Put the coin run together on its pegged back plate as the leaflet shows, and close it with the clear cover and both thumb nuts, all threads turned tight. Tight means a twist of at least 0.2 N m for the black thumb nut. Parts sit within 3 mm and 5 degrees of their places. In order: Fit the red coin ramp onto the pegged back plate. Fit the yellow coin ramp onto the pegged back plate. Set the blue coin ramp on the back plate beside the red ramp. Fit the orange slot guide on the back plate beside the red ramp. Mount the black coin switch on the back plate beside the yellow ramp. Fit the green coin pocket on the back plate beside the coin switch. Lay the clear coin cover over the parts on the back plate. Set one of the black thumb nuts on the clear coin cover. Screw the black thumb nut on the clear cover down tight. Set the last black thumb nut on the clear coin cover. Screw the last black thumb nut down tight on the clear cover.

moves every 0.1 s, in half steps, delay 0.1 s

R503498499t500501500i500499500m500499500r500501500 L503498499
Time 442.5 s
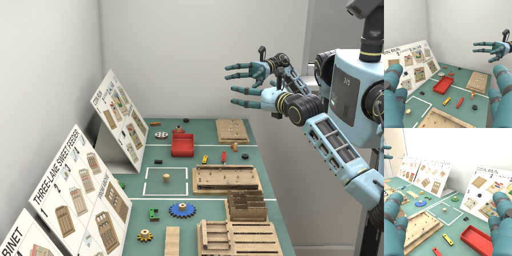C522 R545612660428507431430497572112t519434631i519566631m481566631r481434631e633659668 L546598568453507588588499547112t519566631i519434631m481434631r481566631e616635473

R500508496502496497500t500512500i500488500m500488500r500512500
R495520490507492493500
R487540480513484487500t500511500i500489500m500489500r500511500
R478560470520478482500t500511499i500490499m500490499r500510499
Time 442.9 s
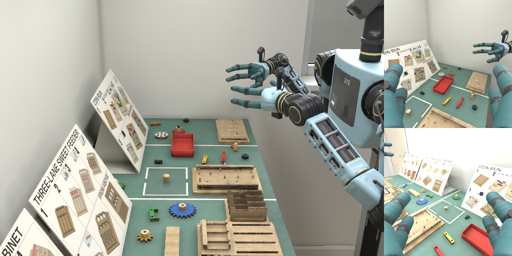C522 R544614659430510429428497570094t519445631i519556632m481556632r481444632e633659669 L546598568453507588588499547112t519566631i519434631m481434631r481566631e616635473

R473574464525472478500t500511500i500490500m500490500r500510500
R470582461528470477500t500511500i500489500m500489500r500511500
R470584458531470477500t500512500i500489500m500489500r500511500
R471584456533468478500t500512500i500489500m500489500r500511500
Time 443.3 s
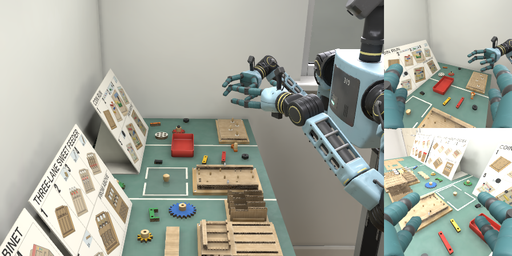C522 R540626653444527422418498558071t519458631i519544631m481544631r481456631e630656675 L546598568453507588588499547112t519566631i519434631m481434631r481566631e616635473

R472584457533468481500t500512500i500489500m500489500r500511500
R473586460535468482500t500512500i500489500m500489500r500511500
R473588460534470483500t500512500i500488500m500488500r500512500
R475588461536470484500t500505500i500488500m500488500r500512500
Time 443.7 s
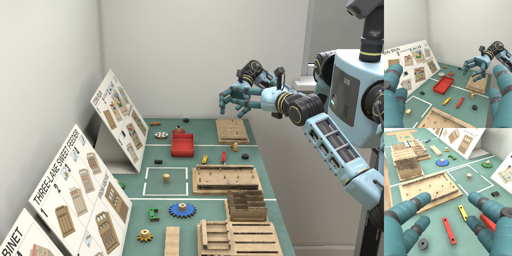C522 R535641646463547420409498541043t519473631i519532632m481532632r481468632e623652684 L546598568453507588588499547112t519566631i519434631m481434631r481566631e616635473

R476590462536470487500t500506500i500492500m500492500r500508500e440478524
R480590464538470488500i500494500m500494500r500506500e438480516 L503500499
R482590468537470490500t500504499i500495499m500495499r500505499
R486588470536470492500t500508497i500487496m500487496r500513496
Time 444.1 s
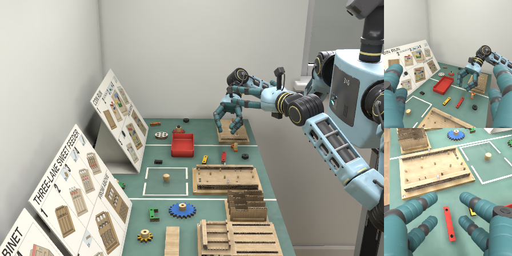C522 R531657639481564426403500524026t519480631i519522632m481522632r481478632e614648688 L546598568453507588588499547112t519566631i519434631m481434631r481566631e616635473

R490578478532474494500t500501500i500498500m500498500r500502500
R495564485527480498500t500498501
R498544492519486500500
hold
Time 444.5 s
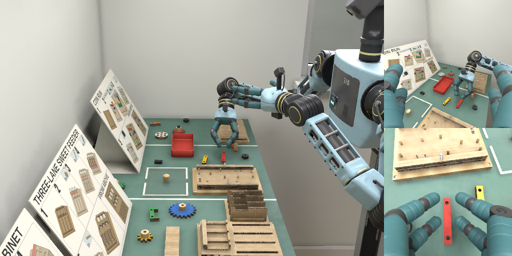C522 R530670636494577436401500510020t519481631i519518631m481518631r481482631e606646689 L546598568453507588588499547112t519566631i519434631m481434631r481566631e616635473

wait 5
R503498499
hold
hold
R503500499
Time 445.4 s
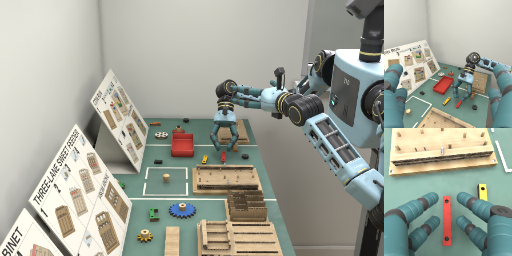C522 R530671636495579439400500508023t519480631i519519631m481519631r481481631e605646689 L546598568453507588588499547112t519566631i519434631m481434631r481566631e616635473

R504502498
R505506496
R505508496
R505510496
R505510496499500497500
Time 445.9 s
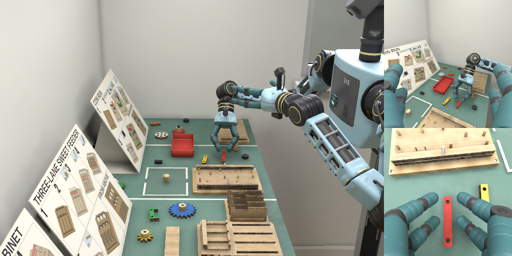C522 R530672635495579438400500508023t519480631i519519631m481519631r481481631e605646689 L546598568453507588588499547112t519566631i519434631m481434631r481566631e616635473

R503512495
R502510497
R501510498
R502510501
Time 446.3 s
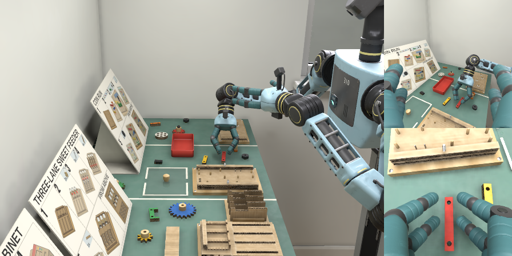C522 R530674635496579438400501508023t519480631i519519631m481519631r481481631e605646688 L546598568453507588588499547112t519566631i519434631m481434631r481566631e616635473

R503510499
R503510499
R503510499
R502510501
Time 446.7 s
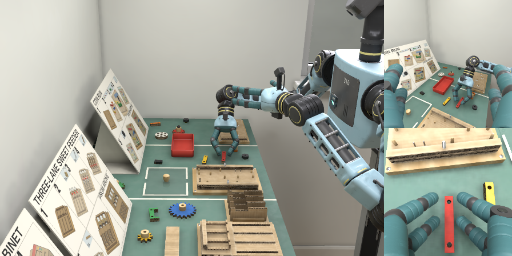C522 R530676635496579438400501508023t519480631i519519631m481519631r481481631e606647688 L546598568453507588588499547112t519566631i519434631m481434631r481566631e616635473

R502510501
R502508501e503506492
R503506499
R503504499
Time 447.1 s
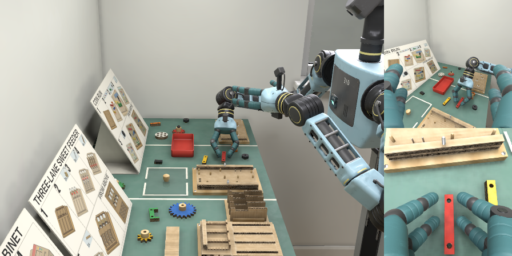C522 R530678635496578438400501508023t519480631i519519631m481519631r481481631e606647688 L546598568453507588588499547112t519566631i519434631m481434631r481566631e616635473

R503504499
R500504500
R500504500
R500506500
Rm500501500
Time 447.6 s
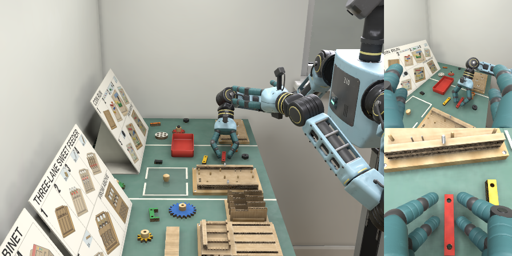C522 R530679635496579438400501508023t519480631i519519631m481519631r481481631e606648687 L546598568453507588588499547112t519566631i519434631m481434631r481566631e617634473

R502500501
Rm500502500
hold
Rr500499500
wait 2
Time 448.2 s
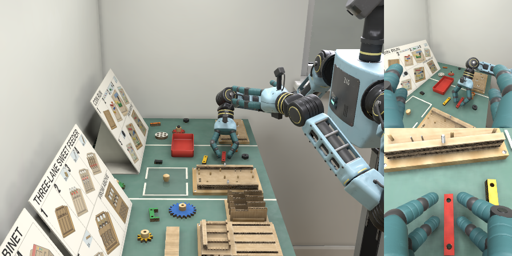C522 R530679635496579438400501508023t519480631i519519631m481520631r481480631e606648687 L546598568453507588588499547112t519566631i519434631m481434631r481566631e616635473

Rt500505500i500494500m500496501r500505500
hold
Rt500505500i500494500m500496500r500505500
R503500499t500504500m500494500r500504500
Rt500505498i500493497m500492497r500507497
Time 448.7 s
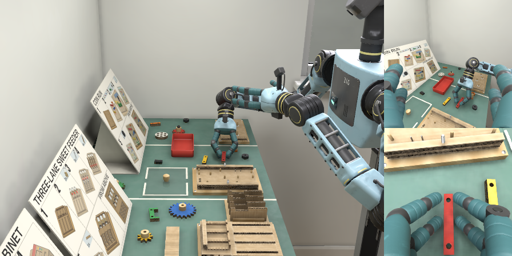C522 R530679635496579438400501508012t519485631i519514631m481517631r481485631e606648687 L546598568453507588588499547112t519566631i519434631m481434631r481566631e617634473

Rt500509496i500486494m500485494r500514494
Rt500500501i500501500m500498500r500501500
Rt500497502m500498501
R503494499t500496502i500507503r500500501
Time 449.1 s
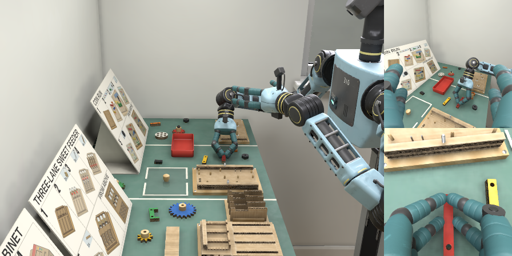C522 R530679635496579438400501508001t519490630i519507629m481514631r481487631e606648687 L546598568453507588588499547112t519566631i519434631m481434631r481566631e616634473

R501488498
R501478498r500502500
R500466500
R502454501m500497499r500503500
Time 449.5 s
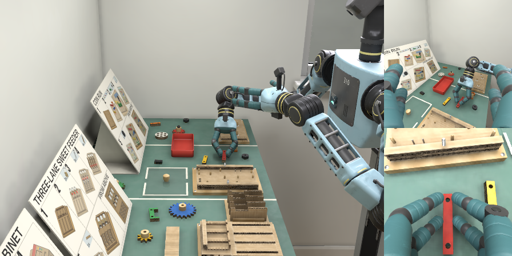C522 R530677635496579438400501508009t519487631i519512631m481514632r481486632e606647687 L546598568453507588588499547112t519566631i519434631m481434631r481566631e616634473

R502442501r500503499
R503436499
R503436499r500504499
R503454499m500497498r500504499
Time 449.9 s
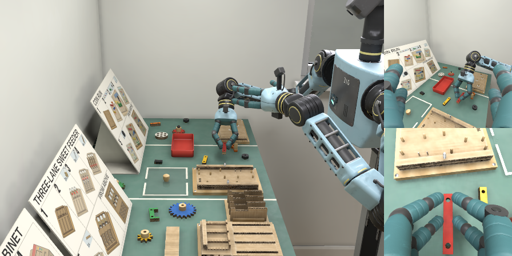C522 R530668635495579438400501508009t519487631i519513631m481514632r481486632e604645689 L546598568453507588588499547112t519566631i519434631m481434631r481566631e617634473

R503474499m500496498r500504498
R503490499
Rm500496498
Rr500504498
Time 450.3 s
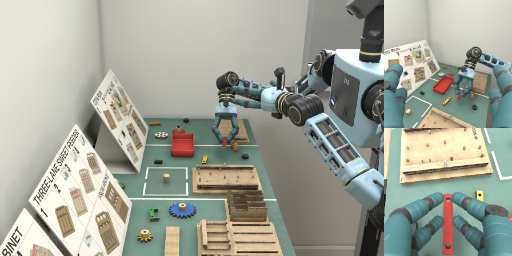C522 R530663635496579438400501508009t519487631i519513631m481513631r481487631e603644690 L546598568453507588588499547112t519566631i519434631m481434631r481566631e617634473

Rm500496498
R500492493e494506491
R497478479499502502500
R487470452m500495499r500505499
R478468421502504501500
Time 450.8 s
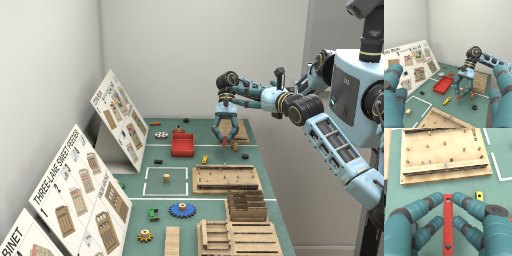C522 R530662634496578438400501508009t519487631i519513631m481513631r481487631e602644689 L546598569453507588588499547112t519566631i519434631m481434631r481566631e616635473

R469474394500506500500
R466482380500506500500e434512436
R465490375499506502500r500505498e436514425
R466496373499506502500e439512420
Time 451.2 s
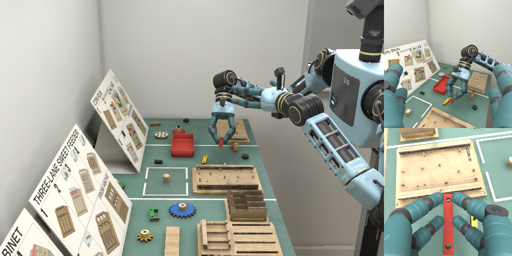C522 R526658619494579439401501511009t519487631i519513631m481513631r481487631e593645682 L546598568453507588588499547112t519566631i519434631m481434631r481566631e616634473

R466502373499506502500m500494498e443508420
R466508373499506502500r500505498e447504418
R467522383499506502500e460504421
R472542398500506504500r500506498e475508430
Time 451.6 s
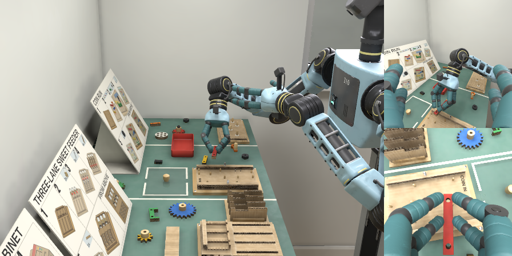C522 R519658599492579439401501514009t519487631i519513631m481513631r481487631e583647669 L546598568453507588588499547112t519566631i519434631m481434631r481566631e617634473

R480550426500506504500
R490544459
R496530483
Rm500493497
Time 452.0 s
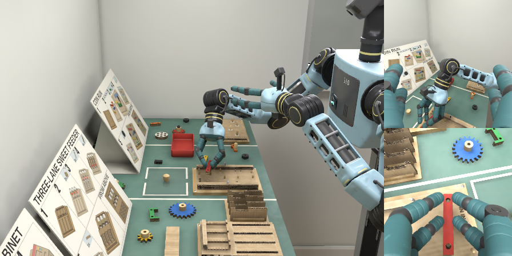C522 R515665585490579439401500516009t519487631i519513631m481513631r481487631e579648660 L546598568453507588588499547112t519566631i519434631m481434631r481566631e617634473

R502506501
hold
hold
hold
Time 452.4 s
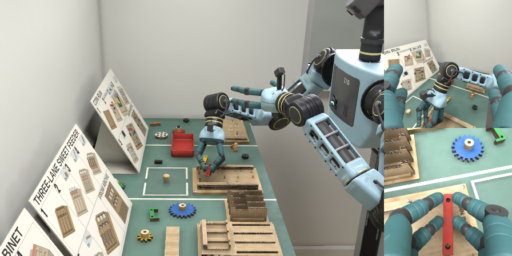C522 R515667584489579439401499517009t519487631i519513631m481513631r481487631e580648660 L546598568453507588588499547112t519566631i519434631m481434631r481566631e617634473

Rr500507498
hold
hold
hold
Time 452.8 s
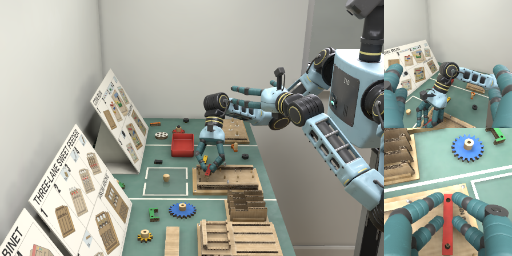C522 R515667584489579439401499517009t519487631i519513631m481513631r481487631e580648660 L546598568453507588588499547112t519566631i519434631m481434631r481566631e617634473

R502502504r500507497
R503504507499498497500
R502508508m500493498
R502510508499498497500r500507497
R503510507
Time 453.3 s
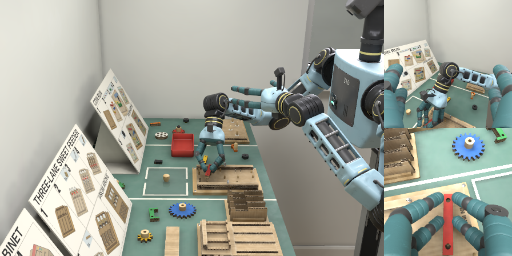C522 R515668585490579439401500516009t519487631i519513631m481513631r481487631e580648660 L546598568453507588588499547112t519566631i519434631m481434631r481566631e617634473

R502510504
R503510502m500492497r500507497
R502512501
R502512501
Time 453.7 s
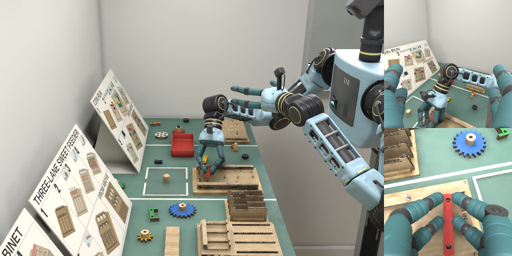C522 R515670586491578439401501516009t519487631i519513631m481513631r481487631e581649661 L546598568453507588588499547112t519566631i519434631m481434631r481566631e617634473

R502510501
R502508501r500508498
R502508501
R502510501m500492497
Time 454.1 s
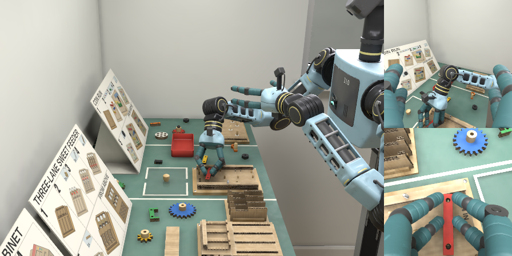C522 R515671586491578439401501516009t519487631i519513631m481513631r481487631e581649661 L546598568453507588588499547112t519566631i519434631m481434631r481566631e617634473

R502510501
Rr500508497
R502504501
R502504501
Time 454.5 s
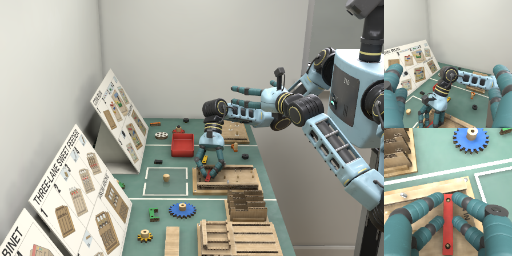C522 R515673586491579439401501516009t519487631i519513631m481513631r481487632e582649661 L546598568453507588588499547112t519566631i519434631m481434631r481566631e617634473

R502504501m500491497
R502504501
hold
hold
R502500501
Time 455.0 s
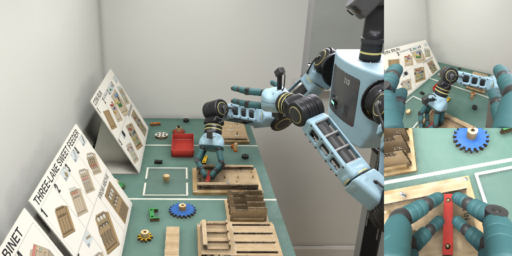C522 R515674586491579439401501516009t519487631i519513631m481513631r481487631e582649661 L546598568453507588588499547112t519566631i519434631m481434631r481566631e617634473

hold
Rr500508497
Rr500509496
R502498501
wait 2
Rm500491496
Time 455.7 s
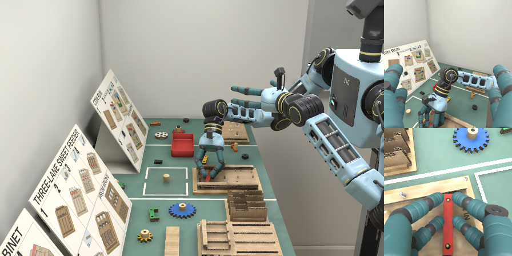C522 R515674586491579439401501516009t519487631i519513631m481513631r481487631e582649661 L546598568453507588588499547112t519566631i519434631m481434631r481566631e617634473

Rt500499500i500501500r500508497
R502500501t500493500i500507500m500499497r500501497
R502502501m500500497r500499497
Rm500501498r500499497
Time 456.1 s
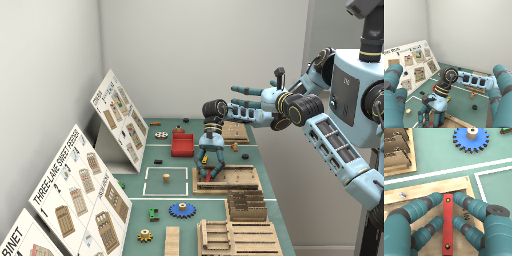C522 R515674585491579439401501516016t519484631i519516631m481514630r481486630e582649661 L546598568453507588588499547112t519566631i519434631m481434631r481566631e617634473

R503502502m500502499r500498499
Rm500503500r500498500
Rm500504501r500496501
Rr500496502
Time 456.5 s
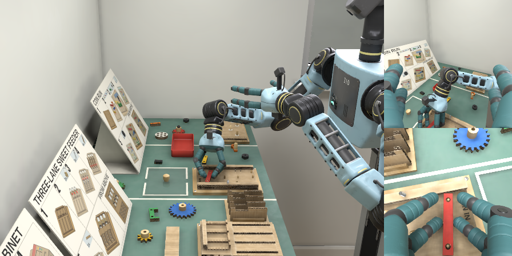C522 R515674586491579439401501516023t519480631i519519631m481515629r481484629e582649661 L546598568453507588588499547112t519566631i519434631m481434631r481566631e617634473

Rm500504502
Rm500505502
Rr500498502
Rm500505502
Rr500497502
R500498500m500504502r500497501
R500488500
R501472503
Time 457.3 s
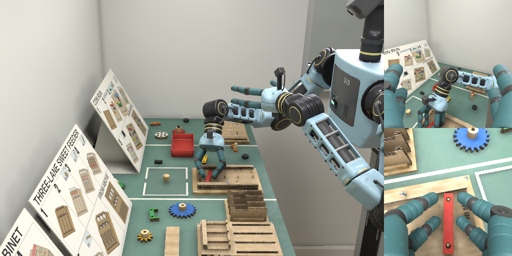C522 R515674586491579439401501516023t519480631i519519631m481519631r481481631e582649661 L546598568453507588588499547112t519566631i519434631m481434631r481566631e617634473

R500444514r500499500
R499424532m500499500r500501500
R496426563500498500500m500498499e488478530
R493440592e497480543
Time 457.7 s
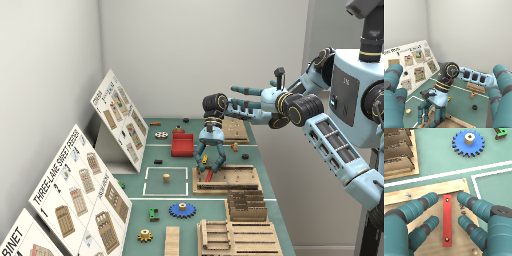C522 R515669587491579439401501516023t519480631i519520631m481522632r481479632e580648663 L546598568453507588588499547112t519566631i519434631m481434631r481566631e617634473

R491462614e509484555
R490482623e517484560
R490502626500498500500e523486559
R493522622e527488555
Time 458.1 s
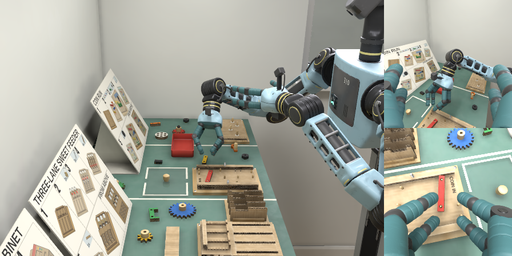C522 R513659603491578439401500515023t519480631i519520631m481520631r481480632e581645671 L546598568453507588588499547112t519566631i519434631m481434631r481566631e617635473

R493548606e530496542
R494566586501498498500
R497570555
R500562531
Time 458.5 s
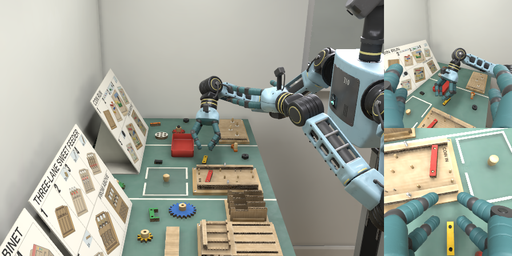C522 R512665621492578438401501514023t519480631i519520631m481520631r481480632e586644679 L546598568453507588588499547112t519566631i519434631m481434631r481566631e617634473

R502540513
R502520504502500501500
hold
R502500501
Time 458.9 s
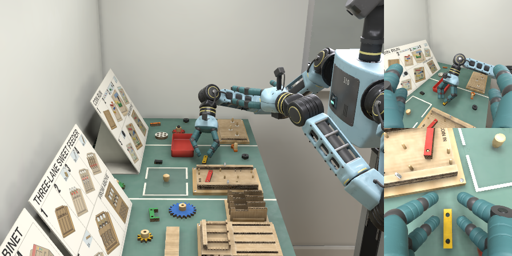C522 R512673625493579439401501514023t519480631i519520631m481520631r481480632e588645679 L546598568453507588588499547112t519566631i519434631m481434631r481566631e617634473

hold
Rt500502500i500498500m500498500r500502500
R503500499t500503499i500495499m500495499r500505498
R503504495499500502500t500506498i500490497m500490497r500510497
R504508493t500501500i500499500m500499500r500500499
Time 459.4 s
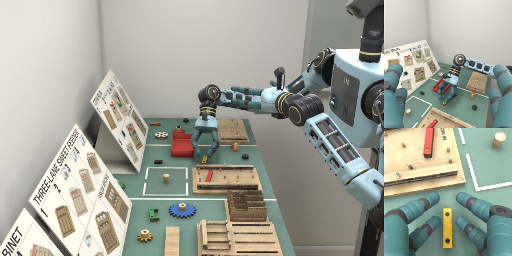C522 R512674625492579439401501514018t519482631i519517631m481517631r481483631e588645680 L546598568453507588588499547112t519566631i519434631m481434631r481566631e617634473

R504510493t500499501i500503501m500502501r500497501
R502510497i500505501
R501510498
R501510498i500501500
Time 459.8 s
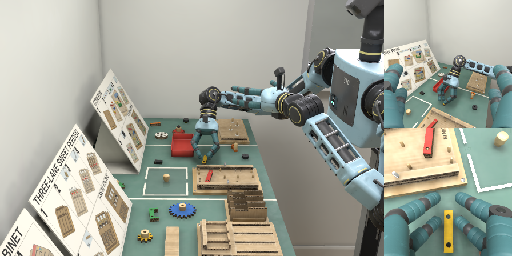C522 R512675624492578439401500514018t519483631i519517631m481517631r481483631e589645679 L546598568453507588588499547112t519566631i519434631m481434631r481566631e617634473

R503510499m500501500
R503510499
R502510501
R502508501
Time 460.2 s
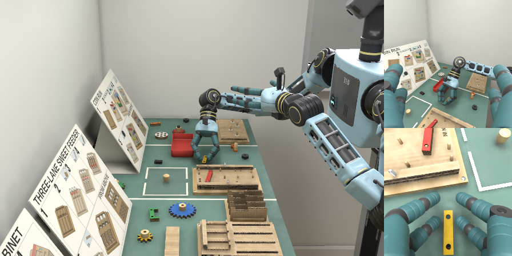C522 R512677624492578439401500514019t519483631i519518631m481518631r481482631e589646679 L546598568453507588588499547112t519566631i519434631m481434631r481566631e617634473

R502506501
R503506499
hold
R503504499
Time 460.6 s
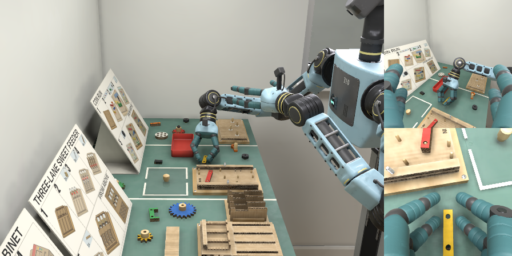C522 R512678624492578439401500514019t519483631i519518631m481518631r481482631e589646679 L546598568453507588588499547112t519566631i519434631m481434631r481566631e617634473

R500504500
R502504501
R502498501
hold
hold
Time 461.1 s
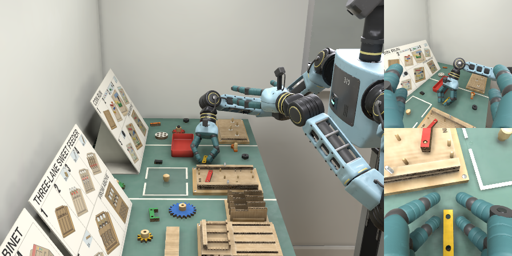C522 R512679624492578439401500514019t519483631i519518631m481518631r481482631e590646679 L546598568453507588588499547112t519566631i519434631m481434631r481566631e617634473

hold
hold
hold
Rt500504500i500497500m500496500r500504500
R501500498t500505500i500495500m500495500r500505500
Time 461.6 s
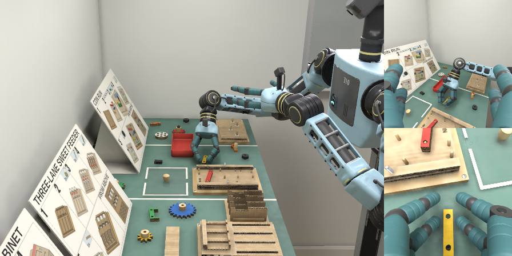C522 R512679625492578439401500514019t519483631i519518631m481518631r481482631e590646679 L546598568453507588588499547112t519566631i519434631m481434631r481566631e617634473

Rr500505500
Rt500503499i500496499m500495499r500505499
Rt500506497i500491496m500490496r500510496
Rt500500499i500499500m500498500r500502500
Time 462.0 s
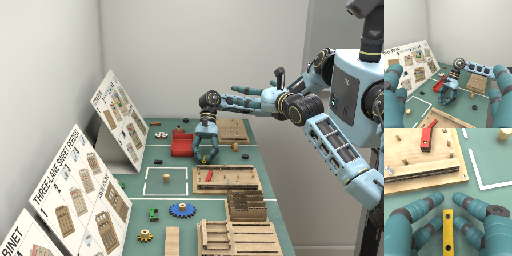C522 R512679624492578439401500514009t519488631i519513631m481514631r481486631e589646679 L546598568453507588588499547112t519566631i519434631m481434631r481566631e617634473

Rt500498501
R502498501t500497502
R502494501
R502488501r500502499
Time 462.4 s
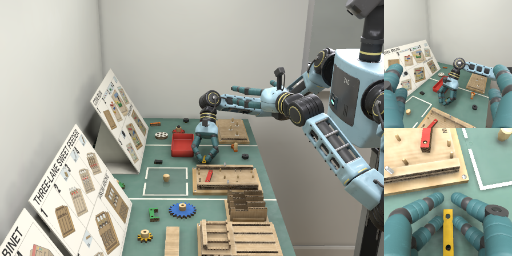C522 R512679624492578439401500514008t519487631i519512631m481514632r481486632e589646679 L546598568453507588588499547112t519566631i519434631m481434631r481566631e617634473

R503478499m500497499r500503499
R503468499
R503454499r500503499
R502442501
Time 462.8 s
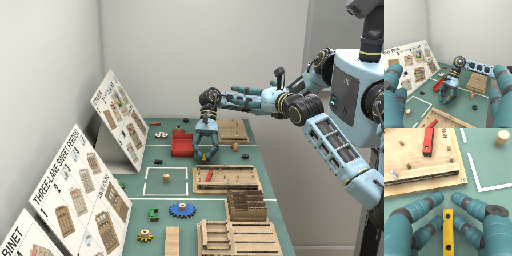C522 R512675624492578439401500514008t519487631i519512631m481514632r481486632e589645679 L546598568453507588588499547112t519566631i519434631m481434631r481566631e617634473

R502434501m500496499
R502436501r500504499
R503452499
Rm500496498r500504498
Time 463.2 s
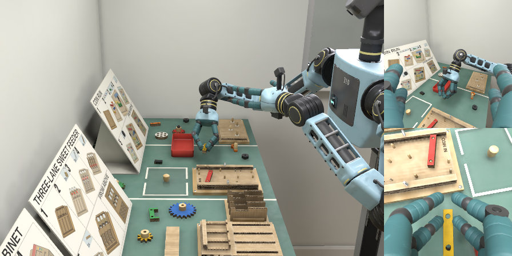C522 R512665624492579439401500514008t519487631i519512631m481513632r481486632e587643681 L546598568453507588588499547112t519566631i519434631m481434631r481566631e617634473

hold
Rr500504498
hold
Rr500505499
R504492493m500495499
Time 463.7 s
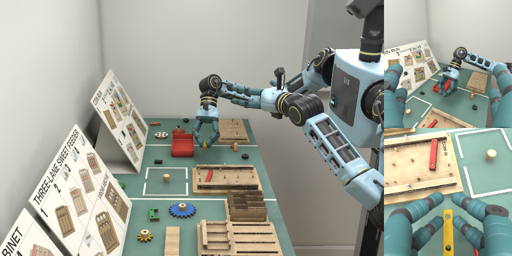C522 R512663624492578439401500514008t519487631i519512631m481513631r481487631e586642681 L546598568453507588588499547112t519566631i519434631m481434631r481566631e617634473

R512480481
R525470459502502501500r500505498e500508488
R543470430m500495498e504516482
R558476406500502500500e507524474
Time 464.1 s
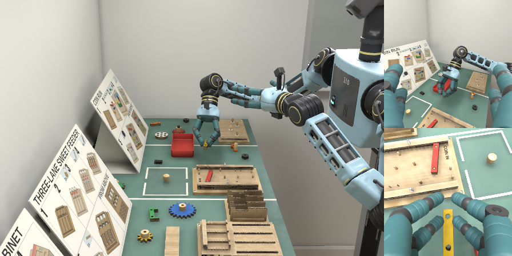C522 R513661622491579439401500514008t519487631i519512631m481513632r481487631e586642681 L546598568453507588588499547112t519566631i519434631m481434631r481566631e617634473

R566484393500502500500r500505498e506526471
R568492389e505526465
R569498388498504499500m500494498r500506498e505526461
R568504389e506528457
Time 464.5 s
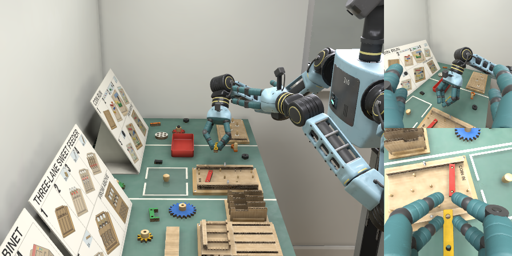C522 R523658606490579440401500515008t519487631i519512631m481513631r481487631e587646676 L546598568453507588588499547112t519566631i519434631m481434631r481566631e617634473

R568514389497504501500e508528453
R562530400e513530456
R553552415500502500500e520528463
R539558442e525524475
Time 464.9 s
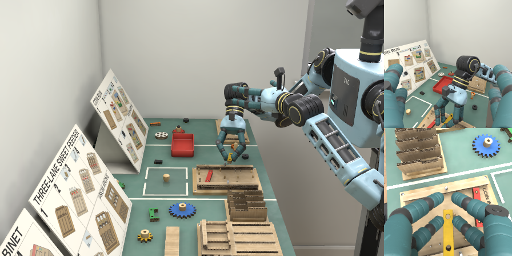C522 R533660588489579440402500518008t519487631i519512631m481513631r481487631e588650669 L546598568453507588588499547112t519566631i519434631m481434631r481566631e617634473

R522550469
R512532488
Rm500493498
R502506501r500507498
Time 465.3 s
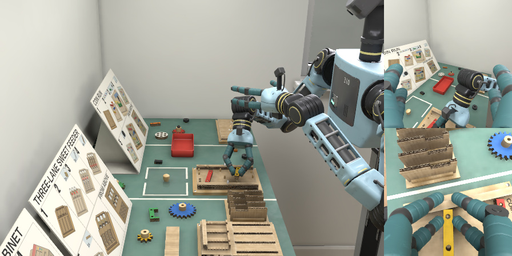C522 R538668580489579440402500518008t519487631i519512631m481513631r481487631e591653666 L546598568453507588588499547112t519566631i519434631m481434631r481566631e617634473

hold
hold
hold
Rm500493497
R501502503500502500500
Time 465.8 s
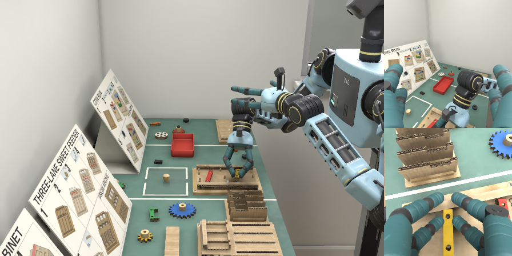C522 R538669580489579440402500518008t519487631i519512631m481513631r481487631e592654666 L546598568453507588588499547112t519566631i519434631m481434631r481566631e617634473

R501506503
R502508501
R502510501
R502508501r500508497
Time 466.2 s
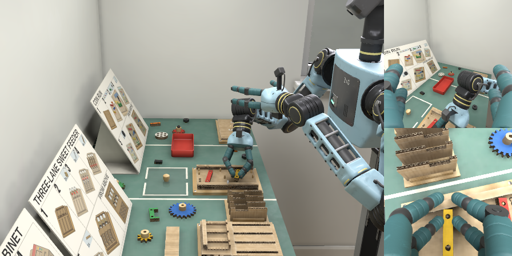C522 R538670580489579440402500519008t519487631i519512631m481513631r481487631e592654666 L546598568453507588588499547112t519566631i519434631m481434631r481566631e617634473

R502508501m500493497
R502508501
R502510501
R502510501
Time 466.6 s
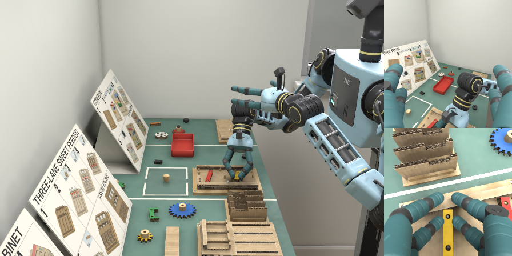C522 R538672580489579440402500519008t519487631i519512631m481513631r481487631e593654666 L546598568453507588588499547112t519566631i519434631m481434631r481566631e617634473

R502508501
R502506501
R502504501
R502504501m500492497r500508496
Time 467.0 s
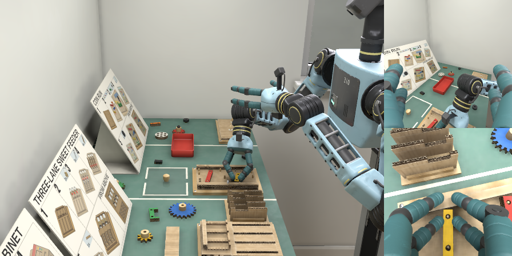C522 R538673580489579440402500519008t519487631i519512631m481513631r481487631e593654667 L546598568453507588588499547112t519566631i519434631m481434631r481566631e617634473

R502504501
hold
hold
Rt500494499i500506500m500498498r500502497
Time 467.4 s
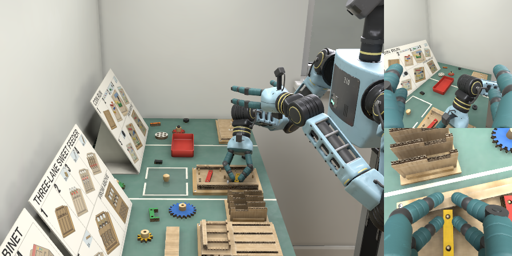C522 R538674580488579440402500519008t519487631i519512631m481513631r481487631e593654667 L546598568453507588588499547112t519566631i519434631m481434631r481566631e617634473

Rt500493500i500508500m500501498r500500498
Rm500502498r500499498
Rm500503499r500499499
Rm500503500r500498500
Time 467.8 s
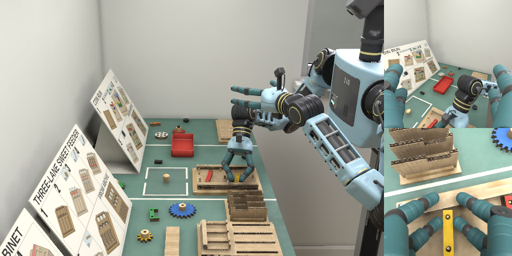C522 R538674580488579440402500519022t519481631i519519631m481514629r481485629e593654667 L546598568453507588588499547112t519566631i519434631m481434631r481566631e617634473

Rm500504501r500497501
Rm500504502r500496502
Rr500496502
Rm500503502
Rm500503501r500497501
Rm500503501r500497501
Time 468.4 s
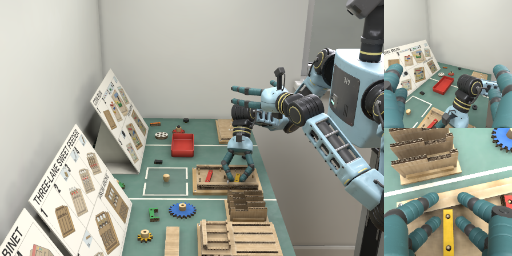C522 R538674580488579440402500519023t519481631i519520631m481518631r481482631e593654667 L546598568453507588588499547112t519566631i519434631m481434631r481566631e617634473

hold
R502494501m500504501r500497501 L498504492498496499500t500488500i500512500m500512500r500488500
R502482501 L490510475497488498500
R501456510500502500500m500503501 L477522450493478496500t500489500i500511500m500511500r500489500
R502426527m500499500r500501500e483488508 L465534424490466494500t500489499i500510499m500510499r500489499
R502412553500504500500e487484525 L456544404486460492500t500489500i500511500m500511500r500489500
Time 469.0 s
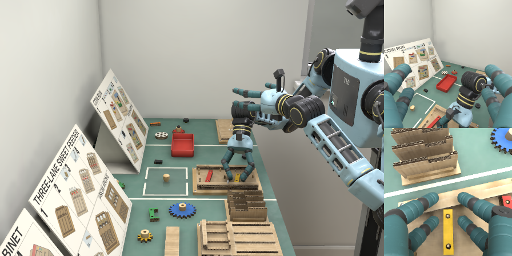C522 R538671581488579440402500519023t519481631i519520631m481521632r481479631e593654667 L544600565449509585586499552093t519554631i519445631m481445631r481555631e619633471

R503416582e500480545 L449548396486454489500t500489500i500511500m500511500r500489500
R504432608500504500500e514476565 L445548391485452486500t500488500i500512500m500512500r500488500
R502448626e530472577 L445550391485452486500t500488500i500511500m500511500r500488500
R502462633500504500500e540470579 L443550390486450484500t500488500i500512500m500512500r500488500
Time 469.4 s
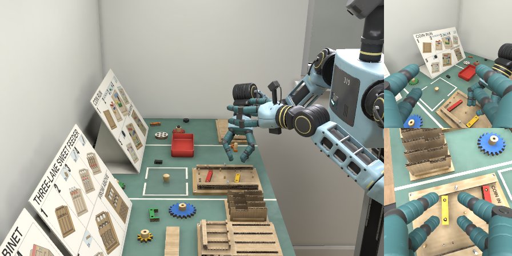C522 R538658592487579440402500521023t519481631i519520631m481520631r481480631e592651673 L536607548431518571572499570068t519541631i519457631m481457631r481543631e629629467

R503470636e549468577 L443550390488450485500t500488500i500512500m500512500r500488500
R503476636e555468571 L443550387489450484500t500488500i500512500m500512500r500488500
R503478636500502500500e557468564 L443550387489450484500t500493500i500512500m500512500r500488500
R501480635501504498500e555470555 L441550386492450483500t500495500i500506500m500506500r500494500
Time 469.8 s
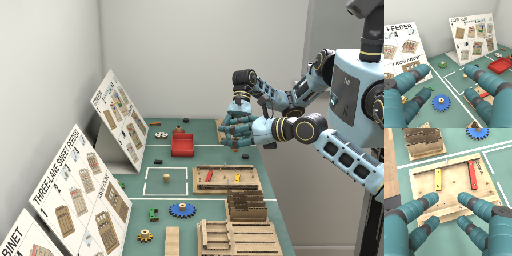C522 R538652613485579440403500523023t519481631i519520631m481520631r481480631e600646686 L526616530417528549551499586039t519526631i519470631m481470631r481529631e632629467

R503480631501504498500e551474543 L441550386493450481500t500497500i500506500m500506500r500494500
R503482617 L441550386494450482500t500497499i500504499m500504499r500496499
R504486596500502500500 L441552386495450481500t500492498i500512497m500512497r500488497
R501490567 L442552384495450481500t500497499i500505499m500505499r500495499e455522517
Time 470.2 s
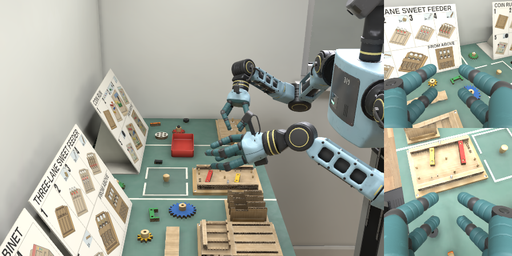C522 R538649634485578440403500525023t519481631i519520631m481520631r481480631e609642694 L516624511411538524526499597026t519520631i519478631m481478631r481521631e630631468

R502496539 L442552384497450482500t500494498i500509497m500509497r500491497
L442550384498450480500t500503501i500496501m500496501r500504501
L440550383500450481500
L442550384500450481500r500506502
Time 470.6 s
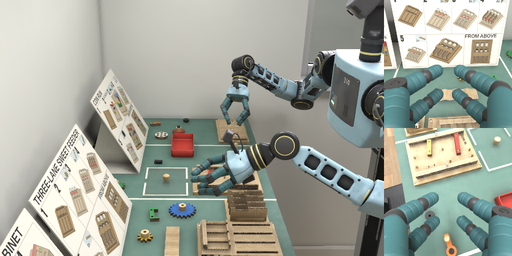C522 R538648643484578440403500526023t519481631i519520631m481520631r481480631e612641696 L506633492412548500499499600013t519515629i519486629m481486629r481513629e623634471

L441554386502450482500t500502501
R503498499 L443560390504450482500
L444566393504450482500
L449578400506452483500e422490532
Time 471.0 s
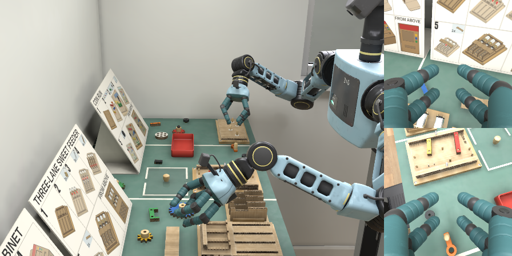C522 R538648643484578440403500526023t519481631i519520631m481520631r481480631e612641696 L496642473421557478473499596023t519519631i519481631m481481631r481519631e612635475

L454588408506452483500e423474525
L461600422508452484500e425464522
L469606436508454486500e426462525
L479600454507458488500e434466530
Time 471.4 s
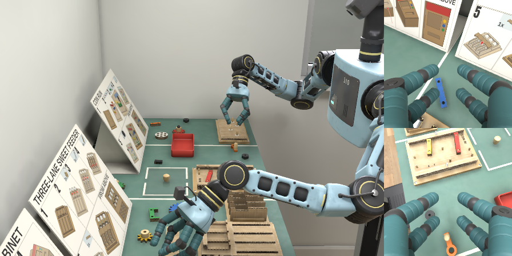C522 R538648643484578440403500526023t519481631i519520631m481520631r481480631e612641696 L488657457436566461448500585023t519520631i519480631m481480631r481519631e599632479

L490584470505466491500e444474529
L497560486504476493500e458482526
L501532494502486497500
hold
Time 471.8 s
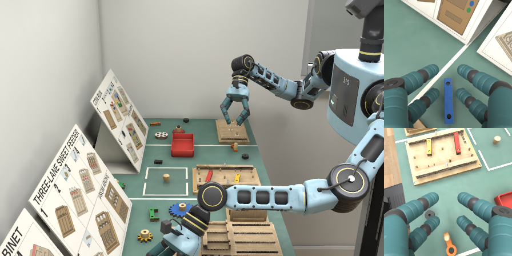C522 R538648643484578440403500526023t519481631i519520631m481520631r481480631e612641696 L485672450449571452432500573023t519520631i519480631m481480631r481519631e590628483

hold
L502500501
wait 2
L498502499
L495504497
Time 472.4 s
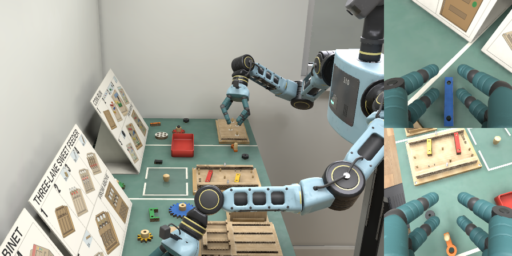C522 R538648643484578440403500526023t519481631i519520631m481520631r481480631e612641696 L485674450451572451430500571023t519520631i519480631m481480631r481519631e589627484

L495506497e487490506
L497508498e488488504
L498506499e492488502
L501508498e493492503
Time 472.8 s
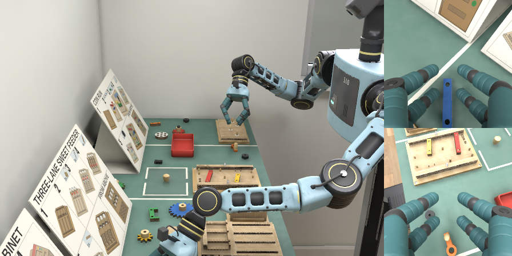C522 R538648643484578440403500526023t519481631i519520631m481520631r481480631e612641696 L484675450451572451430500571023t519520631i519480631m481480631r481519631e587626485

L500508500e493494503
L503510499e494494501
L502510501e494494501
L503510499e494494501
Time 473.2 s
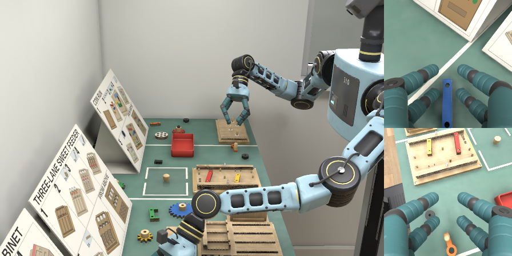C522 R538648643484578440403500526023t519481631i519520631m481520631r481480631e612641696 L484677449451572451430500571023t519520631i519480631m481480631r481519631e586625485

L502508501e494494501
L503506499e496494500
Le496494500
L504504500
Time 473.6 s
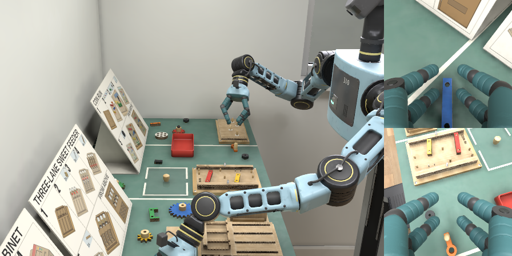C522 R538648643484578440403500526023t519481631i519520631m481520631r481480631e612641696 L484678449451572451430500571023t519520631i519480631m481480631r481519631e586624485

L503504499
L503506499e493494503
L503498499e498500503
hold
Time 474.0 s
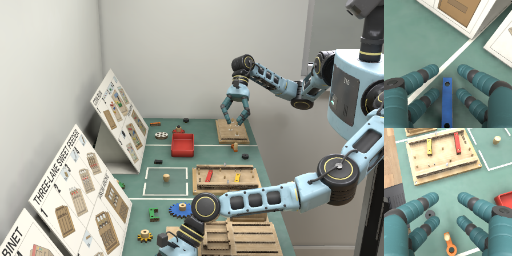C522 R539648643484578440403500526023t519481631i519520631m481520631r481480631e612641696 L484678449450572451430500571023t519520631i519480631m481480631r481519631e586623485

Lr500501500
hold
hold
hold
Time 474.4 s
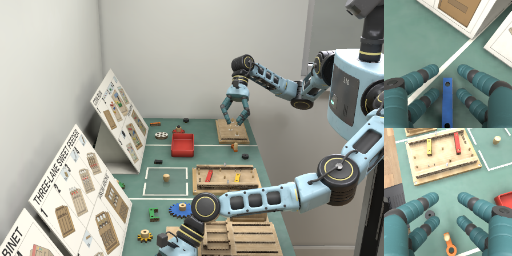C522 R538648643484578440403500526023t519481631i519520631m481520631r481480631e612641696 L484678449451572451430500571023t519520631i519480631m481480631r481520631e586623485

Lt500494500i500504500m500504500r500496500
hold
Lt500494500i500504500m500504500r500495500e497492498
Li500504500m500504500r500495500
Lt500498500i500502500m500502500r500498500
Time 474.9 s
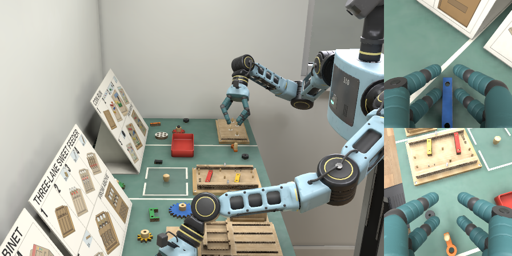C522 R538648643484578440403500526023t519481631i519520631m481520631r481480631e612641696 L484678449451572451430500571013t519513631i519484631m481484631r481516631e586623484

Lt500494497i500509497m500509497r500491497
Lt500490495i500514494m500514494r500486494
Lt500501500i500501500m500502500r500498500
L502494501i500496502m500501501r500499501
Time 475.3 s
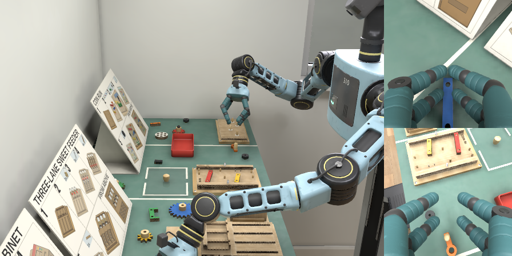C522 R538648643484578440403500526023t519481631i519520631m481520631r481480631e612641696 L484678449451572451430500571000t519506628i519493628m481487630r481513630e586622484

L502488501
L502478501i500497502m500502501
L502466501
L502452501
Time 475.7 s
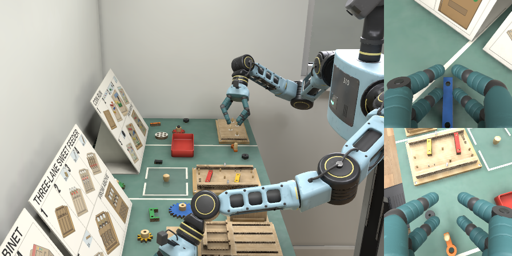C522 R538648643484578440403500526023t519481631i519520631m481520631r481480631e612641696 L484677449451572451430500571008t519512631i519488631m481486632r481514632e586622483

L503442499m500503499r500497499
L503434499
L502436501
L502452501r500496499
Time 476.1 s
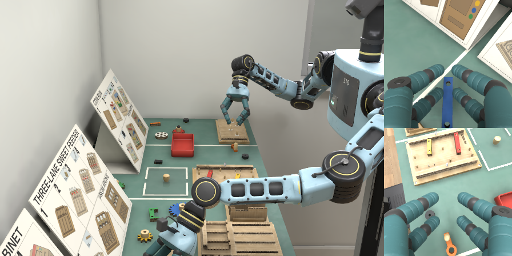C522 R538648643484578440403500526023t519481631i519520631m481520631r481480631e612641696 L484667449451572451430500571008t519512631i519487631m481486632r481514632e587619481

Lm500503498
Lr500496498
Lm500504498
L503498499r500496498
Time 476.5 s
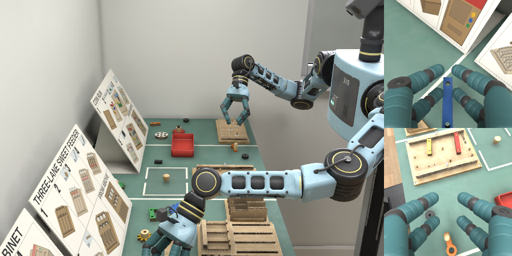C522 R538648643484578440403500526023t519481631i519520631m481520631r481480631e612641696 L484663449451572451430500571008t519512631i519487631m481486631r481513632e588617480

hold
hold
Lm500505498
L504498500
Lr500495498
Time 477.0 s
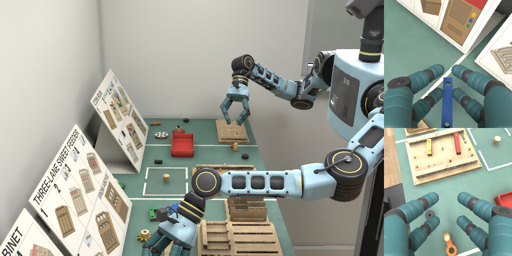C522 R538648643484578440403500526023t519481631i519520631m481520631r481480631e612641696 L484663449451572451430500571008t519512631i519487631m481486631r481513631e588617479

hold
hold
hold
L505478508500508500500
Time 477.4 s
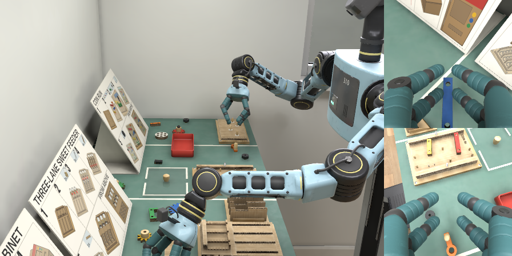C522 R538648643484578440403500526023t519481631i519520631m481520631r481480631e612641696 L484663449451572451430500571008t519512631i519487631m481487631r481513631e588617479

L507458519500518500500m500506499
L515440547500530500500
L523436577500538500500m500506498r500494499
L530446603500544500500
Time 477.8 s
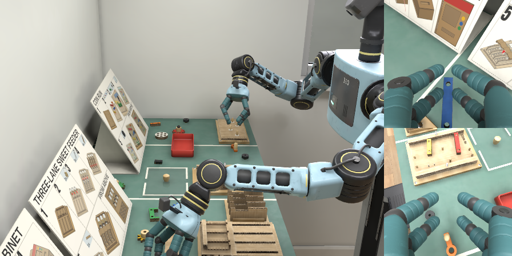C522 R538648643484578440403500526023t519481631i519520631m481520631r481480631e612641696 L485657454446572456437500578008t519512631i519487631m481487632r481513631e591616476

L534460620500548500500
L536478628501550498500
L536488633501550498500r500494498
L536494633501550498500
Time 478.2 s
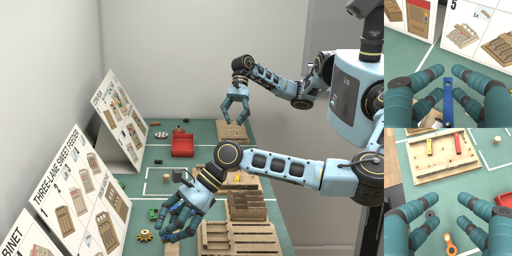C522 R538648643484578440403500526023t519481631i519520631m481520631r481480631e612641696 L490650473436571471460501592008t519512631i519487631m481487631r481513632e599614470

L537498634501550498500m500506498r500493497
L538500632501550498500
L537500634501550498500
L537502634503550499500
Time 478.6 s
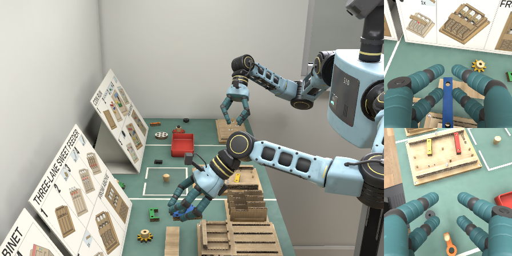C522 R538648643484578440403500526023t519481631i519520631m481520631r481480631e612641696 L496650495431572489486501599008t519512631i519488631m481487631r481513632e603614468

L538502632503550499500
L538500632503550499500m500507497r500493497
L538500632501550498500e486502508
L539500635501550498500
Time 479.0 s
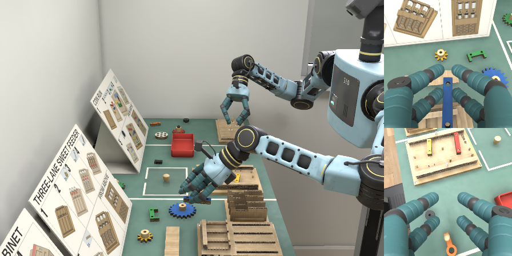C522 R538648643484578440403500526023t519481631i519520631m481520631r481480631e612641696 L501650516431572509513501599008t519512631i519488631m481487631r481513631e603615468

L539500635501550498500
L539500635501550498500r500493497
L537498634501550498500
L538498632500550500500
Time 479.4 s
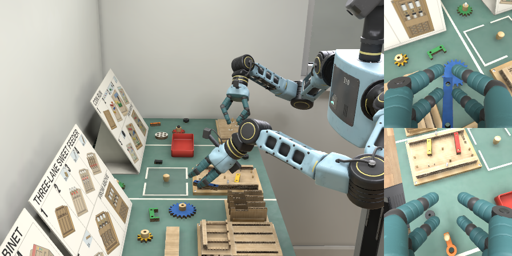C522 R538648643484578440403500526023t519481631i519520631m481520631r481480631e612641696 L507650538437573527540501592008t519512631i519488631m481487631r481513631e599616471

L539500630502550501500
L539500630503550499500
L539500630503550499500
L539500630501550498500r500492497
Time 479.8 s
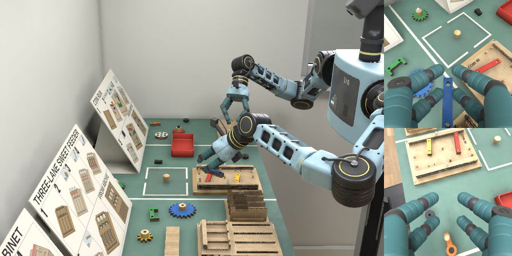C522 R538648643484578440403500526023t519481631i519520631m481520631r481480631e612641696 L514651560447573543564501577008t519512631i519488631m481487631r481513631e592619476

L538504629500550500500
L538510629500550500500m500508497
L537520626502548501500
L537536619502548501500
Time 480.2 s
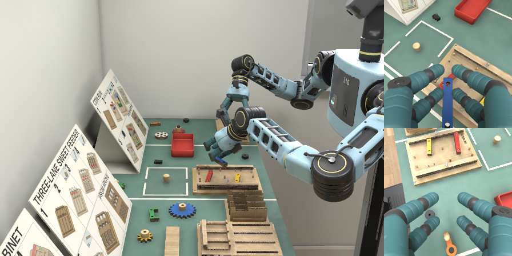C522 R538648643484578440403500526023t519481631i519520631m481520631r481480631e612641696 L520652582461573556582501557008t519512631i519488631m481487631r481513631e584622486

L536554609502548501500
L527574585500546500500
L521584558500540500500
L513570529500528500500
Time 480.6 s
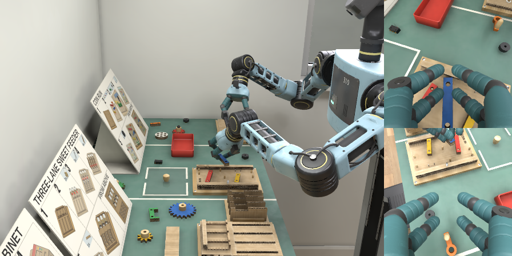C522 R538648643484578440403500526023t519481631i519520631m481520631r481480631e612641696 L525661599477573565594501533008t519512631i519488631m481487631r481513631e578625497

L507550511
L504524500
L503510499
Lr500491497
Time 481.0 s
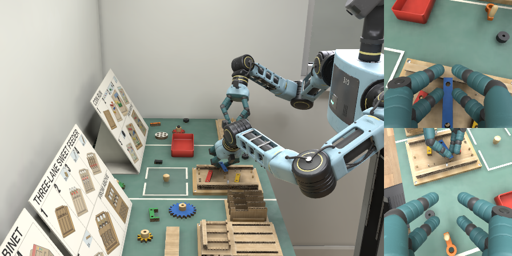C522 R538648643484578440403500526023t519481631i519520631m481520631r481480631e612641696 L526669602483573566597501524008t519512631i519488631m481487631r481513631e578629501

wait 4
L502500497
Lm500509497
hold
L502498497
hold
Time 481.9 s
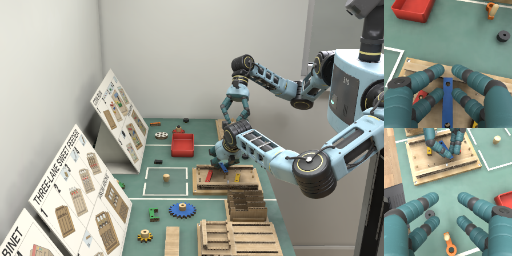C522 R538648643484578440403500526023t519481631i519520631m481520631r481480631e612641696 L526669602483573566597501524008t519512631i519488631m481487631r481513631e578629501

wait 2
L501500498
L498502499
L498506499503500499500
L498508499
L501508498
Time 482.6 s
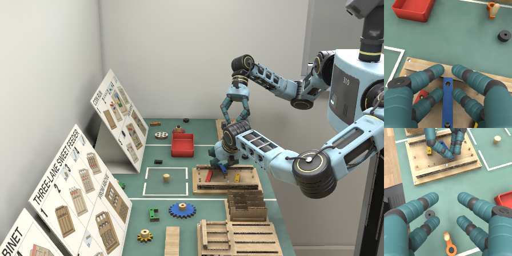C522 R538648643484578440403500526023t519481631i519520631m481520631r481480631e612641696 L526670602483573567597500524008t519512631i519488631m481487631r481513631e578629501

L501508498
L501508498
L501508498m500510497r500490497
L502510497
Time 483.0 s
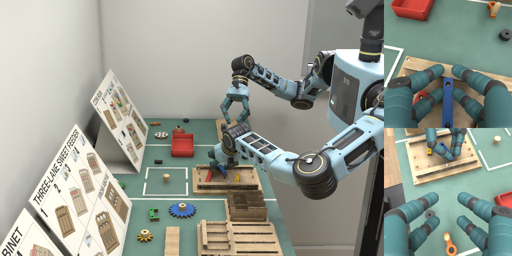C522 R538648643484578440403500526023t519481631i519520631m481520631r481480631e612641696 L526671602484572567597500524008t519512631i519488631m481487631r481513631e578630501

L501508498
L503508499
L503506499r500490496
L503506499
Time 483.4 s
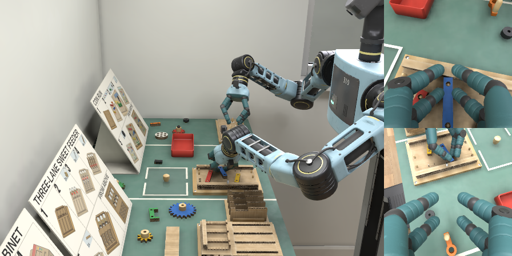C522 R538648643484578440403500526023t519481631i519520631m481520631r481480631e612641696 L526673602484572567597500524008t519512631i519488631m481487632r481513632e578630502

hold
L503504499
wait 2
L501498498
Lr500490495
Lm500509496
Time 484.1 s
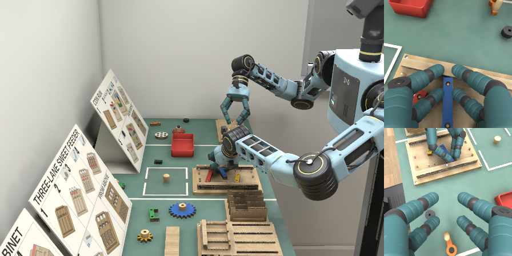C522 R538648643484578440403500526023t519481631i519520631m481520631r481480631e612641696 L526673602483572567597500524008t519512631i519488631m481487632r481513631e579630502

hold
L503500499t500508500i500493500m500502496r500497496
L503502499m500500497r500499497
L503504499t500506500m500499497r500500497
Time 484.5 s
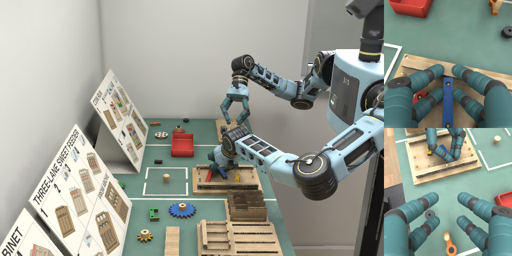C522 R538648643484578440403500526023t519481631i519520631m481520631r481480631e612641696 L526673602483572567597500524011t519514631i519487631m481487631r481513631e579630502

Lm500499499r500500499
L502500497499500502500m500498500r500501500
L502500497m500497500r500502500
Lm500497501r500503501
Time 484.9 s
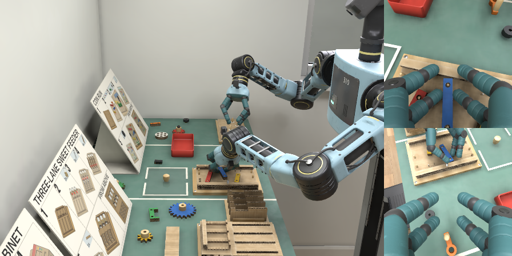C522 R538648643484578440403500526023t519481631i519520631m481520631r481480631e612641696 L526674602483572567597500524022t519519631i519481631m481485629r481514629e579631502

Lm500496501r500504501
Lm500496502r500504502
Lm500496502r500505502
Lm500496502r500505502
Lm500496502r500506502
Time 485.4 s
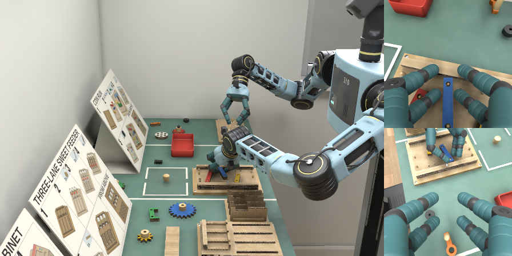C522 R538648643484578440403500526023t519481631i519520631m481520631r481480631e612641696 L526674601483572567597501524023t519520631i519481631m481482630r481517630e579630502

Lr500506502
L503492499m500496502r500506502
L503478499
L502450489500498500500r500505502
L503420476500496500500m500500499r500499500
L507410448498494499500m500502499
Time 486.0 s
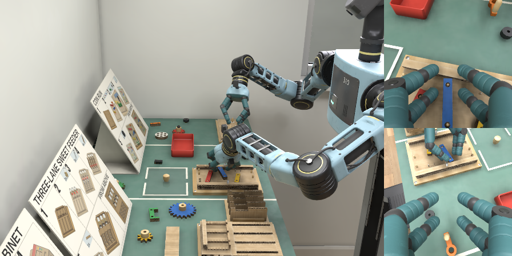C522 R538648643484578440403500526023t519481631i519520631m481520631r481480631e612641696 L526671601483573567597501524023t519520631i519481631m481478632r481523632e578629501

L507416420497494498500r500497499
L510434396497494498500
L510450381497494498500
L511466375497494498500r500499500
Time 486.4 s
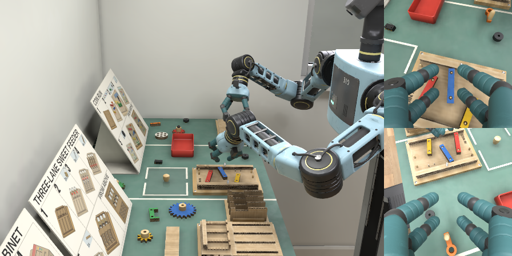C522 R538648643484578440403500526023t519481631i519520631m481520631r481480631e612641696 L526658591481574565596501528023t519520631i519481631m481480631r481521631e580623492

L512476371497494498500
L512484371497492498500
L513488369497492498500
L513488369497492498500
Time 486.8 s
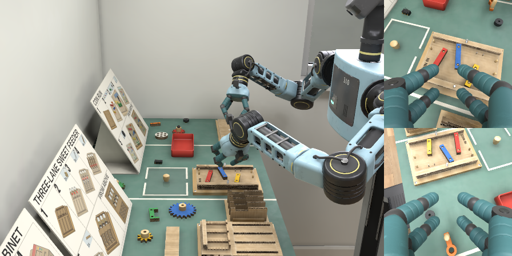C522 R538648643484578440403500526023t519481631i519520631m481520631r481480631e612641696 L528653570479575563595501532023t519520631i519481631m481480631r481520631e590619478

L513490369497494498500
L513490369495494497500
L513490369495494497500
L513490369497492498500
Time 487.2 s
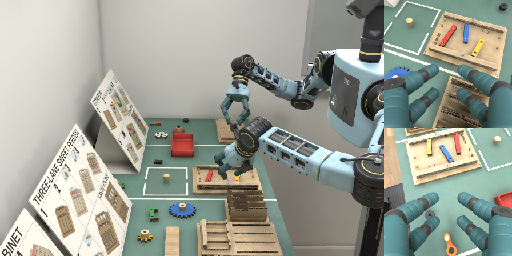C522 R538648643484578440403500526023t519481631i519520631m481520631r481480631e612641696 L530651549477576561593500536023t519520631i519481631m481480631r481520631e602614468

L513490369497492498500
L512490374497492498500
L512490378497494498500
L510492396497494498500
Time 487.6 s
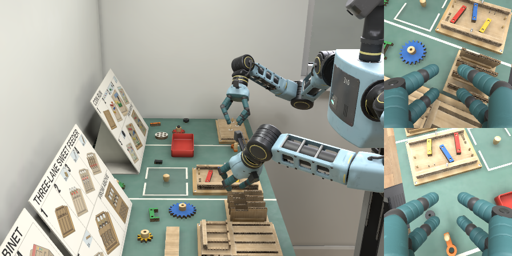C522 R538648643484578440403500526023t519481631i519520631m481520631r481480631e612641696 L531650528475577558592500540023t519520631i519481631m481480631r481520631e614608462

L508492415
L505494447
L503496472498498499500
hold
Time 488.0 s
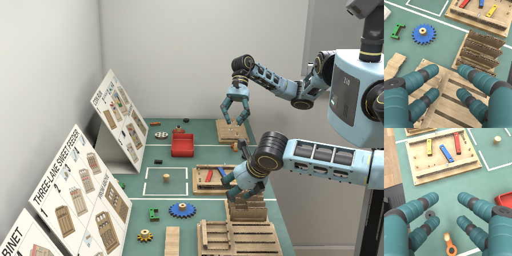C522 R538648643484578440403500526023t519481631i519520631m481520631r481480631e612641696 L532648513474578557591500542023t519520631i519481631m481480631r481520631e620604460

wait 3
L502500501
hold
L502502504
hold
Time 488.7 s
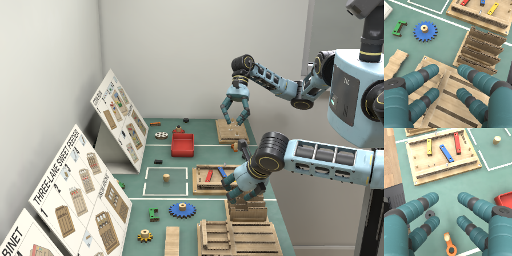C522 R538648643484578440403500526023t519481631i519520631m481520631r481480631e612641696 L532648512474579556590500543023t519520631i519481631m481480631r481520631e621604460

hold
hold
hold
B505500500
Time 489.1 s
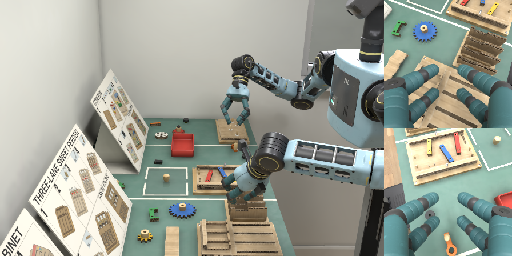C522 R538648643484578440403500526023t519481631i519520631m481520631r481480631e612641696 L532649512474579556590500543023t519520631i519481631m481480631r481520631e620604460

B514499500
B526498500
L493502500 B538497500
B547497500
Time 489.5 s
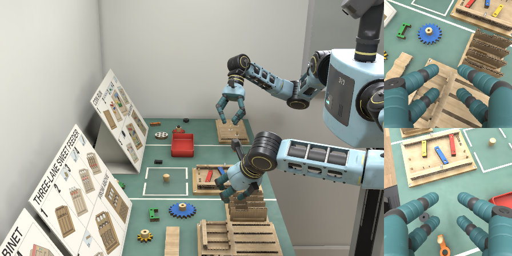C522 R532648643484578440403500526023t519481631i519520631m481520631r481480631e607641695 L526648512473579556590500543023t519520631i519481631m481480631r481520631e615604460

B554496500
B558496500
B559496500
B556496500
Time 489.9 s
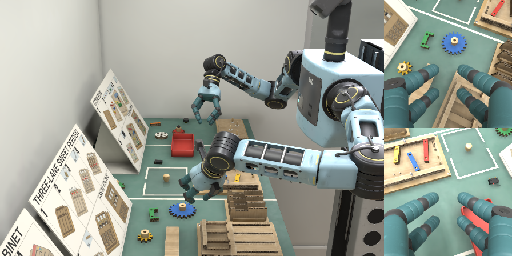C522 R509648642484578440403500526023t519481631i519520631m481520631r481480631e585641695 L503649511474579556590500543023t519520631i519481631m481480631r481520631e594604459

B552496500
B545497500
B535498500
B524498500
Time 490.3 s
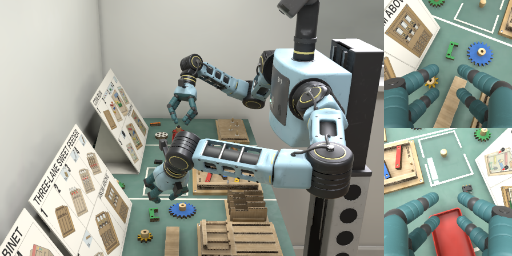C522 R488648642484578440403500526023t519481631i519520631m481520631r481480631e564641695 L482649511474579556590500543023t519520631i519481631m481480631r481520631e572604459

B512499500
hold
hold
hold
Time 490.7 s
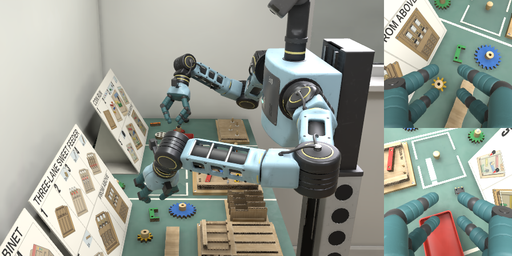C522 R484648642484578440403500526023t519481631i519520631m481520631r481480631e558641694 L478648511474579556590500543023t519520631i519481631m481480631r481520631e566604459

hold
hold
hold
hold
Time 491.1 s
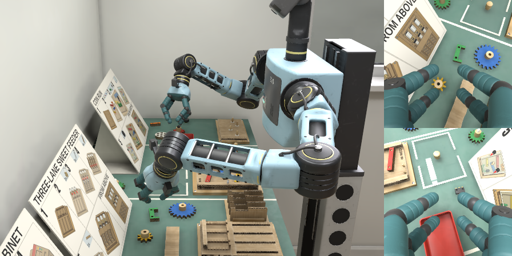C522 R484648642484578440403500526023t519481631i519520631m481520631r481480631e557641694 L478649511474579556590500543023t519520631i519481631m481480631r481520631e566604459

hold
hold
hold
R494502522500508500500
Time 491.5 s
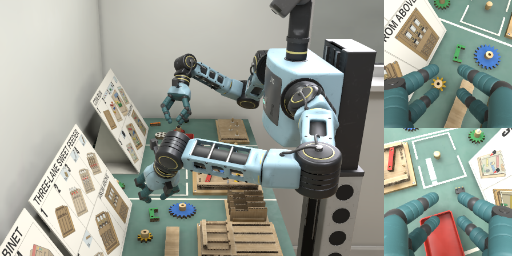C522 R484648642484578440403500526023t519481631i519520631m481520631r481480631e558641694 L478649511474579556590500543023t519520631i519481631m481480631r481520631e566604459

R486504545502516501500
R472508579503528499500
R462510603503536499500
R455512623504544498500
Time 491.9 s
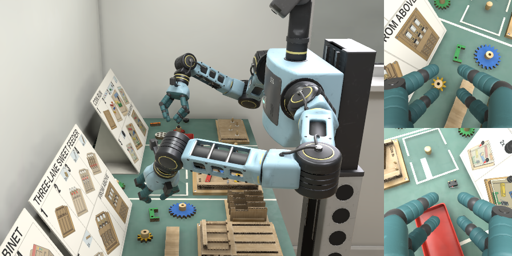C522 R481649650479579442406500535023t519481631i519520631m481520631r481480631e559640695 L478649511474579556590500543023t519520631i519481631m481480631r481520631e566604459

R452514630504546498500e507494507
R451514632506548499500e500492507
R451514632506548499500e496490507
R451514632506548499500e491484511
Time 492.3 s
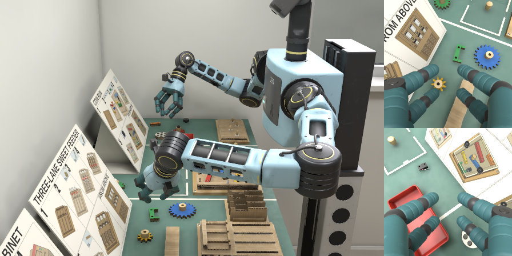C522 R473651670466580450418501557023t519481631i519520631m481520631r481480631e561639696 L478649511474579556590500543023t519520631i519481631m481480631r481520631e566604459

R451514632507548497500e485482512
R451520632507548497500
R452524630507548497500
R454538627504548498500
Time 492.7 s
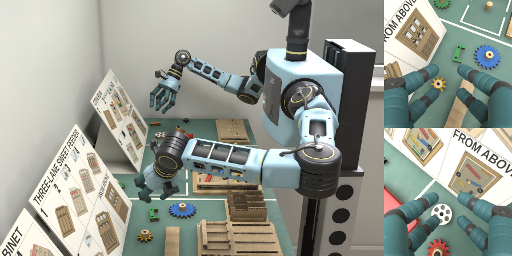C522 R464654692457582462435501576023t519481631i519520631m481520631r481480631e559637698 L478649511474579556590500543023t519520631i519481631m481480631r481520631e566604459

R456550621504548498500
R463570606504548498500e478500494
R471582585506544499500e482512487
R481584557506538499500
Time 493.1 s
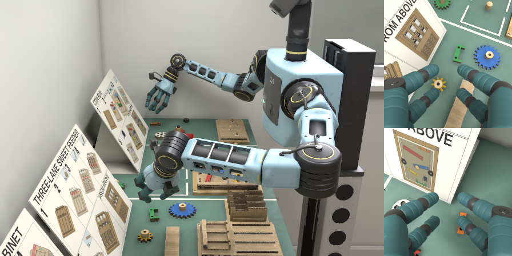C522 R457663711450583475457502590023t519481631i519520631m481520631r481480631e555634699 L478648511474579556590500543023t519520631i519481631m481480631r481520631e566604459

R490572531504530498500
R496546514
R500524504503510499500
hold
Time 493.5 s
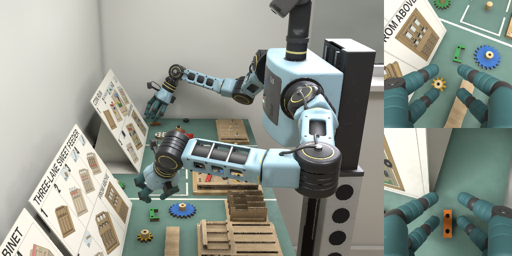C522 R455674717448584484471501596023t519481631i519520631m481520631r481480631e554637697 L478649511474579556590500543023t519520631i519481631m481480631r481520631e566604459

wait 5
R501498498
hold
hold
R506498499
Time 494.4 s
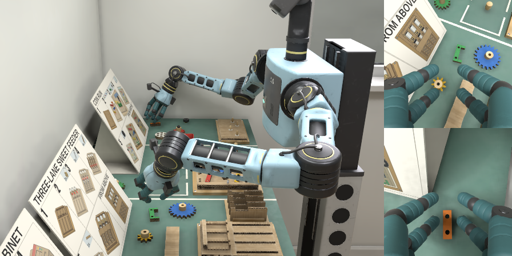C522 R455675717448584485472500596023t519481631i519520631m481520631r481480631e554637697 L478649511474579556590500543023t519520631i519481631m481480631r481520631e566604459

R509498501
R513500501
R513502501499500502500
R513504501
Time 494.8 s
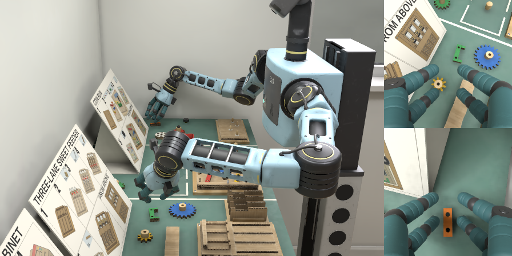C522 R456675717448584485472500596023t519481631i519520631m481520631r481480631e555637697 L478649511474579556590500543023t519520631i519481631m481480631r481520631e566604459

R509504501
R506506499
R503508499
R503510499
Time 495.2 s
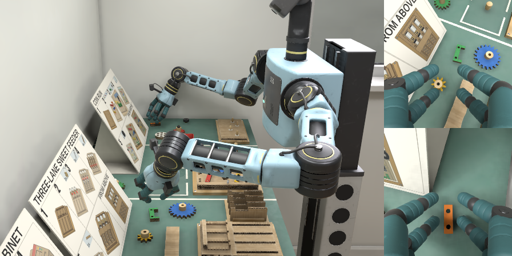C522 R457676717447584485472500596023t519481631i519520631m481520631r481480631e556638696 L478649511474579556590500543023t519520631i519481631m481480631r481520631e566604459

R503510499
R503510499
R503508499
R503506499
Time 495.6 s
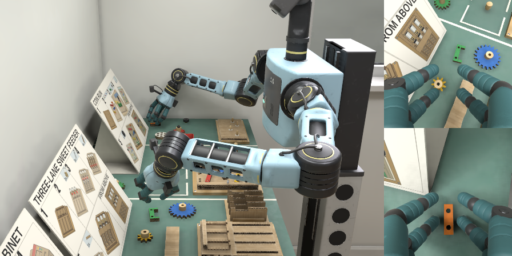C522 R457678718447584485472500596023t519481631i519520631m481520631r481480631e556638696 L478649511474579556590500543023t519520631i519481631m481480631r481520631e566604459

R501506498
hold
R501504498
R502504501
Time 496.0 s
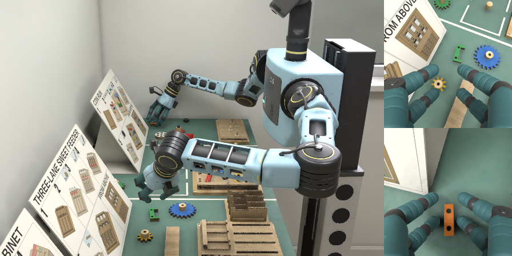C522 R457679717447584485472500596023t519481631i519520631m481520631r481480631e556639696 L478649511474579556590500543023t519520631i519481631m481480631r481520631e566604459

hold
R502504501t500502500m500498500r500502500
R503506499t500506500i500496501m500494500r500506500
R502500501
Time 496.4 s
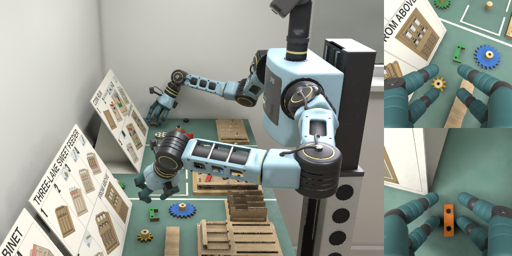C522 R457679717447584485472500596022t519481631i519520631m481520631r481481631e556639696 L478649511474579556590500543023t519520631i519481631m481480631r481520631e566604459

Rt500505500i500496501m500494500r500506500
Rt500501500i500497500m500498500r500502500
Rt500504499i500494498m500494498r500506498
Ri500494498r500506498
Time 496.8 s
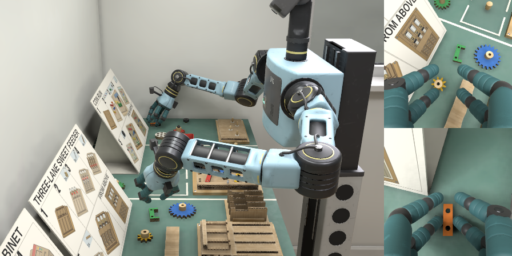C522 R457679718447584485472500596013t519487631i519516632m481514631r481485632e556638696 L478649511474579556590500543023t519520631i519481631m481480631r481520631e566604459

Rt500504499i500495498r500506498
Rt500498500i500500501m500499500r500501500
Rr500502500
hold
hold
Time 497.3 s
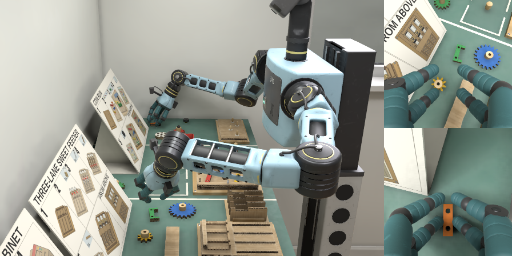C522 R457679718447584485472500596008t519488631i519512631m481514631r481486631e556639696 L478649511474579556590500543023t519520631i519481631m481480631r481520631e566604459

Rm500498500
hold
R501498498m500497500
R501494498r500503499
R501488498
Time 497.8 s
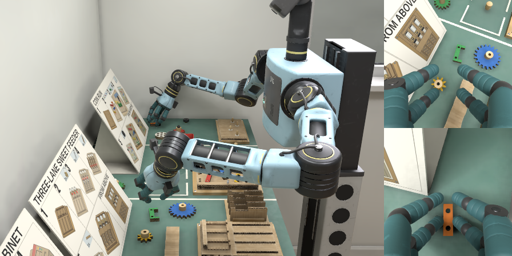C522 R457679718447584485472500596009t519487631i519513631m481514632r481486632e556638696 L478649511474579556590500543023t519520631i519481631m481480631r481520631e566604459

R502476501m500497499
R502464501r500504499
R503450499
R503440499m500496499
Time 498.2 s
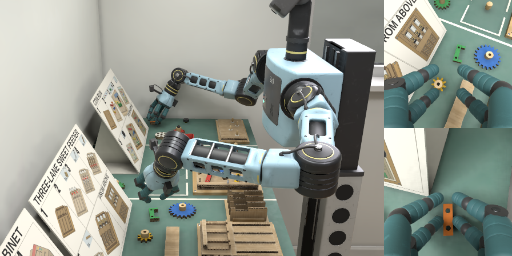C522 R457676718447584485472500596009t519487631i519513631m481514632r481486632e556638697 L478649511474579556590500543023t519520631i519481631m481480631r481520631e566604459

R503434499m500496498
R502436501
R500456500r500504499
R501476498m500496498r500505498
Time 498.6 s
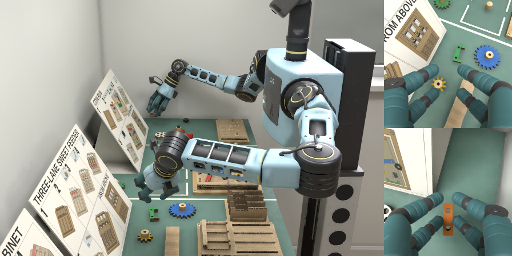C522 R457666718447584485472500596009t519487631i519513631m481513632r481486632e557634699 L478649511474579556590500543023t519520631i519481631m481480631r481520631e566604459

Re495504497
hold
Rm500495498
Rr500505498
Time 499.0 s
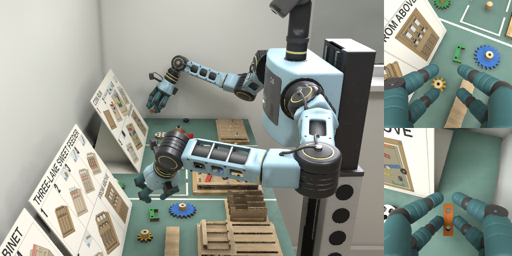C522 R457663717447584485472500596009t519487631i519513631m481514631r481487631e556634699 L478649511474579556590500543023t519520631i519481631m481480631r481520631e566604459

hold
R503496499 L503496499
R503486499m500494498e500486500 L503486499e497488501
R503474499e500472500 L503474499e497474501
R502458501e498456499 L503460499e497458501
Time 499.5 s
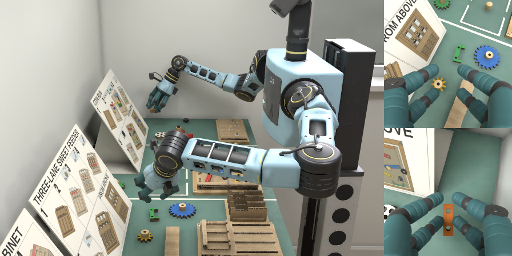C522 R457663717447584485472500596009t519487631i519513631m481513631r481487631e556634699 L478648511474579556590500543023t519520631i519481631m481480631r481520631e566604459

R503446499e498448499 L503448499e497448501
R503434499e497440501 L503434499e497444501
R501426498r500506498e498436503 L501426498e497440501
R503430499e498438503 L501430498e497442501
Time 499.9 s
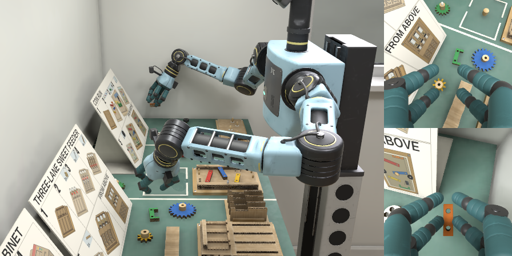C522 R457655718447584485472500596009t519487631i519513631m481513631r481487631e556626699 L478640511474579556590500543023t519520631i519481631m481480631r481520631e566596459

R503440499m500493498e499442502 L500440500e497444501
R503446499e498444499 L502446501e497446501
R501442498e497442501 L502442501e497444501
R501442498e497442501 L503442499e500444500
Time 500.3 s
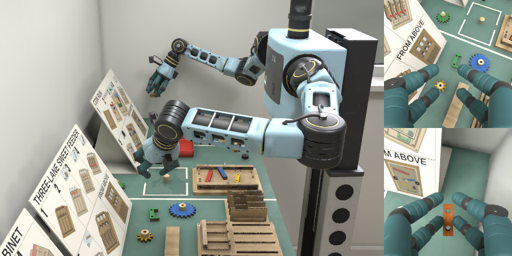C522 R457645718447584485472500596009t519487631i519513631m481513631r481487631e556616700 L478630511474579556590500543023t519520631i519481631m481480631r481520631e566587459

R503442499m500493498e497444501 L503442499e500444500
R503442499e498444499 L503444499e500446500
R503442499e498444499 L503444499e497444501
R502444501e498442499 L503444499e497444501
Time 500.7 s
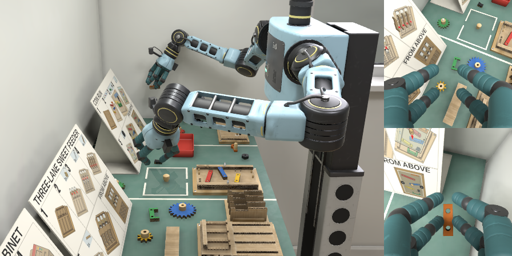C522 R457635717447584485472500596009t519487631i519513631m481513631r481487631e556607700 L478620511474579556590500543023t519520631i519481631m481480631r481520631e566577459

R502440501r500507497e499442502 L503442499e497442501
R503446499e500446500 L503446499e497448501
R503444499e500446500 L503446499e497448501
R503446499m500492497e498446499 L503446499e497448501
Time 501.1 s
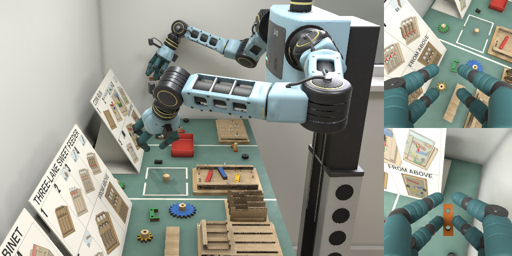C522 R457626718447584485472500596009t519487631i519513631m481513631r481487631e556598700 L478611511474579556590500543023t519520631i519481631m481480631r481520631e566568459

R503446499e498444499 L501446498e497446501
R503452499e499446497 L503452499e497446501
R503462499e499456497 L503464499e497454501
R503476499e499472497 L503478499
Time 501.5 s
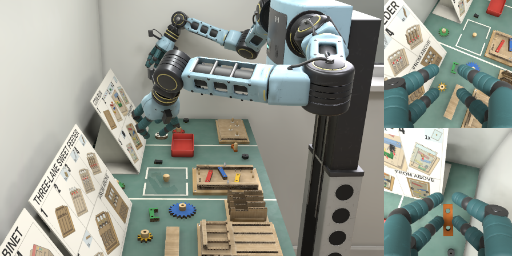C522 R457618718447584485472500596009t519487631i519513631m481513631r481487631e556589699 L478603511474579556590500543023t519520631i519481631m481480631r481520631e566559459

hold
Rr500508497
hold
hold
R510504480500494500500
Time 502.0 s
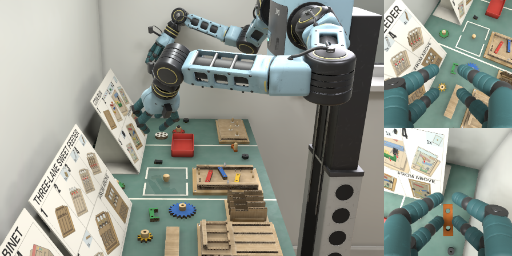C522 R457615718447584485472500596009t519487631i519513631m481513631r481487631e556586699 L478600511474579556590500543023t519520631i519481631m481480631r481520631e566555459

R520512456500486500500
R534522422500476500500
R543530397500470500500
R550534381500464500500e548536476
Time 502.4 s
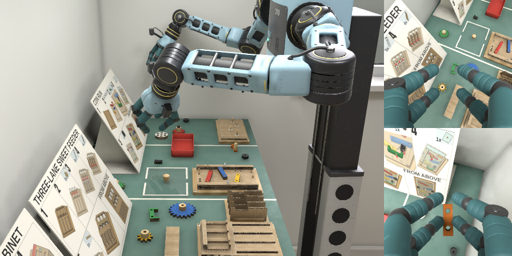C522 R459617712448584482467500594009t519487631i519513631m481513631r481487631e559588698 L478600511474579556590500543023t519520631i519481631m481480631r481520631e566555459

R554538374500462500500e547536473
R556538372500460500500m500492496e545532473
R556540372498460499500r500509497e542526477
R554540374498460499500e537520478
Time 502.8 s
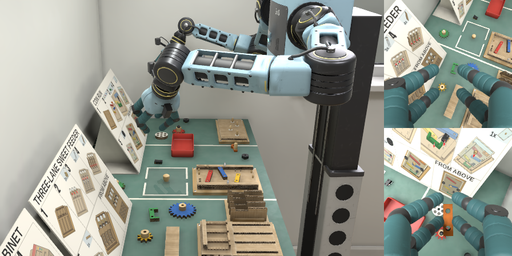C522 R467623692453584473449499586009t519487631i519513631m481513631r481487631e567593694 L478600511474579556590500543023t519520631i519481631m481480631r481520631e566555459

R554540374498462499500m500492497e534518479
R556538372498462499500e531516479
R556538372498462499500e526514481
R556538372498460499500m500491497e519512484
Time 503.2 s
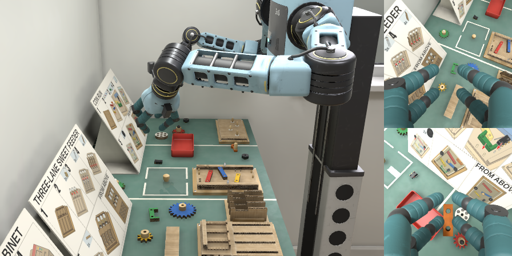C522 R476629672460584464432499573009t519487631i519513631m481513631r481487631e573597691 L478600511474579556590500543023t519520631i519481631m481480631r481520631e566555459

R554538374498460499500e515512483
R554540374498460499500e509512485
R554540374498460499500e503512483
R554540374498460499500e499514483
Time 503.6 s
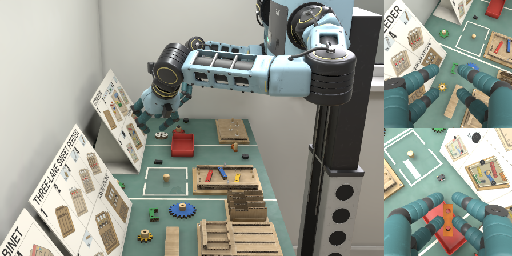C522 R484636651469584456418499557009t519487631i519513631m481513631r481487631e577598688 L478600511474579556590500543023t519520631i519481631m481480631r481520631e566555459

R556538375498462499500m500491497e493516481
R556538375500462500500e488520478
R556540375500462500500e484524473
R555544377498460499500e479528466
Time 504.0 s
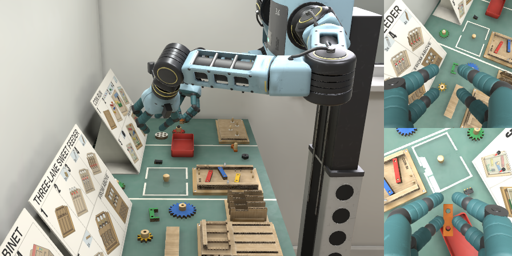C522 R493643630479584451408500538009t519487631i519513631m481513631r481487631e576601685 L478600511474579556590500543023t519520631i519481631m481480631r481520631e566555459

R553550380498460499500r500509497e478530460
R550560385498460499500e476530455
R547572393500462500500e476530452
R540584412499464502500e475526454
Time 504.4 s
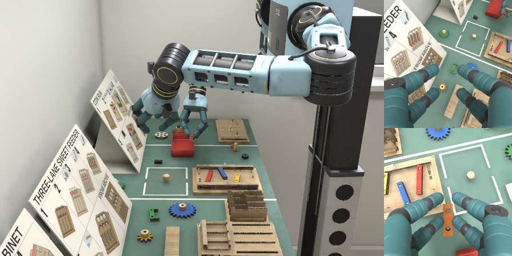C522 R502651610491584447401500517009t519487631i519513631m481513631r481487631e573606679 L478600511474579556590500543023t519520631i519481631m481480631r481520631e566555459

R534592434499466502500r500510497e476522459
R521578462499476502500m500490497
R512554484500486500500
R505528496m500490497
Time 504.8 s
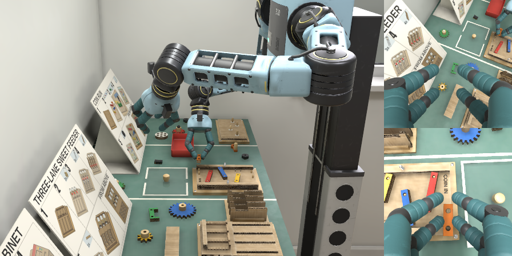C522 R507665598501584446400500498009t519487631i519513631m481513631r481487632e569609672 L478600511474579556590500543023t519520631i519481631m481480631r481520631e566555459

hold
hold
hold
Rm500490496r500510496
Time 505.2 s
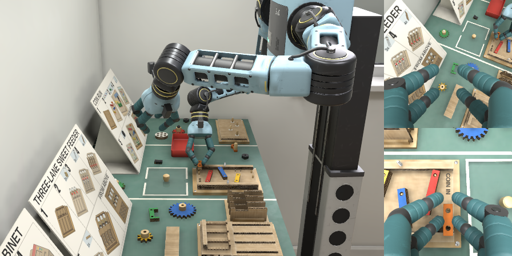C522 R508668597502584446400500496009t519487631i519513631m481513632r481487632e568610671 L478600511474579556590500543023t519520631i519481631m481480631r481520631e566555459

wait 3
R502500504r500510495
hold
Rm500490495
R501500503
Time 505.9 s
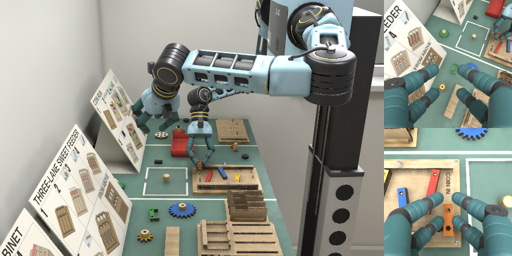C522 R508668597502584446400500496009t519487631i519513631m481513632r481487631e568610671 L478600511474579556590500543023t519520631i519481631m481480631r481520631e566555459

hold
hold
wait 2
R502502501
R500504500m500490496
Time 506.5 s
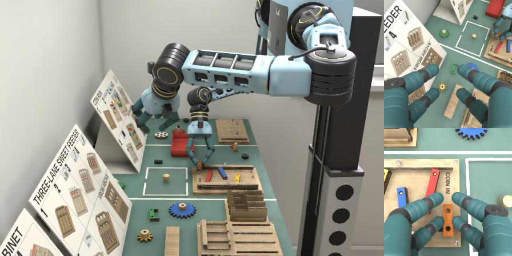C522 R508668597502584446400500496009t519487631i519513631m481513631r481487631e568610671 L478600511474579556590500543023t519520631i519481631m481480631r481520631e566555459

R499508497497502501500
R499508497
R501508498
R502508501498500499500
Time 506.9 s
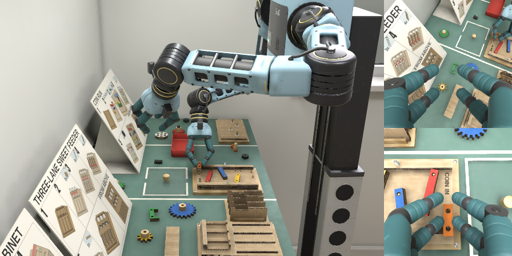C522 R507670597502584446400500497009t519487631i519513631m481513631r481487631e568610671 L478600511474579556590500543023t519520631i519481631m481480631r481520631e566555459

R502510501
R501510503
R502510501
R502508501
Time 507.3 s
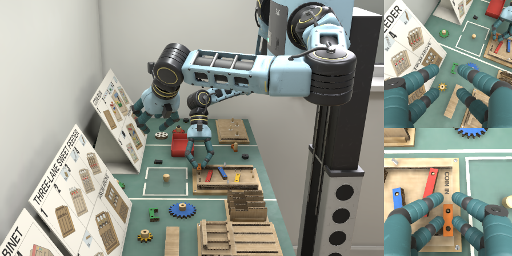C522 R507671597502584445400500497009t519487631i519513631m481513631r481487631e568610670 L478600511474579556590500543023t519520631i519481631m481480631r481520631e566555459

R502508501
R501510503m500489497r500510497
R501510503
R502508501
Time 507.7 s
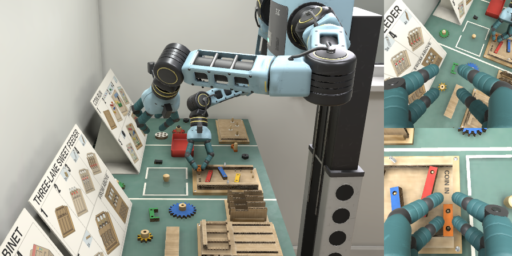C522 R507673597502584445400500497009t519487631i519513631m481513631r481487631e568610670 L478600511474579556590500543023t519520631i519481631m481480631r481520631e566555459

R502506501
R502506501r500511496
Rm500490496
R502506501
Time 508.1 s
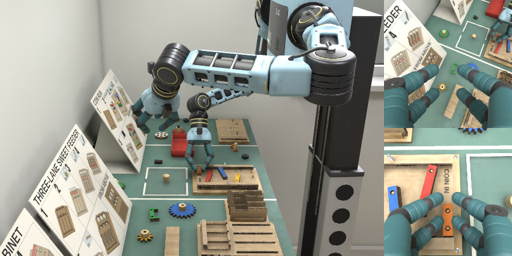C522 R507674597502584445400500497009t519487631i519513631m481512632r481487632e568610670 L478600511474579556590500543023t519520631i519481631m481480631r481520631e566555459

hold
R502500501m500490495
hold
hold
Rr500511495
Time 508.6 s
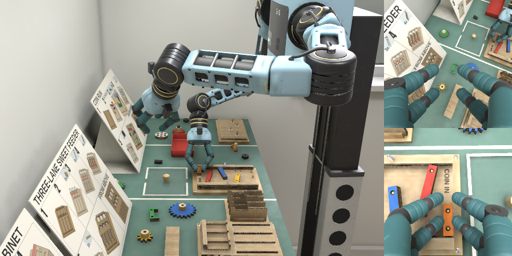C522 R507674597502584445400501497009t519487631i519513631m481513631r481487631e567610670 L478600511474579556590500543023t519520631i519481631m481480631r481520631e566555459

hold
hold
hold
Rt500494501i500506500m500496497r500504497
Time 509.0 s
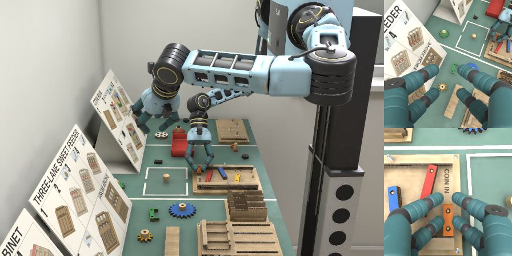C522 R507674597502584445400500497009t519487631i519513631m481513631r481487631e567610670 L478600511474579556590500543023t519520631i519481631m481480631r481520631e566555459

Ri500507500m500498497r500502497
Rt500494500m500499497r500501497
Rm500500498r500500498
Rm500501499r500499499
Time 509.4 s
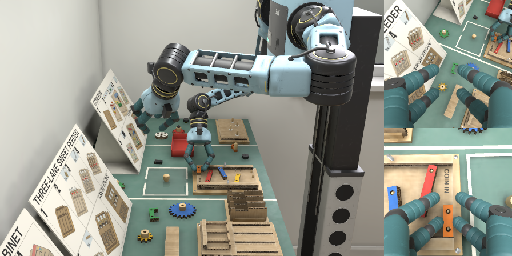C522 R507674597502584445400500497019t519482632i519517631m481514630r481487630e567610670 L478600511474579556590500543023t519520631i519481631m481480631r481520631e566555459

Rm500502500r500499500
Rm500502500r500498500
Rm500504502r500496502
Rr500496502
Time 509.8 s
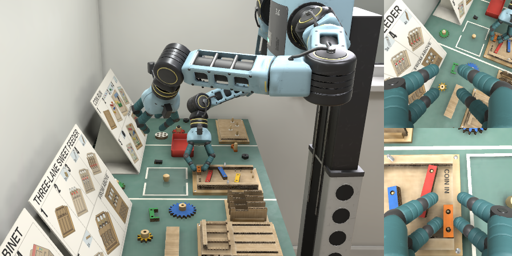C522 R507674597502584445400500497023t519480631i519520631m481516629r481485629e567610670 L478600511474579556590500543023t519520631i519481631m481480631r481520631e566555459

Rm500503502r500496502
hold
hold
R501486503
R501470503
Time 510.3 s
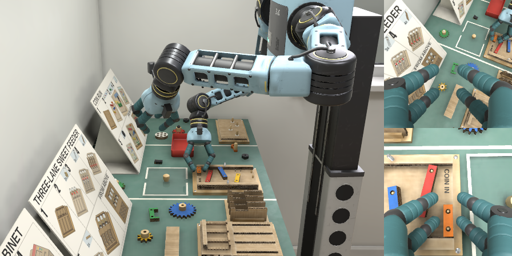C522 R507674597502584445400500497023t519480631i519520631m481519631r481481631e567610670 L478600511474579556590500543023t519520631i519481631m481480631r481520631e566555459

R501438503
R502418501
R502430501e500494512
hold
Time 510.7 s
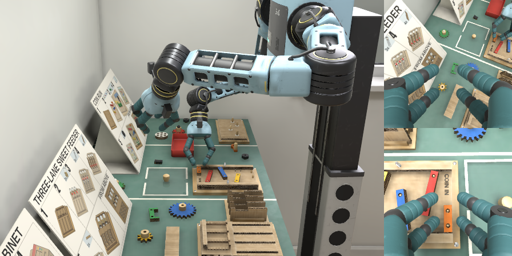C522 R507666597502584445400500497023t519480631i519520631m481519631r481481631e567609672 L478600511474579556590500543023t519520631i519481631m481480631r481520631e566555459

hold
R502496501
hold
hold
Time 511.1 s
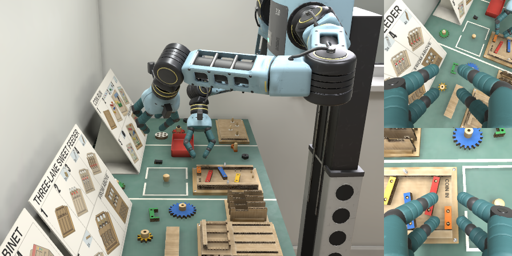C522 R507661597502584445400500497023t519480631i519520631m481519631r481481631e568609672 L478600511474579556590500543023t519520631i519481631m481480631r481520631e566555459

R502498501500502500500
R502496497497504498500
R503490488490508494500e496500502
R501482475482514487500e490498505
R502472463475520480500e483496508
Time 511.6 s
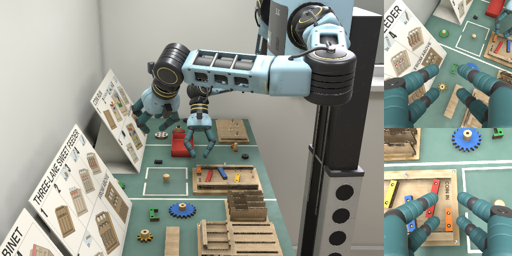C522 R507660595502582443400502499023t519480631i519520631m481519631r481481631e568609672 L478600511474579556590500543023t519520631i519481631m481480631r481520631e566555459

R499460452466526472500e480496509
R496446446457534464500e479494511
R490434440451542453500e475492513
R485422441445548440500e473490514
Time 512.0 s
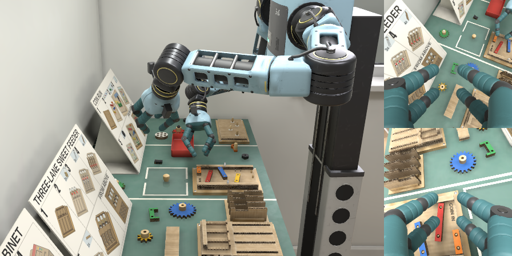C522 R507653587504569428403519513023t519480631i519520631m481519631r481480631e565608674 L478600511474579556590500543023t519520631i519481631m481480631r481520631e566555459

R474410444441554428500e469488516
R459400451437560416500e468488518
R443394463434564401500e464486520
R425394480431568387500e464484520
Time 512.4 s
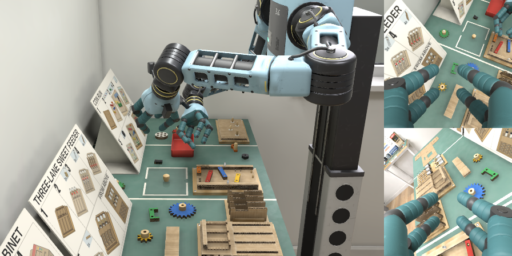C522 R502638577501541409426561527023t519480631i519520631m481519631r481480631e560607676 L478600511474579556590500543023t519520631i519481631m481480631r481520631e566555459

R405400498430570374500e463480522
R385412518429572364500e464478520
R368430538427572352500e462476519
R354454558425574343500e462476519
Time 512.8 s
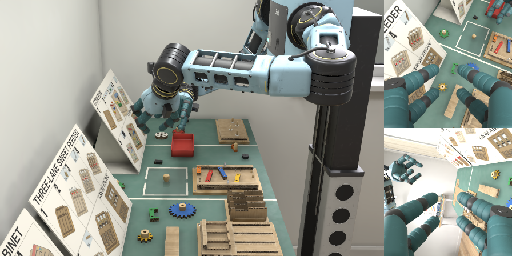C522 R486622576481510402494599511023t519480631i519520631m481519631r481480631e554603680 L478600511474579556590500543023t519520631i519481631m481480631r481520631e566555459

R349482573423574335500e462474519
R351512589421576331500e462472519
R362542601420578328500e464470520
R382570611420580328500
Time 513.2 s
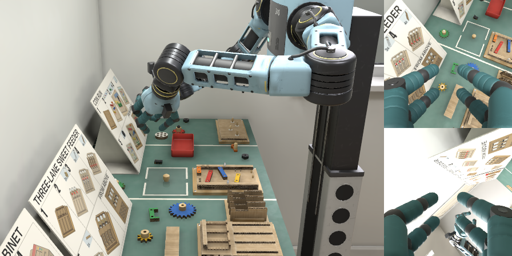C522 R461619588447503416569560459023t519480631i519520631m481519631r481480631e547599684 L478600511474579556590500543023t519520631i519481631m481480631r481520631e566555459

R408592615420582328500
R438604612422584334500e470466519
R468608605424586338500e472468518
R499604593430584344500e475468518
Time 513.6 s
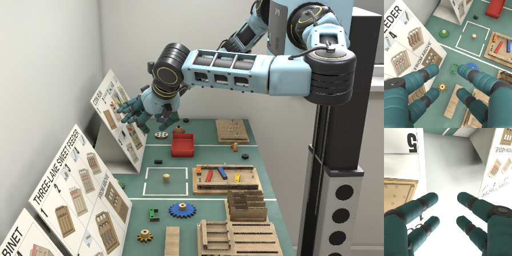C522 R446632604429528435560475424023t519480631i519520631m481519631r481480631e541593687 L478600511474579556590500543023t519520631i519481631m481480631r481520631e566555459

R527594578433582350500e475466518
R547578564437580358500e476466516
R560560551444576367500e479466515
R567540537449570377500e480468513
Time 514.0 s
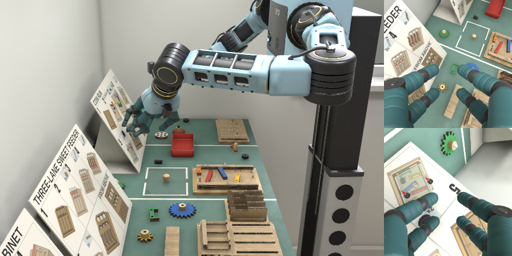C522 R449650620445566449467427441023t519480631i519520631m481519631r481480631e538588690 L478600511474579556590500543023t519520631i519481631m481480631r481520631e566555459

R570522524456564386500e483470513
R566506515461558396500e485474509
R561492507465550408500e488478509
R555484503469542420500e490482505
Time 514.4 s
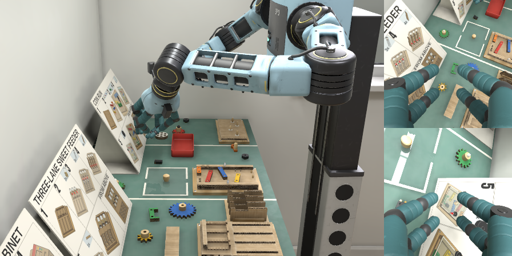C522 R461654624473579445412457480023t519480631i519520631m481519631r481480631e535583693 L478600511474579556590500543023t519520631i519481631m481480631r481520631e566555459

R547480501474534432500e494486506
R536478499479526447500e493488503
R527482498485518460500e494492501
R517486499490512475500e494494501
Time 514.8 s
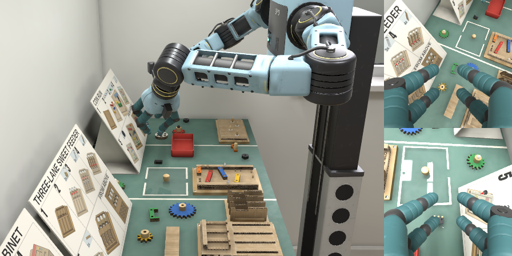C522 R468651623491577437400491503023t519480631i519520631m481519631r481480631e535580694 L478600511474579556590500543023t519520631i519481631m481480631r481520631e566555459

R509492501495506485500
hold
hold
hold
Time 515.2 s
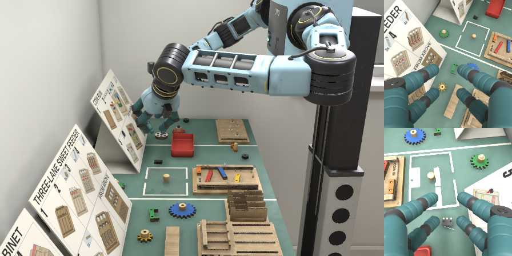C522 R470650623495576435400500507023t519480631i519520631m481519631r481480631e534579694 L478600511474579556590500543023t519520631i519481631m481480631r481520631e566555459

hold
R503498499
hold
R504498498
hold
hold
R502500501
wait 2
R502516501t500495500i500506500m500506500r500494500
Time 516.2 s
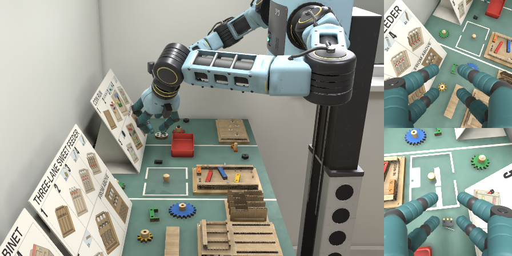C522 R470650623496576435400500507023t519480631i519520631m481519631r481480631e534579694 L478600511474579556590500543023t519520631i519481631m481480631r481520631e566555459

R502534501
R503562499
R503580499t500498500
R502592501499500502500
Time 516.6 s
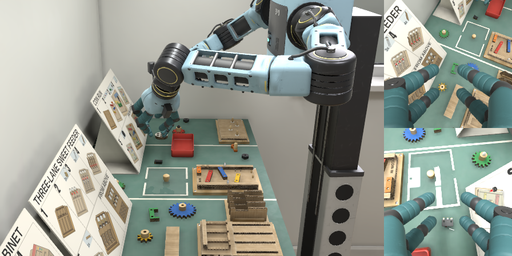C522 R470655623496576435400500507033t519475631i519525632m481524631r481475631e534582693 L478600511474579556590500543023t519520631i519481631m481480631r481520631e566555459

R502592501
R502578501
R502560501
R502536501
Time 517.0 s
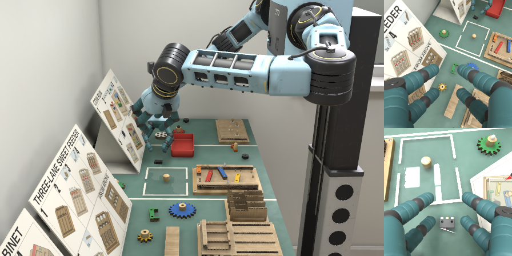C522 R470669623496575434400500506035t519475631i519526632m481525631r481474631e533589686 L478600511474579556590500543023t519520631i519481631m481480631r481520631e566555459

hold
hold
hold
hold
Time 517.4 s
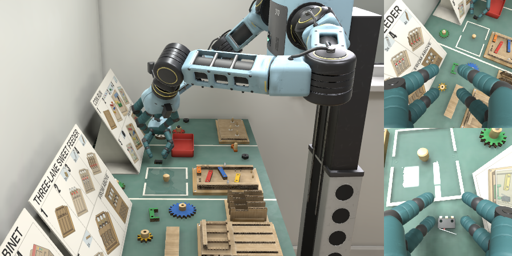C522 R470674623495575434400500507035t519475631i519526632m481525631r481474631e532591683 L478600511474579556590500543023t519520631i519481631m481480631r481520631e566555459

hold
R503502502
R506506501
R506510501
R506510501501502498500
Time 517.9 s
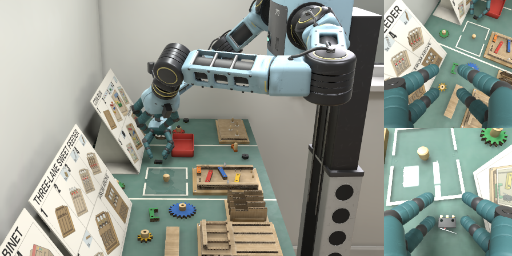C522 R470675623495575434400500507035t519475631i519526632m481525631r481474631e533591683 L478600511474579556590500543023t519520631i519481631m481480631r481520631e566555459

R503508502
R502508501
R502508501
R502510501
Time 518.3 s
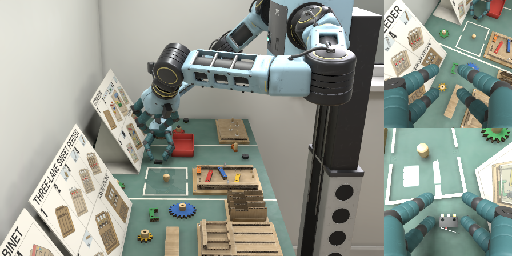C522 R470676623496576435400501508035t519475631i519526632m481525631r481474631e533592682 L478600511474579556590500543023t519520631i519481631m481480631r481520631e566555459

R502510501
R502508501
R502508501
R503506499
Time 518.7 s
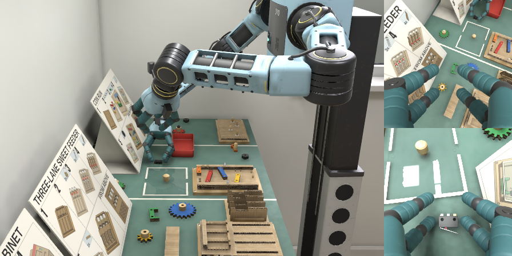C522 R470678623496576435400501508035t519475631i519526632m481525631r481474631e532593681 L478600511474579556590500543023t519520631i519481631m481480631r481520631e566555459

R503506499
hold
R502498501
hold
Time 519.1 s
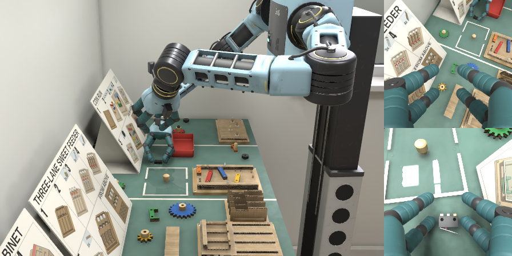C522 R470679623495576435400500508035t519475631i519526632m481525631r481475631e532593681 L478600511474579556590500543023t519520631i519481631m481480631r481520631e566555459

hold
hold
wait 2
Rt500501500i500498499m500499500r500501500
R503500499t500505500i500494499m500495500r500505500
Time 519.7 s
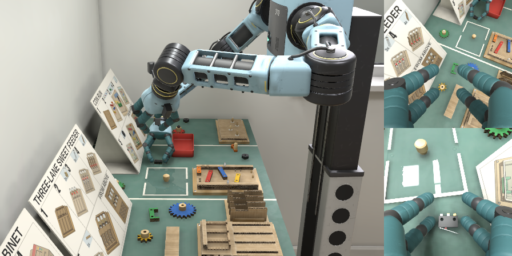C522 R470679623495576435400501508035t519475631i519525632m481525631r481475631e532593681 L478600511474579556590500543023t519520631i519481631m481480631r481520631e566555459

Ri500494500
Rt500505500m500495500r500505500
Rt500503499i500496499m500495499r500505499
Rt500507498i500489497m500488497r500511497
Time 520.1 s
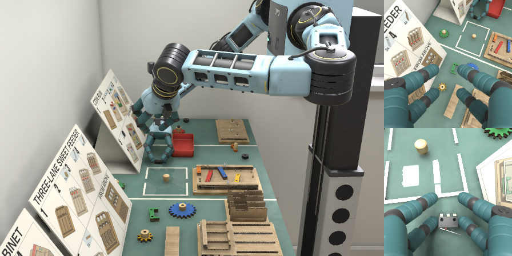C522 R470679623495576435400501508024t519480631i519520631m481521631r481479631e532593681 L478600511474579556590500543023t519520631i519481631m481480631r481520631e566555459

Rt500500501i500499500m500498500r500502500
Rt500499501i500502501
R502498501t500497501
R502494501m500498500
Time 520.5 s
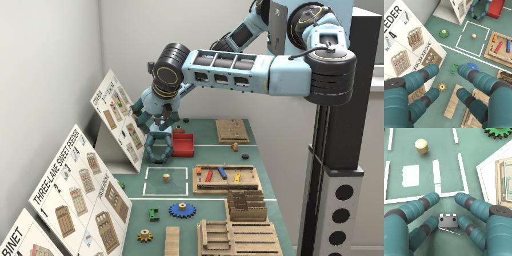C522 R471679623495576435400501508019t519481631i519517631m481521631r481479631e532593681 L478600511474579556590500543023t519520631i519481631m481480631r481520631e566555459

R502488501
R502478501r500503500
R502468501m500497499
R502454501r500504499
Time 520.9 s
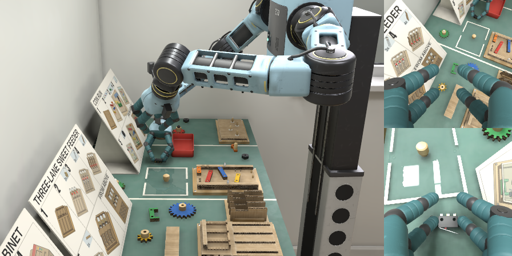C522 R471677623495576435400501508022t519481631i519519631m481521632r481479632e533593682 L478600511474579556590500543023t519520631i519481631m481480631r481520631e566555459

R502442501m500496499
R502436501
R502436501r500504499
R503454499m500496499
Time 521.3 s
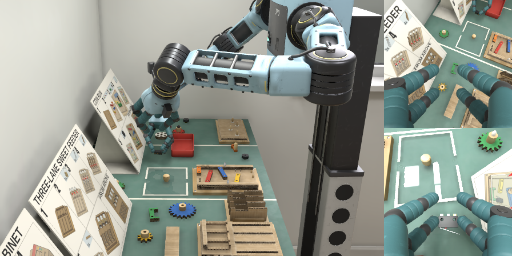C522 R470668623495576435400500508022t519481631i519519631m481521631r481480632e534589687 L478600511474579556590500543023t519520631i519481631m481480631r481520631e566555459

R503474499m500495499
hold
Rr500505498
hold
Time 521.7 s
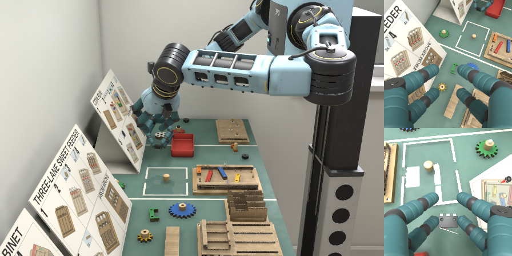C522 R471663623495576435400501508022t519481631i519519631m481520631r481480632e534586689 L478600511474579556590500543023t519520631i519481631m481480631r481520631e566555459

R502498501
Rm500494498
hold
R502498501r500505499
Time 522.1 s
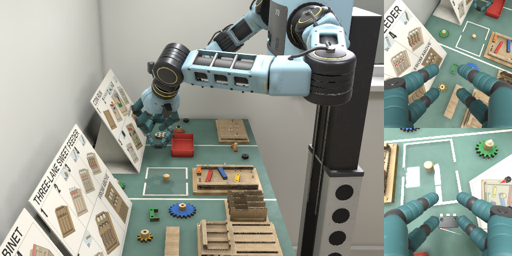C522 R471663623495576435400501508022t519481631i519519631m481520631r481480631e534586689 L478600511474579556590500543023t519520631i519481631m481480631r481520631e566555459

hold
Rr500506499
hold
hold
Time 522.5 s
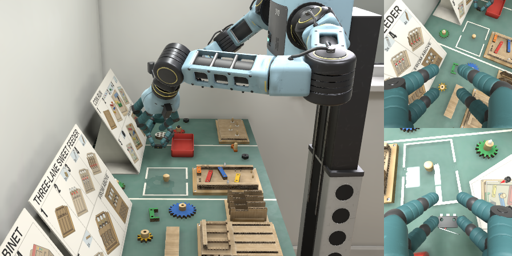C522 R471663623495576435400501508022t519481631i519519631m481520631r481479631e534586689 L478600511474579556590500543023t519520631i519481631m481480631r481520631e566555459

Rr500507498 B500503500
Rm500494498 B501511500
B501523500
Rr500507498 B502535500
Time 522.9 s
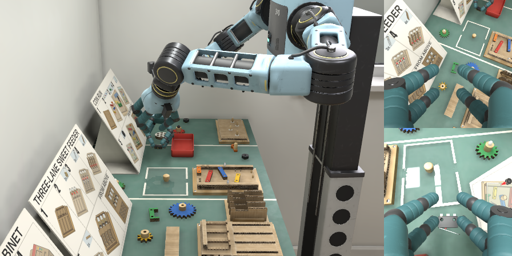C522 R471663622495575434400501508022t519481631i519519631m481520631r481480631e534586688 L478600509474579555590500543023t519520631i519481631m481480631r481520631e566555457

R502496489 B502546500
Rr500508498 B503554500
Rm500493499 B503560500
B504562500
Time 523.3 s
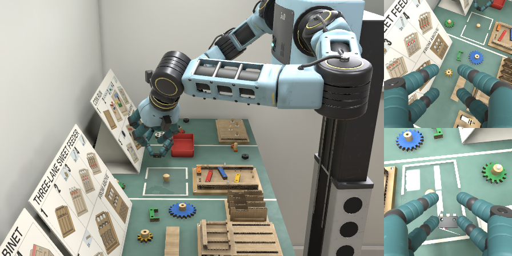C522 R471663601495576435400501508022t519481631i519519631m481520631r481480631e535586670 L479600489474579556590500543023t519520631i519481631m481480631r481520631e567555440

B504561500
B503558500
Rm500492498 B502552500
Rm500492497r500508497 B502543500
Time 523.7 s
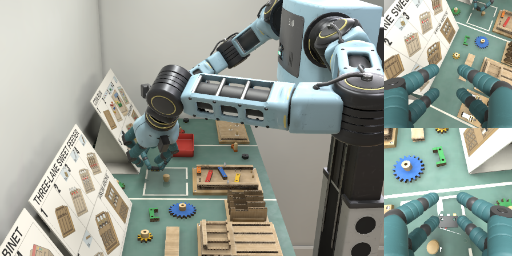C522 R472663576496576435400501508022t519481631i519519631m481520632r481480631e536586645 L479600464474579556590500543023t519520631i519481631m481480631r481520631e568555415

B502533500
B502521500
hold
hold
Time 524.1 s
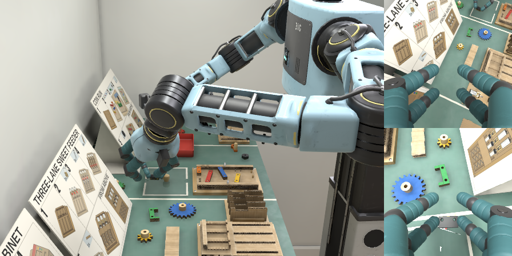C522 R473663564495576435400501508022t519481631i519519631m481520631r481480631e536586631 L480600451474578556590500543023t519520631i519481631m481480631r481520631e568555400

Rm500491497
Rr500508498
hold
hold
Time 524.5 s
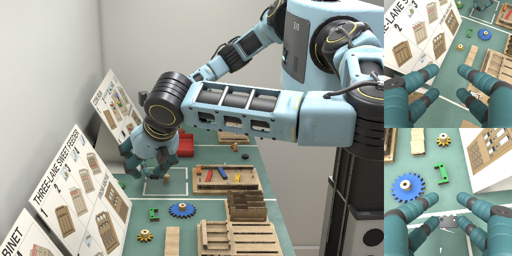C522 R473663565495575435400501508022t519481631i519519631m481520631r481480631e536586631 L480600453474579556590500543023t519520631i519481631m481480631r481520631e568555400

hold
hold
Rr500509498
hold
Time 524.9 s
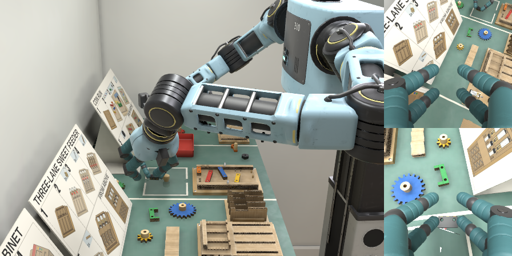C522 R472663564495576435400501508022t519481631i519519631m481520631r481480631e536586631 L480600452474579556590500543023t519520631i519481631m481480631r481520631e568555400

hold
Rr500510497
hold
R503496502500496500500
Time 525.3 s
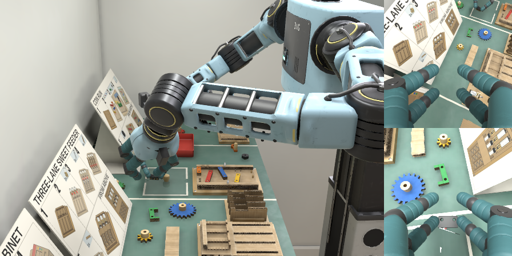C522 R473663565495576435400501508022t519481631i519519631m481520631r481480631e536586631 L480600452474579556590500543023t519520631i519481631m481480631r481520631e568555400

R508488503500486500500m500491498
R516478508500470500500
R533472516500448500500
R549472523500430500500
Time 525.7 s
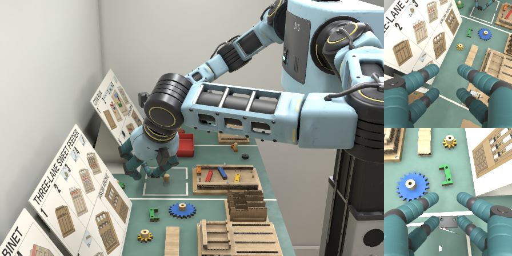C522 R474661565502576435400500498022t519481631i519519631m481520631r481480631e536586631 L480600452474579556590500543023t519520631i519481631m481480631r481520631e568555400

R561476531500418500500m500490497
R569480533500414500500
R572486535500412500500
R572490535501412498500r500510496
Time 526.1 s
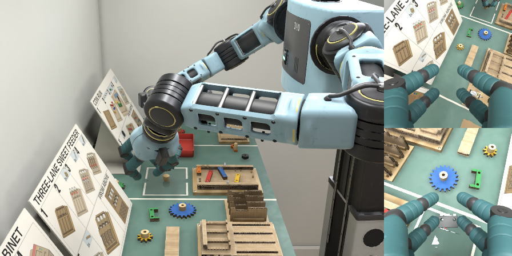C522 R484657570528576441410500456022t519481631i519519631m481520631r481480631e533584630 L480600452474579556590500543023t519520631i519481631m481480631r481520631e568555400

R572492535501412498500
R571494537501412498500
R571496537501412498500r500510497e480490490
R571498537501412498500m500490496
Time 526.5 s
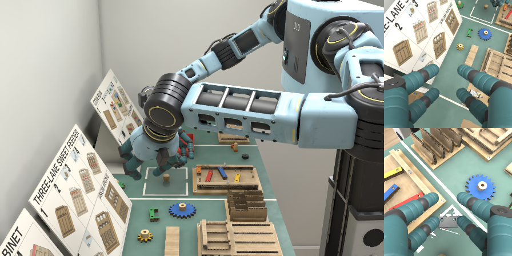C522 R496656576552576462441500419022t519481631i519519631m481520631r481480631e530583628 L480600452474579556590500543023t519520631i519481631m481480631r481520631e568555400

R570498539501412498500
R570498539501412498500
R570498539501412498500r500511497
R570500539501412498500m500489497
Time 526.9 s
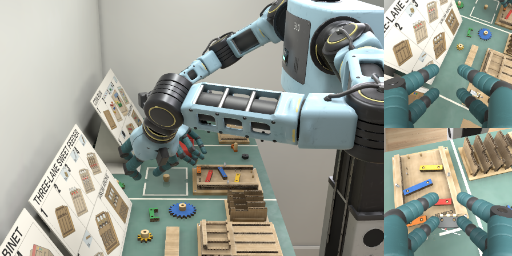C522 R507656583564576491486500401022t519481631i519519631m481520631r481480631e529582628 L480600452474579556590500543023t519520631i519481631m481480631r481520631e568555400

R570500539501412498500
R570500539501412498500
R568502538500414500500
R568502538500414500500
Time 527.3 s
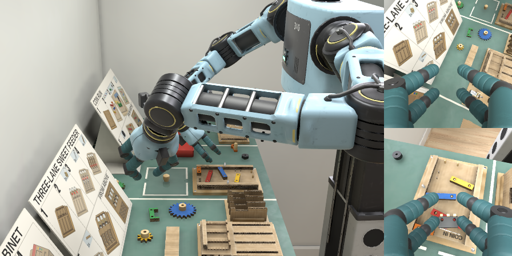C522 R518656589561576522534500406022t519481631i519519631m481520631r481480631e530581629 L480600452474579556590500543023t519520631i519481631m481480631r481520631e568555400

R568504538500414500500
R567506537501414498500
R565510536501414498500e509498508
R565514536501414498500
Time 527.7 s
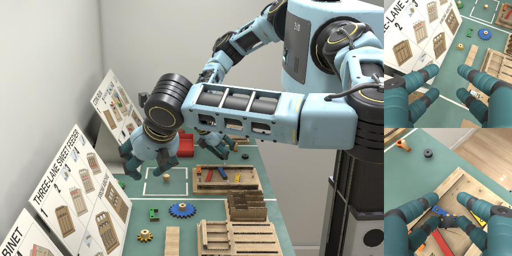C522 R528657596543576548574500433022t519481631i519519631m481520631r481480631e532581632 L480600452474579556590500543023t519520631i519481631m481480631r481520631e568555400

R563520534500414500500
R559526530500414500500
R551536524500418500500
R538542519500428500500r500512497
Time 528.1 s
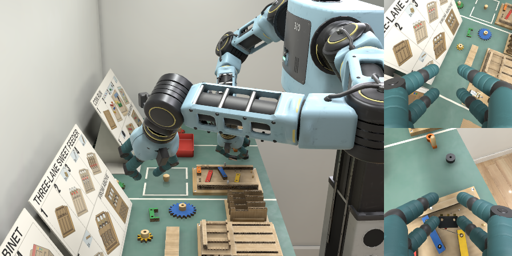C522 R537661602516576563597500476022t519481631i519519631m481520631r481480631e534581633 L480600452474579556590500543023t519520631i519481631m481480631r481520631e568555400

R521540511500450500500
R510532506
R505520503500490500500m500488496
hold
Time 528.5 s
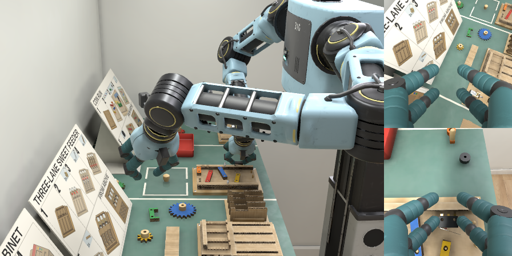C522 R541667604498576565600500503022t519481631i519519631m481520631r481481632e536584632 L480600452474579556590500543023t519520631i519481631m481480631r481520631e568555400

hold
hold
Rr500512496
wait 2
R500500500
hold
Rm500487496r500512495
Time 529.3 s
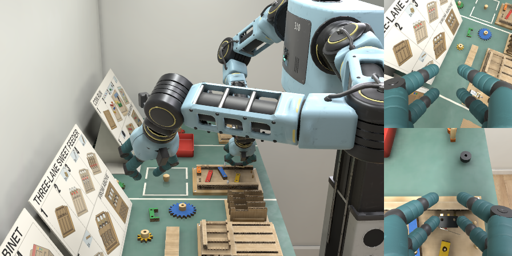C522 R541668604498576565600500503022t519481631i519519631m481520631r481480632e536585632 L480600452474579556590500543023t519520631i519481631m481480631r481520631e568555400

hold
hold
hold
hold
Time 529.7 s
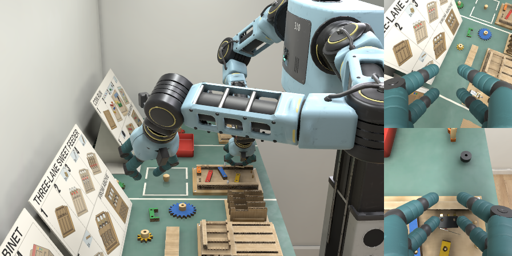C522 R541668603498576565600500503022t519481631i519519631m481520631r481481631e536585632 L480600452474579556590500543023t519520631i519481631m481480631r481520631e568555400

R503492507
R502484513
R501478517
R502478520
R502484515r500512496
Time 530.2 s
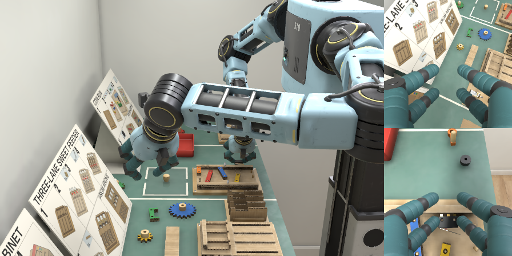C522 R541665605498576565600500503022t519481631i519519631m481520631r481481631e536583633 L480600452474579556590500543023t519520631i519481631m481480631r481520631e568555400

hold
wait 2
Rm500486496
Rr500512497
R501502498
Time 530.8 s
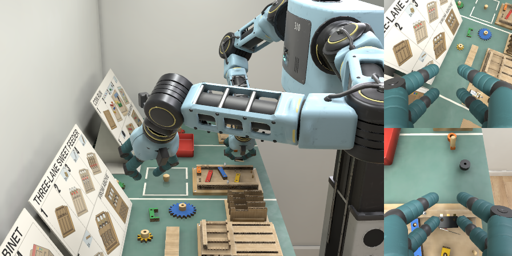C522 R541664607498576565600500503022t519481631i519519631m481520631r481481631e537581635 L480600452474579556590500543023t519520631i519481631m481480631r481520631e568555400

R501506498
R500510496
R500512496498502499500r500513496
R501512494
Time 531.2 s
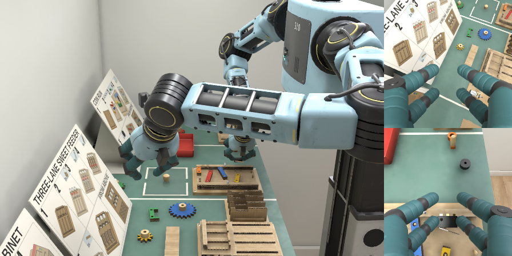C522 R541664606498576565600500503022t519481631i519519631m481519631r481480632e537582635 L480600452474579556590500543023t519520631i519481631m481480631r481520631e568555400

R503512495
R503512495m500488496
R503512495r500514495
R502512497497502501500
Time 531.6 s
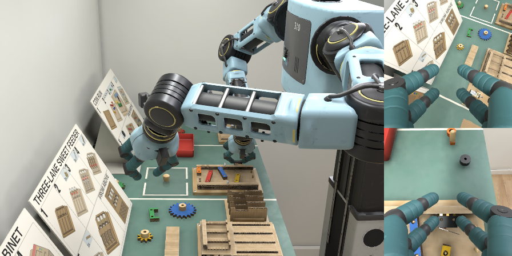C522 R541666605499576565600500503022t519481631i519519631m481519631r481480632e536583633 L480600452474579556590500543023t519520631i519481631m481480631r481520631e568555400

R501512498
R500512500
R502512501500500500500r500514495
R502510501
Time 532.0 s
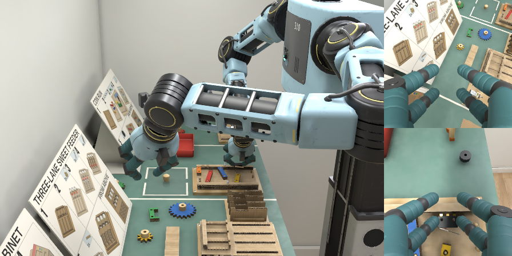C522 R541669605499577564600500502022t519481631i519519631m481519631r481480631e536584633 L480600452474579556590500543023t519520631i519481631m481480631r481520631e568555400

Rm500488495
Rr500514495
hold
Rr500514495
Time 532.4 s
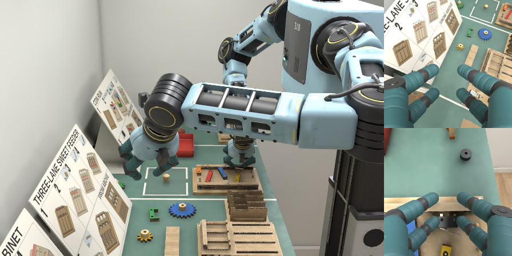C522 R541670605499577564600500502022t519481631i519519631m481519631r481480631e536584632 L480600452474579556590500543023t519520631i519481631m481480631r481520631e568555400

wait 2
R502500501497498501500
R502502501497496501500
R502504501m500487496
hold
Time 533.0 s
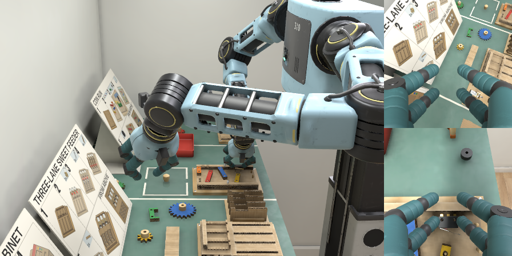C522 R541670605498577563600500503022t519481631i519519631m481520631r481481631e536584632 L480600452474579556590500543023t519520631i519481631m481480631r481520631e568555400

R502504501
R502504501
R502506501
R502506501
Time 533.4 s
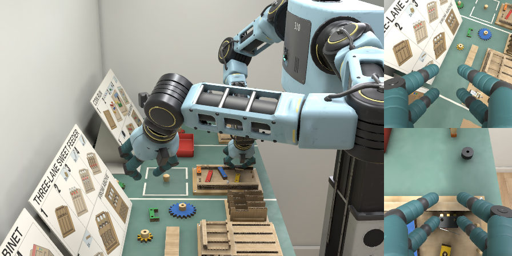C522 R541671605498577563600500504022t519481631i519519631m481520631r481481631e536584632 L480600452474579556590500543023t519520631i519481631m481480631r481520631e568555400

R503508499
R503508499
R503508499
R502508501
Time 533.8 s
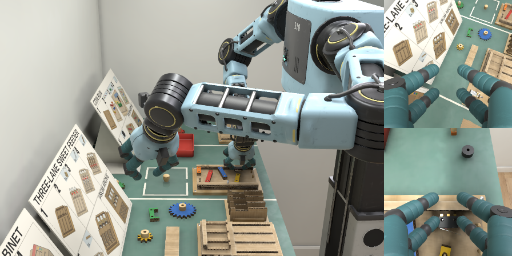C522 R541672605498577563600500504022t519481631i519519631m481520631r481481631e536585632 L480600452474579556590500543023t519520631i519481631m481480631r481520631e568555400

R502508501m500486496
R502508501
R502506501
R502504501
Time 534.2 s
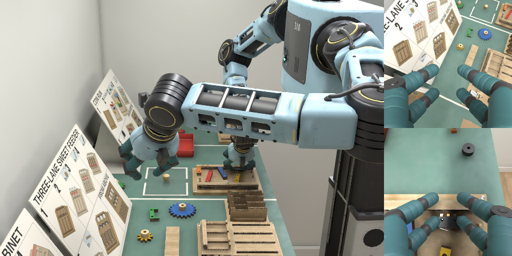C522 R541673605498577563600500504022t519481631i519519631m481520631r481481631e536586631 L480600452474579556590500543023t519520631i519481631m481480631r481520631e568555400

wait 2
R502502501t500494500i500506500m500492497r500508497
Rt500493500i500508500m500495497r500505497
Rm500496497r500504497
Rm500497498r500503498
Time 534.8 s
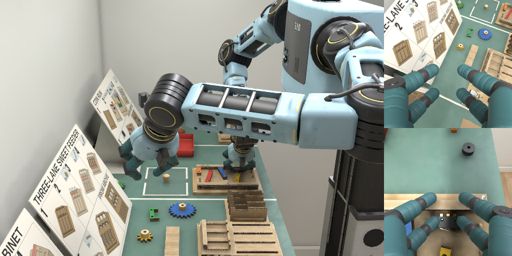C522 R541674605498577563600500504030t519476631i519523631m481520631r481480631e536586631 L480600452474579556590500543023t519520631i519481631m481480631r481520631e568555400

Ri500501500m500498498r500502498
Rm500499499r500501499
Rm500500499r500500499
Rm500501500r500499500
Rm500502501r500498501
Rm500503501r500497501
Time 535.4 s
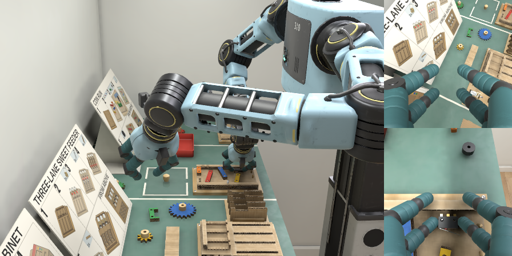C522 R541674605498577563600500504037t519474631i519527631m481522629r481478629e536586631 L480600452474579556590500543023t519520631i519481631m481480631r481520631e568555400

Rm500503501r500497501
Rm500504501r500496501
Rm500504501r500496501
Rm500504501r500496501
Rm500504501r500496501
hold
Rm500504501
R502496501r500497501
R503482502r500497501
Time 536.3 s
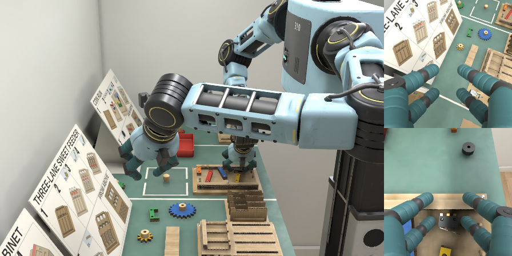C522 R541674604498577563600500504037t519474631i519527631m481526631r481474631e536586631 L480600452474579556590500543023t519520631i519481631m481480631r481520631e568555400

R498462499500512500500
R491434492500538500500m500499500r500501500
R477422476498562499500t500505500i500495500m500494500r500506500
R461424460498578499500
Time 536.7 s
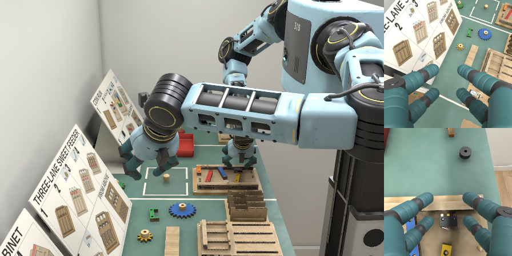C522 R540669604502578563600500497037t519474631i519526631m481529632r481472632e536584633 L480600452474579556590500543023t519520631i519481631m481480631r481520631e568555400

R447438446498584499500t500505500i500495500m500494500r500506500e470486488
R435454434500586500500t500502500i500497499m500496499r500504499
R429468428500588500500t500507498i500488496m500488496r500512496
R425478423499588502500t500503500i500496499m500495499r500505499
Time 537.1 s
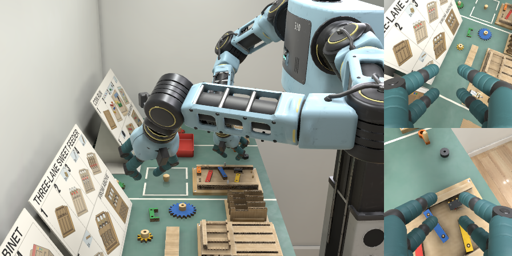C522 R533658597529578555589500455026t519479631i519521631m481522631r481478632e533581633 L480600452474579556590500543023t519520631i519481631m481480631r481520631e568555400

R425486423497586501500t500506498i500490497m500490497r500510497
R425492423497586501500t500498501i500504502m500503502r500496502
R425496423497586501500t500497501
R425498423499586502500r500494502
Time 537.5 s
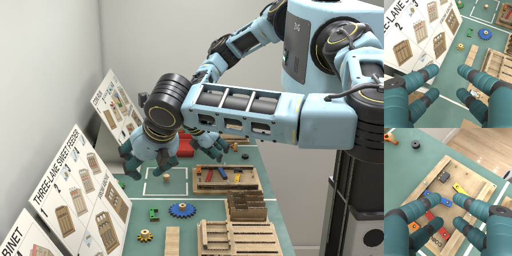C522 R521655583551578535557500418013t519484630i519514629m481514629r481486629e528583626 L480600452474579556590500543023t519520631i519481631m481480631r481520631e568555400

R424500422498586503500
R424500422500586504500
R422500424500588504500m500501500
R422500424501588503500e483508466
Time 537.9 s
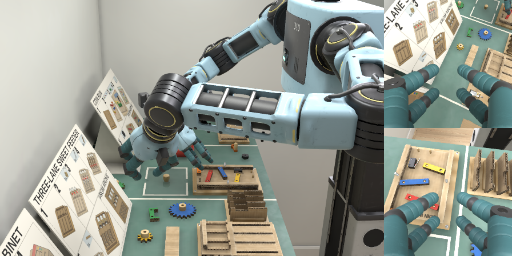C522 R509655570561579507512500401022t519480631i519519631m481519631r481481631e524586619 L480600452474579556590500543023t519520631i519481631m481480631r481520631e568555400

R421502423501588503500
R421506423501586503500
R421512423500586504500
R421518426500588504500
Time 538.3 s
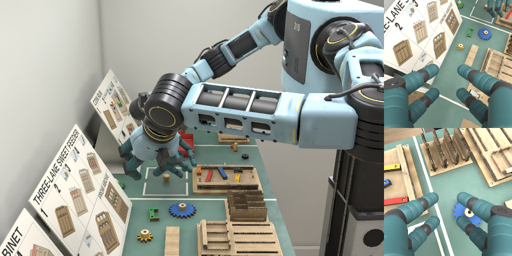C522 R496655556557579479464501407023t519480631i519519631m481520631r481480631e521587614 L480600452474579556590500543023t519520631i519481631m481480631r481520631e568555400

R424528429500588504500
R427540431501588503500
R434556440501586503500
R448570451502584504500
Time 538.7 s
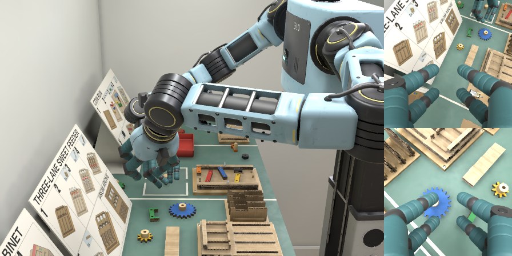C522 R482659543540580455425501434023t519480631i519519631m481520631r481480631e521590608 L480600452474579556590500543023t519520631i519481631m481480631r481520631e568555400

R462574467502576504500
R479568480502562504500e525524494
R488552493501546503500e519518500
R497532498
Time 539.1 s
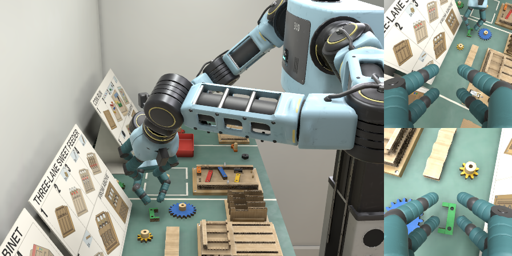C522 R474670536518580443404502472023t519480631i519519631m481520631r481480631e525595605 L480600452474579556590500543023t519520631i519481631m481480631r481520631e568555400

hold
hold
hold
hold
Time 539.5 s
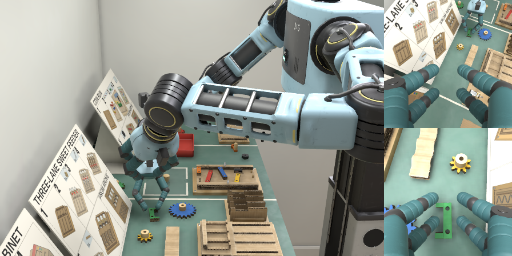C522 R473674536511580442401501483023t519480631i519519631m481520631r481480631e526597605 L480600452474579556590500543023t519520631i519481631m481480631r481520631e568555400

hold
R503502502501500503500
R504504500
R506508499
R503508499502502501500
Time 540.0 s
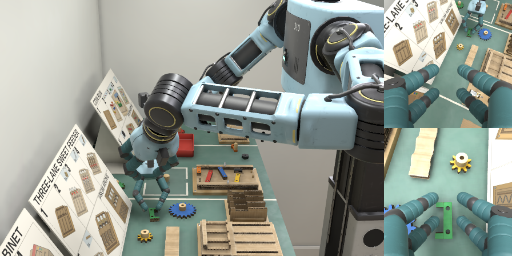C522 R474675536510581442401500483023t519480631i519519631m481520631r481480631e526597605 L480600452474579556590500543023t519520631i519481631m481480631r481520631e568555400

R503508499
R502508501
R503508502
R502510501
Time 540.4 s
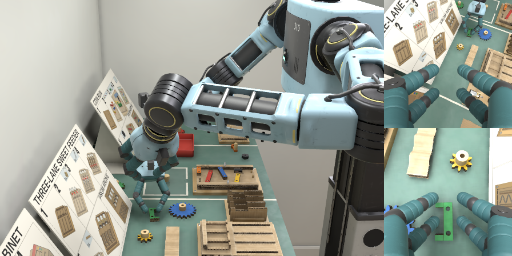C522 R474676535509581442401500484023t519480631i519519631m481520631r481480631e526597605 L480600452474579556590500543023t519520631i519481631m481480631r481520631e568555400

R502510501
R502510501
R502508501
R502506501
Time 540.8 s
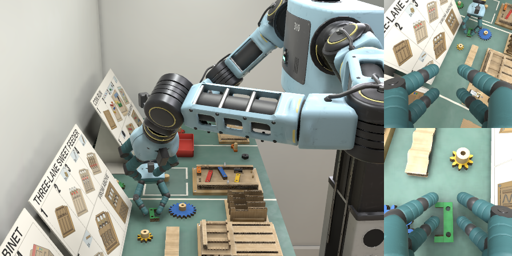C522 R474678535509581442401500484023t519480631i519519631m481520631r481480631e526598603 L480600452474579556590500543023t519520631i519481631m481480631r481520631e568555400

R502506501
hold
R502504501
R502506501
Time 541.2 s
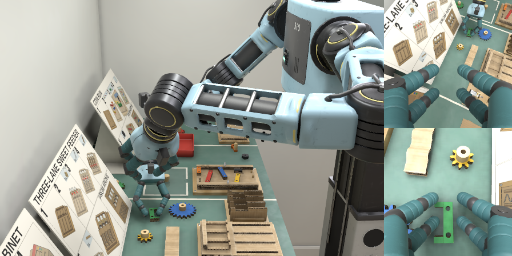C522 R474679535509581442401500484023t519480631i519519631m481520631r481480631e526598603 L480600452474579556590500543023t519520631i519481631m481480631r481520631e568555400

R502500501
hold
hold
hold
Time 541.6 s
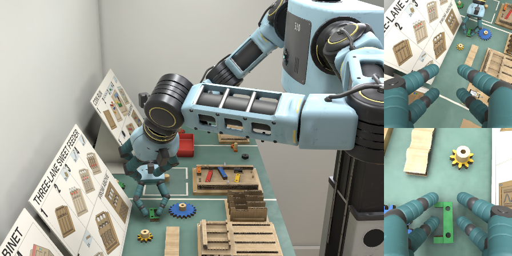C522 R474679535509581443401500484023t519480631i519519631m481519631r481480631e526598602 L480600452474579556590500543023t519520631i519481631m481480631r481520631e568555400

hold
Rm500501500
Rt500505500i500495500m500495500r500505500
hold
Rt500505500i500495500m500495500r500505500
Rt500502500i500498500m500498500r500503500
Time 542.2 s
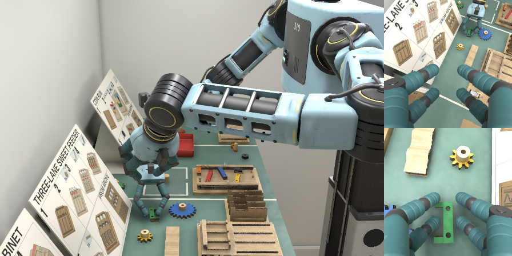C522 R474679535509581443401500484017t519484631i519516631m481517631r481482631e526598603 L480600452474579556590500543023t519520631i519481631m481480631r481520631e568555400

Rt500505498i500492497m500492497r500508497
Rt500510496i500485494m500485494r500515494
Rt500512495i500482492m500481492r500519492
Ri500488494m500484493r500516493
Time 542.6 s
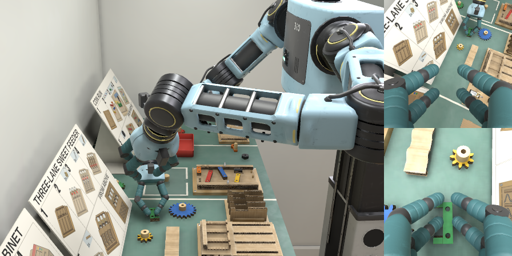C522 R474679535509581443401500484003t519490630i519509629m481513630r481487630e526598602 L480600452474579556590500543023t519520631i519481631m481480631r481520631e568555400

R503498502t500502499i500496498m500489495r500511495
R503494502t500495503i500508504m500501501r500500501
R503488502t500494502
R501476503t500496502i500507503r500501501
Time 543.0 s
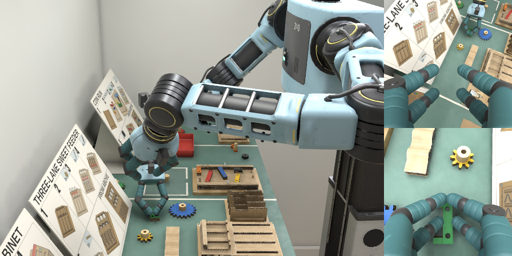C522 R474679535509581442401500484001t519491630i519507629m481513631r481486631e527598603 L480600452474579556590500543023t519520631i519481631m481480631r481520631e568555400

R501466503
R502452501r500503500
R503444502m500498500
R503436502
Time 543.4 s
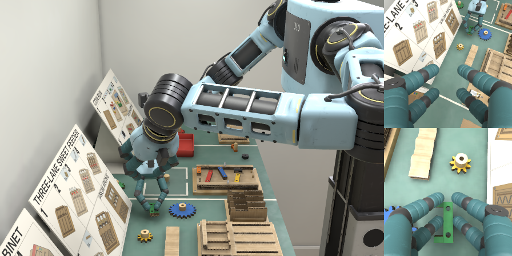C522 R474673535509581443401499484009t519488631i519512631m481514632r481486632e527597606 L480600452474579556590500543023t519520631i519481631m481480631r481520631e568555400

R503436502m500497500r500503499
R502454501
R502474501m500497499
Rm500496499r500503499
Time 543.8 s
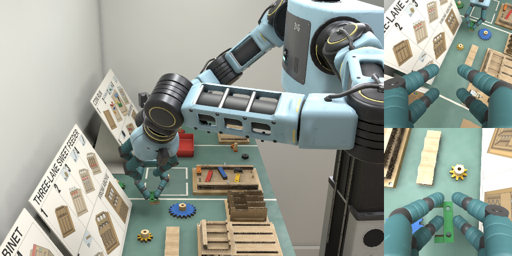C522 R474664535509581443401499484009t519488631i519513631m481514632r481487632e527594611 L480600452474579556590500543023t519520631i519481631m481480631r481520631e568555400

Rm500496498
hold
Rm500496498
Rm500496498r500504498
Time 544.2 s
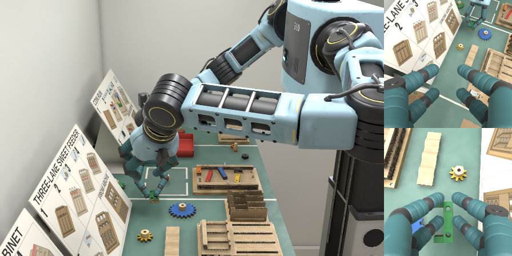C522 R474663535509581442401500484009t519488631i519513631m481514632r481487632e527594612 L480600452474579556590500543023t519520631i519481631m481480631r481520631e568555400

hold
Rm500496498
R503494502m500495498 L502494501
R503482502e498480499 L503482502e497484501
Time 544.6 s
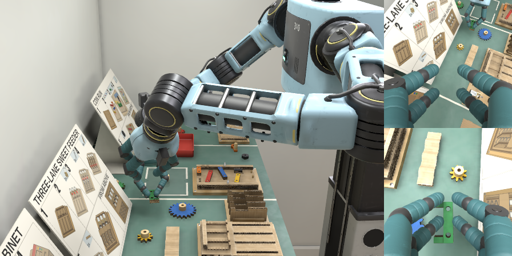C522 R474663535509581442401500484009t519488631i519513631m481514631r481487631e527594612 L480600452474579556590500543023t519520631i519481631m481480631r481520631e568555400

R503464502e498462499 L503462502e497466501
R502446501r500505498e497446498 L503444502e497450501
R502434501e497442501 L503434502e497444501
R502434501e497442501 L503434502e496446500
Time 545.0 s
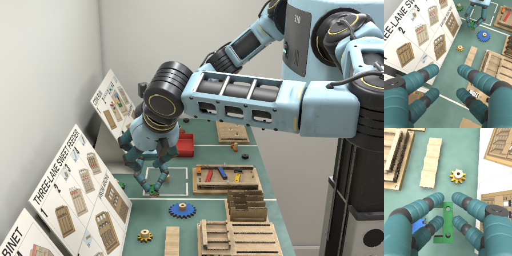C522 R474657535509581442401500484009t519488631i519513631m481513631r481487631e527589612 L480594452474579556590500543023t519520631i519481631m481480631r481520631e568551400

R502438501m500495499e498444499 L501440503e496446500
R502452501m500494499e499448494 L501452503e496448502
R502468501r500505498e500460493 L501468503e496460502
Rm500494498
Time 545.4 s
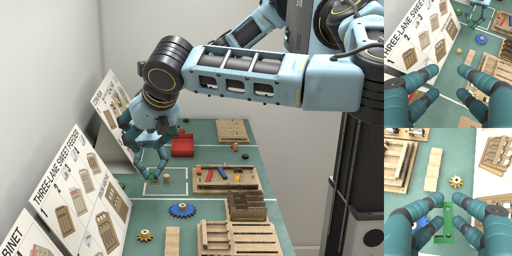C522 R474648535509581442401500484009t519488631i519513631m481513632r481487631e526580612 L480585452474579556590500543023t519520631i519481631m481480631r481520631e568542400

hold
Rr500506498
hold
hold
R516500512499486502500
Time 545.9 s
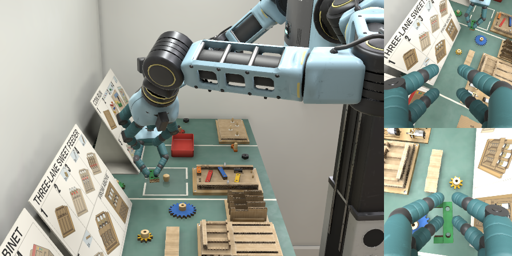C522 R474647535509581442401500484009t519488631i519513631m481513631r481487631e526577612 L480584452474579556590500543023t519520631i519481631m481480631r481520631e568539400

R532502524500470500500
R555504541500448500500r500507498
R571506553500432500500m500494497
R580506561498420499500
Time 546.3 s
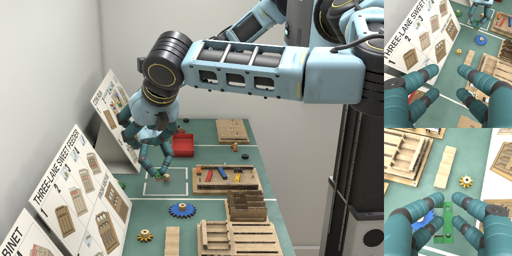C522 R479647539519581445406499467009t519488631i519513631m481513631r481487631e527577613 L480584452474579556590500543023t519520631i519481631m481480631r481520631e568539400

R585506564498414499500
R587506565501412498500
R588508566501412498500
R587508568501412498500m500493498r500507498
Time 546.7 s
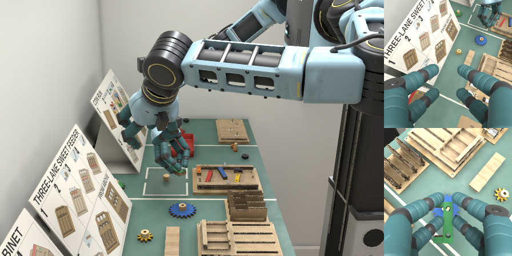C522 R493649549541581459431499428009t519488631i519513631m481513631r481487631e527576615 L480584452474579556590500543023t519520631i519481631m481480631r481520631e568539400

R587508568501412498500
R587506568501412498500e497488512
R585506569501412498500r500507497e498488515
R585508569501412498500e500488514
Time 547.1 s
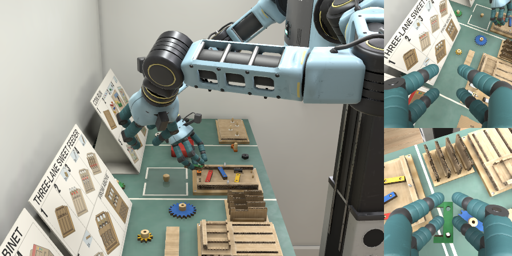C522 R507650561555582483473499404009t519488631i519513631m481513631r481487632e528574618 L480584452474579556590500543023t519520631i519481631m481480631r481520631e568539400

R585508569503412499500
R585508569503412499500r500507497
R583508568503412499500m500492497
R583508568503412499500
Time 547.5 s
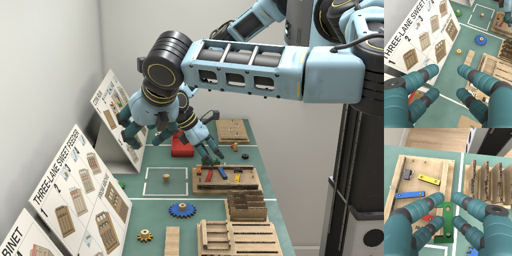C522 R521652572556582512521500402009t519488631i519513631m481513631r481487631e529572621 L480584452474579556590500543023t519520631i519481631m481480631r481520631e568539400

R581508567501412498500
R582510565501412498500
R582512565501414498500r500508497
R580516564503414499500
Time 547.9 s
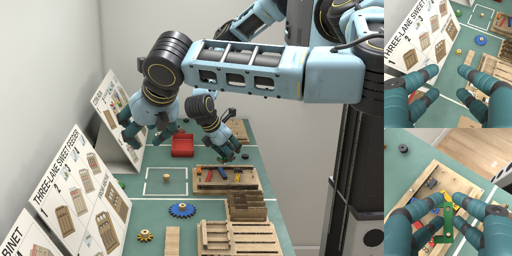C522 R533653583544582538565500424009t519488631i519513631m481513631r481487631e531571625 L480584452474579556590500543023t519520631i519481631m481480631r481520631e568539400

R578520564503414499500
R575528561502414501500
R572536559500414500500
R560550547500418500500m500491497e511518493
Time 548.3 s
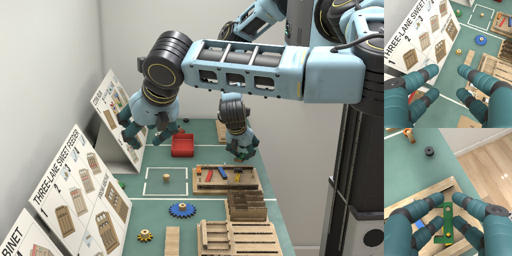C522 R545657594521581555593501463009t519488631i519513631m481513631r481487631e535571628 L480584452474579556590500543023t519520631i519481631m481480631r481520631e568539400

R546558536500424500500
R527554521500448500500
R513540510500472500500
R505522503500490500500
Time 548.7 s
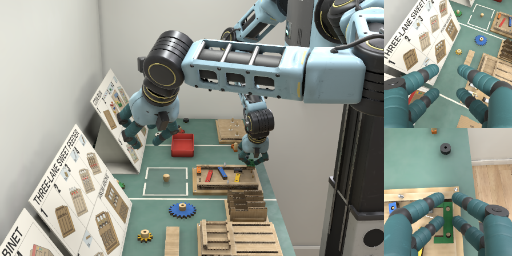C522 R552666600499581559600500502009t519488631i519513631m481513631r481487631e537575627 L480584452474579556590500543023t519520631i519481631m481480631r481520631e568539400

hold
hold
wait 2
R502504501500502500500
R503508499
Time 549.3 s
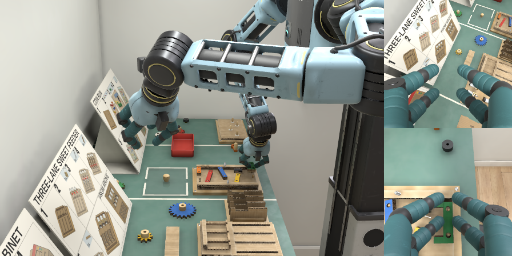C522 R552668600497581559600500504009t519488631i519513631m481513631r481487631e537576625 L480584452474579556590500543023t519520631i519481631m481480631r481520631e568539400

R504512498500504500500
R503514499
R503514499r500509497
R502512501
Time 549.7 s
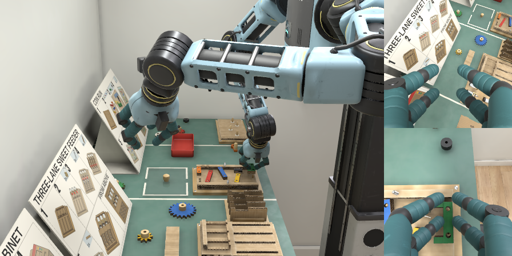C522 R552669599498581559600500502009t519488631i519513631m481513631r481487631e537577624 L480584452474579556590500543023t519520631i519481631m481480631r481520631e568539400

R502510501
R502510501
R502510501m500491496
R502510501
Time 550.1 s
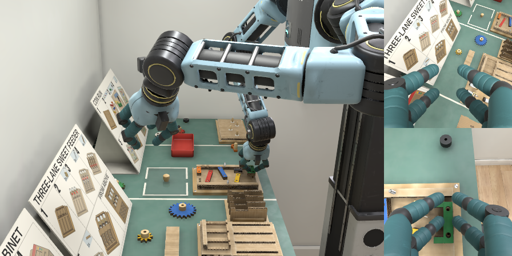C522 R552671599499581559600500502009t519488631i519513631m481513631r481487631e538578624 L480584452474579556590500543023t519520631i519481631m481480631r481520631e568539400

R502508501m500490496
R502508501r500509497
R502508501
hold
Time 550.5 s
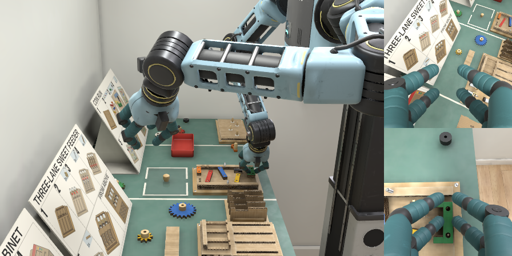C522 R552673599499581559600500502009t519488631i519513631m481513631r481487631e538579623 L480584452474579556590500543023t519520631i519481631m481480631r481520631e568539400

R502506501
hold
R502504501
hold
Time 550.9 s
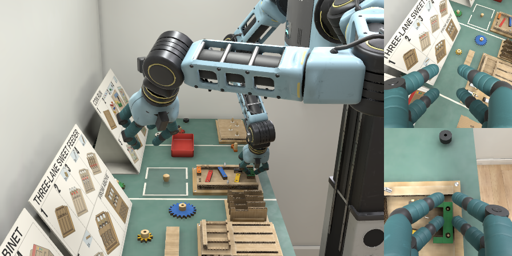C522 R552674599499581559600500502009t519488631i519513631m481513631r481487631e538579622 L480584452474579556590500543023t519520631i519481631m481480631r481520631e568539400

hold
Rt500494500i500506500m500497497r500503497
Rt500493500i500507500m500499497r500501497
Rm500500498r500500498
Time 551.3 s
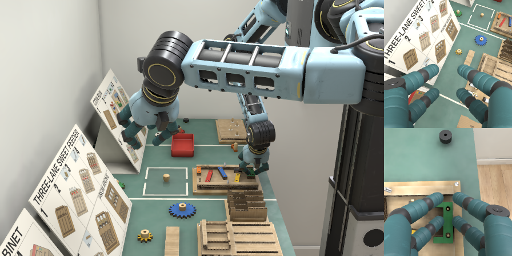C522 R552674599498581559600500502014t519485631i519515631m481513631r481487631e538579622 L480584452474579556590500543023t519520631i519481631m481480631r481520631e568539400

Rt500497500m500501499r500499499
Rm500502500r500498500
Rm500502500r500497500
Rm500503501r500496501
Rm500504501r500496501
hold
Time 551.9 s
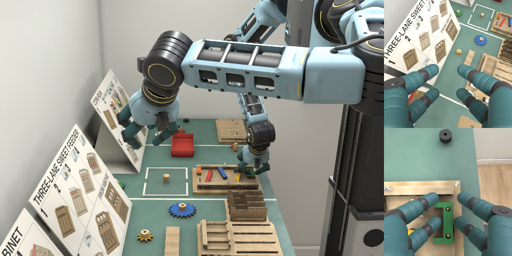C522 R552674599499581559600500502023t519481631i519520631m481517630r481483630e538579622 L480584452474579556590500543023t519520631i519481631m481480631r481520631e568539400

Rm500503501r500497501
hold
Rm500501501r500497501
R502494501
R502482501r500497501
R493458500500490500500r500499501
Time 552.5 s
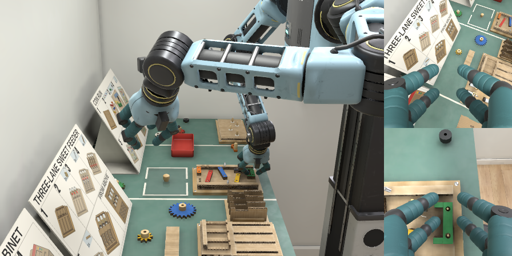C522 R552674599499581559600500502023t519481631i519520631m481520631r481481631e538579622 L480584452474579556590500543023t519520631i519481631m481480631r481520631e568539400

R474430500500472500500
R443418498500450500500t500494500i500506500m500505500r500495500
R409422495502434501500
R380440492502426501500m500505500
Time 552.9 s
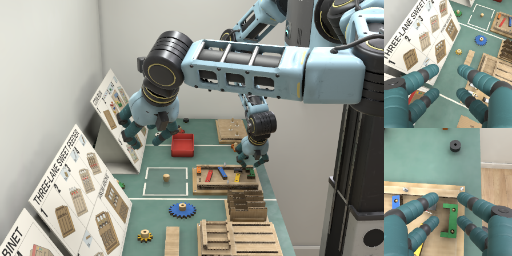C522 R548665599492581558599500514025t519479631i519521631m481521631r481479632e536574626 L480584452474579556590500543023t519520631i519481631m481480631r481520631e568539400

R363460490502422501500e466448517
R354476489502420501500e477452521
R351488490502420501500e493458526
R351494490501420503500
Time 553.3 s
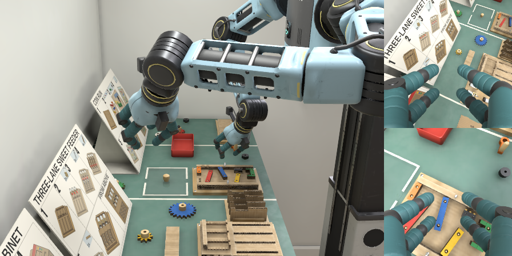C522 R527657597469581549585500553035t519475631i519525631m481525631r481474631e530566629 L480584452474579556590500543023t519520631i519481631m481480631r481520631e568539400

R352500488499420502500e497460524
R352508488499420502500e497464520
R352516488499418502500
R361532489499420502500
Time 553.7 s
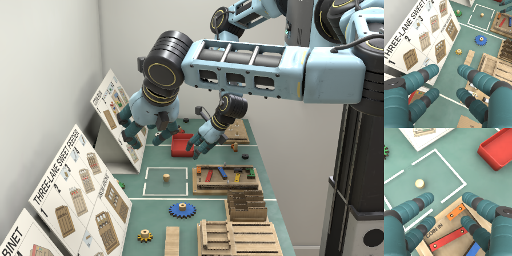C522 R503657595451581531554500584035t519475631i519526631m481526631r481474631e529560633 L480584452474579556590500543023t519520631i519481631m481480631r481520631e568539400

R375550489499422502500
R405562491499432502500
R438566494499444502500
R469554497500460500500
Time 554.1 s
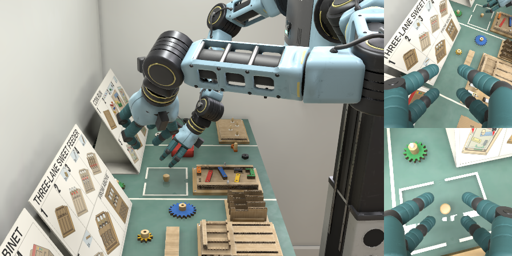C522 R481664592442581508514500599035t519475631i519526631m481526631r481474631e526558631 L480584452474579556590500543023t519520631i519481631m481480631r481520631e568539400

R490534501500476500500
hold
hold
hold
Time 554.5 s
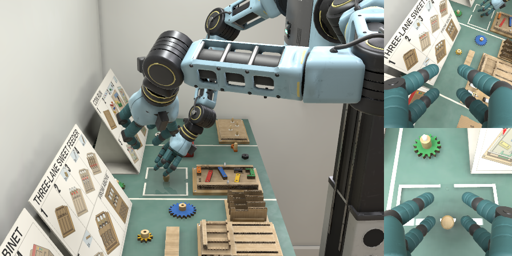C522 R477671592441581498496499600035t519475631i519526631m481526631r481474631e525561628 L480584452474579556590500543023t519520631i519481631m481480631r481520631e568539400

hold
R503506499498500499500
R504512498
R504520498
R504526498
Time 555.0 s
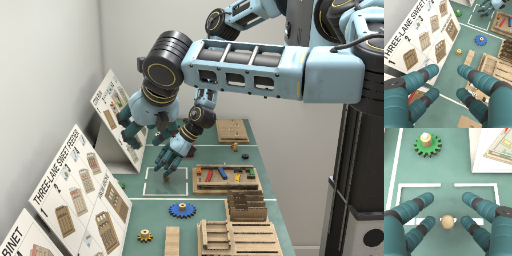C522 R477672592441581497496500600035t519475631i519526631m481526631r481474631e525561628 L480584452474579556590500543023t519520631i519481631m481480631r481520631e568539400

R504526500
R503522499
R502514501
R502510501t500506500i500494500m500494500r500506500
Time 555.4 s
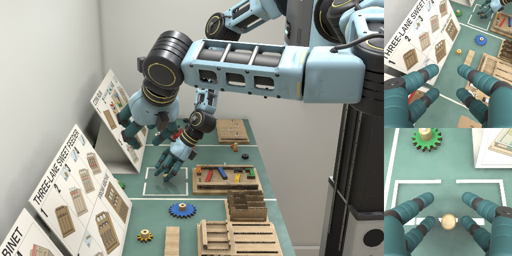C522 R477676591441581497496500600035t519475631i519526631m481526631r481474631e525564626 L480584452474579556590500543023t519520631i519481631m481480631r481520631e568539400

Rt500510500i500490500
Rt500505500i500495500m500494500
Rt500505500i500495500m500494500r500506500
Rt500501499m500498499r500502499
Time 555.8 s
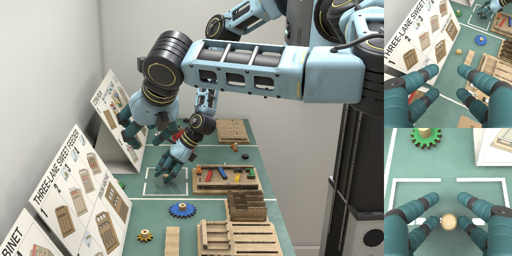C522 R477677591442581497496500600021t519482631i519519631m481521631r481479631e525565625 L480584452474579556590500543023t519520631i519481631m481480631r481520631e568539400

Rt500506498i500492497m500492497r500508497
Rt500509496i500485494m500485494r500514494
Rt500513495i500480491m500480491r500520491
Ri500485493r500519492
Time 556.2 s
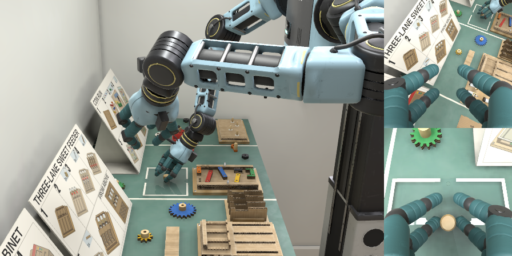C522 R477678591442581497496500600008t519487629i519512629m481517630r481483630e525565625 L480584452474579556590500543023t519520631i519481631m481480631r481520631e568539400

Rt500504499i500493497m500483493r500517493
R502498501t500497501i500503501m500492497r500508497
R502494501t500493503i500509504m500498500r500502500
R502488501t500493503i500511504m500499501r500501501
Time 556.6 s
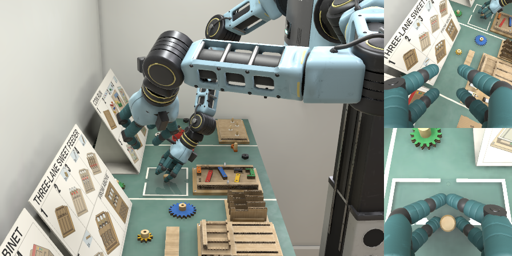C522 R477678591442581497496500600000t519491628i519506627m481516630r481483630e525565625 L480584452474579556590500543023t519520631i519481631m481480631r481520631e568539400

R502478501i500509504r500502501
R502468501i500505502m500497501r500503501
R502454501r500504500
R502442501m500496500r500505500
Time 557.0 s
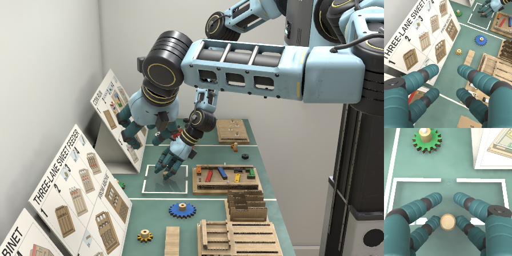C522 R477674591442581497496500600014t519485631i519515631m481518632r481482632e525563627 L480584452474579556590500543023t519520631i519481631m481480631r481520631e568539400

R502436501m500496499r500505499
R502436501m500495498
R502454501r500505498
R502474501m500494498r500506498
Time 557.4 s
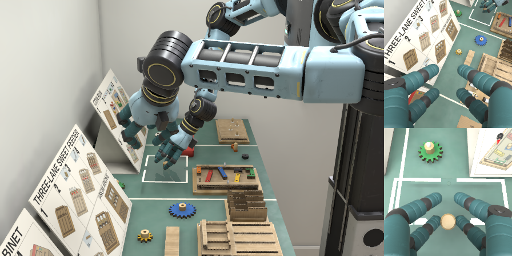C522 R477664591442581497496500600014t519485631i519515631m481518632r481483632e526557632 L480584452474579556590500543023t519520631i519481631m481480631r481520631e568539400

Rm500494498
hold
Rm500493497r500506497
Rr500507497
R509492501500508500500
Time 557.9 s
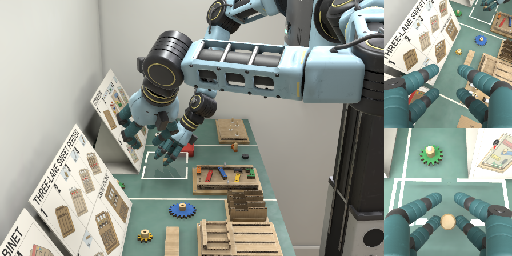C522 R477662591442581497496500600014t519485631i519515631m481517632r481483632e526555633 L480584452474579556590500543023t519520631i519481631m481480631r481520631e568539400

R520484503500520500500m500493497
R540476504500540500500r500508497
R566476503500560500500m500492497
R588482505500576500500
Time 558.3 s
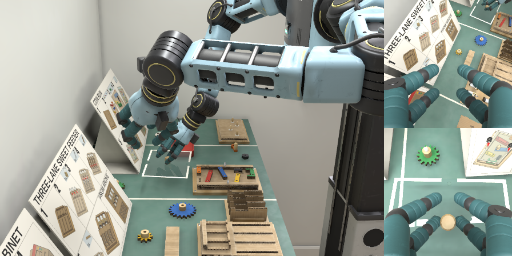C522 R479660592442581503505500600014t519485631i519515631m481517631r481483632e527554634 L480584452474579556590500543023t519520631i519481631m481480631r481520631e568539400

R600488505500584500500r500508497
R605492506500586500500m500491497
R606494504500586500500r500509497
R608498503500586500500
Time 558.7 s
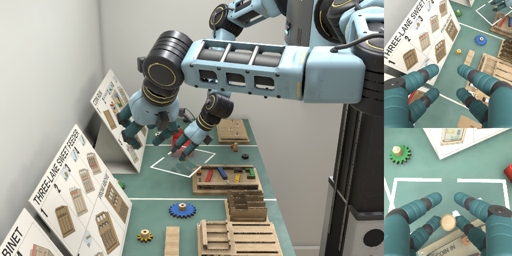C522 R494658593448581527547501588014t519485631i519515631m481517631r481483631e529559632 L480584452474579556590500543023t519520631i519481631m481480631r481520631e568539400

R608500503502588501500m500490497
R610504505502588501500
R608508503503588499500r500510497e513542475
R604516503501586498500m500489497
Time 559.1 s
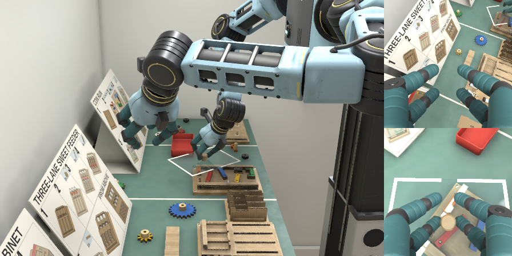C522 R512658594466581547583502556014t519485631i519515631m481517631r481483631e531567629 L480584452474579556590500543023t519520631i519481631m481480631r481520631e568539400

R593526501501582498500
R573532500500566500500
R544532501500542500500m500489496r500511496
R521524501
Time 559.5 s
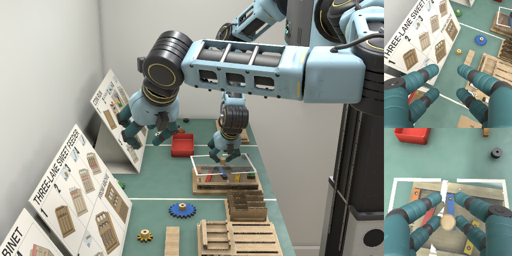C522 R528661595491581558599501514014t519485631i519515631m481517632r481483632e534573626 L480584452474579556590500543023t519520631i519481631m481480631r481520631e568539400

hold
Rm500488496r500512496
hold
Rr500512495
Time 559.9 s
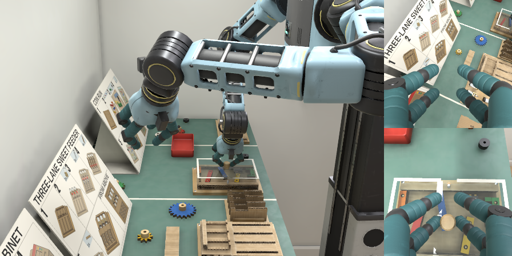C522 R530664595496581558600501506014t519485631i519515631m481516632r481483632e535575624 L480584452474579556590500543023t519520631i519481631m481480631r481520631e568539400

Rm500488495
R502500501r500513495
R501504503
R501506503
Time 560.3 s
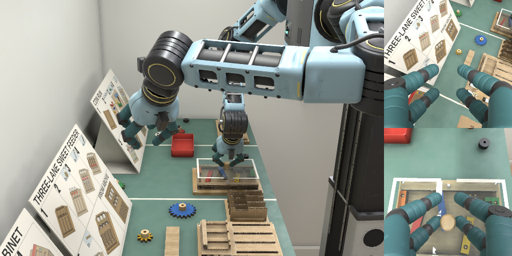C522 R530664595496581558600501506014t519485631i519515631m481516631r481483631e535575624 L480584452474579556590500543023t519520631i519481631m481480631r481520631e568539400

R501508503m500487495r500513495
R502508501r500514495
R502510501
R502510501
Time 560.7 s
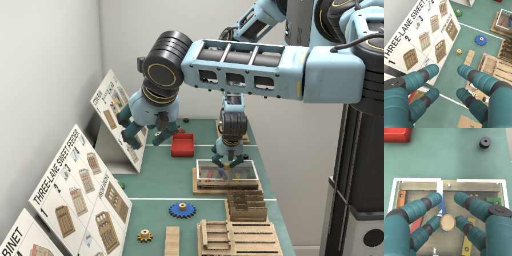C522 R530666595496581558600501506014t519485631i519515631m481516631r481483631e535575624 L480584452474579556590500543023t519520631i519481631m481480631r481520631e568539400

R502510501
R502510501r500515495
R503510499m500486495
R503510499
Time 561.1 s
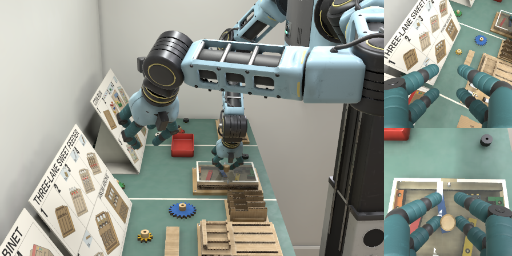C522 R530668595496581558600501506014t519485631i519515631m481516631r481483631e535576623 L480584452474579556590500543023t519520631i519481631m481480631r481520631e568539400

R502508501
R502508501500500500500r500515494
R502506501
R502506501m500485494r500516494
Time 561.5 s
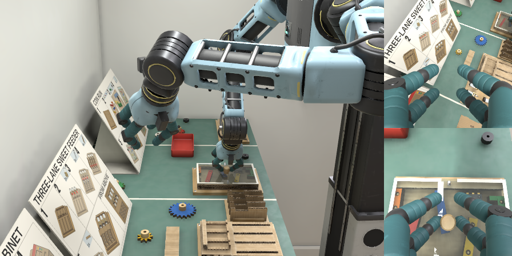C522 R530669595496581558600501506014t519485631i519515631m481516631r481484631e535577622 L480584452474579556590500543023t519520631i519481631m481480631r481520631e568539400

hold
R502506501
R502500501
Rm500485494
hold
Rm500484494r500516493
Rr500517493
hold
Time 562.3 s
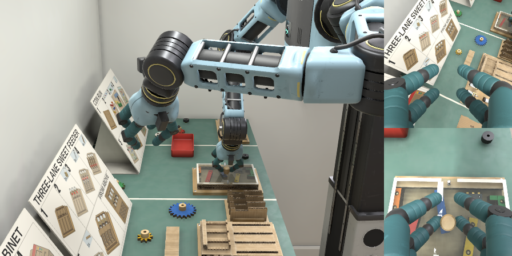C522 R530669595496581558600501506014t519485631i519515631m481516631r481484631e535577622 L480584452474579556590500543023t519520631i519481631m481480631r481520631e568539400

Rt500497500i500503500m500487494r500514494
Rt500490500i500510500m500495496r500506495
Rm500497496r500504495
Rm500498496r500502496
Rm500499497r500501497
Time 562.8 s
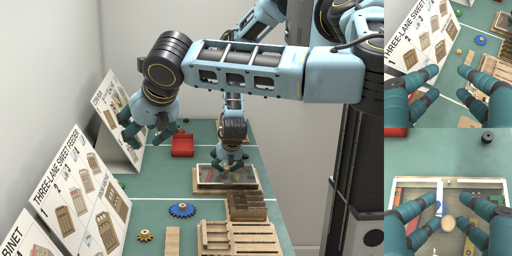C522 R530670595496581558600501506031t519476631i519523631m481518629r481483629e535577622 L480584452474579556590500543023t519520631i519481631m481480631r481520631e568539400

Rm500500499r500500499
Rm500501500r500498500
Rm500502501r500497501
Rm500503501r500496501
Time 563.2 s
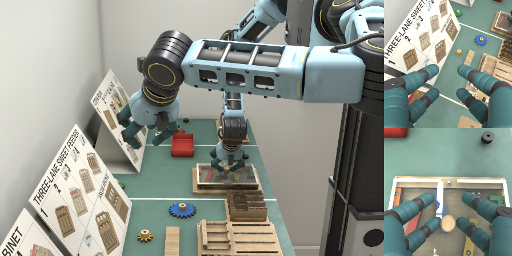C522 R530670595496581558600501506034t519475631i519525631m481519628r481481628e535577622 L480584452474579556590500543023t519520631i519481631m481480631r481520631e568539400

Rm500505502r500494502
Rm500505502r500495502
Rm500504502r500496502
hold
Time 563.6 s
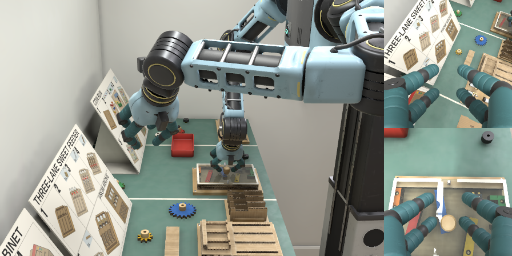C522 R530669595496581558600501506034t519475631i519525631m481524631r481476630e535577622 L480584452474579556590500543023t519520631i519481631m481480631r481520631e568539400

R502496501
R502484501m500501500
R505472508497504501500
R514466530488510500500
R525468555479518499500t500499500i500501500r500499500
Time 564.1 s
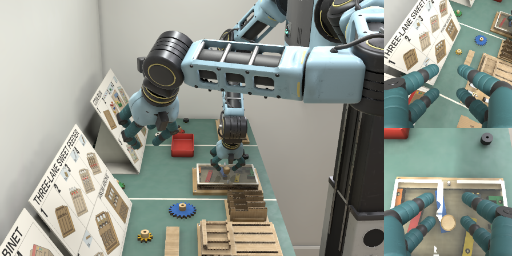C522 R530667595496581558600501506034t519475631i519525631m481525631r481475631e535576623 L480584452474579556590500543023t519520631i519481631m481480631r481520631e568539400

R534476578472526499500
R540482591467530501500
R544488596466532502500
R544490596465532504500
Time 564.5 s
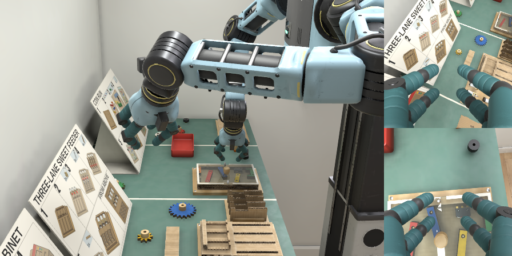C522 R535663605503588547600501493036t519474631i519526631m481526631r481474631e541565637 L480584452474579556590500543023t519520631i519481631m481480631r481520631e568539400

R544496596465532507500
R544504596465530507500
R543516595464530508500
R540530588465530511500
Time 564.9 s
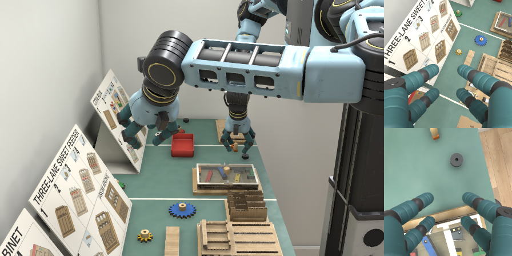C522 R542663620507596528597500475036t519474631i519526631m481526631r481474631e553549649 L480584452474579556590500543023t519520631i519481631m481480631r481520631e568539400

R532548574467530512500
R525558558469528512500
R516558536475524510500
R509546520480518509500
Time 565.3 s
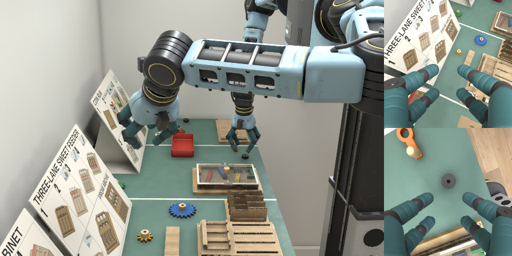C522 R547670632504600508591500460036t519474631i519526631m481526631r481474631e558543651 L480584452474579556590500543023t519520631i519481631m481480631r481520631e568539400

R505528508
hold
hold
hold
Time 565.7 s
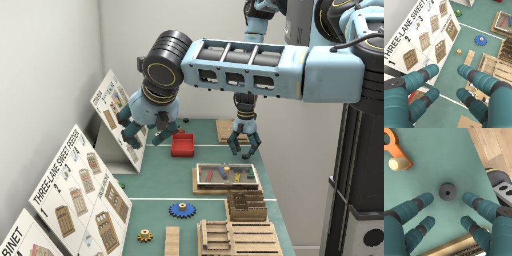C522 R548676635500600499588499453036t519474631i519526631m481526631r481474631e558547651 L480584452474579556590500543023t519520631i519481631m481480631r481520631e568539400

R501504498502500501500
R500510500
R500516500
R500518500
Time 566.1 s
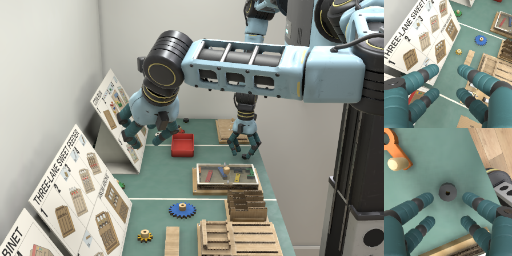C522 R548677635500600500588500452036t519474631i519526631m481526631r481474631e557547650 L480584452474579556590500543023t519520631i519481631m481480631r481520631e568539400

R501518498
R503518499
R503514499
R502510501t500505500i500494500m500494500r500506500
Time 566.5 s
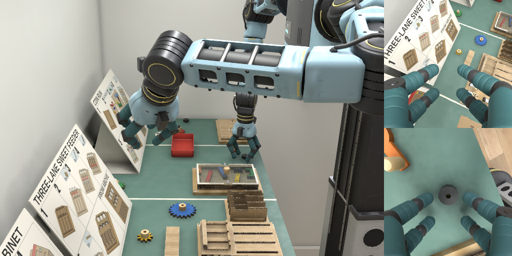C522 R548680634500600500588500453036t519474631i519526631m481526631r481474631e557550649 L480584452474579556590500543023t519520631i519481631m481480631r481520631e568539400

Rt500502500i500498500m500498500r500502500
Rt500506499i500490498m500490498r500510498
Rt500504500i500495500m500495500r500505500
hold
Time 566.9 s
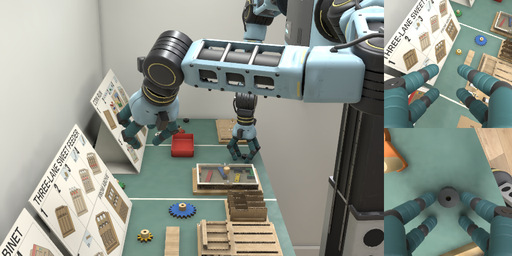C522 R548681635500600500588500453029t519477631i519522631m481522631r481478631e556551649 L480584452474579556590500543023t519520631i519481631m481480631r481520631e568539400

Rt500498501i500502501m500497501r500503501
Rt500502499i500496499m500497499r500503499
Rt500508497i500487495m500488495r500512495
Rt500516495i500477491m500480491r500520491
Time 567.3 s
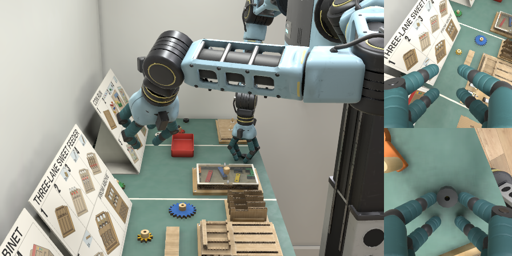C522 R548681635500600500588500453025t519479631i519520631m481516631r481483631e556551649 L480584452474579556590500543023t519520631i519481631m481480631r481520631e568539400

R503496499t500516495i500476490m500480491r500520491
R503490499t500515495
R503478499m500489495r500511495
R501468498
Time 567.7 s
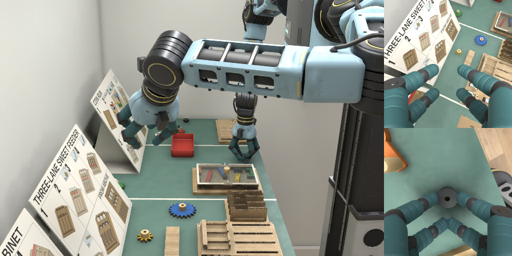C522 R548681635500600500588500452020t519482630i519517630m481505626r481494626e556551649 L480584452474579556590500543023t519520631i519481631m481480631r481520631e568539400

R502454501
R501444498
R503436499
R503436499
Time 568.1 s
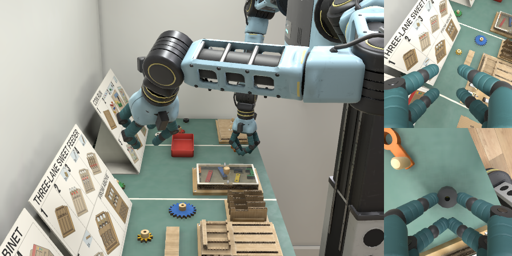C522 R548674635500600500588500453019t519482630i519517630m481505627r481494627e558545651 L480584452474579556590500543023t519520631i519481631m481480631r481520631e568539400

R503454499
hold
hold
hold
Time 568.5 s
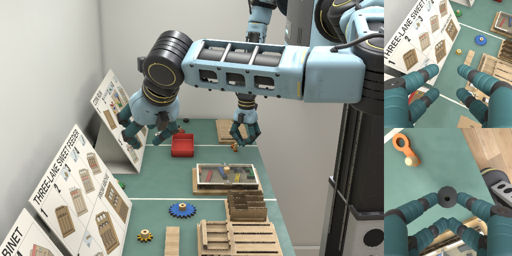C522 R548666635500600500588500452019t519482630i519517630m481505627r481494627e561538653 L480584452474579556590500543023t519520631i519481631m481480631r481520631e568539400

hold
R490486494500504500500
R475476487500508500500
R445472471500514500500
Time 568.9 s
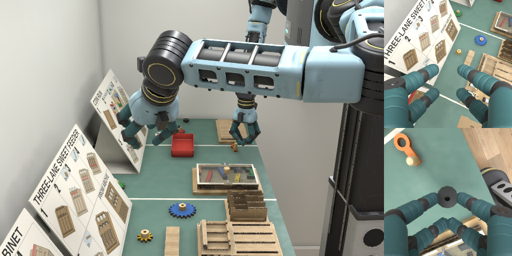C522 R547665634500600500588500452019t519482630i519517630m481505627r481494627e561537653 L480584452474579556590500543023t519520631i519481631m481480631r481520631e568539400

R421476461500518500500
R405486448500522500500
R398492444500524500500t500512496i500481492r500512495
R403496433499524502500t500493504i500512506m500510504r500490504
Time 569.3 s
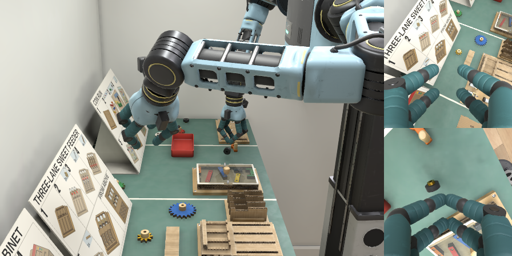C522 R535661628500600500582500443000t519491627i519503625m481505627r481494627e560538652 L480584452474579556590500543023t519520631i519481631m481480631r481520631e568539400

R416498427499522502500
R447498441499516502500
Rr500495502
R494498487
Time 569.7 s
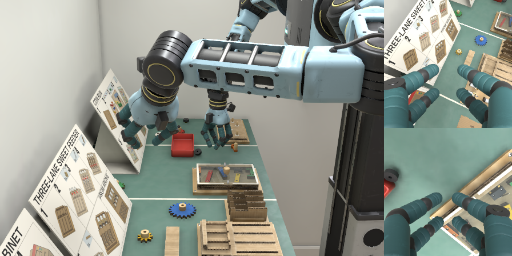C522 R522661618500600500575500434012t519485631i519514631m481514630r481485630e554544650 L480584452474579556590500543023t519520631i519481631m481480631r481520631e568539400

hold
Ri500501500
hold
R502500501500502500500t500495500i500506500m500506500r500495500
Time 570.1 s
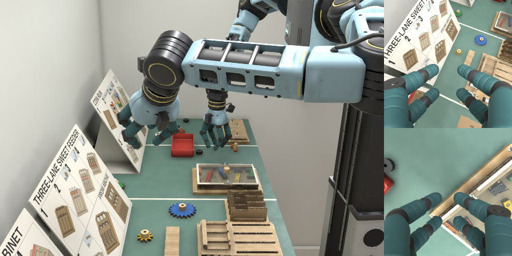C522 R521661617500600500574500433014t519485631i519515631m481515631r481484631e554545650 L480584452474579556590500543023t519520631i519481631m481480631r481520631e568539400

R499500506500512500500t500489500i500511500m500511500r500490500
R494500510500528500500
R488500519500550500500
R483500527500568500500
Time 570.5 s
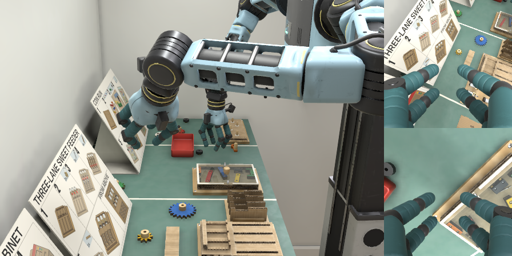C522 R521661618500600500568500427033t519475631i519524631m481524631r481476631e554545650 L480584452474579556590500543023t519520631i519481631m481480631r481520631e568539400

R482500533500580500500
R482500536500586500500
R482500536500588500500
R484500537500588500500
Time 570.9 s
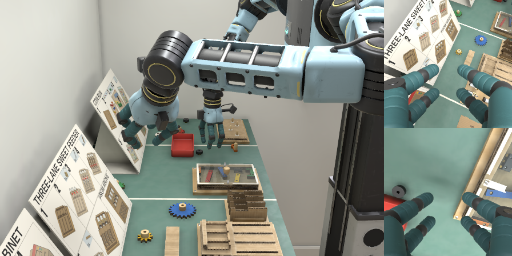C522 R517661623500600500530500405036t519474631i519526631m481526631r481474631e554545650 L480584452474579556590500543023t519520631i519481631m481480631r481520631e568539400

R487500537500588500500
R489500538502588501500
R490500536502588501500
R491502537500586500500
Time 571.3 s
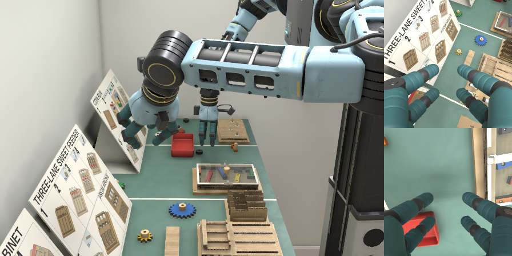C522 R515661629500600500481500402036t519474631i519526631m481526631r481474631e554544650 L480584452474579556590500543023t519520631i519481631m481480631r481520631e568539400

R492502535500586500500
R495502535500588500500
R496502533500588500500
R497502531500588500500
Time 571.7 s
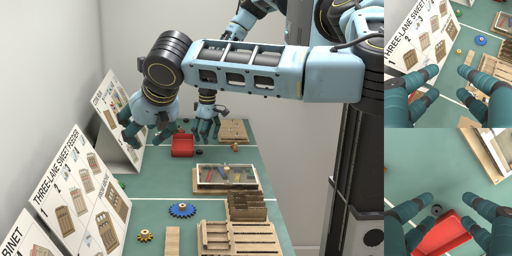C522 R513662635500600500436500423036t519474631i519526631m481526631r481474631e554544650 L480584452474579556590500543023t519520631i519481631m481480631r481520631e568539400

R500502531500586500500
R501502529502586501500
R501504529502588501500
R500504526502588501500
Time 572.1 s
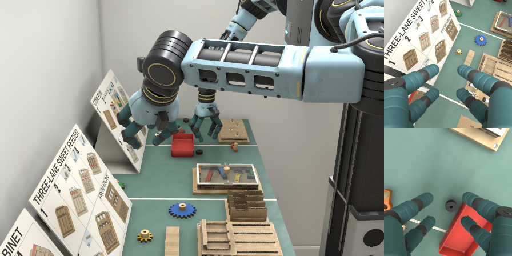C522 R513662640500600500407500462036t519474631i519526631m481526631r481474631e555544651 L480584452474579556590500543023t519520631i519481631m481480631r481520631e568539400

R501504524500588500500
R503504521500588500500
R502506520500588500500
R501506517500588500500
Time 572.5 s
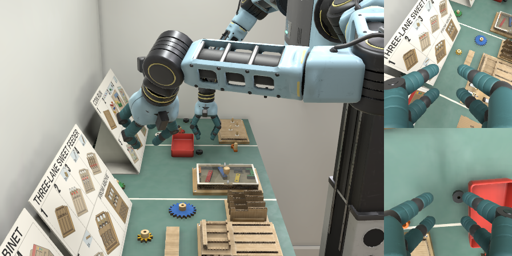C522 R513663644501600500401501512036t519474631i519526631m481526631r481474631e555545650 L480584452474579556590500543023t519520631i519481631m481480631r481520631e568539400

R502508515500586500500
R502508513502588501500
R502510513502588501500
R499512509502588501500
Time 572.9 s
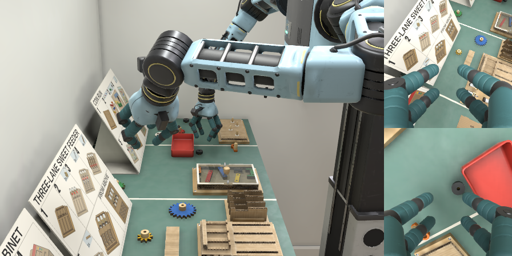C522 R513665646501600500418501558036t519474631i519526631m481526631r481474631e555546650 L480584452474579556590500543023t519520631i519481631m481480631r481520631e568539400

R500514507500586500500e489510495
R499516506500586500500
R498516503500584500500
R498518499502582501500
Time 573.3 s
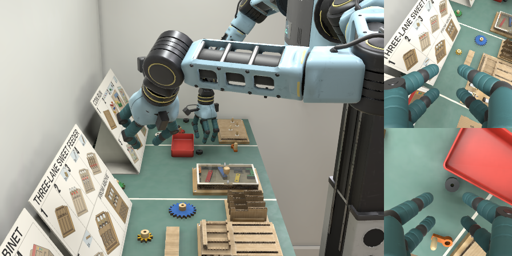C522 R513667648501600500456501590036t519474631i519526631m481526631r481474631e553547650 L480584452474579556590500543023t519520631i519481631m481480631r481520631e568539400

R499516494502570501500
R500514496502554501500
R502508497500534500500
hold
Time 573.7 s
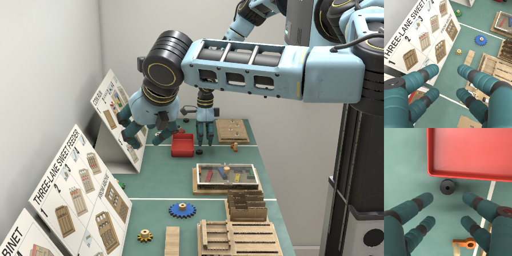C522 R512670647500600500492500600036t519474631i519526631m481526631r481474631e552550649 L480584452474579556590500543023t519520631i519481631m481480631r481520631e568539400

hold
hold
hold
R503512499
R503526499501500503500
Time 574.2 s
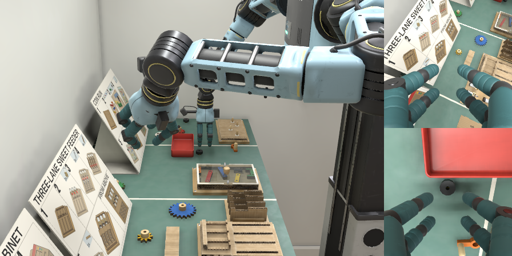C522 R512670647501600500497500600036t519474631i519526631m481526631r481474631e552550648 L480584452474579556590500543023t519520631i519481631m481480631r481520631e568539400

R503538499
R501540498
R501534498
R504528498500500500500
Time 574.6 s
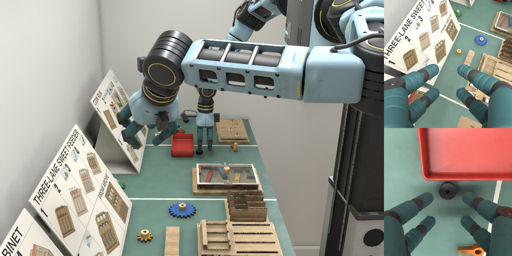C522 R512675647500600500497500600036t519474631i519526631m481526631r481474631e551554647 L480584452474579556590500543023t519520631i519481631m481480631r481520631e568539400

R503522499
R502516501
R501512498
R500510500t500506500i500494500m500495500r500506500
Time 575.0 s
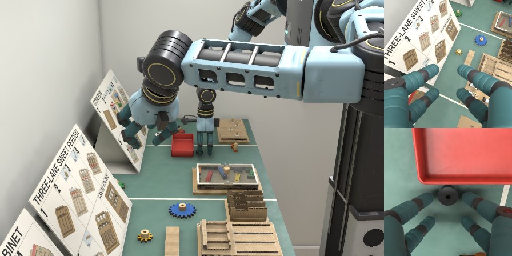C522 R512680647500600500497500600036t519474631i519526631m481526631r481474631e550558645 L480584452474579556590500543023t519520631i519481631m481480631r481520631e568539400

Rt500502500i500497500m500498500r500503500
Rt500506499i500489498m500490498r500511498
R503500499t500505500i500495500m500496500r500505500
Rt500504500i500495500r500505500
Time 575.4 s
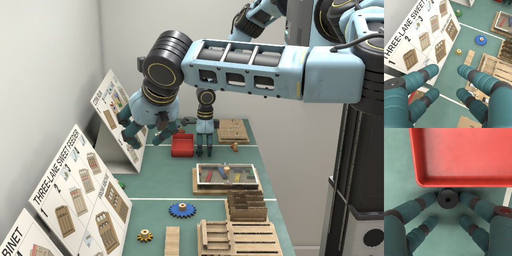C522 R512681647500600500497500600028t519477631i519522631m481522630r481479631e550559644 L480584452474579556590500543023t519520631i519481631m481480631r481520631e568539400

Rt500498500i500501500m500498501
Ri500501500m500497501r500502500
Rt500504499i500494498m500496499r500505498
Rt500512497i500484495m500488495r500513495
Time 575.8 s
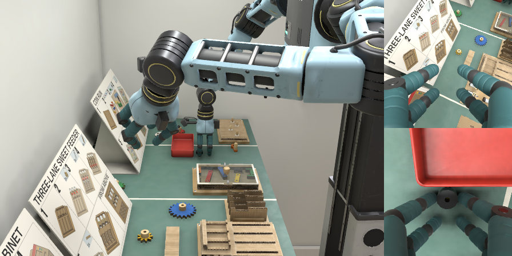C522 R512681647500600500497500600026t519478631i519520631m481518631r481483631e550559644 L480584452474579556590500543023t519520631i519481631m481480631r481520631e568539400

R502494501t500517494i500476490m500480490r500521490
R503488499t500516494i500476489m500482491r500519491
R503476499t500516494i500475489m500488494
R501466498t500515495m500489495r500511495
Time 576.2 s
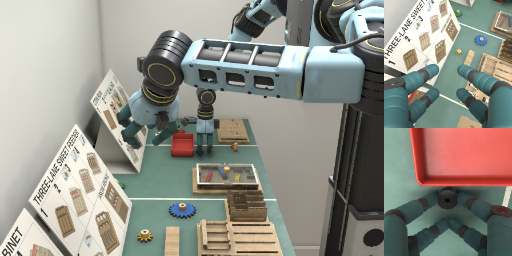C522 R512681647500600500497500600020t519482630i519518631m481507626r481495626e550559644 L480584452474579556590500543023t519520631i519481631m481480631r481520631e568539400

R500452500
R500442500
R503436499
R503438499
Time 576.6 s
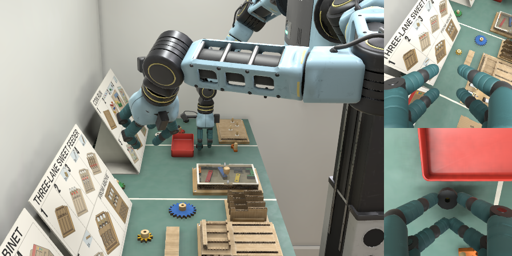C522 R512674647500600500497500600019t519482630i519517631m481507627r481496627e552553647 L480584452474579556590500543023t519520631i519481631m481480631r481520631e568539400

R503454499i500477490m500490495r500510495
hold
hold
hold
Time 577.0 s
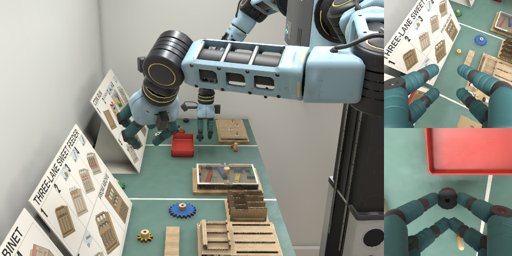C522 R512666647500600500497500600019t519482630i519518631m481507627r481496627e554546650 L480584452474579556590500543023t519520631i519481631m481480631r481520631e568539400

Rt500514495i500478490m500491496r500509495
hold
R503494499500494500500i500478491r500508496
R500488500500480500500
R497480498500460500500
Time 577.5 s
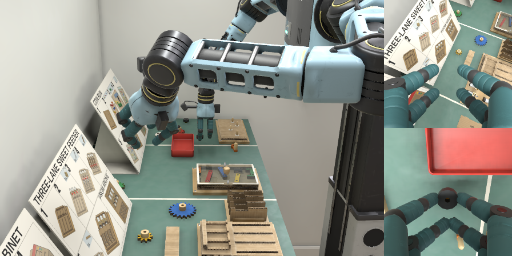C522 R512666647500600500497500600020t519482630i519518631m481507627r481496627e554546650 L480584452474579556590500543023t519520631i519481631m481480631r481520631e568539400

R491476492500438500500
R486476484500424500500
R481480477500416500500
R477486472500412500500t500513496m500492496
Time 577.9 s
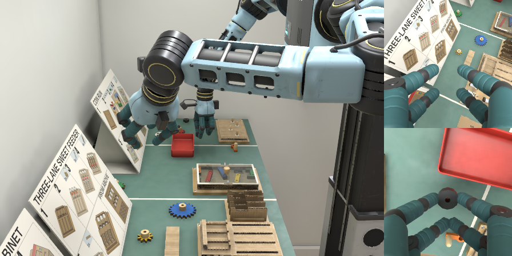C522 R511662646500600500468500595020t519482630i519518631m481507627r481496627e555544651 L480584452474579556590500543023t519520631i519481631m481480631r481520631e568539400

R475492468499412502500
R473496467499412502500
R476498466500412500500
R481498462500412500500i500480492m500493497r500507497
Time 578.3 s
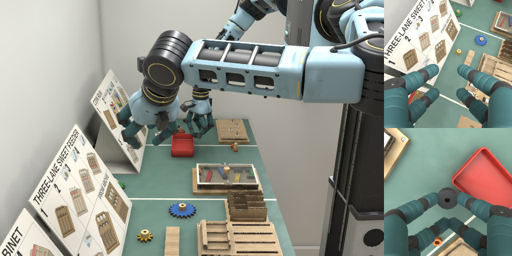C522 R507661641500600500427500568020t519482631i519517631m481507627r481496627e553545650 L480584452474579556590500543023t519520631i519481631m481480631r481520631e568539400

R486498461500414500500t500512496r500506497
R492498460499414502500
R497498458500414500500i500481492m500494497e489504495
R505498458500412500500r500506497e490502496
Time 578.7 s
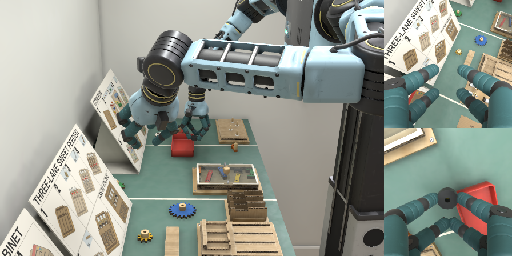C522 R504661635500600500403500525020t518482631i519518631m481507627r481495627e552547649 L480584452474579556590500543023t519520631i519481631m481480631r481520631e568539400

R511498460500412500500e492500497
R517500461500412500500
R521500462500412500500
R526500462500412500500
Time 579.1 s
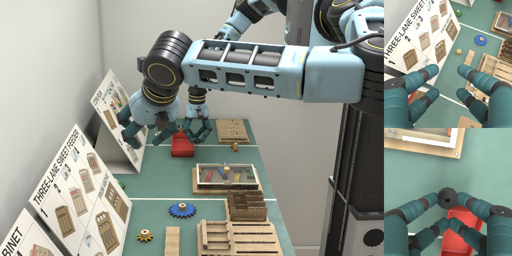C522 R505660628500600500403500476020t518482631i519518631m481507627r481495627e551547649 L480584452474579556590500543023t519520631i519481631m481480631r481520631e568539400

R528498463500412500500
R528498463498414499500
R529498464498414499500
R532500463498414499500
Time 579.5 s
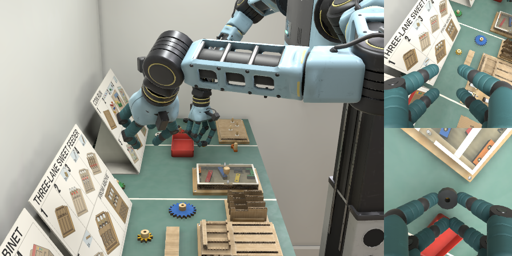C522 R509660622500600500426500432020t518482631i519518631m481507627r481495627e551547649 L480584452474579556590500543023t519520631i519481631m481480631r481520631e568539400

R534500464499412502500
R538502462499412502500
R538502462499412502500
R540504461500412500500
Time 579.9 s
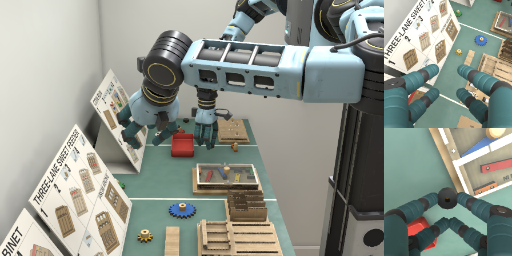C522 R514661616500600499468499405020t518482631i519518631m481507627r481495627e552547649 L480584452474579556590500543023t519520631i519481631m481480631r481520631e568539400

R540506461500412500500
R542508462500414500500
R544512464500414500500
R540518466500414500500
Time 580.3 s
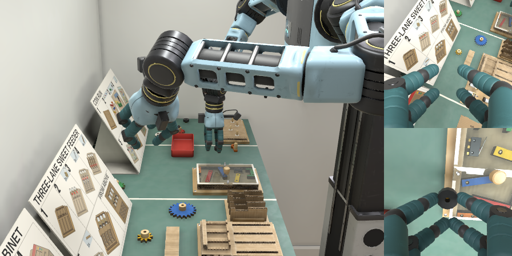C522 R520662610500600500517499401020t518482631i519518631m481507627r481495627e552548649 L480584452474579556590500543023t519520631i519481631m481480631r481520631e568539400

R535526470500418500500e485518491
R527530479500432500500
R516528489499458502500
R508520495
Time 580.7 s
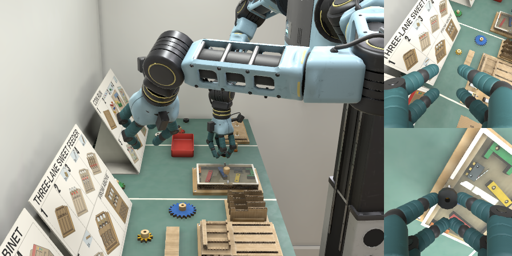C522 R526665605501600500559500419020t518482631i519518631m481507627r481495627e550551647 L480584452474579556590500543023t519520631i519481631m481480631r481520631e568539400

R503512499500494500500
hold
hold
hold
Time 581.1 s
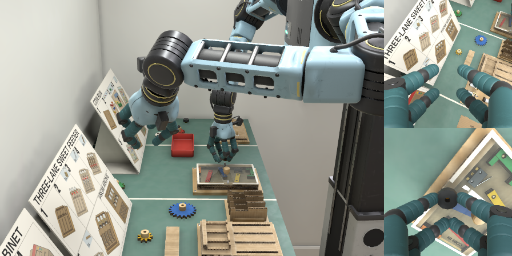C522 R526668604500600500566499425020t518482631i519518631m481507627r481495627e549553646 L480584452474579556590500543023t519520631i519481631m481480631r481520631e568539400

hold
R503502499
R503506499
R503508499
R502510501501500503500
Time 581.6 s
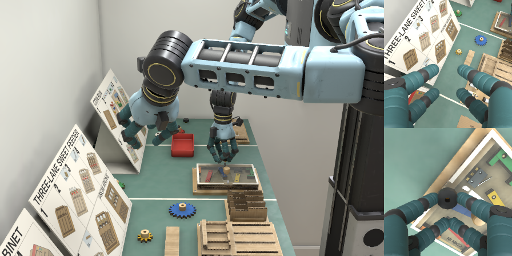C522 R526669604501600500566499425020t518482631i519518631m481507627r481495627e549553646 L480584452474579556590500543023t519520631i519481631m481480631r481520631e568539400

R502508501
R502508501
R501506498
R501506498
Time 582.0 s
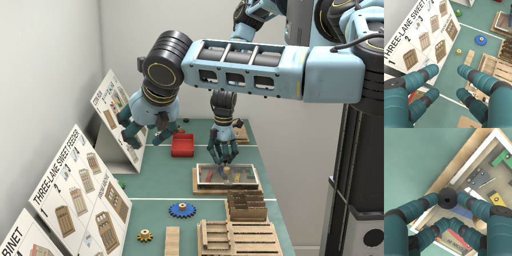C522 R526670605499600500566500425020t518482631i519518631m481507627r481495627e549554646 L480584452474579556590500543023t519520631i519481631m481480631r481520631e568539400

R503506499
R502506501
R502506501
R502506501
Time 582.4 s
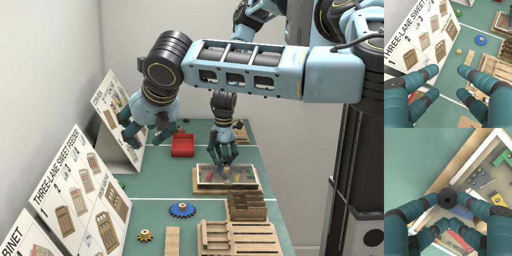C522 R526671604499600500566500425020t518482631i519518631m481507627r481495627e548555645 L480584452474579556590500543023t519520631i519481631m481480631r481520631e568539400

hold
R503504499t500511496i499482493m500495498r500505497
Ri499482493
R502500501i499482493
Rt500512496i499481492m500494497r500506497
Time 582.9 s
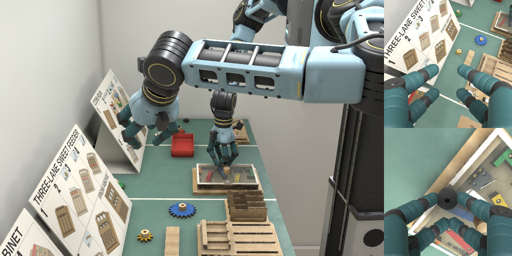C522 R526672604500600500566500425020t518481630i519517631m481508627r481495627e548556645 L480584452474579556590500543023t519520631i519481631m481480631r481520631e568539400

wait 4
R502500501500508500500
R499500506500548500500t500513495i499479491m500493496r500507496
R494500513500594500500i499479491
R495500520500632500500i499479491
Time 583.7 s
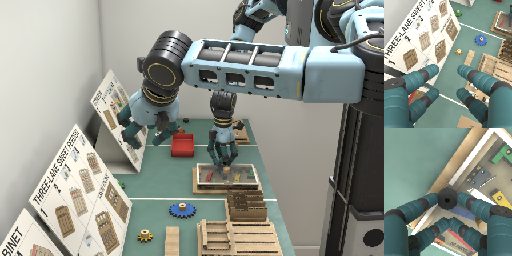C522 R526672605500600500556500417020t518481630i519517631m481507627r481495627e548556645 L480584452474579556590500543023t519520631i519481631m481480631r481520631e568539400

R497500524500648500500i499479491m500492496r500508496
R503500525500652500500
R508500526499654502500t501514495i499478491
R513500525499654502500
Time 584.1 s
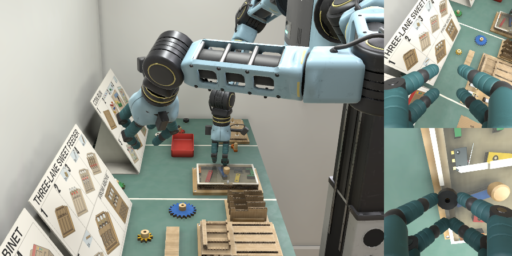C522 R525672608500600500478500402019t518482630i519517631m481507627r481495627e551556646 L480584452474579556590500543023t519520631i519481631m481480631r481520631e568539400

R517500522500654500500
R522500518500654500500
R525500513500654500500
R528500508500654500500t500512496i499478491
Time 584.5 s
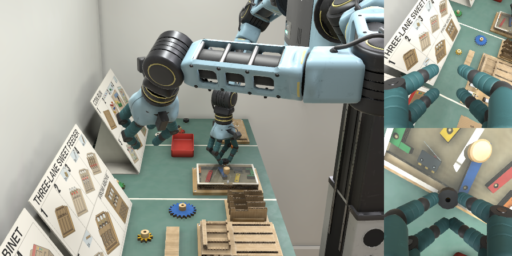C522 R528672612500600500411500454019t519482630i519518631m481507627r481495627e554555647 L480584452474579556590500543023t519520631i519481631m481480631r481520631e568539400

R529500502500654500500e510496504
R528500496500654500500i499479491m500493497r500507497e511500502
R527500491500654500500
R525500487500654500500
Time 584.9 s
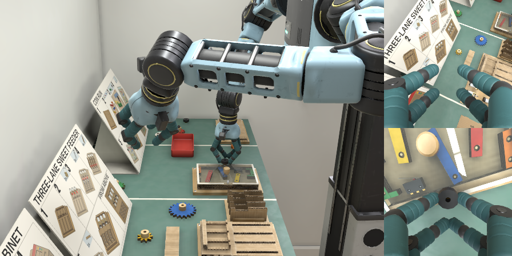C522 R531672612500600500407500538020t519482630i519518631m481507627r481495627e557554648 L480584452474579556590500543023t519520631i519481631m481480631r481520631e568539400

R520500482500654500500
R517500480500654500500t500511496i499480492m500493497r500506497
R512500477500650500500
R507500481499626502500
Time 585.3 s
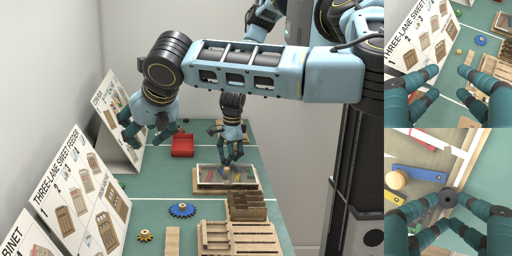C522 R534672609500600500469500595020t519482630i519518631m481507627r481495627e559556648 L480584452474579556590500543023t519520631i519481631m481480631r481520631e568539400

R505500484499598502500
R503500488500576500500
R501500487498566499500e520518494
R501500487498560499500t500508497i499486495m500495498r500504498e551530489
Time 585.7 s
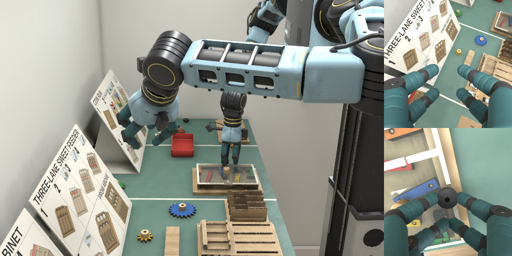C522 R534672606500600500525500597020t519482630i519517631m481507627r481495627e562558647 L480584452474579556590500543023t519520631i519481631m481480631r481520631e568539400

R499500490499552502500t500502500i500496499m500499500r500501500e571538485
R501500494500540500500t500498500i500501500m500501500r500499500e573538481
R503500499500514500500t500496500i500503500m500503500r500497500e557528484
R505500503500482500500t500494500i500505500m500507501r500493501e541518488
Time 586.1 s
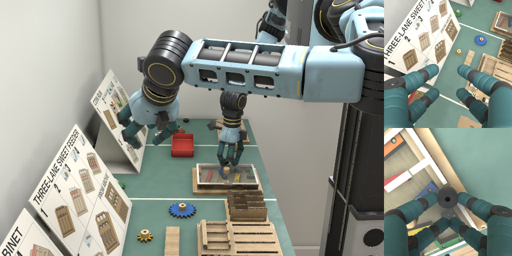C522 R534672605500600500551500586023t519480631i519519631m481509628r481494627e570563645 L480584453474579556590500543023t519520631i519481631m481480631r481520631e568539400

R505500510502432501500t500494500i500505500m500511502r500487502e518502497
R506500518502392501500t500497501m500511503r500486503
R502500523502362501500t500500501m500509503r500488503
R499500525500352500500t500501500m500506502
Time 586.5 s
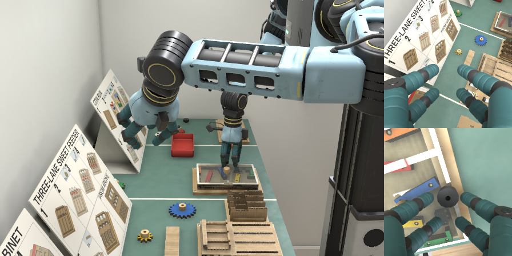C522 R535672607500600500516500599033t519474631i519524631m481519630r481482629e574564644 L480584452474579556590500543023t519520631i519481631m481480631r481520631e568539400

R496498526500348500500m500504501r500496501
R492498524500348500500
R487498520500348500500r500498500
R483500516500348500500
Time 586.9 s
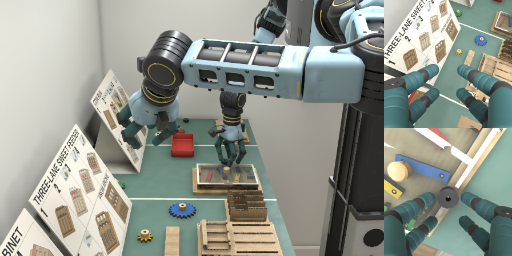C522 R534672610500600500436499577033t519475631i519524631m481523631r481477631e568559647 L480584452474579556590500543023t519520631i519481631m481480631r481520631e568539400

R479500511500348500500
R477500507500348500500
R476498501500346500500
R477498495500346500500
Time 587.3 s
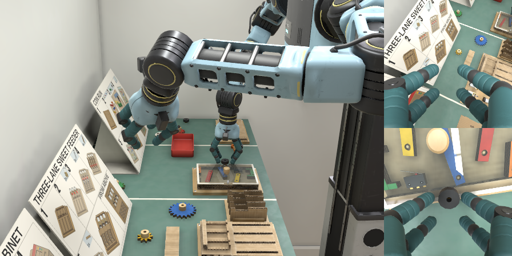C522 R530672612499600500400499502033t519475631i519524631m481524631r481476631e564558648 L480584452474579556590500543023t519520631i519481631m481480631r481520631e568539400

R480498490500346500500
R483500485500348500500
R485500482500348500500
R489500479502348501500
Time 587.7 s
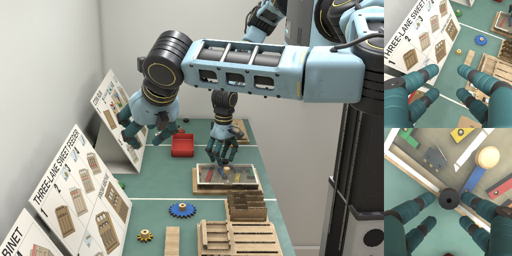C522 R527672611500600500434499425033t519475631i519524631m481524631r481476631e560558647 L480584452474579556590500543023t519520631i519481631m481480631r481520631e568539400

R493498477502346501500
R499498476502346501500
R503498476500348500500
R508500479500358500500t500504500i500494500m500495500r500505500
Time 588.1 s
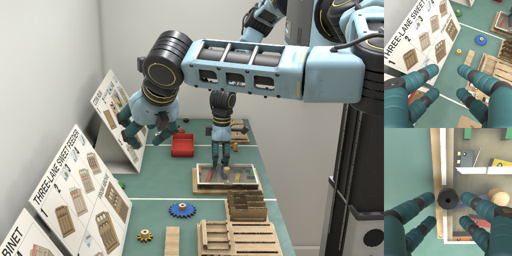C522 R525672607499600500514500401033t519475631i519524631m481524631r481476631e558559646 L480584452474579556590500543023t519520631i519481631m481480631r481520631e568539400

R507500485500396500500
R505500491500438500500t500504500i500494500m500495500
Rt500504500i500495500m500495500r500505500
R503498499500490500500t500504500i500499499r500505500
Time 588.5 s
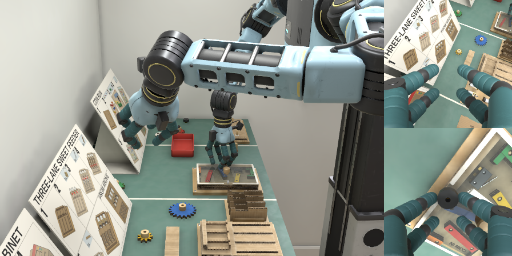C522 R526672605500600500565500424024t519479631i519520632m481519631r481480631e556559646 L480584452474579556590500543023t519520631i519481631m481480631r481520631e568539400

Rt499500500i500498499m500499500r500501500
Rt500505498i500488496m500491497r500508497
Rt500511496i500478492m500483493r500516493
Rt500516494i500473488m500478489r500521490
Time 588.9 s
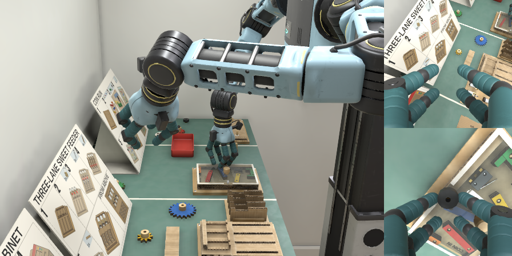C522 R526672604500600500567500426022t519481631i519519631m481513630r481486630e556559646 L480584452474579556590500543023t519520631i519481631m481480631r481520631e568539400

R497500505500530500500t500515494i500475489m500484492
R494500513500578500500t500516494i500475489r500511495
R493500519500622500500t500515495i500476490m500490496r500510496
R495498523500644500500t500514495m500491496r500509496
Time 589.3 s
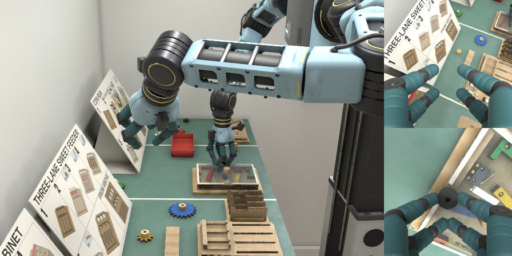C522 R526672605500600500548500412019t519482630i519518631m481505627r481494627e556559646 L480584452474579556590500543023t519520631i519481631m481480631r481520631e568539400

R499498525500652500500t500513495i500477490
R505500526500654500500t500512496i500478491m500492496r500508497
R510500525500654500500i500479492m500493497r500506497
R515498521500654500500t500511496i500480492m500494497
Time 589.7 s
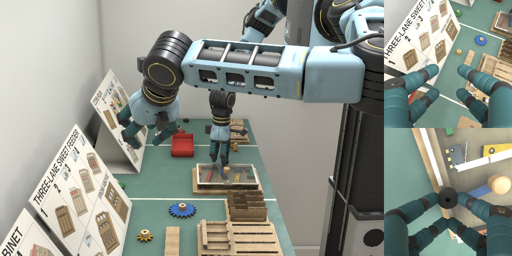C522 R525672609500600500466500406020t519482630i519518631m481505627r481494627e559559646 L480584452474579556590500543023t519520631i519481631m481480631r481520631e568539400

R519498519500654500500i500481493m500495498r500505498
R522500514500654500500t500510497e513492506
R524500510500654500500i500482493m500496498r500504498e514494504
R526500504500654500500
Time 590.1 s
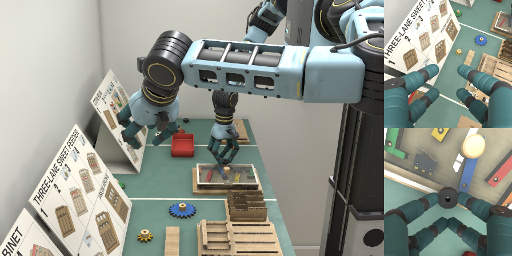C522 R528672612500600500406500465020t519482631i519518631m481506628r481493627e562558647 L480584452474579556590500543023t519520631i519481631m481480631r481520631e568539400

R526498500500654500500t500510497r500504498
R525500494500654500500i499483494m500497499r500503499
R523500489500654500500t500509497i499484494
R521500485500654500500i499484494
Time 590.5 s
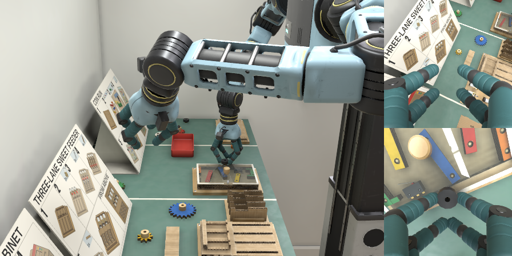C522 R532672612500600500413500549020t519481631i519518631m481506628r481493628e565558648 L480584452474579556590500543023t519520631i519481631m481480631r481520631e568539400

R517498480500654500500i499485495m500497499r500502499
R512500477499656502500
R506500475499656502500t500509497i499485495m500498499
R501500475499654502500t500508497i499486495r500502499
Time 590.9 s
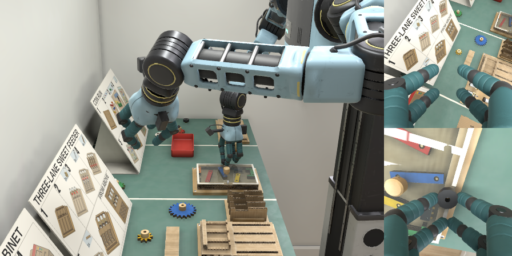C522 R534672608500600500482500598020t519481631i519518632m481506628r481493628e570561646 L480584452474579556590500543023t519520631i519481631m481480631r481520631e568539400

R498498480500630500500t500504499i500493498m500499500r500501500e562544468
R497498486500594500500t500499500i500501500m500501500r500499500e563544463
R499498494500548500500t500497500i500502500m500502500r500498500e552534469
R503500499500508500500t500496500i500504500m500504500r500496500e537520478
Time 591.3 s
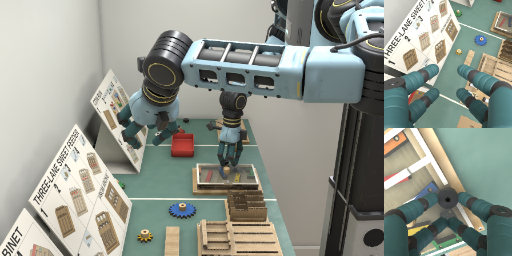C522 R534672605500600500549500587023t518480631i519520632m481507628r481492628e579567642 L480584452474579556590500543023t519520631i519481631m481480631r481520631e568539400

R506500506500458500500t500493500i500506499m500512501r500489501e508500498
R506500513502410501500i500505499m500514502r500488502e477478519
R505500522502374501500t500499500i500502499m500512502r500489502e451462533
R503500525500356500500m500508502r500493502
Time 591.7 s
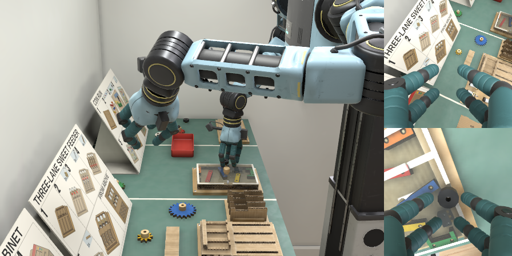C522 R534672606500600500526500597035t518474631i519525631m481518629r481482629e582568640 L480584452474579556590500543023t519520631i519481631m481480631r481520631e568539400

R498500527500350500500r500495501
R494500525500348500500m500503501r500497501
R489498521500348500500
R487498518500348500500
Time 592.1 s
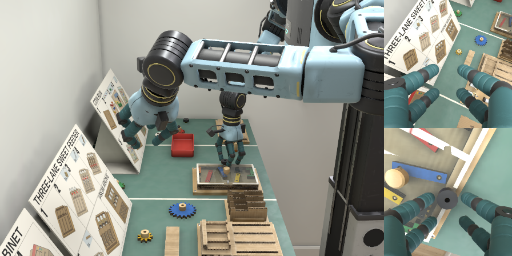C522 R533672610499600500445499583033t518475631i519524631m481523631r481476631e573562646 L480584452474579556590500543023t519520631i519481631m481480631r481520631e568539400

R482498515500348500500
R479498511500348500500
R476500504500348500500
R476498497501348498500
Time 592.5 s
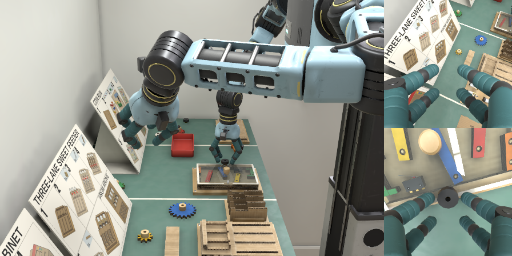C522 R530672612499600500401499513033t518476631i519524631m481524631r481476631e567559647 L480584452474579556590500543023t519520631i519481631m481480631r481520631e568539400

R479500492501346498500
R481498488500346500500
R484500483500348500500
R487498480500348500500
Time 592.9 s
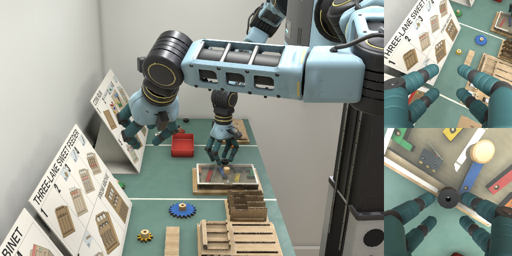C522 R527672611500600500426500433033t518476631i519524631m481524631r481476631e563559647 L480584452474579556590500543023t519520631i519481631m481480631r481520631e568539400

R491500476500348500500
R497498475500346500500
R503500476500346500500
R508498476500348500500t500501500m500499500r500501500
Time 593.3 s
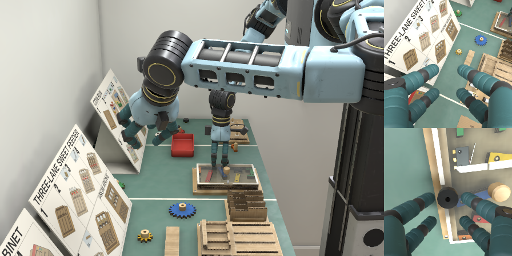C522 R525672607500600500503500400033t518476631i519524631m481524631r481476631e559560646 L480584452474579556590500543023t519520631i519481631m481480631r481520631e568539400

R511500483500376500500t500505500i500496500m500495500r500505500
R509500489500418500500
R505500496500458500500t500505500i500496500m500495500r500505500
Rt500505500i500496500m500495500r500505500
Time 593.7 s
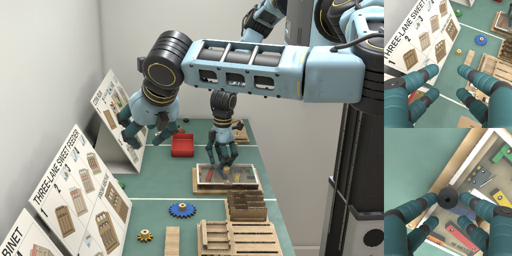C522 R526672605500600500563500423026t518480631i519522631m481520631r481480631e557560646 L480584452474579556590500543023t519520631i519481631m481480631r481520631e568539400

Rt500499500i500496500r500504500
Rt500503499i500496499m500496499r500504499
Rt500509496i500486495m500488495r500512495
Rt500515494i500479491m500481491r500518491
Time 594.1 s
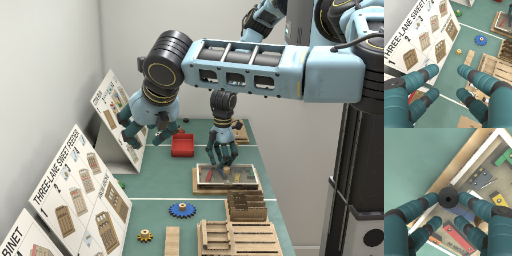C522 R526672605500600500566500425023t519481631i519520631m481515631r481484631e557560646 L480584452474579556590500543023t519520631i519481631m481480631r481520631e568539400

R502500501500510500500t500511496i500484494m500487494r500512495
R497498508500552500500t500511497i500483494m500493497
R496498514500600500500
R495498520500634500500
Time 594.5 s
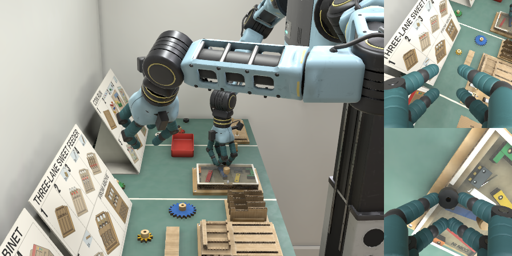C522 R526672605500600500555500417020t518482630i519519630m481506627r481493627e557560646 L480584452474579556590500543023t519520631i519481631m481480631r481520631e568539400

R497498524500650500500t500511496r500506498
R503498525500654500500t500512495i500482493m500493497r500507497
R509498524500654500500t500513495i500481492
R512498522500654500500r500507497
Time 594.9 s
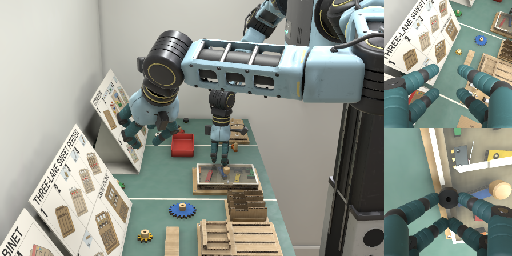C522 R525672609500600500476500403020t518483630i519519631m481506627r481494627e560560646 L480584452474579556590500543023t519520631i519481631m481480631r481520631e568539400

R516498519500654500500t500512496i500481493
R519498514500654500500
R521498511500654500500t500511496i500482493m500494497r500506497
R525498506500654500500
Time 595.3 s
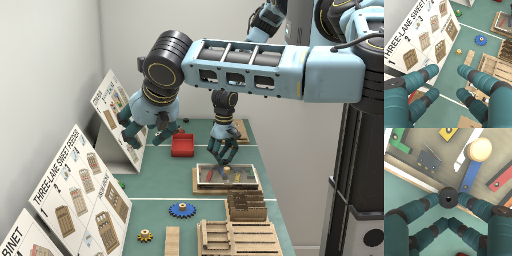C522 R528672612500600500410500455020t518483631i519519631m481506627r481494627e563559647 L480584452474579556590500543023t519520631i519481631m481480631r481520631e568539400

R525498501500654500500t500511496i500484494m500495498r500505498
R525498497500654500500r500504498
R524498491500654500500t500510496m500496498e527508498
R520498487500656500500i500485494
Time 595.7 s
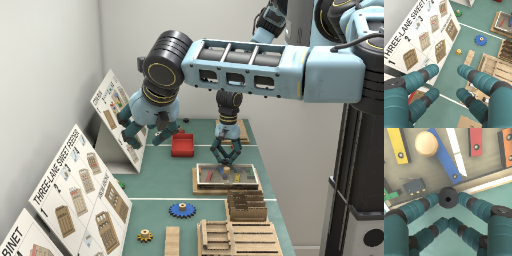C522 R532672612500600500408500539020t518482631i519518631m481506627r481494627e568559647 L480584452474579556590500543023t519520631i519481631m481480631r481520631e568539400

R518498483500656500500
R514498481500656500500
R509498477499654502500t501512496i500484494m500494497r500506497
R503498476499654502500t501513496i500483493m500493497
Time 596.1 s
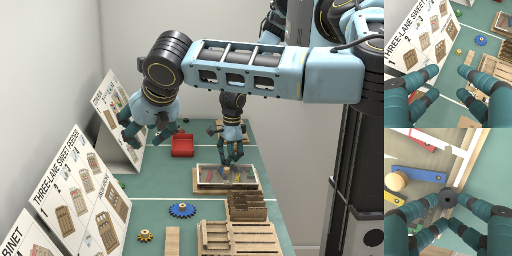C522 R534672609500600500471500596020t518482631i519518630m481506627r481494627e574562645 L480584452474579556590500543023t519520631i519481631m481480631r481520631e568539400

R499498478500646500500t500509497i500488496m500495498r500505498
R496498483500614500500t500502499i500496499m500499499r500501499e567548449
R499498490502572501500t500498500i500501500m500502500r500499500e557540453
R501498498502526501500t500496500i500503500m500504500r500496500e535522470
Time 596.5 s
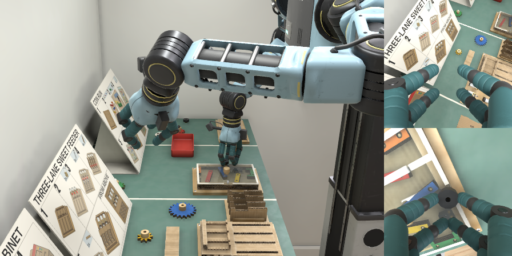C522 R534672606500600499540501592021t518482631i519519631m481506627r481494627e584569639 L480584452474579556590500543023t519520631i519481631m481480631r481520631e568539400

R505500503502484501500t500495500i500505500m500507501r500493501
R507500511502434501500t500494500i500506500m500512502r500488502
R506500518500390500500t500498500i500503500m500512503r500488503
R504500524500362500500m500510503r500490503
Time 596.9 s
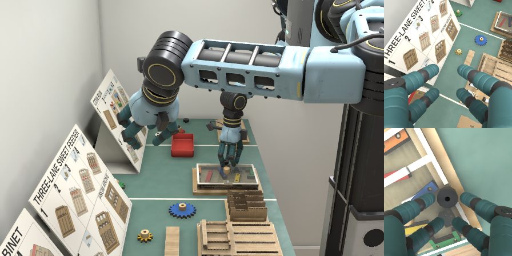C522 R534672606500600500534500594032t518475631i519524631m481515629r481485628e587571637 L480584452474579556590500543023t519520631i519481631m481480631r481520631e568539400

R500500526500352500500m500507502r500493502e428450547
R496500526500348500500
R491498523500348500500
R487498520500348500500
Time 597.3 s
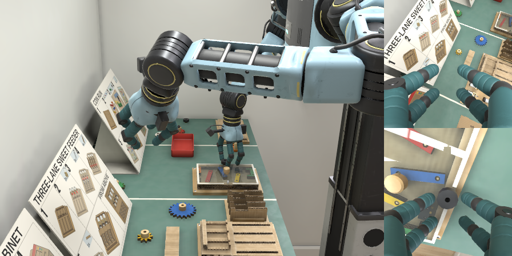C522 R534672610499600500454499589032t518476631i519525631m481523631r481477631e577564644 L480584452474579556590500543023t519520631i519481631m481480631r481520631e568539400

R483498516498348499500
R481498512500348500500r500499500
R479498508501348498500
R478500501500348500500
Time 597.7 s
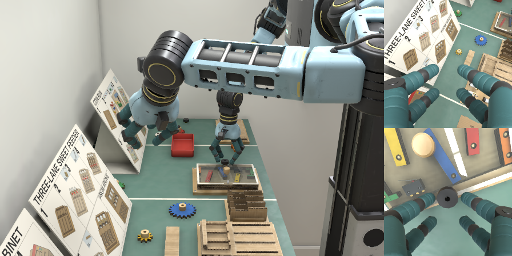C522 R531672612499600500403499523032t518476631i519525631m481524631r481476631e569560647 L480584452474579556590500543023t519520631i519481631m481480631r481520631e568539400

R477500495500348500500
R479500489500348500500
R481498486500348500500
R485498482500346500500
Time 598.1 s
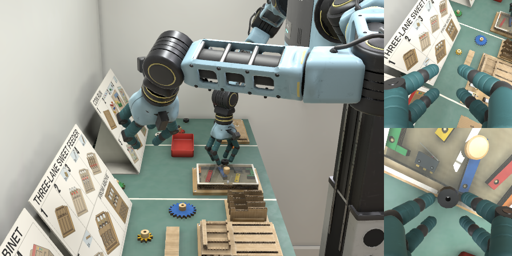C522 R527672611500600500419500441032t518476631i519525631m481524631r481476631e564559647 L480584452474579556590500543023t519520631i519481631m481480631r481520631e568539400

R489498479500346500500
R496500476500346500500
R499500476502348501500
R506500475502348501500
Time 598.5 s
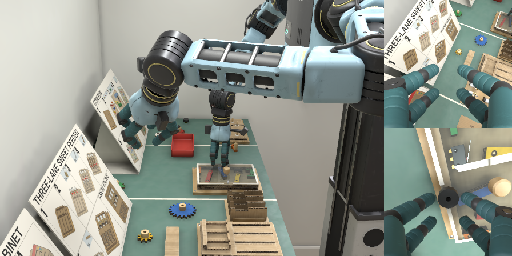C522 R525672608500600500492500400032t518476631i519525631m481524631r481476631e560560646 L480584452474579556590500543023t519520631i519481631m481480631r481520631e568539400

R508498479502358501500t500504500i500495500m500495500r500504500
R509498485500396500500
R507498493500438500500t500504500r500504500
Rt500504500i500495500m500495500r500504500
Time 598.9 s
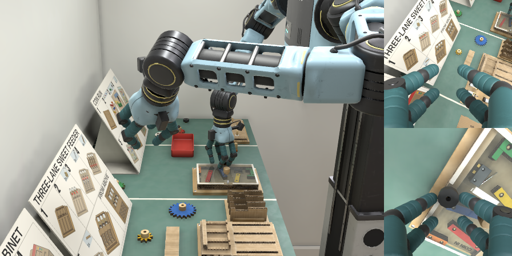C522 R526672605500600500561500421026t518479631i519521631m481520631r481479631e558560646 L480584452474579556590500543023t519520631i519481631m481480631r481520631e568539400

R503500499500490500500t500504500i500499500r500504500
Rt500499500i500501500r500504500
Rt500503498i500492497m500495498r500505498
Rt500510497i500482494m500486495r500513495
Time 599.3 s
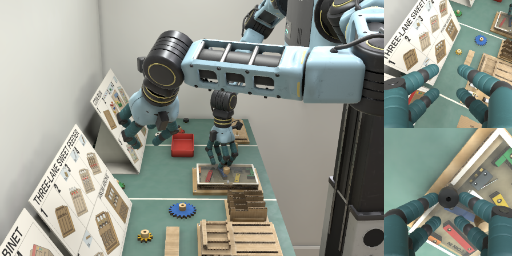C522 R526672605500600500567500426025t518480631i519521631m481516631r481483631e558560646 L480584452474579556590500543023t519520631i519481631m481480631r481520631e568539400

Rt500516494i500475490m500479490r500520491
R500498504500532500500i500476490
R495498511500578500500t500516494i500475490m500488494r500512494
R493498519500620500500i500476490m500490495r500511495
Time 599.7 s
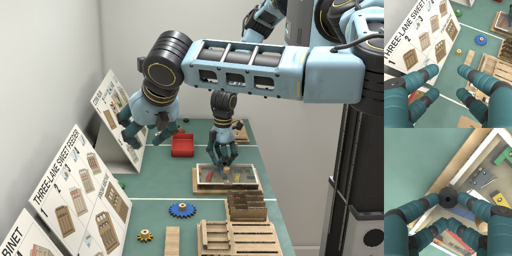C522 R526672605500600500561500421020t518482630i519518631m481505626r481493627e558560646 L480584452474579556590500543023t519520631i519481631m481480631r481520631e568539400

R495500523500644500500i500477490r500510495
R499500525500652500500t501514495m500491496r500509496
R506500525500654500500i500478491m500492496r500508496
R510500525500654500500t500513495i500479491
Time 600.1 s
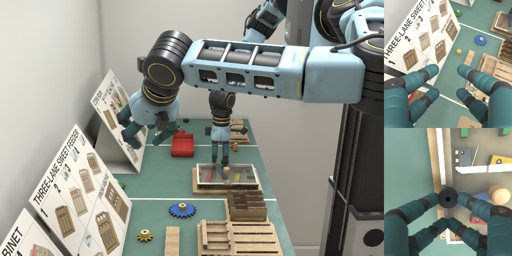C522 R525672608500600500487500401020t518483630i519518631m481505627r481493627e560560646 L480584452474579556590500543023t519520631i519481631m481480631r481520631e568539400

R515500521500654500500i500479492r500507497
R519500519500654500500t500512496i500480492m500493497
R522500514500654500500
R525500509500654500500r500507497
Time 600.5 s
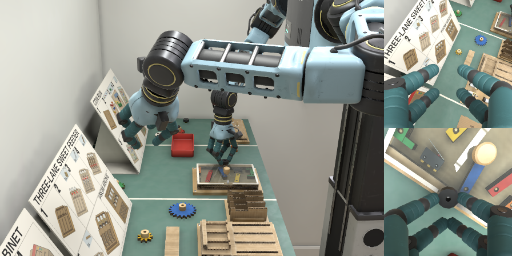C522 R527672612500600500416500446020t518482630i519519631m481505627r481493627e563560647 L480584452474579556590500543023t519520631i519481631m481480631r481520631e568539400

R526500504500654500500m500494497r500506497
R526500500500654500500t500512496i500481493
R525500494500654500500
R523500489500654500500t500511496i500482493m500495497r500505498
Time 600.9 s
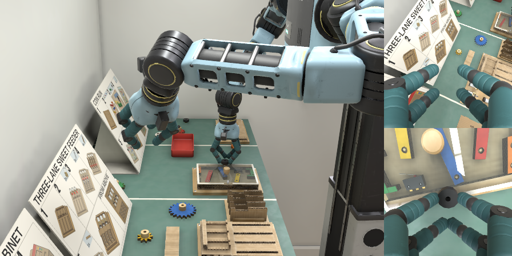C522 R531672612500600500404500529020t519482631i519518631m481505627r481493627e568560647 L480584452474579556590500543023t519520631i519481631m481480631r481520631e568539400

R519500484500654500500
R517500480500656500500m500495498e549528481
R511500479500656500500e555534473
R506500475500654500500e560542464
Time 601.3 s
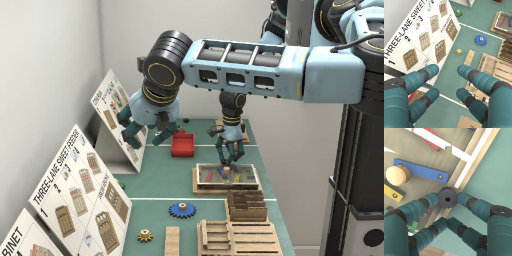C522 R534672610500600500451500587020t519482631i519518631m481505627r481493627e575563645 L480584452474579556590500543023t519520631i519481631m481480631r481520631e568539400

R500500477500654500500i500483494e567550452
R498500480500630500500t500505499i500492498m500498499r500502499e560546452
R497500486500596500500t500499500i500501500m500501500r500499500e549540455
R499500494502548501500t500497500i500502500m500503500r500498500e536528464
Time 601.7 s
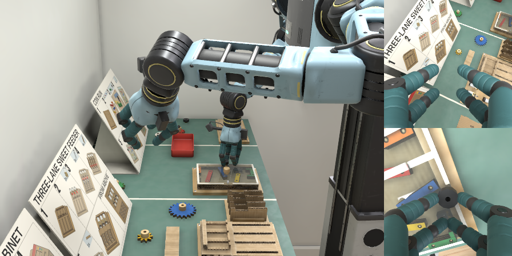C522 R534672606500600499540501592021t518482631i519519631m481506627r481493627e585570639 L480584452474579556590500543023t519520631i519481631m481480631r481520631e568539400

R502500501502508501500t500496500i500504500m500504500r500496500
R505500508502458501500t500494500i500505500m500512502r500490502
R505500515500410500500t500495500m500513503r500488503
R506500520500374500500t500499500i500502500m500512503r500489503
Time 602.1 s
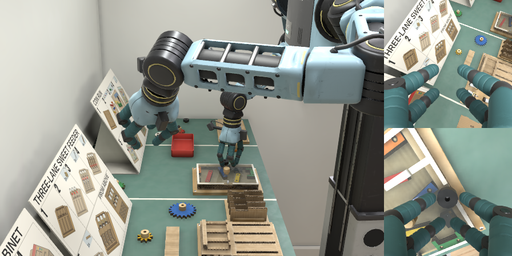C522 R534672606500600500542500591031t518476631i519523631m481513628r481487628e589573635 L480584452474579556590500543023t519520631i519481631m481480631r481520631e568539400

R503500525500354500500m500508502r500492502
R499500525500348500500t500501500m500505501r500495501
R492500524500348500500
R489498521500348500500m500502500
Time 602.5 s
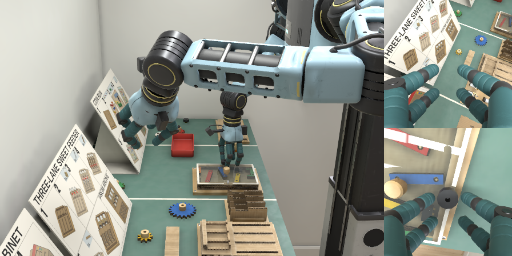C522 R534672609499600500464500593033t518476631i519525631m481522631r481477631e580566643 L480584452474579556590500543023t519520631i519481631m481480631r481520631e568539400

R486498519500348500500r500499500
R482498515500348500500
R479498511500348500500
R476498504500348500500
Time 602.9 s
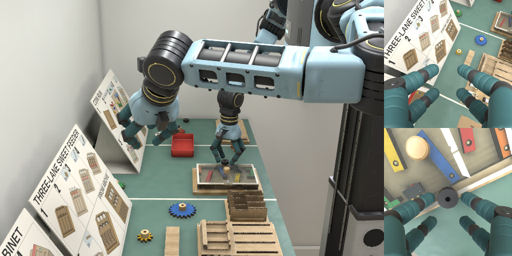C522 R531672612499600500406499533033t518476631i519525631m481524631r481476631e571561646 L480584452474579556590500543023t519520631i519481631m481480631r481520631e568539400

R477498500501348498500
R479500492501348498500
R481500488500348500500
R484500483500348500500
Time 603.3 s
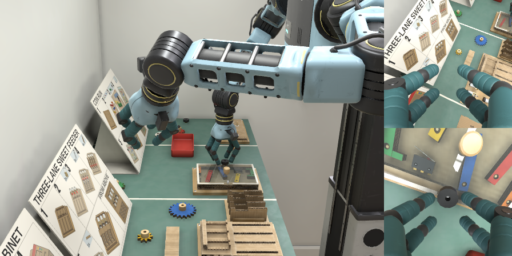C522 R527672612500600500413500450033t518476631i519525631m481524631r481476631e565560647 L480584452474579556590500543023t519520631i519481631m481480631r481520631e568539400

R487498480500346500500
R490498478500346500500
R497498475500346500500
R503500476500348500500
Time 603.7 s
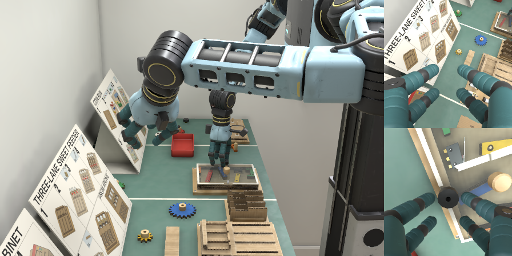C522 R525672609500600500482500402033t518476631i519525631m481524631r481476631e561560646 L480584452474579556590500543023t519520631i519481631m481480631r481520631e568539400

R508500476500348500500t500501500i500498499m500499500r500501500
R509500482500376500500t500504500i500494499m500495500r500504500
R507498488500416500500i500494500
R506498494500458500500t500504500r500504500
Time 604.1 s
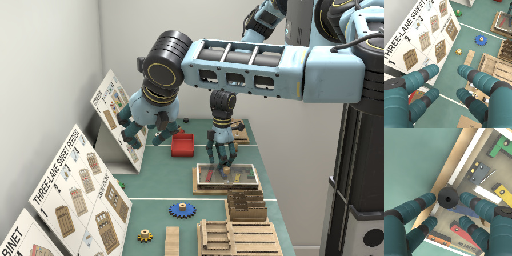C522 R526672605500600500557500418028t518478631i519522631m481522631r481478631e558561645 L480584452474579556590500543023t519520631i519481631m481480631r481520631e568539400

Rt500504500i500496500m500496500r500504500
Rt500504500i500501500m500496500r500504500
R502500501t500503499i500494498m500496499r500504499
Rt500508497i500485495m500488496r500512496
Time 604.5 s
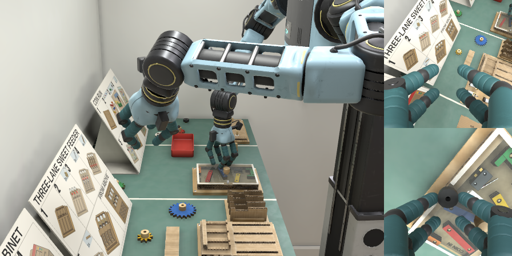C522 R526672604500600500567500425023t518481631i519520631m481517631r481482631e558561645 L480584452474579556590500543023t519520631i519481631m481480631r481520631e568539400

Rt500514494i500476490m500481491r500519491
R501500503500510500500t500515494i500475489m500481491r500519491
R497500508500552500500t500516494i500474488m500486493r500514493
R495500516500600500500i500474489m500490495r500510495
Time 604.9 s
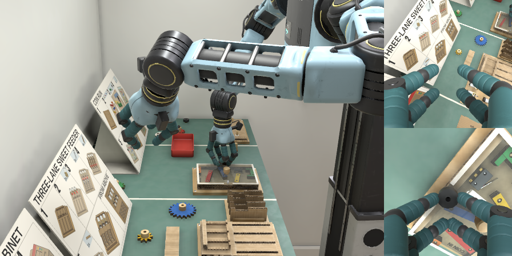C522 R526672605500600500564500423020t518482630i519518631m481506626r481494626e558561645 L480584452474579556590500543023t519520631i519481631m481480631r481520631e568539400

R495500520500634500500i500475489
R497500524500650500500t500515495r500510496
R503500525500652500500
R508500526500654500500t500514495i500476490m500491496r500509496
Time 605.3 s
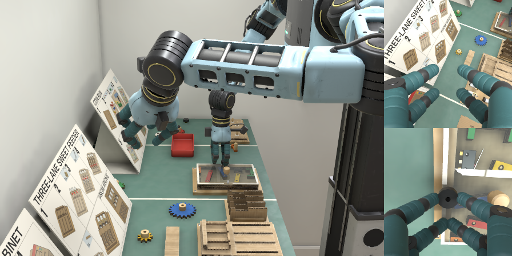C522 R525672608500600500498500400019t518482630i519518631m481505626r481494627e560561646 L480584452474579556590500543023t519520631i519481631m481480631r481520631e568539400

R513500525500654500500i500477490m500492496r500508496
R518500520500654500500t501513495i500478491m500492497r500507497
R521500515500654500500t501512496i500479492m500493497r500506497
R523500512500654500500i500480492m500494497
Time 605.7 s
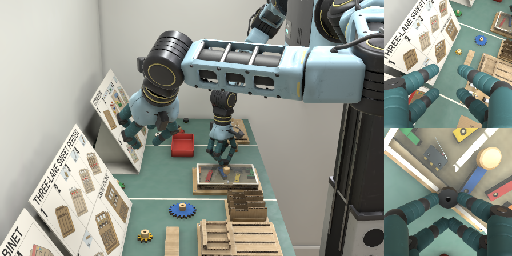C522 R527672611500600499422500437019t518482630i519518631m481506627r481494627e563560646 L480584452474579556590500543023t519520631i519481631m481480631r481520631e568539400

R525500506500654500500t500511496m500494497r500505497
R528500501500654500500i500481493m500495498r500505498
R526500495500654500500r500504498
R524500491500654500500i500482493m500496498
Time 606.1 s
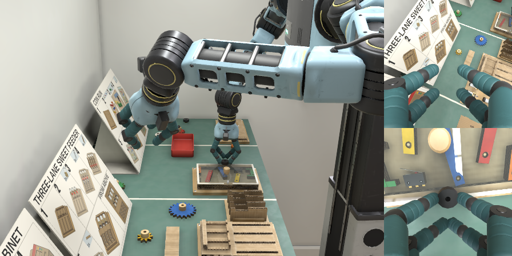C522 R531672612500600500402500519020t518482631i519518631m481506627r481494627e568560647 L480584452474579556590500543023t519520631i519481631m481480631r481520631e568539400

R521500485500656500500
R519500481500656500500e549528481
R514500478500656500500
R508500476500654500500
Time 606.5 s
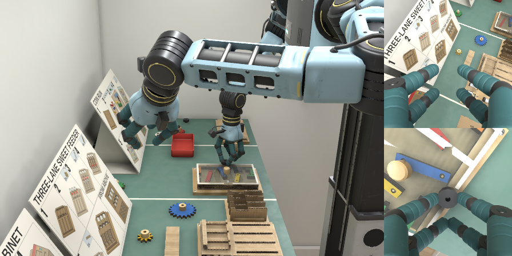C522 R534672610500600500451500587020t518482631i519518631m481506627r481494627e576563645 L480584452474579556590500543023t519520631i519481631m481480631r481520631e568539400

R503500476500654500500
R499500478500646500500t500508498i500487496m500497499r500503499
R498500485500614500500t500502500i500496499m500499500r500501500e549540451
R498500492500572500500t500499500i500501500m500501500r500499500
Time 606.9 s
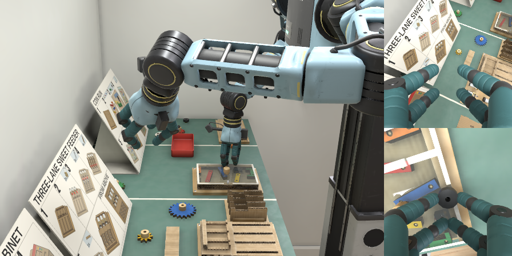C522 R534672606500600500534500594020t518482631i519518631m481506627r481493627e586571638 L480584452474579556590500543023t519520631i519481631m481480631r481520631e568539400

R499500497500526500500t500497500i500504500m500503500r500497500
R502500504500484500500t500495499i500506499m500507500r500493500
R505500510500434500500t500494500i500506500m500512502r500488502
R506500518500390500500t500497500i500503500m500513503r500488503
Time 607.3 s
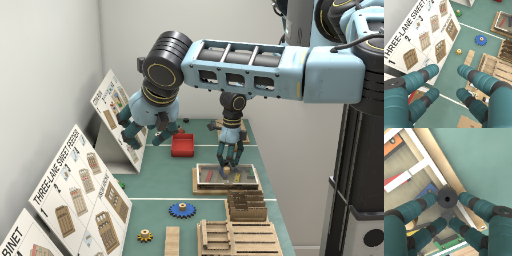C522 R534672605500600500547500588029t518477631i519522631m481511628r481489628e589573634 L480584452474579556590500543023t519520631i519481631m481480631r481520631e568539400

R505500522500362500500m500511503r500490503e433450555
R501500524500350500500r500493502
R496498526500348500500m500504501
R491498525500348500500
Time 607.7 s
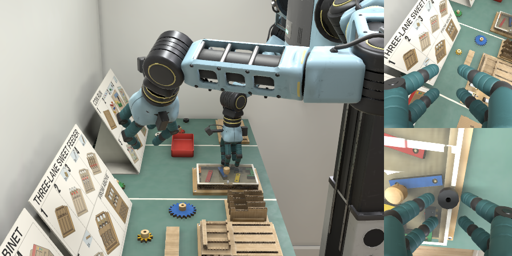C522 R534672609500600500474500597033t518475631i519524631m481522631r481478631e581567642 L480584452474579556590500543023t519520631i519481631m481480631r481520631e568539400

R486498522500348500500
R484500518500348500500
R481500512500348500500
R478498505500348500500
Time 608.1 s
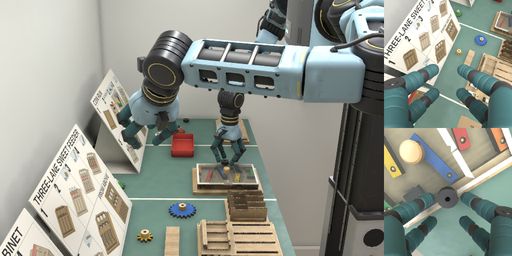C522 R532672612499600500410499543033t518475631i519524631m481524631r481476631e571561646 L480584452474579556590500543023t519520631i519481631m481480631r481520631e568539400

R477498500500348500500
R477498495500348500500
R479500492500348500500
R482500487501346498500
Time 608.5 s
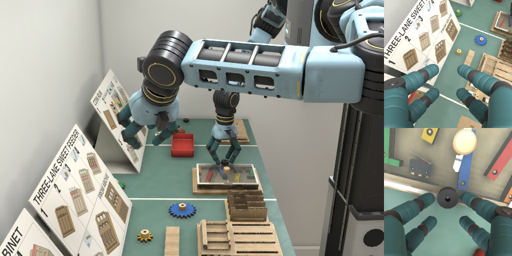C522 R528672612499600500408499460033t518475631i519524631m481524631r481476631e566560647 L480584452474579556590500543023t519520631i519481631m481480631r481520631e568539400

R485500482501346498500
R489498479500346500500
R493498477500348500500
R500498477500348500500
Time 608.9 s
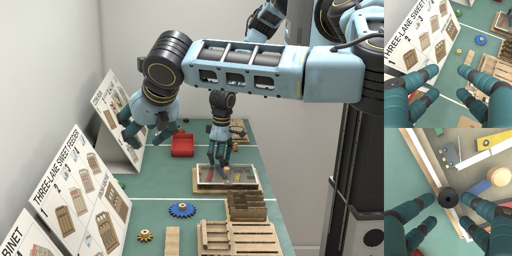C522 R525672609500600500471500404033t518475631i519524631m481524631r481476631e561560646 L480584452474579556590500543023t519520631i519481631m481480631r481520631e568539400

R506500475500348500500
R509500477500358500500t501504500i500495500m500495500r500505500
R509500485500396500500
R507498493500438500500t500504500i500495500
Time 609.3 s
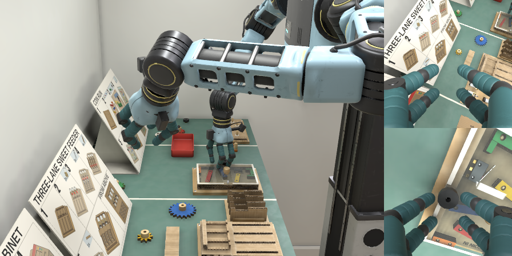C522 R526672605500600500551500414029t518477631i519522631m481522631r481478631e559561645 L480584452474579556590500543023t519520631i519481631m481480631r481520631e568539400

R504500498500472500500t500504500i500495500m500495500r500505500
Rt500504500i500498500
Rt500505500i500500499
Rt500503499i500492497m500495498r500505498
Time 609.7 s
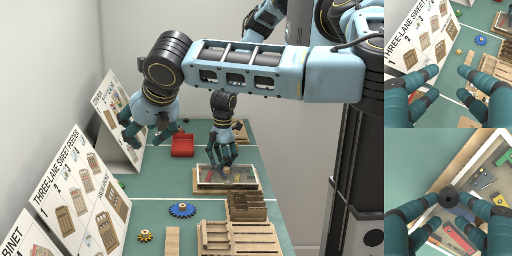C522 R526672605500600500567500425023t519481631i519520632m481517631r481483631e558561645 L480584452474579556590500543023t519520631i519481631m481480631r481520631e568539400

R503500499t500508496i500482493m500487494r500513494
Rt500511495i500477491m500483492r500517492
R500498504500532500500i500479492m500487494r500513494
R495498511500578500500t500512495i500478491m500491496r500509496
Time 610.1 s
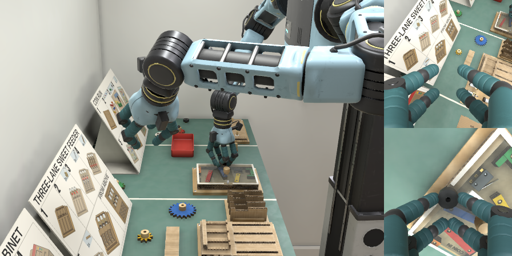C522 R526672604500600500566500425020t519482630i519518631m481506626r481494626e558561645 L480584452474579556590500543023t519520631i519481631m481480631r481520631e568539400

R493498519500620500500
R495498523500644500500t500513495i500477490m500491496r500509496
R500498526500652500500t500515495i500475489m500489495r500511495
R506498525500654500500m500489494r500511494
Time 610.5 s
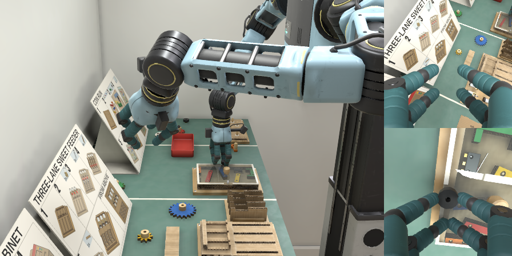C522 R525672607500600500508500400020t519482630i519518631m481506627r481494627e559561646 L480584452474579556590500543023t519520631i519481631m481480631r481520631e568539400

R510498525500654500500
R515498521500654500500t500514495i500476490m500490495r500510495
R519498519500654500500
R522498514500654500500t500512495i500478491m500492496r500508496
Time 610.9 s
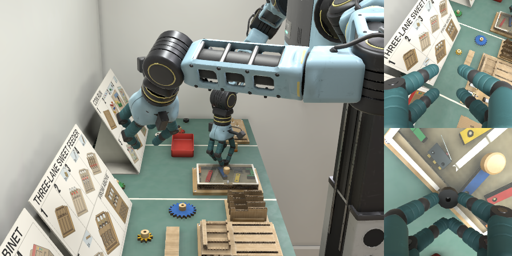C522 R526672611500600500429500429020t519482630i519518631m481506627r481494627e563560646 L480584452474579556590500543023t519520631i519481631m481480631r481520631e568539400

R524498510500654500500
R526498504500654500500t500511496i500479492m500493497r500507497
R527498498500654500500
R526498492500654500500
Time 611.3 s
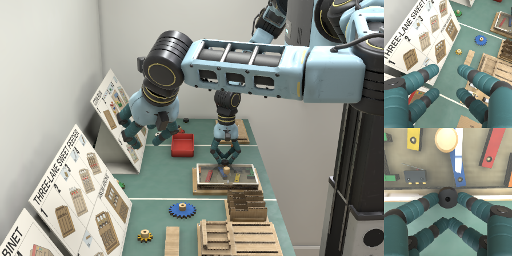C522 R530672612500600500400500508020t519482630i519518631m481506627r481494627e567560647 L480584452474579556590500543023t519520631i519481631m481480631r481520631e568539400

R523498489500654500500
R519498484500654500500e543520487
R517498480500654500500i500481492m500494497r500506497
R512498477500654500500
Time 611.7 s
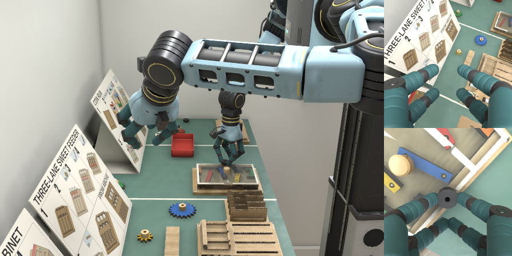C522 R533672610500600500442500581020t519482630i519518631m481506627r481494627e574563645 L480584452474579556590500543023t519520631i519481631m481480631r481520631e568539400

R508498476499654502500
R501498475499654502500t500511496i500483493
R498498480500632500500t500505498i500491497m500497499r500503499
R497498486500596500500t500499500i500501500m500501500r500499500e541534460
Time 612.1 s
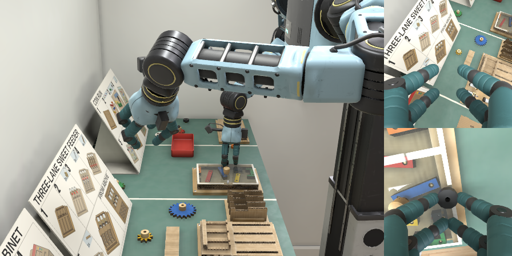C522 R534672606500600500524500597020t518481630i519518631m481506627r481494627e584569639 L480584452474579556590500543023t519520631i519481631m481480631r481520631e568539400

R499498494500548500500t500498500i500502500m500502500r500498500
R501498498502508501500t500496500i500504500m500504500r500496500
R505500508502458501500t500495500i500505500m500511502r500489502
R506500513500410500500t500495500m500513503r500487503
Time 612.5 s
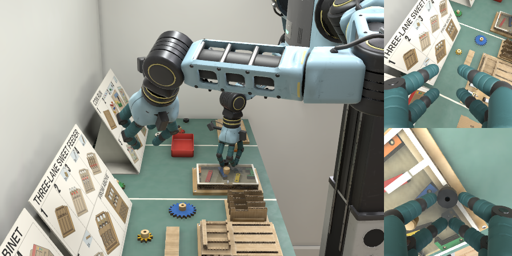C522 R534672605500600500550500586027t518478631i519521631m481509627r481491627e589573635 L480584452474579556590500543023t519520631i519481631m481480631r481520631e568539400

R506500520500374500500t500499501i500502500m500512503r500488503
R504500524500356500500t500501500m500508502r500492502
R499500525500350500500m500505501r500495501
R494500525500348500500
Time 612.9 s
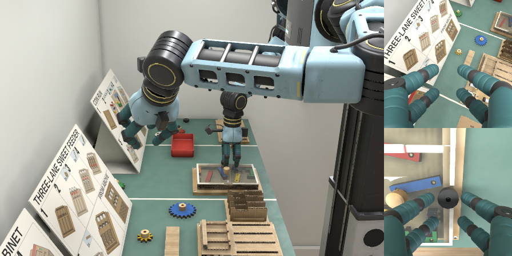C522 R534672608500600501485499599033t518475631i519524631m481522630r481478630e582568641 L480584452474579556590500543023t519520631i519481631m481480631r481520631e568539400

R488498523498348499500
R485498521498348499500
R482498515500348500500
R479498508500348500500r500499500
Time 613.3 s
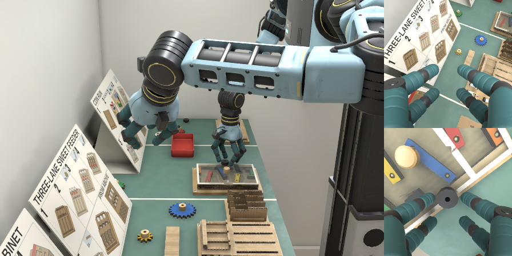C522 R532672612500600500415500553032t518476631i519524631m481523631r481477631e572562646 L480584452474579556590500543023t519520631i519481631m481480631r481520631e568539400

R477498502500346500500
R477498500500348500500
R478500494500348500500
R481500488500348500500
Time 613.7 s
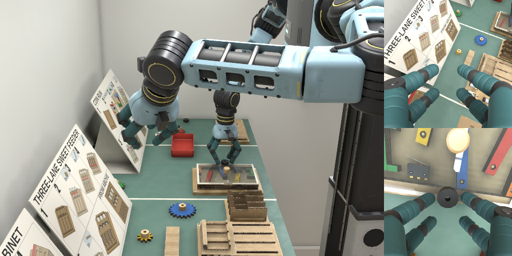C522 R529672612500600500402500480032t518476631i519524631m481523631r481476631e566560647 L480584452474579556590500543023t519520631i519481631m481480631r481520631e568539400

R484500483500346500500
R487498480500346500500
R492498479500346500500
R496498476502348501500
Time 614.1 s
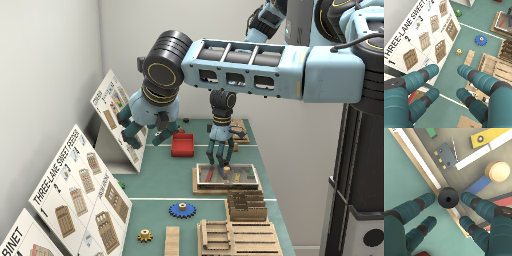C522 R525672610500600500461500408032t518476631i519524631m481524631r481476631e562560646 L480584452474579556590500543023t519520631i519481631m481480631r481520631e568539400

R503500476502348501500
R508500476500348500500i500498499
R510500480500374500500t500511500i500488499m500489500r500511500
R507498488500416500500
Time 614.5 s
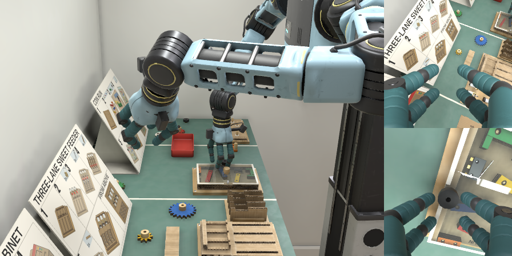C522 R525672606500600500544500410031t518476631i519523631m481523631r481476631e559561645 L480584452474579556590500543023t519520631i519481631m481480631r481520631e568539400

R506498494500458500500t500501500i500498500m500498500r500502500
Rt500506497i500487495m500491496r500509496
Rt500515492i500474487m500479489r500521489
Rt500523488i500465479m500469481r500531481
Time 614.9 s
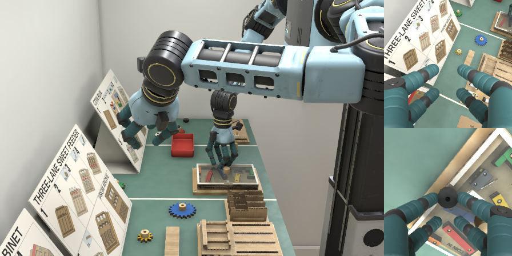C522 R526672604500600500567500425021t518481631i519518631m481513629r481486629e558561645 L480584452474579556590500543023t519520631i519481631m481480631r481520631e568539400

Rt500522489m500476485r500524485
Rt500524489i500464479m500479487r500521487
hold
hold
hold
R503496499
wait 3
R502496501502506501500
R501496503500512500500
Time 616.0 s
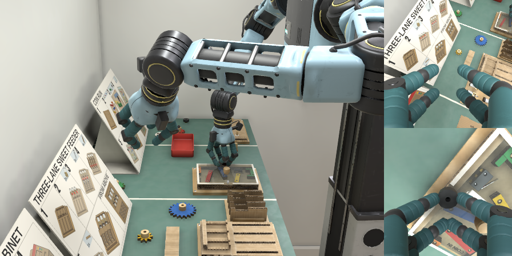C522 R526672604500600500566500425018t518483630i519517630m481505626r481495626e558561645 L480584452474579556590500543023t519520631i519481631m481480631r481520631e568539400

R500496504500526500500
R499496506500540500500
R497496508500550500500
R497496508500554500500
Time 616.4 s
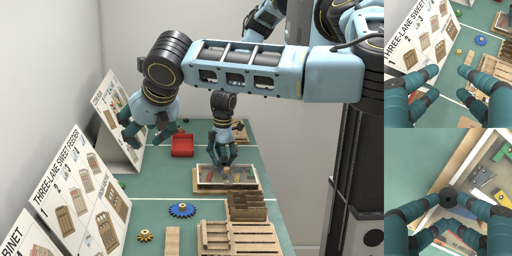C522 R526672605500600499557500418018t518483630i519517630m481505626r481495626e558561645 L480584452474579556590500543023t519520631i519481631m481480631r481520631e568539400

R497496508500554500500
R497496508503554499500
R499496509501554498500
R499496509501556498500t501523490i500463478
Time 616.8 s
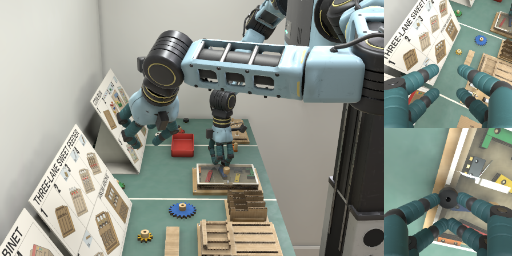C522 R525672606500600499530500405018t518483630i519518631m481505626r481495626e559561646 L480584452474579556590500543023t519520631i519481631m481480631r481520631e568539400

R501496510500556500500
R501496510500556500500
R502496508500556500500
R502496508500556500500
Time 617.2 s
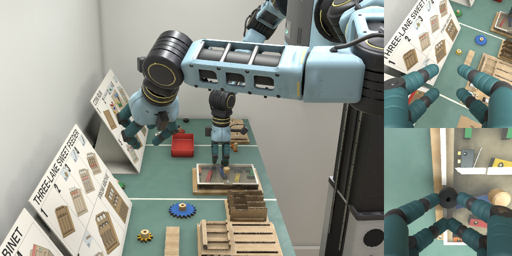C522 R525672608500600500500500400018t518483630i519518631m481505626r481495626e560561646 L480584452474579556590500543023t519520631i519481631m481480631r481520631e568539400

R504498509500556500500
R504498509500554500500
R505498508500544500500
R504496505500534500500
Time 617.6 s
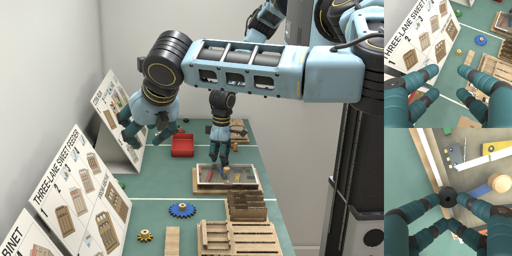C522 R525672609500600500469499405018t517483630i519518631m481505626r481495626e561560646 L480584452474579556590500543023t519520631i519481631m481480631r481520631e568539400

R504496505500524500500
R502498504500522500500
R502500501500500500500
hold
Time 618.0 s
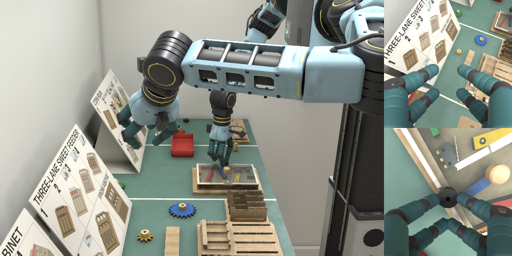C522 R525672610499600500455499411019t517483630i519518631m481505626r481495626e562560646 L480584452474579556590500543023t519520631i519481631m481480631r481520631e568539400

hold
hold
hold
Rt501521491i499466481m500481489r500519489
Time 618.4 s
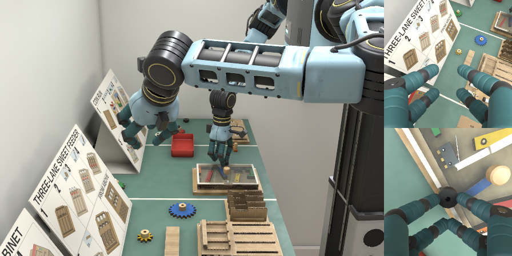C522 R525672610500600500458499409018t517483630i519518631m481505626r481495626e562560646 L480584452474579556590500543023t519520631i519481631m481480631r481520631e568539400

Rt501510497i500483494m500491496r500509496
Rt500499500i500501500m500501500r500499500
Rt500497500i500503500m500502500r500498500
Rt500496500i500504500m500504500r500496500
Rt501492500i500507500m500512502r500489502
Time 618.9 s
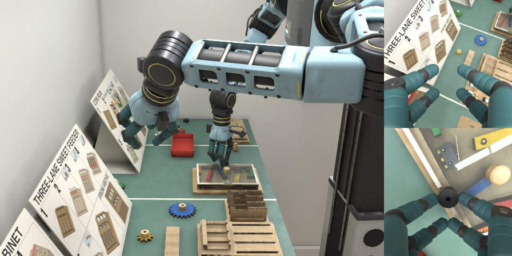C522 R525672610500600500457500410024t517480631i519521631m481507627r481492627e562560646 L480584452474579556590500543023t519520631i519481631m481480631r481520631e568539400

Ri500507499m500515503r500486503
Rt501496501i500504500m500514504r500487504
Ri500501500m500510503r500490503
hold
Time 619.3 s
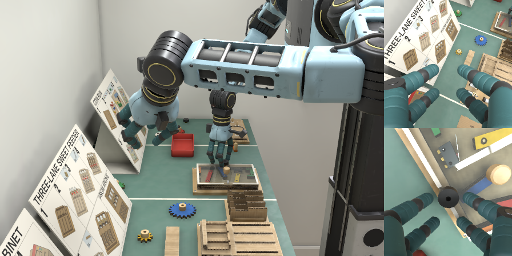C522 R525672610500600500457500410037t518474631i519527631m481521630r481479630e562560646 L480584452474579556590500543023t519520631i519481631m481480631r481520631e568539400

Rm500504501r500496501
Rm500502500
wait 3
R501500498
hold
hold
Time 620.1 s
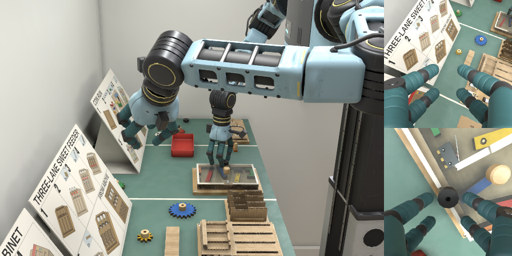C522 R525672610500600500457499410036t518474632i519526631m481526631r481474631e562560646 L480584452474579556590500543023t519520631i519481631m481480631r481520631e568539400

R502500501
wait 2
R502488501
R503476499
R503454499
R503442499
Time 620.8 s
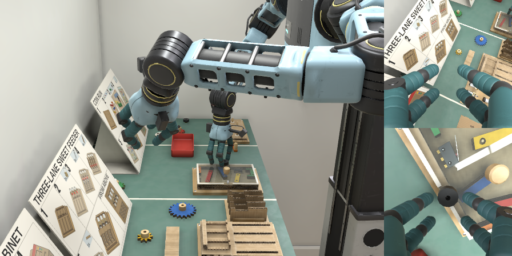C522 R525671610500600500457499410036t518474632i519526631m481526631r481474631e562559647 L480584452474579556590500543023t519520631i519481631m481480631r481520631e568539400

R502452501
R502472501
hold
hold
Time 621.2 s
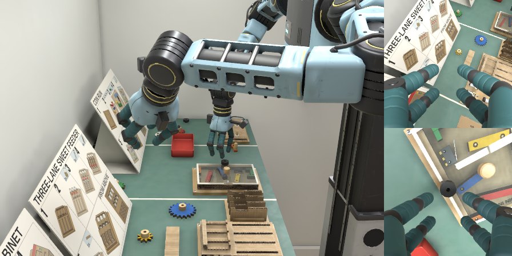C522 R525663610499600500457500410036t518474632i519526631m481526631r481474631e561553649 L480584452474579556590500543023t519520631i519481631m481480631r481520631e568539400

hold
hold
B500494500
B499483500
R501500503 B498469500
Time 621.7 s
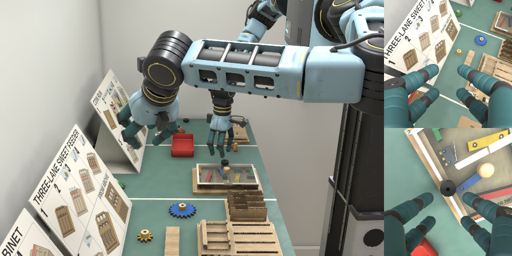C522 R525663610500600500457500410036t518474632i519526631m481526631r481474631e561553650 L480584452474579556590500543023t519520631i519481631m481480631r481520631e568539401

B497458500
B496449500
B496442500
B496438500
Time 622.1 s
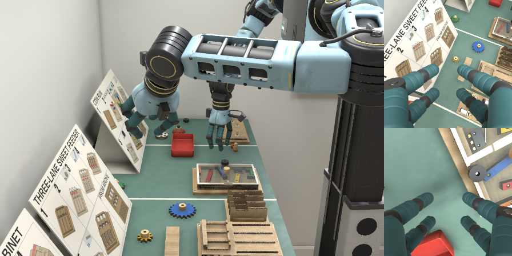C522 R525663626500600500457500410036t518474632i519526631m481526631r481474631e561553666 L479584468474579556590500543023t519520631i519481631m481480631r481520631e567539416

B496438500
B496441501
B497446501
B497454500
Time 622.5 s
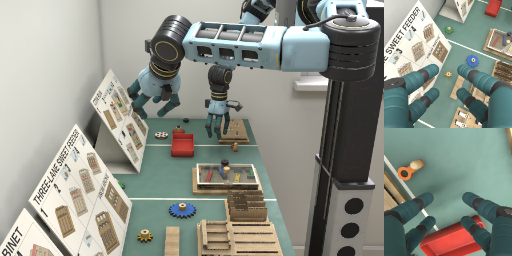C522 R524663651500600499457499410036t518474632i519526631m481526631r481474631e560553691 L479584494474579556590500543023t519520631i519481631m481480631r481520631e567539441

B498464499
B499476500
B500489500
hold
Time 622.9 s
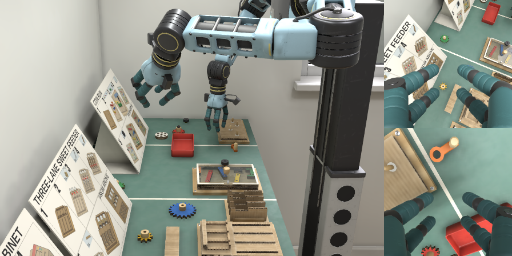C522 R524663668500600499457499410036t518474632i519526631m481526631r481474631e559553706 L478583511474579555590500543023t519520631i519481631m481480631r481520631e566539457

hold
hold
hold
hold
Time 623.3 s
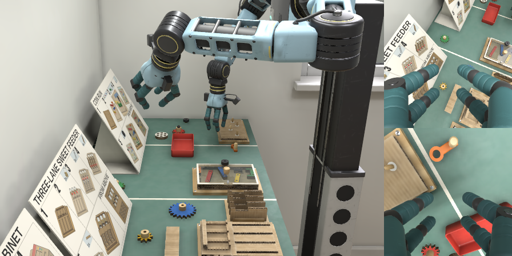C522 R524663666500600500457500410036t518474632i519526631m481526631r481474631e559553707 L478584509474579556590500543023t519520631i519481631m481480631r481520631e566539458

hold
hold
hold
hold
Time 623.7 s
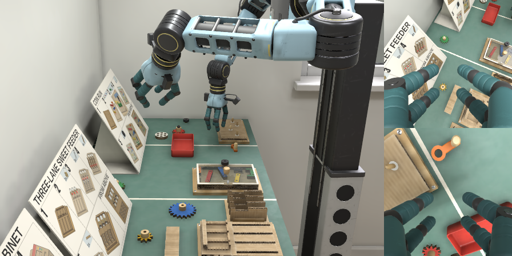C522 R524663668500600499457499410036t518474632i519526631m481526631r481474631e559553707 L478583510474579556590500543023t519520631i519481631m481480631r481520631e566539458

R491486511502512504500
R478476529505528508500
R453472553510550514500
R434476572513566517500
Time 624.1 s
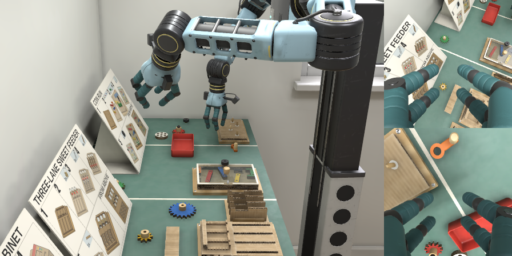C522 R522662669498600501452500412036t518474632i519526631m481526631r481474631e559551707 L478584510474579556590500543023t519520631i519481631m481480631r481520631e566539458

R421482583518576520500
R415486588521580520500
R415490588523582516500
R415492591525582513500
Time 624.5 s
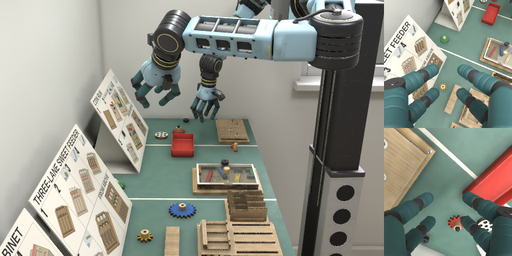C522 R510658681491599512422500437036t518474632i519526631m481526631r481474631e558549708 L478584510474579556590500543023t519520631i519481631m481480631r481520631e566539458

R422494595526582511500
R431496603525578509500
R443498615522562506500
R454498631515542502500
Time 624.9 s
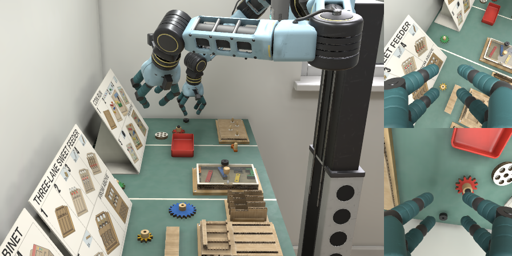C522 R497657697494596529402500478036t518474632i519526631m481526631r481474631e556557705 L478584510474579556590500543023t519520631i519481631m481480631r481520631e566539458

R474506644
R490518649504508500500
R501548635
R505576609
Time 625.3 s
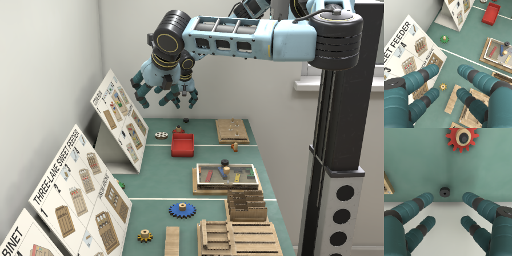C522 R491658720499594535400501497036t518474632i519526631m481526631r481474631e553561702 L478584510474579556590500543023t519520631i519481631m481480631r481520631e566538458

R506586570
R507580535
R504554512
hold
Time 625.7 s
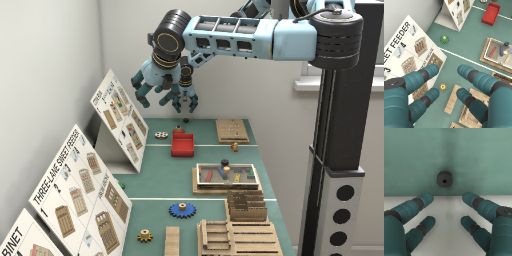C522 R491671734499594535400500498036t518474632i519526631m481526631r481474631e548570695 L478584510474579556590500543023t519520631i519481631m481480631r481520631e566539458

hold
hold
hold
hold
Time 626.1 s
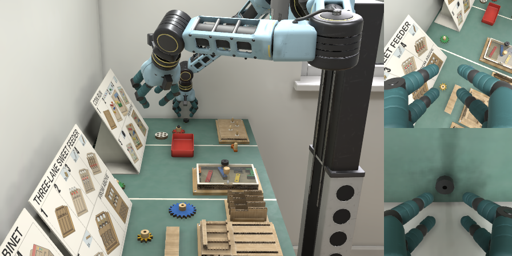C522 R492674735499593536400500497036t518474632i519526631m481526631r481474631e546573692 L478584510474579556590500543023t519520631i519481631m481480631r481520631e566538458

R506506494
R509510494
R511516493
R508518495
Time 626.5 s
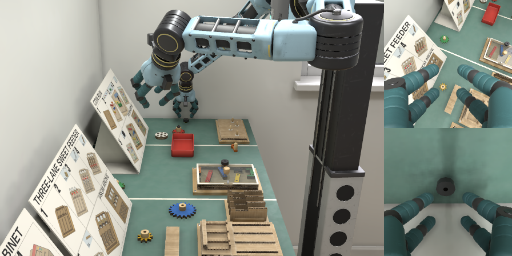C522 R492675734499593536400500497036t518474632i519526631m481526631r481474631e546573691 L478584510474579556590500543023t519520631i519481631m481480631r481520631e566539458

R504518498
R503516499
R501512498
R500508500t500506499i500494500m500494500r500505500
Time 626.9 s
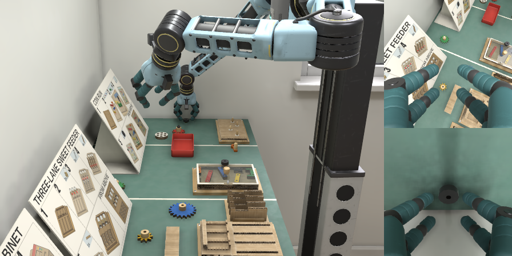C522 R493678734499593536400500497036t518474632i519526631m481526631r481474631e544575689 L478584510474579556590500543023t519520631i519481631m481480631r481520631e566539458

R501506498500502500500i500489500m500490500
R502502501t500506500m500495500r500505500
Rt500505500i500495500m500495500r500505500
Rt500499500i500501500m500497500r500505500
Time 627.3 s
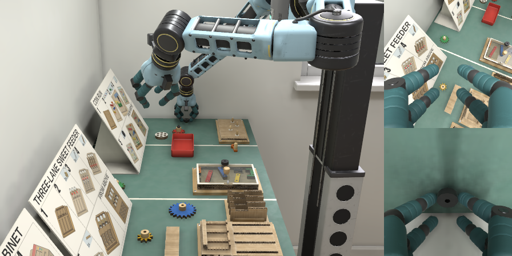C522 R493680734499593536400500497024t518479631i519519631m481519631r481479631e543576687 L478584510474579556590500543023t519520631i519481631m481480631r481520631e566538458

Rt500503499i500495498m500496499r500504499
Rt500509497i500485495m500488496r500512496
Rt500515494i500476490m500481491r500519491
R503498499t500517493i500474488m500480490r500520490
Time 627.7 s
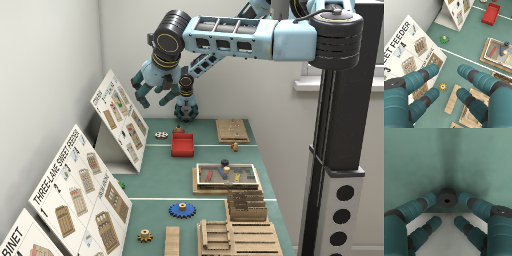C522 R493680734499593536400500498023t518480631i519519631m481514630r481485630e543576687 L478584510474579556590500543023t519520631i519481631m481480631r481520631e566539458

R503494499t500517494m500486493r500514493
R503488499t500514496i500477491m500493497r500507497
R503476499t500509498i500484495m500500501r500500501
R503466499t500507498i500487495m500502501r500498501
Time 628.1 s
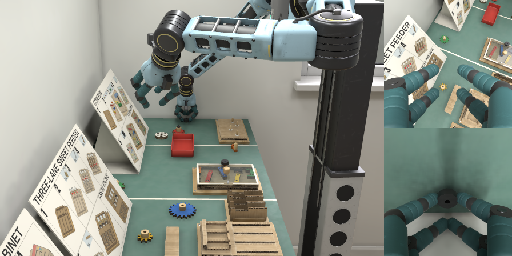C522 R493679734499593536400500498021t518481630i519518631m481505626r481494626e543576688 L478584510474579556590500543023t519520631i519481631m481480631r481520631e566539458

R503454499i500487496
R502442501t500509498i500485495m500499500r500501500
R502434501t500510497i500483494m500497499r500503499
R503436499t500512497i500481493m500495498r500505498
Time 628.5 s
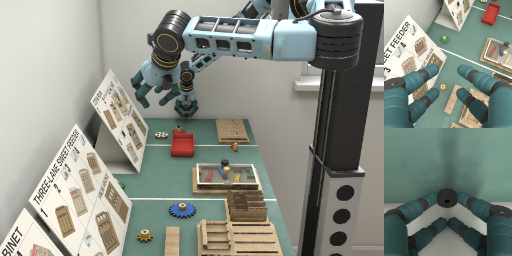C522 R493673734499593536400500498022t518480631i519518631m481507627r481492628e548572694 L478584510474579556590500543023t519520631i519481631m481480631r481520631e566539458

R503452499t500513496i500480492m500494497r500506497
Rt500513495i500479491m500493496r500507496
Rm500494497r500506497
Rt500509497i500486495m500501500r500499500
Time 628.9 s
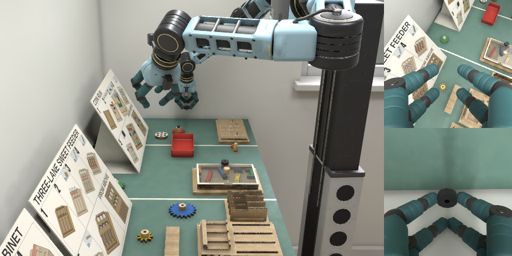C522 R493664734499593536400500497021t518481631i519518631m481505627r481493627e552565699 L478584510474579556590500543023t519520631i519481631m481480631r481520631e566539458

Rt500505499i500491497m500505502r500495502
Ri500490497m500504502r500496502
R503486495t500507498i500489496m500502501r500498501
R502464485
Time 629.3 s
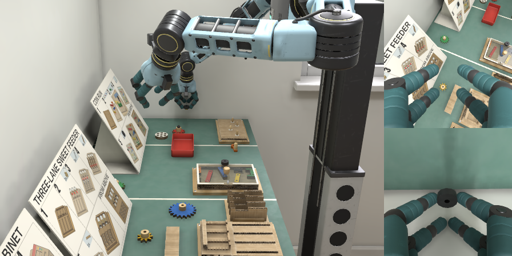C522 R493664734499593536400500498022t518480631i519518631m481508628r481490628e552565699 L478584510474579556590500543023t519520631i519481631m481480631r481520631e566539458

R502444459
R501432418i500488496m500499500r500501500
R502440379t500509497i500486495m500497499r500503499
R503454354t500510497i500484494m500495498r500505498e503476511
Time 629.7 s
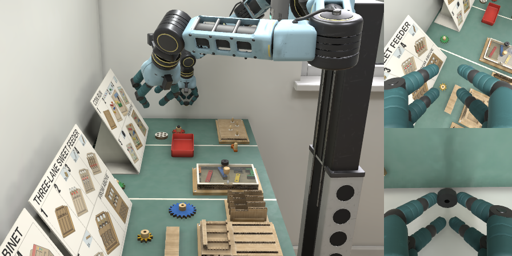C522 R492657729499593536400500497022t518480631i519518631m481509628r481490628e554559703 L478584510474579556590500543023t519520631i519481631m481480631r481520631e566539458

R503472342t500511496i500482493m500494497r500506497e493506496
R504486338t500512496i500481492m500494497r500506497e489530484
R502494337t500513496i500479492m500494497r500507497e485550472
R503498335r500506497
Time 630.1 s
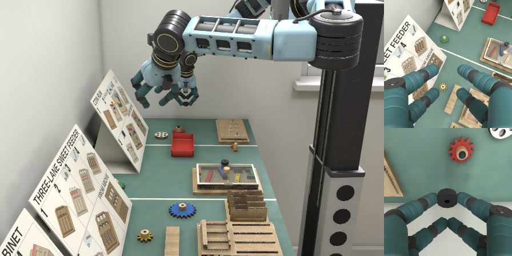C522 R493651704499593536400500497021t518481631i519518631m481506627r481493627e554558704 L478584510474579556590500543023t519520631i519481631m481480631r481520631e566539458

R507498337m500494497
R514498337
R519498340500490500500
R522498347500474500500t500512496i500481492m500495498r500504498
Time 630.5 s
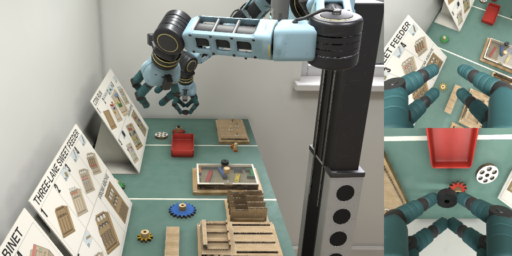C522 R493651681499593536400500498021t518481631i519518631m481506627r481493627e551568698 L478584510474579556590500543023t519520631i519481631m481480631r481520631e566538458

R527500354500454500500t500510496i500484493m500498499r500502499
R531500359498434499500t500507498i500489496m500503501r500497501
R535500364498422499500t500508498i500487496m500501501r500499501
R540500367498416499500t500510497i500484494m500498499r500502499
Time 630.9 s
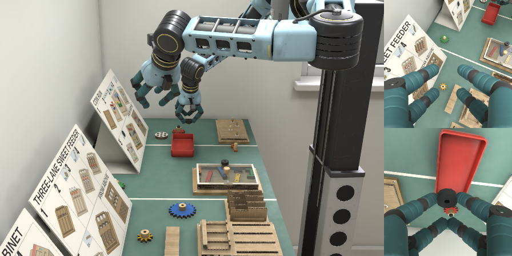C522 R497651653492593535403500477021t518480631i519518631m481506627r481492627e549577689 L478584510474579556590500543023t519520631i519481631m481480631r481520631e566538458

R546498369497414501500t501512496i500481492m500494497r500506497
R552498370497414501500t501513495i500479491m500492496r500507496
R557498370497414501500r500507497e485524463
R560500372500414500500m500494497e481524458
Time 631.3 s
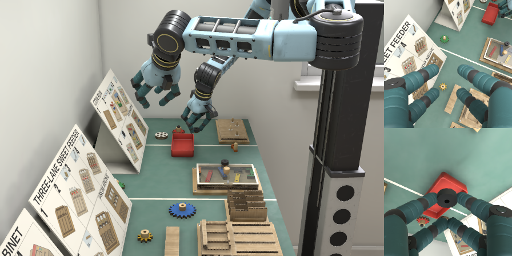C522 R503651631477593527425500434021t519481631i519518631m481506627r481493627e548582684 L478584510474579556590500543023t519520631i519481631m481480631r481520631e566538458

R561500371500414500500t500513495i500478491m500493497
R563500372498414499500r500507497
R564502370498414499500
R564506373498414499500
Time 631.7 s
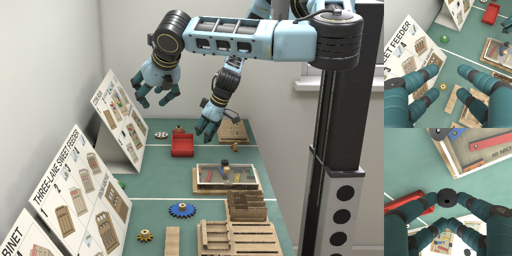C522 R512651610467593514464501407020t519481631i519518631m481505627r481493627e545586676 L478584510474579556590500543023t519520631i519481631m481480631r481520631e566539458

R566514374498414499500
R565524376498414499500
R559542389498416499500
R549560410498422499500
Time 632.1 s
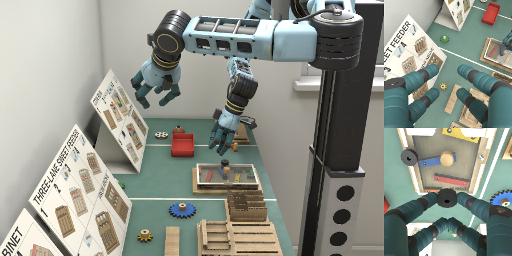C522 R522653588465593496512501401020t519481631i519518631m481505627r481493627e542590666 L478584510474579556590500543023t519520631i519481631m481480631r481520631e566538458

R534566441498438499500
R519554469497462498500e486500477
R509534489
hold
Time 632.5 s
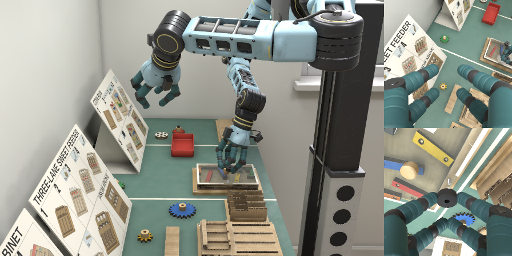C522 R529663575468593484548501412020t519481631i519518631m481505627r481493627e540591658 L478584510474579556590500543023t519520631i519481631m481480631r481520631e566539458

Rt499511497i501481492m500496498r500504498
R501502503500500500500t499507498i501487495m500501500r500499500
Rt500506499i501489496m500503501r500497501
R501500503i501489496m500503501
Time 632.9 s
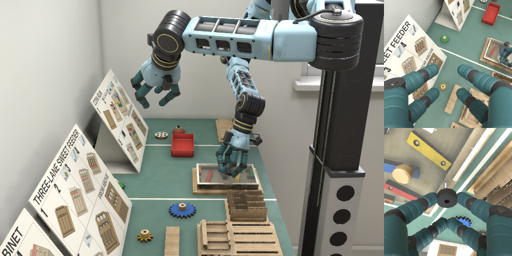C522 R529665575469593482550500413021t518480631i519518631m481506627r481493627e539591657 L478584510474579556590500543023t519520631i519481631m481480631r481520631e566539458

Ri501488496
Ri501489496
hold
R501500506
hold
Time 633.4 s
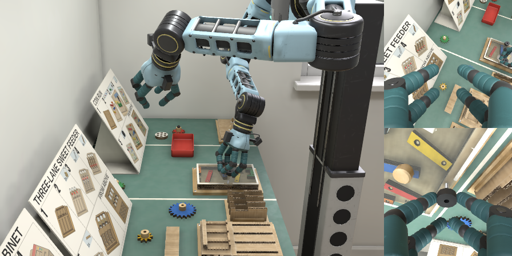C522 R529665575469593482550500413022t519480631i519518631m481508628r481491628e539591657 L478584510474579556590500543023t519520631i519481631m481480631r481520631e566539458

hold
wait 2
R500500500
R498504499i501489497
R495508497i501489497
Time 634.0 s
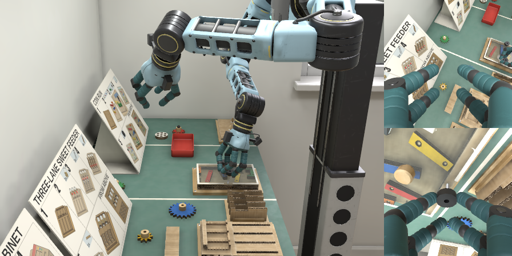C522 R529665575469594482550500413022t519480631i519518631m481508628r481491628e539591658 L478584510474579556590500543023t519520631i519481631m481480631r481520631e566539458

R495510497i501489497
R495510497i501489496
R497510498i501489496
R498510499i501489496r500499501
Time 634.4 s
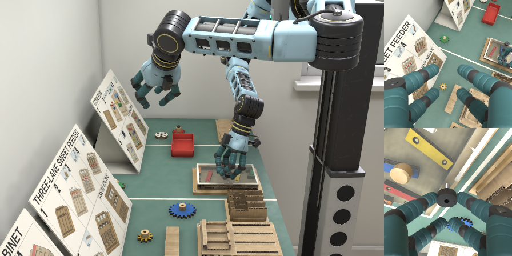C522 R528666574469594482550500413022t519480631i519518632m481508628r481490628e539591657 L478584510474579556590500543023t519520631i519481631m481480631r481520631e566539458

R502510501i502490497
R502508501i502490496
R503508502i502490496
R501508503i502490496
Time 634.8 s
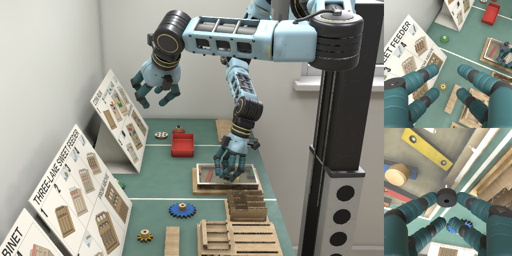C522 R528668574469593482550500413022t519480631i519518631m481508628r481489629e539592656 L478584510474579556590500543023t519520631i519481631m481480631r481520631e566539458

R501508503i502490497m500501501
R501506503i502490497
R503504502i502490497
R503504502i502489497
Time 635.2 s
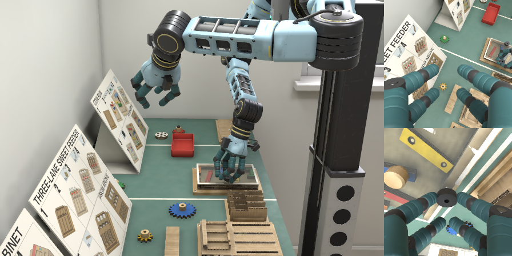C522 R527670574469593482550500413022t519480631i519518631m481509629r481489629e540592655 L478584510474579556590500543023t519520631i519481631m481480631r481520631e566539458

R502504501i502489497
Ri502490497
Ri502489496m500499499
Rt499508498i502488496m500498499r500502499
Rt499509497i502486495m500496498r500504498
Rt500510497i502484494m500495498r500505498
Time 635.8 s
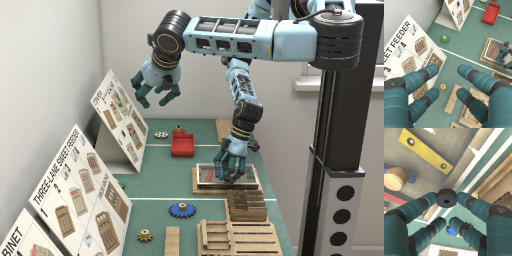C522 R528670574469594482550500413021t519480631i519518631m481509628r481490629e540592655 L478584510474579556590500543023t519520631i519481631m481480631r481520631e566539458

Rt500512496i502483493m500494497r500505497
Ri502481492m500494497r500506497
R501502503499512502500i502482493m500495498r500505498
R500502504499528502500t500512496i502482493
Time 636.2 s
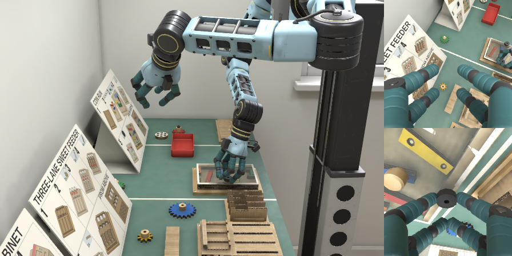C522 R528670574469594482550500413021t518480631i519517631m481506627r481493627e540592655 L478584510474579556590500543023t519520631i519481631m481480631r481520631e566539458

R500502504499542502500i502481493m500495498r500505498
R500502504500550500500i502481493
R500502504500554500500i502481493
R499502506500554500500i502482493
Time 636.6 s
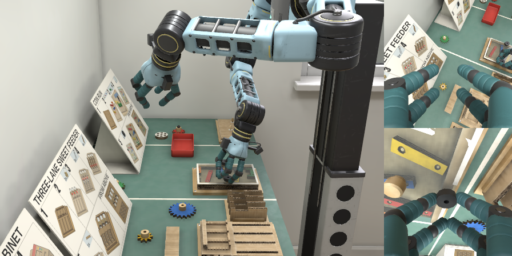C522 R527670575466593489529500404020t518480631i519517631m481505627r481493627e543594653 L478584510474579556590500543023t519520631i519481631m481480631r481520631e566539458

R499502506500556500500i502483493
R500500507499554502500i502483493
R500500507499556502500i502482493
R500500507499556502500i502482493
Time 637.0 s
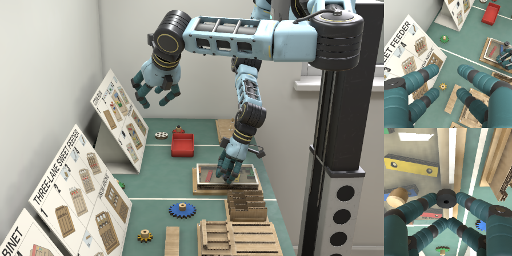C522 R527670576465594500499500400020t518480631i519517631m481505627r481493627e548596649 L478584510474579556590500543023t519520631i519481631m481480631r481520631e566539458

R501502506500556500500i502482493
R501502506500554500500i502482493e517506468
R503502507500554500500i502482493
R503500507499554502500i502483493
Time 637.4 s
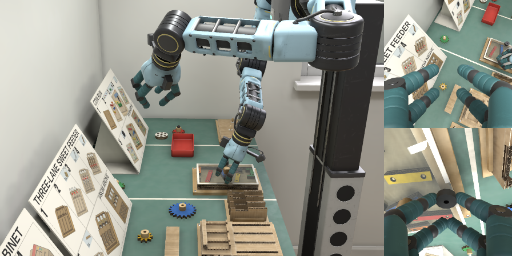C522 R527670577467594511469500405020t518480631i519516631m481505627r481493627e552597645 L478584510474579556590500543023t519520631i519481631m481480631r481520631e566539458

R503500507499554502500t500506498i501492497m500498499r500502499
R503500507500556500500t500499500i500501500m500501500r500499500
R501500506500544500500t500498500i500502500m500502500r500498500
R502500504499526497500t500496500i500504500m500504500r500496500
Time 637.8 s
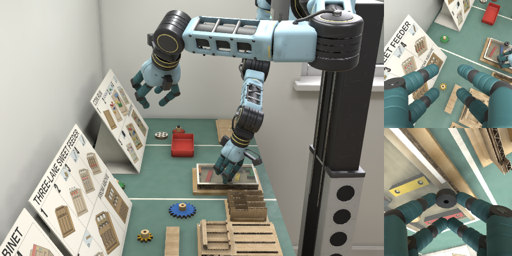C522 R527670578471594520442500419023t518479631i519518631m481506627r481492627e555598640 L478584510474579556590500543023t519520631i519481631m481480631r481520631e566539458

R500502504492506490500t500493500i500508500m500513502r500489502
R497502505484490481500t501494500m500515503r500487503
R493502507478470470500t501499500i500505500m500513503r500488503
R490502505476450462500m500509502r500492502
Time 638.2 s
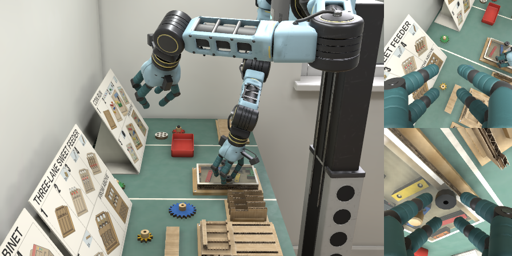C522 R527671578478596517439500421036t518472631i519524631m481518629r481482629e556598640 L478584509474579556590500543023t519520631i519481631m481480631r481520631e566539458

R489502498479422461500r500495501
R490502489487394464500m500503501
R493500484494372475500
R498500480498360485500
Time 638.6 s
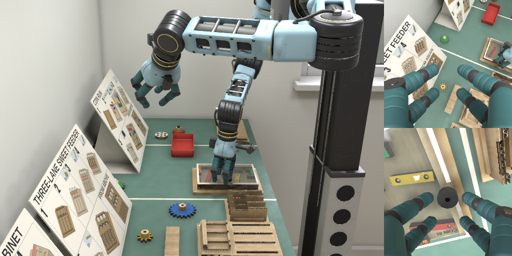C522 R526671577495600502479500402035t519474631i519526631m481524631r481476631e550597647 L478584510474579556590500543023t519520631i519481631m481480631r481520631e566539458

R505500480500356493500m500501500r500499500
R510500480501354498500e438474483
R515498483500354500500e442472480
R517498487500356500500e446472481
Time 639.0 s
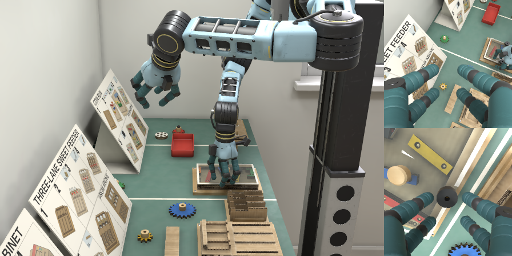C522 R527671573499600500557500418035t519474631i519526631m481525631r481475631e539593646 L478584510474579556590500543023t519520631i519481631m481480631r481520631e566539458

R520500491501356498500e451472481
R524500496503356499500
R524500499502356501500
R526498504500356500500
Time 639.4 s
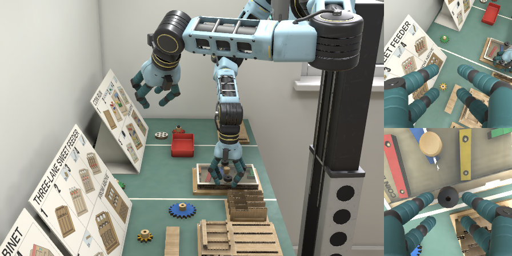C522 R530671571499600500599501485035t519474631i519526631m481525631r481475631e531589643 L478584510474579556590500543023t519520631i519481631m481480631r481520631e566539458

R524500508500356500500
R522500514501356498500t500502500i500499500m500499500
R520500517501354498500t500503499i500496499m500496499r500503499
R515498521501354498500t500506498i500490498m500490498r500509498
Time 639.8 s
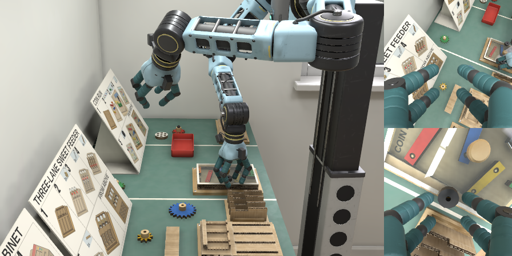C522 R533671572499600500579501562034t519475631i519525631m481525631r481475631e524584641 L478584510474579556590500543023t519520631i519481631m481480631r481520631e566539458

R511498523500356500500t499500500i500499500m500499500r500500501
R509498524500356500500t500500501i500500501m500500501r500499501
R503500521502382501500t500503501i500502501m500497501r500502501
R502500515502420501500
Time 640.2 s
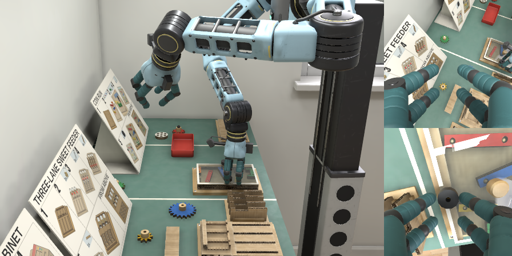C522 R535671576500600499509501600029t518477631i519522631m481522631r481477631e518578639 L478584510474579556590500543023t519520631i519481631m481480631r481520631e566539458

R501500510500460500500t500505500m500495500
Rt500505500m500497500r500504500
Rt500503499i500495499m500497499r500503499
Rt500507497i500487496m500489496r500510496
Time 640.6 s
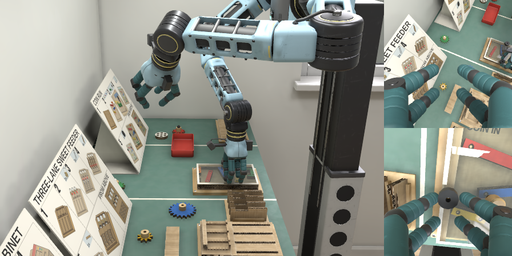C522 R535671577499600499483501599025t519481632i519523631m481516631r481482631e515575638 L478584510474579556590500543023t519520631i519481631m481480631r481520631e566538458

Rt500512494i500479492m500482492r500518492
Rt500515493i500477490m500480490r500520491
R502498501500512500500t500515494i500479491m500486493r500514494
R503498492500552500500t500516494i500478491r500511495
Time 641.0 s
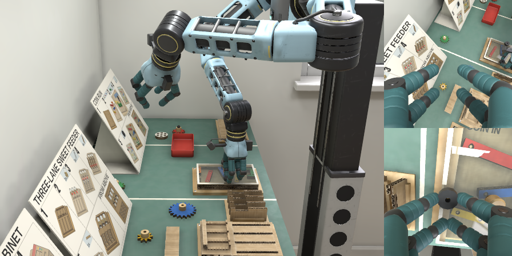C522 R535672577500600499483501599019t519482630i519518630m481505626r481494626e515575638 L478584510474579556590500543023t519520631i519481631m481480631r481520631e566538458

R501498487500598500500
R498498480500634500500
R494498480500648500500
R488498481500652500500
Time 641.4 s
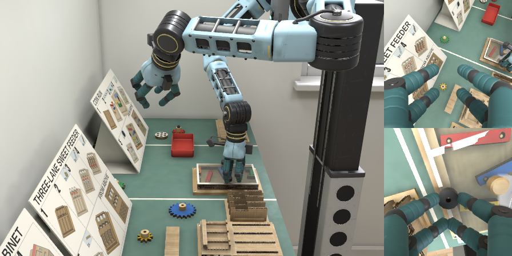C522 R535672574500600500535500594019t519483630i519518630m481505627r481494626e518578639 L478584510474579556590500543023t519520631i519481631m481480631r481520631e566538458

R485498486499652502500t500514495i500479491m500490495r500509496
R481498488499652502500
R478498494499654502500
R478498498499654502500t500513495i500480492m500491496r500508496
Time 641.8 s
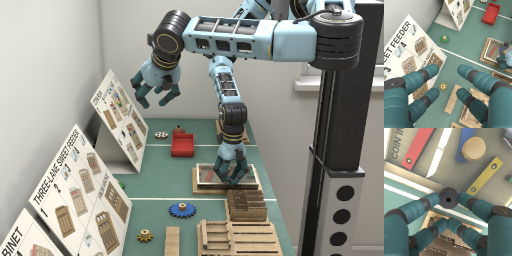C522 R532672572500600500594500535019t519483630i519519630m481505627r481494627e525585641 L478584510474579556590500543023t519520631i519481631m481480631r481520631e566538458

R477498502499654502500m500492496
R479498508499652502500t500512496i500481493m500493497r500507497
R481498512499652502500
R483498516499652502500t500511496i500482493r500506497
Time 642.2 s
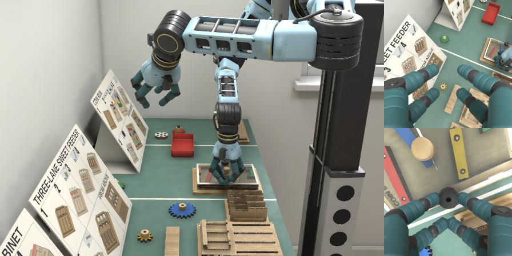C522 R528672572500600500587500451019t519483630i519519631m481505627r481493627e533590644 L478584510474579556590500543023t519520631i519481631m481480631r481520631e566538458

R487498520500652500500
R491498523500652500500t500511496i500483494m500494497r500505498
R496498526500654500500i500484494
R500498526499654502500m500495497e559520515
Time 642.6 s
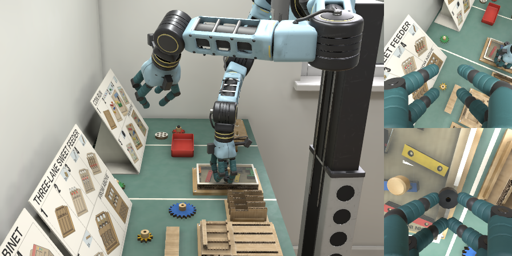C522 R526672575501600500520500402020t519483631i519518631m481505627r481493627e541594646 L478584510474579556590500543023t519520631i519481631m481480631r481520631e566539458

R504498524499644502500t500508497i500489496m500496498r500503498
R506498518499612502500t500502499i500497499m500499499r500501499
R504498512500572500500t500499500i500501500m500501500r500499500
R501498506502526501500t500497500i500504500m500503500r500497500
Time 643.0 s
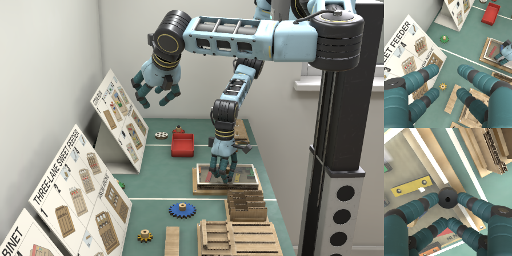C522 R526671579500600499447499415021t519481631i519519631m481506627r481492627e551597649 L478584510474579556590500543023t519520631i519481631m481480631r481520631e566539458

R500498500502486501500t500495500i500506500m500507501r500493501
R498498492501434503500t500494500i500507500m500513502r500489502
R497500486500392500500t500496500i500503500m500513503r500488503
R497500482500364500500t500499500m500511502r500490502
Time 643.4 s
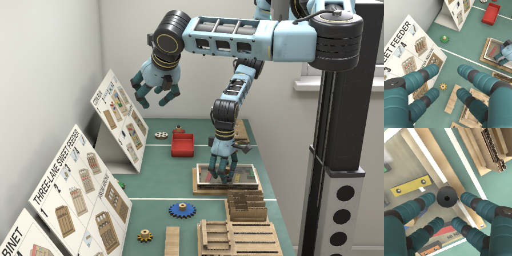C522 R526671578499600500457500410033t519476631i519525631m481514628r481485628e551597648 L478584510474579556590500543023t519520631i519481631m481480631r481520631e566539458

R499500478500352500500m500507502r500493502
R505498477500350500500
R510498480500350500500
R516498482501350498500m500502500
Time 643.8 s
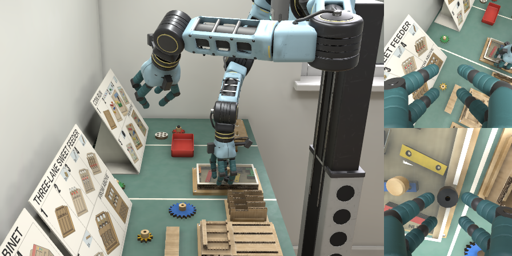C522 R526671574499600500537500407033t519475631i519525631m481523631r481477631e541594647 L478584510474579556590500543023t519520631i519481631m481480631r481520631e566539458

R520498487501348498500m500501500
R522498490500348500500
R524500496500350500500
R524500499500350500500
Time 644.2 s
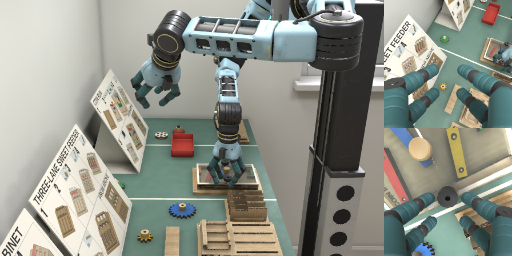C522 R529671572499600500590500457033t519475631i519525631m481524631r481476631e533590644 L478584510474579556590500543023t519520631i519481631m481480631r481520631e566539458

R526500504502350501500
R524498508502350501500
R522498514502350501500
R519498519501350498500
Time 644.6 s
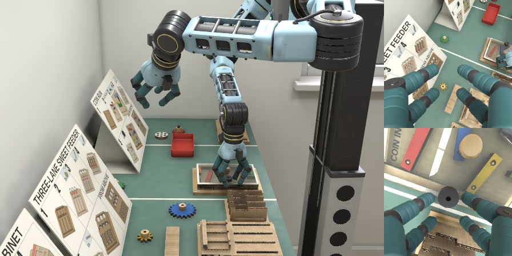C522 R533671572499600500587501549033t519475631i519525631m481524631r481476631e526585642 L478584510474579556590500543023t519520631i519481631m481480631r481520631e566539458

R516500524501348498500
R512500526501348498500
R509500524502358501500t500504500i500494500m500496500r500505500
R506498518500396500500i500491500
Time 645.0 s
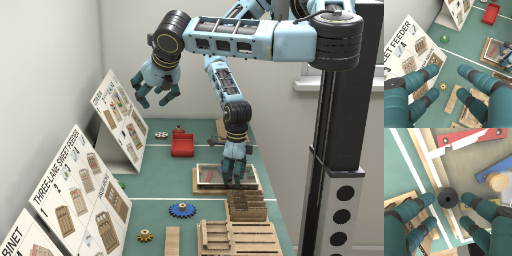C522 R535671575499600499520501598033t519475631i519525631m481524631r481476631e519579640 L478584510474579556590500543023t519520631i519481631m481480631r481520631e566539458

R503498511500440500500t500504500i500496500m500496500
R501498506501474498500t500504500i500496500m500496500r500504500
Rt500504500i500501500m500496500r500504500
Rt500504500m500496500
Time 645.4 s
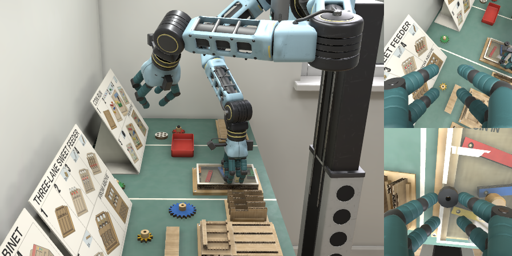C522 R535671577500600500484500599023t519481631i519520631m481519631r481482631e515575638 L478584510474579556590500543023t519520631i519481631m481480631r481520631e566539458

Rt500505498i500490497m500492497r500508497
Rt500510496i500480493m500485494r500516494
Rt500514494i500475489m500480490r500520490
R502500497499530502500m500485493
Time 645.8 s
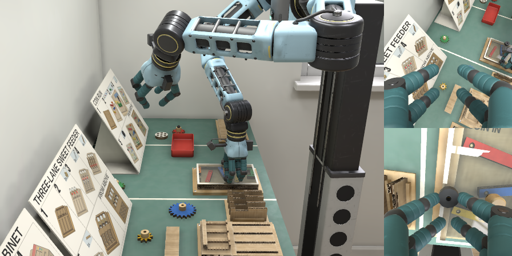C522 R535671577500600500483500599020t519483630i519519631m481509627r481492628e515575638 L478584510474579556590500543023t519520631i519481631m481480631r481520631e566539458

R502500489499576502500t500515494i500476490m500489495r500511495
R499500483500620500500t500514495i500477491m500491496r500509496
R495498481498644499500t500513495
R491498480498650499500i500478491m500492496r500508496
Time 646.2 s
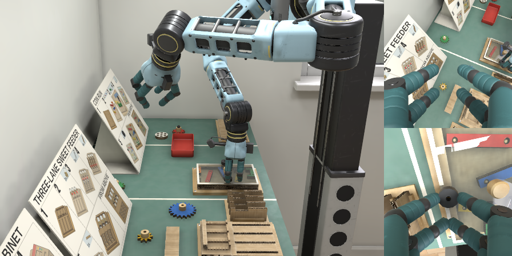C522 R535671575500600500525500597019t518483630i519519631m481506627r481495627e518578639 L478584510474579556590500543023t519520631i519481631m481480631r481520631e566539458

R487500483499652502500t500512496i500479492m500492497
R484500488499652502500m500493497r500507497
R481500493499652502500t500511496i500480492r500506497
R479500496499654502500i500481492m500494497e539528510
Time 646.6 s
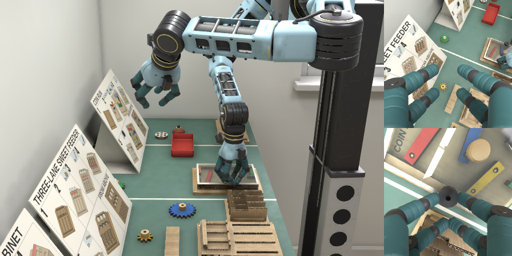C522 R533671572500600500590500544019t518483630i519518631m481506627r481495627e525584641 L478584510474579556590500543023t519520631i519481631m481480631r481520631e566539458

R478500501500654500500t500511496i500482493m500495498r500505498
R478500505500654500500i500483494
R481500512500652500500t500510497m500496498
R483500516499652502500i500484494r500505498
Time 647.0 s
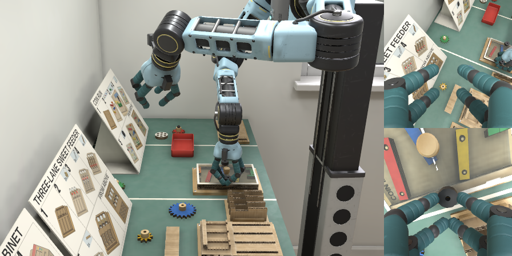C522 R529671572500600500592500460019t518482631i519518631m481507627r481494627e531589643 L478584510474579556590500543023t519520631i519481631m481480631r481520631e566539458

R487500520499652502500
R491500523499652502500
R496500526499652502500i500485495m500496499r500503499
R500500526499654502500m500497499
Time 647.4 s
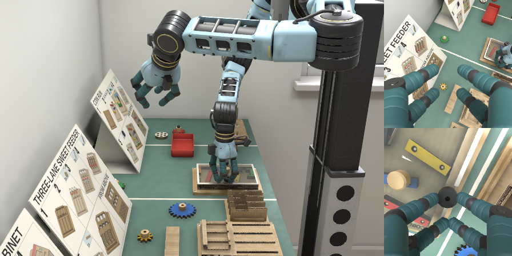C522 R526671575500600500530500405020t518482631i519518631m481507627r481494627e540593646 L478584510474579556590500543023t519520631i519481631m481480631r481520631e566539458

R505500526499654502500t501509497i500487495
R510500522500630500500t500504499i500493498m500499499r500502499
R509500515500594500500t500499500i500500499m500500499r500500499
R506500509499548502500t500497500i500502500m500502500r500498500
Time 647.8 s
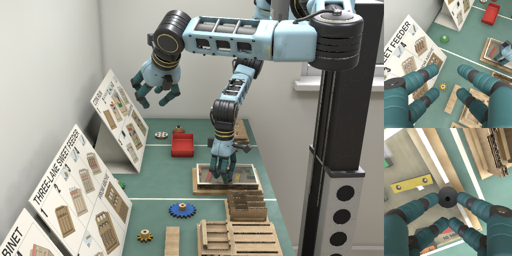C522 R526671578500600500452500412020t518482631i519518631m481507628r481494628e550597648 L478584510474579556590500543023t519520631i519481631m481480631r481520631e566539458

R503500502499508502500t500495500i500504500m500504500r500496500
R499500494499458502500t500493500i500506500m500510502r500488502
R496500488500410500500t500496500m500512503r500486503
R494498482502374501500t500499500i500502500m500511503r500488503
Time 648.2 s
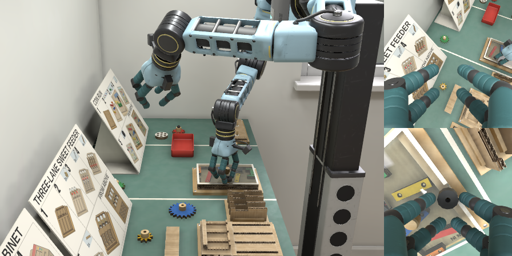C522 R527672578500600500450499413031t518476631i519523631m481513628r481487628e553597648 L478584510474579556590500543023t519520631i519481631m481480631r481520631e566539458

R497498479502356501500m500508502r500492502
R502498478500350500500m500505501r500495501
R508500479500350500500e433474482
R514498481500350500500
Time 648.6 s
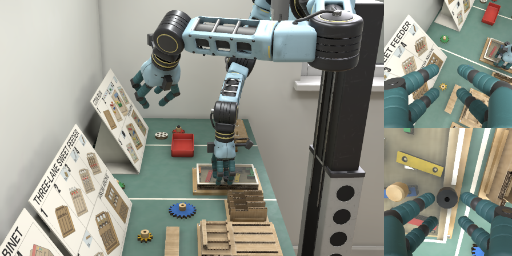C522 R526672575499600500527500404032t518476631i519524631m481523631r481477631e543595647 L478584510474579556590500543023t519520631i519481631m481480631r481520631e566539458

R517498484500350500500m500501500
R519498488501350498500
R521500492501350498500
R525500497501350498500
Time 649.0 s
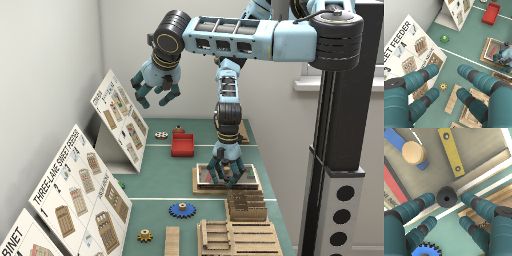C522 R529672572499600500590501457032t518476631i519524631m481524631r481476631e534590644 L478584510474579556590500543023t519520631i519481631m481480631r481520631e566539458

R527500502500348500500
R526498507500348500500
R523498512500348500500
R521498515502350501500
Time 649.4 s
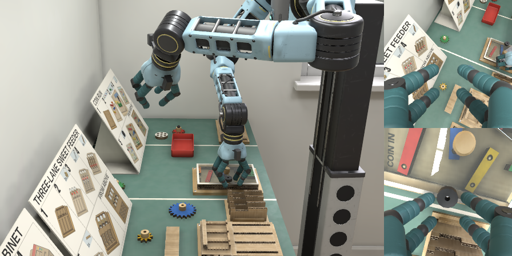C522 R533672572499600499592501540032t518476631i519524631m481524631r481476631e527586642 L478584510474579556590500543023t519520631i519481631m481480631r481520631e566539458

R518500520502350501500
R513500525502350501500
R508500526501350498500t500501500i500498500r500501500
R504498524501376498500t500505500i500495500m500496500r500505500
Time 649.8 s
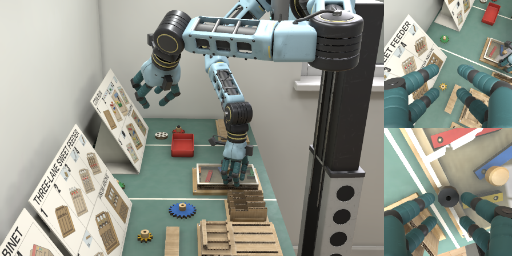C522 R535672574499600499530501595032t518476631i519524631m481524631r481476631e520580639 L478584510474579556590500543023t519520631i519481631m481480631r481520631e566539458

R502498515501418498500i500495500
R502498508500460500500t500505500i500495500m500496500r500505500
R502500504500484500500t500505500i500495500m500496500r500505500
Ri500499500m500496500
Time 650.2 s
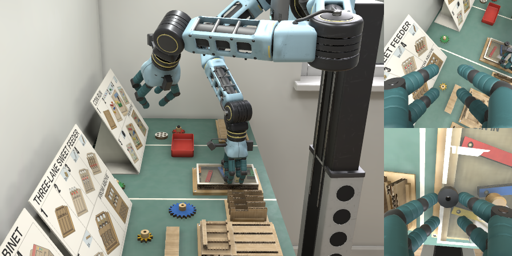C522 R535672577500600499484500599023t518481631i519520631m481520631r481481631e515575638 L478584510474579556590500543023t519520631i519481631m481480631r481520631e566539458

Rt500501500i500498499m500498500r500501500
Rt500506498i500488496m500492498r500508497
Rt500511495i500479492m500485494r500516493
R502500501500512500500t500514494i500476490m500482492r500519491
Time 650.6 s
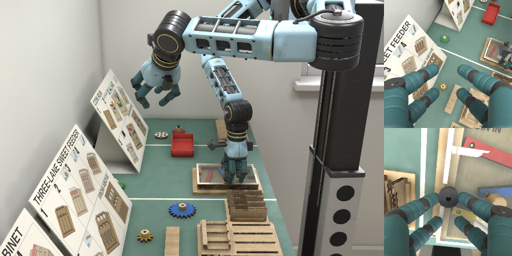C522 R535672577500600500483500599021t518482631i519519631m481515630r481486630e515575638 L478584510474579556590500543023t519520631i519481631m481480631r481520631e566539458

R501498494500554500500t500512495i500478491m500488494r500512494
R500498486500598500500t500513495m500493497r500507497
R498498480500634500500t501512496i500479492m500494498r500506498
R494500480500648500500i500480492r500505498
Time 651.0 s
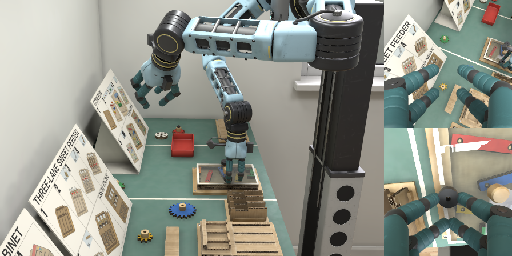C522 R535672575500600500515500599019t518483630i519518631m481507627r481495626e517577638 L478584510474579556590500543023t519520631i519481631m481480631r481520631e566539458

R488500481500652500500m500495498r500505498
R483500485499652502500t500511496i500481493r500504498
R480498490499652502500i500482494m500496499r500503499
R480498495499652502500t500510497i500483494m500497499
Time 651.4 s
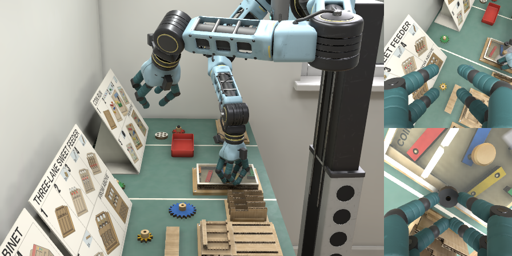C522 R533672572500600500578500562019t519483631i519519631m481507627r481495627e524583640 L478584510474579556590500543023t519520631i519481631m481480631r481520631e566539458

R478500501499652502500r500503499
R478500505499654502500t500510497i500484494m500498499r500502499
R479500511499654502500t500509497i500485495m500499499
R482500515499652502500i500486495r500501500
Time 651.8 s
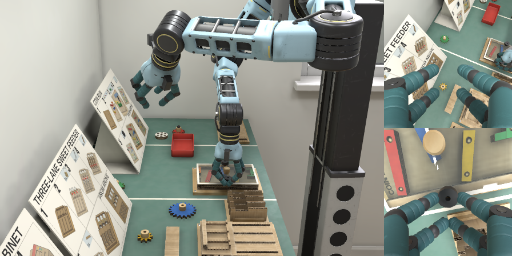C522 R529672571500600500596500471020t519482631i519518631m481507628r481494627e531589643 L478584510474579556590500543023t519520631i519481631m481480631r481520631e566539458

R486500519499652502500t500508497i500487495m500500499r500500501
R489500521500652500500
R494500525500654500500
R499500525500652500500t500509497m500499500r500501499e556520516
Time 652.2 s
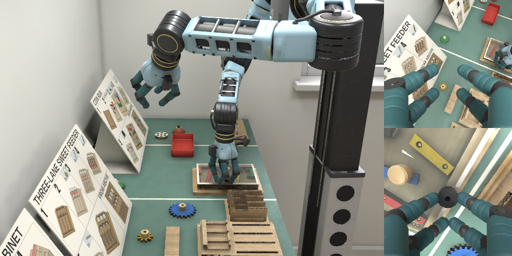C522 R526672574500600500540500408020t518482631i519518631m481508627r481493628e539593646 L478584510474579556590500543023t519520631i519481631m481480631r481520631e566539458

R505500526499652502500i501486495m500498500r500502498e559518515
R509500524499644502500t500507498i500490497r500502499
R510500518499612502500t500502499i500497499m500500499r500501500
R509500512499572502500t500499500i500501500m500502500r500498501
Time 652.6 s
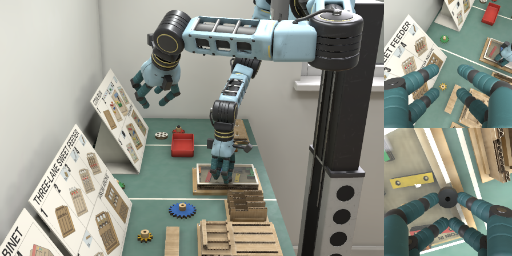C522 R526672578500600500458500409020t518482631i519518631m481508628r481494628e548596648 L478584510474579556590500543023t519520631i519481631m481480631r481520631e566538458

R505498503499526502500t500496500i500503500m500504500r500496501
R501500498500486500500t500494500i500505500m500507501r500492501
R496500491500434500500t500493500i500506499m500510502r500486502
R495500485500392500500t500497500i500503500m500511503r500487502
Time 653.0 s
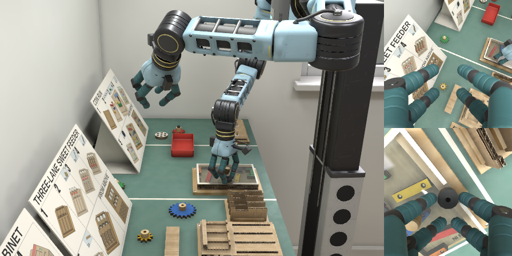C522 R527672579500600500445500416029t518477631i519522632m481513628r481489629e552597648 L478584510474579556590500543023t519520631i519481631m481480631r481520631e566538458

R497498479499362502500m500509502r500490501
R499498478500352500500m500506502r500494501
R505498480500350500500
R510498480500350500500m500502501
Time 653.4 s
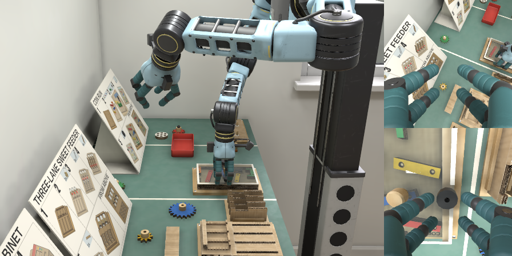C522 R526672575499600500517500401033t518475631i519525631m481522631r481477630e544595647 L478584510474579556590500543023t519520631i519481631m481480631r481520631e566538458

R516498482500350500500
R518498485500350500500
R521498489500348500500
R524500496502348501500
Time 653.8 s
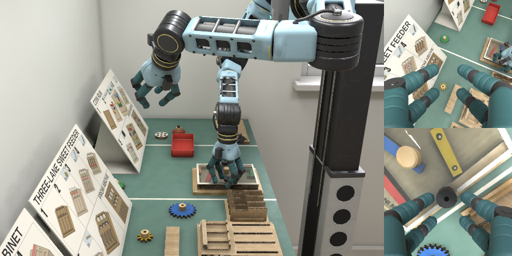C522 R528672572499600500585500447033t518475631i519525631m481524631r481476631e535591644 L478584510474579556590500543023t519520631i519481631m481480631r481520631e566538458

R526500500502348501500
R526500504502350501500
R525498509501350498500
R522498514501350498500
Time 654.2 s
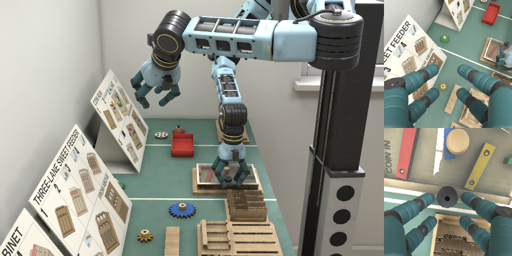C522 R532672571499600500595501530033t518475631i519525631m481524631r481476631e528587642 L478584510474579556590500543023t519520631i519481631m481480631r481520631e566538458

R519498519501350498500
R515500521500350500500
R510500525502350501500
R506500525502358501500t500505500i500494500m500495500r500504500
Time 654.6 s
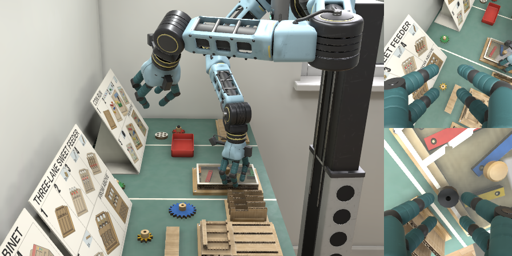C522 R535672574499600499541501591033t518475631i519525631m481524631r481476631e521581640 L478584510474579556590500543023t519520631i519481631m481480631r481520631e566538458

R502498520503396499500
R502498513501438498500i500494500m500495500r500504500
Rt500505500i500494499m500495500r500504500
Ri500499499r500504500
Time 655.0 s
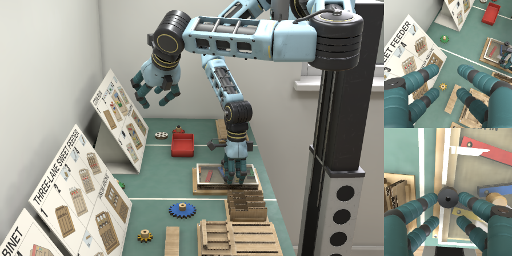C522 R535672577499600500485500599024t518480631i519520632m481519631r481480631e516575638 L478584510474579556590500543023t519520631i519481631m481480631r481520631e566538458

Rt500503499i500493498m500495498r500504499
Rt500508497i500484494m500487495r500512496
Rt500513494i500475489m500480490r500519491
Rt500514494i500474488m500482491r500519491
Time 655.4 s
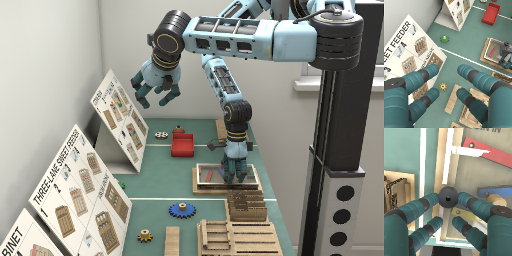C522 R535672577500600500483500599020t518482631i519519631m481510629r481488629e515575638 L478584510474579556590500543023t519520631i519481631m481480631r481520631e566538458

R502498497500530500500t500515494i500474489m500487494r500513494
R503498488500576500500m500490496r500510496
R500498481500618500500t501514495i500475490
R497498479499642502500m500491496
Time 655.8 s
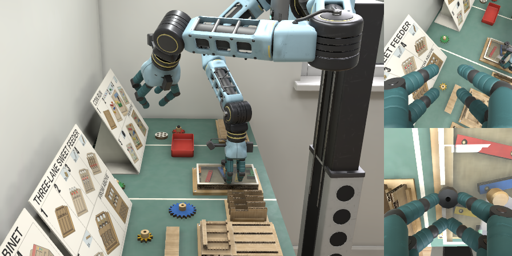C522 R535672576500600500497500600019t518483630i519518631m481505626r481493627e516576638 L478584510474579556590500543023t519520631i519481631m481480631r481520631e566538458

R491498480499650502500t500513496i500476490m500492496r500509496
R487500483499654502500t500512496i500477490m500493496r500508496
R482500487499654502500t500511496i500479491m500494497r500506497
R479498492499654502500t500511496i500481492m500496498r500505498
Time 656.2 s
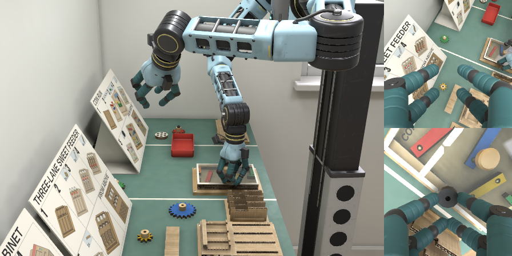C522 R534672572500600500578500562019t518482631i519518631m481505627r481493627e523583640 L478584510474579556590500543023t519520631i519481631m481480631r481520631e566538458

R479498496499652502500t500510496i500482493m500497498r500504498
R477498502499652502500t500509497m500497499r500503499e537526513
R479498508499652502500i500483494m500497499
R479498511499652502500
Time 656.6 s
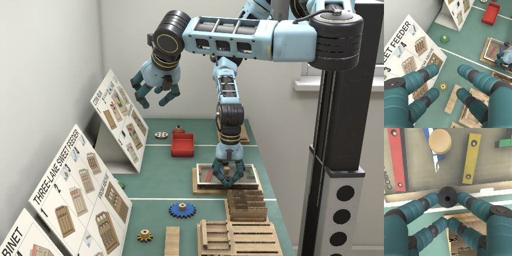C522 R530672571500600500598500481020t519482631i519518631m481506627r481493628e530588642 L478584510474579556590500543023t519520631i519481631m481480631r481520631e566538458

R483498516499652502500r500504498
R486500519500652500500
R490498524500654500500
R496498526500654500500i500484494m500497499r500503499
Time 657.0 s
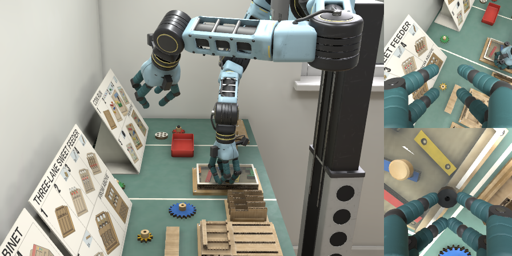C522 R526672574500600500550500413020t519481631i519518631m481506627r481493628e537592645 L478584510474579556590500543023t519520631i519481631m481480631r481520631e566539458

R502498527499654502500
R508498526499652502500t500509497i500485495m500498499r500502499
R510498522499630502500t500504499i500493498m500499500r500501500
R509500515500594500500t500499500i500501500m500501500r500500499
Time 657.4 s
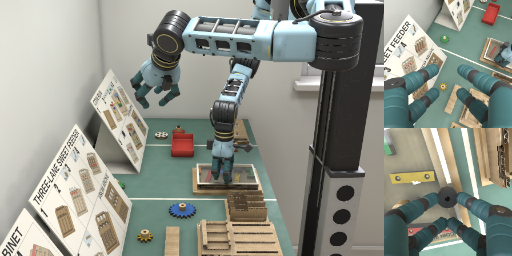C522 R526672578500600500466500406020t518481631i519518632m481506628r481492628e548596648 L478584510474579556590500543023t519520631i519481631m481480631r481520631e566539458

R506500509500548500500t500497500i500502500m500502500r500498500
R503500502500506500500t500496500i500504500m500504500r500496500
R499498494499458502500t500493500i500506499m500512501r500489501
R496498488499410502500t500496500i500505499m500514502r500488502
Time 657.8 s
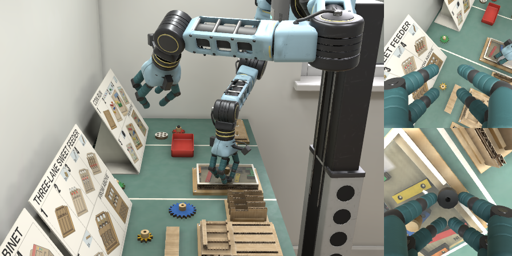C522 R527672579500600500442500418027t518478631i519521632m481508628r481490628e553597648 L478584510474579556590500543023t519520631i519481631m481480631r481520631e566539458

R494498482500374500500t500499500i500503499m500512502r500489502
R498500480500356500500m500508502r500493502
R502500478500350500500i500499500m500505502e431474483
R508500479500350500500r500497501e433474482
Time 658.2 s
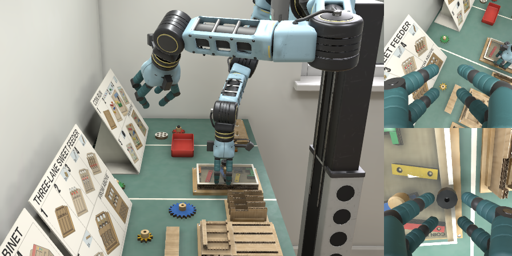C522 R526672576500600500506500400033t518475631i519525631m481522630r481478630e545595647 L478584510474579556590500543023t519520631i519481631m481480631r481520631e566539458

R512498481500350500500
R517498484502350501500m500501500
R520498487500350500500
R524498491500350500500
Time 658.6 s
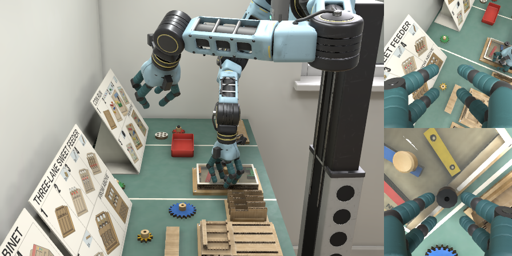C522 R528672572499600500579501439032t518476631i519524631m481524631r481476631e535591645 L478584510474579556590500543023t519520631i519481631m481480631r481520631e566539458

R525498497501350498500
R527498502503348499500
R525500509502348501500
R522500514500348500500
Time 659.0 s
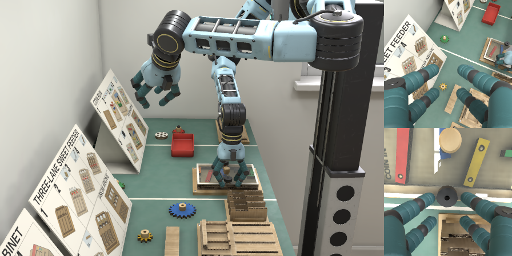C522 R532672571499600500598501519032t518476631i519524631m481524631r481476631e528587642 L478584510474579556590500543023t519520631i519481631m481480631r481520631e566539458

R520500517500350500500
R518498520501350498500
R514498523503350499500
R509498524503350499500t500501500i500499500m500499500r500501500
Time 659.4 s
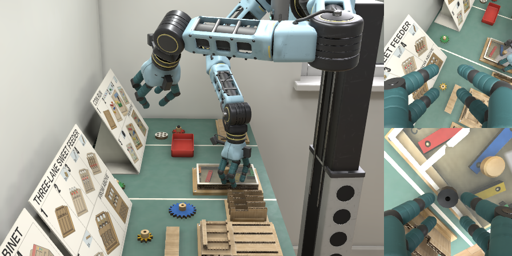C522 R535672574499600499550501587032t518476631i519524631m481524631r481476631e521581640 L478584510474579556590500543023t519520631i519481631m481480631r481520631e566539458

R503500521500376500500t500505500i500495500m500495500r500505500
R502500515500418500500
R501500510500460500500t500505500i500495500m500495500
Rt500505500i500500499m500495500r500504500
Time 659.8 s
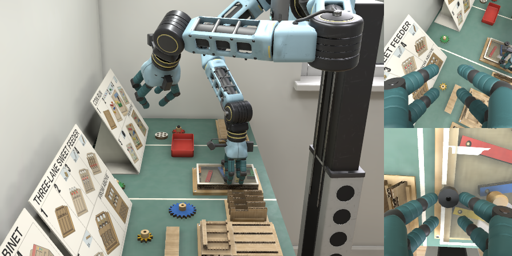C522 R535672577499600500487500599025t518480631i519521631m481520631r481480631e516576638 L478584510474579556590500543023t519520631i519481631m481480631r481520631e566539458

R501498503500496500500t500501500i500498500m500499500r500501500
Rt500506498i500489497m500491497r500509497
Rt500511495i500479492m500483493r500517493
Rt500515493i500475489m500478490r500522490
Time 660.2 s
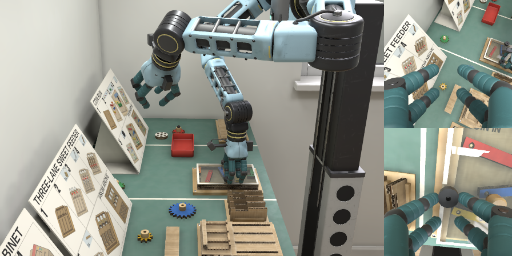C522 R535672577499600500484500599021t518482631i519520631m481515630r481485630e515575638 L478584510474579556590500543023t519520631i519481631m481480631r481520631e566539458

R503500499500510500500m500484493r500516493
R503498492500552500500t500516494i500476489
R502498485500598500500
R498498480498634499500
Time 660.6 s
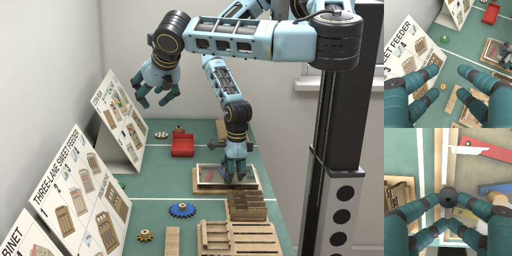C522 R535672576500600500497500600019t518483630i519519631m481505627r481494626e516576638 L478584510474579556590500543023t519520631i519481631m481480631r481520631e566539458

R494498480498648499500
R488500481499652502500t501514495i500476491m500491496r500509496
R483498485499654502500i500477491m500492496
R481498488499654502500t500513495i500478491r500508496
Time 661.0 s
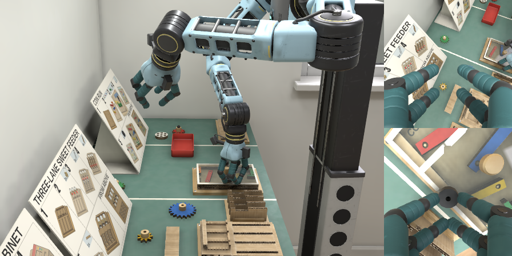C522 R534672572500600500571500570019t519483630i519519631m481505627r481494627e522582640 L478584510474579556590500543023t519520631i519481631m481480631r481520631e566539458

R480500495499652502500m500493497r500507497
R479500499500652500500t500512496i500480492m500494497r500506497
R478500505500652500500i500481492m500495497
R480498509499654502500t500512496i500481493r500505498
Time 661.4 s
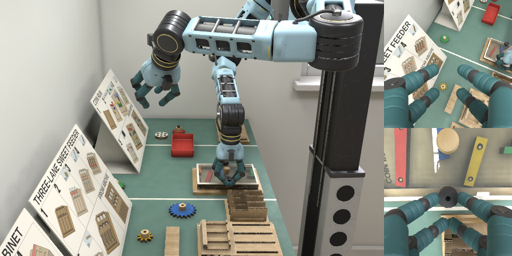C522 R530672571500600500600500492020t519482630i519518631m481506627r481494627e529587642 L478584510474579556590500543023t519520631i519481631m481480631r481520631e566539458

R482500515499652502500t500512496i500482493m500495498
R484500518499652502500t500511496m500496498r500504498
R489500521499652502500i500483493e548522518
R494500525499654502500
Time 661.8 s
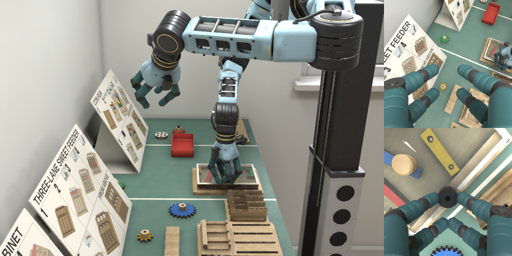C522 R527672573500600500559500419020t519482631i519518631m481506627r481494627e537592645 L478584510474579556590500543023t519520631i519481631m481480631r481520631e566539458

R499500525500654500500
R503500525500654500500
R509500524500644500500t500508498i500488496m500497499r500503499
R510500518499612502500t500502499i500497499m500499500r500501500
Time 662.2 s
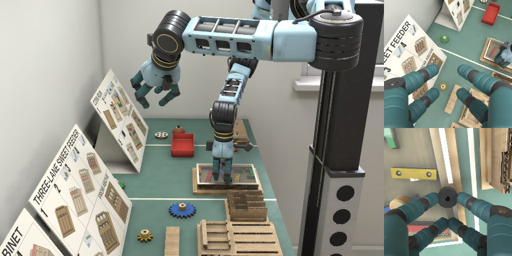C522 R526672577500600500476500403020t518482631i519518631m481506627r481494627e546595647 L478584510474579556590500543023t519520631i519481631m481480631r481520631e566539458

R509500512499572502500t500499500i500501500m500501500r500499500
R504500505499526502500t500497500i500503500m500503500r500497500
R501500498499484502500t500495500i500505500m500507500r500493500
R496500491500434500500t500493500i500506500m500512502r500488502
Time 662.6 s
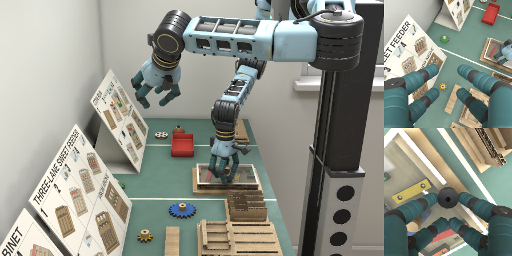C522 R527672579500600500441500419025t518479631i519521631m481508627r481492627e553597648 L478584510474579556590500543023t519520631i519481631m481480631r481520631e566539458

R495498485500392500500t500496500i500503500m500513503r500487503
R495498481500364500500t500499500m500510503r500490503
R499498478500352500500m500507502r500493502
R505498480500350500500
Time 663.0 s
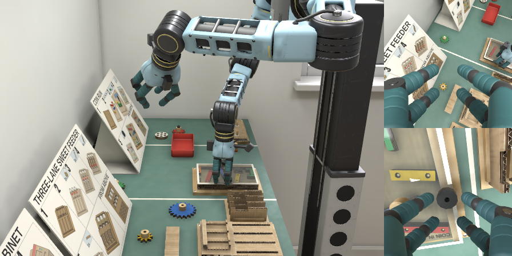C522 R526672576500600500495500400034t518475631i519525631m481521630r481479630e547596648 L478584510474579556590500543023t519520631i519481631m481480631r481520631e566539458

R511498479500348500500
R516498482500350500500e442472480
R518498485500348500500
R521498489500350500500m500501500
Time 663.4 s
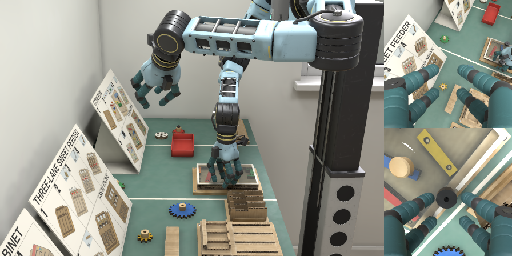C522 R528672572499600500572500431033t518475631i519525631m481524631r481476631e537592645 L478584510474579556590500543023t519520631i519481631m481480631r481520631e566539458

R524500496500350500500
R526500500500350500500
R526498504500350500500
R524498510502348501500
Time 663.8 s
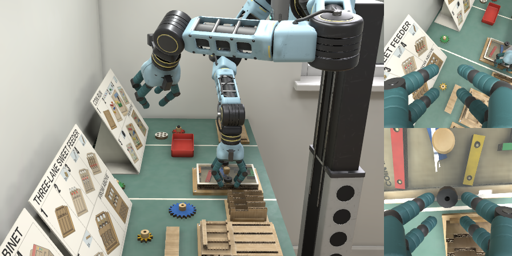C522 R531672571499600499600501508033t518475631i519525631m481524631r481476631e529587642 L478584510474579556590500543023t519520631i519481631m481480631r481520631e566539458

R522500514502348501500
R519500519503350499500
R515500521501350498500
R510498525501350498500
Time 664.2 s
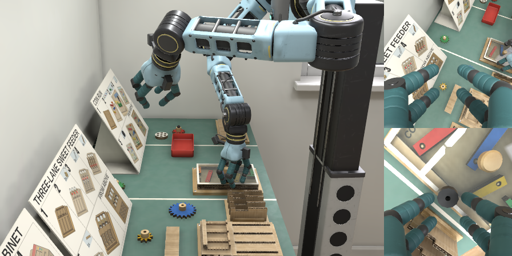C522 R534672573499600500559501581033t518475631i519525631m481524631r481476631e522582640 L478584510474579556590500543023t519520631i519481631m481480631r481520631e566538458

R506498525500360500500t500505500i500495500m500495500r500504500
R503500521502396501500
R502500513500438500500t500505500i500495500r500504500
Rt500505500i500495500m500495500r500504500
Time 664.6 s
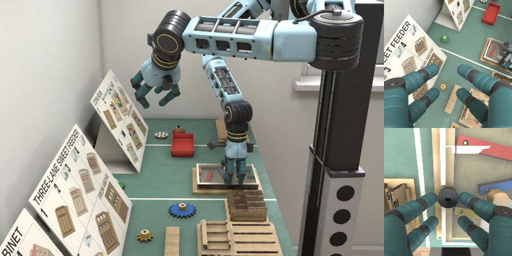C522 R535672576499600500491500600026t518479631i519521631m481521631r481479631e516576638 L478584510474579556590500543023t519520631i519481631m481480631r481520631e566538458

Rt500505500i500499500m500496500r500504500
Rt500501500i500497499m500499500r500501500
Rt500506498i500487496m500491497r500509497
Rt500512495i500478492m500483493r500517493
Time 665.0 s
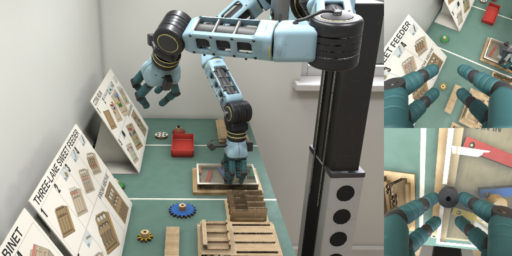C522 R535672577500600499484500599023t518481631i519521631m481517631r481483631e515575638 L478584510474579556590500543023t519520631i519481631m481480631r481520631e566538458

Rt500515494i500475490m500480491r500520491
R502498497500530500500t500514494i500477490m500486493r500514493
R503498488500576500500t500515494i500477490m500491496r500509496
R500498481500620500500t500514495i500478491m500493497r500507497
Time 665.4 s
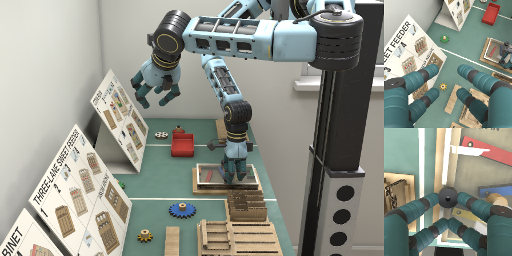C522 R535672576500600500491500600020t518483631i519518631m481506626r481494626e515575638 L478584510474579556590500543023t519520631i519481631m481480631r481520631e566538458

R497498479500642500500t500513496i500479492r500506498
R491498480500650500500t500512496i500480492m500494498
R487500483499652502500i500480492m500495498r500505498
R482500487499654502500t500511496i500482493m500496498r500504498
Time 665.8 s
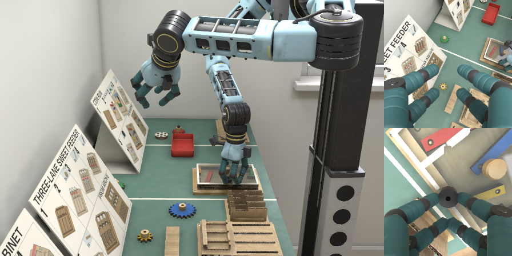C522 R534672573500600500563500578020t518483631i519519631m481506627r481494627e521581639 L478584510474579556590500543023t519520631i519481631m481480631r481520631e566538458

R479500492499654502500t500510497i500483494m500497499r500503499
R479498496499652502500t500509497i500484494m500498499r500502499
R478498501499652502500i500485495m500499500r500501500
R480500506499652502500i500486495
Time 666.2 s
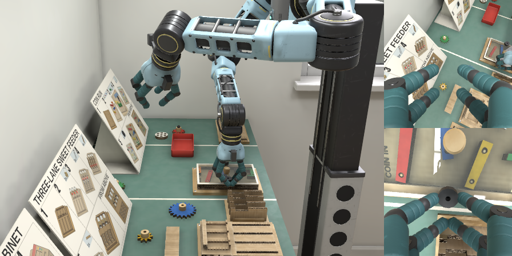C522 R531672571500600500600500502020t518482631i519519631m481506627r481493627e528587641 L478584510474579556590500543023t519520631i519481631m481480631r481520631e566538458

R481500512497654501500t500509497m500499500r500501500
R482500517497654501500m500499500
R486500519500654500500i500487496r500501500e545522518
R491500523500652500500t501508498
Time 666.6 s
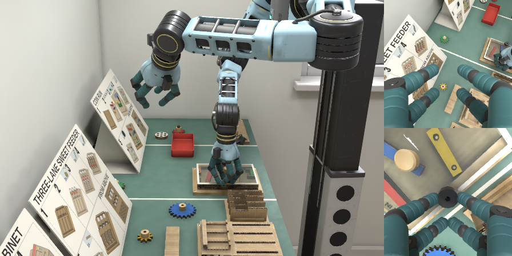C522 R527672573500600500567500426020t518482631i519518631m481507628r481493628e536591644 L478584510474579556590500543023t519520631i519481631m481480631r481520631e566538458

R497500524500652500500m500500499r500500499
R500498526499652502500i500488496
R506500525499652502500i500489497r500499500
R510500522499630502500t500504498i500495498m500500501r500500501
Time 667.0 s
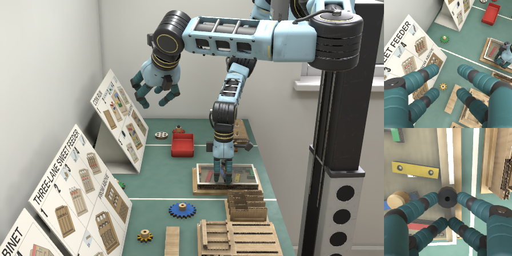C522 R526672577500600500487500401021t519481631i519518631m481507628r481492627e544595647 L478584510474579556590500543023t519520631i519481631m481480631r481520631e566539458

R509500515500594500500t499500500i500501500m500500501
R506500509500548500500t500497500i500502500m500502501r500498500
R503500502500508500500t500495500i500503500m500504500r500496500
R499500494499460502500t500493500i500506499m500512501r500489501
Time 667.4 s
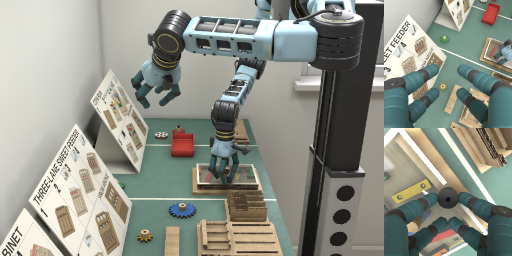C522 R527672579500600500441500419025t518479631i519521632m481508628r481491628e553597648 L478584510474579556590500543023t519520631i519481631m481480631r481520631e566539458

R496498488499412502500t500496500m500513502r500488502
R494498482499374502500t500499500i500502500m500511502r500489502
R498498480500356500500m500507502r500493502
R502500478502350501500i500499500m500504501r500495501
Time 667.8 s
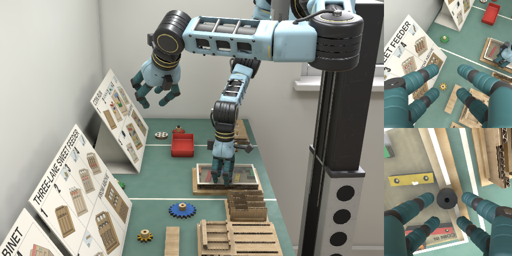C522 R526672576499600499485499401034t518475631i519525631m481521630r481479630e548596648 L478584510474579556590500543023t519520631i519481631m481480631r481520631e566539458

R508498479502350501500
R512498481500350500500m500502500
R517498484501350498500
R520500487501350498500e445470478
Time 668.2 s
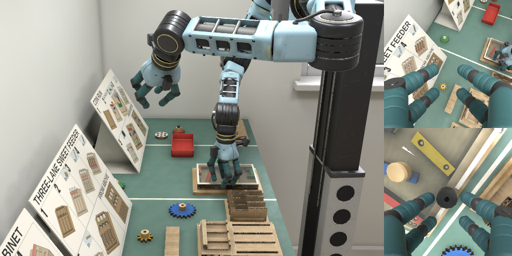C522 R527672573499600500564500423033t518475631i519524631m481524631r481476631e538593645 L478584510474579556590500543023t519520631i519481631m481480631r481520631e566539458

R523500493500348500500
R525498497500348500500
R527498502500348500500
R525498506500350500500
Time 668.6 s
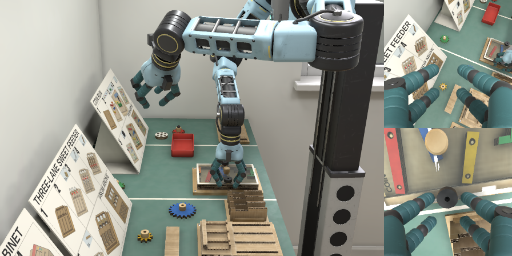C522 R531672571499600499600501498033t518475631i519524631m481524631r481476631e530588642 L478584510474579556590500543023t519520631i519481631m481480631r481520631e566539458

R523500512502350501500
R520500517503350499500
R518500520503350499500
R513498525501350498500
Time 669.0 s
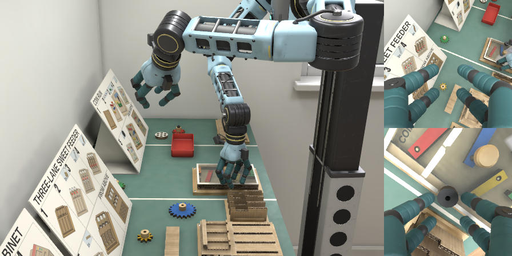C522 R534672573499600500567501574033t518475631i519524631m481524631r481476631e523583640 L478584510474579556590500543023t519520631i519481631m481480631r481520631e566539458

R508498526500350500500t500502500i500499500m500499500
R505498522500376500500t500512500i500488500m500488500r500511500
R502500515500418500500
R502500508501458498500t500502500i500498500m500498500r500502500
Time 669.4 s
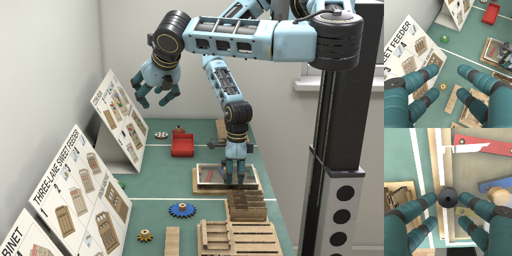C522 R535672576499600499495501600023t518481632i519520632m481519631r481480631e516576638 L478584510474579556590500543023t519520631i519481631m481480631r481520631e566539458

Rt500509495i500483492m500488494r500512494
Rt500518490i500470484m500477487r500523487
R501500503500500500500t500522488i500465480m500471483r500529483
R502498501t500522489i500465480m500479487r500521487
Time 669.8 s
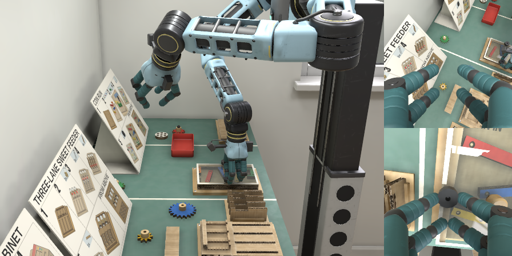C522 R535672577500600500483500599020t518482630i519519631m481505626r481494625e515575637 L478584510474579556590500543023t519520631i519481631m481480631r481520631e566539458

Rt500524489i500463479m500480488r500520488
hold
R502498501499506502500r500520488
R501498498499518502500t500518493i500471486m500487493r500513494
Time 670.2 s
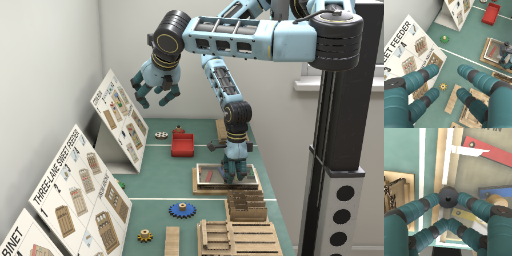C522 R535672577500600500484500599019t518483630i519518631m481505626r481495625e515575637 L478584510474579556590500543023t519520631i519481631m481480631r481520631e566539458

R501498494500546500500t500512497i500480492m500496499r500504499
R502498489500572500500t500511497i500482493m500497499r500503499
R500498486500592500500
R497498486499600502500t500514494i500477490m500492496r500507496
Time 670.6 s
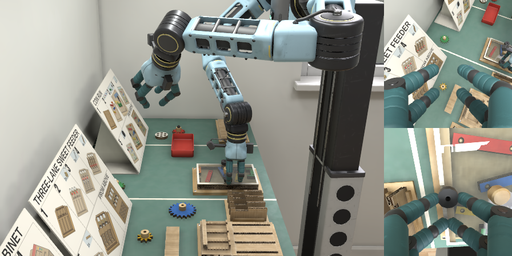C522 R535672575500600500510500599020t518482631i519519631m481506627r481494627e517577638 L478584510474579556590500543023t519520631i519481631m481480631r481520631e566538458

R494498487499602502500t501517493i500474488m500489494r500511494
R493498489499602502500t501519492i500470485m500486492r500514492
R492498490497602501500t500521491i500467483m500483490r500517491
R489498491499604502500t500523489i500464479m500480487r500520488
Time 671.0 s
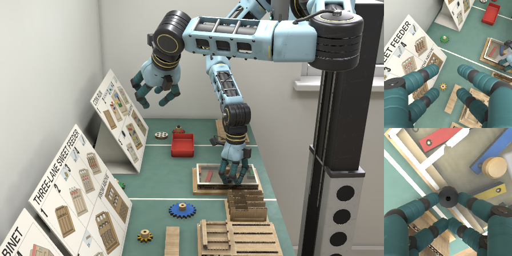C522 R534672573500600500563500578019t519483631i519519631m481505626r481494626e521581639 L478584510474579556590500543023t519520631i519481631m481480631r481520631e566539458

R488498493499604502500t500524488i500463478m500479486r500521487
R487498494500602500500
R488498497500602500500
R487498499500598500500
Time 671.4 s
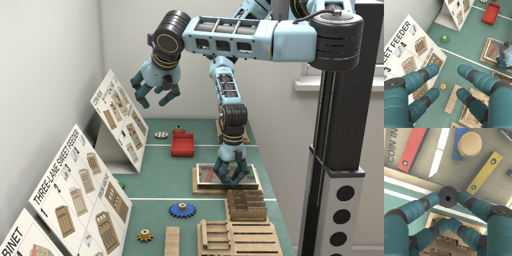C522 R532672571500600500595500531019t519483630i519518631m481505626r481495626e526585641 L478584510474579556590500543023t519520631i519481631m481480631r481520631e566539458

R489498503499586502500t500521491i500467482m500483490r500517490
R491498504499572502500t500523489i500465479m500481487r500519488
R492498505499562502500t500524488i500463478m500479486r500520487
R494498506500558500500
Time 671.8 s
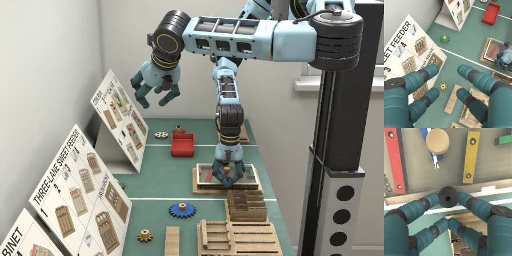C522 R530672571500600500599500483019t518483630i519518631m481505626r481495626e530588642 L478584510474579556590500543023t519520631i519481631m481480631r481520631e566538458

R494498506500556500500
R496498507500556500500
R496498510500556500500
R498498511500556500500
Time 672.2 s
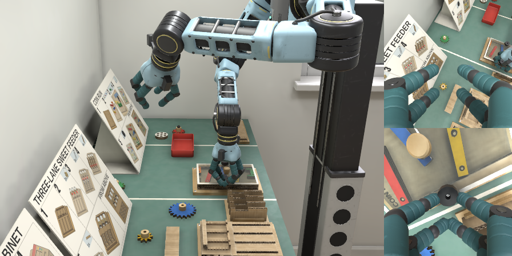C522 R528672571500600500588500453018t518483630i519517631m481505626r481495626e533590643 L478584509474579556590500543023t519520631i519481631m481480631r481520631e566538458

R498498511500554500500
R500498512500554500500
R502498513500556500500
R502498513500554500500
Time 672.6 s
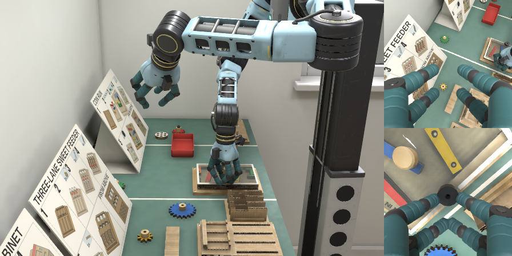C522 R527672572500600499570500429017t517483630i519517631m481505626r481495626e536591644 L478584510474579556590500543023t519520631i519481631m481480631r481520631e566538458

R503498511500544500500
R505498510502532501500
R506498509500524500500
R507498507501520498500
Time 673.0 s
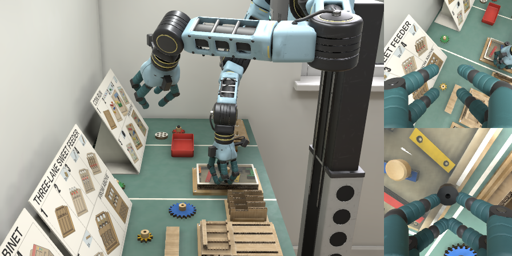C522 R526672573499600499551500414017t517484630i519517631m481505626r481495626e538593645 L478584509474579556590500543023t519520631i519481631m481480631r481520631e567538458

R509498508501518498500
R509498508501518498500
R509498508500518500500
R509498508500520500500t502523489i499464478
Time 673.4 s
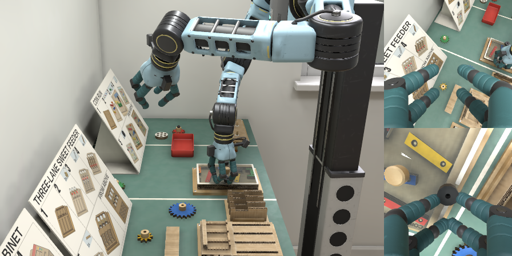C522 R525672574500600500542500409017t517483630i519517631m481505626r481495626e539593646 L478584510474579556590500543023t519520631i519481631m481480631r481520631e567538458

R509498508500520500500i499464478
R507498507501520498500i498464478
R509498505501518498500i498464478e500500500
R506498506500520500500i498464478
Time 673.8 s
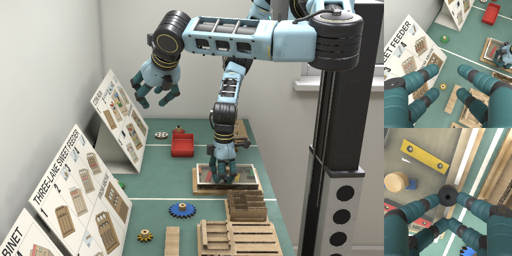C522 R526672574500600500532500405018t517483630i519517631m481505626r481495626e541594646 L478584510474579556590500543023t519520631i519481631m481480631r481520631e567538458

R505498508500530500500i498464478
R504498509500542500500i498464478
R505498510500552500500i498464478
R504498509500552500500i498464478
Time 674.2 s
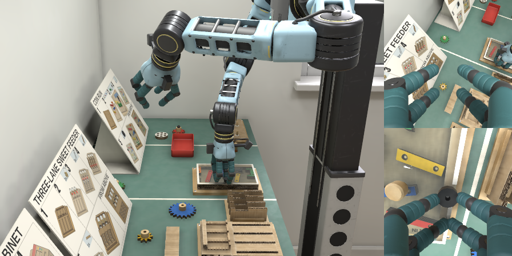C522 R526672575499600500515500401018t517483630i519517631m481505626r481495626e542594647 L478584510474579556590500543023t519520631i519481631m481480631r481520631e566539458

R504498509500544500500i498464478
R503498507500532500500i498464477
R504498505500524500500i497464477
R504498505500522500500i497463477
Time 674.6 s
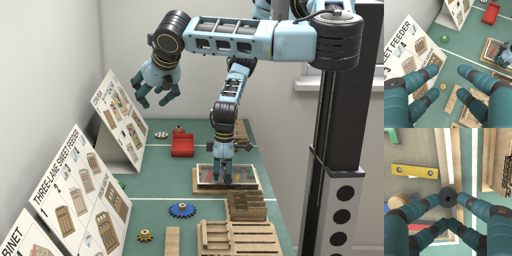C522 R526672576500600500492500400018t517483630i519518631m481505626r481495626e545595647 L478584510474579556590500543023t519520631i519481631m481480631r481520631e566539458

R504498505500520500500i497463477
R502500501500494500500i497463477
Ri497463477
Ri497463477
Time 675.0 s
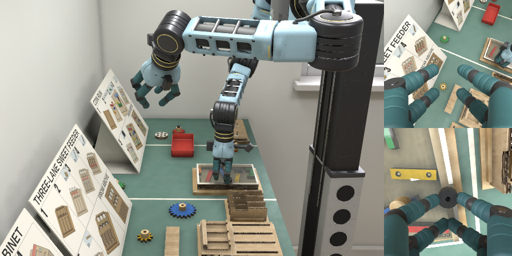C522 R526672577500600500488500401018t517483630i519518631m481505626r481495626e546595648 L478584510474579556590500543023t519520631i519481631m481480631r481520631e566539458

Rt502523489i497463477
Ri497463477
Rt501512496i498480491m500489494r500511494
Rt499500500i500500499m500499500r500501500
R502498501500504500500t500498500i500502500m500502500r500498500
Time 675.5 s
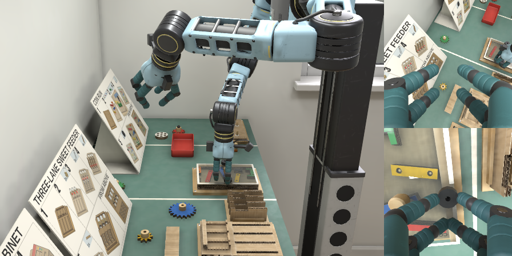C522 R526672576500600500492500400019t517483630i519518631m481505626r481495626e545595647 L478584510474579556590500543023t519520631i519481631m481480631r481520631e566539458

Rt500496500i500504500m500504500r500496500
Rt501492500i500507500m500512502r500488502
Rt501491500i500508500m500514503r500486503
Rt501495500i500504500m500514503r500486503
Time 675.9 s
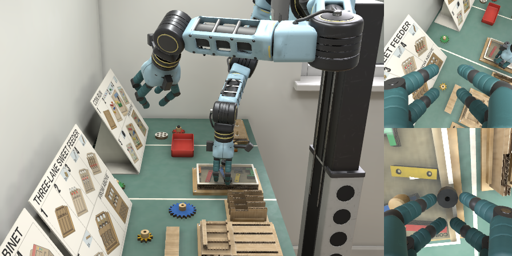C522 R526672576500600500490500400031t517476631i519524631m481513628r481487628e545595647 L478584510474579556590500543023t519520631i519481631m481480631r481520631e566539458

R502500504t501499500m500510502r500490502
hold
Rm500504501r500496501
hold
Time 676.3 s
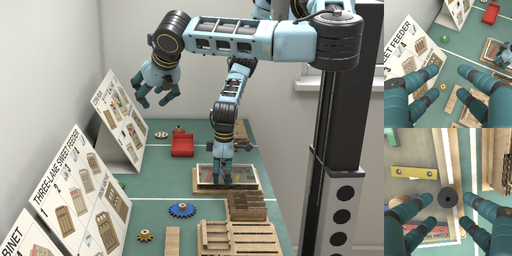C522 R526672577500600500490500400037t518473631i519527631m481524630r481476630e545595647 L478584510474579556590500543023t519520631i519481631m481480631r481520631e566539458

hold
R502486501
R500470504499504502500
R496446518499522502500
R487430539500546500500
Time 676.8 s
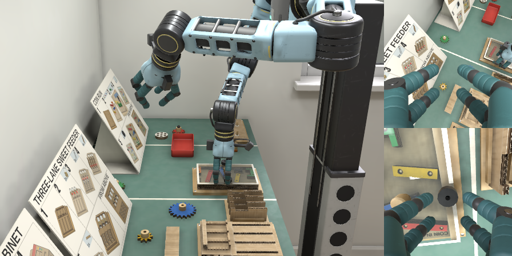C522 R526671577500600500490500401037t518474631i519527631m481526631r481474631e545595648 L478584510474579556590500543023t519520631i519481631m481480631r481520631e566539458

R479428565500566500500
R470438587500578500500
R465454603500584500500
R461464612500586500500
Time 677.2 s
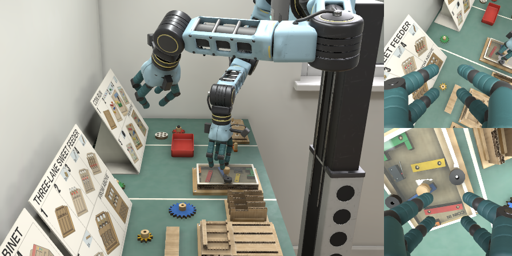C522 R523660585500600500461499408037t518474631i519527631m481526631r481474631e548595657 L478584510474579556590500543023t519520631i519481631m481480631r481520631e566539458

R459472616500586500500
R458476617500586500500
R456478621500586500500
R455480623501584498500
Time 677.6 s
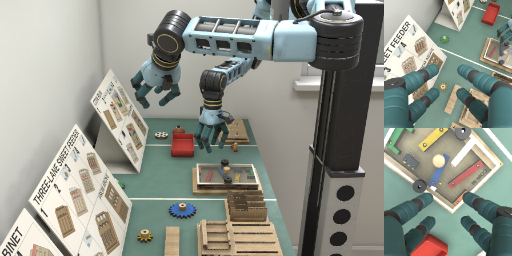C522 R516654603500600499423499437037t518474631i519527631m481526631r481474631e554592670 L478584510474579556590500543023t519520631i519481631m481480631r481520631e566539458

R454480624502584501500
R453480621502584501500
R456480621502582501500
R457482615500578500500
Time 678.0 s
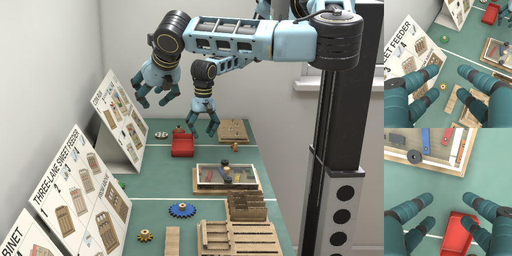C522 R509651622500600499402500480037t518474631i519527631m481526631r481474631e559588680 L478584510474579556590500543023t519520631i519481631m481480631r481520631e566539458

R465484598500564500500
R473488578502550501500
R484492549502530501500
hold
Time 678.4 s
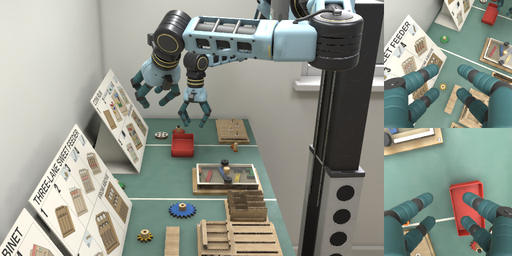C522 R502648639500600499402500519037t518474631i519527631m481526631r481474631e563584685 L478584510474579556590500543023t519520631i519481631m481480631r481520631e566539458

hold
hold
hold
hold
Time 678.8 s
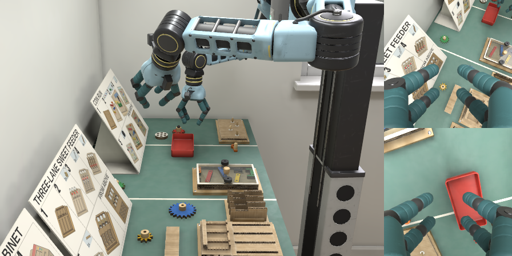C522 R501648642499600499403500525037t518474631i519527631m481526631r481474631e564583686 L478584510474579556590500543023t519520631i519481631m481480631r481520631e566539458

hold
R503500499
hold
hold
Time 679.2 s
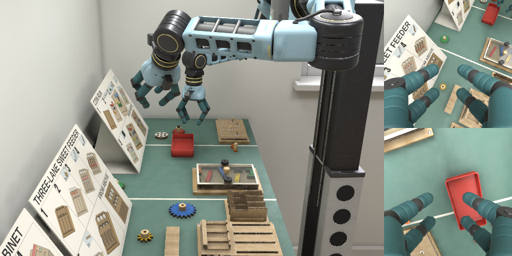C522 R501648642499600500403499525037t518474631i519527631m481526631r481474631e564583686 L478584510474579556590500543023t519520631i519481631m481480631r481520631e566539458

hold
hold
hold
hold
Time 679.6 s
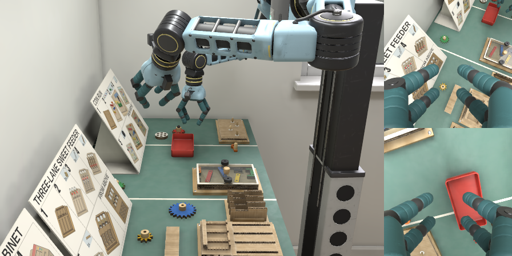C522 R501648642499600500403499525037t518474631i519527631m481526631r481474631e564583686 L478584510474579556590500543023t519520631i519481631m481480631r481520631e566539458

done
